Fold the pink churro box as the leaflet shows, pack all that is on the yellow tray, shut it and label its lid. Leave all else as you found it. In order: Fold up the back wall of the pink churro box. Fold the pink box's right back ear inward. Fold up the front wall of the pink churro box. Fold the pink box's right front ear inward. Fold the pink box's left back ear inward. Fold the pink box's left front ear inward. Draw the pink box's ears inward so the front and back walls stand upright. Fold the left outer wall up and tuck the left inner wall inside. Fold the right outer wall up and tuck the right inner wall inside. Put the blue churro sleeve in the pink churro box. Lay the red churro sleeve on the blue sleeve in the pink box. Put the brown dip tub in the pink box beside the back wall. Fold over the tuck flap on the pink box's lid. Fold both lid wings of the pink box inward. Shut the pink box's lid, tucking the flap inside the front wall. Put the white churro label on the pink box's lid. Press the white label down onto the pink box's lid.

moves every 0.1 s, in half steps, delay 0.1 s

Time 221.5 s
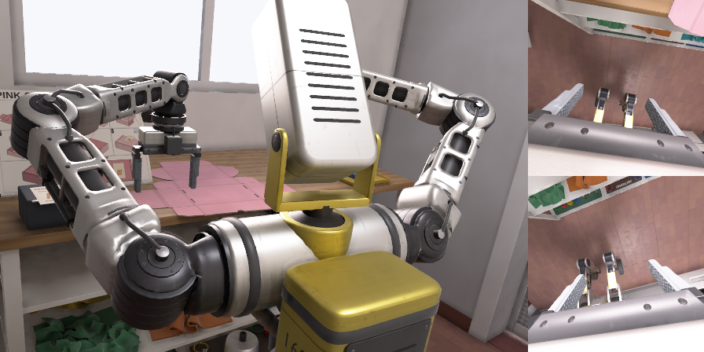C516 R535562481500600500587500549110e604521468 L454576470500600500587500549110e422534407

hold
R500496500 L500496500
R500488500e500488500 L500488500e500488500
R500476500e500474500 L500476500e500474500
R500466500e500464500 L500466500e500464500
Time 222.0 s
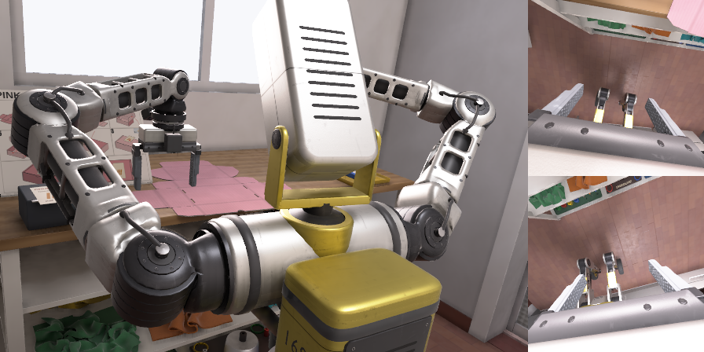C516 R535560481500600500587500549110e604520467 L454574471500600500587500549110e422533407

R500456500e500460500 L500456500e500460500
R500446500e498456499 L500446500e503456500
R500452500e498458499 L500452500e503456500
R500464500e500462500 L500462500e500462500
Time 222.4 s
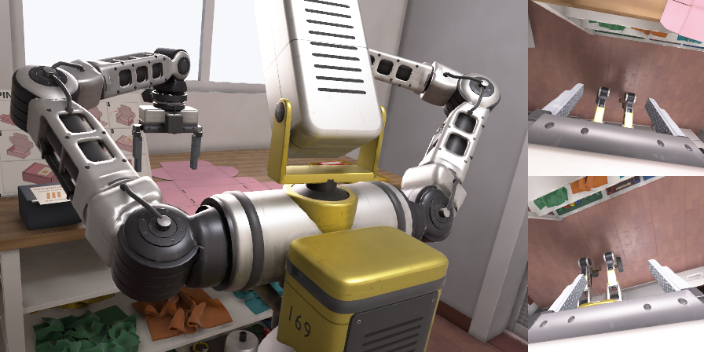C516 R535550481500600500587500549110e604512467 L454564470500600500587500549110e422524407

R500466500e500462500 L500464500e500464500
R500464500e500462500 L500464500e500462500
R500460500e500462500 L500462500e500462500
R500462500e500462500 L500464500e500462500
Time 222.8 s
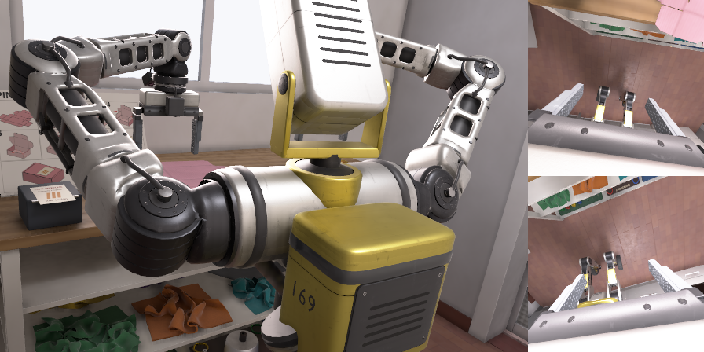C516 R535542481500600500587500549110e604503467 L454556470500600500587500549110e423516407

R500462500e500462500 L500462500e500462500
R500464500e500462500 L500464500e500462500
R500464500e500462500 L500464500e500462500
R500462500e500462500 L500462500e500462500
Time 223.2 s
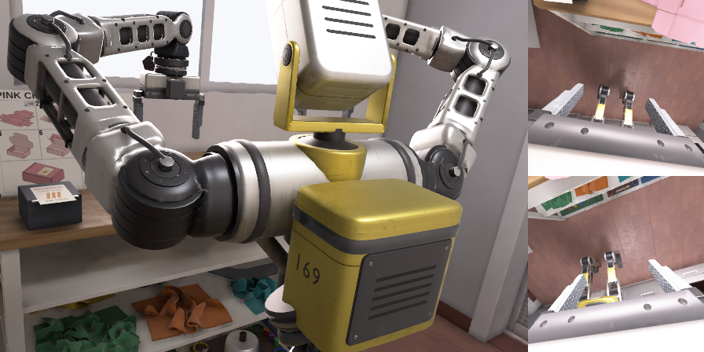C516 R535533481500600500587500549110e604495467 L454547470500600500587500549110e423507407

R500460500e499462502 L500460500e500462500
R500462500e499462502 L500462500e500462500
R500464500e500462500 L500464500e500462500
R500464500e500462500 L500464500e500462500
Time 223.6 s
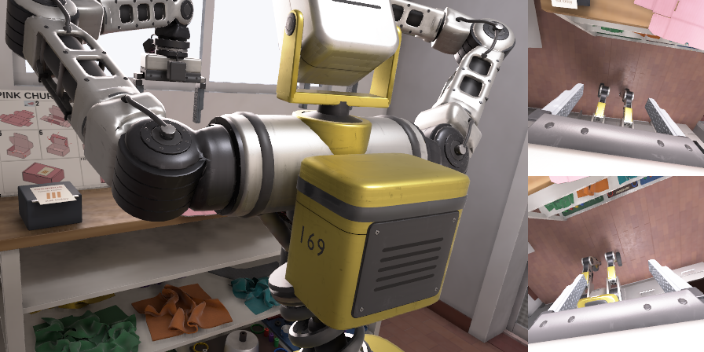C516 R535525481500600500587500549110e604486467 L454539470500600500587500549110e423498407

R500466500e502462501 L500466500e497464500
R500478500e503468503 L500476500e497470500
R500492500e502484501 Le497484500
R500498500
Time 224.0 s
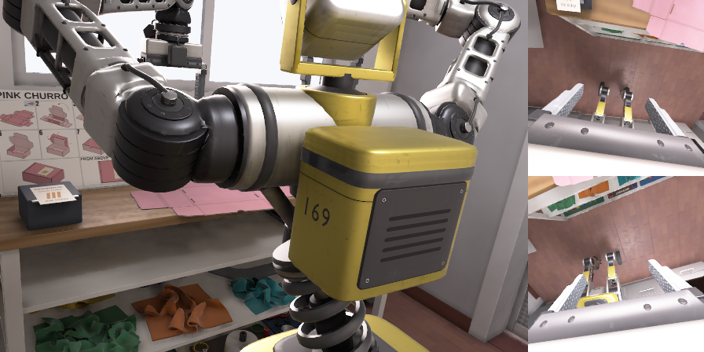C516 R535519481500600500587500549110e604478467 L454533470500600500587500549110e422491407

hold
hold
hold
hold
L497502497
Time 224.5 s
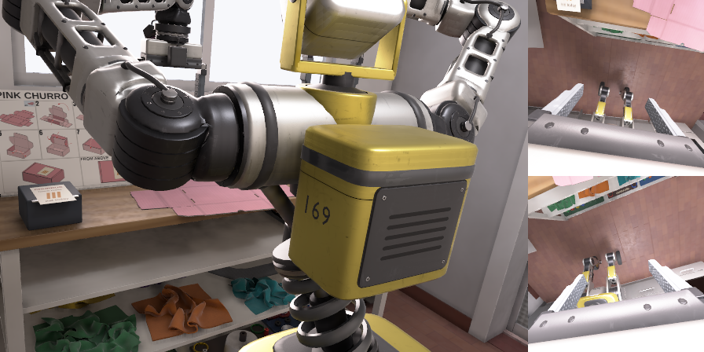C516 R535519481500600500587500549110e604478468 L454533470500600500587500549110e422490407

L490514490498502499500e485516493
L476532478498504496500e467538486
L464548465497504495500e452558474
L453560454497504495500e445572460
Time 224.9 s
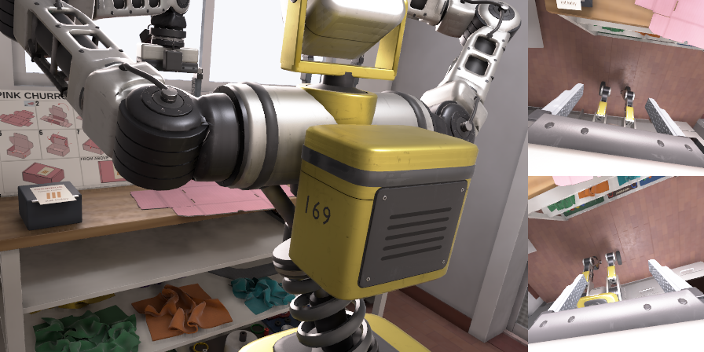C516 R535519481500600500587500549110e604478468 L452535469501600500587500548110e418494405

L445566445500502497500e442580445
L441566436e447584436
L443562433502498501500e456574428
L449554436502496504500e467562429
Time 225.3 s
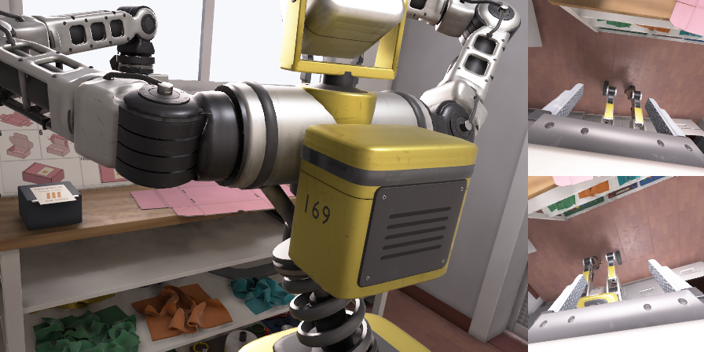C516 R535518481500600500587500549110e604478468 L440550456504600499588497547110e406511394

L457540445501496506500e478548441
L469528459499496504500e485534455
L483516476500498503500
hold
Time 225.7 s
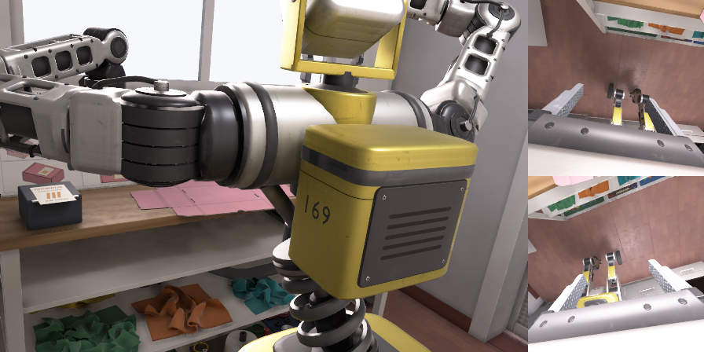C516 R535519481500600500587500549110e604478468 L431560444501600500587499549110e401523380

hold
hold
hold
hold
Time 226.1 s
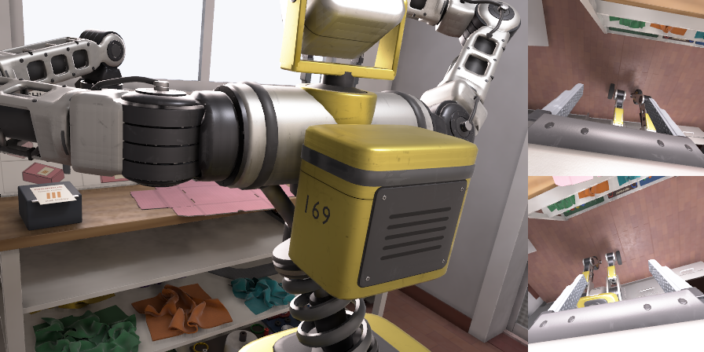C516 R535519481500600500587500549110e604478468 L430561443500600500587500549110e401523379

R498502499499500502500
R491504495496502505500
R484508492492506506500
R477510487490508510500
R468514482484512513500
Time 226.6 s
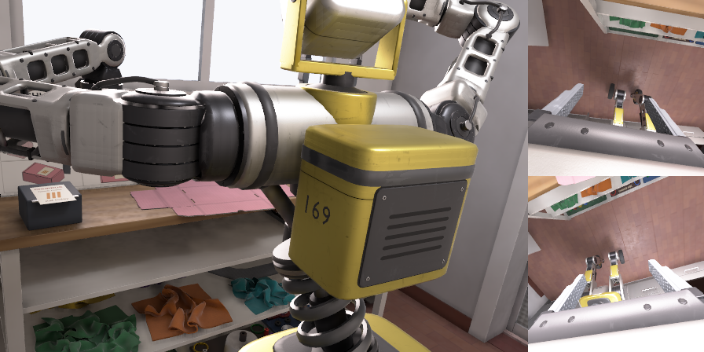C516 R533520480497600497588504547110e604478468 L430560443500600500587500549110e401523379

R459516477480516518500
R453516472476520519500
R448514468471522520500
R443510466465528521500
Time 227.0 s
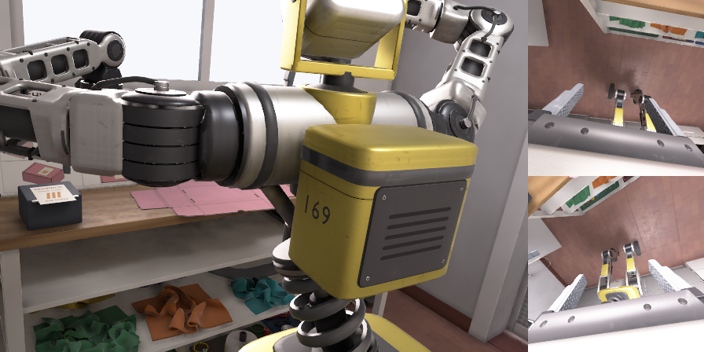C516 R525523475484597484591521535110e603481471 L430560443500600500587500549110e401523379

R437506464460532521500e493514515
R431502464454538522500
R427496466448544520500
R426488471442548517500
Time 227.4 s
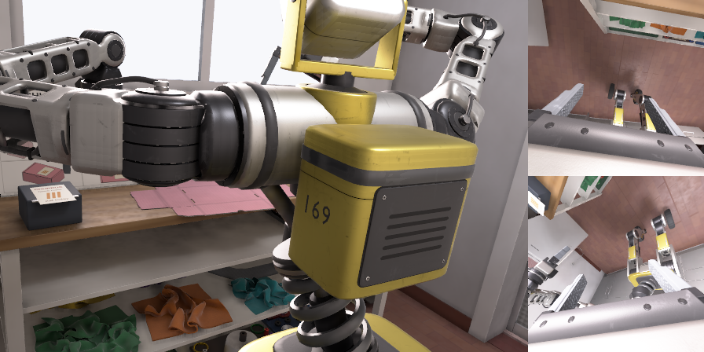C516 R511524467463585462591541502110e602484475 L430560443500600500587500549110e401523379

R424480479435552517500
R424476492427556513500
R426476509421560508500
R429478527415564503500
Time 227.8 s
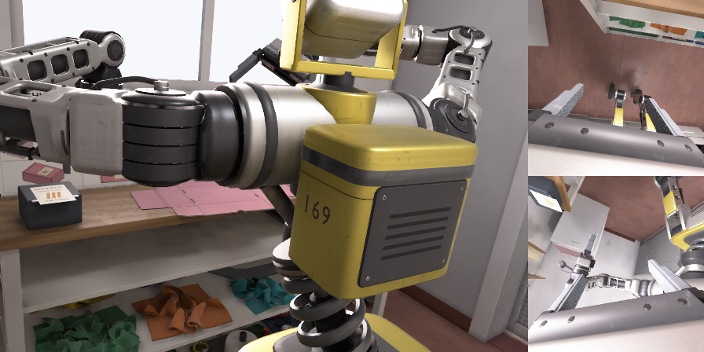C516 R494521463436556447577538448110e600490479 L430560443500600500587500549110e401523379

R434486547410568499500
R441498566406570495500
R452514582401570492500
R463536593396572488500
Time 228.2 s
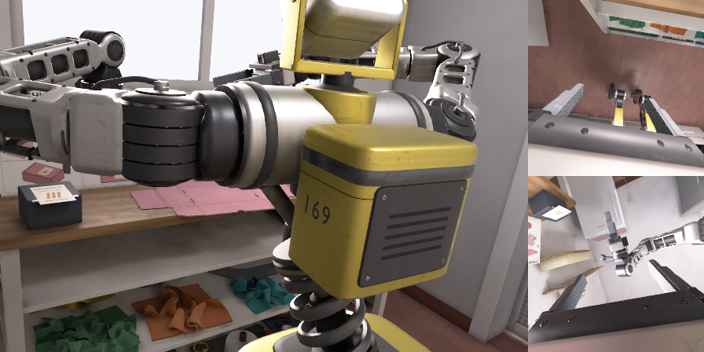C516 R479518472412524460538485409110e599498483 L430560443500600500587500549110e401523379

R478556600398574486500
R492558599411570489500
R500538588435566494500
R507514578457560496500
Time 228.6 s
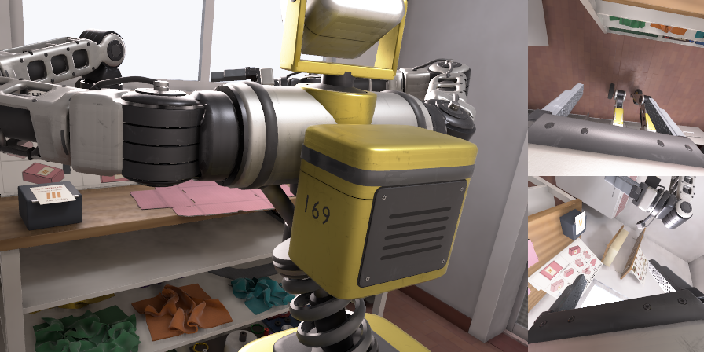C516 R474528493401516498489422438110e599507486 L430560443500600500587500549110e401523379

R516502569468556498500
R527502566470556496500
R538510562464558497500e500516503
R547526559445562501500e499524504
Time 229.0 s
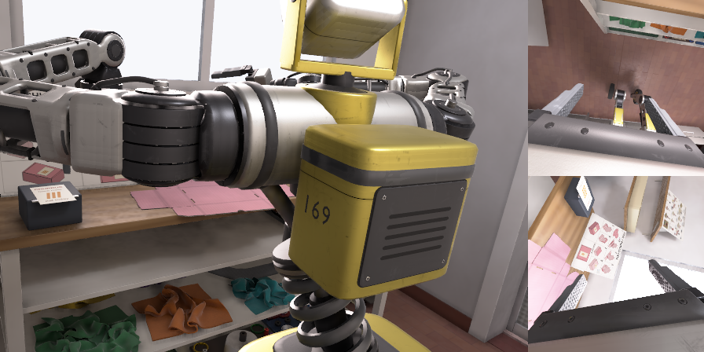C516 R477530509409524535466409474110e599511487 L430560443500600500587500549110e401523379

R554544554423568509500
R557554541413570515500
R556558523414570517500
R556556510419570514500
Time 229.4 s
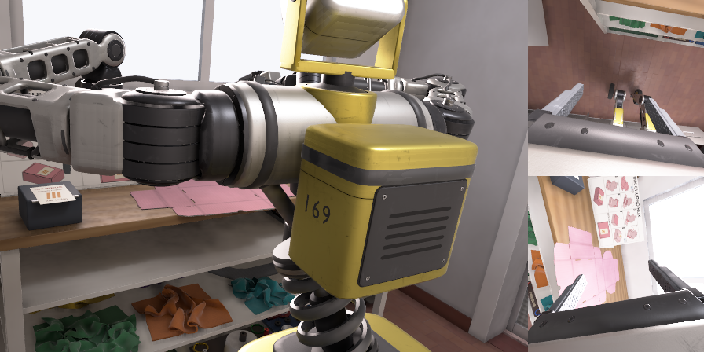C516 R488539520431546556474412541110e598515488 L430560443500600500587500549110e401523379

R555556496424568511500e492512504
R555552483430566507500e495514503
R556546473435564504500e495516503
R553540466443562500500
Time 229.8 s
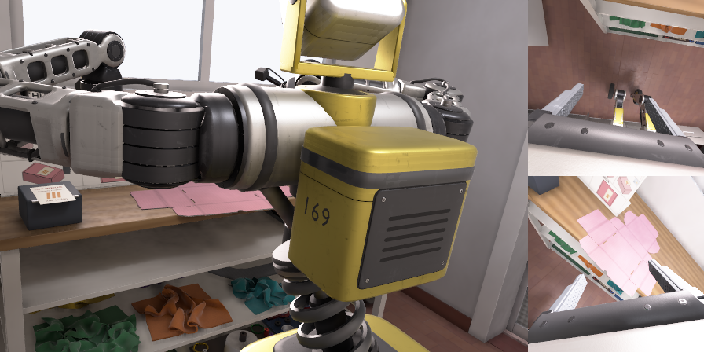C516 R499550520452571552511446583110e597518488 L430561443500600500587500549110e401523379

R549534462448558497500
R546526460454552493500e493508502
R544520459458548492500e496510502
R540514460464544491500e496508502
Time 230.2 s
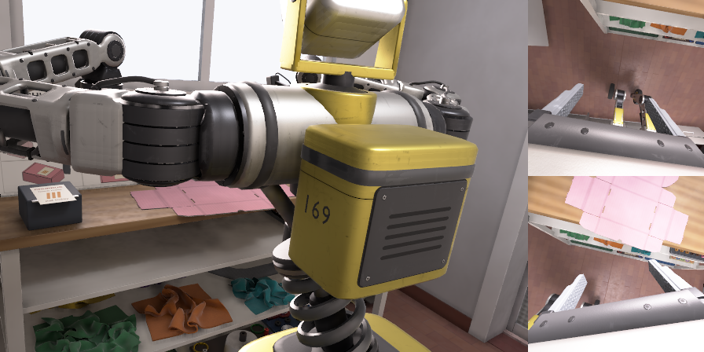C516 R510558513473590535551483585110e596520489 L430561443500600500587500549110e401523379

R536508462468538489500e496506502
R532508464473534489500e496508502
R528504469479530488500e496508502
R524500473480524489500e496508502
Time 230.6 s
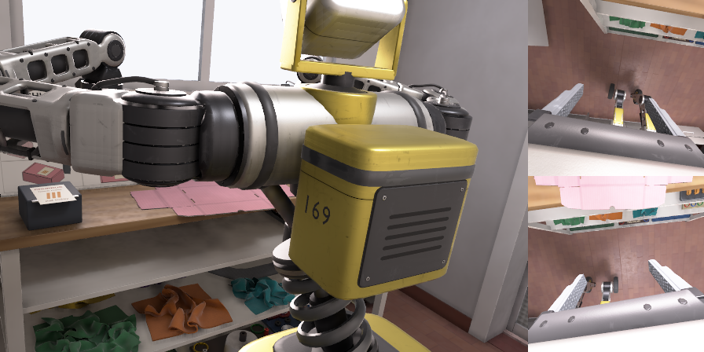C516 R520561503490599513577499564110e596522489 L430561443500600500587500549110e401523379

R520498478484518492500
R515498484488514493500
R512498489492510494500
R506500492495506496500
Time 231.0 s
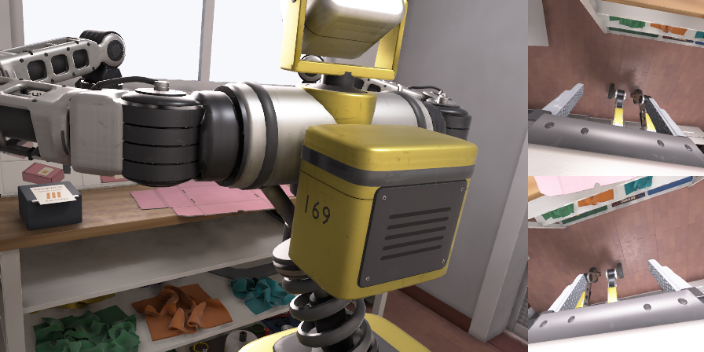C516 R525560498498600502586501552110e595523489 L430560443500600500587500549110e401523379

R503500497
hold
hold
hold
B500500496
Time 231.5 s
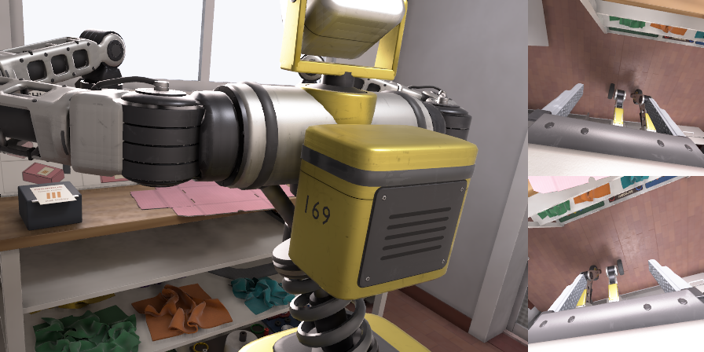C516 R526560497500600500587500549110e595522489 L430560443500600500587500549110e401523379

B500500488
B500500478
B500500467
L502500501 B500500457
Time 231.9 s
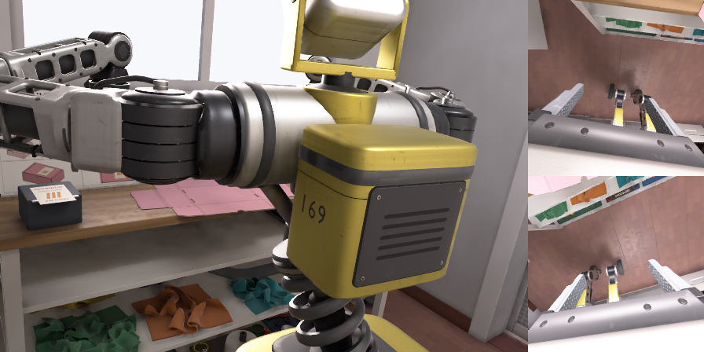C516 R531560497500600500589500545110e599522487 L433560447500600500589500545110e401523384

R503500500 B500500448
B500500440
L502500501 B500500434
B500500429
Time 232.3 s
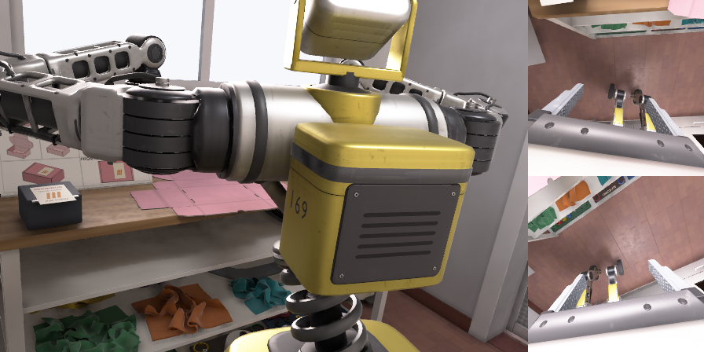C516 R548560495500600500595500532110e615522474 L444560460500600500595500532110e403523403

B500500425
B500500423
B500500422
B500500423
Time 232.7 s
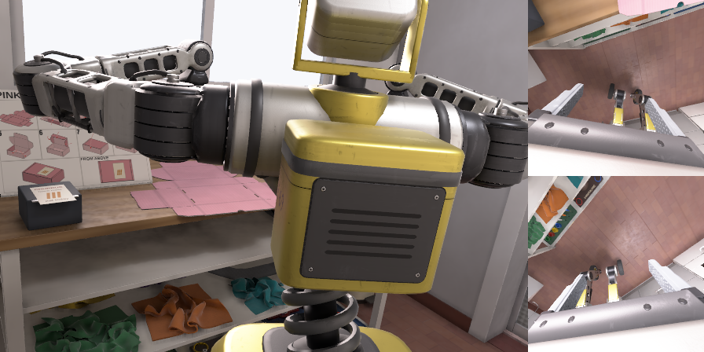C516 R577560487500600500600500507110e634522452 L467561480500600500600500507110e411523432

B500500426
B500500429
B500500434
B500500441
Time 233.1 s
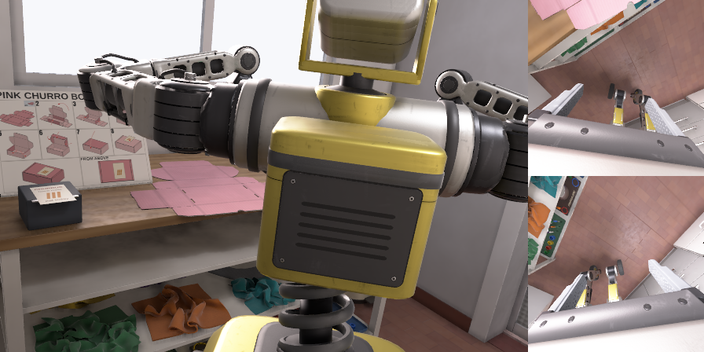C516 R597560475500600500599500487110e648522426 L488561490500600500599500486110e426523457

B500500449
B500500458
L497500500 B500500468
B500500478
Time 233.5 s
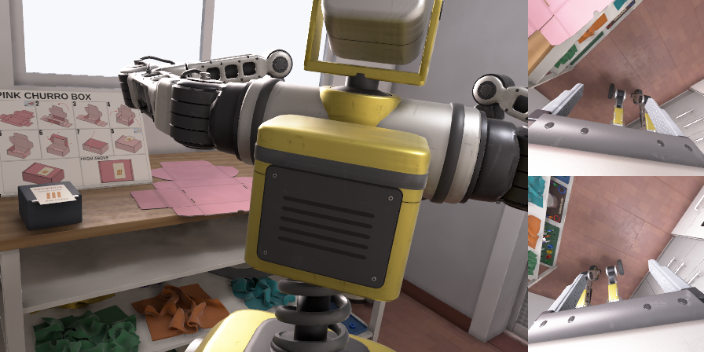C516 R612560461500600500595500470110e653522406 L508560495500600500595500469110e440523473

R499500502 B500500488
B502500496
R499500502 B508500500
B516500501
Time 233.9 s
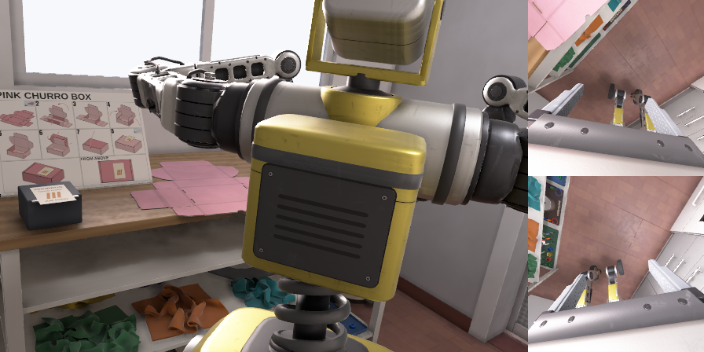C516 R615560459500600500594500467110e654522401 L511560496500600500594500466110e444523477

B525500501
B533500500
B540500500
B546500500
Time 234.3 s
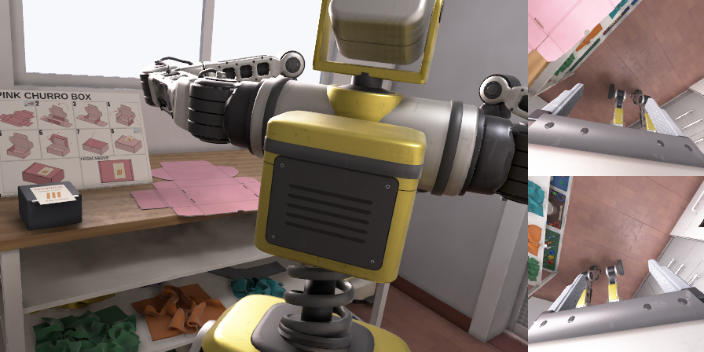C516 R619560471500600500594500467110e658522411 L515560508500600500594500466110e447523486

B553500500
B558500500
B562500500
B565500500
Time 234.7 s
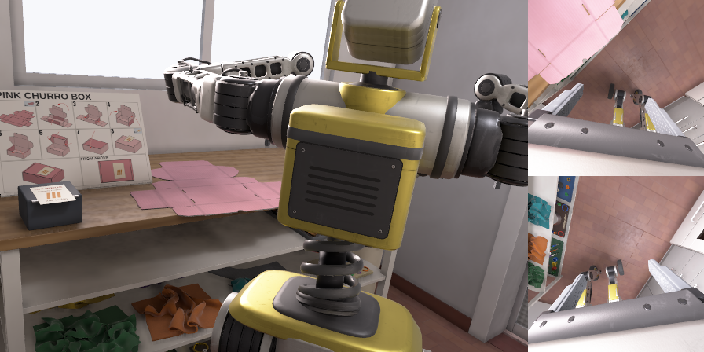C516 R627560494500600500594500467110e665522432 L523560530500600500594500467110e455523507

B567500500
B569500500
B569500500
B568500501
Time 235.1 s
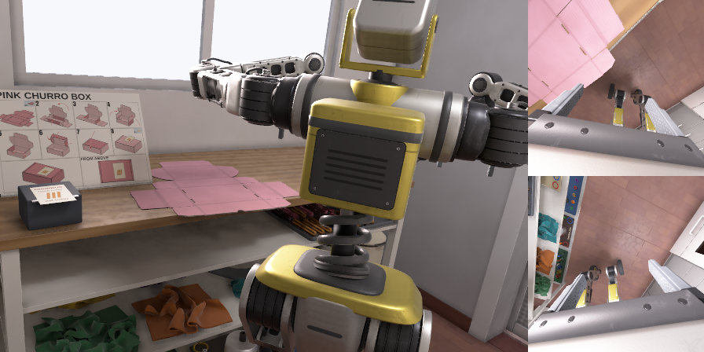C516 R637560522500600500594500467110e675522461 L533560559500600500594500467110e465523536

L498500499 B566500501
B563500500
B559500500
B555500500
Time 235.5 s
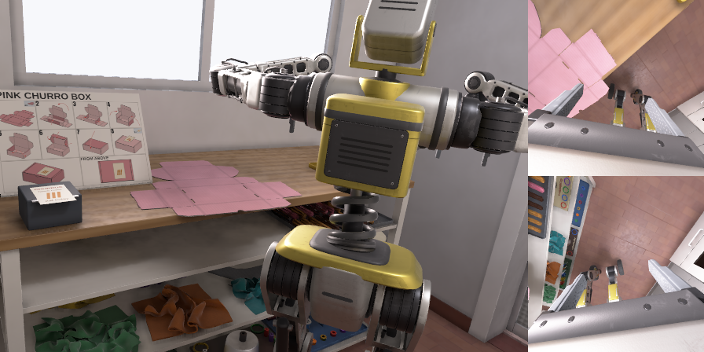C516 R645560546500600500594500467110e685522489 L541561583500600500594500467110e474523563

B549500500
B543500500
B536500500
B528500500
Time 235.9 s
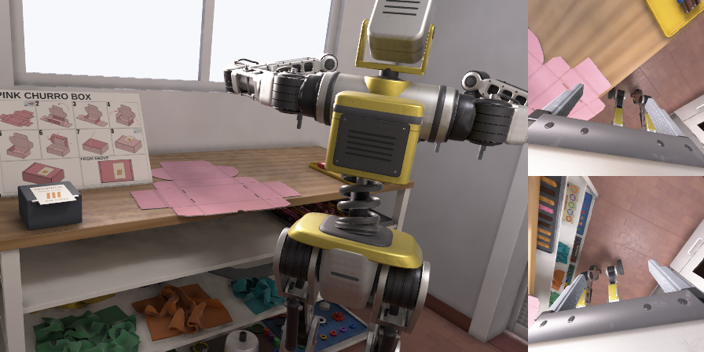C516 R653560569500600500594500467110e693522510 L550561606500600500594500467110e482523584

B519500500
B511500500
B504500501
B500500507
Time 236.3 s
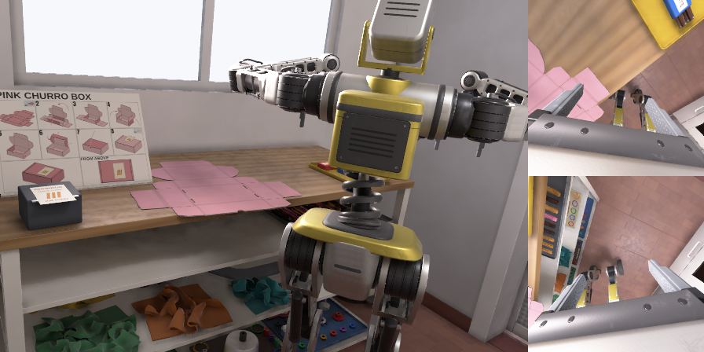C516 R656560576500600500594500467110e696522518 L552561613500600500594500467110e485523593

B500500516
B500500526
R499500502 L499500502 B500500535
R497500500 B500500544
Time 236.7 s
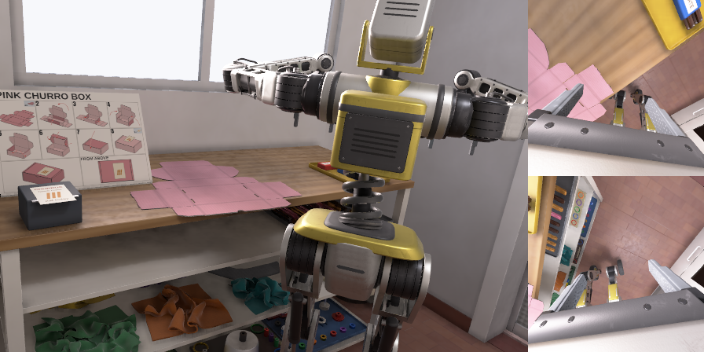C516 R651560581500600500596500473110e695522524 L545561612500600500596500472110e480523589

B501500552
R499500502 B501500559
B500500565
L498500499 B500500570
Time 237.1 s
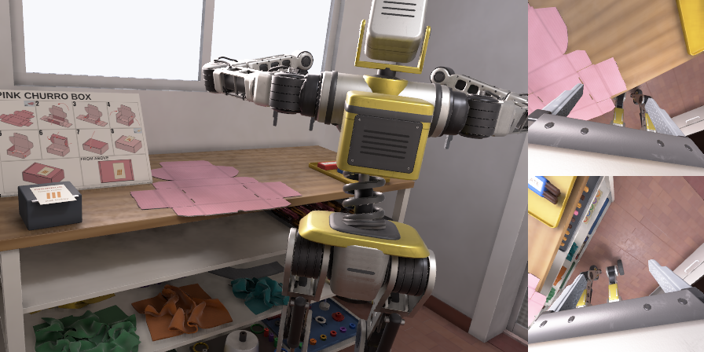C516 R636560594500600500599500489110e689522544 L527560606500600500599500489110e467523574

B500500575
R499500502 B500500577
B500500578
L498500499 B500500579
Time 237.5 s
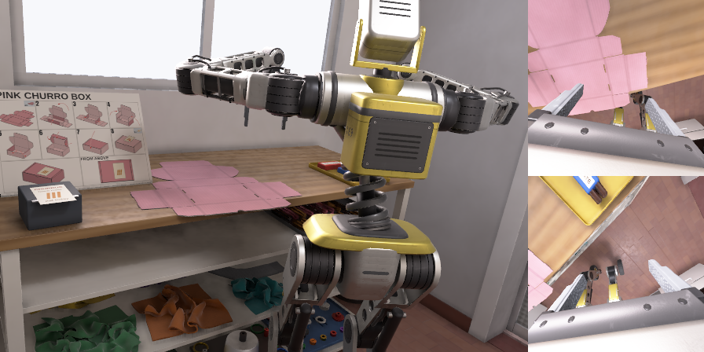C516 R612560607500600500599500512110e675522569 L503560593500600500599500512110e453523549

B500500578
B500500575
B500500572
B500500567
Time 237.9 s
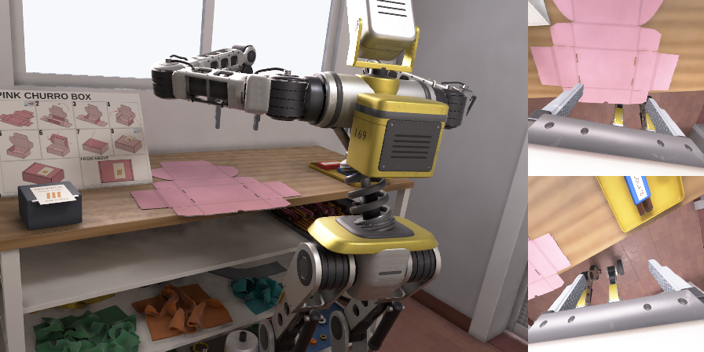C516 R585560613500600500594500535110e655522593 L482560574500600500594500535110e444523519

B500500561
L502500501 B500500554
B500500547
R503500500 B500500538
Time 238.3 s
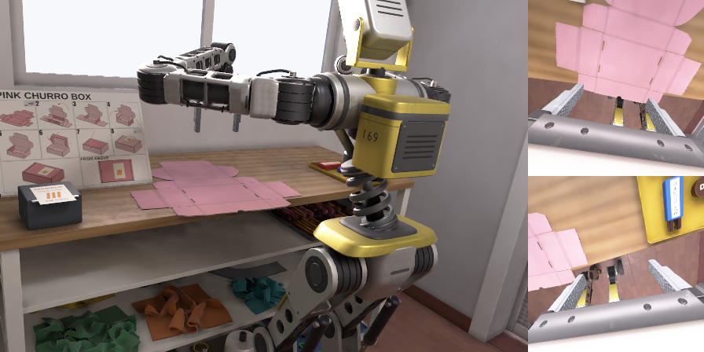C516 R564560614500600500586500552110e635522607 L470560557500600500586500551110e442523495

B500500529
L502500501 B500500520
B500500510
R502500501 L500500503
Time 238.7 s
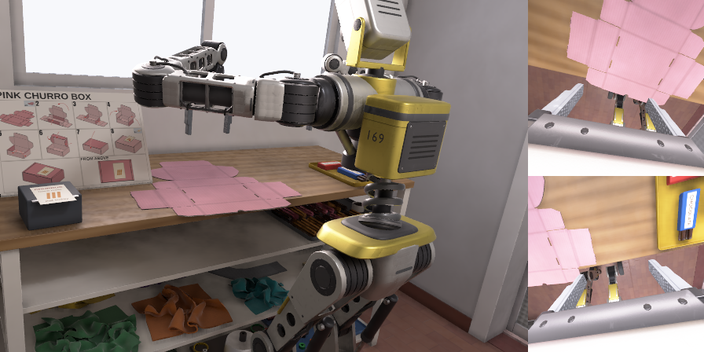C516 R554560613500600500581500559110e625522613 L465560549500600500581500558110e443523483

hold
hold
hold
R480516502500502500488 L481516508500502500488
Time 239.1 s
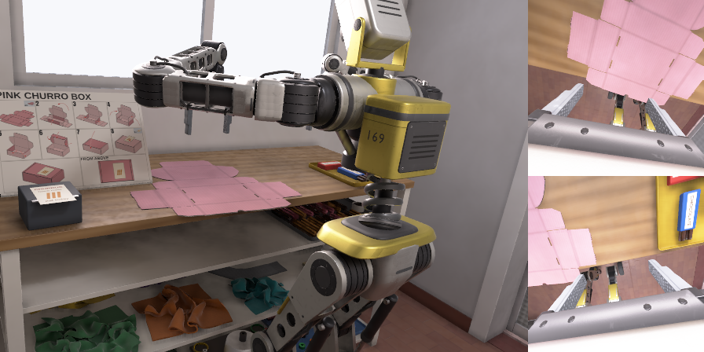C516 R555560613500600500581500558110e625522613 L465560549500600500581500558110e443523483

R459534503500502500467 L462532518500502500467
R438550504500504500500 L443550526500504500500
R427560507500506500478 L431560531500506500477
R420566507500506500500 L424566533500506500500
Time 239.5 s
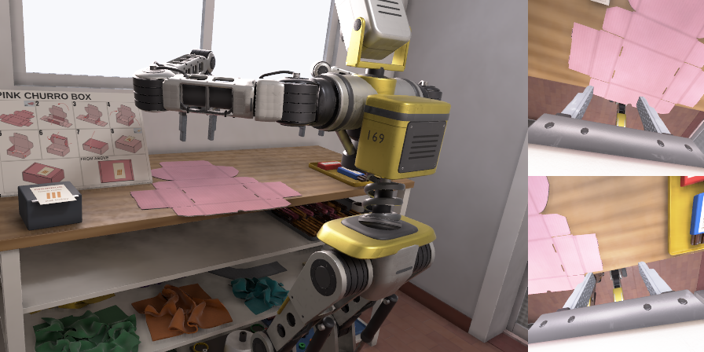C516 R544569614500600500583500556063e618525614 L456569553500600500583500556063e443526483

R420566507500506500479 L422566532500506500479
R421566505502506501500 L422566532502506501500
R421566505502506501478 L424566533502506501478
R417568507502506501500 L423566535502506501500
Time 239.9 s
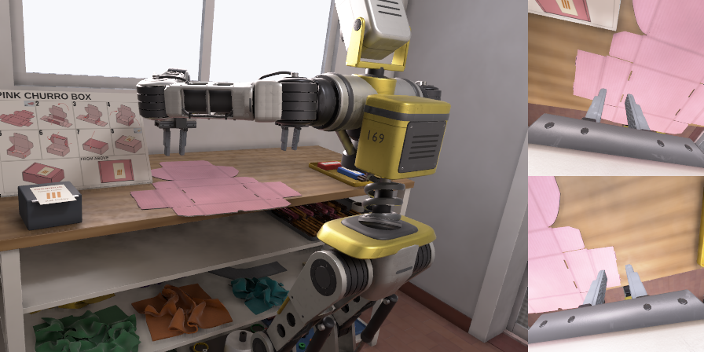C516 R527583615500600500585500552020e601532614 L439583560501600500585500552020e444531488

R418570508500506500488 L424570533502504501488
R434574505e432526476 L436574528500504503500
R453576503502502501500e451526478 L454576522
R475568503 L476568514502502501500
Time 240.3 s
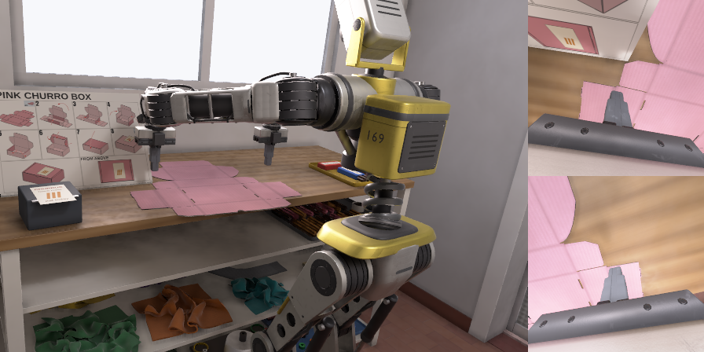C516 R511599616501600500587499549000e584538610 L424599567500600500587500549000e448537498

R492554501 L493556505e509516518
R500532500 L499532502e505506507
hold
hold
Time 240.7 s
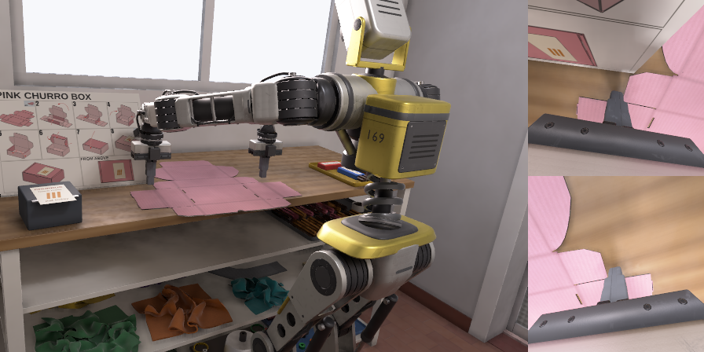C516 R509609617500600500587500549000e579543607 L422609568500600500587500549000e450541503

hold
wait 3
R499514494500502500500 L503514500
R499526489 L505526497498502499500
R495520483499502502500 L511522496
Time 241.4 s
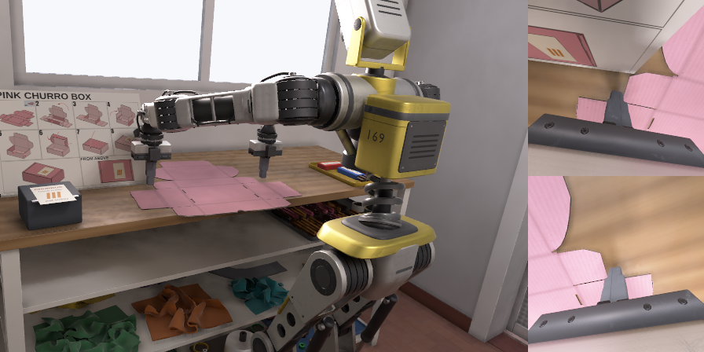C516 R509610616500600500587500549000e580544606 L422610568500600500587500549000e450541503

R497506485 L517508495
R512500492500498500500 L529500493500498500500
R528500500 L540500489500496500500
R543500504500496500500 L554500487500496500500
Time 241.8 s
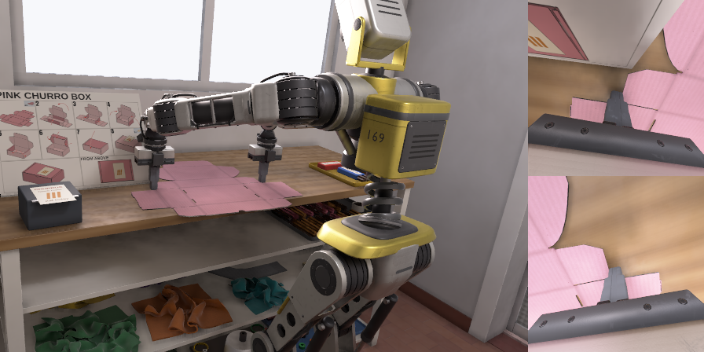C516 R510613613500600500587500549000e580545606 L425613567500600500587500549000e450542501

R553500505500492500500 L564500485500494500500
R557500503500492500500 L567500485500492500500
R557500503500494500500 L568500486500492500500
R556500504498494499500 L569502484498494499500
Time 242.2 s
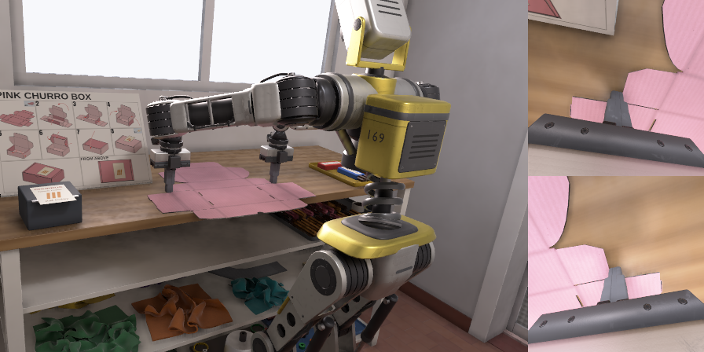C516 R520613614500600500585500552000e592545610 L439613564500600500585500553000e448543494

R553502505498494499500 L567500485498494499500
R540502502500494500500 L550500489
R524498502 L529500493501498498500e497496495
R513492506e509488505 L510494498501498498500
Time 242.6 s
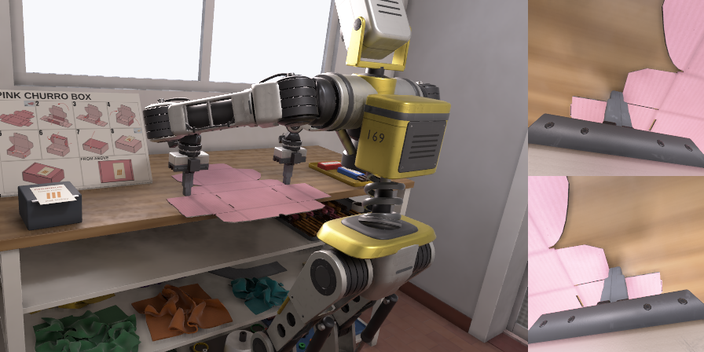C516 R531613615500600500583500556000e603545612 L451613561499600500583501556000e447544491

R506482512497498500510 L496482499501502498510
R501472511485490509508 L497466497506514499508
R500464510473482517507 L508460491513530497519
R501464506460476524500 L521472481519548495500
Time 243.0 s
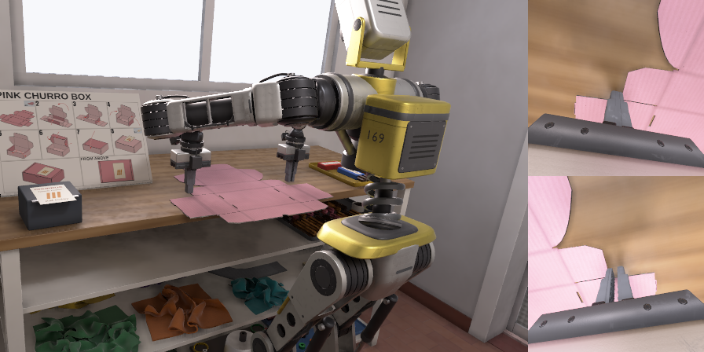C516 R533609617497600495580505559006e606543612 L453609560500600502585499553000e446542488

R500468500450470529520 L528492472525560495532
R500472497448466532500 L530502470528564494500
R499474494448466535511 L531500471529564493512
R501476493448466535500 L531500471529564493500
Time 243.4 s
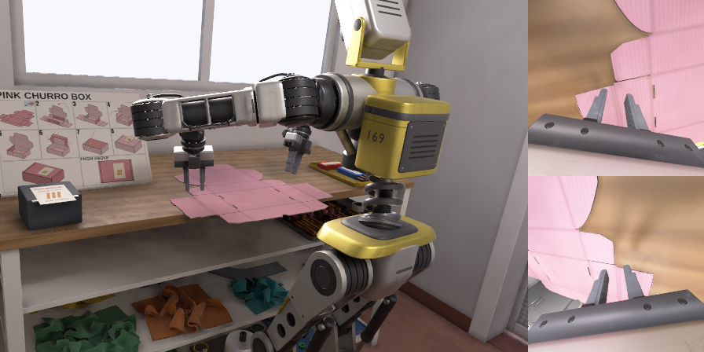C516 R533602617482590459562543566028e609544612 L459605555508598518599490513032e445540474

R502474494449466534505 L532502470528564494513
R501478496457472527500 L532500470528566494500
R503484497469480519500 L531500468528566494512
R503490497484490510500 L532500467528566494500
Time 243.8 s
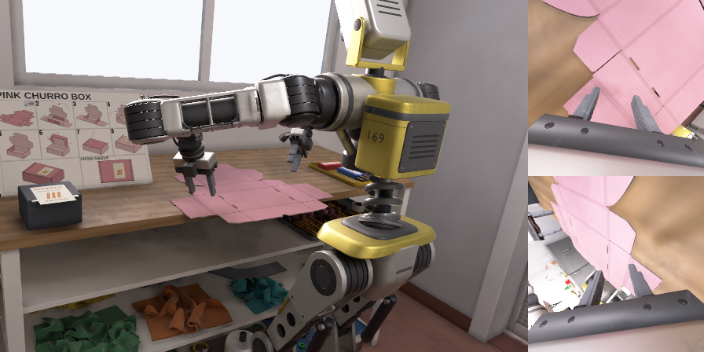C516 R534596616477562425532577555044e599549610 L466605548525592531592488462057e446539461

L532500467528564494507
R502502501 L526500472524552496500
L518500478518540497500
L510500488510522498500
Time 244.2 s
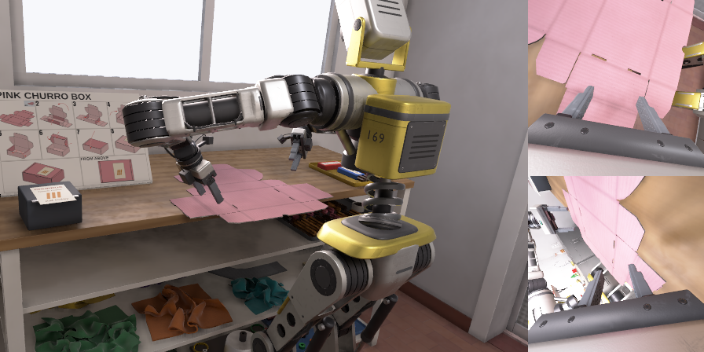C516 R534595616478555420526583550044e595550609 L473605541543584533565497424076e448538454

hold
hold
hold
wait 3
L502516501500502500500e498500506
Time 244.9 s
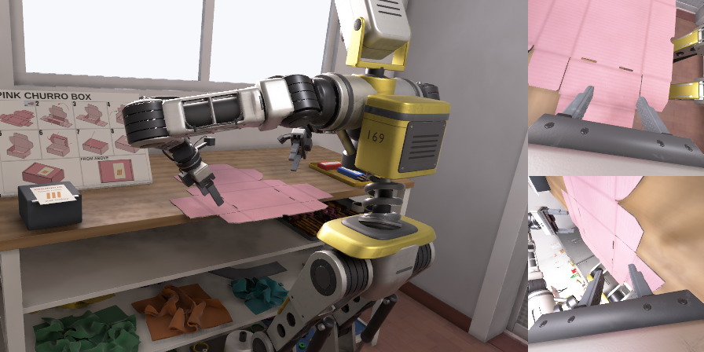C516 R534595616478556420526582550044e595550609 L474605540547582533557500418076e448538453

L502530501
R499500502500498500500 L500530500
L500524497502500501500
L500510500509500505500
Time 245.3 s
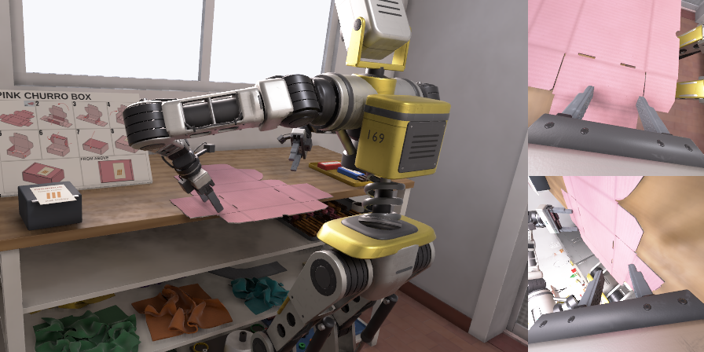C516 R534595616478556420526582551044e595549609 L474611540547582532556500417076e448539455

L501506498515500510500
L501506498520500516500
L501504498523498519500
L501504498525498517500
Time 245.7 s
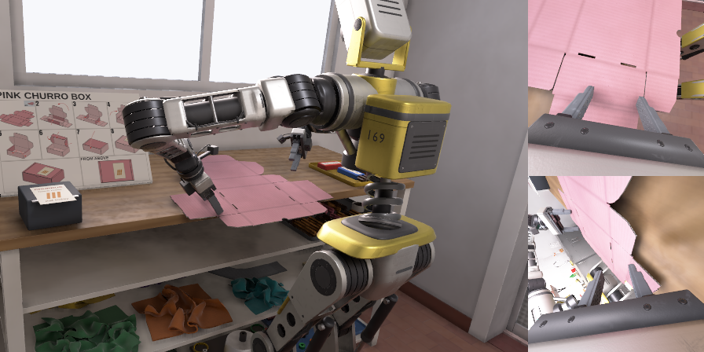C516 R534595616479556420526582551044e594549609 L474610540540581543556515418076e449538451

R496502499 L500504500521500515500
R478510490 L500506500514500509500
R458520479
R451524475 L499506502502500501500
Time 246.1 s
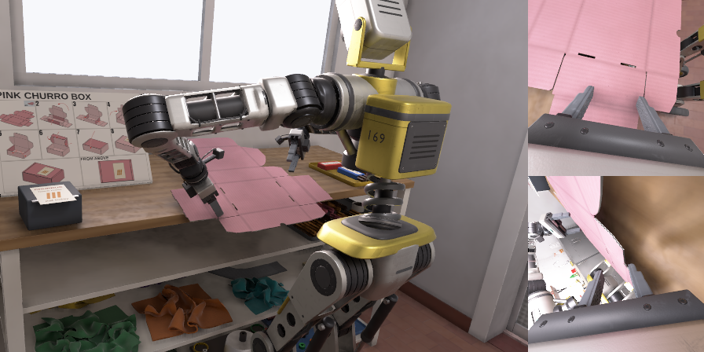C516 R531596614478556420525582551044e593550608 L474610539533578553554531422076e450536446

R454522478500500500490
R470510483
R486496489500500500482
R494488492
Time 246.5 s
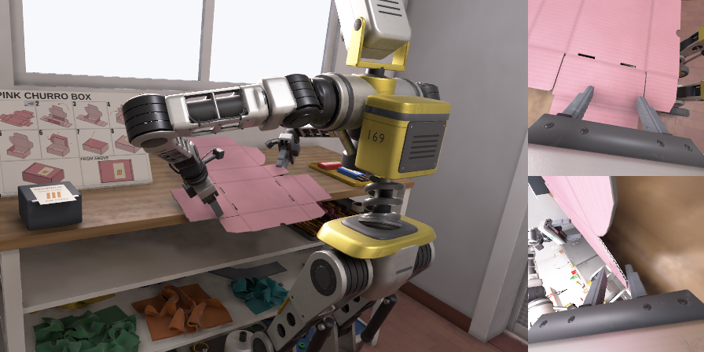C516 R523600610479556420526582551020e585552606 L474610539533578553554531422076e450535446

R494486492
R495490493
R497494497500500500484
hold
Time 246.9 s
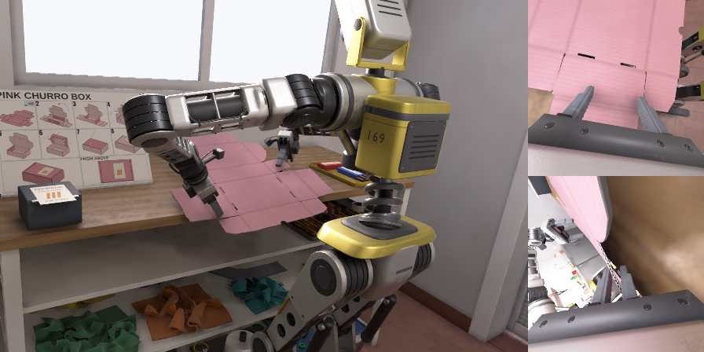C516 R522597608479556420525582551004e587551606 L475610540533578554554531422076e450535446

R500500503 L497508500497500500500
R500506503505500504500 L497508500493500497500
R500514503511500506500e522498508 L497508500488500493500
R500520503515500510500 L497510500480500489500
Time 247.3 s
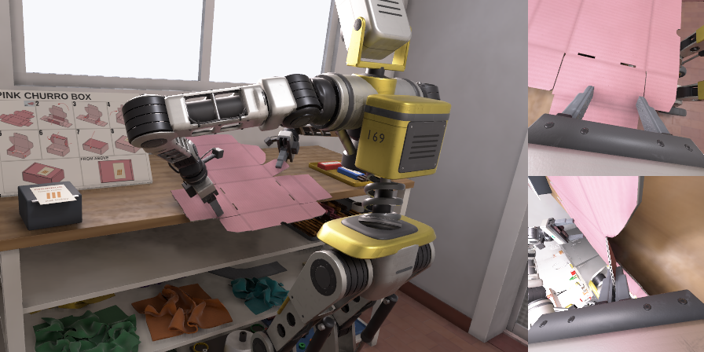C516 R522598608477557421524582552002e588552606 L474610540535579551555527421076e450536446

R500522503518500512500 L497510500477500487500
R502522501522500518500 L499510502477500487500
R502520501525498523500 L499510502479500488500
R504516498528496528500 L497510500483498489500
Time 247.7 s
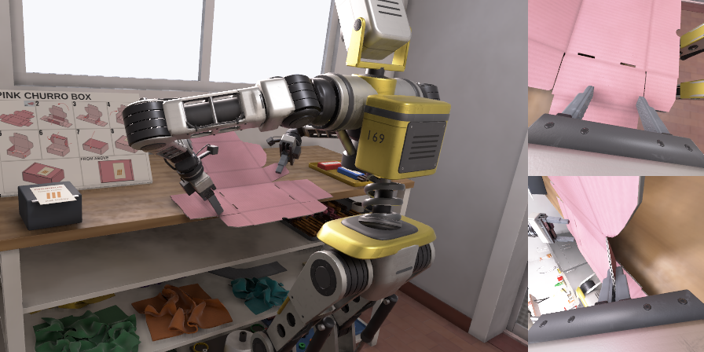C516 R522602608472563428517577561002e595553608 L474610540542581540556511418076e449538451

R504512495533494532500 L498510499486498491500
R507506495538488542500
R507502495541482548500
R507502495543476548500e567504490
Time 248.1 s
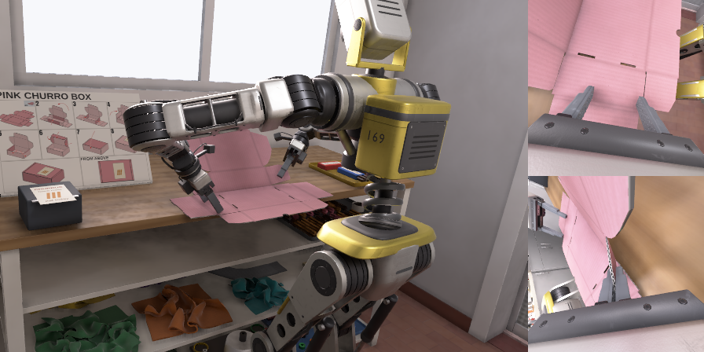C516 R523605607457571444491558581002e610556608 L474611540547582533556501417076e448540454

R507500495546472548500
R507502495547470546500
R504502495548470542500
R503502497549466538500
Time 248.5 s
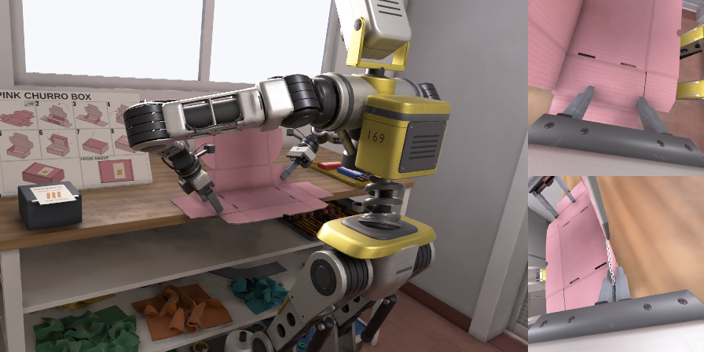C516 R525605606443570456462525589002e623557605 L474611540547582533556501417076e448540455

R501500496551464536500
R502500494554462531500
R501500493558460530500
R501500493561460524500e519494495
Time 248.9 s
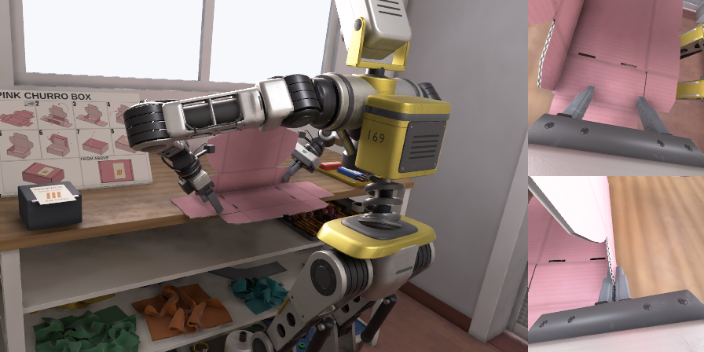C516 R526605605434568469437471572002e630558602 L474611540547582533556501417076e448540455

R499498492562464519500
R499500489563470518500 L498508499497498500500
R500502487560474518500
R500502490545482514500
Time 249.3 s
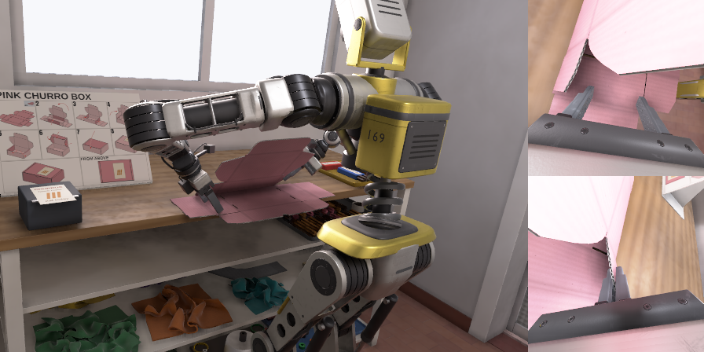C516 R526605604429569485431435533002e635557601 L474611540548582532556500417076e448540455

R499502492531490510500
R497502495518496507500
hold
hold
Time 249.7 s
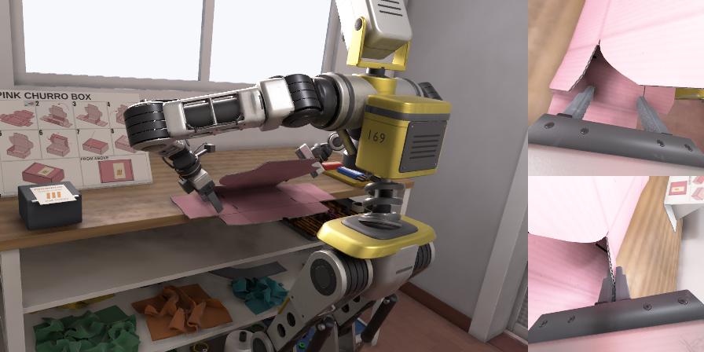C516 R527604603426567493433427515002e638557599 L474610540547582534556502417075e448540454

hold
hold
hold
hold
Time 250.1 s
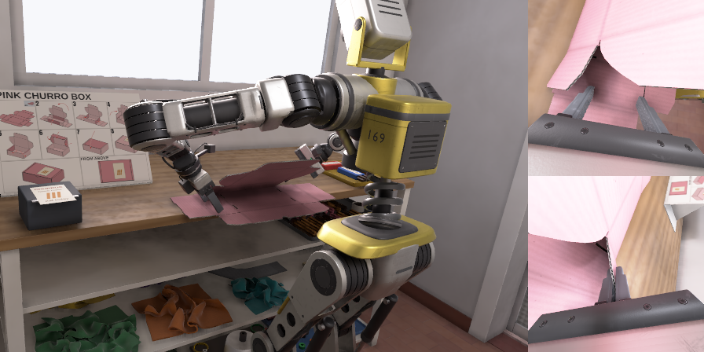C516 R527605603426567493433427515002e638557599 L474610540547582534556502417075e448540454

hold
R496502499499500502500
R496502502484504497500
R495502503469510493500
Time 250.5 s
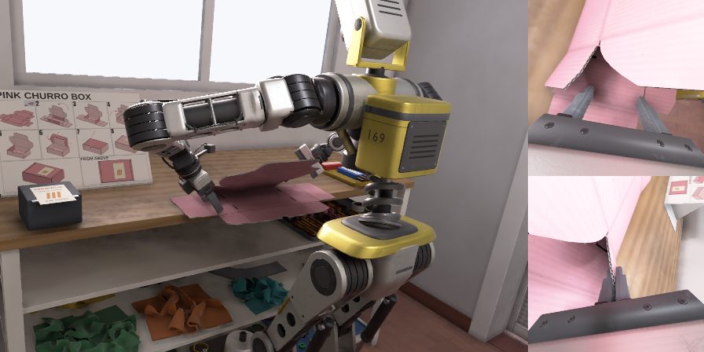C516 R527605603426567493433427515002e638557599 L474610540547582534556501418076e448540454

R496500505458516492500
R496502505451522491500
R496502505449524490500
R497502503450526488500
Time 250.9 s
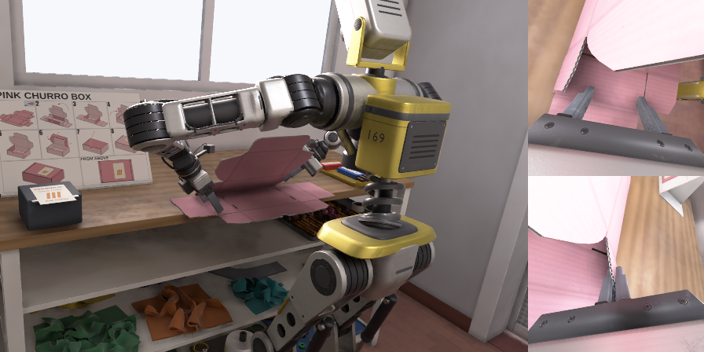C516 R526605604429568480433443547002e635557600 L474611540547582533557500418076e448540455

R497500503452528486500
R497500503453530482500
R497500503454530481500e484494510
R497500503454532478500
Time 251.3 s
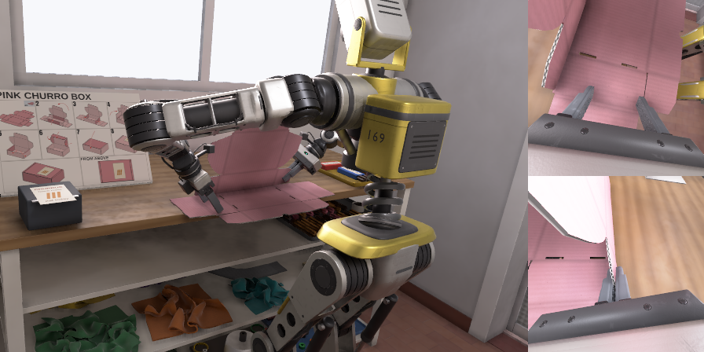C516 R526605605432568471441475577002e632559601 L474611540547582533557500418076e448540455

R495498506445536466500
R494498508439538458500 L500504497
R492500509446526459500 L501488498
R494500511458512469530 L503472503496496502497
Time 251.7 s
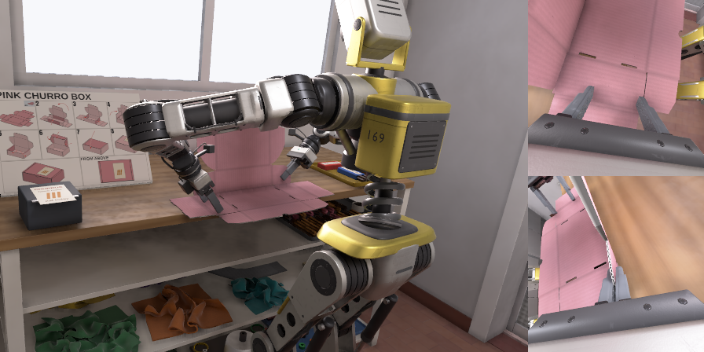C516 R525605605441570460460518590002e625557604 L474611540547582533557500418076e448540455

R496500505475504483500 L510472519487470503500
R500498503 L519486531475446505493
R513484516497498500500 L522496536471434504500e490502541
R525466533496494502500 L521502538471432504497
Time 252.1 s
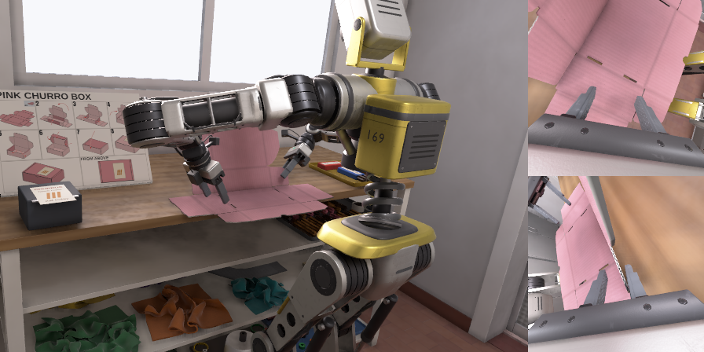C516 R524604607449569448469542585032e617557606 L477606545536587533577493437069e447539456

R531458541496492502500 L521504538469430506500
R531458544494492501484 L525504536469428506497
R517478542 L525504536469428506500
R497504539500498500473 L523504535469428506497
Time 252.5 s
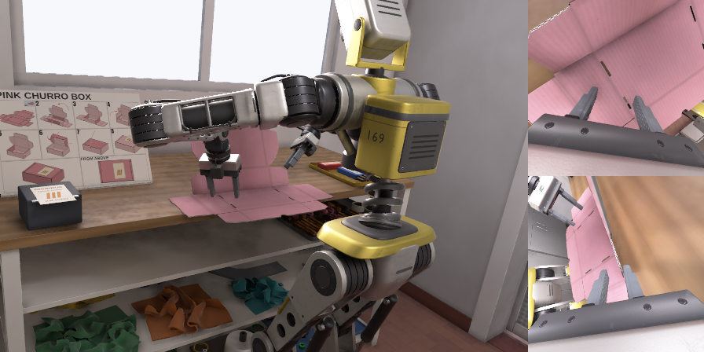C516 R531596617451566443465545582017e618554608 L482607553515595526598487487063e446542471

R482524532 L523502535469428506500
R474532525 L526502531469428506500
R477528512506496502500 L524502527473438504500
R486518499515492507500e497500500 L519502521479454504500
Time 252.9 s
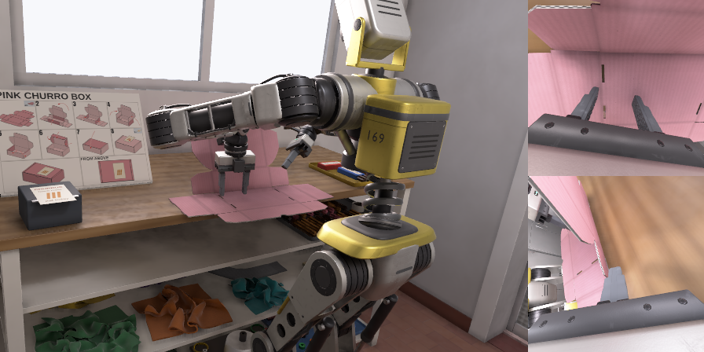C516 R527601623452566443464544582000e609554608 L487607560502600507591495542060e449548492

R489514491526490513500e518500500 L511510512487472503500e514504537
R486516489532486518500 L505524504496490502497
R483518486533484519500 L501532498
R484516487533486519500 L498532499
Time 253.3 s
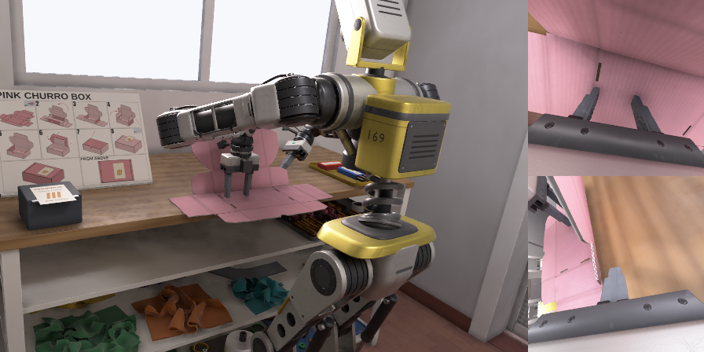C516 R524604621449571452452523585000e610555608 L489611562499600499582501557057e453550501

R488514490529488516500 L500520500
R489512494521490512500 L498518499500500500500
R493508497512494507500
R496502499
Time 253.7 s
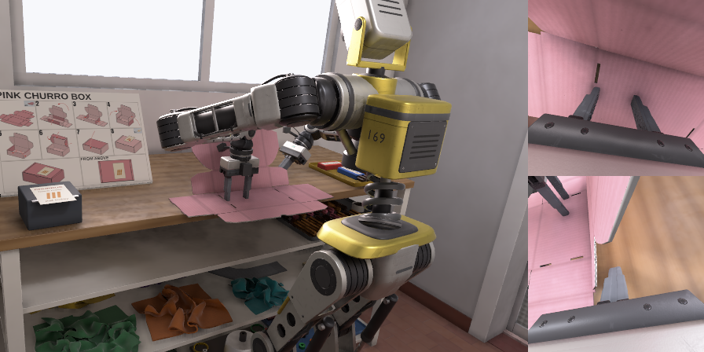C516 R521607618445574461443501582000e614557606 L489612562500600500582500557057e453551501

hold
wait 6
R497502503
hold
R499502502
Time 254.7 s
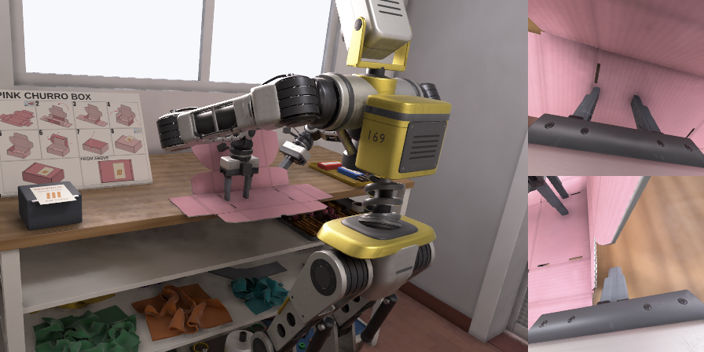C516 R521607619445574462443500582000e615557606 L489612562500600500582500557057e453551501

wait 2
R511492486501502498500
R524480471500508497500
R528478466501516496500
R522482466502522494500
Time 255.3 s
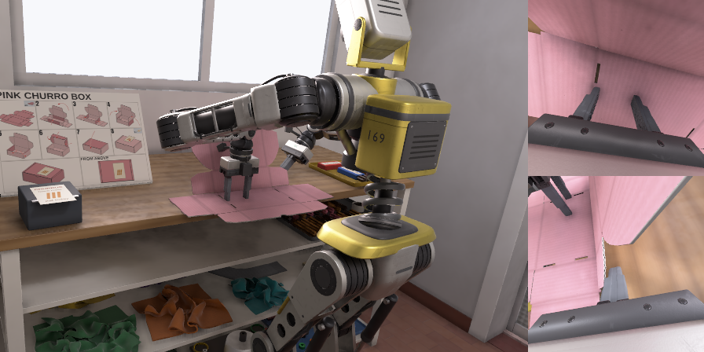C516 R523605615444575464446500584000e620556606 L489612562500600500582500557057e453551501

R519486464502530494500e552478496
R514486460502536494500
R506486458501544493500
R498488458501552493500
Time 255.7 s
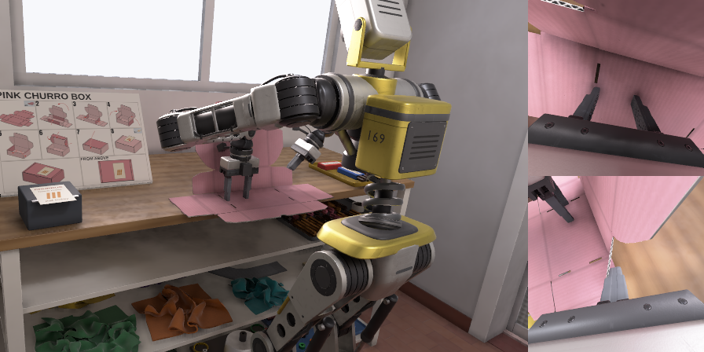C516 R528602608442578476462500592000e631552605 L489612562500600500582500557057e453551501

R491492457499556492500
R483494458498558493500
R472494464499556494500
R467496473498550496500
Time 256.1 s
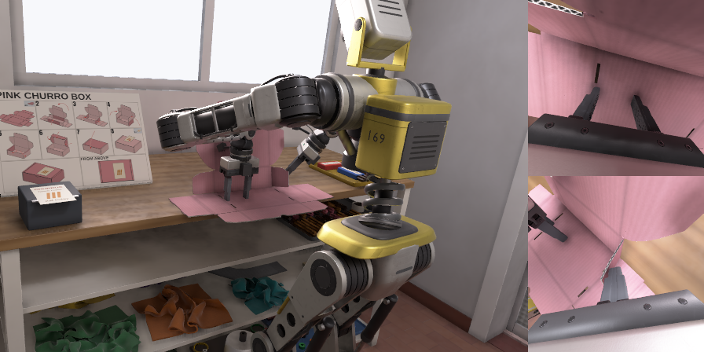C516 R527599598442581504506500600000e630555604 L489612562500600500582500557057e453551501

R461498481498540496500
R457500486498530496500
R457504493498526496500
R456508500498524496500
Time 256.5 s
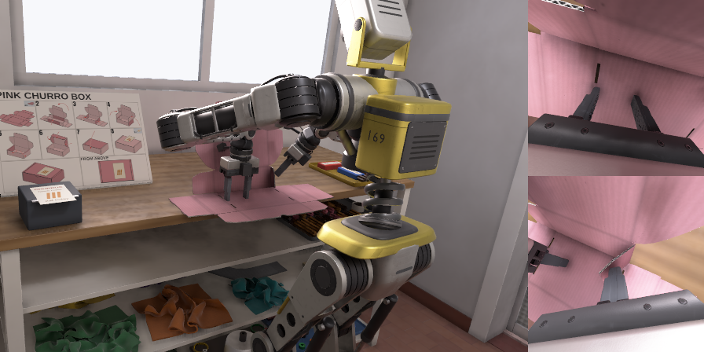C516 R519598592448583521536500593000e615563603 L489612562500600500582500557057e453551501

R455512507497518497500
R459514513497514497500
R470512514
R481508510500502500500
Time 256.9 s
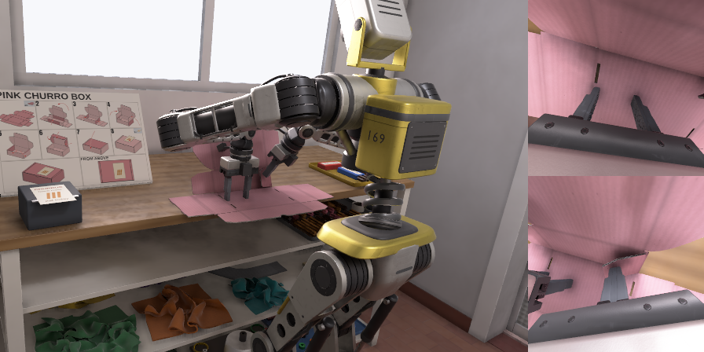C516 R510600593454585526550500587000e602567601 L489612562500600500582500557057e453551501

R491506505
R499502502
R520492491500496500500
R541482482500490500500
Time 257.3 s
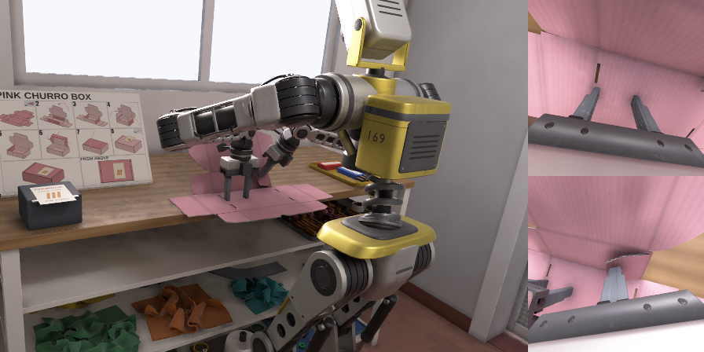C516 R507601595454585527551500586000e600567600 L489612562500600500582500557057e453551501

R557480487500478503500
R566482502502466504500
R566486520502452507500
R560492528502442504500
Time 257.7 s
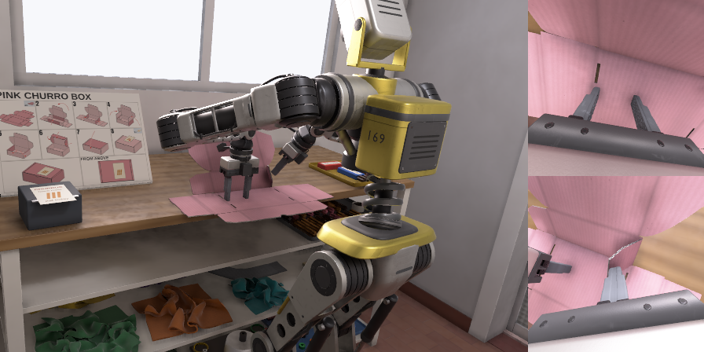C516 R519597592449584520536500593000e615563603 L489612562500600500582500557057e453551501

R540502504509448489500e541452513
R518508471517456473500
R508512452522460464500
R507514454523462462500
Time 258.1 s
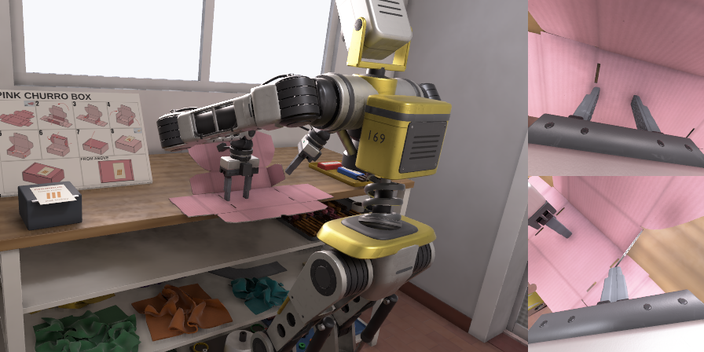C516 R529596592451587505498493600000e626554606 L489612562500600500582500557057e453551500

R508512455522460464500
R509512454522460464500
R512514448523462465500
R512514440522464466500
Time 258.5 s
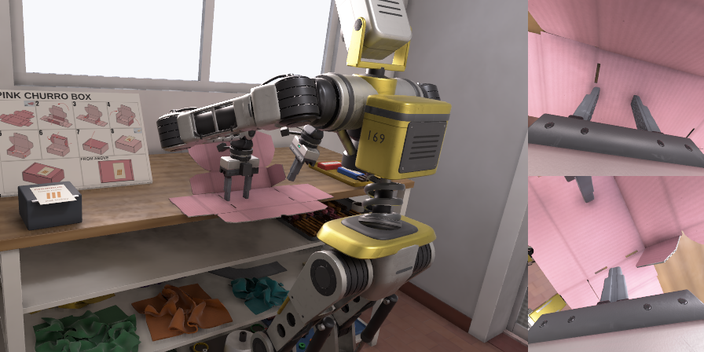C516 R531599581474596510464481591000e609554608 L489612562500600500582500557057e453551501

R517516429513476477500
R519520417505490491500
R523522402e447528473
R523526392e429506476
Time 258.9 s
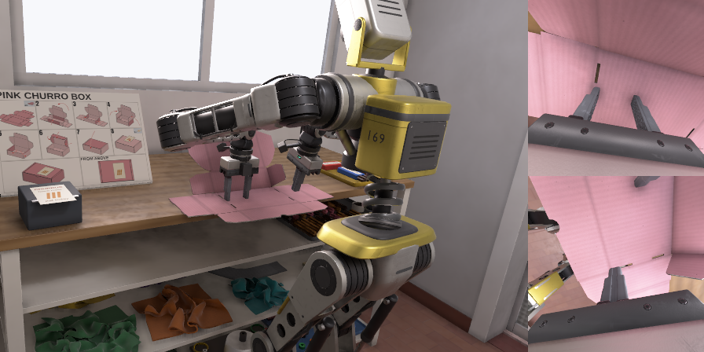C516 R535602566488598518445478580000e593557605 L489612562500600500582500557057e453551501

R520534400502500501500e423504471
R514544419505500504500e431510464
R505552455511500506500e450508472
R495552491514500509500e475510480
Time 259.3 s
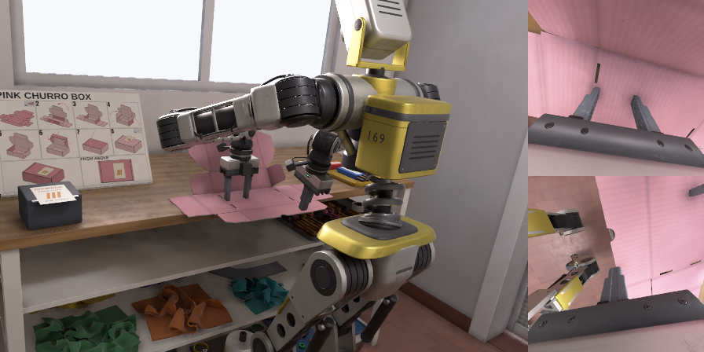C516 R539610544486597520445475580000e578559598 L489612562500600500582500557057e453551501

R493534505508500506500e495508491
hold
hold
R499500502500500500500
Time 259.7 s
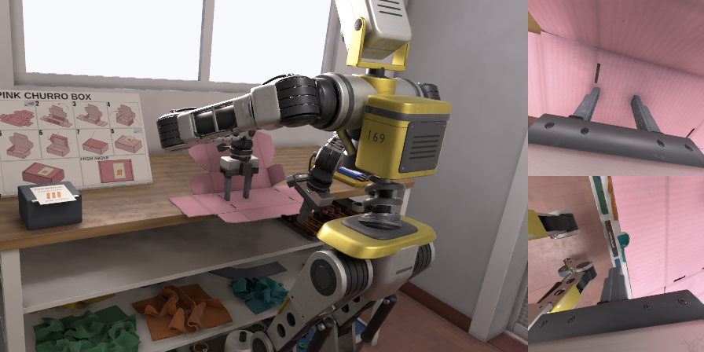C516 R539617543482595527446467578000e575561596 L489612562500600500582500557057e453551501

hold
hold
hold
R494510508498502499500
R486518514
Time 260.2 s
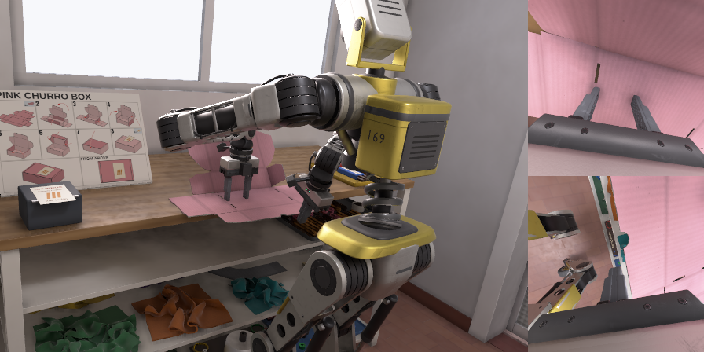C516 R539617543482595527446467578000e575561596 L489612562500600500582500557057e453551501

R487514516
R492502509
R496486505
R497472503
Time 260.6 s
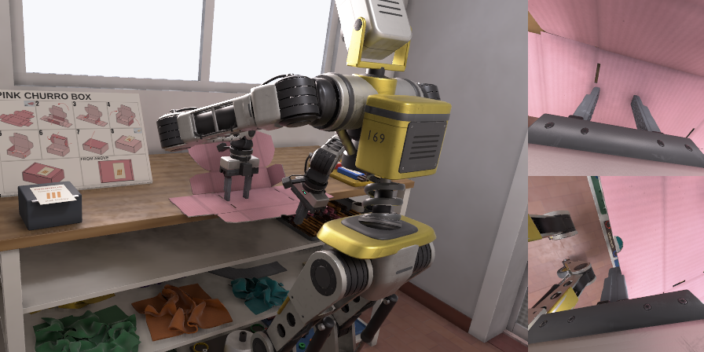C516 R537619545482595527447468578000e576560597 L489612562500600500582500557057e453551501

R495454506
R491440514
R484438523e489456520
R478444531e485436524
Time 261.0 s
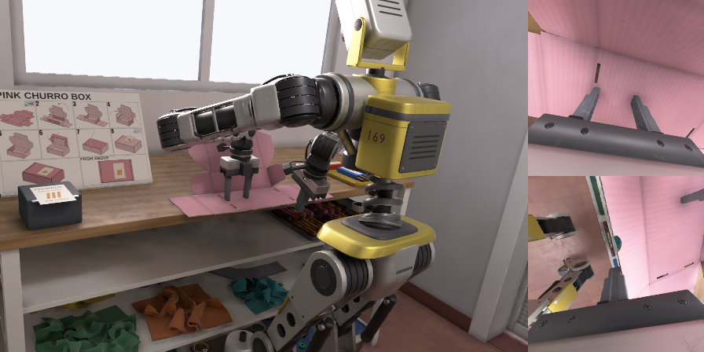C516 R536608547482595526447468579000e575557598 L489612563500600500582500557057e453551501

R473452537497500497500e500440526
R472462541493500497500e517456524
R470476543489500494500
R469488544486500491500
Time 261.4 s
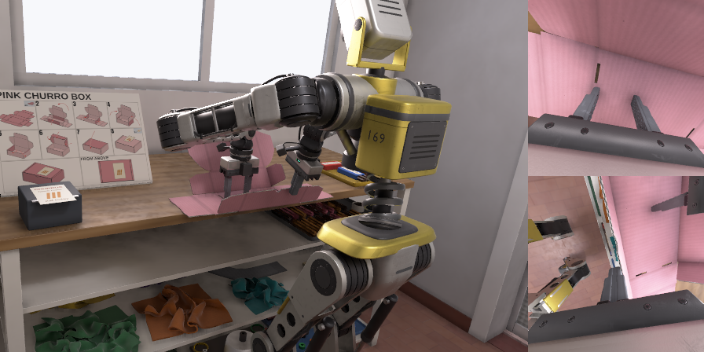C516 R531599555485596523446473580000e575545604 L489612563500600500582500557057e453551501

R469498544486500491500
R470510543486500491500
R473520540491500492500
R475528537
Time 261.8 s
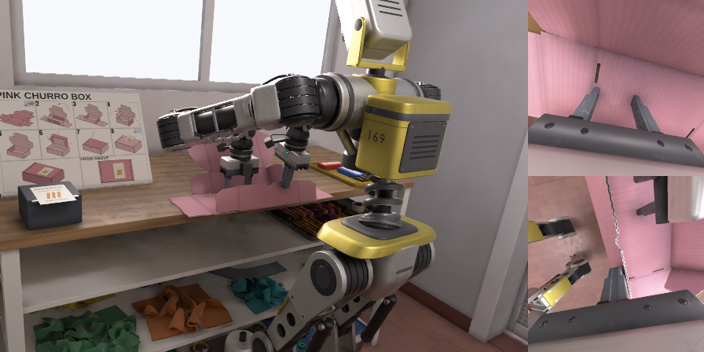C516 R525599564491599512445485582000e580542607 L489612563500600500582500557057e453551501

R480530528498500499500
R488526518
R494518508
R497510503
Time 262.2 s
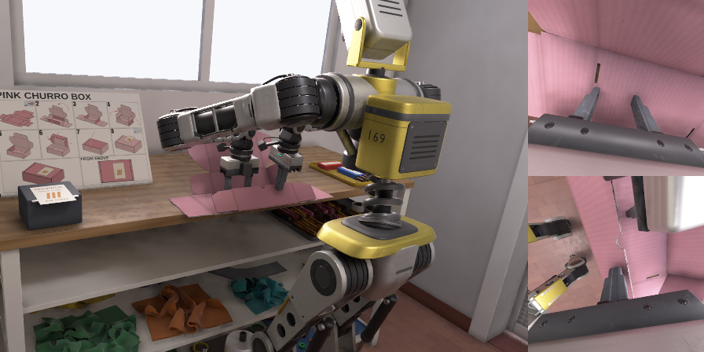C516 R521603568492599511444486582000e581544607 L489612563500600500582500557057e453551501

R506496492497502497500
R516482480493502497500
R530476460489500494500
R542478449489500491500
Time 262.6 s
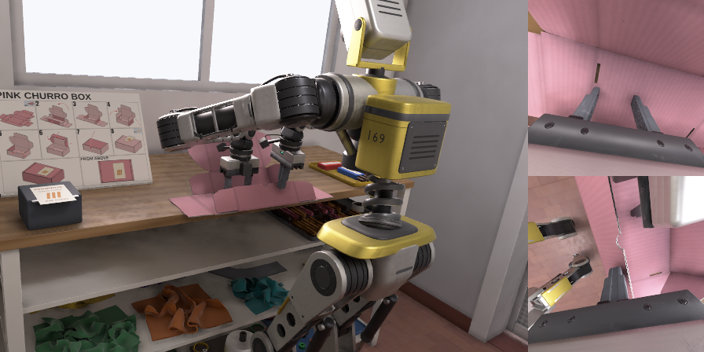C516 R524600565494600508445490583000e582543608 L489612563500600500582500557057e453551501

R548482457489500491500
R552488478488500496500
R556506507481500513500
R558522527473500533500
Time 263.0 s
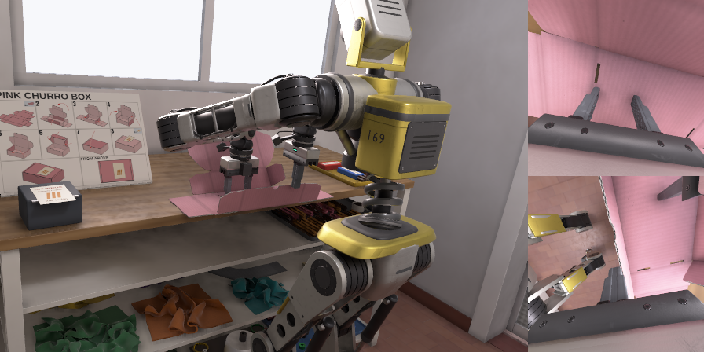C516 R534596558497600499444499583000e585544609 L489612563500600500582500557057e453551501

R562526535469500542500
R562524535470498543500
R562524535472498541500
R546516542477500535500
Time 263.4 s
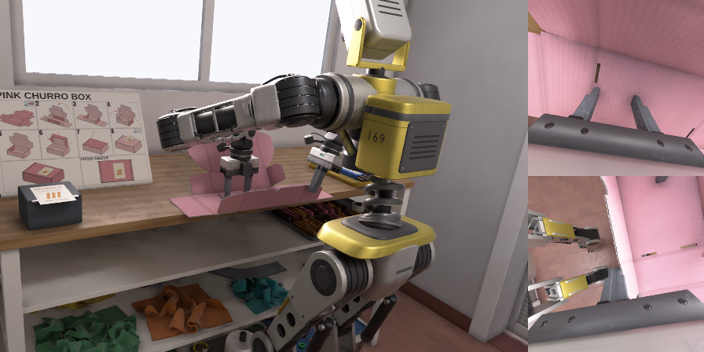C516 R547601564471593479444501583000e626546609 L489612563500600500582500557057e453551501

R515502551489502520500
R487492554
R472492547
R466494539
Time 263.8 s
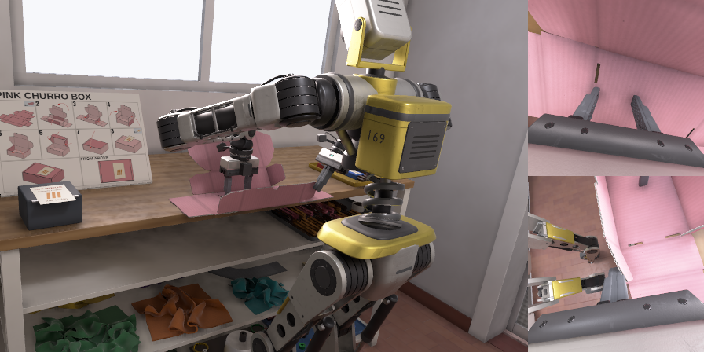C516 R551602575456585470444500583000e645540603 L489612563500600500582500557057e453551501

R460496530
R457496521
R453498513
R452500505
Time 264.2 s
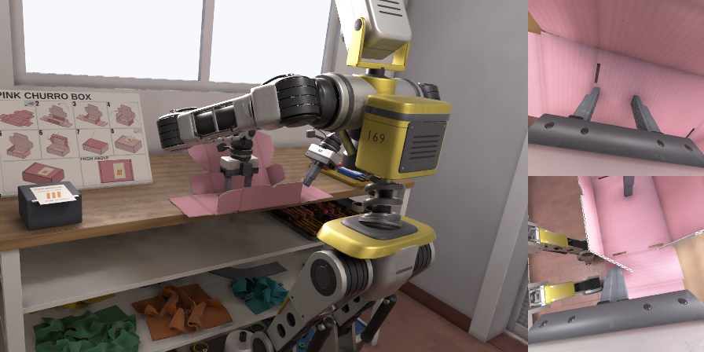C516 R542601581456585470444500583000e638542606 L489612563500600500582500557057e453551501

R455498495
R459498484
R461498476
R468500466
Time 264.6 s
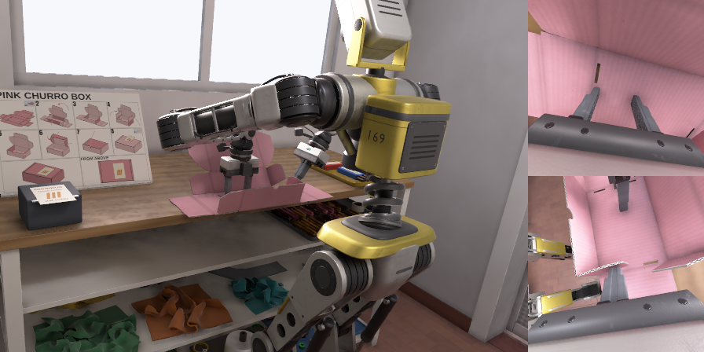C516 R532600579456585470444500583000e628545609 L489612563500600500582500557057e453551501

R475502461
R481504456
R491504454
R497504459
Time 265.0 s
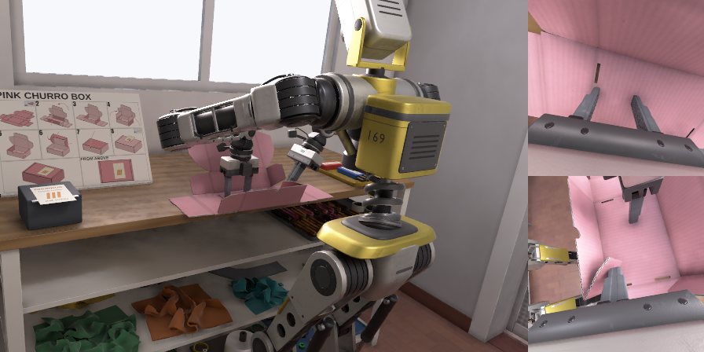C516 R528601570456585470444500583000e620548610 L489612563500600500582500557057e453551501

R500504472
R501504483
hold
hold
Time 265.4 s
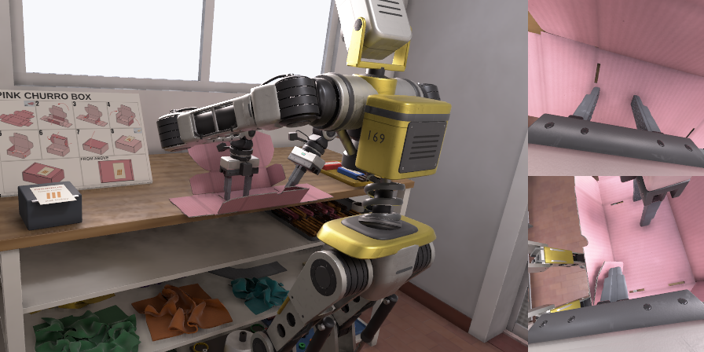C516 R528601564456585470444500583000e618550609 L489612563500600500582500557057e453551501

hold
hold
R499500504
R494496526
R494492549 L500514497
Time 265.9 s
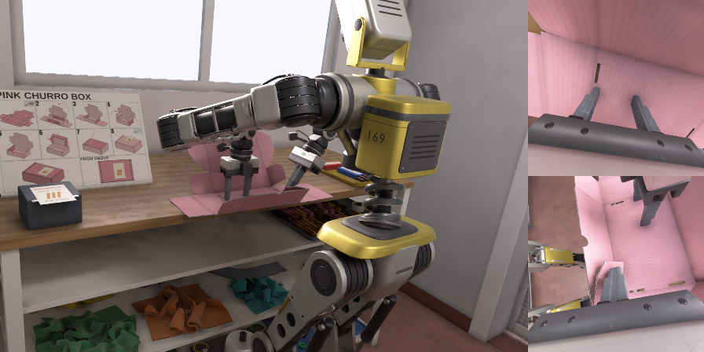C516 R528601565456585470444500583000e618550609 L489612563500600500582500557057e453551501

R505490563 L497494497
R523490567 L493472497503508500486
R540488558 L475458490516526500500
R549486545503500497500 L452462479530544501475
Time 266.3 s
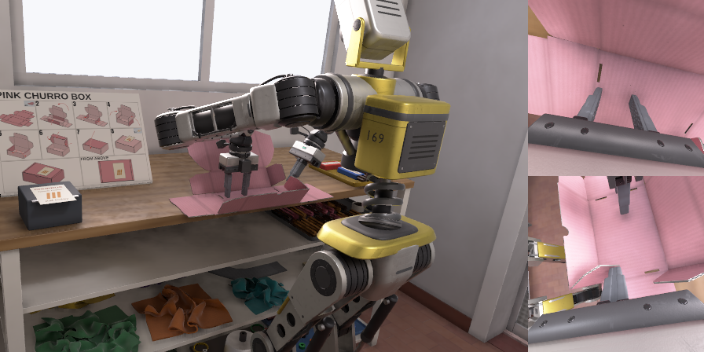C516 R531599579456585470444500583000e624546610 L488608562500600503585498553043e452550500

R526468529511500480500e494466511 L440472472540554502500
R493448515522500464510e422460529 L437482469543558501484
R468452505530500457508e374460531 L436486468544560500500
R454470496530500457511e353464519 L436488471543560501494
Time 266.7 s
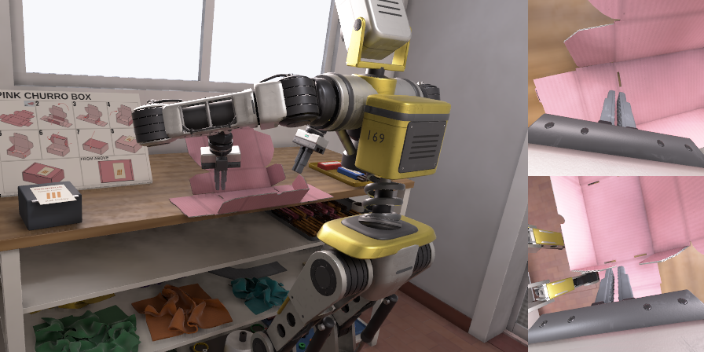C516 R534590584472594480444501583010e623539612 L475602556506595531599490513006e446543476

R446492487527500460500 L433494497540554502500
R442516479523500465525 L426506525533546501500
R449546477515500479500 L418516550530540501500
R461568478505500494522 L419520565527536501500
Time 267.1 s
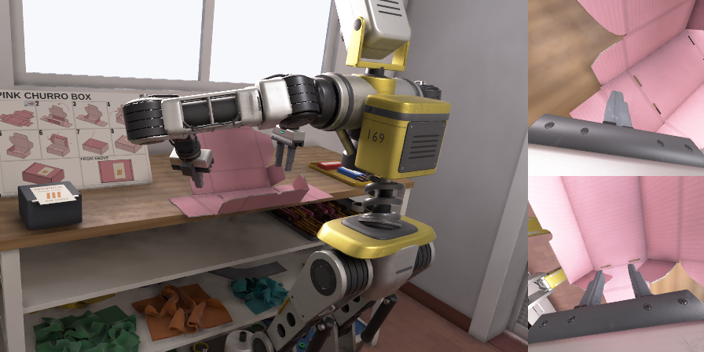C516 R522590581499600499444501583042e591533612 L459602557521583551596492472000e446538458

R468580479 L436520572523532503500
R471578482 L462516572519526502500
R482560488 L500510560512516502500e503522557
R495542496 L530504545
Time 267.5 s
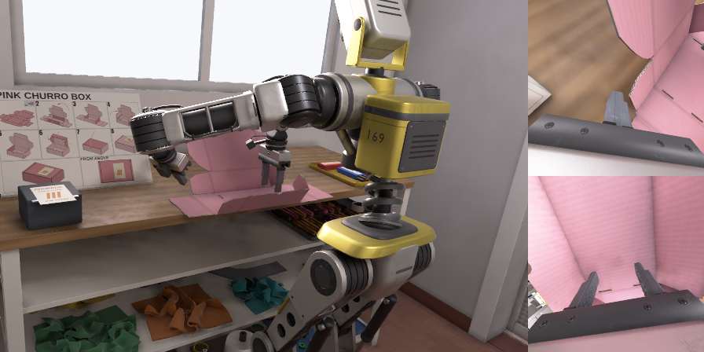C516 R515607576501600500444501583064e580542607 L447606572532575558588499452000e447546471

R501534498 L528500526
R500532500
R500520500
hold
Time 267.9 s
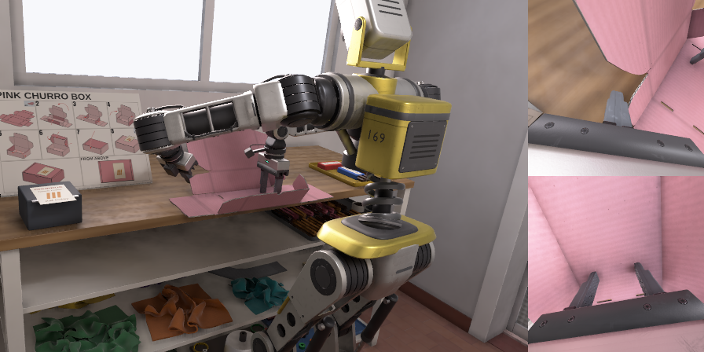C516 R515612576500600500444500583064e580545606 L452606576532574559587501451000e447547476

hold
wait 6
L497502503
hold
hold
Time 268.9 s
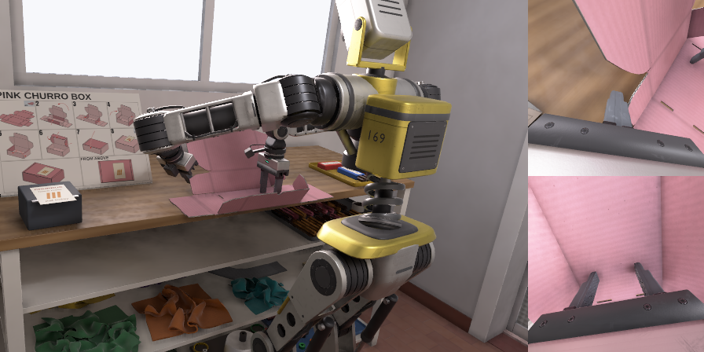C516 R515612576500600500444500583064e580545606 L452606576532574558587501451000e447547476

hold
L509502486
L517500473
L525494466498496499500
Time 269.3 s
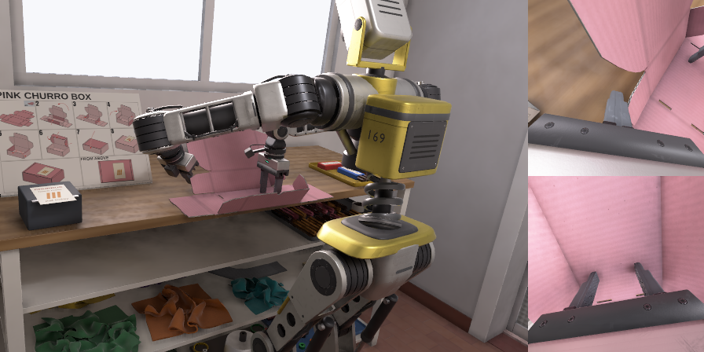C516 R515612576500600500444500583064e580545606 L453606574532574558587501451000e447547475

L532488467496494499500
L531482468494492501500
L528476472493488502500
L530476478492482504500
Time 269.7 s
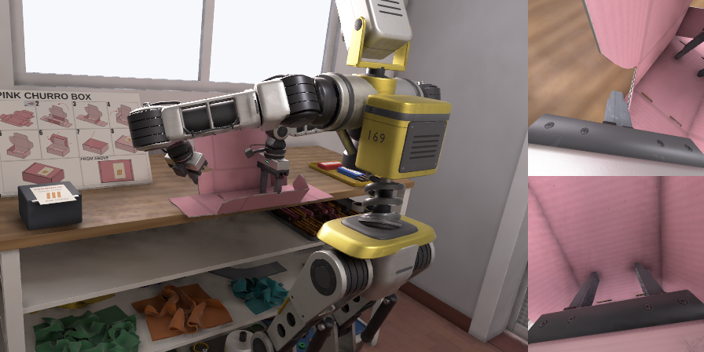C516 R515612576500600500444500583064e580545606 L459602567529576558590500456000e446543466

L537480483492478504500
L542484490492474501500
L544486497492470501500
L542490508492468501500
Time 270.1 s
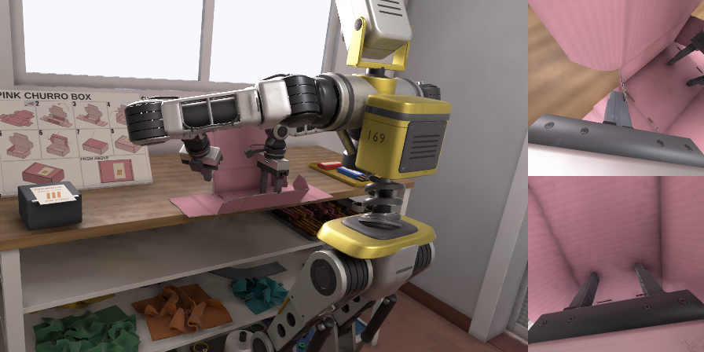C516 R515612576500600500444500583064e580545606 L468598563516581557596500473000e446540463

L539492519494468501500e497510539
L534498528496472499500
L532502534496474499500
L527508537496474499500
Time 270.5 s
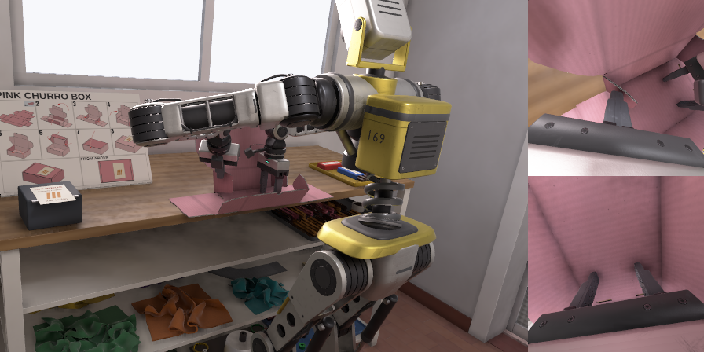C516 R515612576500600500444500583064e580545606 L476597568503583556600500495000e445542470

L521512540496474499500
L512518543496478499500
L504522542497484500500
L500520531498492499500
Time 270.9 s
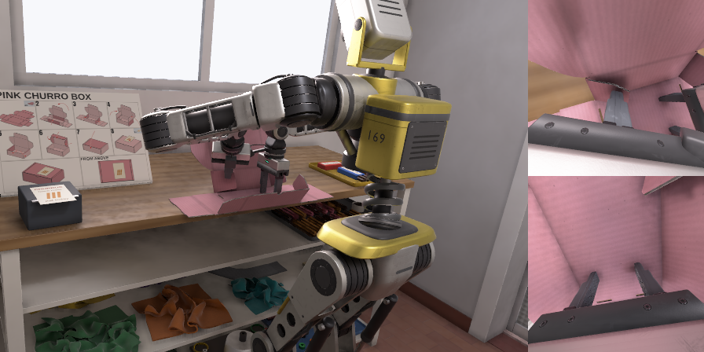C516 R515612576500600500444500583064e580545606 L481599577493585553599500513000e448548484

L499514520
L497508510500500500500
L497500500
L501486480500504500500
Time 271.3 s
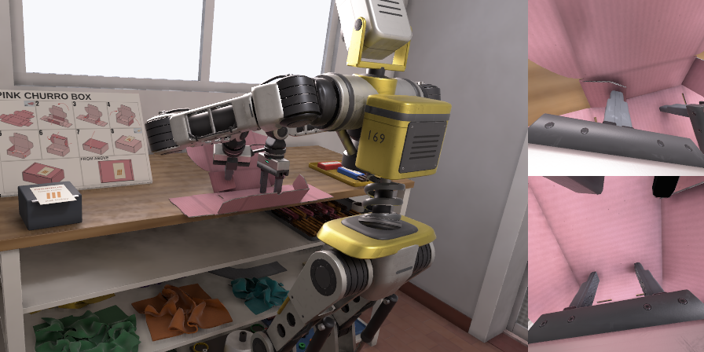C516 R515612576500600500444500583064e580545606 L481601580492585552599500515000e449551489

L499472460500510500500
L486470447503522500500
L471474443506532499500
L453484446507540498500
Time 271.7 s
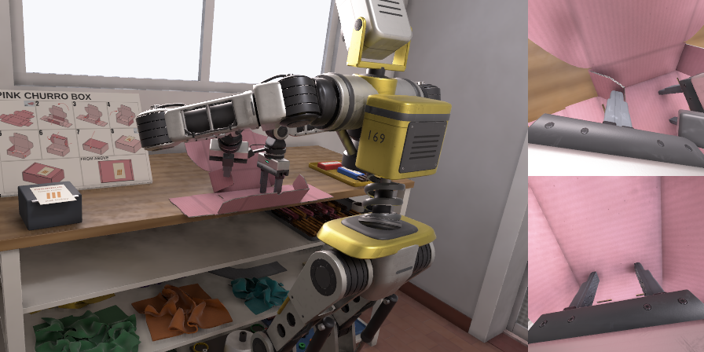C516 R515612576500600500444500583064e580545606 L480596572497584554600500506000e447546480

L447490454506544499500
L466494457502556501500
L491494457497568500500
L506494451496576502500
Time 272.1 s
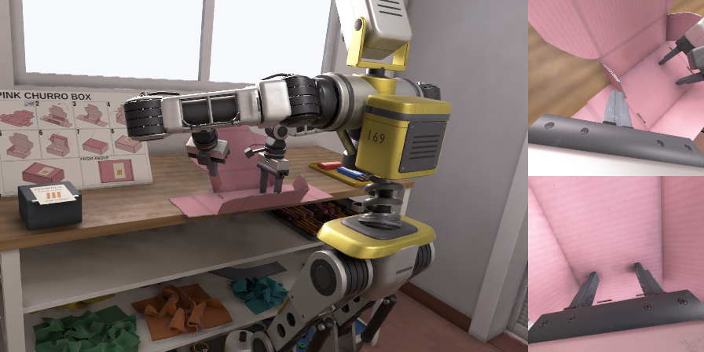C516 R515612576500600500444500583064e580545606 L471593560519582553594500465000e446537462

L512494440495582503500
L517496431496574502500
L527496426497552500500
L538500415499528502500
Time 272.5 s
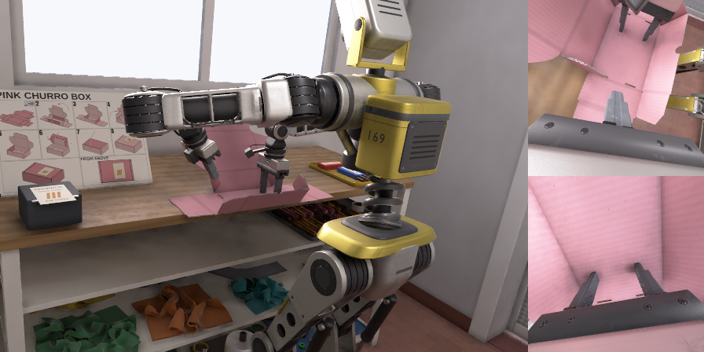C516 R515612576500600500444500583064e580545606 L473592548541584535566500425000e446535458

L547502404499510502500
L551510405
L548522418
L540550448
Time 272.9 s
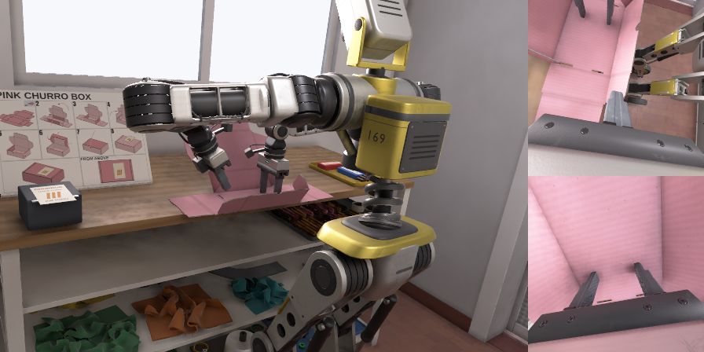C516 R515612576500600500444500583064e580545606 L485593526544585530556500417000e451529442

L532586482
L511574512
L480518530
L466480539
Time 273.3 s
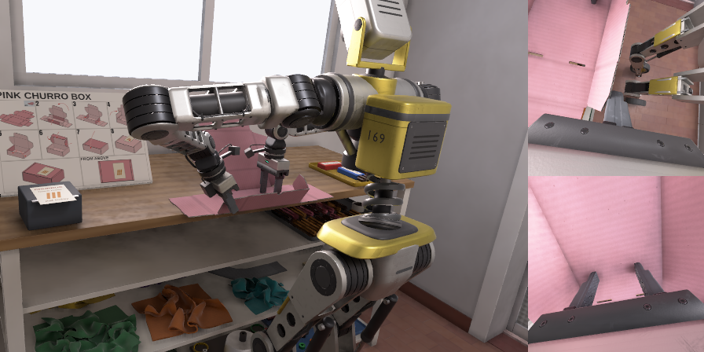C516 R515612576500600500444500583064e580545606 L490606523544585529556500417000e452531442

L467478540
L477480538e489502527
L487480538
L493482541
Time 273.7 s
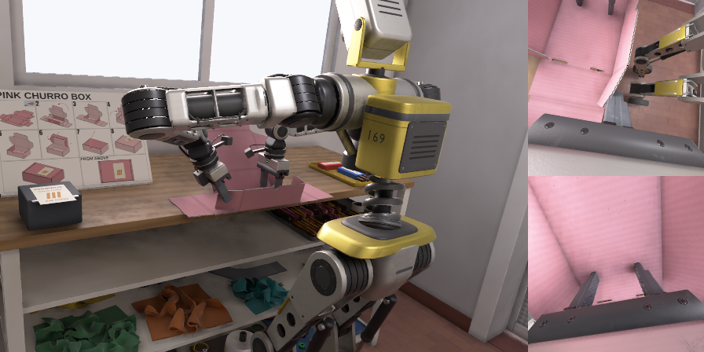C516 R515612576500600500444500583064e580545606 L484601531544585529556500417000e449532447

L502486542
L507488542
L514490540
L521494535
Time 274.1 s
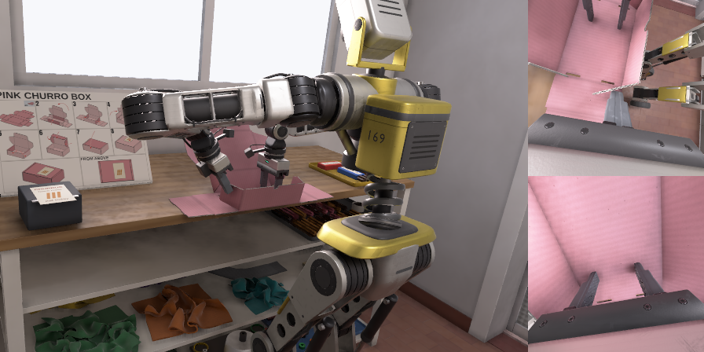C516 R515612576500600500444500583064e580545606 L485598540544585529556500417000e447535454

L527496530
L534500522
L537502517
L540506512
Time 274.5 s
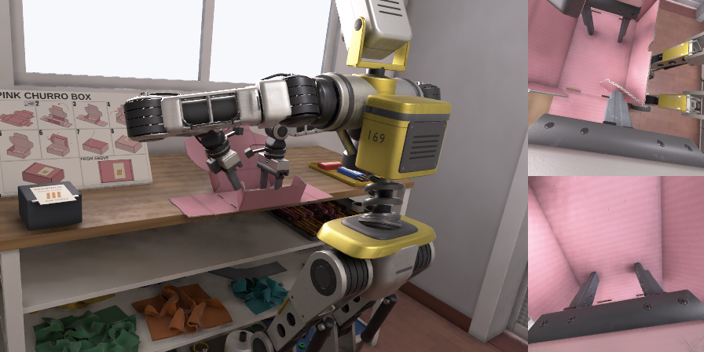C516 R515612576500600500444500583064e580545606 L492597545544585529556500417000e446538461

L542510506
L541512497
L538514492
L530516488
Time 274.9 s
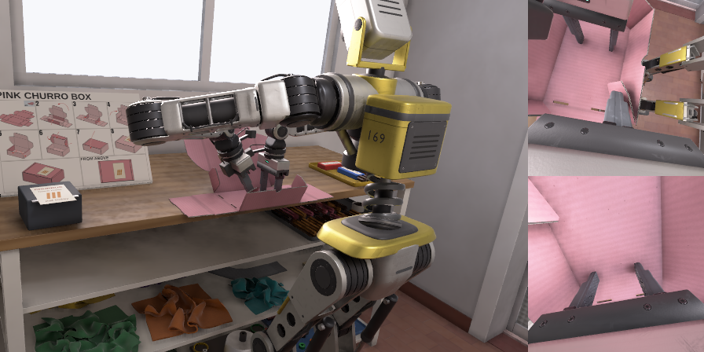C516 R515612576500600500444500583064e580545606 L501599546544585530556500417000e446540466

L520512491
L511508493
hold
hold
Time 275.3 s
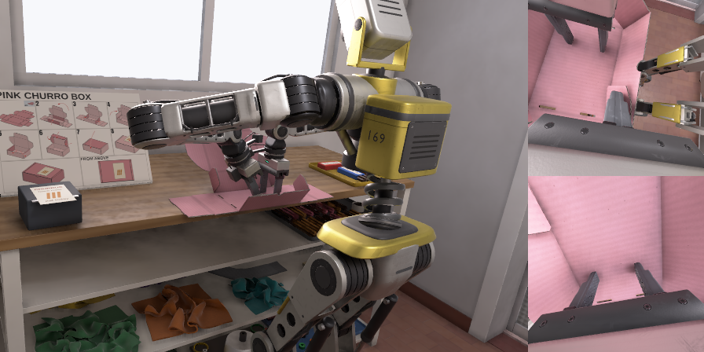C516 R515612576500600500444500583064e580545606 L505601544544585530556500417000e446542466

hold
hold
L495500503
L479490514
L458478520e494480501
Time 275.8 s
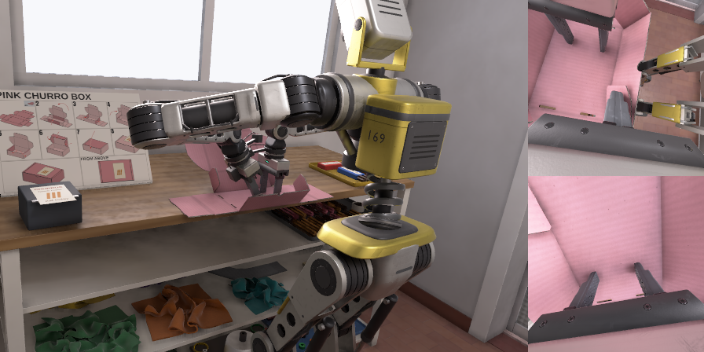C516 R515612576500600500444500583064e580545606 L504601544544585530556500417000e446542466

Re498502499 L443474513
L435476501
L431484483
L436486471497502503519
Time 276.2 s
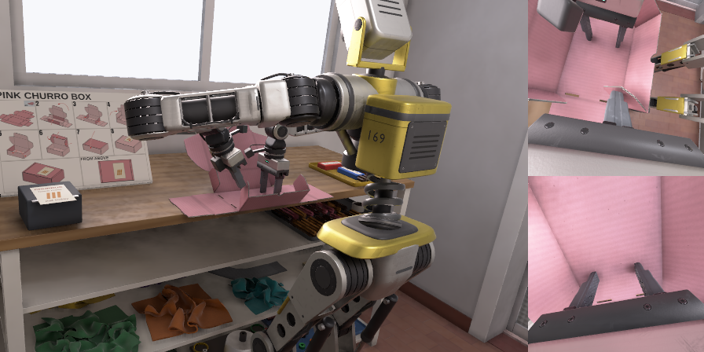C516 R515612576500600500444500583064e579544606 L491595546544585530556500417000e445537463

L450476485481502526500
L464464509465496546518
L473464527461472538500
L478474534465446521504
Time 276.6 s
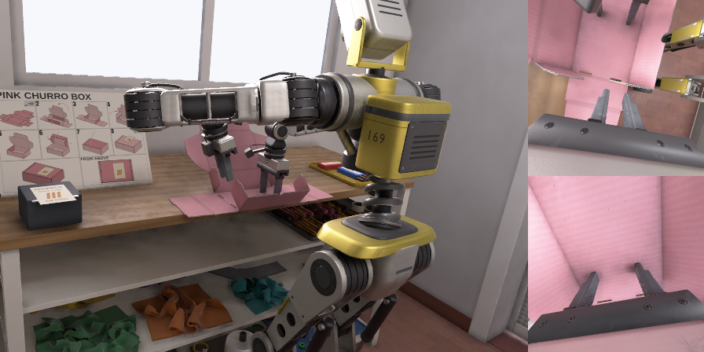C516 R515612576500600500444500583064e579544606 L482589544524596515559498419024e444534465

L484484536467434512500e498490581
L488490537468432508504e504490581
L490494538468432508500e508492576
L491494536470432509504e512490574
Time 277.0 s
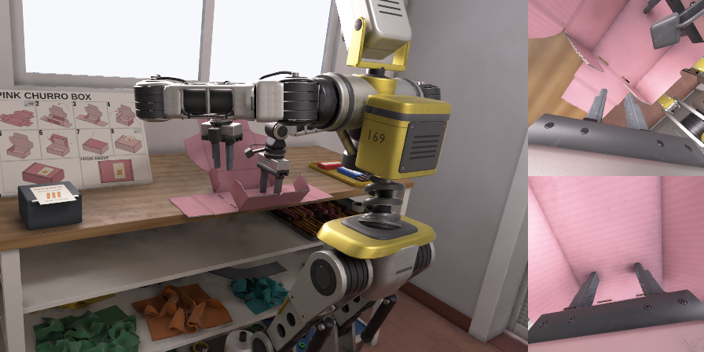C516 R515612576500600500444500583064e579544606 L478585551512599499590488459032e444532483

L487494538470432509500
L484496541468432508500
L481498546469432503500
L478498549470434499500
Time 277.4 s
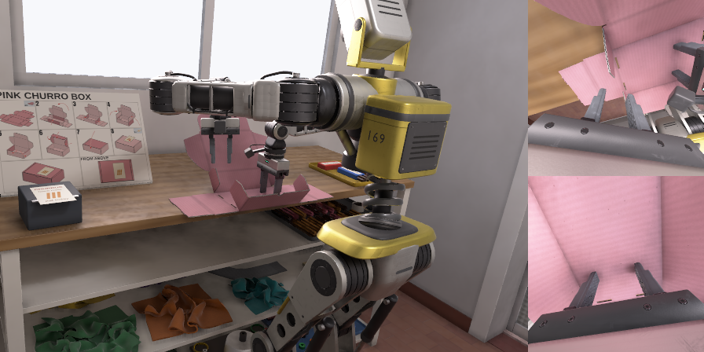C516 R515612576500600500444500583064e579545606 L476584560512597480599490512036e447530500

L478500546474446497500
L481500539481460498500
L488502521490478500500
hold
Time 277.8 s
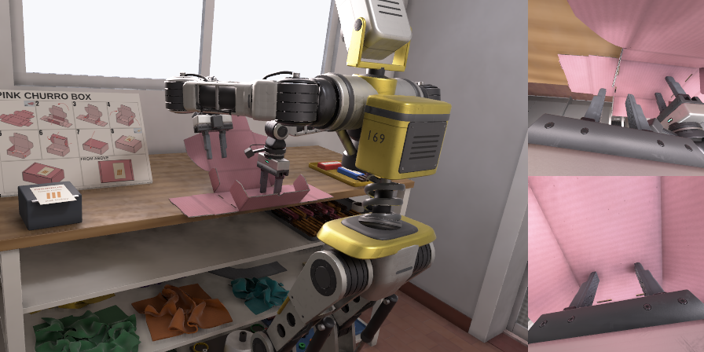C516 R515612576500600500444500583064e579545606 L471583569523593470587494549036e453531513

hold
hold
hold
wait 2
L506540492497500497496
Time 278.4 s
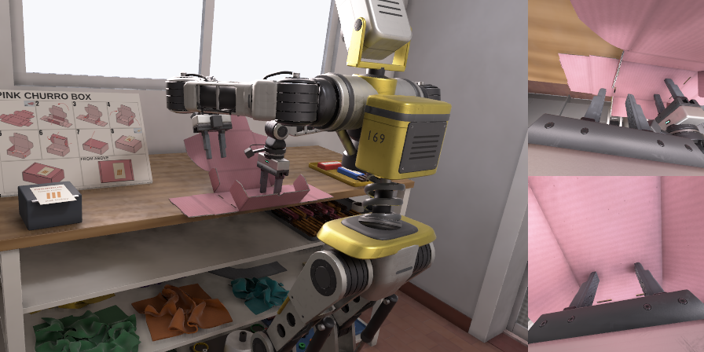C516 R515612576500600500444500583064e579545606 L471583569523593470587494550036e454531514

L514580483491498495492
L519596474e503544493
L521586474498500499490e498534483
L514554480
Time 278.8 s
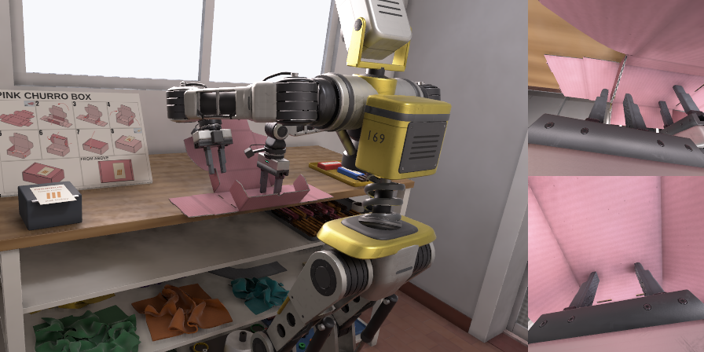C516 R515612576500600500444500583064e579544606 L474597565525591467586494550028e454537513

L503522493500500500482
L500506500
L500504500504500501500
L503512497518500512500
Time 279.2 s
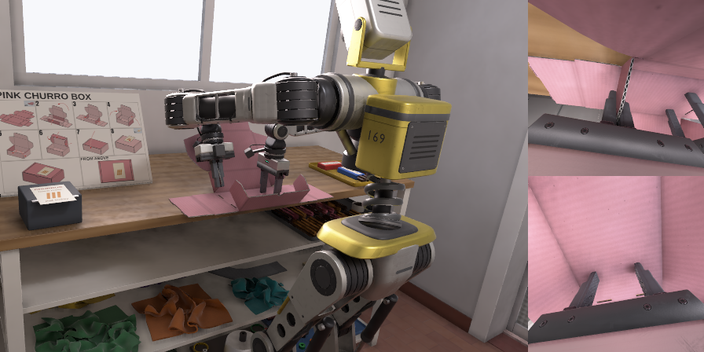C516 R515612576500600500444500583064e579544606 L476604563525591467586495551003e454540511

L505520494537500525500
L505528491552502534500
L505532491558502537500
L504528495549502532500
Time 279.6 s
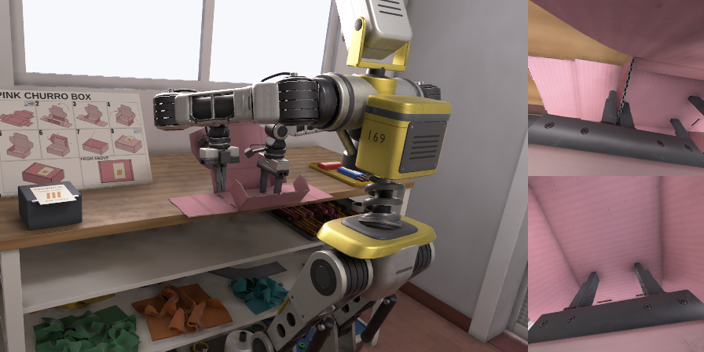C516 R515612576500600500444500583064e579545606 L477607561508599492587497549003e448540499

R501516498 L503520497534500522500
R501496498 L503516500515500510500
R503472500500502500500 L503514500
R505448504502522504500 L501512498498502499500
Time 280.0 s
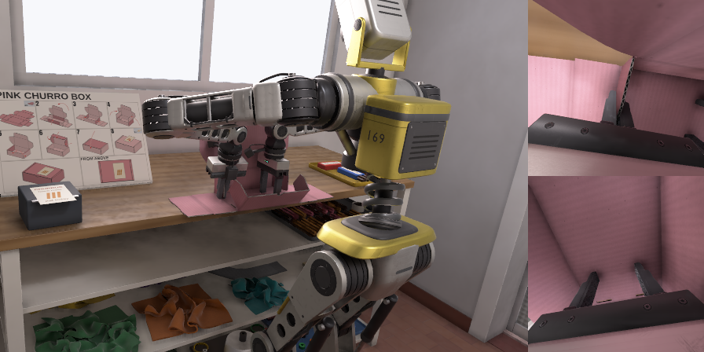C516 R515612576500600500444500583064e579544606 L478611560489597521587500549003e447542489

R511440506501542508496
R516444508501558511500 L501512498
R521448509502566510500
R521454509502568510500
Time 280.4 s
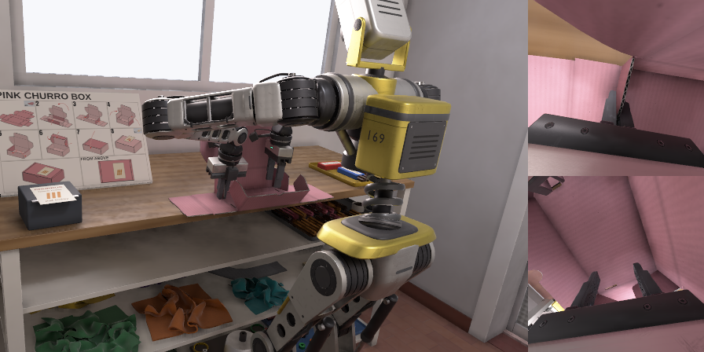C516 R517600577495600502470497595060e584540609 L478611560489597521587500548003e447542489

R521460509501568511495e530486511
R522468510501570511500e528488510
R522476510501570511496
R525488510501570511500
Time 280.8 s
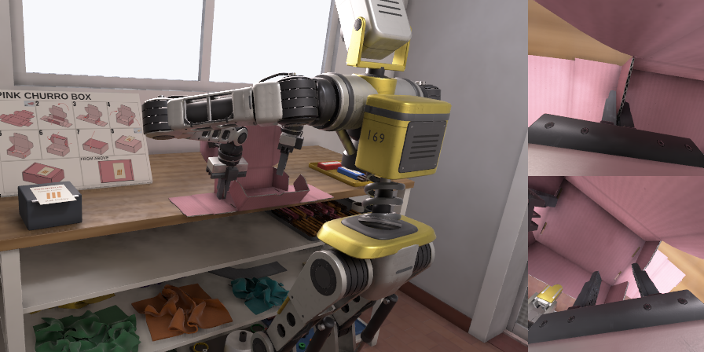C516 R522591579489599507516495599055e591538612 L478611560489597521588500548003e447542489

R528500510502570510496
R529516508502568510500
R528532507504564514500
R518550507518546520500
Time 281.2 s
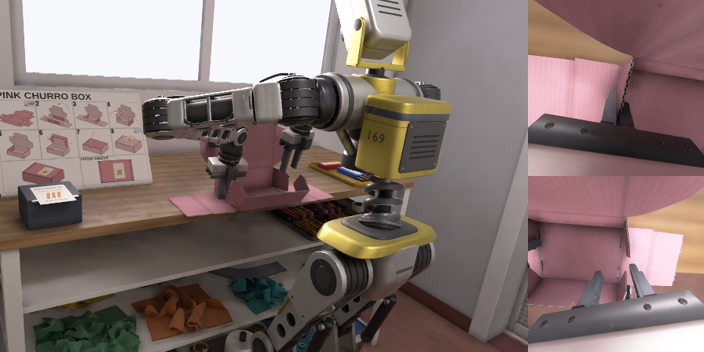C516 R529590581486598516569498573047e596541612 L478611560489597521588500548003e447542489

R508564506531522525500
R502564501532506524500e503538487
R499556502528502520500e497532487
R492538509517500511500
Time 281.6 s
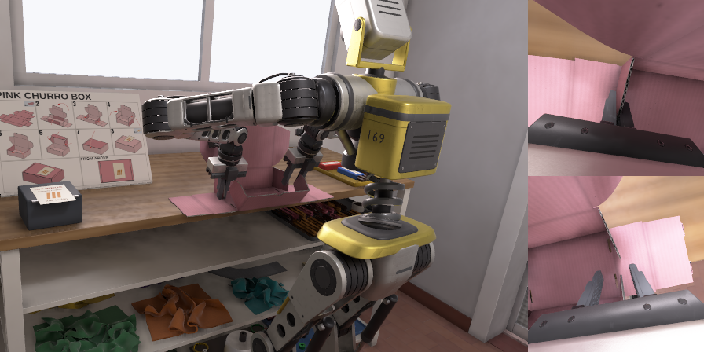C516 R531602582476590537583500555047e599549610 L478611560489597521588500548003e447542489

R486522520
R481512526
R483514530
R482516532500500500500
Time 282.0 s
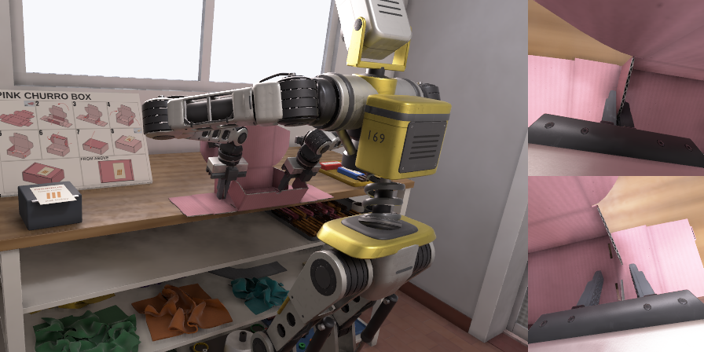C516 R529607584471585543583500555047e598551609 L478611560489597521588500548003e447542489

R480516530
R485514524
R492512516502500501460
R495508509502500501460
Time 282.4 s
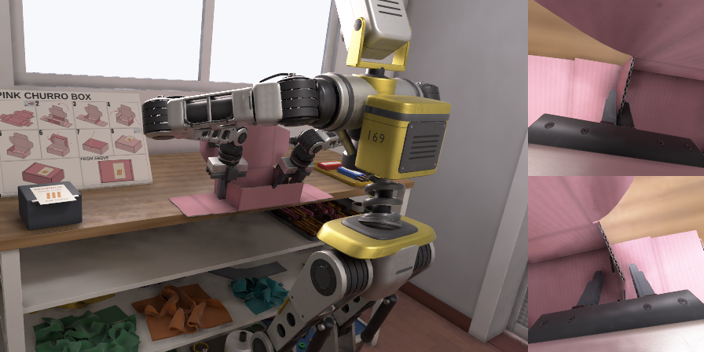C516 R525609591471586543583500555047e599551609 L478611560489597521588500548003e447542489

R499506504500500500460
R500506500501500498488
hold
R502512504
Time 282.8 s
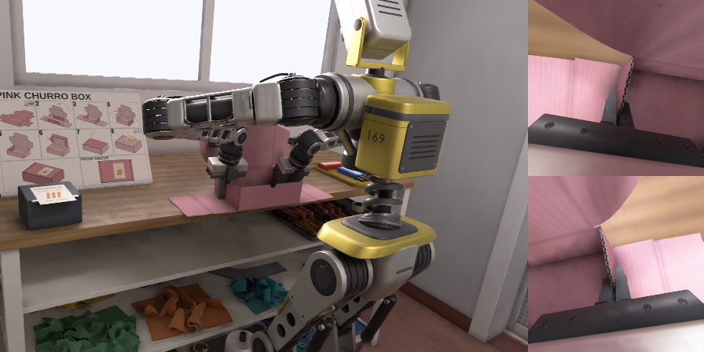C516 R524610592471586543583500555003e598551609 L478611560489597521588500548003e447542489

R503518503
hold
hold
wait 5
L501512498497500497520
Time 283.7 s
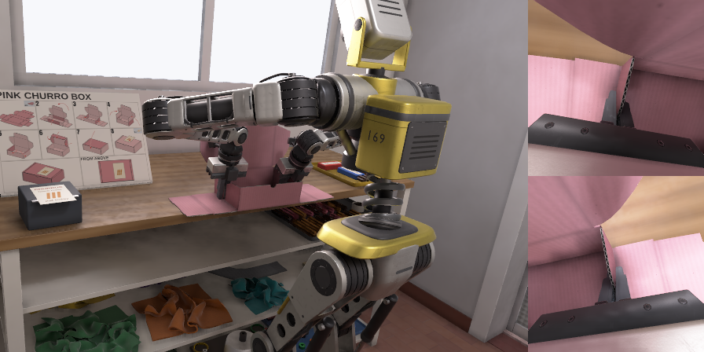C516 R524610592471586543583500555003e598551609 L478611560489597522588500548003e447542489

hold
hold
hold
L493508497
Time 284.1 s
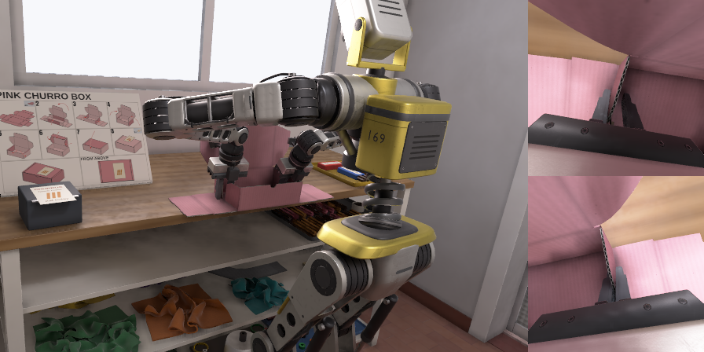C516 R524610592471585543583500556003e598551609 L479611561489597522588499548022e447542489

L493502497
L495478491494498498500e496482499
L503444484491498495503e491464498
L505424475489496494500
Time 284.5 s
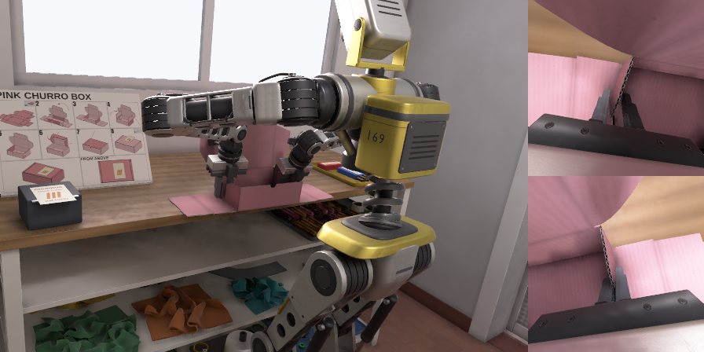C516 R524610592471585543583500556003e598551609 L478608559491598519587499549023e446541489

L499422463489496491500
L483440448494496482489
L463472431500498472500
L449496420503498464493
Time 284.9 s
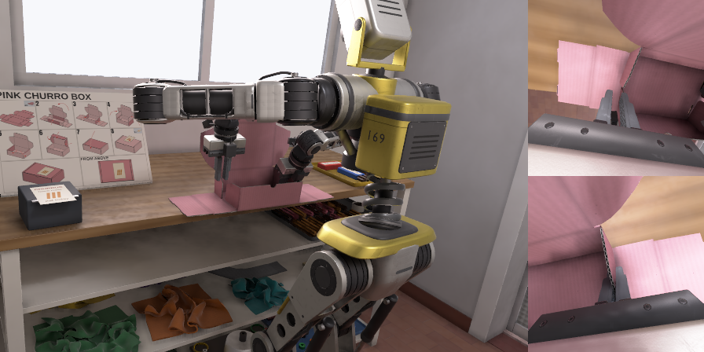C516 R524610592471585543583500556003e598551609 L476593549501599514585492551014e444533481

L444502416506498464500
R503518503500500500500 L445510419507498467495
L444526426508498471500
L445544435510500475500
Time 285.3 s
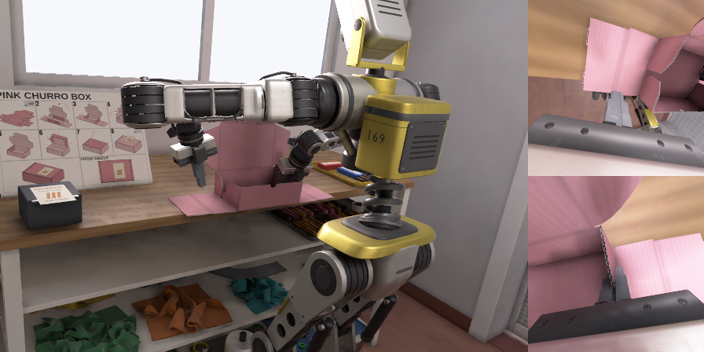C516 R524610592471585543583501556003e599551609 L465594531526595519579468552000e447529452

L444560442510500478500
L452568451511500480500
L462572461510502485500
L484566479506502489500
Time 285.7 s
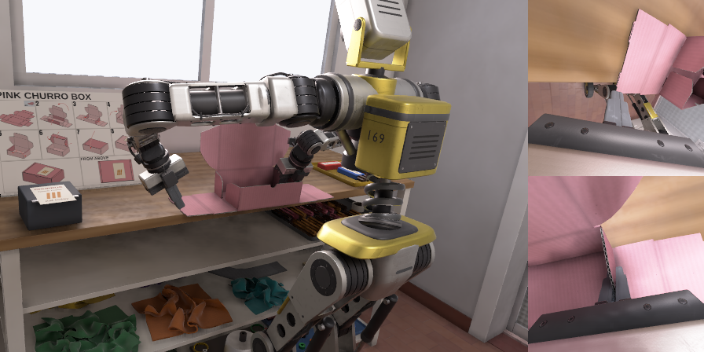C516 R524610592471585543583501556003e599551609 L453607518541587527572451548000e451528442

L513552503504500495500
L523534513
hold
L502502504
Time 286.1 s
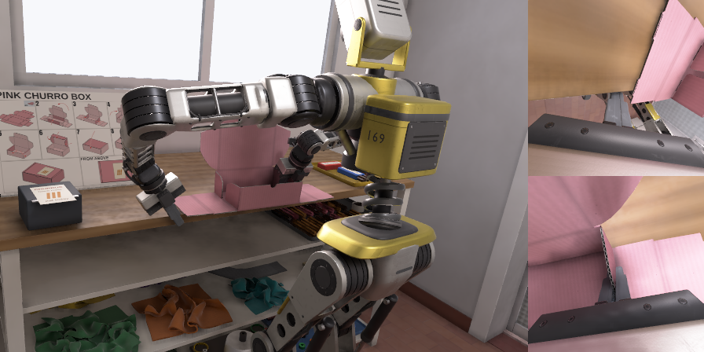C516 R524610592471585543583501556003e599551609 L455617518544585530571447547000e450532444

hold
hold
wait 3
L506498505498504499500
L512494510500506497500
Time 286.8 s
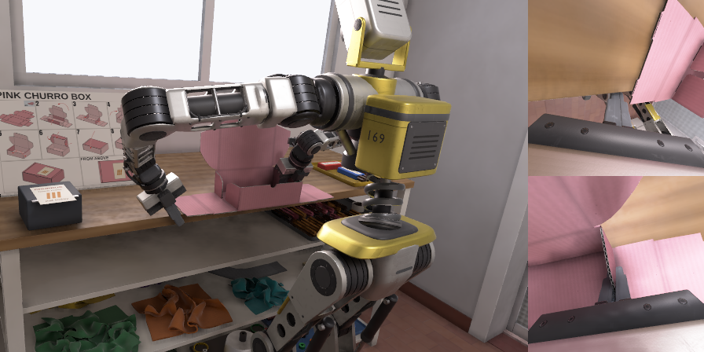C516 R524610592471585543583501556003e599551609 L455617518544585530571447547000e450532445

L511484512505502491500
L508472506511500483500
L508464506517500473500
L513456513522500464500
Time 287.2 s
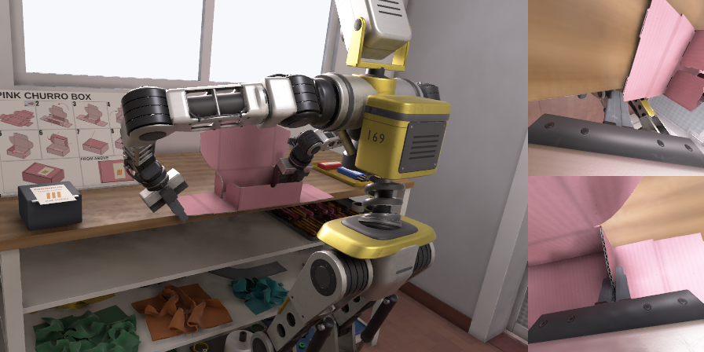C516 R524610592471585543583501556003e599551609 L457613520550580532568441543000e450532445

L515454520524500461500
L514456527522500464500
L513462541518500471500e489512530
L510472557513500477500
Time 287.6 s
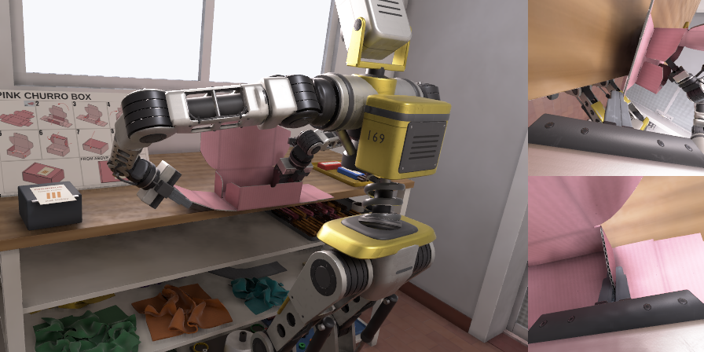C516 R524610592471585543583501555003e599551609 L459605522567560542551420532000e450534446

L507492565
L507514565499500502500
L509524564495500509500
L510526560494500511500
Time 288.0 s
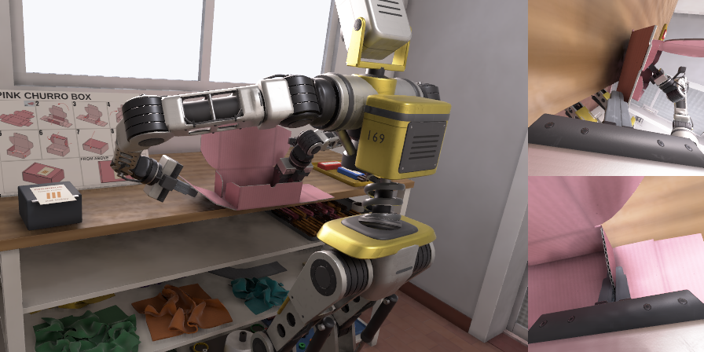C516 R524610592471585543583501555003e599551609 L462601536574549546541413526000e447538455

L506520546494498511500
L508512532495498506500
L520494529499500502500
L527478530501500498540
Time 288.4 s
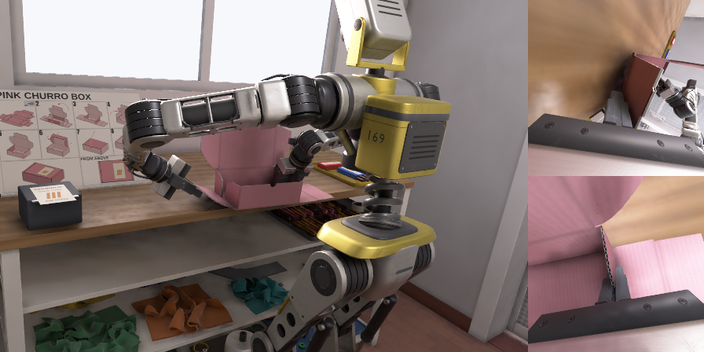C516 R524610592470585543583501555003e599551609 L464605546571555544547417530000e446540463

L521482522501500498540
L508494509500500500540
L500498503500500500532
L497500500
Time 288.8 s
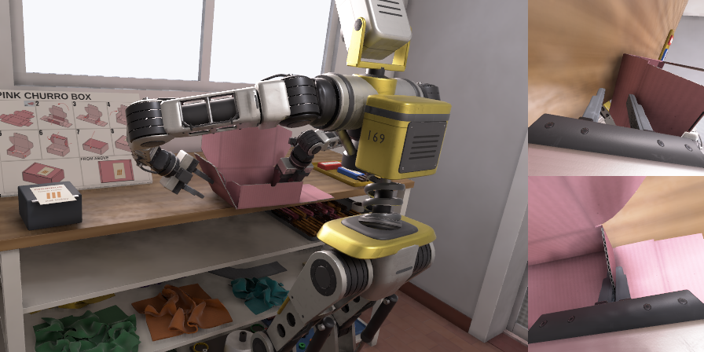C516 R524610592470585543583502555003e599551609 L468602551571555544546416529040e446540464

hold
L500498503
L509490508
L521478515501500498507
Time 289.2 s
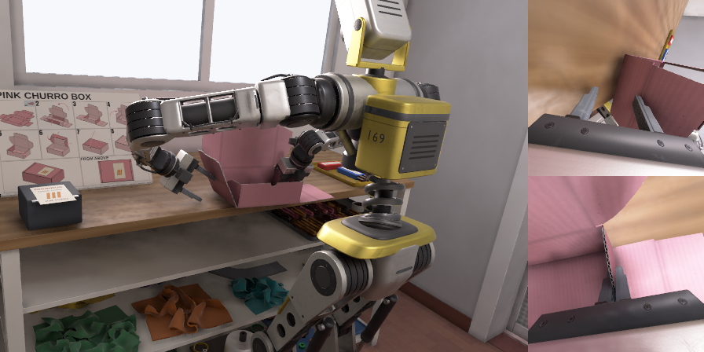C516 R524610592469585542583503555003e600551609 L468602551571555544547416529062e446540464

L529464521501500496500
L537456525503498497500
L543462530499496504500e496482502
L546476529496494515500e494476511
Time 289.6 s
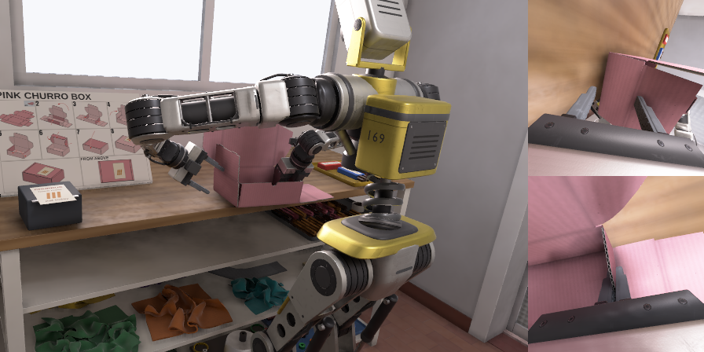C516 R524610592469585542583503555003e600551609 L474595555571554545546416529069e445539464

L539492524493490528500
L529506516488488540494
L516514508489486545500
L506520505489486548489
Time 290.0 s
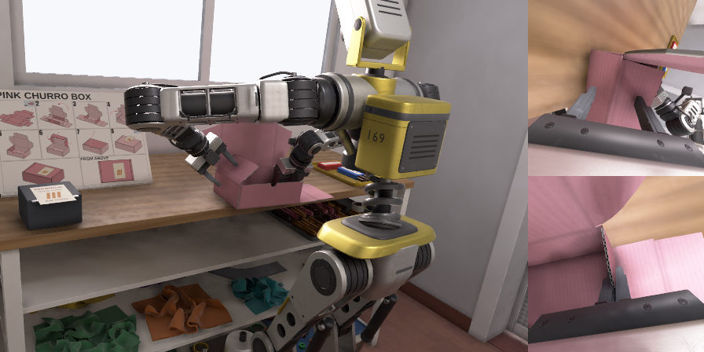C516 R524610592470585543583501555003e599551609 L482592559555569546559428537065e444532466

L502522501489488548500
L497524500489490548490
L494526498491490549500
L491528498494492549490
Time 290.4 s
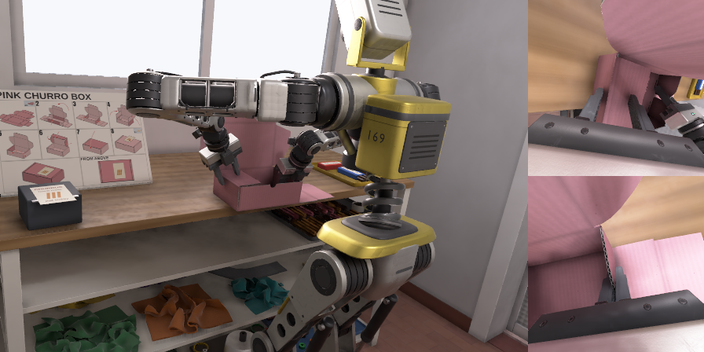C516 R524610592471585543583500555003e598551609 L483596560523587544576456547044e443527473

L490534497494494549500e504508562
L490544497495494547493e509516572
L491544498497496539495
L491540498496498527489
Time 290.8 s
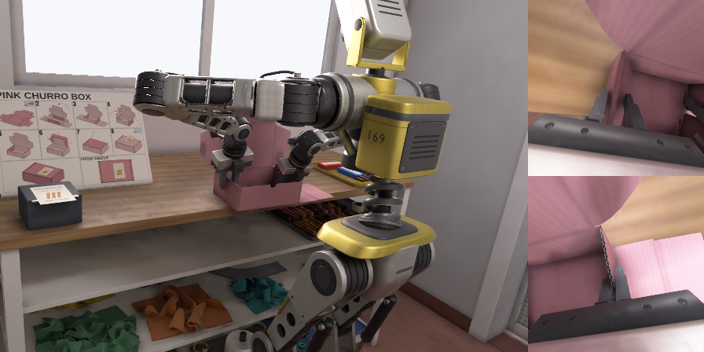C516 R524610592471585543583500555003e598551609 L482602559487590541584488553028e444529486

L488526493496500515500
L480514489497500507483
L479512488
L480510489495498503500
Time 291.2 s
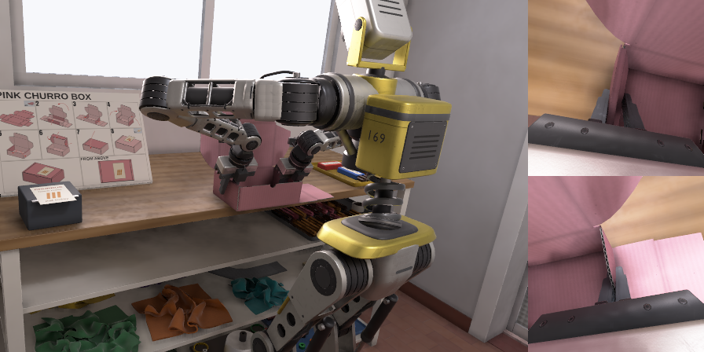C516 R524610592471585543583501556003e598551609 L481606559477588542585497552023e445531490

hold
hold
hold
hold
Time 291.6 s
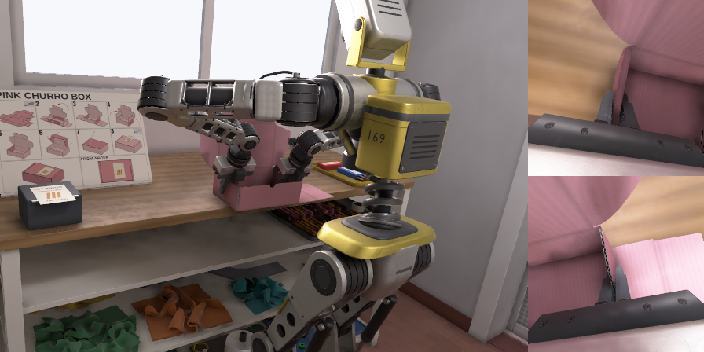C516 R524610592471585543583501556003e598551609 L480605558477588542585497553013e444531489

hold
hold
hold
L491514495
L491524495
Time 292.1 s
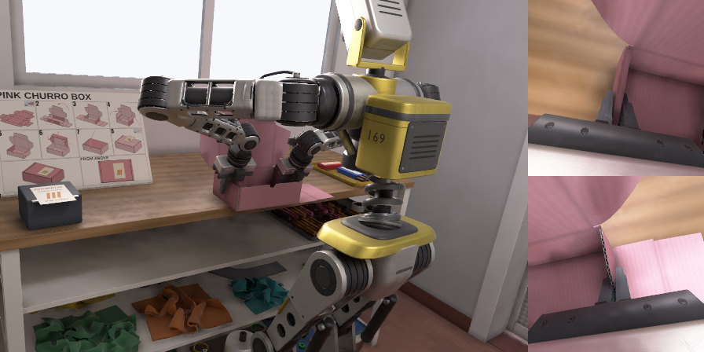C516 R524610592471585543583501556003e598551609 L480605558477588541585498553012e444531489

L491538495
L491548495
L493552497493500499492
L494538498497502497504
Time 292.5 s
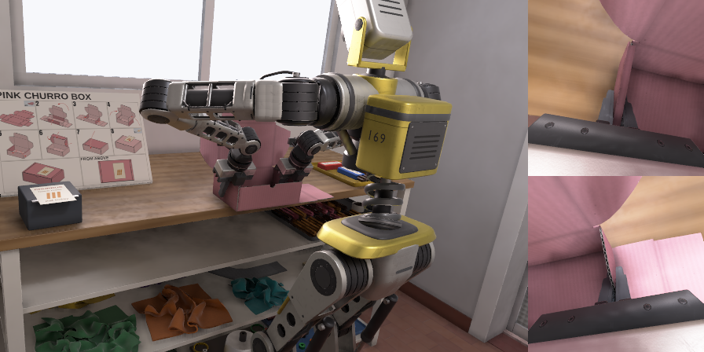C516 R524610591470585543583501556003e598551609 L480609558474588540584500554010e445533490

L493532497497502497513
hold
L492520501500500503504
L486518501500496510500
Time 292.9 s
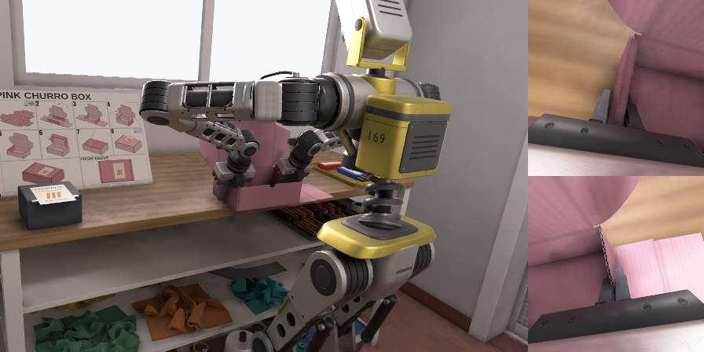C516 R524610591470585543583501556003e598551609 L480610558476589539585500553027e445534490

L483518502500492516500
L482518500502492517500
L482522500503492515500
L486524501501494511500
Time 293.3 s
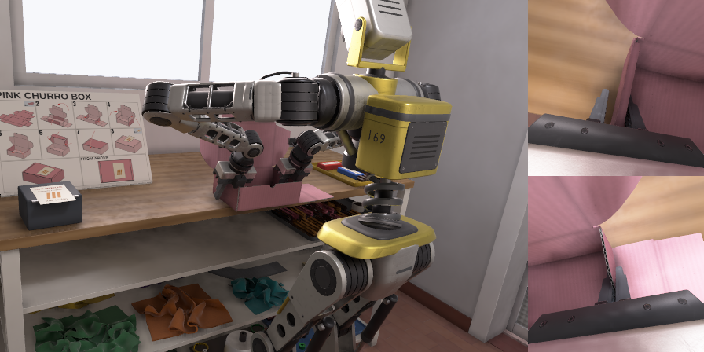C516 R524610591470585543583501556003e598551609 L478610557466586537582507556027e446535493

L489524501501496506494
L497518503502502494500e499502494
Re500500500 L502514504502504488491e494496485
L502512504502506488500e497498485
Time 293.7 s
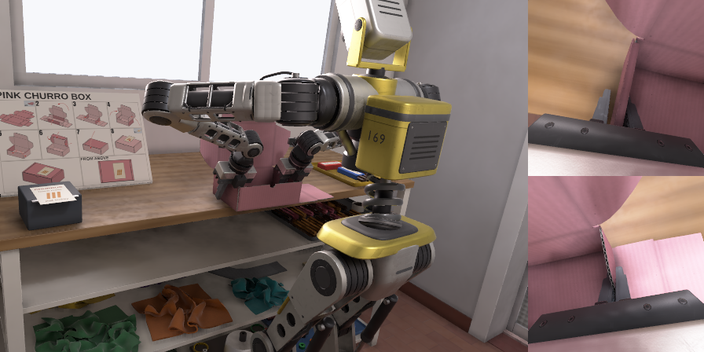C516 R524610591470585543583501556003e598551609 L479610558470587538583504555016e446534493

R503518505 L497512500501504493493
L494512501
L493512499500500500500
hold
L493512499500500500497
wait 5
R503518505501500498519
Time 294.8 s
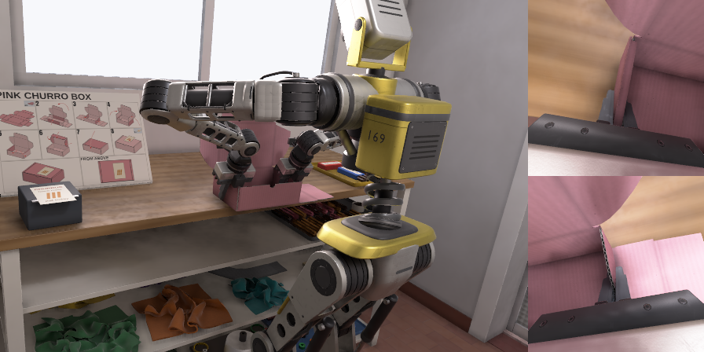C516 R524610591470585543583501556003e598551609 L480610558475588539585500553009e445533491

hold
hold
hold
R503508500
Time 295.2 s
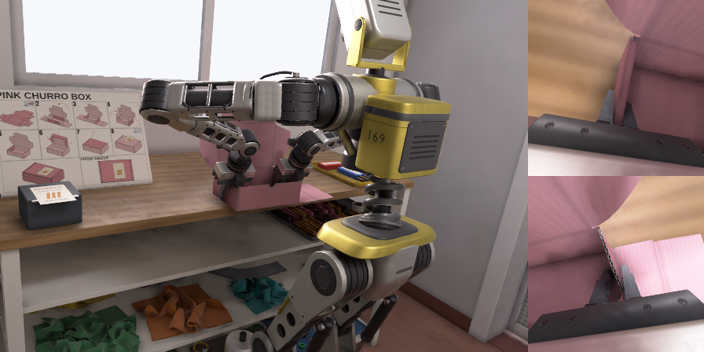C516 R524611592471586543583500556022e598551609 L480610558475588539585500553009e445533491

R503502500
R507480495495500496500
R513448487486502491503
R521426484479502488500
R532424482470500486500e523452516
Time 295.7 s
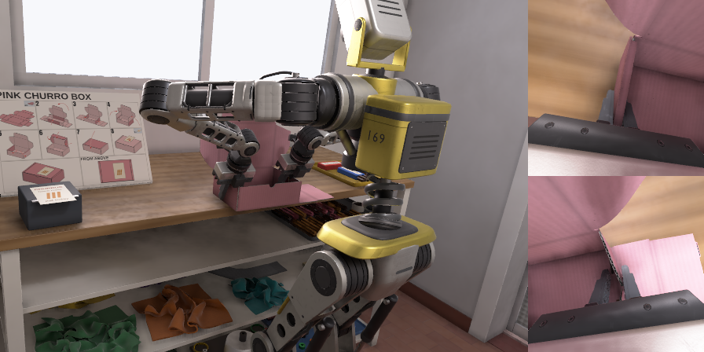C516 R526605591474589538583500555022e599548610 L480610558475588540585500553009e445533490

R553444489464498491490
R578474499458496502500
R595494507454496509490
R602500511456496510500
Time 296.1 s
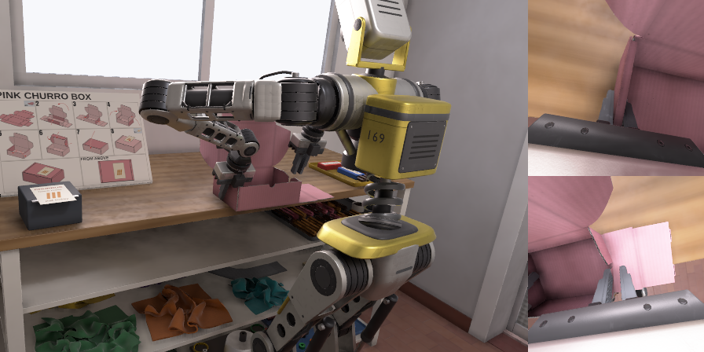C516 R538593588479597513583511555015e614540613 L480610558476588540585500553009e445533490

R597510514459496513495
R589526518467496515500
R582544523476498517500
R575558525483500517500
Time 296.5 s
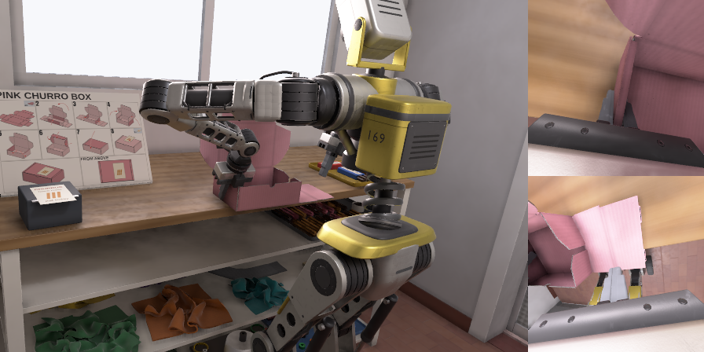C516 R559596591469594483579535551000e648535602 L480610558475588540585500553009e445533490

R564568523486500517500
R550572518489498517500
R523566506493498512500
R492552491
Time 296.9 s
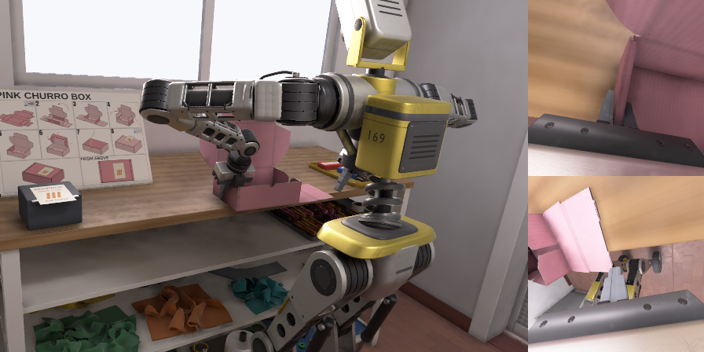C516 R574610596457586472573551545000e660532593 L480610558475588540585500553009e445533490

R477532487
R487514494
hold
R500500500
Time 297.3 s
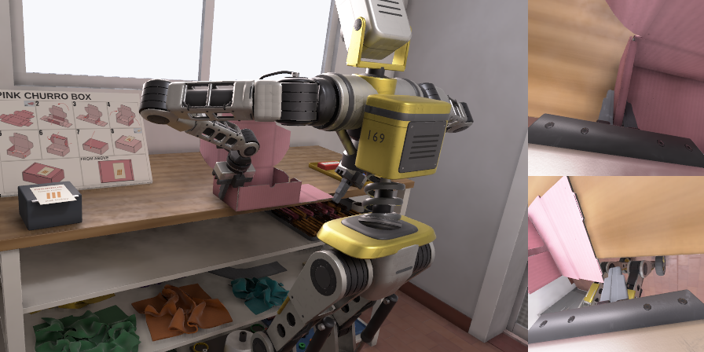C516 R572617594455585471572553545000e657535595 L480610558475588540585500553009e445533490

hold
hold
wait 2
R486498491
R476494485500500503500
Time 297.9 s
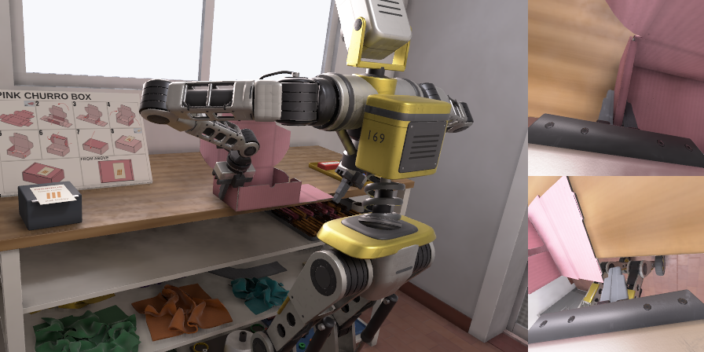C516 R572617594455585471572553545000e657535595 L480610558475588540585500553009e445533490

R479484488495500509500
R486472491489500517500
R485462493483500527500
R481456492477500535500
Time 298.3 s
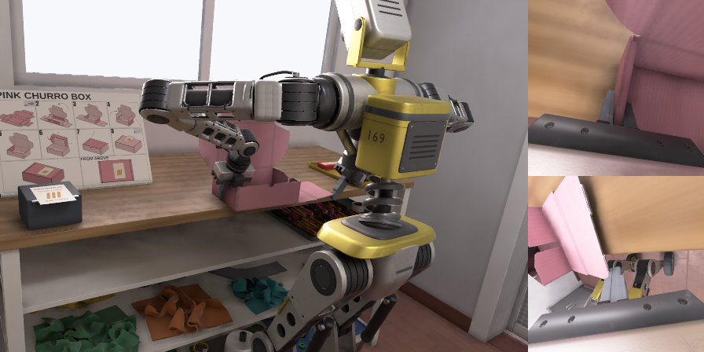C516 R568613592448579467567562542000e657535595 L479610558475588539585500553009e445533490

R475452493477500538500
R471456497478500536500
R459460506482502532500
R447468514485502524500
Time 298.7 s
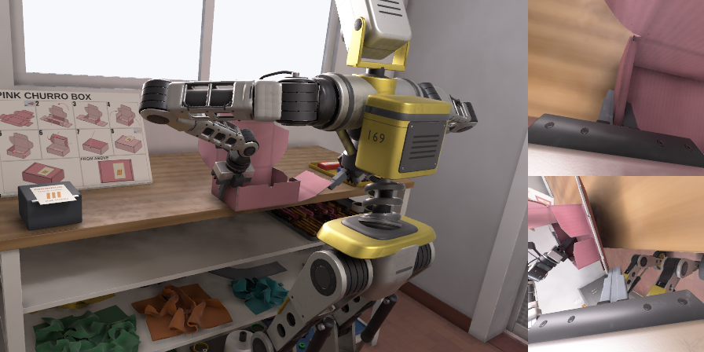C516 R563603591430556455547583530000e659535593 L479610558475588539584500554009e445533490

R442490517e463526527
R441512519500500500500
R438522519505500494500
R442524514506500489500
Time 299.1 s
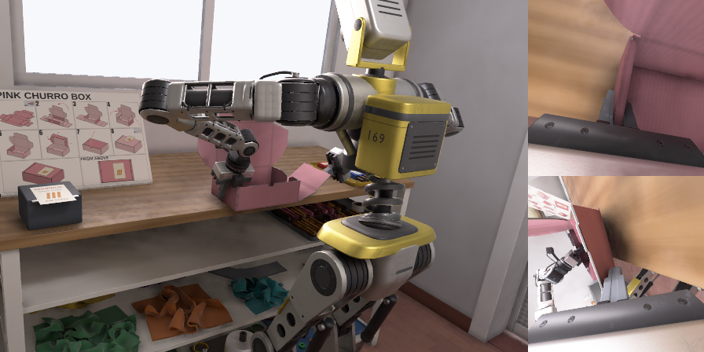C516 R551602594427550453542587527000e652540598 L479610558475588539584500554009e445533490

R454520512506502489500
R467512506505502494500
R465494495501500498500
R462478487499500502540
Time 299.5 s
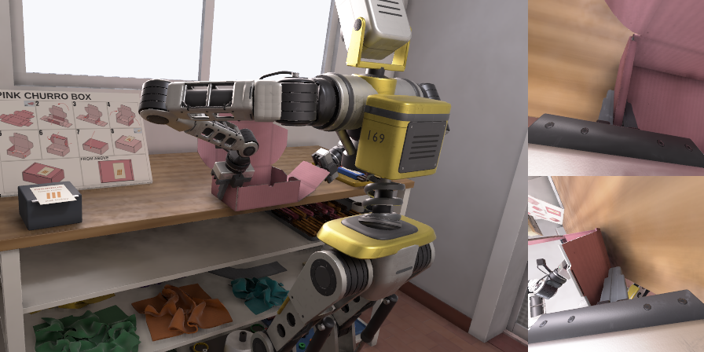C516 R541605596430555456547583530000e644544602 L479610558475588539584500554009e445533490

R473482489499500502540
R488494496500500500540
R497498500500500500532
hold
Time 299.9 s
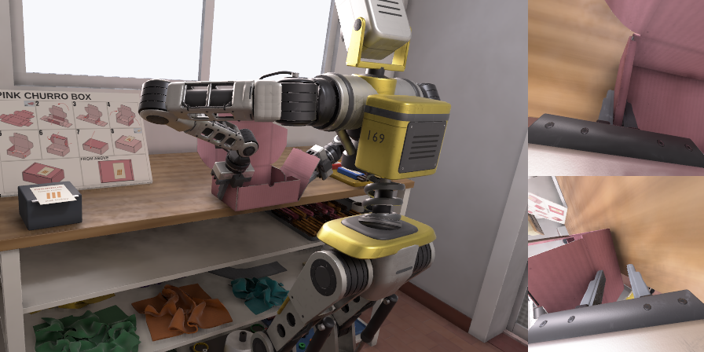C516 R537602594429555455546584530054e641545604 L479610558475588540584499554009e445533490

hold
R498498499
R489490494
R477480487499500502507
R467464481
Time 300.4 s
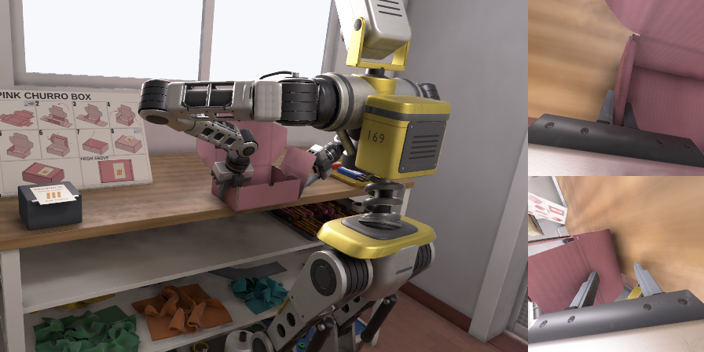C516 R536601594429555455546584529062e640544604 L479610558476588540584498554009e445533489

R461454478497502503500 L497512497496500505504
R455462473504504498500
R453476469512506489500e457466527
R462490474521508481500
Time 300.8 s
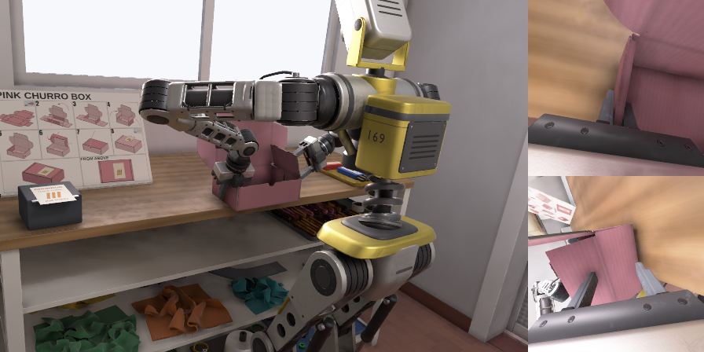C516 R528593589429555457547583530068e636542607 L479610558476588540584499554010e445533490

R474504481529512474493
R485514490534514471500
R491518495537514471489
R496520499538514469500
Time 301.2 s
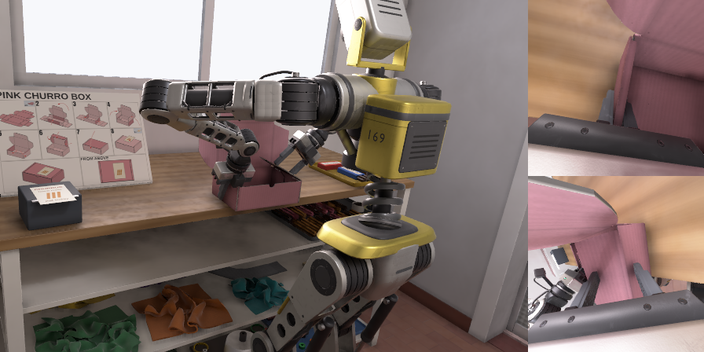C516 R522593585437574475563567540061e624532613 L479610558475589539584500554009e445533491

R497522500540512470490
R500526503540510473500
R500530503540508473489e409498501
R502540504540506473500e404504494
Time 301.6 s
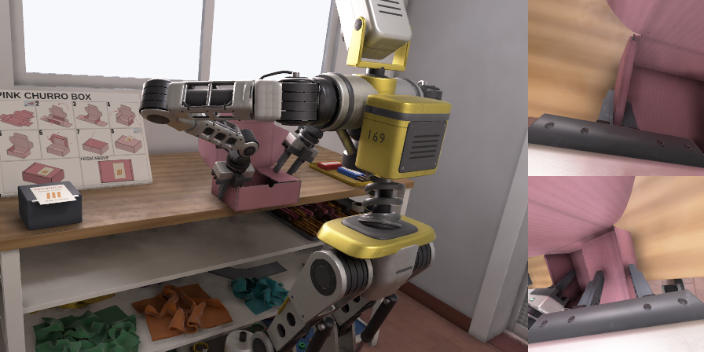C516 R523596585454589506578537550044e609529615 L479610558475589539584501554009e445533490

R500548503539504475492e405516487
R505554504533504478495e419524483
R503552503524500483490 L502510501501502498500
R509534508513500490486
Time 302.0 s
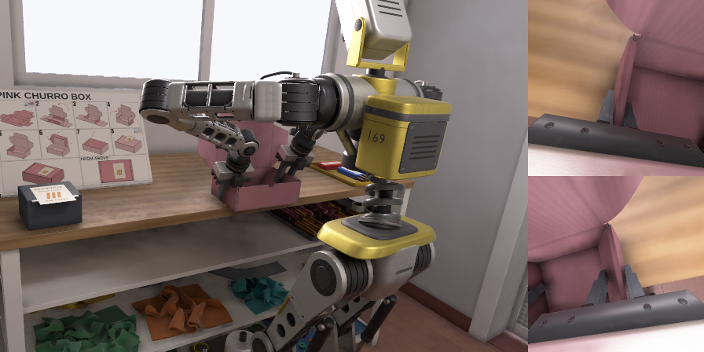C516 R523603585471589534584507553031e590530613 L479610558475589539584501554009e445533490

R514518509503500497490
R515518510501500496490
R514516509502502494490
R512514507501502493490
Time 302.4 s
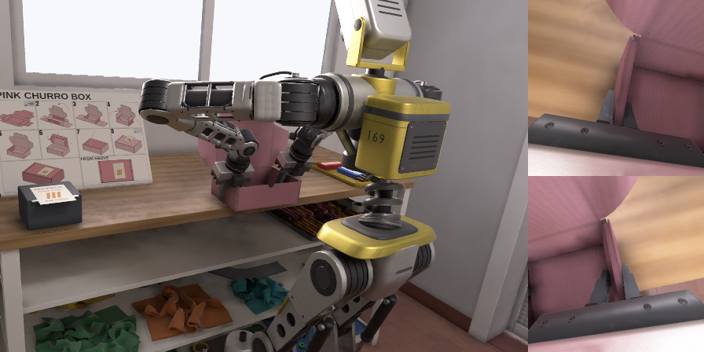C516 R524605586472588539584503554022e588532612 L479610558475589539584500554009e445533490

R512514507501502493490
R509514508501502493490
hold
hold
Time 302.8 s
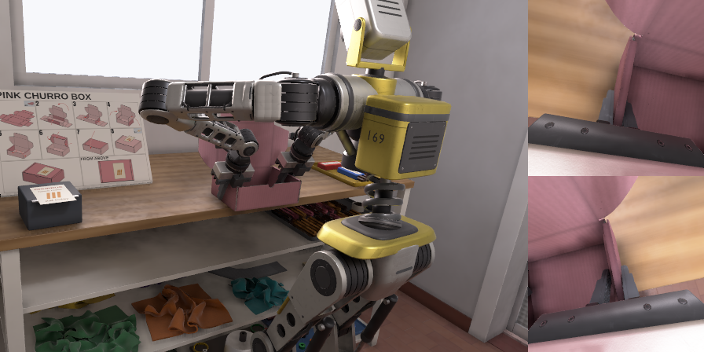C516 R524605586472588539584503554019e589532612 L479610558475589539584500554009e445533490

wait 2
R509516508
R509528508
R509540508
R511550506
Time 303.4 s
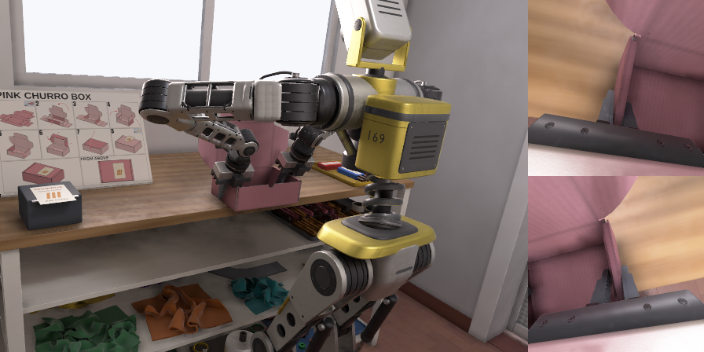C516 R524605586472588539584503554019e589532612 L479610558475589539584500554009e445533490

R511560506
R511560506
R512554507498500490500
hold
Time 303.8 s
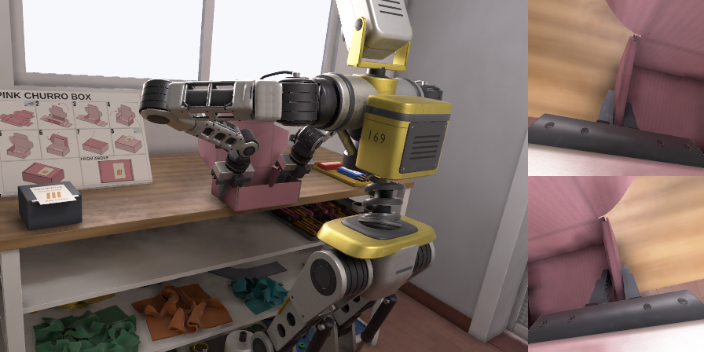C516 R524606586471587541584503554021e588534612 L479610558475589539584500554009e445533490

R512548507498502490506
R514548511503506487500
R512524517511510486500e472508490
R515522520517512485500e466506488
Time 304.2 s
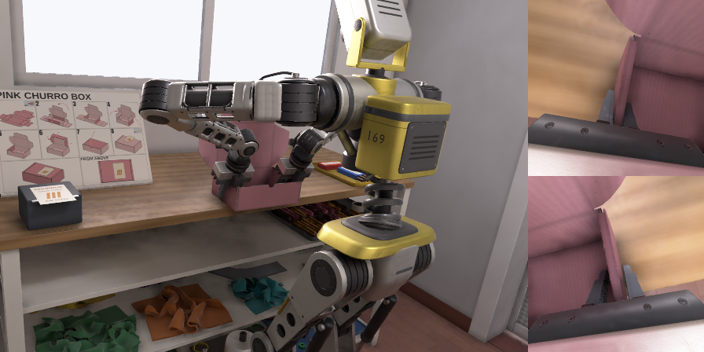C516 R525610586473587541584501554028e587535611 L479610558475589539585500553009e445533490

R515524523519512487500
hold
R514524521511508493490
R509520518504502498500
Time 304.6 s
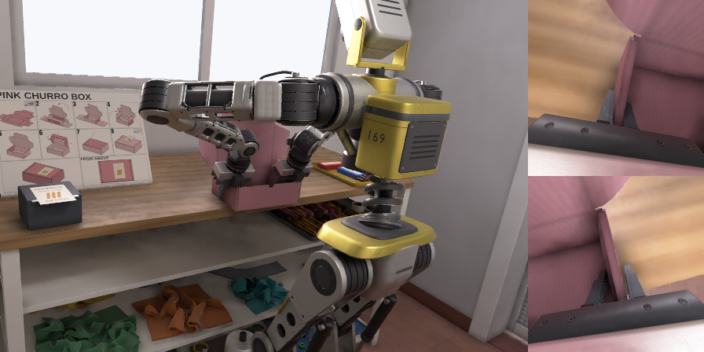C516 R525609586479587545586494551029e583535610 L479610558475588540585500553009e445533490

R506514512496498502490
R502514510495496503490
R506516508497498500490
R505516507500498497491
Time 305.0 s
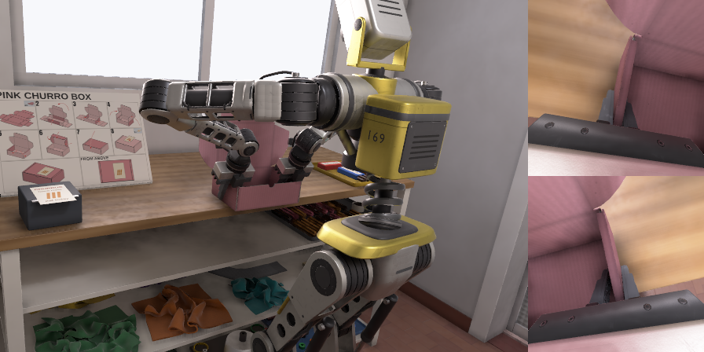C516 R525609586475588541585500553020e587534611 L479610558475589539584500554009e445533491

R503516505501500496492
hold
hold
hold
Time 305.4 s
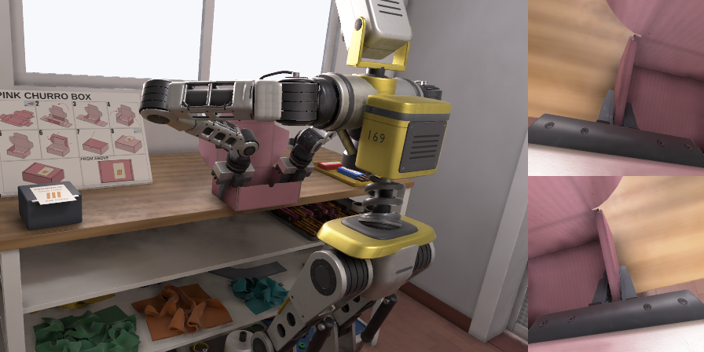C516 R525609586474588539585501553015e588534612 L479610558475589539584500554009e445533490

hold
hold
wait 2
R502516504500500497510
R502516504500500497506
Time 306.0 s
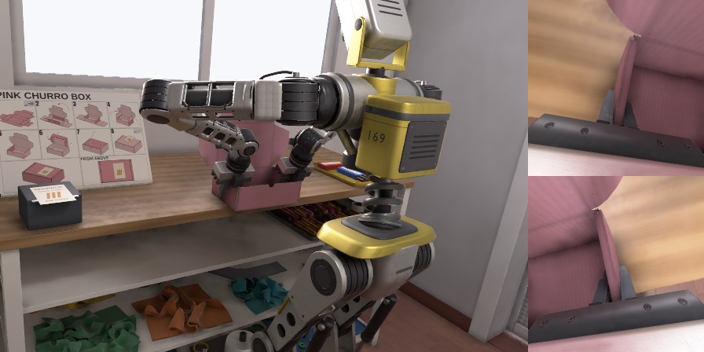C516 R525610586474588539585501553018e588534611 L479610558475589539584500554009e445533490

hold
R501512506
R501506506
R501494506
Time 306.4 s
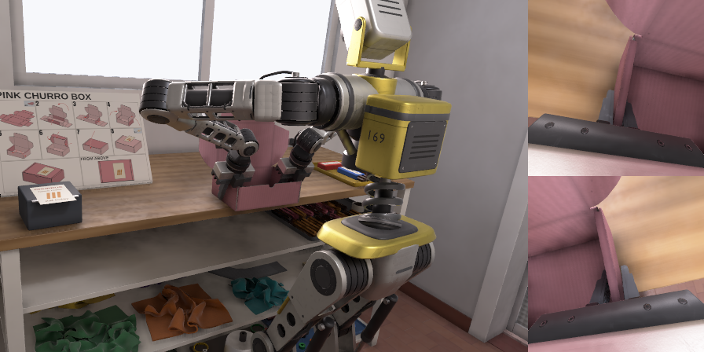C516 R526610586475589538585501553020e588534612 L479610558475589539584500554009e445533490

R501486506503500500497
R500488503
R499494502500500500491
R499496502
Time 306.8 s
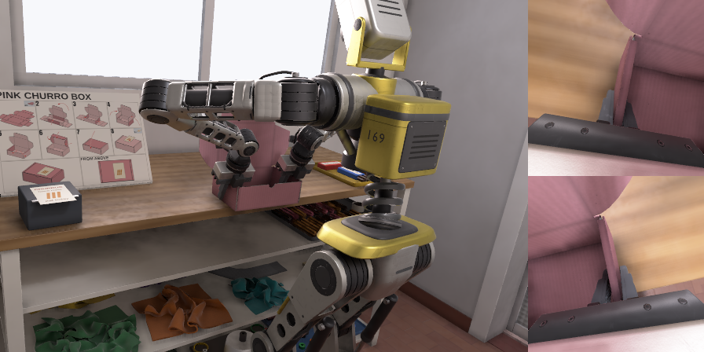C516 R526607587475588539585500553011e588533612 L479610558476589539585500553009e445533490

hold
R498498499
R498498499500500500497
hold
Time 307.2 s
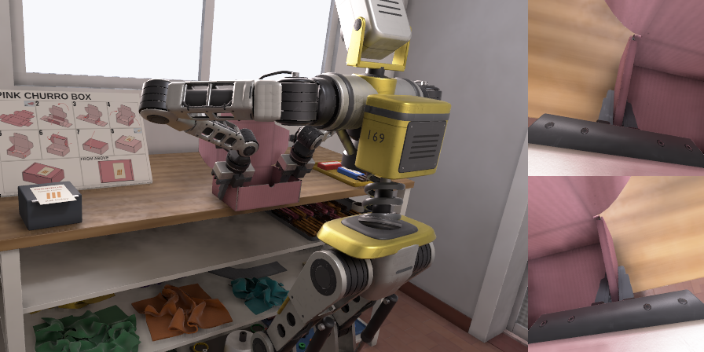C516 R526607587475588540585500553009e588533612 L479610558476589539585500553009e445533490

R497506500
R497520500
R498528499e497514497
R500536500500500500504e491514495
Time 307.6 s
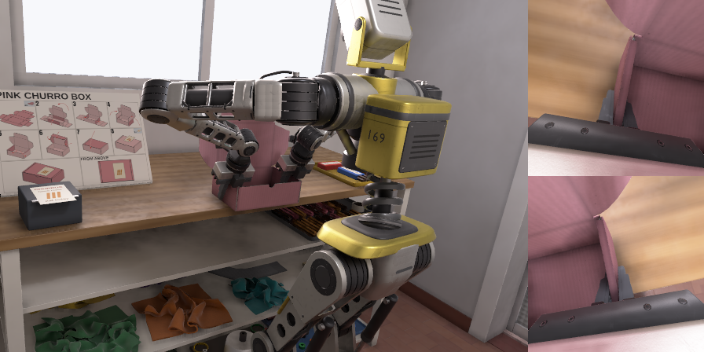C516 R526608587475588540584500554009e588533612 L479610558475589539584500553009e445533490

R500538500e494520495
R501532498
R501528498497502500512
hold
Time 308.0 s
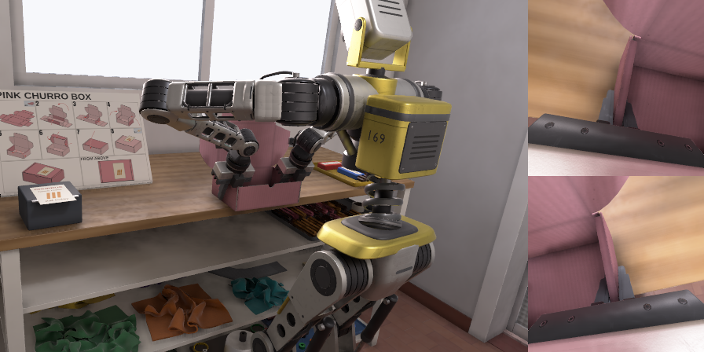C516 R526610587475588539584500554021e588534612 L479610558475589539584500553009e445533490

hold
hold
R502516507508504499504
R504516511515508494500
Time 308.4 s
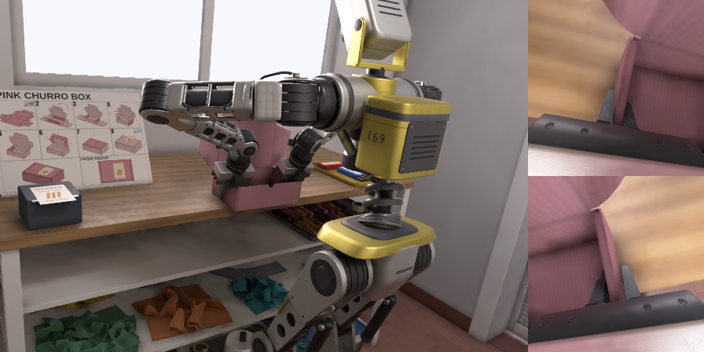C516 R526610587475589538584501554026e588534612 L479610558475588539584500553009e445533490

R506516512518510491500
R506520512519510492500
R504520511515508494500
R502522507510506498500
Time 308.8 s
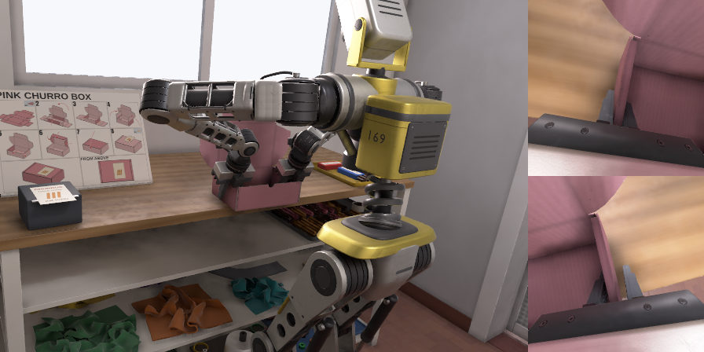C516 R527610588481586547586492550026e584535610 L479610558475588540584500553009e445533490

R497520503503502503494
R493514497495498506500
R491512495491494508490
R494510495494494508500
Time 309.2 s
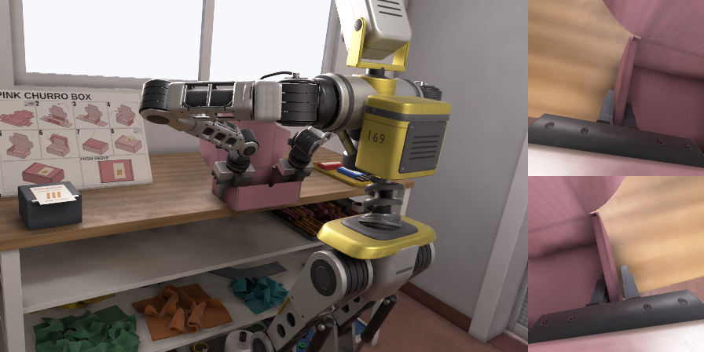C516 R526610587478588542586497552014e585535611 L479610558475589539584500553009e445533490

R498510499497498503493
hold
R497510500502500501500
hold
R497510500502500501497
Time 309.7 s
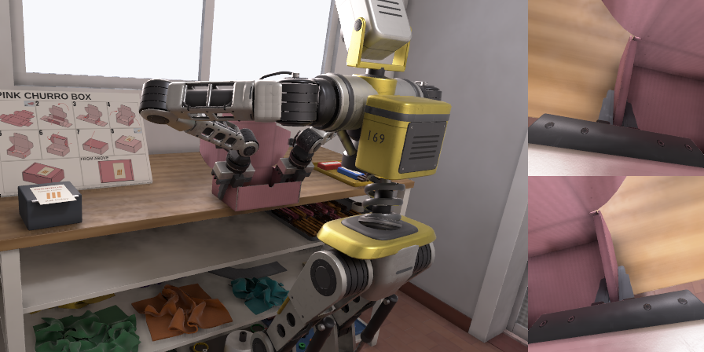C516 R526610587475589539585500553009e588535612 L479610558475589539584500553009e445533490

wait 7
R499504502 L498504499
R496500502 L496500502
R483498515502498501500e494488501 L485498509502498501500
R466498532502494501500 L472498521500494500500
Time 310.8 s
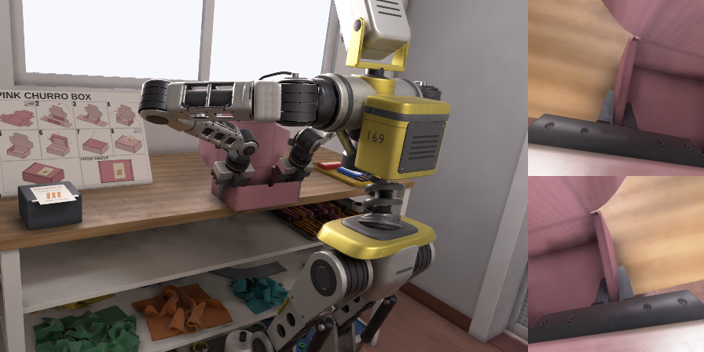C516 R525610587475589539584500554009e588535612 L478610558475589539584500554009e445533490

R451500548500490500500 L461500532500492500500
R438502558500488500500 L450502539500490500500
R431500563502488501500e478490495 L445500543500488500500e503492515
R433500564500488500500e472490493 L447500542500488500500e505490522
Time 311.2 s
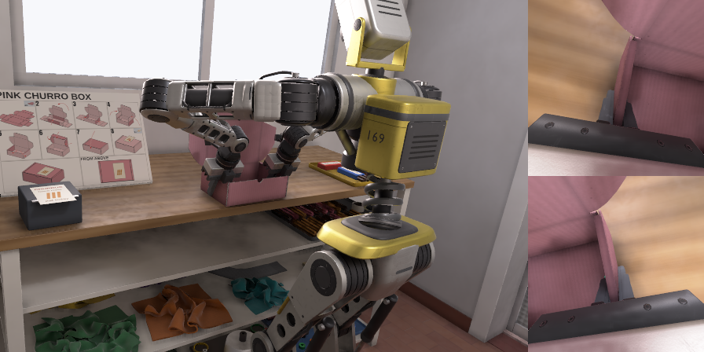C516 R513610598472589537580500560009e586532611 L469610565472589537580500560009e445532491

R434500562500488500500e474496491 L447500542500488500500
R435500561502490501500e470502489 L449500541500490500500
R444500550502492501500e469506488 L457500534500490500500
R460500537502494501521e479502491 L470500524500492500521
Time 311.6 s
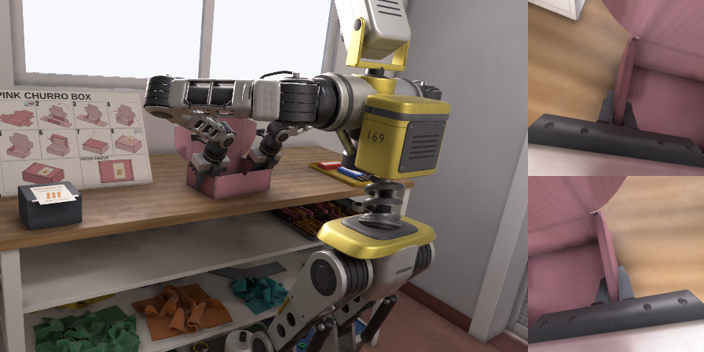C516 R498610611469589534574500567009e580531609 L457610575469588535574500567009e446531496

R479500519e487502494 L484500513
hold
R500502500
R501496498498500499500 L501498498
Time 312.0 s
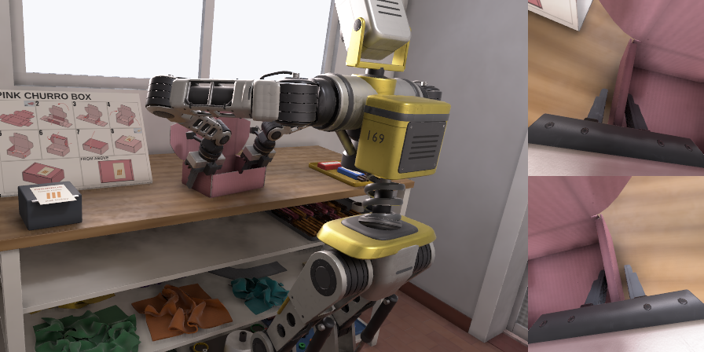C516 R494610615467588534573500569030e577531608 L454610577468589534572500569030e447531498

R505474494495500493500 L504480495495500496500
R510446490490500490504 L506456492491500492503
R522420489486500486500 L512434489488500490500
R536412491483500483503 L515424484486502486500
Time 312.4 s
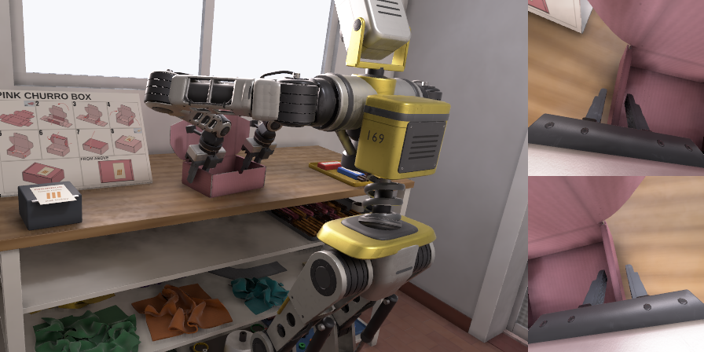C516 R496601613473592529572500569034e578528609 L455603576472591530572500569033e446528497

R564438503484504487500e550458518 L514430483491508480500e496476492
R593472519489506491504e579472523 L511444480500514474500e489474453
R611494528492508494500e600486522 L509460476508520471500
R618500532492508494503e605494516 L506472477512524469500
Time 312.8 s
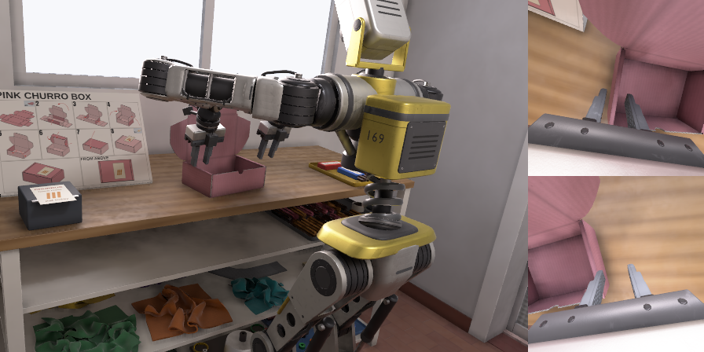C516 R512590616481596520574500567041e589519613 L458589572489595528577490563033e444521491

R620502533492508494500e612496508 L504480480513522472500
R620504533492508494503e607496499 L501486486512516479500
R620506533492508494500e606500491 L501494493506508489500
R620504533492508494504e605504482
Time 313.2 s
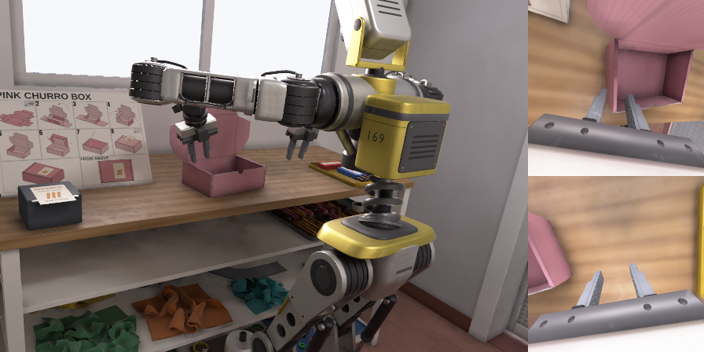C516 R539591623486598516578501562047e613518615 L459585568511592537581470550033e443522478

R620504533492508494500e600506476 L500500500500500500500
R618504532494508495503e596506467
R617504533494508495500e587504463
R619504535492508494503
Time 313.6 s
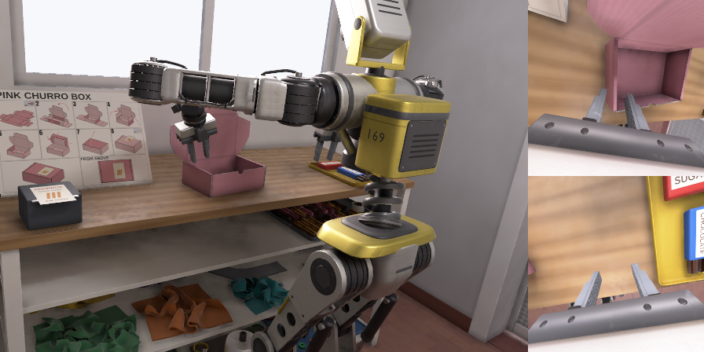C516 R565591630490599512582501557054e636519609 L459585568512592537581470550033e443522477

R620502533492508494500
R618502532494510495504
R618502532494510495500
R617502533492508494503
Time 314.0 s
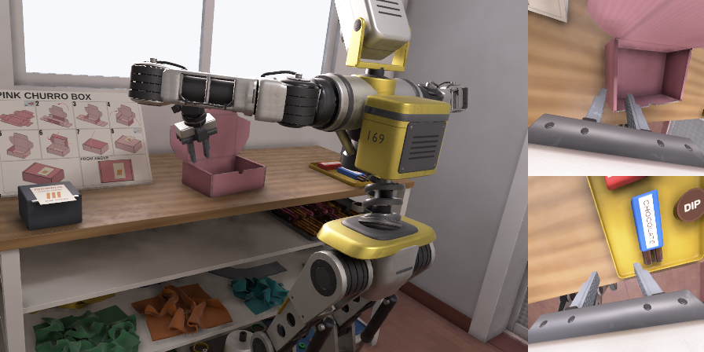C516 R591592638495600507586501551061e653521599 L459585568512592537581470550033e443522477

R617502533492508494500
R616502532494508495500
R598502526494506495500
R572502520497504495500
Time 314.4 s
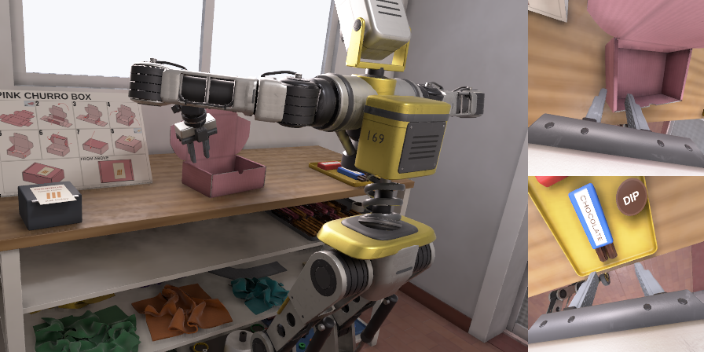C516 R617592645498600501589501546064e663523591 L459585568512592537581470550033e443522477

R535500511
R510500503501500498503
hold
hold
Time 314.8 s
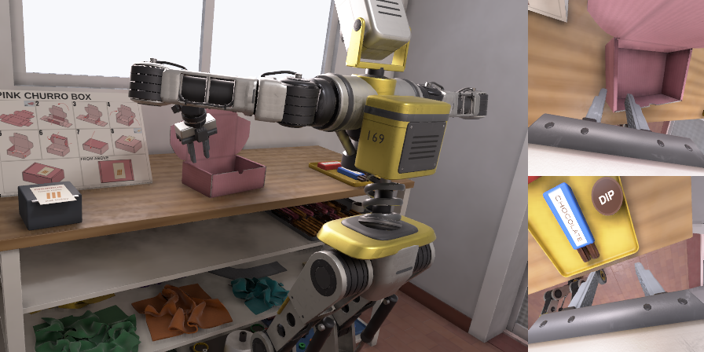C516 R624592647500600500589500545067e665524589 L459585568512592537581470550033e443522477

hold
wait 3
L501500498
L503500497
L501500498
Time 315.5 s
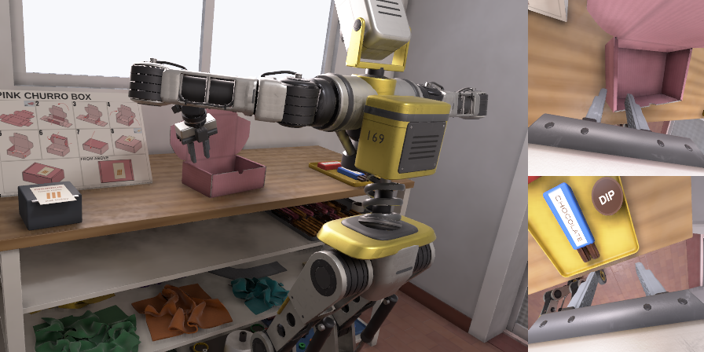C516 R624592647500600500589500545067e665524589 L459585568512592537581470550033e443522477

hold
hold
B502500505
B508500519
B515500535
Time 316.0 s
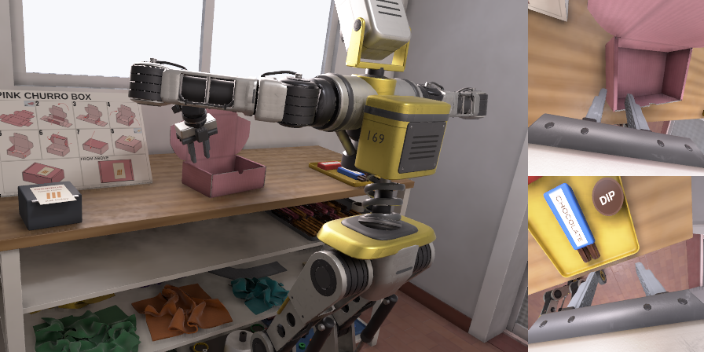C516 R623592647500600500589500546067e664524589 L459585567511592537581470550033e443522476

R496500502 L497502500 B519501545
L498502499 B518501542
B512500528
hold
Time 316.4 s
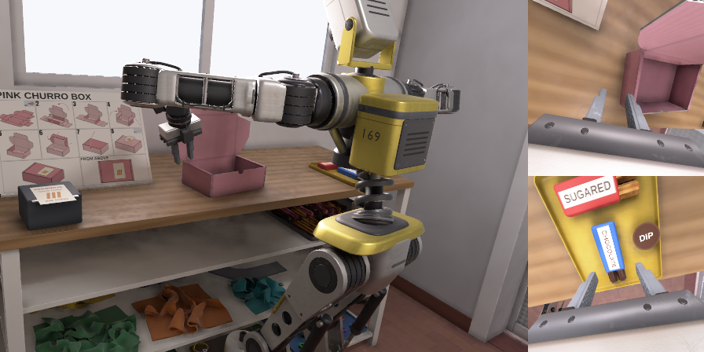C516 R600592658500600500583500556067e648524606 L447585559507592538575470559033e442522467

R506500499 L503498503
hold
hold
hold
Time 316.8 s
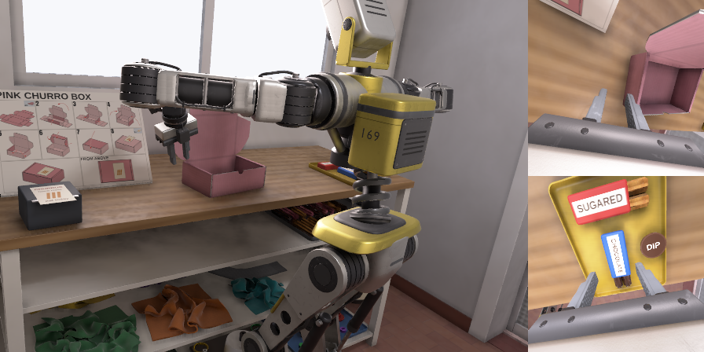C516 R597592660500600500582500557067e646524608 L445585558506592538574470561033e442522466

hold
R500512500
R500528503
R502542504
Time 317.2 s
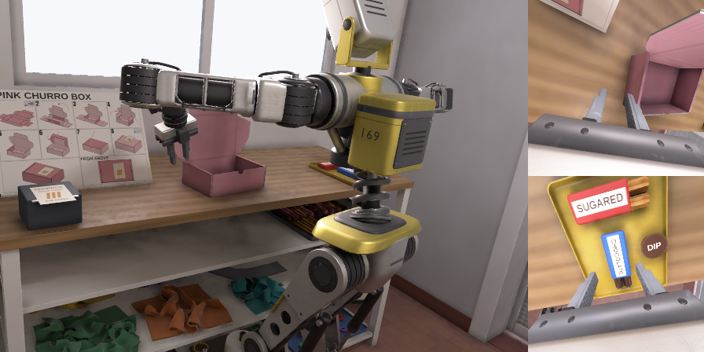C516 R597594660500600500582500557067e645524608 L445585558506592538574470561033e442522466

R499550504
R499554502
R500552500
R502540501
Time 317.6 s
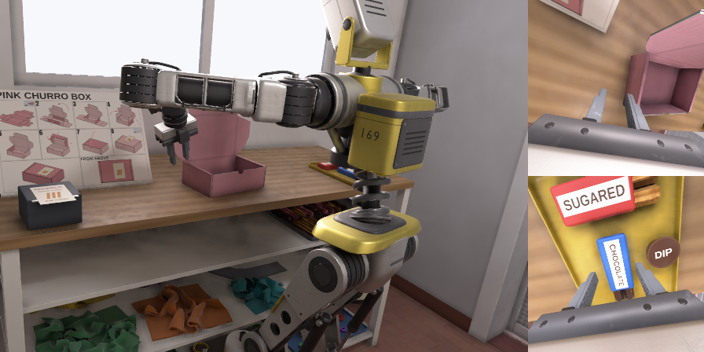C516 R597605661500600500582500557067e643525610 L445585558506592538574470561033e442522466

R500526500
R500512500
R500504500
hold
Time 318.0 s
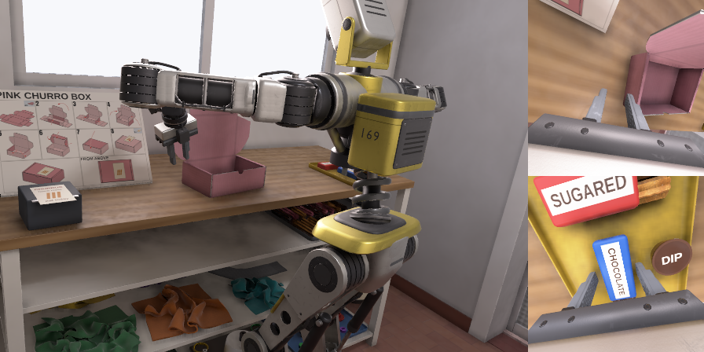C516 R597610661500600500582500557067e641525611 L445585558506592538574470561033e442522466

R500500500500500500497
hold
hold
R500500500500500500497
hold
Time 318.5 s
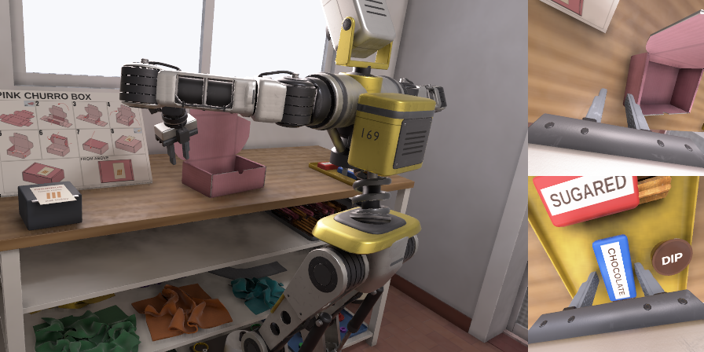C516 R597610661500600500582500557064e641525611 L445585558506592538574470561033e442522466

R500500500500500500497
hold
R500500500500500500497
hold
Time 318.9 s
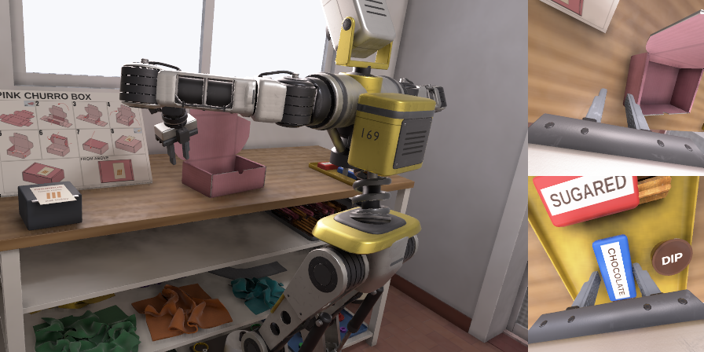C516 R597610661500600500582500557058e641525611 L445585558506592538574470561033e442522466

R500500500500500500497
hold
R500500500500500500497
hold
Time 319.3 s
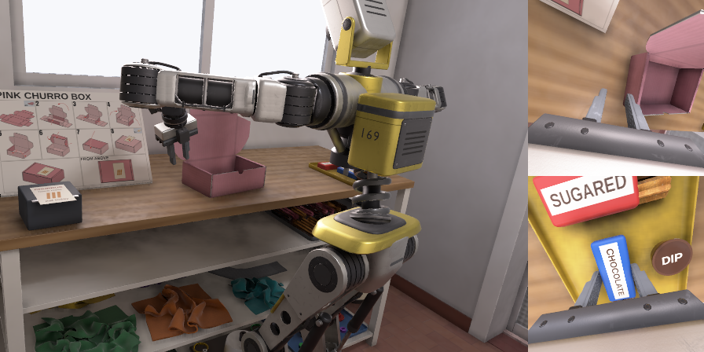C516 R597610661500600500582500557052e641525611 L445585558506592538574470561033e442522466

R500500500500500500497
hold
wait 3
R500470500
R496440499
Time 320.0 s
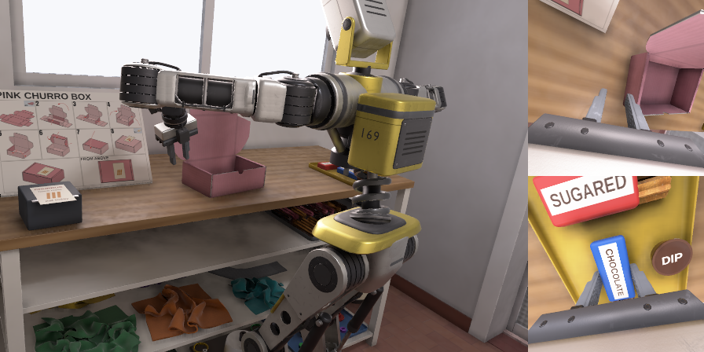C516 R597610660500600500582500557049e641525611 L445585558506592538574470561033e442522466

R476426491500492500500
R452428479500480500500
R421450467500468500500
R395474458500458500500
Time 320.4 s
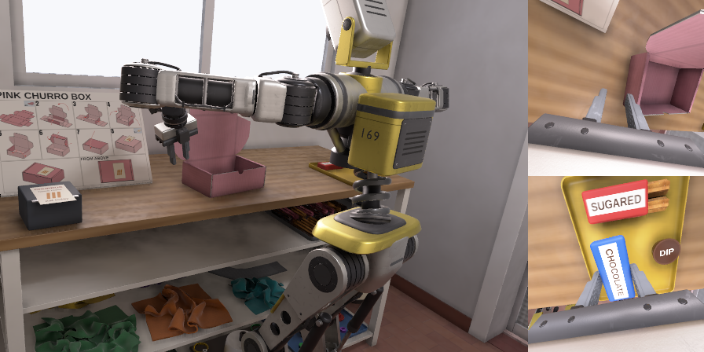C516 R590594657500600501576500565049e643524610 L445585558506592538574470561033e442522466

R383486454498454499500e442488540 Le498500499
R383486451498454499500
R384486449499452502500
R385488451499452502500e420486535 Le498500499
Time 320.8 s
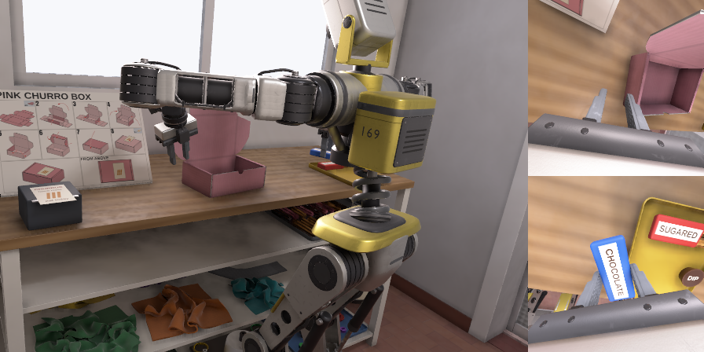C516 R564590647501600500548499588049e631522618 L445585558506592538574470561033e442522466

R383486454500454500500e411482533
R383484454500454500500e402486529
R385484451499454502500e401488520
R387486449499454502500
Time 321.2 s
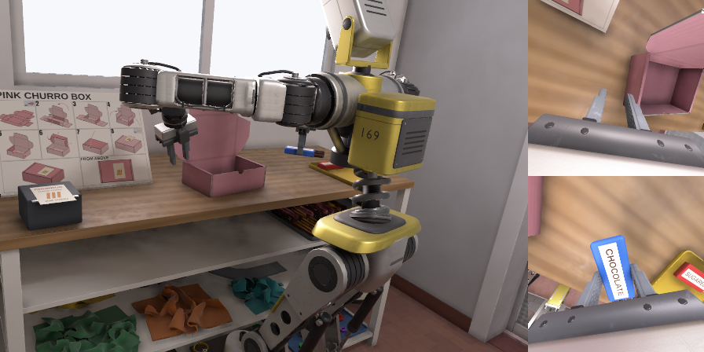C516 R539587636500600500514500599049e611519625 L445585558506592538574470561033e442523466

R392492440500454500500
R398496429500452500500
R404500419500452500500
R407502414502452501500e403496483
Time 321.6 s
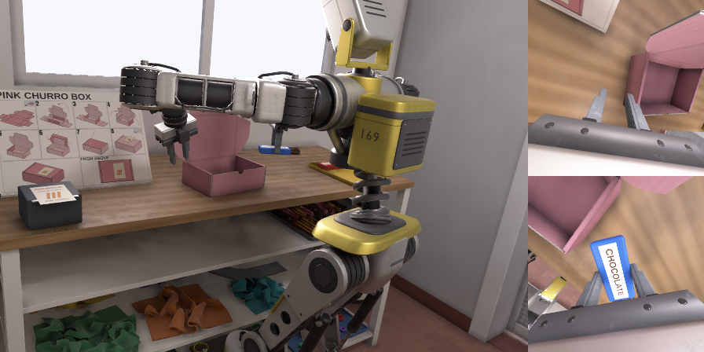C516 R515586621501600500478500597049e589518626 L445585558506592538574470561033e442523466

R407502414500452503500
R407502414499454502500
R407508411500454500500
R409512416500456500500e399508446
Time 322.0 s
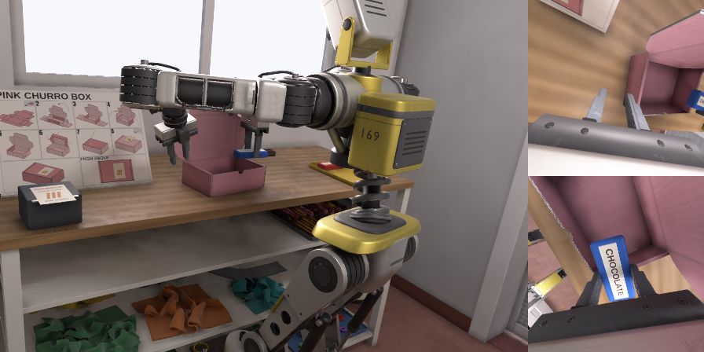C516 R495587602500600500444500583049e566519620 L445585558506592538574470561033e442523466

R431520433500472500500
R454524458
R480516481
R494506495
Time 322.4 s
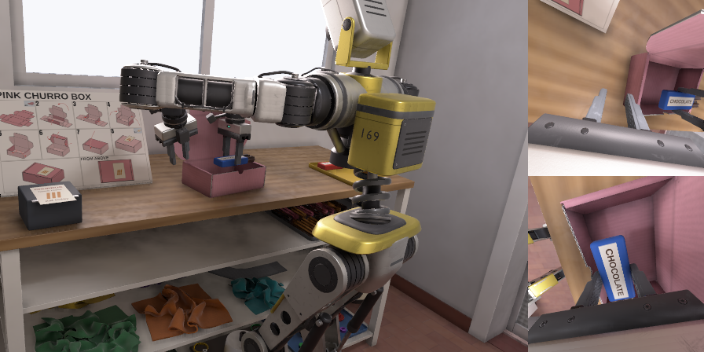C516 R481591589501600500431500572049e549522610 L445585558506592538574470561033e442523466

hold
hold
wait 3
R502512501
R500528500
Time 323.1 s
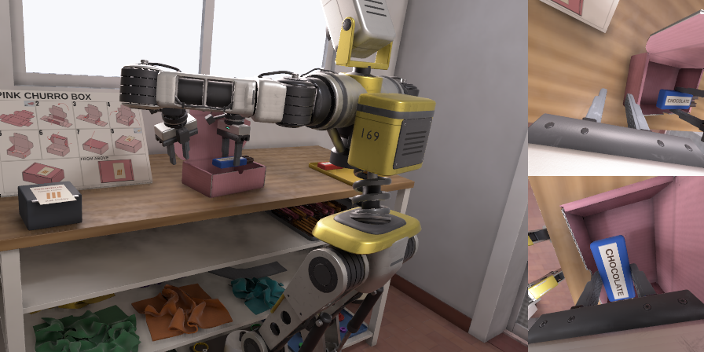C516 R481591589500600500431500572049e549523610 L445585558506592538574470561033e442523466

R500544500
R500554500
R502558501
R500556500
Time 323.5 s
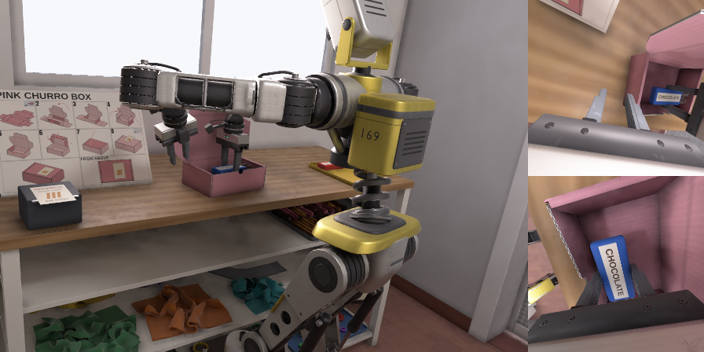C516 R481600589500600500431500573049e548528609 L445585558506592538574470561033e442523466

R498542499
R500526500499500502511
R502512501
hold
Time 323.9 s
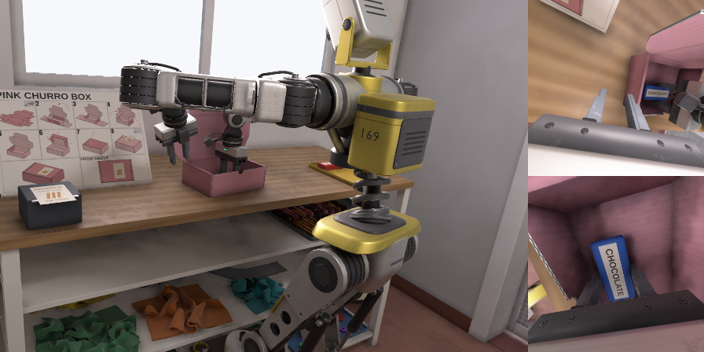C516 R481610589500600500431500572049e547533608 L445585558506592538574470561033e442523466

hold
hold
hold
R500494500
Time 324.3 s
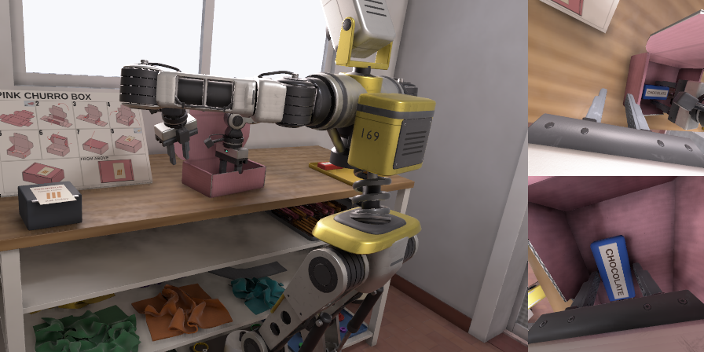C516 R481610589500600500431500572060e548534608 L445585558506592538574470561033e442523466

R500470500e497476503
R500440500
R505414507
R516404515
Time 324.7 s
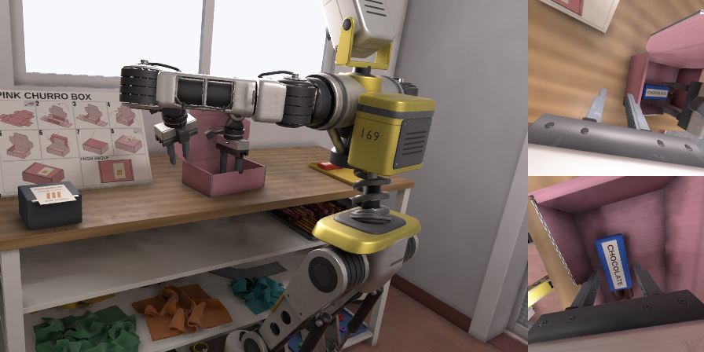C516 R481601589500600500431500572060e548529609 L445585558506592538574470561033e442523466

R542428540
R568464563500502500503e571468545
R585486579
R590494586500502500503
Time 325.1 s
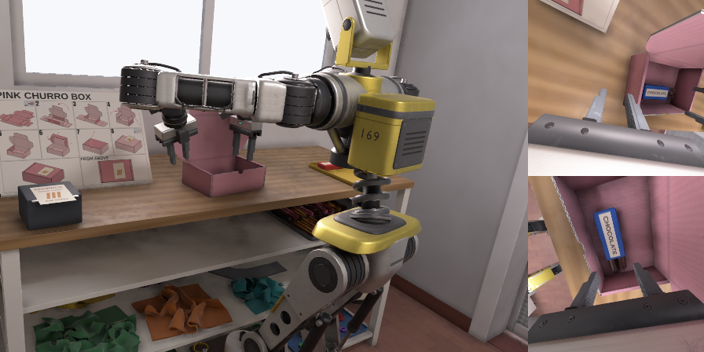C516 R492588600499600500432500573063e559520617 L445585558506592538574470561033e442523466

R593498589501504498500
R593498586
R593496586498502499500e599494518
R591498587498504499500e592496510
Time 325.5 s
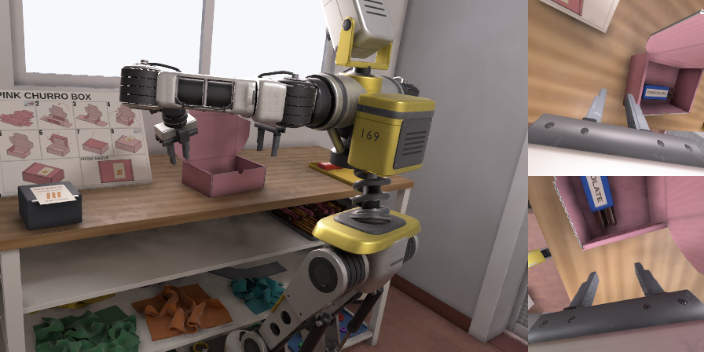C516 R513587619499600500433500574064e581520625 L445585558506592538574470561033e442523466

R593502586e590500504
R594506584501504498500e584506499
R594506584e580504493
R597510584500504500500e573504490
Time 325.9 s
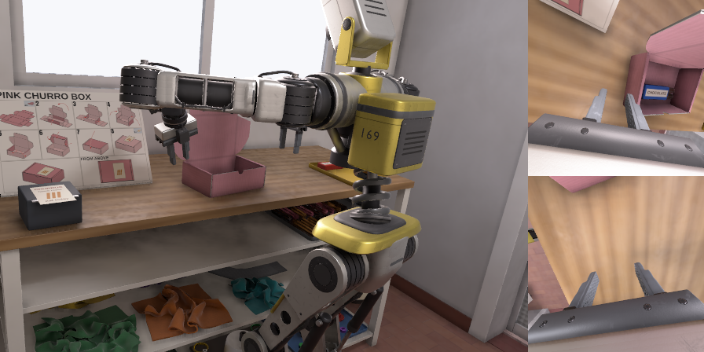C516 R533587638500600500435500576064e601519626 L445585558506592538574470561033e442523466

R595510585500504500500
R594510584501504498500
R595510583
R595508583500504500500
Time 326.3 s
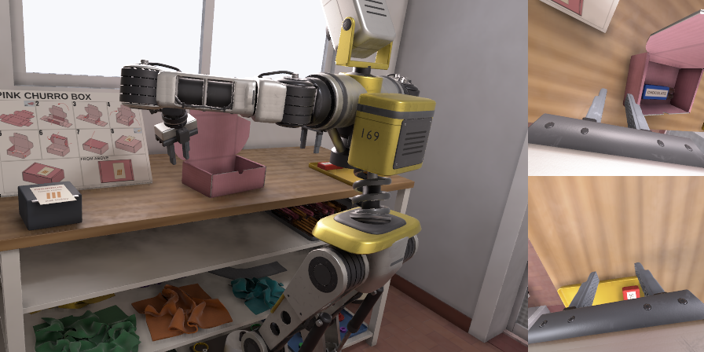C516 R554590657500600500437500578064e616521624 L445585558506592538574470561033e442523466

R595508583
R592510580501502498500e515504497
R577508568501502498500e504500501
R555506550e497502500
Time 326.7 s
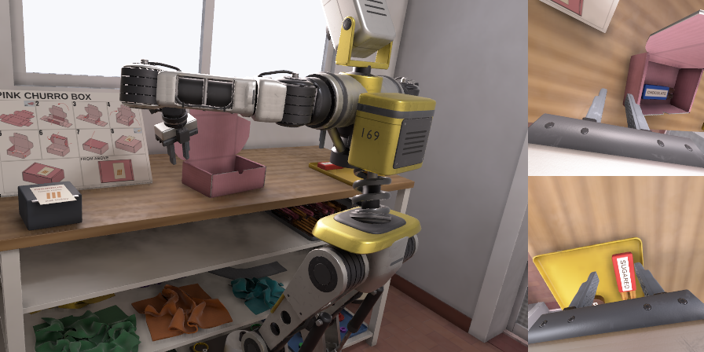C516 R575592675500600499439500579064e622523622 L445585558506592538574470561033e442523466

R528504526501502498500e497502500
R509500508
hold
hold
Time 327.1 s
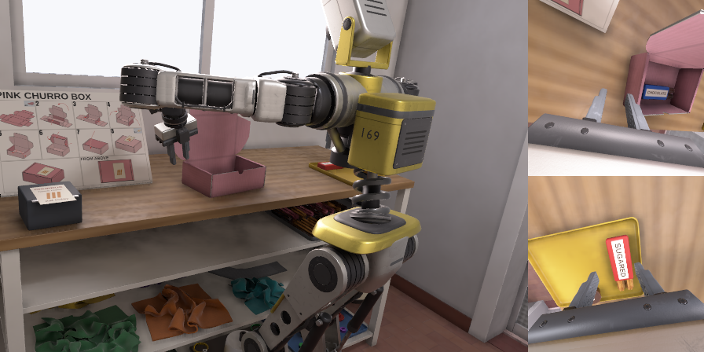C516 R581592680500600500440500580064e621523622 L445585558506592538574470561033e442523466

hold
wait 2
R501514506
R501528508
R501540511500502503500
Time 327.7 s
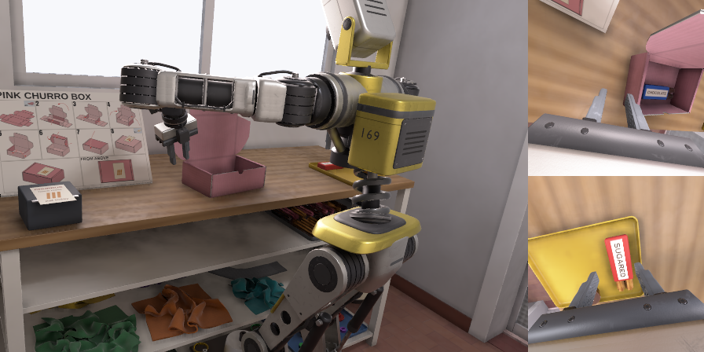C516 R581594681501600500440500580064e621524622 L445585558506592538574470561033e442523466

R501548514
R503554513500502500500
R501552506
R500542503
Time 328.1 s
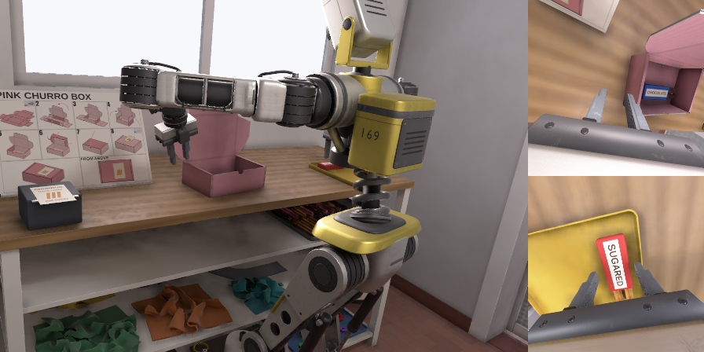C516 R581605683500600500441500581064e617528624 L445585558506592538574470561033e442523466

R500528500
R500514500
hold
hold
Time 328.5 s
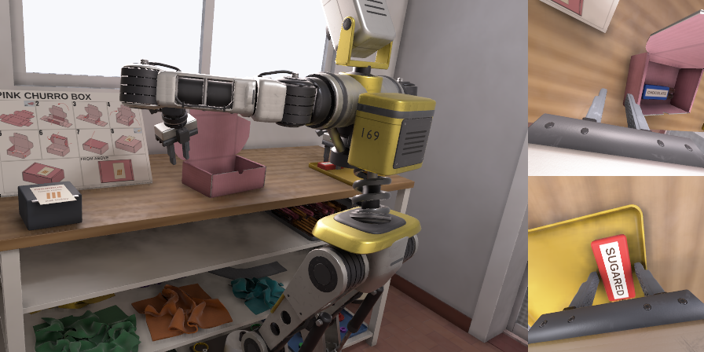C516 R581610683500600500441500581064e614531624 L445585558506592538574470561033e442523466

R500498500500500500497
hold
R500500500500500500497
hold
R500500500500500500497
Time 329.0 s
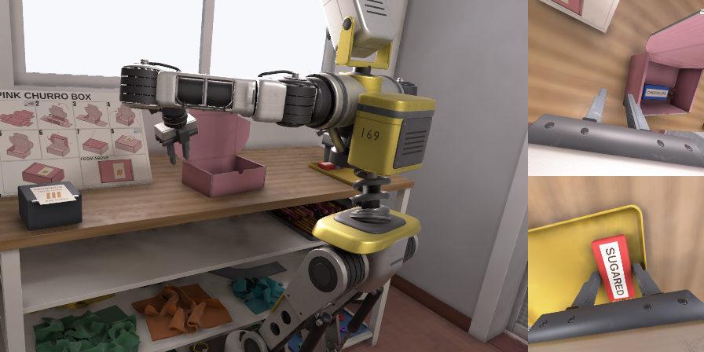C516 R581610683500600500441500581059e614531624 L445585558506592538574470561033e442523466

hold
R500500500500500500497
hold
R500500500500500500497
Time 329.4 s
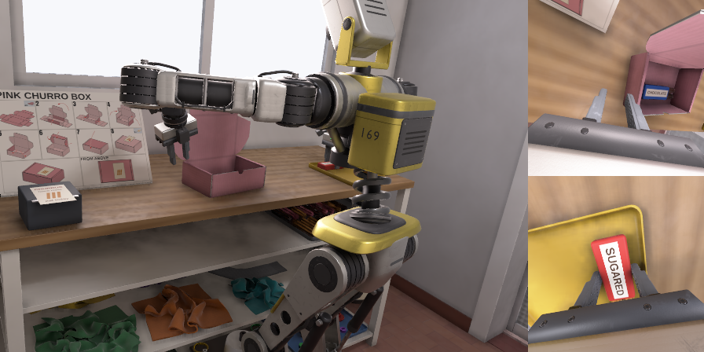C516 R581610683500600500441500581053e614531624 L445585558506592538574470561033e442523466

hold
R500500500500500500497
hold
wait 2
R500470500
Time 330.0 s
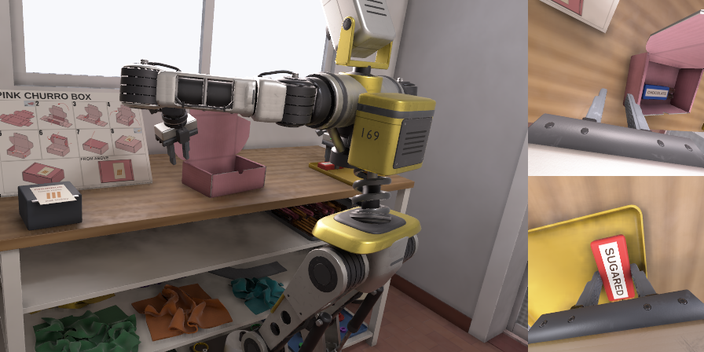C516 R581610683500600500441500581049e614531624 L445585558506592538574470561033e442523466

R497440497e518468497
R483426483
R464430465500498500500
R439450445
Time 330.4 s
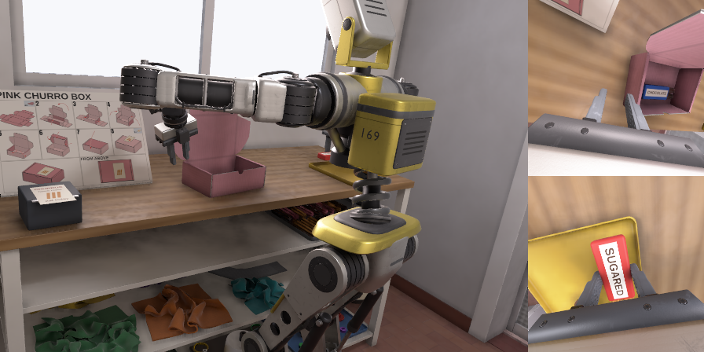C516 R578598681499600500441500581049e618526623 L445585558506592538574470561033e442523466

R418472426500496500500
R409484416
R407486414500496500500e477488507
R406486416e466488511
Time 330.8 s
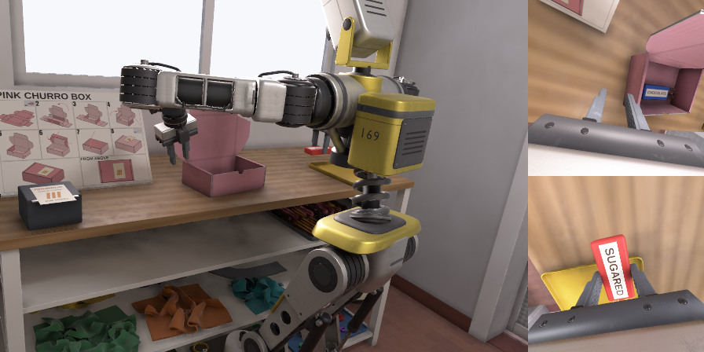C516 R561591664500600501439499579049e619523623 L445585558506592538574470561033e442523466

R409486416497496500500e457490512
R409486416497496500500e446490513
R407484414500496500500e439492512
R407486414500496500500e433494510
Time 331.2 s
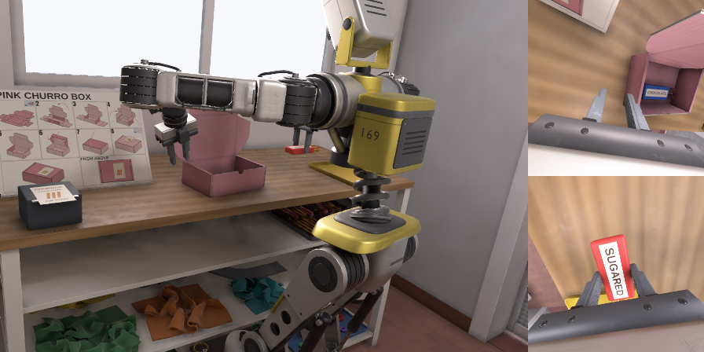C516 R540588645500600500437500577049e610520625 L445585558506592538574470561033e442523466

R409488416499496502500e425492506
R409492416499496502500e416492501
R409496416500496500500e410494496
R407498414500496500500e409498491
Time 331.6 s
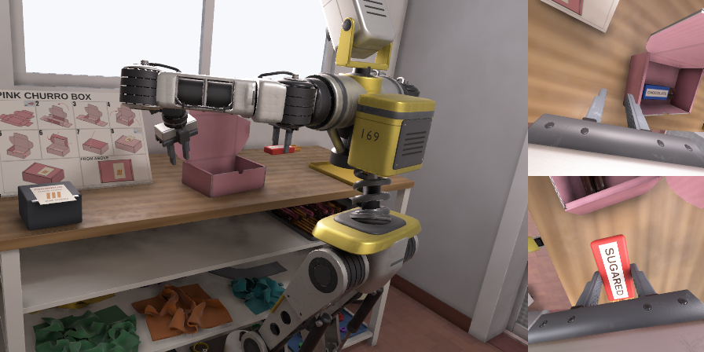C516 R523586628500600500435500576049e594518626 L445585558506592538574470561033e442523466

R407502414e403500483
R410504414499496502500e404502476
R409502413e403504467
R406506413500496500500e399512456
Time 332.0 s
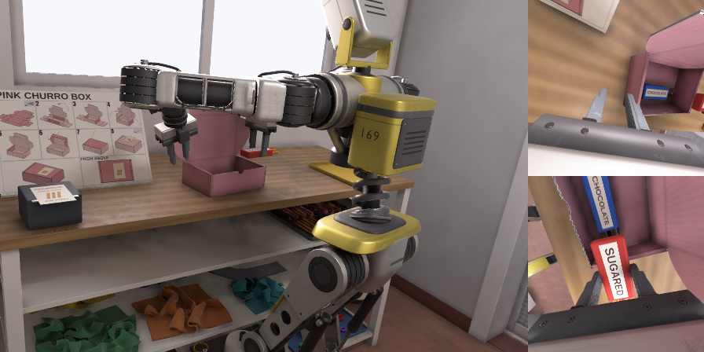C516 R500586607500600500432500574049e572518623 L445585558506592538574470561033e442523466

R409512416500496500500e401512448
R431520433
R456524459
R478516482
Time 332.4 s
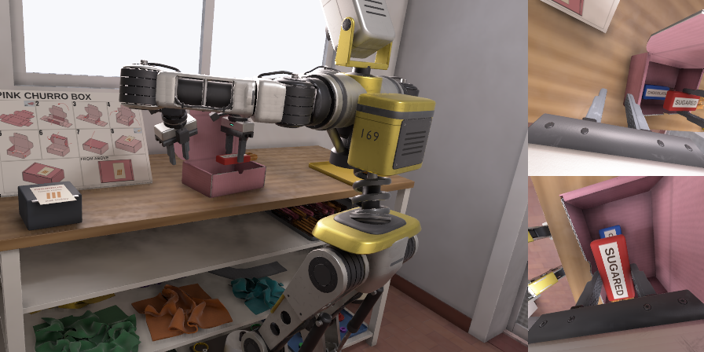C516 R483590590500600500431500572049e552521612 L445585558506592538574470561033e442523466

R494506495
hold
hold
hold
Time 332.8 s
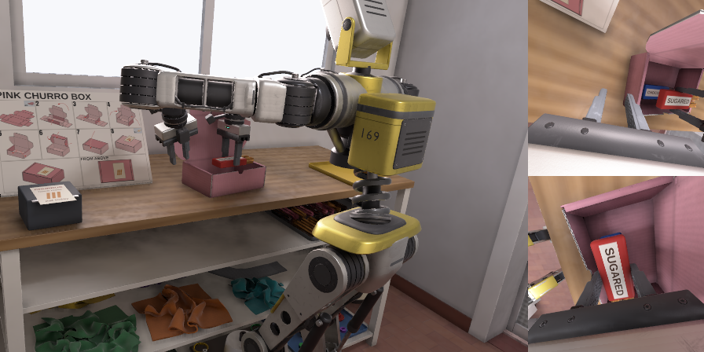C516 R481591589500600500431500572049e549522610 L445585558506592538574470561033e442523466

hold
hold
R500526500
R500552500
R500562500
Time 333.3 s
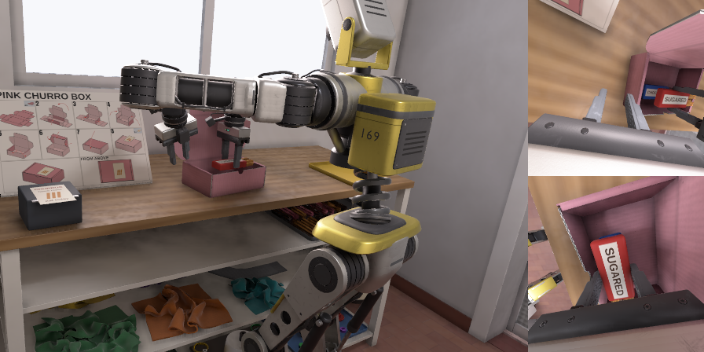C516 R481595589500600500431500572049e549524610 L445585558506592538574470561033e442523466

R502556501500500500511
R500534500
hold
hold
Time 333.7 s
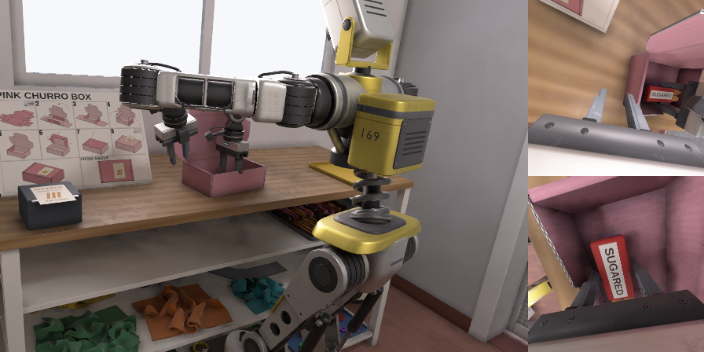C516 R481605589500600500431500572060e548530609 L445585558506592538574470561033e442523466

R500494500
R500468500e500474503
R503440503500502500500
R514428514500510503500
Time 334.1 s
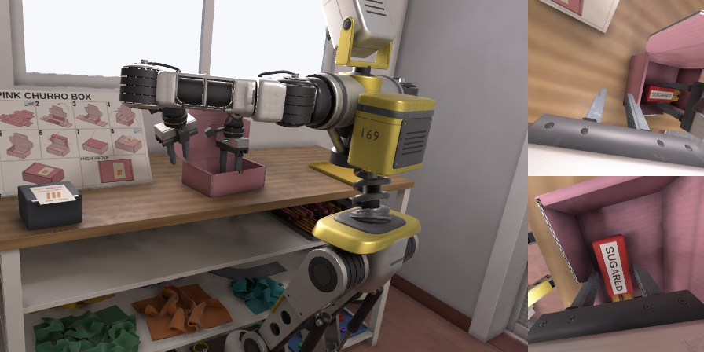C516 R481600589500600500431500572060e548528609 L445585558506592538574470561033e442523466

R529434531499524504503
R547456554499540507500
R563480569498552509503
R567494576497556510500e597492545
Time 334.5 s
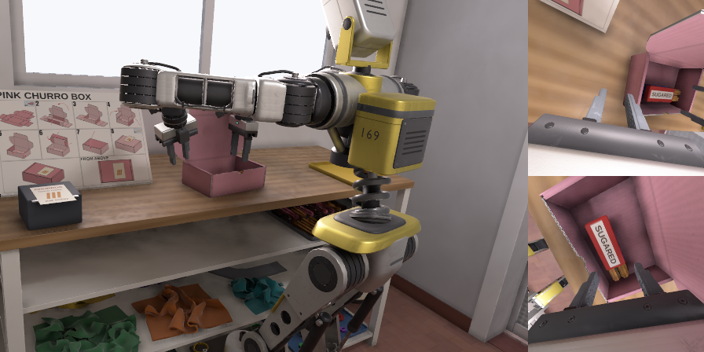C516 R489588598495600500450497586064e557520616 L445585558506592538574470561033e442523466

R569498577497558510500e595488536
R569498577497558510500
R569498577498556512504
R569496577498556512500
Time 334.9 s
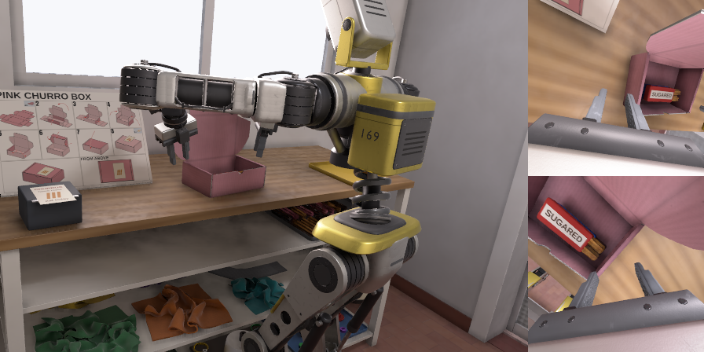C516 R502587613488599501486497599064e579519625 L445585558506592538574470561033e442523466

R572498577498556509500
R577500573498548509500
R587500571499534507500e596498493
R602502565499508504500e599500486
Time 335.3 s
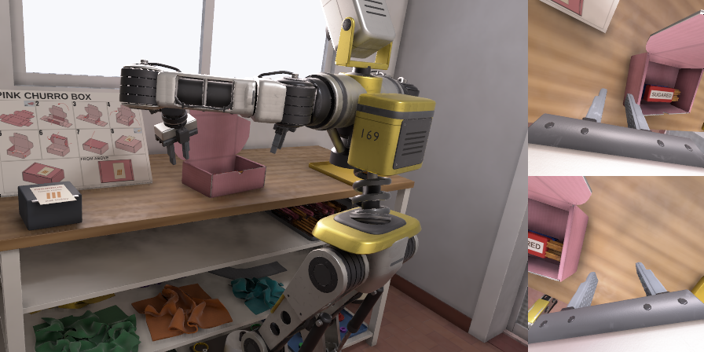C516 R521587632481598507530499595068e600520626 L445585558506592538574470561033e442523466

R611504557499486502500e604504477
R619508553500478500500
R621508554501476498500
R622506556500476497500
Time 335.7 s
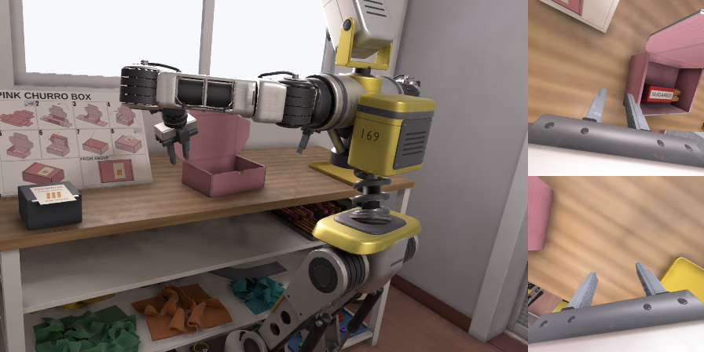C516 R546588645479598505522500598068e623521622 L445585558506592538574470561033e442523466

R624506554500476497500
R622508553500474500500
R621508554500474500500
R622506556501476498500
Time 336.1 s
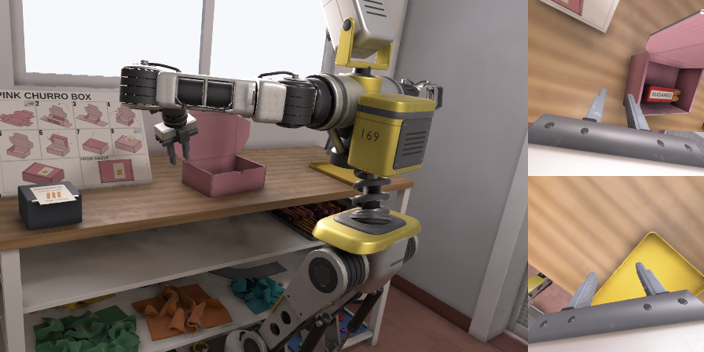C516 R573589657478598500503500600068e639524613 L445585558506592538574470561033e442523466

R622506556501476498500
R621506554500476500500
R618506552500476500500
R598506544501480498500
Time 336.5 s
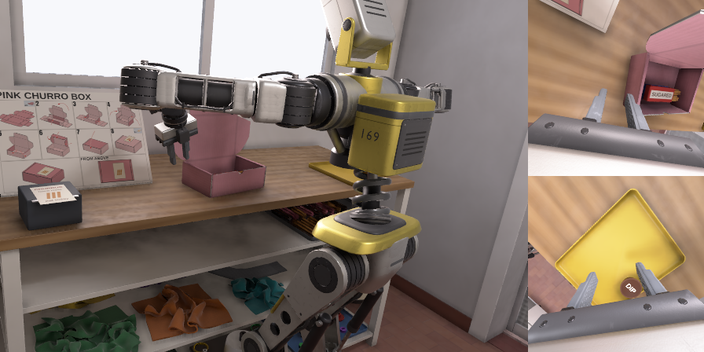C516 R600591669479598497486500599068e645524608 L445585558506592538574470561033e442523466

R573506534501484498500
R537502517
R511500506
R500500500
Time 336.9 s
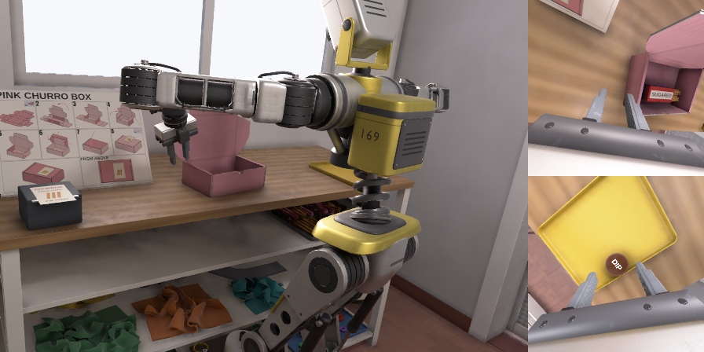C516 R613591675479598495476500597068e643525610 L445585558506592538574470561033e442523466

hold
hold
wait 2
R500512500500492500500
R503528500500486500500
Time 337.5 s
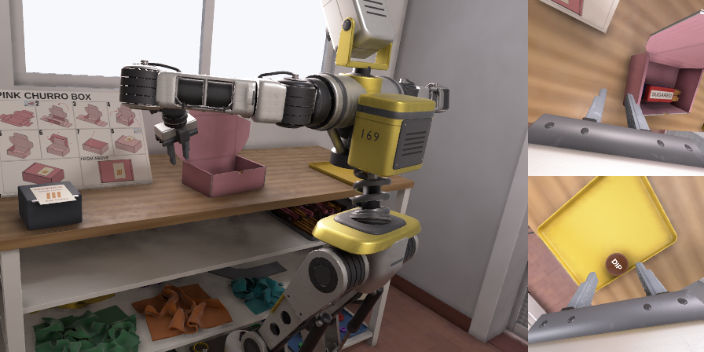C516 R613591675479598495476500597068e643525610 L445585558506592538574470561033e442523466

R503542500500480500500
R504550498501476498500e482504516
R501552498501482498500e483502515
R501552498
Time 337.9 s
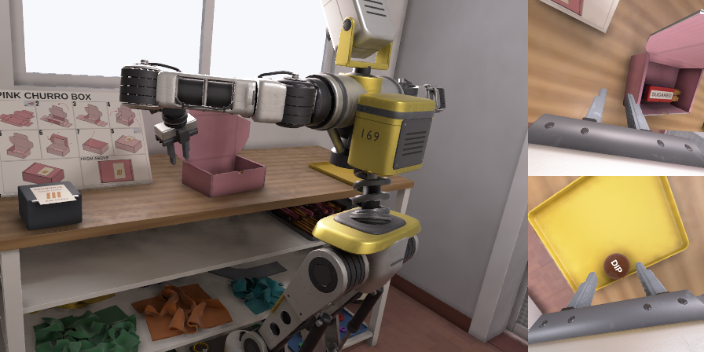C516 R614600675481598492463500593068e640526612 L445585558506592538574470561033e442523466

R502540501
R500528500500500500500
R500514500
hold
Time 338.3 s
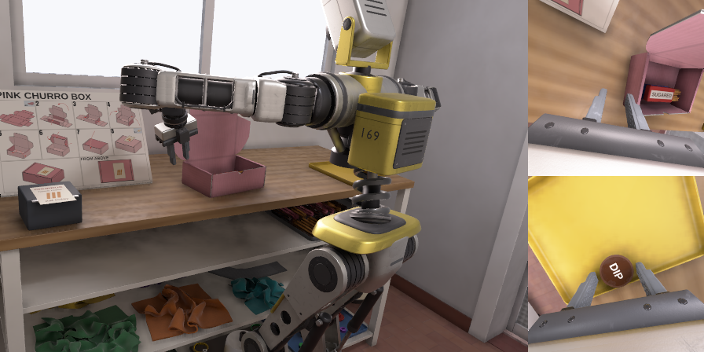C516 R614609675481598492460500591068e637527614 L445585558506592538574470561033e442523466

hold
R500500500500500500497
hold
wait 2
R500500500500500500497
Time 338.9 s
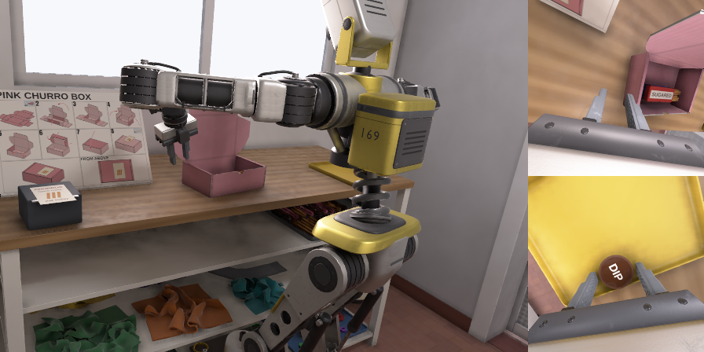C516 R614609675481598492460500591065e637527614 L445585558506592538574470561033e442523466

hold
R500500500500500500497
hold
R500498500500500500497
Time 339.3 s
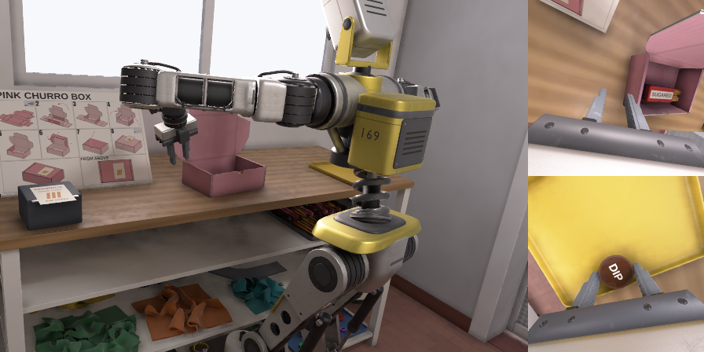C516 R614609675481598492460500591059e637527614 L445585558506592538574470561033e442523466

hold
R500500500500500500497
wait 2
R500500500500500500497
hold
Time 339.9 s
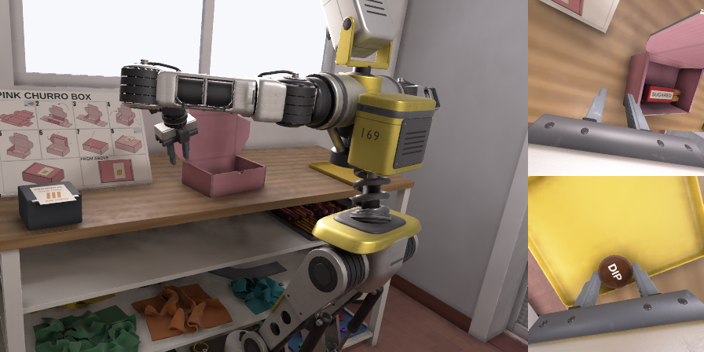C516 R614609675481598492459500591054e637527614 L445585558506592538574470561033e442523466

hold
R500468500
R495436496
R472426487500506500500
R443432475500514500500
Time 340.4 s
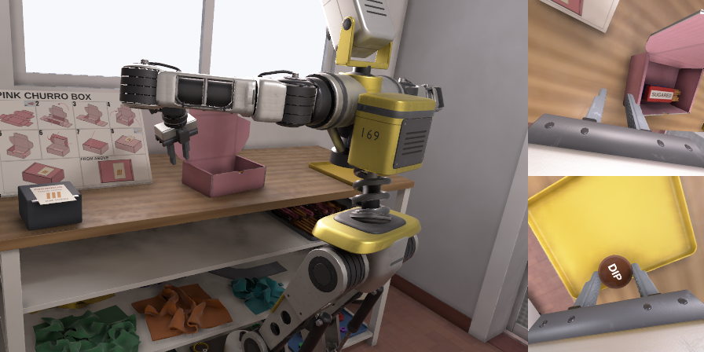C516 R613600674481598492460500592054e640526612 L445585558506592538574470561033e442523466

R411454461500520500500
R385478451500524500500
R375490445499528502500
R375490445499530502500
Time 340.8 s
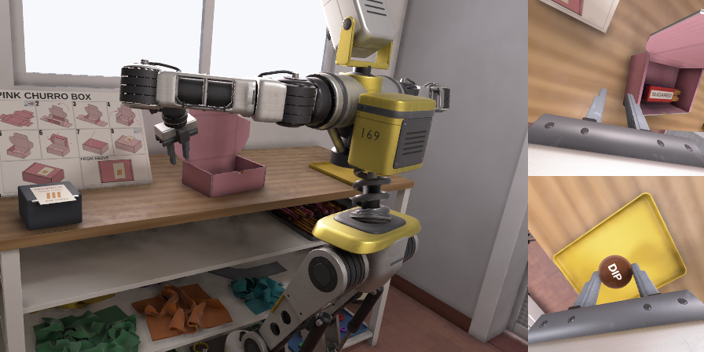C516 R592592665480598496475499597054e644524609 L445585558506592538574470561033e442523466

R376490446499528502500
R375488445499528502500
R376490443499528502500
R376490446500530500500
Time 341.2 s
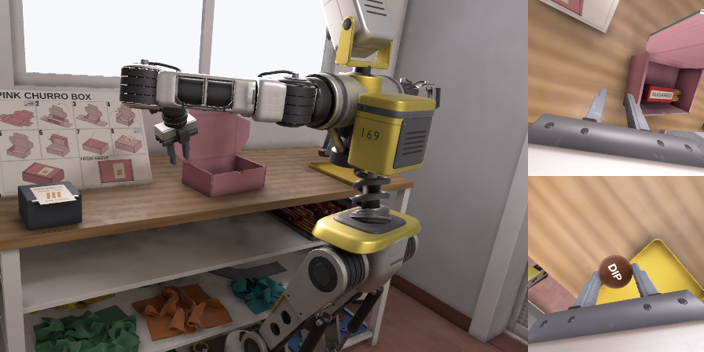C516 R568590654479598499494500600054e638524614 L445585558506592538574470561033e442523466

R376488446500530500500
R378488444499528502500
R378490444499528502500
R378490444499530502500e386458529 Le498500499
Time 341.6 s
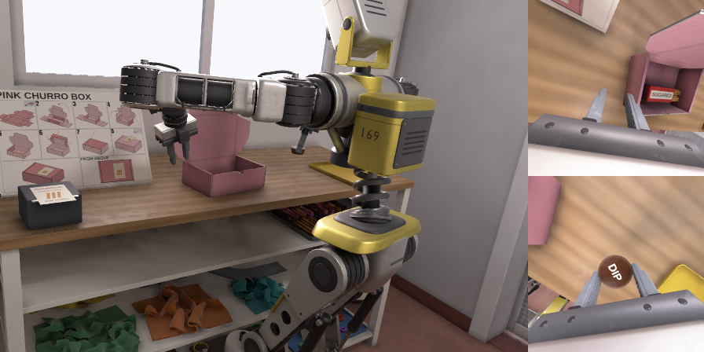C516 R537587640480598504518499598054e621524622 L445585558506592538574470561033e442523466

R378494444500534500500e376452520
R381494444500540500500e377478508
R383502438499544502500e372496496
R381502437499546502500 Le501494498
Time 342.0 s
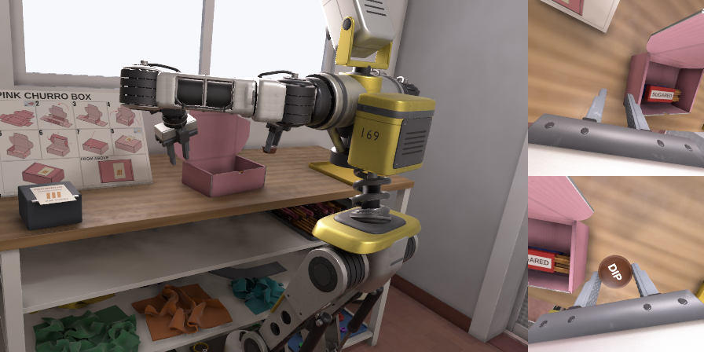C516 R510586627482598509544500590054e594518626 L445585558506592538574470561033e442523466

R379506433500546500500
R382512432502544501500
R412522444500528503500
R448526460499510502500
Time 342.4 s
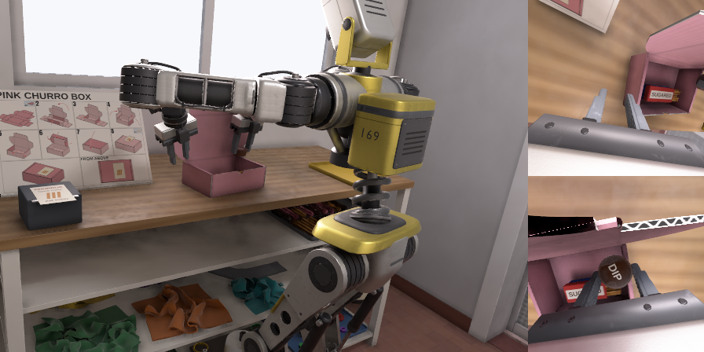C516 R487588614486598515569499573054e565519620 L445585558506592538574470561033e442522466

R477518481
hold
hold
hold
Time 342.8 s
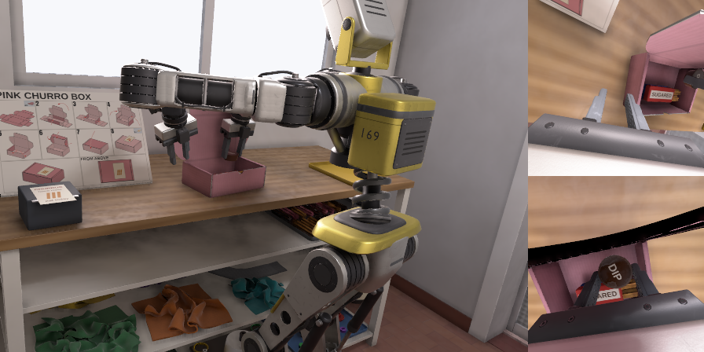C516 R480591609486598515572500569054e557522616 L445585558506592538574470561033e442523466

hold
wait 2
R500514500
R500528500500502500500
R500542500
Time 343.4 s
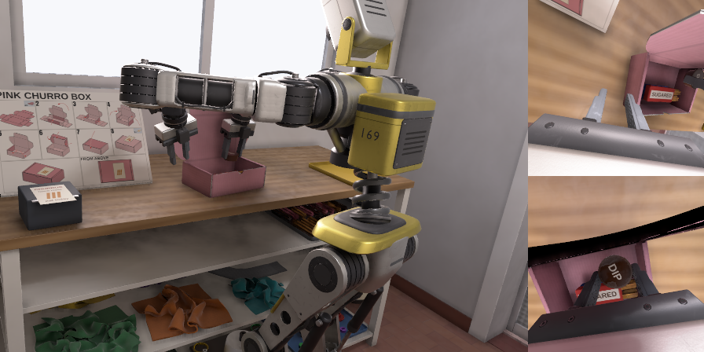C516 R480592609485598515572500570054e557523616 L445585558506592538574470561033e442523466

R499552502e494522495
R500556500e492522494
R500552500
R500540500
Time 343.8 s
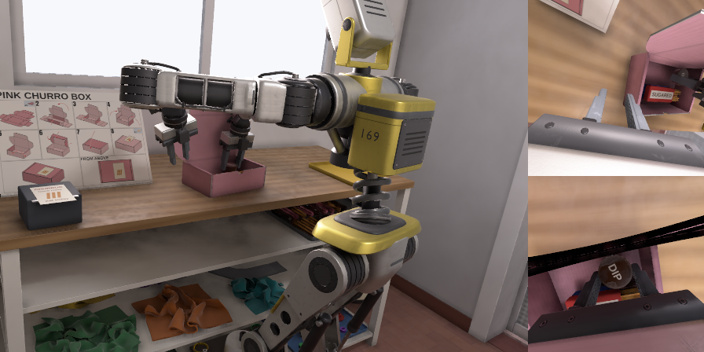C516 R480603609486598515572500569054e555528615 L445585558506592538574470561033e442523466

R500526500502500501512
R500510500
R500504500500500500500
R500500500
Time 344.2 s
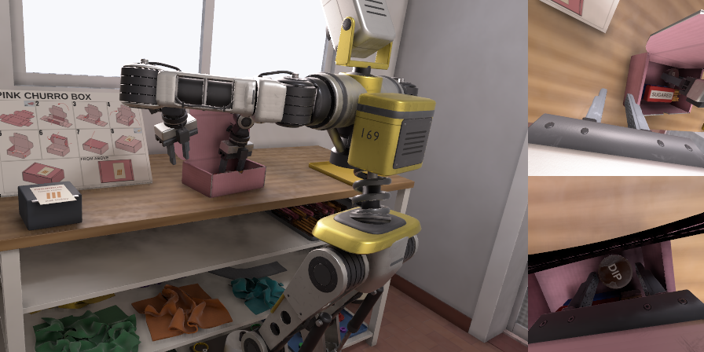C516 R480609609485598516573500569066e555531614 L445585558506592538574470561033e442523466

R500496500
R500472500
R502442501
R506414502
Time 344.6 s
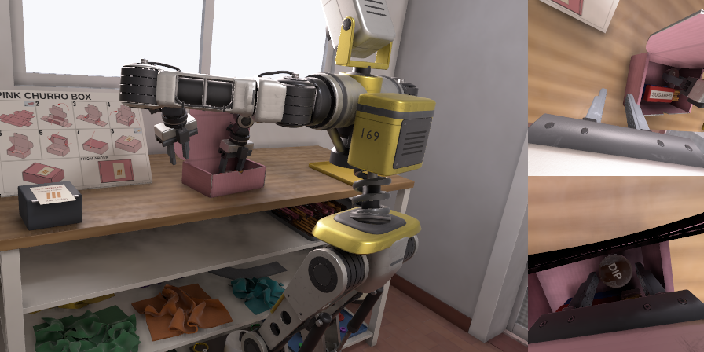C516 R480607609485598515572500569066e555530614 L445585558506592538574470561033e442523466

R513400506496500502497e527444517 Le498500499
R534406515480498512500e571458537
R559422522461494522497e616486551
R577434529452494528500
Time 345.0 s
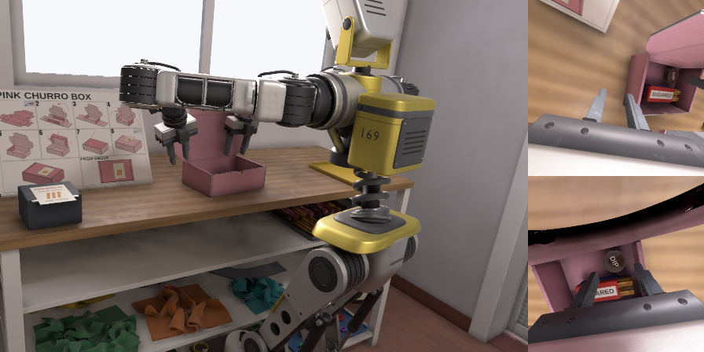C516 R484587611482598509572507569063e564520619 L445585558507592538574470561033e442522466

R583438531449494528497
R578440530449494528500
R570442528449496528497 L499498502500502500500
R548452524446506515500 L496490505502516504500
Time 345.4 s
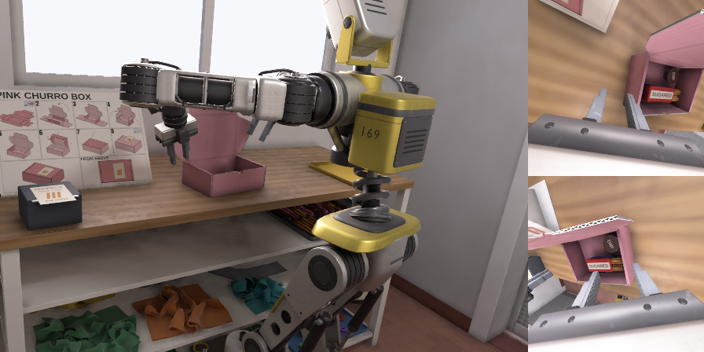C516 R501572617462588473563547562057e594523627 L445585558506592538574470561033e442522466

R522462518443518500497 L494480508504534508500
R494466513442526489500 L490470512506552512500
R479466514441530480497 L486462517507566513500
R471468513441530478500e452502502 L486458517509572515500
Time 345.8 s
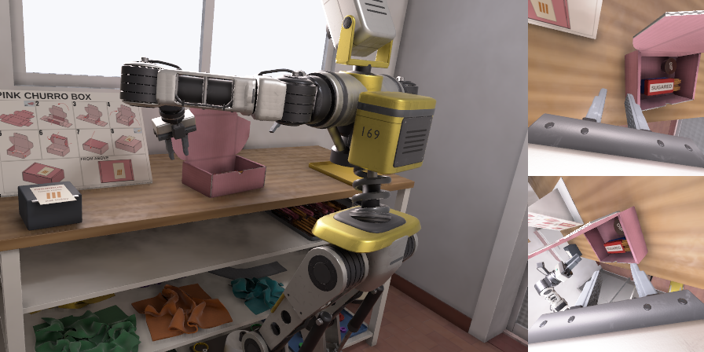C516 R507563622453569444566569529051e600528626 L444581560510592538588473540033e441522467

R468474510441532478497 L488458518507572516503
R467472509441532478500 L486458517507572516500e499490533
R466472511441532478497e464534494 L486458517507572516500e502484535
R464474512441532478500e469548490 L484456520509572518500e503484544
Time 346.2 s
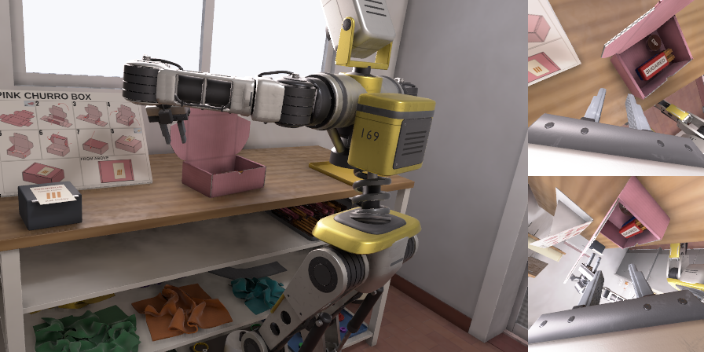C516 R500556624448548429579558481045e590529626 L441571563520591535598483487036e441521473

R466476513441532478497e475548490 L481454523509572515500e504486552
R466472513441532478500e480544489 L480462530507566513500
R466474513442530479497e490542487 L480474538507554513500
R471480513453526482500e493538489 L479488545504532508500
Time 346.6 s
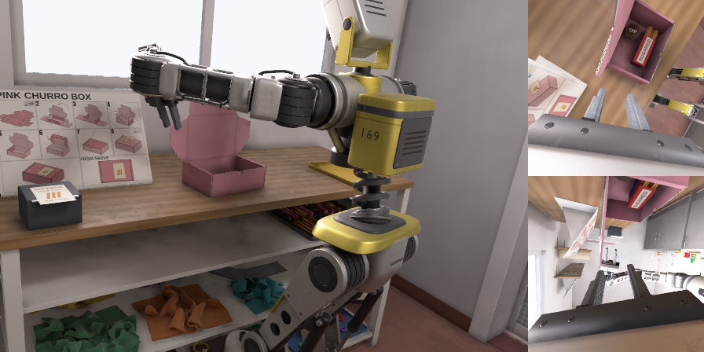C516 R492550627437525427577526442039e584539624 L437562569527592528579496438036e442517484

R480484512465520487500e496530492 L479496545
R488490506481510492500e498516493 L489500530
L495502509502500501500
hold
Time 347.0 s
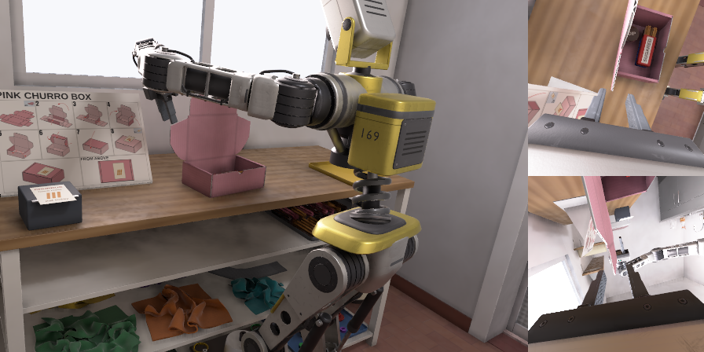C516 R487546629428512431569500428036e583545622 L433560577528593525569499428036e444517497

R500500500500500500497
hold
hold
L500500500
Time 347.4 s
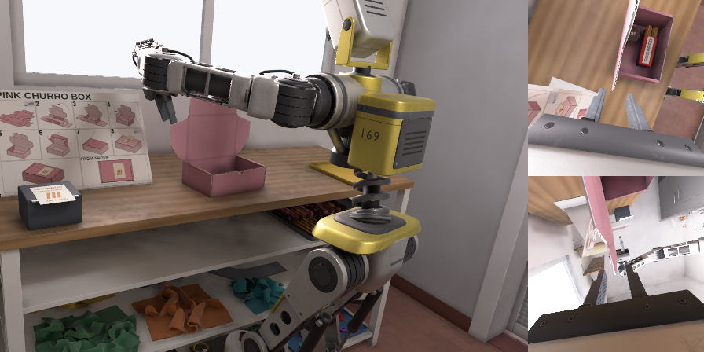C516 R487546629428512431569500428033e583545622 L433560577527593526569500428036e444517496

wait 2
R485502490498500499496 L504518508498500499494
R470506480497500497489 L509536515495500496487
R459508474495500496500 L510548516495500496500
R458506476 L510548516495500496500
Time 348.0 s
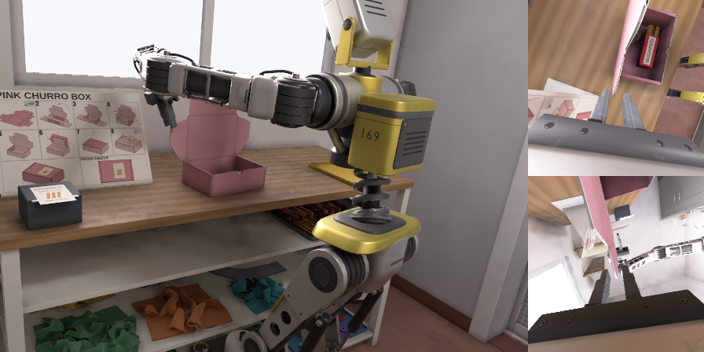C516 R483547626429512431569498428022e581546621 L434565579529593524569497428023e445519499

R471504484498500499500 L507532511
R489502494498500499478 L503514505498498499477
R498500499
L502500501500500500500
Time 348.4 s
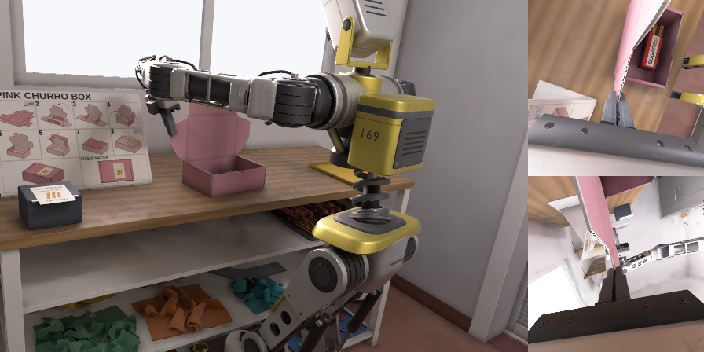C516 R478548624429512431569496428002e576546620 L435571581530593523569495428003e446522502

hold
R500498497502500501500
R501498496508500506500
R503500493517500517500
R510502488538500536500
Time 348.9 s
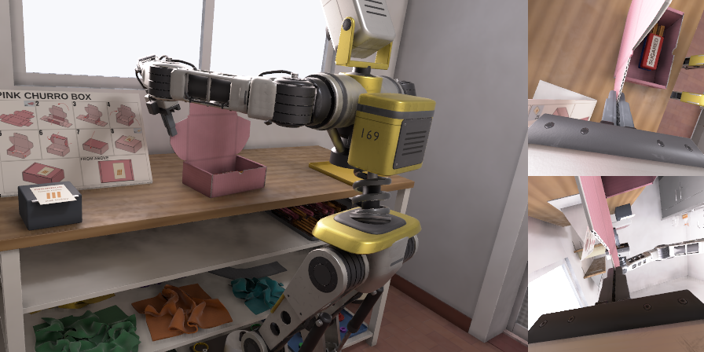C516 R478548623428512431569499428002e577547620 L435571581530593523569495428002e446522502

R515506481555500553500
R516510480563500559500e542532496
R515514481564498560500
R511518483566498561500
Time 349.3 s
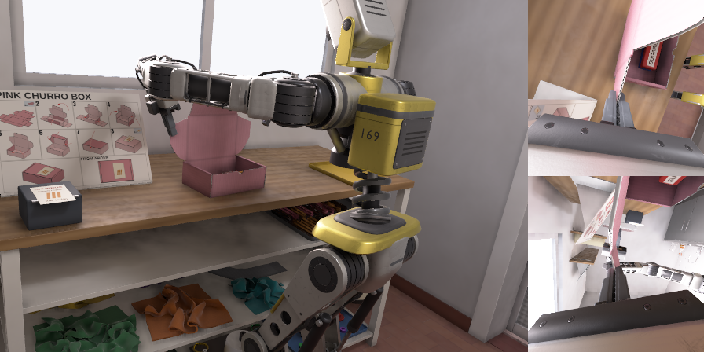C516 R481549620424511436560547436002e585553620 L435571581529593523569496428002e446522502

R510520485566498561500
R507524488564500560500
R505524491564500560500
R501526496564498560500e495534478
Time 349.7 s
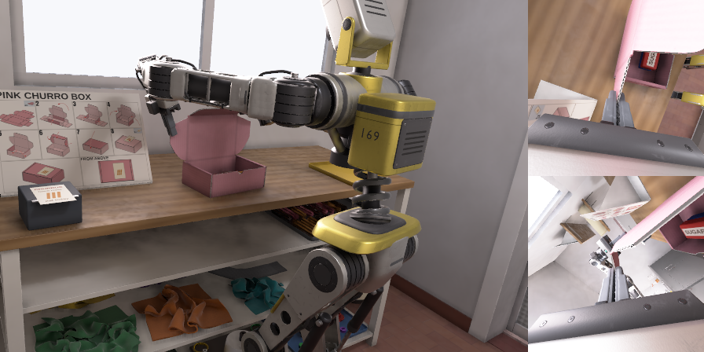C516 R484553617420505440527592471002e590562616 L435571581529593523569496428002e446522502

R498526499564498560500e488530477
R496526499564500560500e479528475
R493526502564500560500e472522477
R489524507566500561500
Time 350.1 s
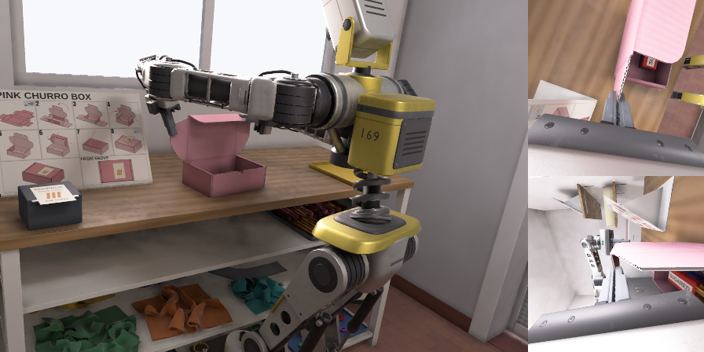C516 R484559617420497440483597518002e588569610 L435571581529593523569496428002e446522502

R488522508563500559500
R487516507553500549500
R489508504535500533500
R497498497500500500500
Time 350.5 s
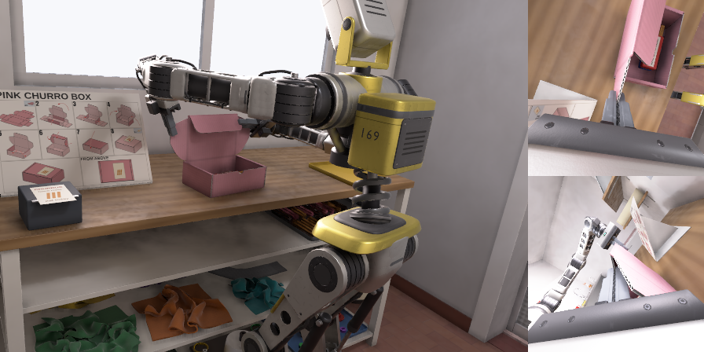C516 R482563619423491437447565555002e580571607 L435571581530593523569496428002e446522502

R505490491468500469500
R507486488458500460500
R505484491458500460500e530494511
R503484493458500460500e526488516
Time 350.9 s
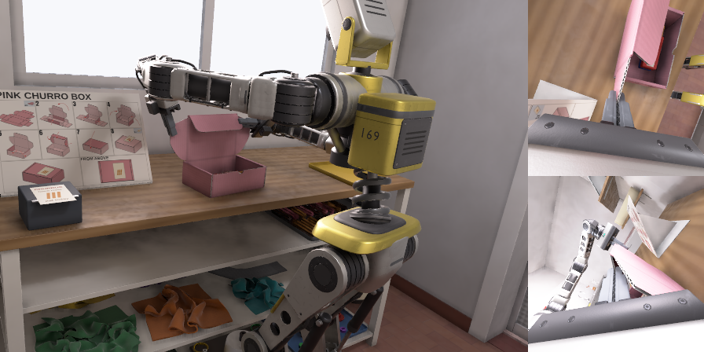C516 R483562618421493439457578545002e583572607 L435571581530593523569496428002e446522502

R503484493456500459500e523488516
R502478494445500450500e520480519
R501474496434500441520e518470525
R498476499440500446500
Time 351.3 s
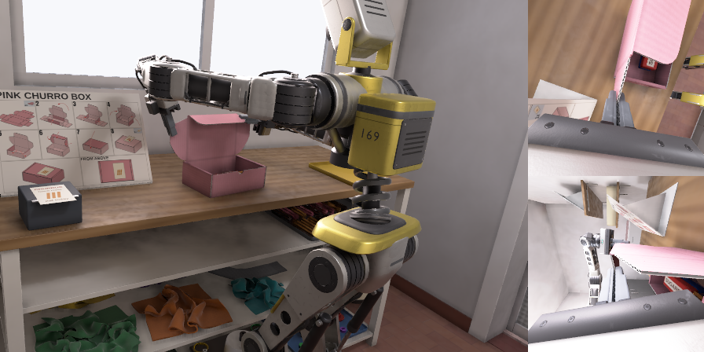C516 R484558617420498441488599513002e589568611 L435571581530593523570495428002e446522502

R502482504456500459500
R522488518476498478500
R538496529495496493500
R537502527517488504500
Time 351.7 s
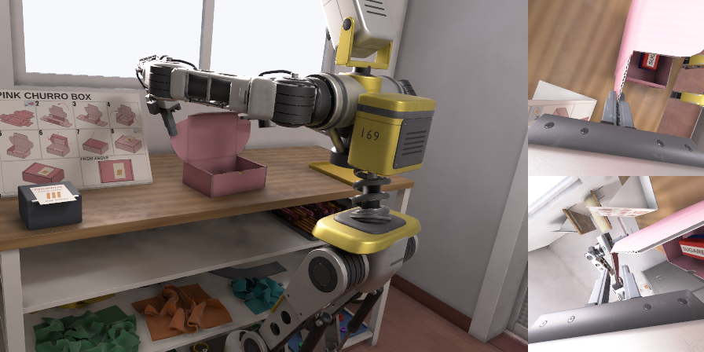C516 R486554618420503440519596480022e591563615 L435571581530593523569495428002e446522502

R525502517536476509500
R517504514550464512503
R514508514558458514504
R512510517560458515500
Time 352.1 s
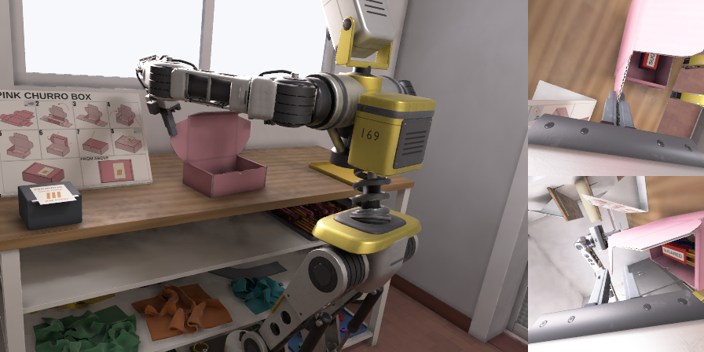C516 R492555623431515429515599506025e587557618 L435571581530593523569495428002e446522502

R508510519561456514500
R505510519561456514500
R502510520563456515500
R502510520563456515500
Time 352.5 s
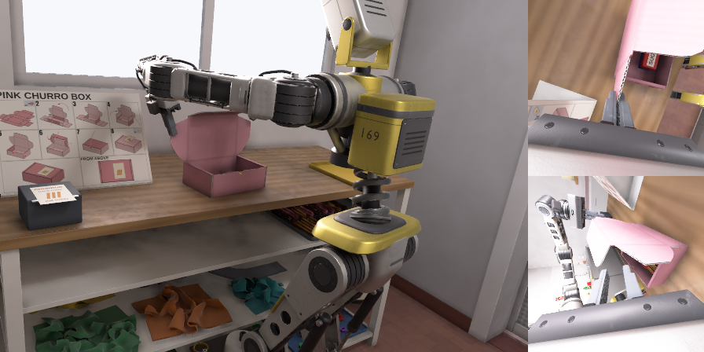C516 R494557627453543423494586551026e572543620 L435571581530593523569495428002e446522502

R502508520561458516504
R501510521560458515500
R499510523561456514505
R498508524563456515500e509476508
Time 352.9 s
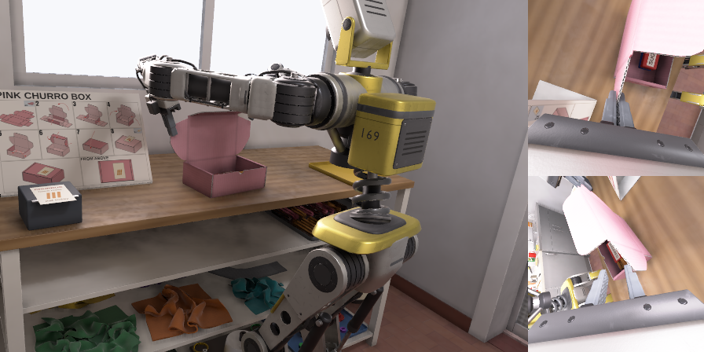C516 R495559632469571437464552577030e565532619 L435571581530593523569495428002e446522502

R498506524560458515500
R499504520550466512500
R496502515536474509500
R498502509519486505500
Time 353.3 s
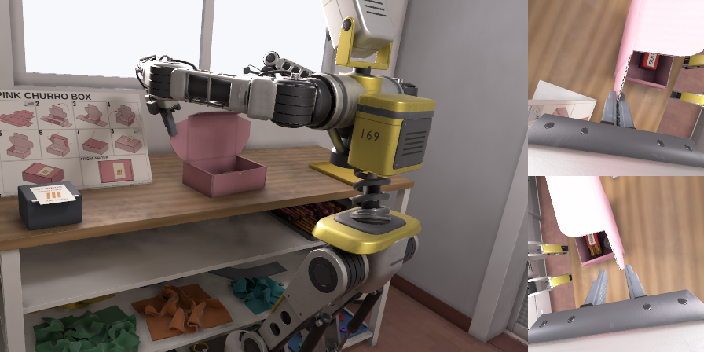C516 R494560637476590465436512576031e568529621 L435571581530593523569495428002e446522502

hold
hold
hold
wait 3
R497518495500500500496
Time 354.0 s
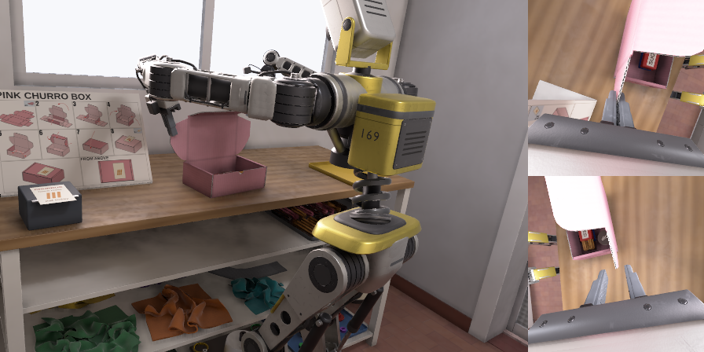C516 R494560638476593471431505572031e569529621 L435571581530593523569495428002e446522502

R490536490500500500490
R486548486
R486548486
R492532491
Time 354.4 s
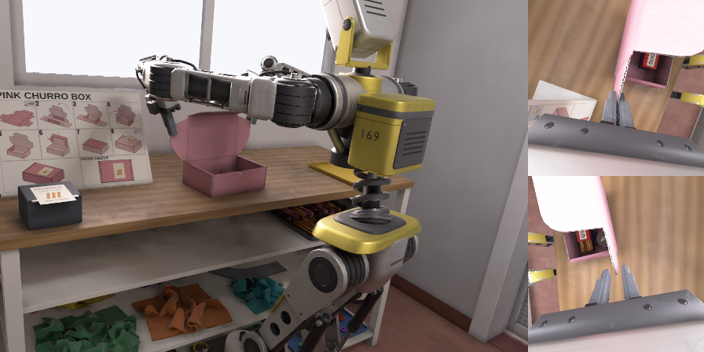C516 R492567636476593471431505572021e569533621 L435571581530593523569495428002e446522502

R497514495500500500479
hold
hold
hold
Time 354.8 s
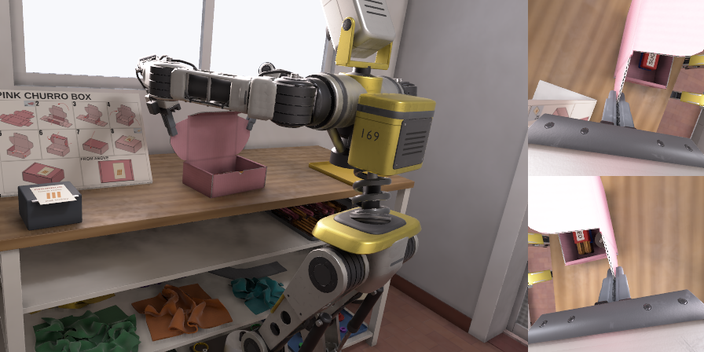C516 R491571634476593471431505572002e568535620 L435571581530593523569495428002e446522502

R501500498500502500500 L501500498500498500500
R505500491500520500500 L508500494500480500500
R511500483501544498500 L514500489499456502500e483490448
R513500474503564497500 L525498485499436502500e482482434
R512500466503578497500 L533498485496422502500e487478443
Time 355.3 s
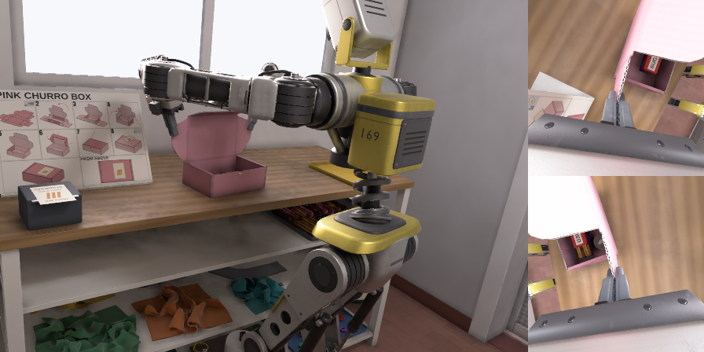C516 R492571633472593476444504583002e574537622 L437571580525593527580496441002e444521496

R509500461503584497500 L539500488497416503500e493476458
R506500458503582500500 L540500492499416504500e497476475
R503502458506580502500 L542502496503420505500e501478493
R497504459508576506500 L541504500506424505500e504478508
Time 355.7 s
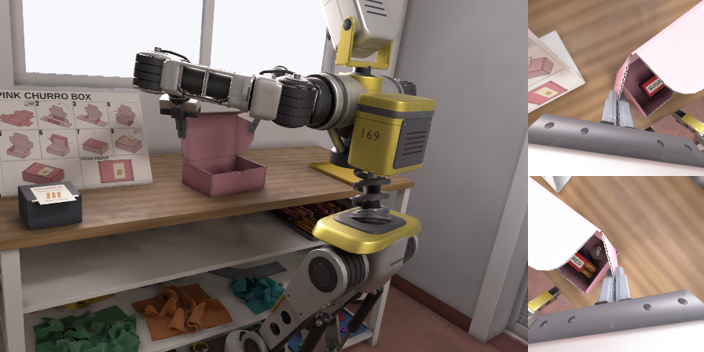C516 R495571625464593499502502600002e584540624 L444571577502593536600498498002e442516485

R494508459510576510500 L542508503511426509500e504498521
R493512458510576516500 L543510504515424510500e505514538
R496518461514566524500 L540518502524432515500e505516538
R501524464522550530500 L535524498530448520500
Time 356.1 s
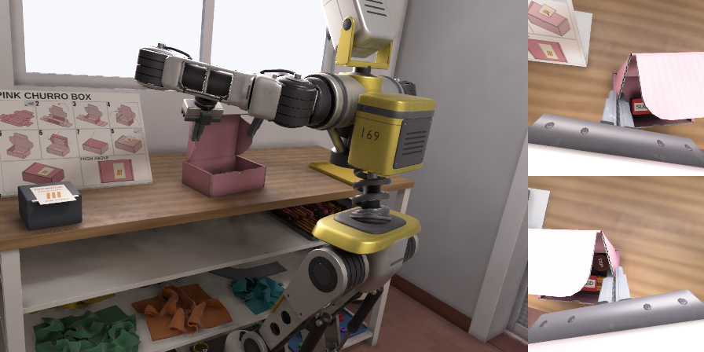C516 R494572616464589528558498582002e580543622 L454572577474589537584502554002e443515489

R510532469528532536500 L529532490537470525500
R516540474535514539500 L524538483540488533500
R518542481538502536500 L519542480538498536500
R517542485538496533500e536538488 L514540483533502535500e507556516
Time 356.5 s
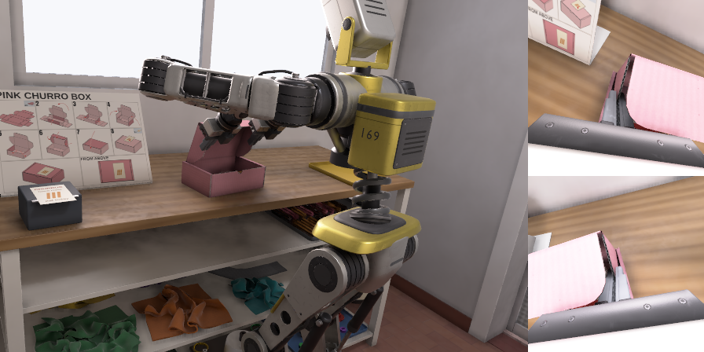C516 R496579609452568555577503564002e581553619 L460579575448568551568497573002e444523494

R513538490533494527500 L510536488528504533500e509550518
R509530495529494518516 L505528491521504528500e510542516
R507520498520496511500 L501518496513504519500
hold
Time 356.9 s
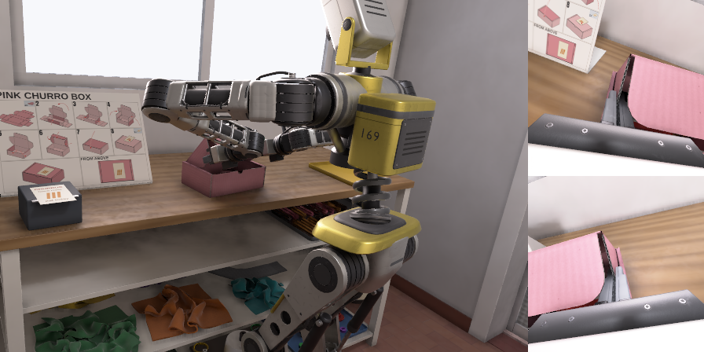C516 R499587606438541567574502567002e588560617 L463587572436541565571498571002e445534497

hold
R500500500500500500500
hold
R500500500
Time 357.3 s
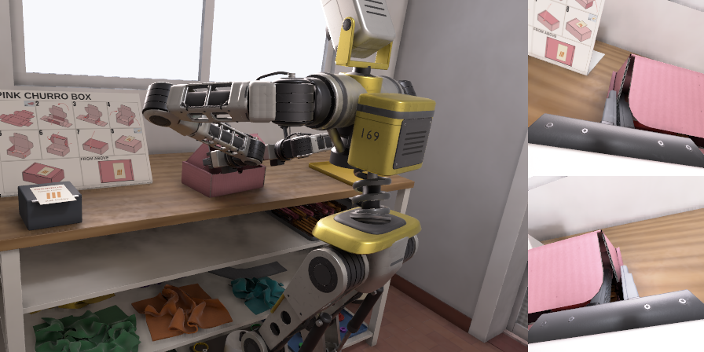C516 R500588606436537568573501568018e589561616 L463588571436538566571499570002e445535497

R510500490494500492500 L500500500
R527500473482498480500
R540498479476488470500
R548496498476472460503
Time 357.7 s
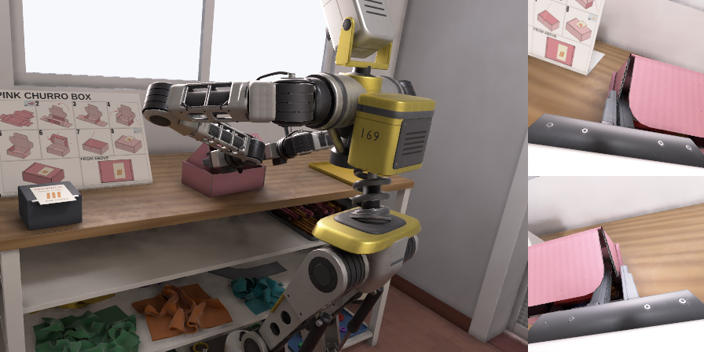C516 R502588603439546565573501569018e589560617 L463588571436538566571499570002e445535497

R547492518479456457500e582412536
R540488527480448458517
R524476527483442463500
R506460521484438469517
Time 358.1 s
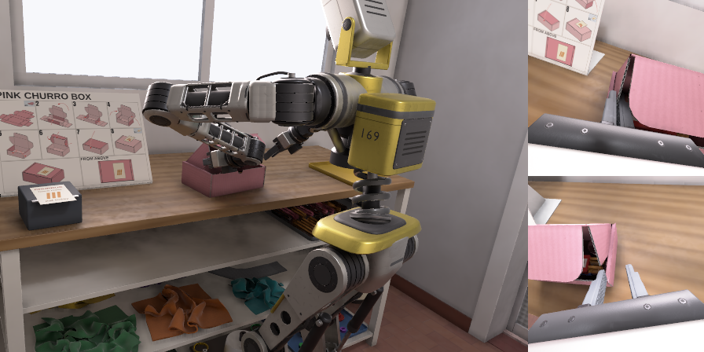C516 R512586606443573537548493587038e605544623 L463588571435538566571499570002e445535497

R497452513484438472500
R494450511486436473517
R492450506486436473500
R486452501486436473519
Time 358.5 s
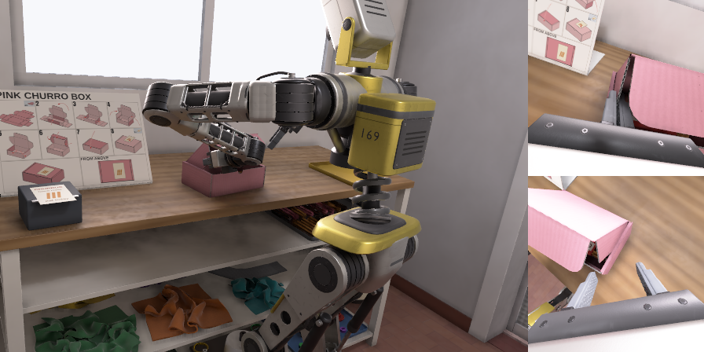C516 R512576610451587503502498600072e609531625 L463588571435538566571499570002e445535497

R469460490487434471500
R446472477487434471517
R433482466486438473500
R429488463487442474500
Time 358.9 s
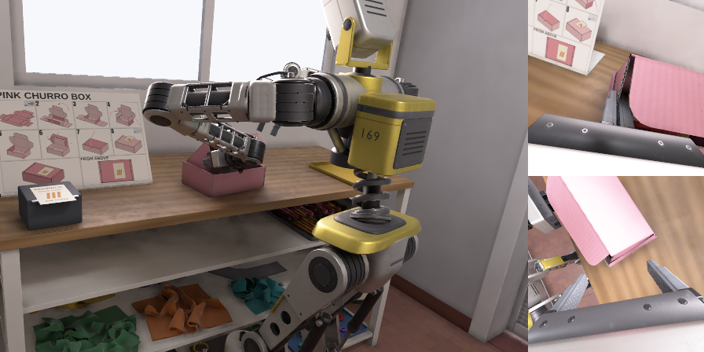C516 R505567608476594475455512589108e590526626 L463588571435538566571499570002e446535497

R439500461491458482500e381488465
R453514459498482493500e433494474
R473516473
hold
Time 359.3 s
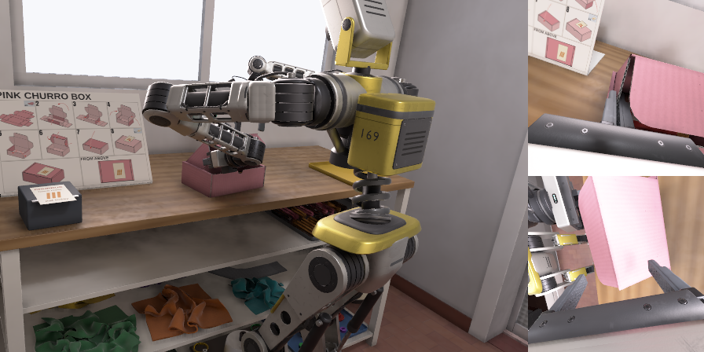C516 R492567599499593464433526570108e565524620 L463588571435538566571499570002e446535498

hold
R500500500
hold
hold
hold
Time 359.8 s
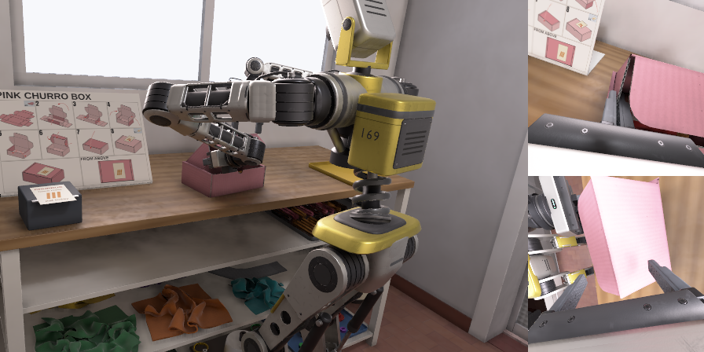C516 R491568598498594465433525570108e564524619 L463588571435538566571499570002e446535497

R500516497500500500495
R499532492499500502491 L500500500502500501516
R500538487
R499534489 L503500497498500499500
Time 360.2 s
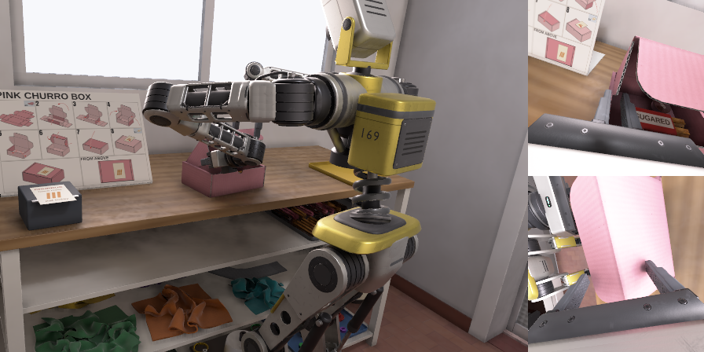C516 R491571597498594465433525570099e564526619 L463588571435538566571499570018e446535497

R499524492 L518500478484502487500
L528500459469506475500
L512496453462520477500e481444441
R501506498502498501492 L490494456461534481500e476424409
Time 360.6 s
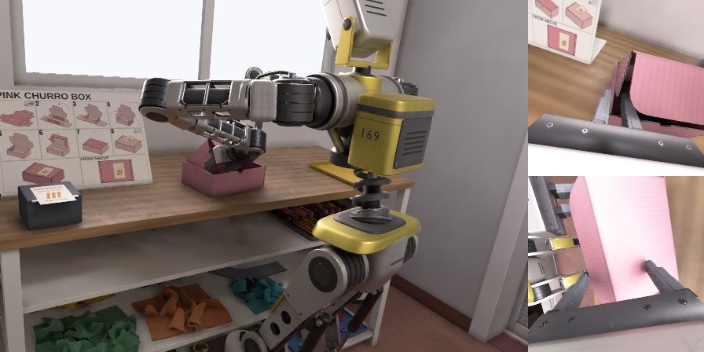C516 R490575595497594465433524570100e564529619 L466588567441551562573500569018e444533494

R503518497512498510500 L471490456461540484500
R501528498522500520491 L466478457464538484503
R501534498524500522500 L476448457471514482500
R500534503522500520492 L485424455474488479500e515428447
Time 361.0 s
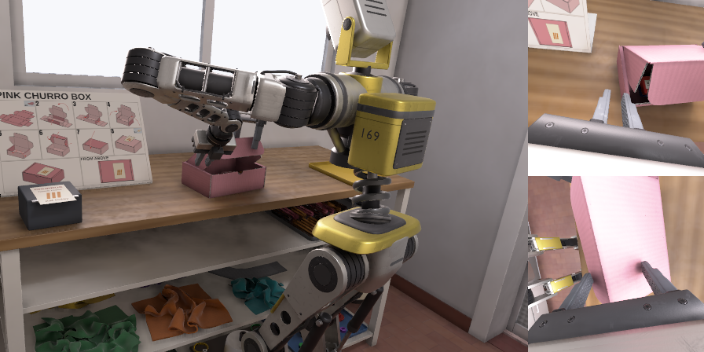C516 R491579595487596476431509572086e568530621 L461583556467577555589506545021e441516472

R498530506520502519500 L491412451472476477500
R499530504519502518496 L489406450472472477504
R497526503516500515500 L489406450472472477500
R499522502512500510500 L492410450474474479500
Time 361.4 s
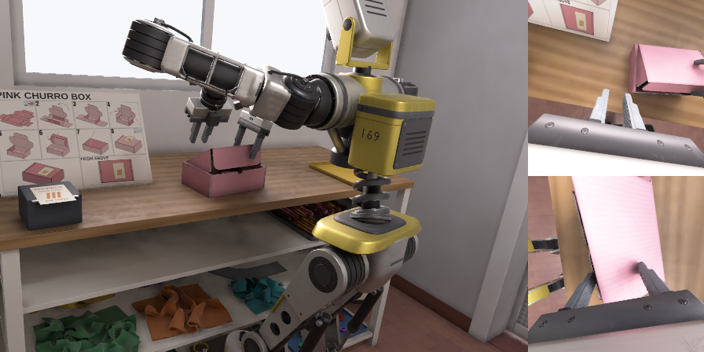C516 R490585595472596491432487572075e574532623 L459563545474590535581501558025e445503461

R500522500511500509500 L494424457477480481500
R503522500509500508500e509502502 L495442468483484486500e511474493
R504522498505500504500 L497468485489490494500
R504520498500500500511 L498492496
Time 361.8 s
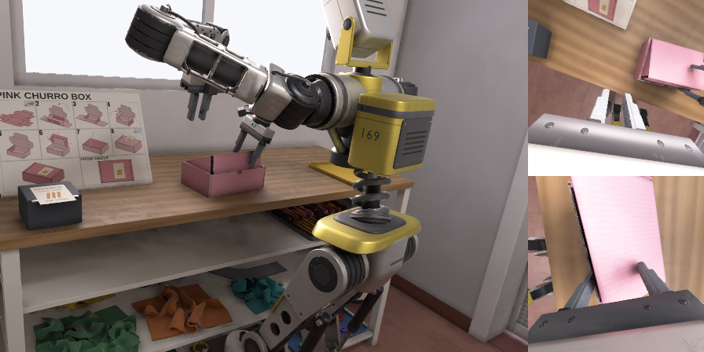C516 R491588595465594499433476570075e576533623 L458548537483597519572499569025e448497457

R508516494489500491500 L497502500498500499500
R510512490481500482516
R510512490486500486500
R510518490
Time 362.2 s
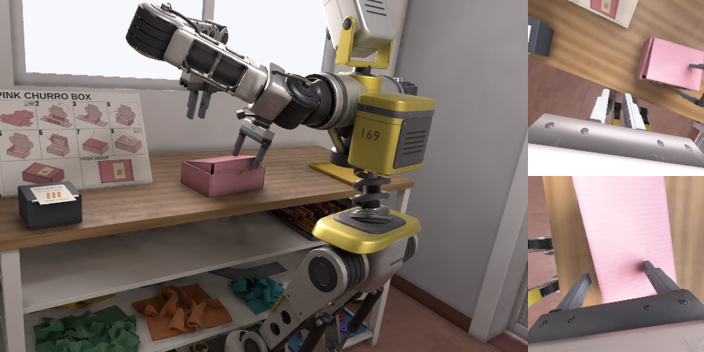C516 R492591594470595493432484571093e576534623 L458548537484597518572500569025e448496457

R508522494
R503522497
R501520498
R500514500
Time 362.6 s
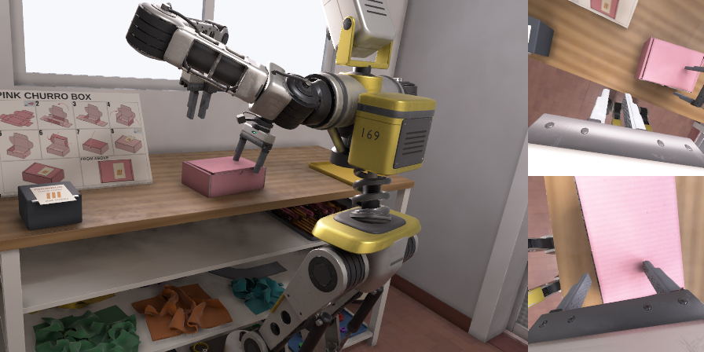C516 R493595592472596491431487572093e576536623 L458548537483597518572500569025e448496457

R500508500
R501502498
R504484498
R508460499498504499489
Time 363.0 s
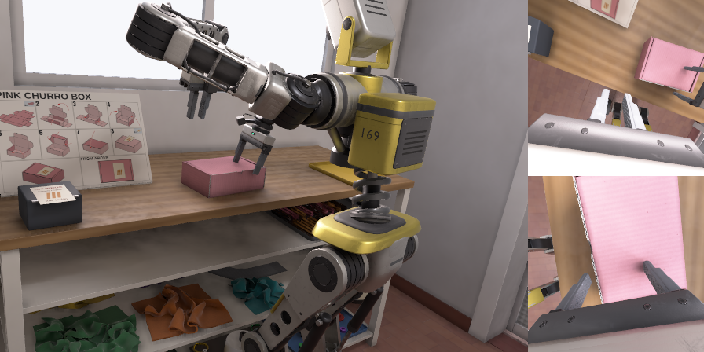C516 R493595592472596491431487572093e576536623 L458548537483597518572500569025e448496457

R524444509498524499500
R539440519496542499483
R548444524496552499500e548466514
R551450526494554498489
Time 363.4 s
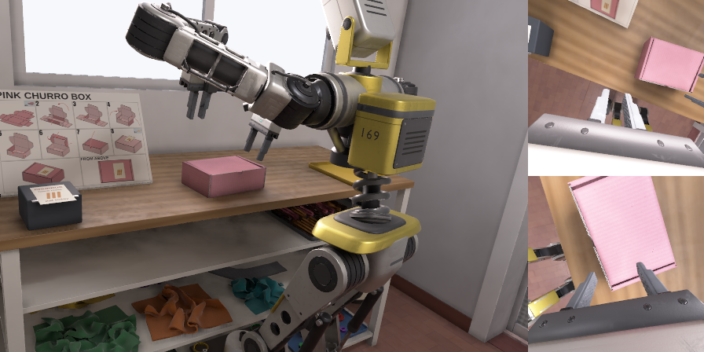C516 R500583595471596495449489585071e581531625 L458548537483597518572500569025e448496457

R551452526494554498500
R549452525496554499489
R551452523496554499500
R552452524494554501489
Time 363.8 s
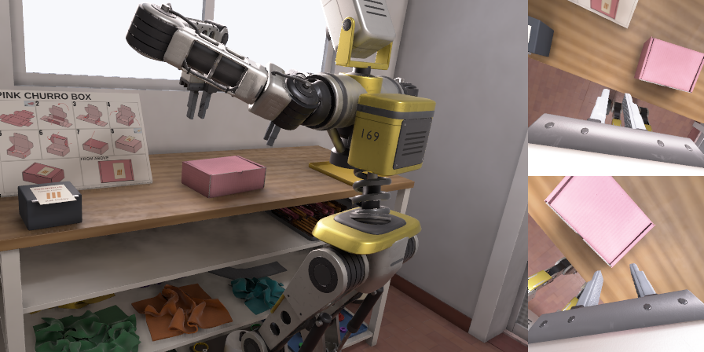C516 R511572600471596504488493599049e592525627 L458548537483597518572500569025e448496457

R552452524494554501500
R552452524494554498489
R552452524494554498500
R552452524494554498489e541472494
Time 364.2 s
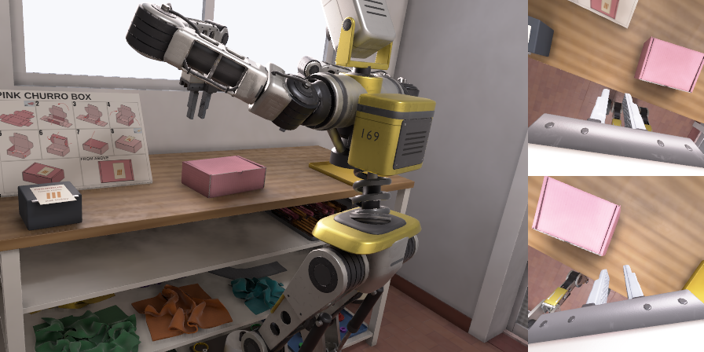C516 R523561606475596511529497596027e602521626 L458548537483597518572500569025e448496457

R552452524496554499500
R551454523496552499494
R543462520496544499500
R531472515497532497500
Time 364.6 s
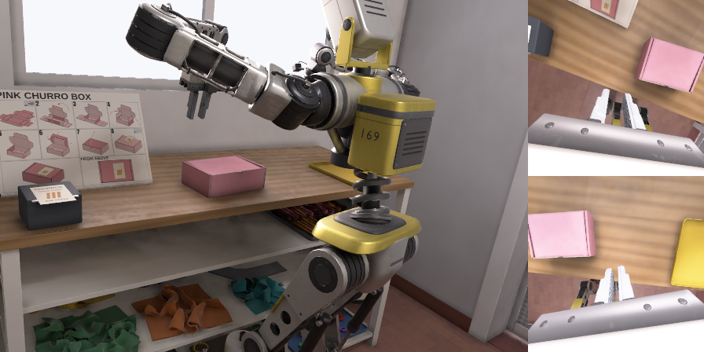C516 R534551611480597516564500577009e610516625 L458548537483597518572500569025e448496457

R516486508498518499500
hold
R500500500
hold
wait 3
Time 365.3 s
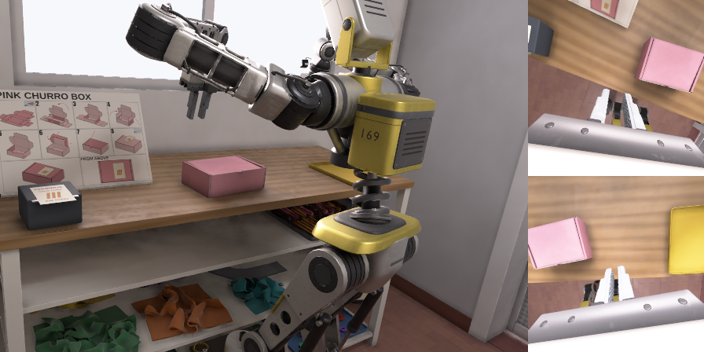C516 R537548613483597517572500569009e613515624 L458548537483597518572500569025e448496457

B498500504
B495500515
B489500530
L500498497 B484499545
R500498497 L501498496 B480499557
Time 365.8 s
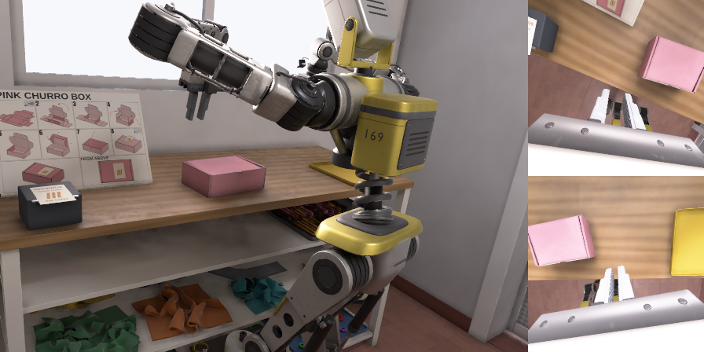C516 R534548610482597516569501572009e609515625 L458548530483597517569500572025e452496450

B477499565
R498500499 B476499568
L500500497 B476498568
L500500500 B478498564
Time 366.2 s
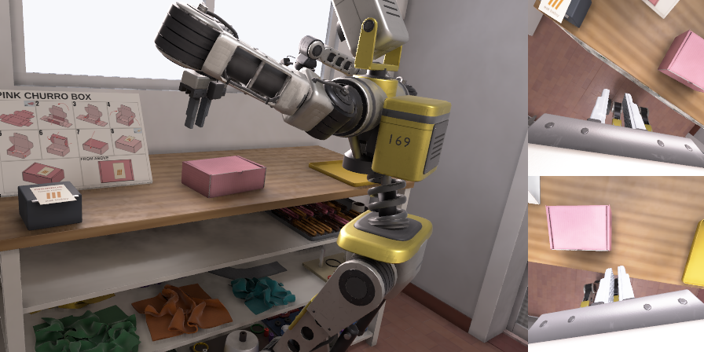C516 R521548595479597513554500584009e592515624 L463548502480597513554500584025e472496423

B481499555
B485500543
B490500529
B495500513
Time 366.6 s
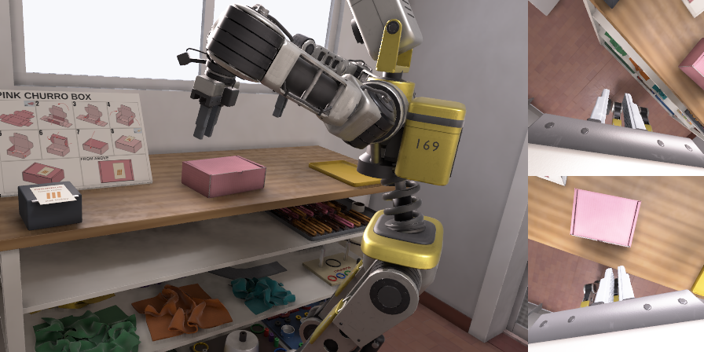C516 R513548581477597509539500592009e578514622 L471548479478597510539500592025e494497403

R502500504 L499500504
hold
R500500500
hold
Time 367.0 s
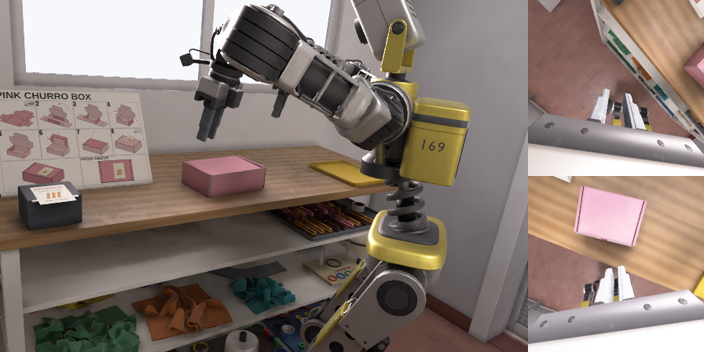C516 R512548579477597509537500593009e576515621 L472548477477597509537500593025e497496401

hold
hold
L485504496497510507500
L468508492495522516500
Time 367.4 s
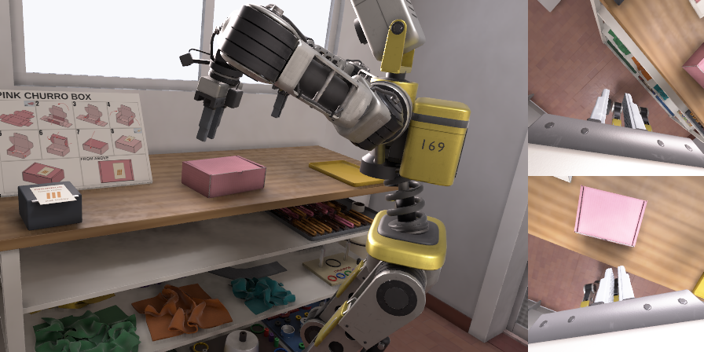C516 R512548579477597509537500593009e576515621 L472548477477597509538500593025e497496401

L452512486492534522500
L441514483490542528500
L437516485489546530500
L437514485489546530503
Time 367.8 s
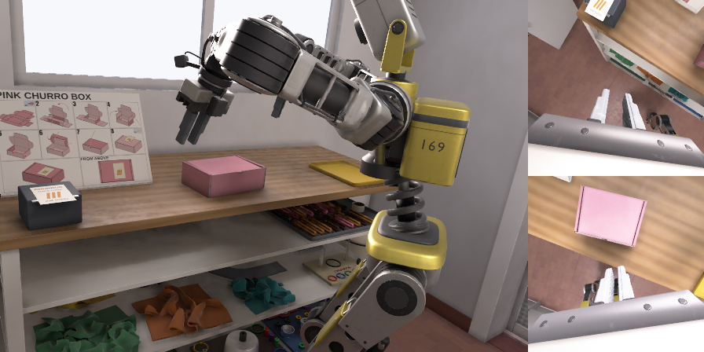C516 R512548579477597508537500593009e576515621 L463550474464593510557513581025e498500398

L437514485489546532500
L437514485489546532500
L439514486489546530500e517524475
L439514486489546530500e519522477
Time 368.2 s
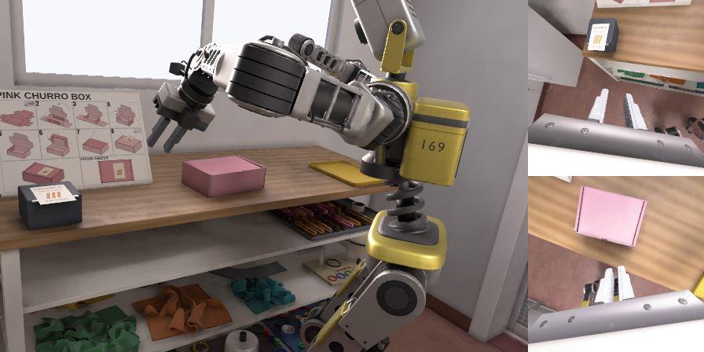C516 R512548579477597509537500593009e576515621 L447554470447583519577537552028e500507392

L440512488489546532500
L440514488489546532500
L440514488490544531500
L443514487489544530500
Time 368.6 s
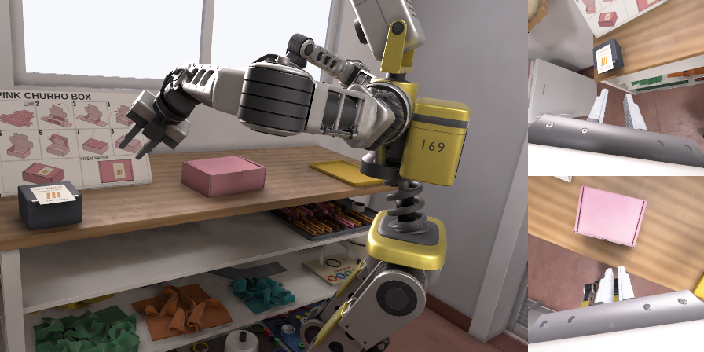C516 R512548579477597509537500593009e576515621 L434557467438571533578559520028e504512388

L443512487488546531500
L445512489489546530500
L451512491490542528500
L457510493491538526500
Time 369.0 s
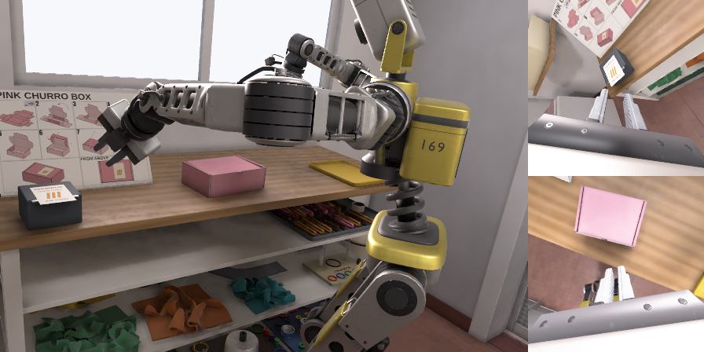C516 R512548579477597509537500593009e576515621 L423560465437562547567574492028e505516386

L459510493491534524500e489514507
L458512494492532522500e484526510
L457516496492532522500e477534515
L456518503492528519500e472534521
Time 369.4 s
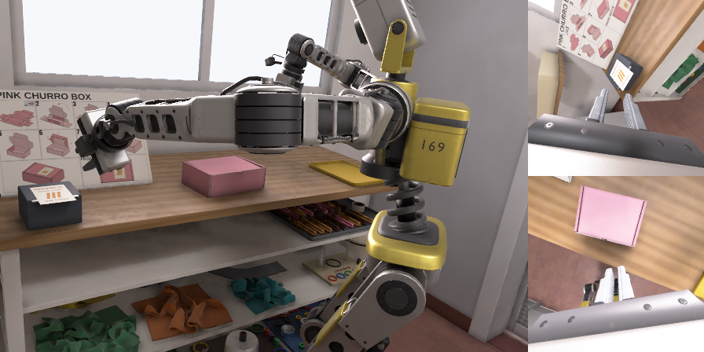C516 R512548579477597509537500593009e576515621 L413562463441554560548583472028e503519388

Re500502500 L456526519495524516500e464532535
L458532533496518512500
L462534541497508507500
L471528536
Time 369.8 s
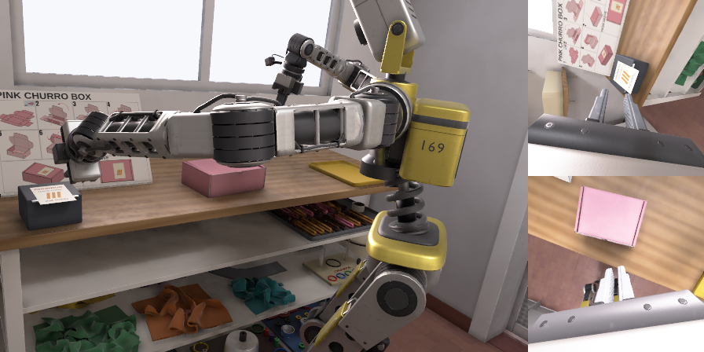C516 R512548579477597509537500593009e576515621 L402569468446550568532586461028e495526396

L485514519
hold
L501500498
hold
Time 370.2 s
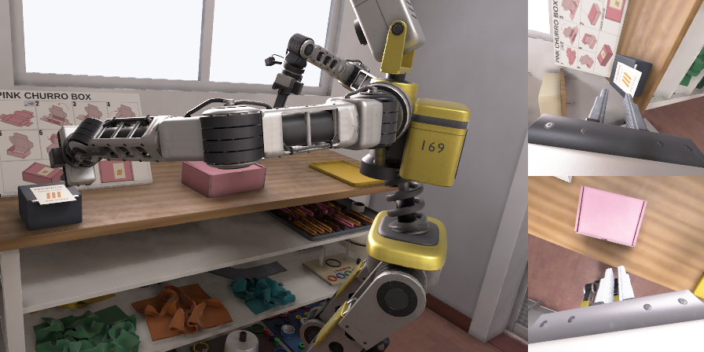C516 R512548579477597509537500593009e576515621 L399571471446550568531586460028e491529401

hold
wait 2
L495528506500502500500
L490556512
L487568516501502498500
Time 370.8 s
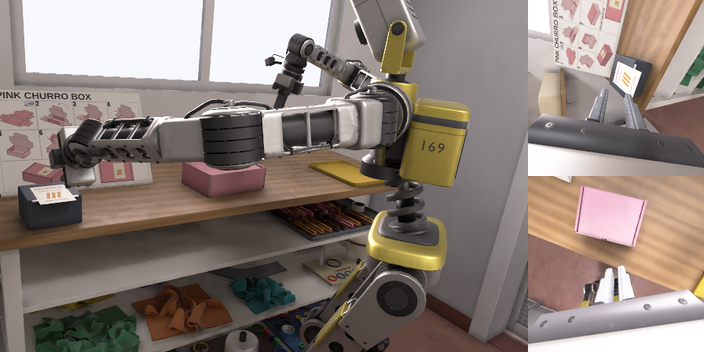C516 R512548579477597509537500593009e576515621 L399574472446550568530587460028e490530402

L486562514502502501500e492560532
L486558517e494562536
L484552520500500500500e490546541
L480536525e485530544
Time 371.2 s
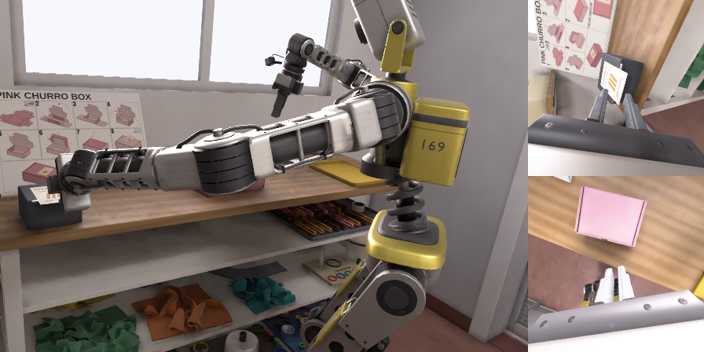C516 R512548579477597509537500593009e576514621 L396588475447550569530587460028e488542409

L480524528500500500494
L483518525
L485512519500500500487
L491500511
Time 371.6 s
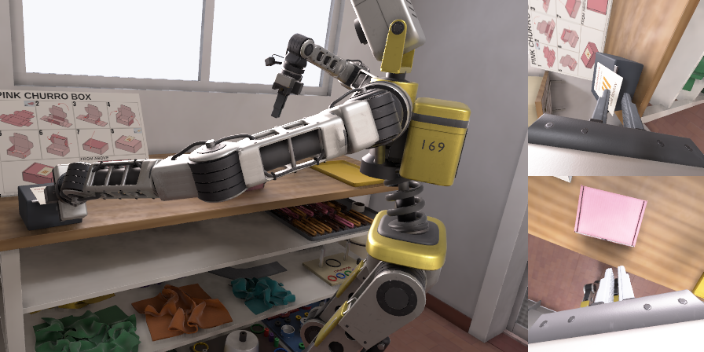C516 R512548579477597509537500593009e576514621 L392594481448550569530587460022e485548418

L496490505500500500492
L499490502
L501508498
hold
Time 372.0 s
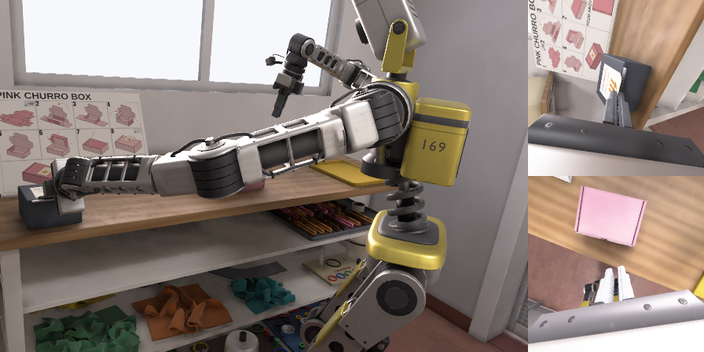C516 R513548579477597509537501593009e576514621 L390591482447548570529588462000e485547420

hold
hold
R492510516502486501500 L505500494
R484522536500472503500 L509480489
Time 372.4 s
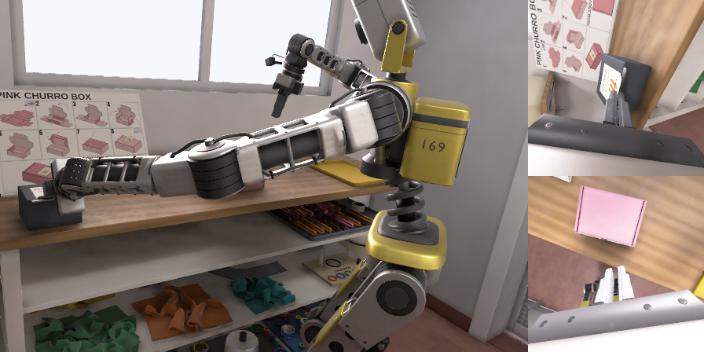C516 R512548579477597508535500594009e576515621 L390591482447548570529588462000e485547420

R478534552499458504500 L514432483
R475542562501448506500 L516390477
R472546570501444506500 L530394460498500499500
R470546571502442507500 L545410439
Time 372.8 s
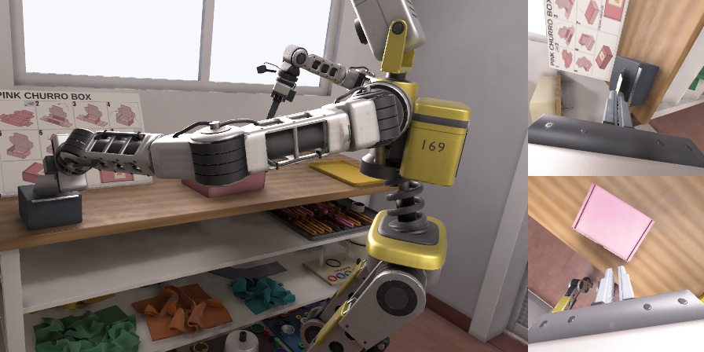C516 R507557591472596499502501600009e584520623 L393575478447549569530587461000e486539411

R471546567502442507500 L555420429
R473546568502442507500 L561428438
R472546570502442507500 L563454489e539468452
R474544567502444507500 L566482546500500500500
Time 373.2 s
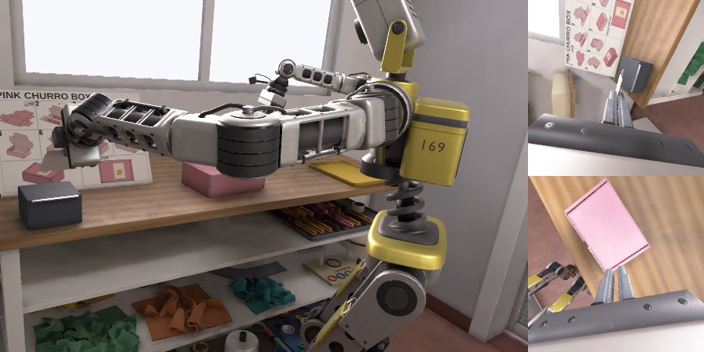C516 R501567607471595487460500591009e588524623 L406558465447550569530587460000e497529394

R479538555501452506500 L565502584500498500500
R483526540502464504500 L567508598
R491512521503480503500 L569508605
R498504506 L569510605501498498500
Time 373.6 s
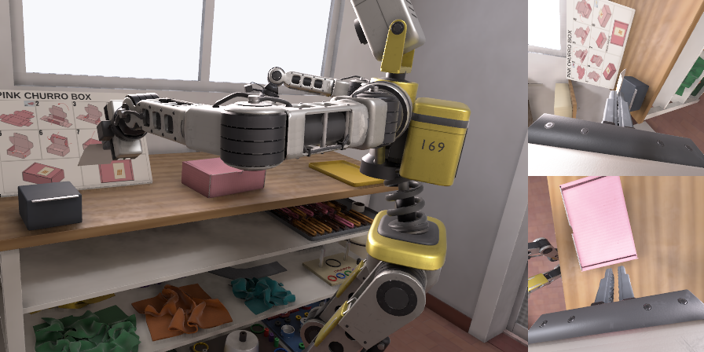C516 R496574618473594479433498574009e583527623 L420558484447550568530587460000e498526392

L568510604
L568510604500496500500
L568510604
L565508604
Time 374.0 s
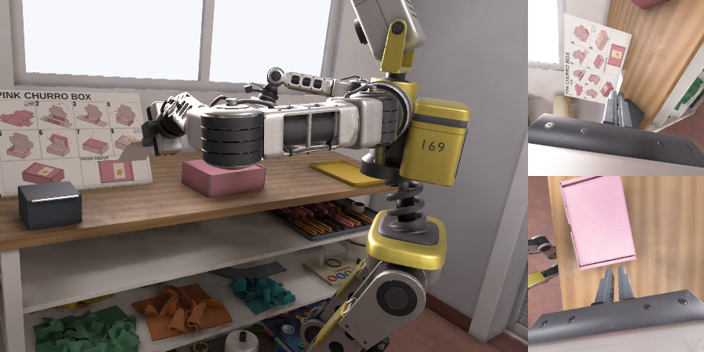C516 R496574618473594479432497573009e583527623 L436561507446550567531586461000e491528401

L566508603500498500500e457522584
L568510604500496500500
L568510604
L568510604500498500500
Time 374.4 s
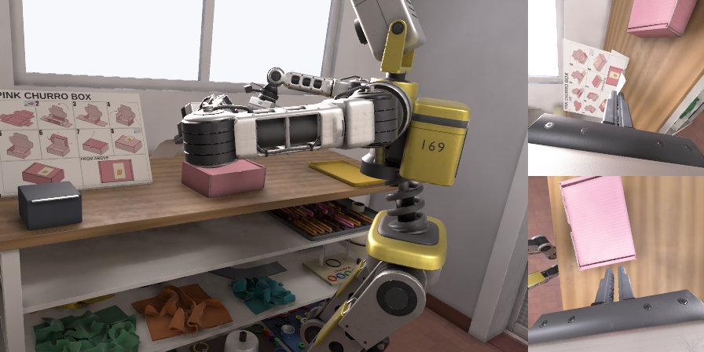C516 R496574618473594479432497573009e583527623 L449562527444550566532586461000e482534419

L568510604500496500500
L568510604
L568510604e505514620
L570510604500498500500e515510621
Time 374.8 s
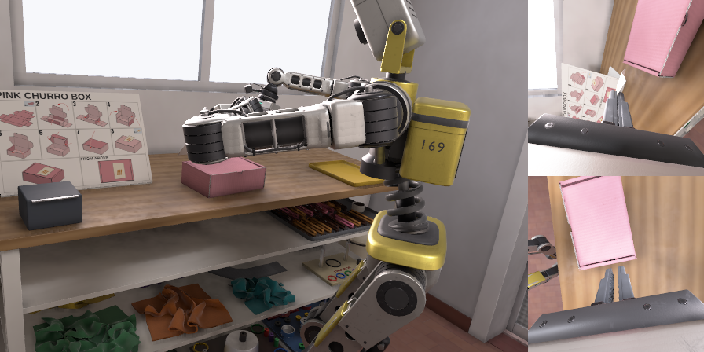C516 R496574618473594479432497573009e583527623 L465565554443550565533586462000e478540445

L570508604e528510624
L570510604500498500500e539510617
L569512602e548506612
L564518596
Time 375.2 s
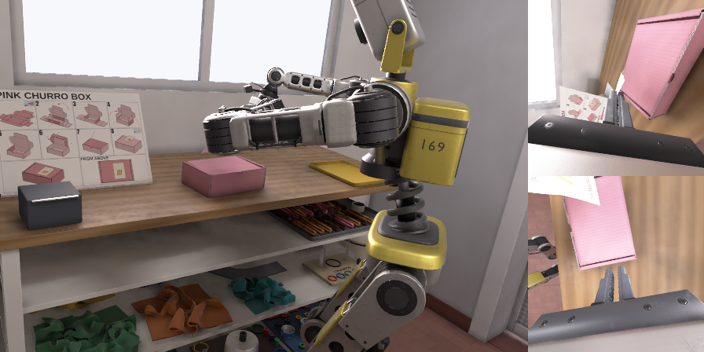C516 R496574618473594479432497573009e583527623 L480567577442550564534586463000e484543472

L540534561500500500500
L518544525
L503530505
hold
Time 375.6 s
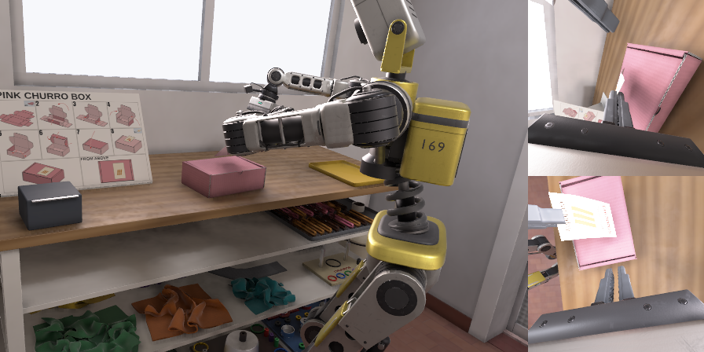C516 R496574618473594479432497573009e583527623 L488574588441550563534586463000e493546486

hold
hold
hold
hold
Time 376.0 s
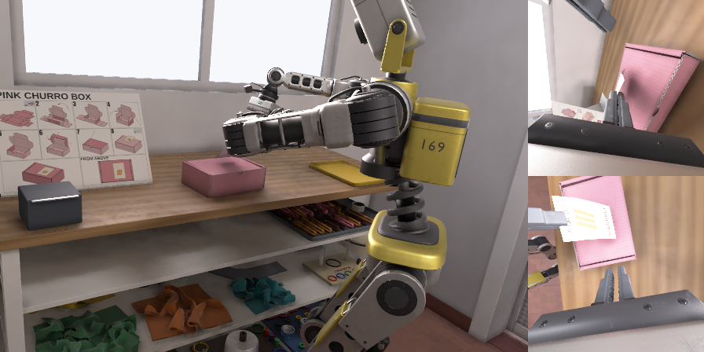C516 R496574618473594479432497573009e583527623 L488575588442550564534586463000e493546486

L500500500
hold
hold
R488504493 L497514503
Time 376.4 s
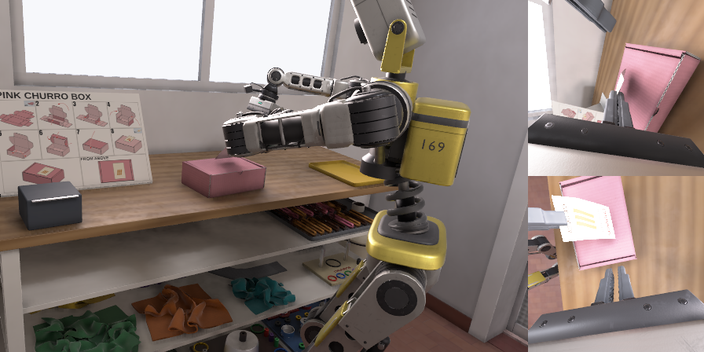C516 R496574618473594479432497573009e583527623 L488575588442550564534586463000e493546486

R474510484 L495526506
R462516477e465498495 L496530505
R453518472 L499530502
R448516468 L500530500
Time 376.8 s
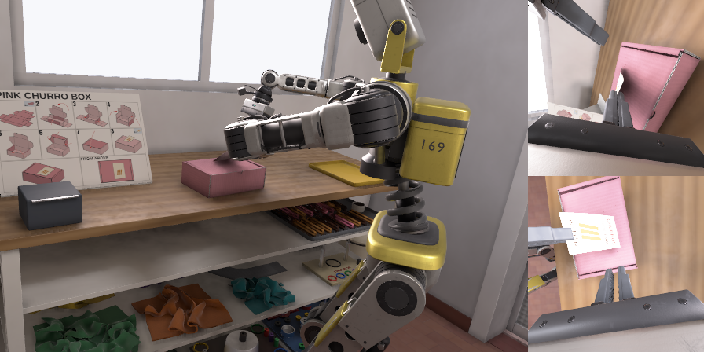C516 R490577614473594479432497573009e578528622 L487580589442550564534586463000e494548487

R451520468500502500500 L501532498
R453524469 L504532498
R456528472 L504528495
R462534474 L504528495
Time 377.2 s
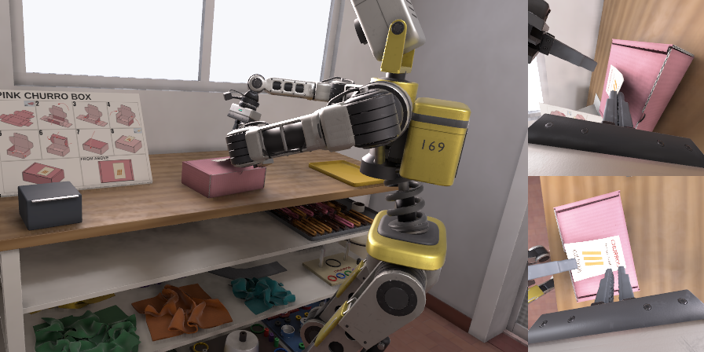C516 R479582607473594479433497574009e567530619 L487587589442550564534586463000e495552486

R471540476 L504526495
R477538481 L503516497
R483530486
R492524494
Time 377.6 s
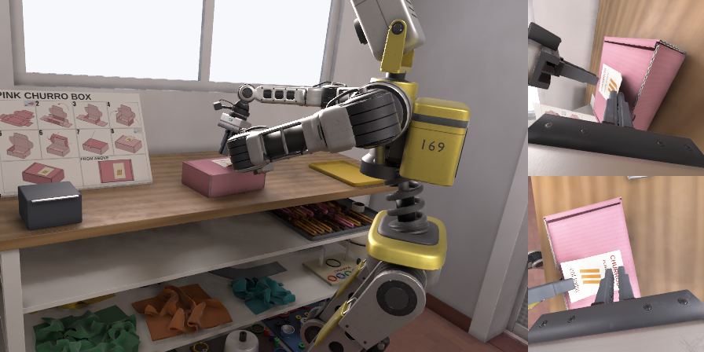C516 R473590602473594479433497574009e560533616 L488591588442550564534587463000e496555485

R498522499 L500500500500500500512
R500514500 L500496500
L500492500
L500492500
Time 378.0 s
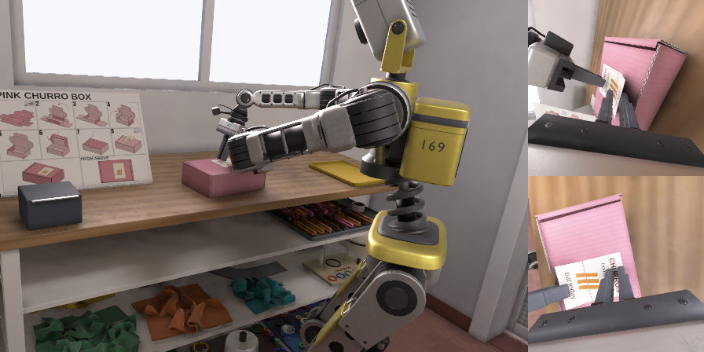C516 R472593602473594479433497574009e559535615 L488591588442550564534587463012e496555485

L501496498
L508498494
L511500486e494498492
L518502478e492500488
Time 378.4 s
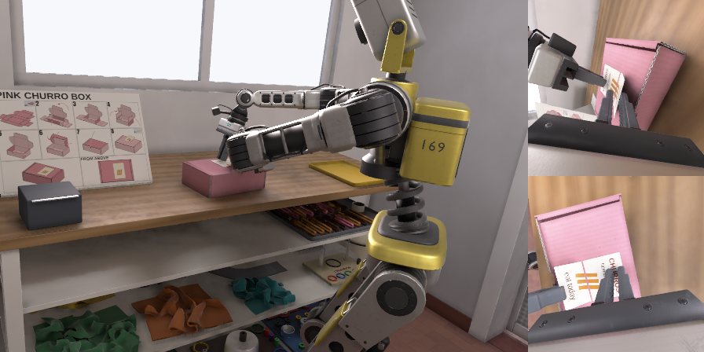C516 R472593602473594479433497574009e559535615 L489590587442550564534587463012e496554485

R501500498 L519498474501500498505e490502484
R505492494 L502484466498502493500
R513482487 L476468457494502488512
R527484470 L454462449490504481500
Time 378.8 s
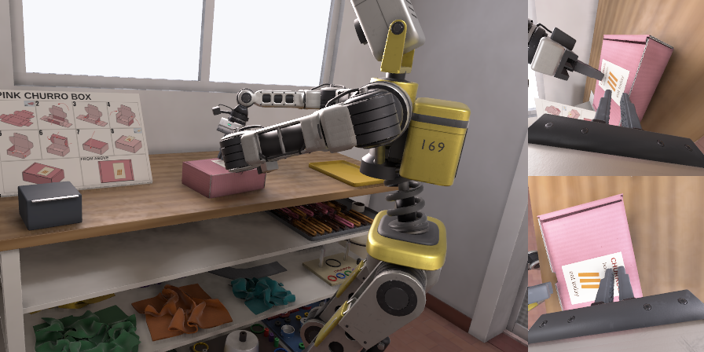C516 R473592601473594479433497574009e560535615 L490587580444553564536585462026e493554481

R538500456e530492514 L439464442488506477509
R527514470 L433462440488506477500
R510518490 L436462443488504477505
R501516498 L445470453489504478500
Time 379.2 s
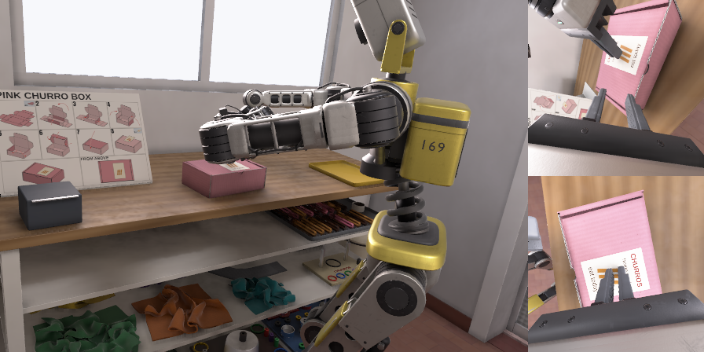C516 R479592594473594479433497574009e565534618 L477579567456566561548574453040e483546466

R500504500 L461478466493504484500
R504492495 L480488481
R511482486
R527486470 L500500500
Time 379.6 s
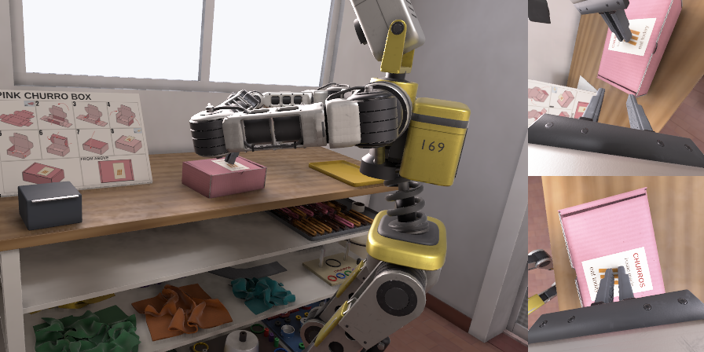C516 R480592593473594479433497574009e565534618 L470575561464573558554567449040e479540458

R538500459
R528514469
R509520489
R500514500
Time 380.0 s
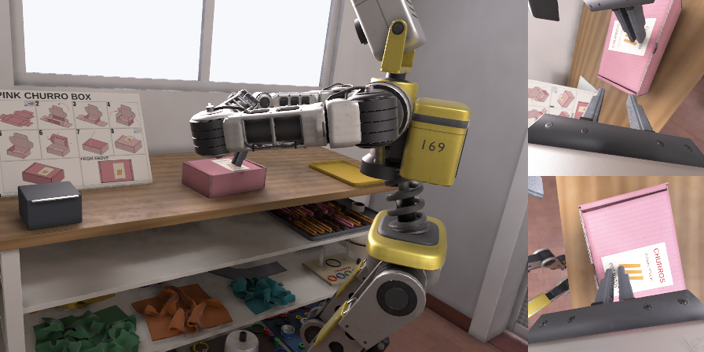C516 R486593587473594479433497574009e569534619 L470575561464573558553567449040e479540458

R500502500
R499482502
R502462507500500500512
R510450529
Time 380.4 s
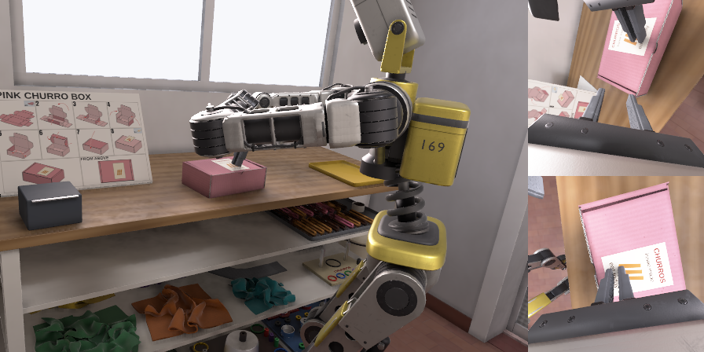C516 R486591587473594479433497574012e569534619 L470575561464573558554567449040e479540458

R518450554500500500515
R523458573
R526466583500500500515e536482509
R529468585e535480508
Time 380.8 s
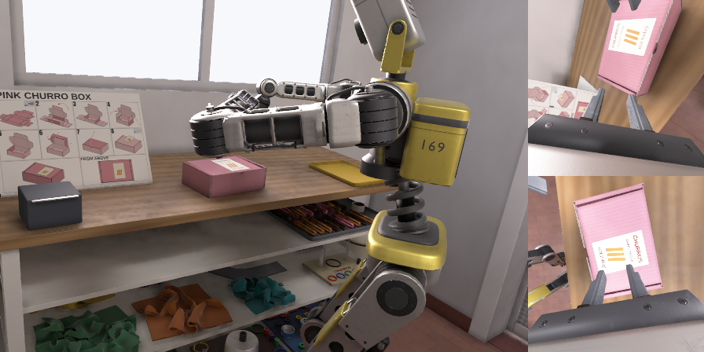C516 R490581600473594479433497574049e575530621 L470575561464573558553567449040e479540458

R528470582500500500509
R524476569
R517482552
R509490528
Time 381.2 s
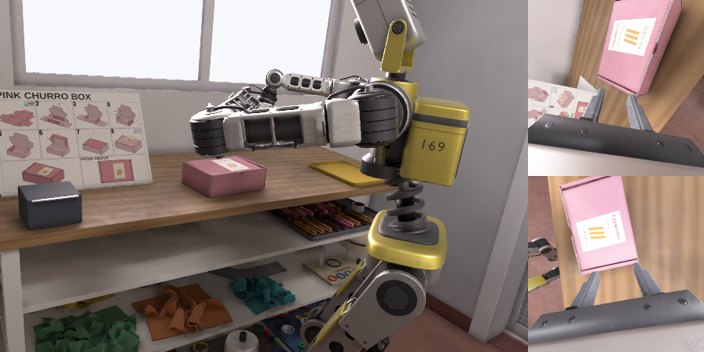C516 R495575616472594479433497574060e582527623 L470575561464573558553567449040e479540458

hold
hold
hold
hold
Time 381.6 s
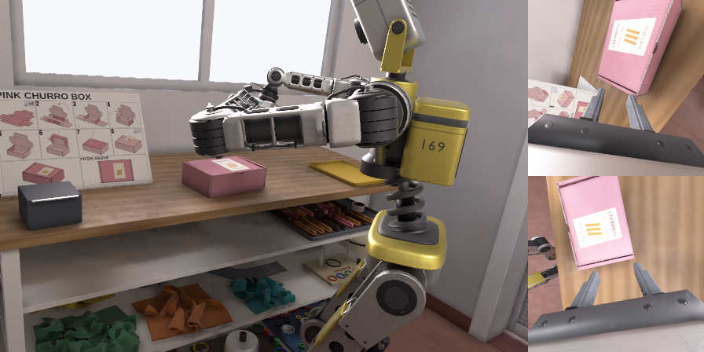C516 R496574619473594479433497574060e583527623 L470575561464573558554567449040e479540458

hold
hold
hold
hold
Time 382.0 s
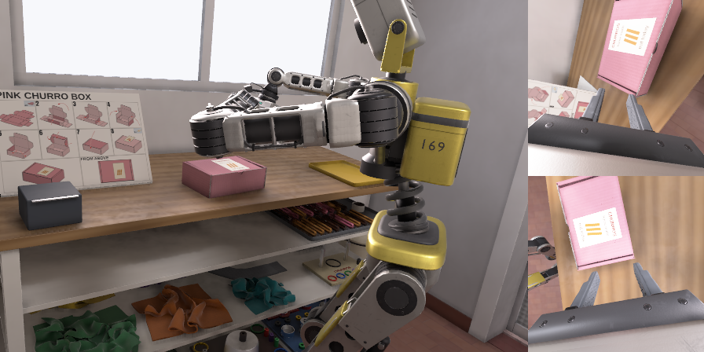C516 R496574619473594479433497574060e583527623 L470575561464573558553567449040e479540458

hold
hold
hold
hold
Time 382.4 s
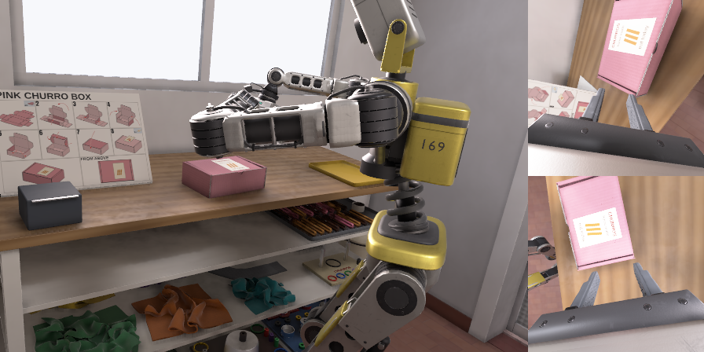C516 R496574619473594479433497574060e583527623 L470575561464573558553567449040e479540458

done
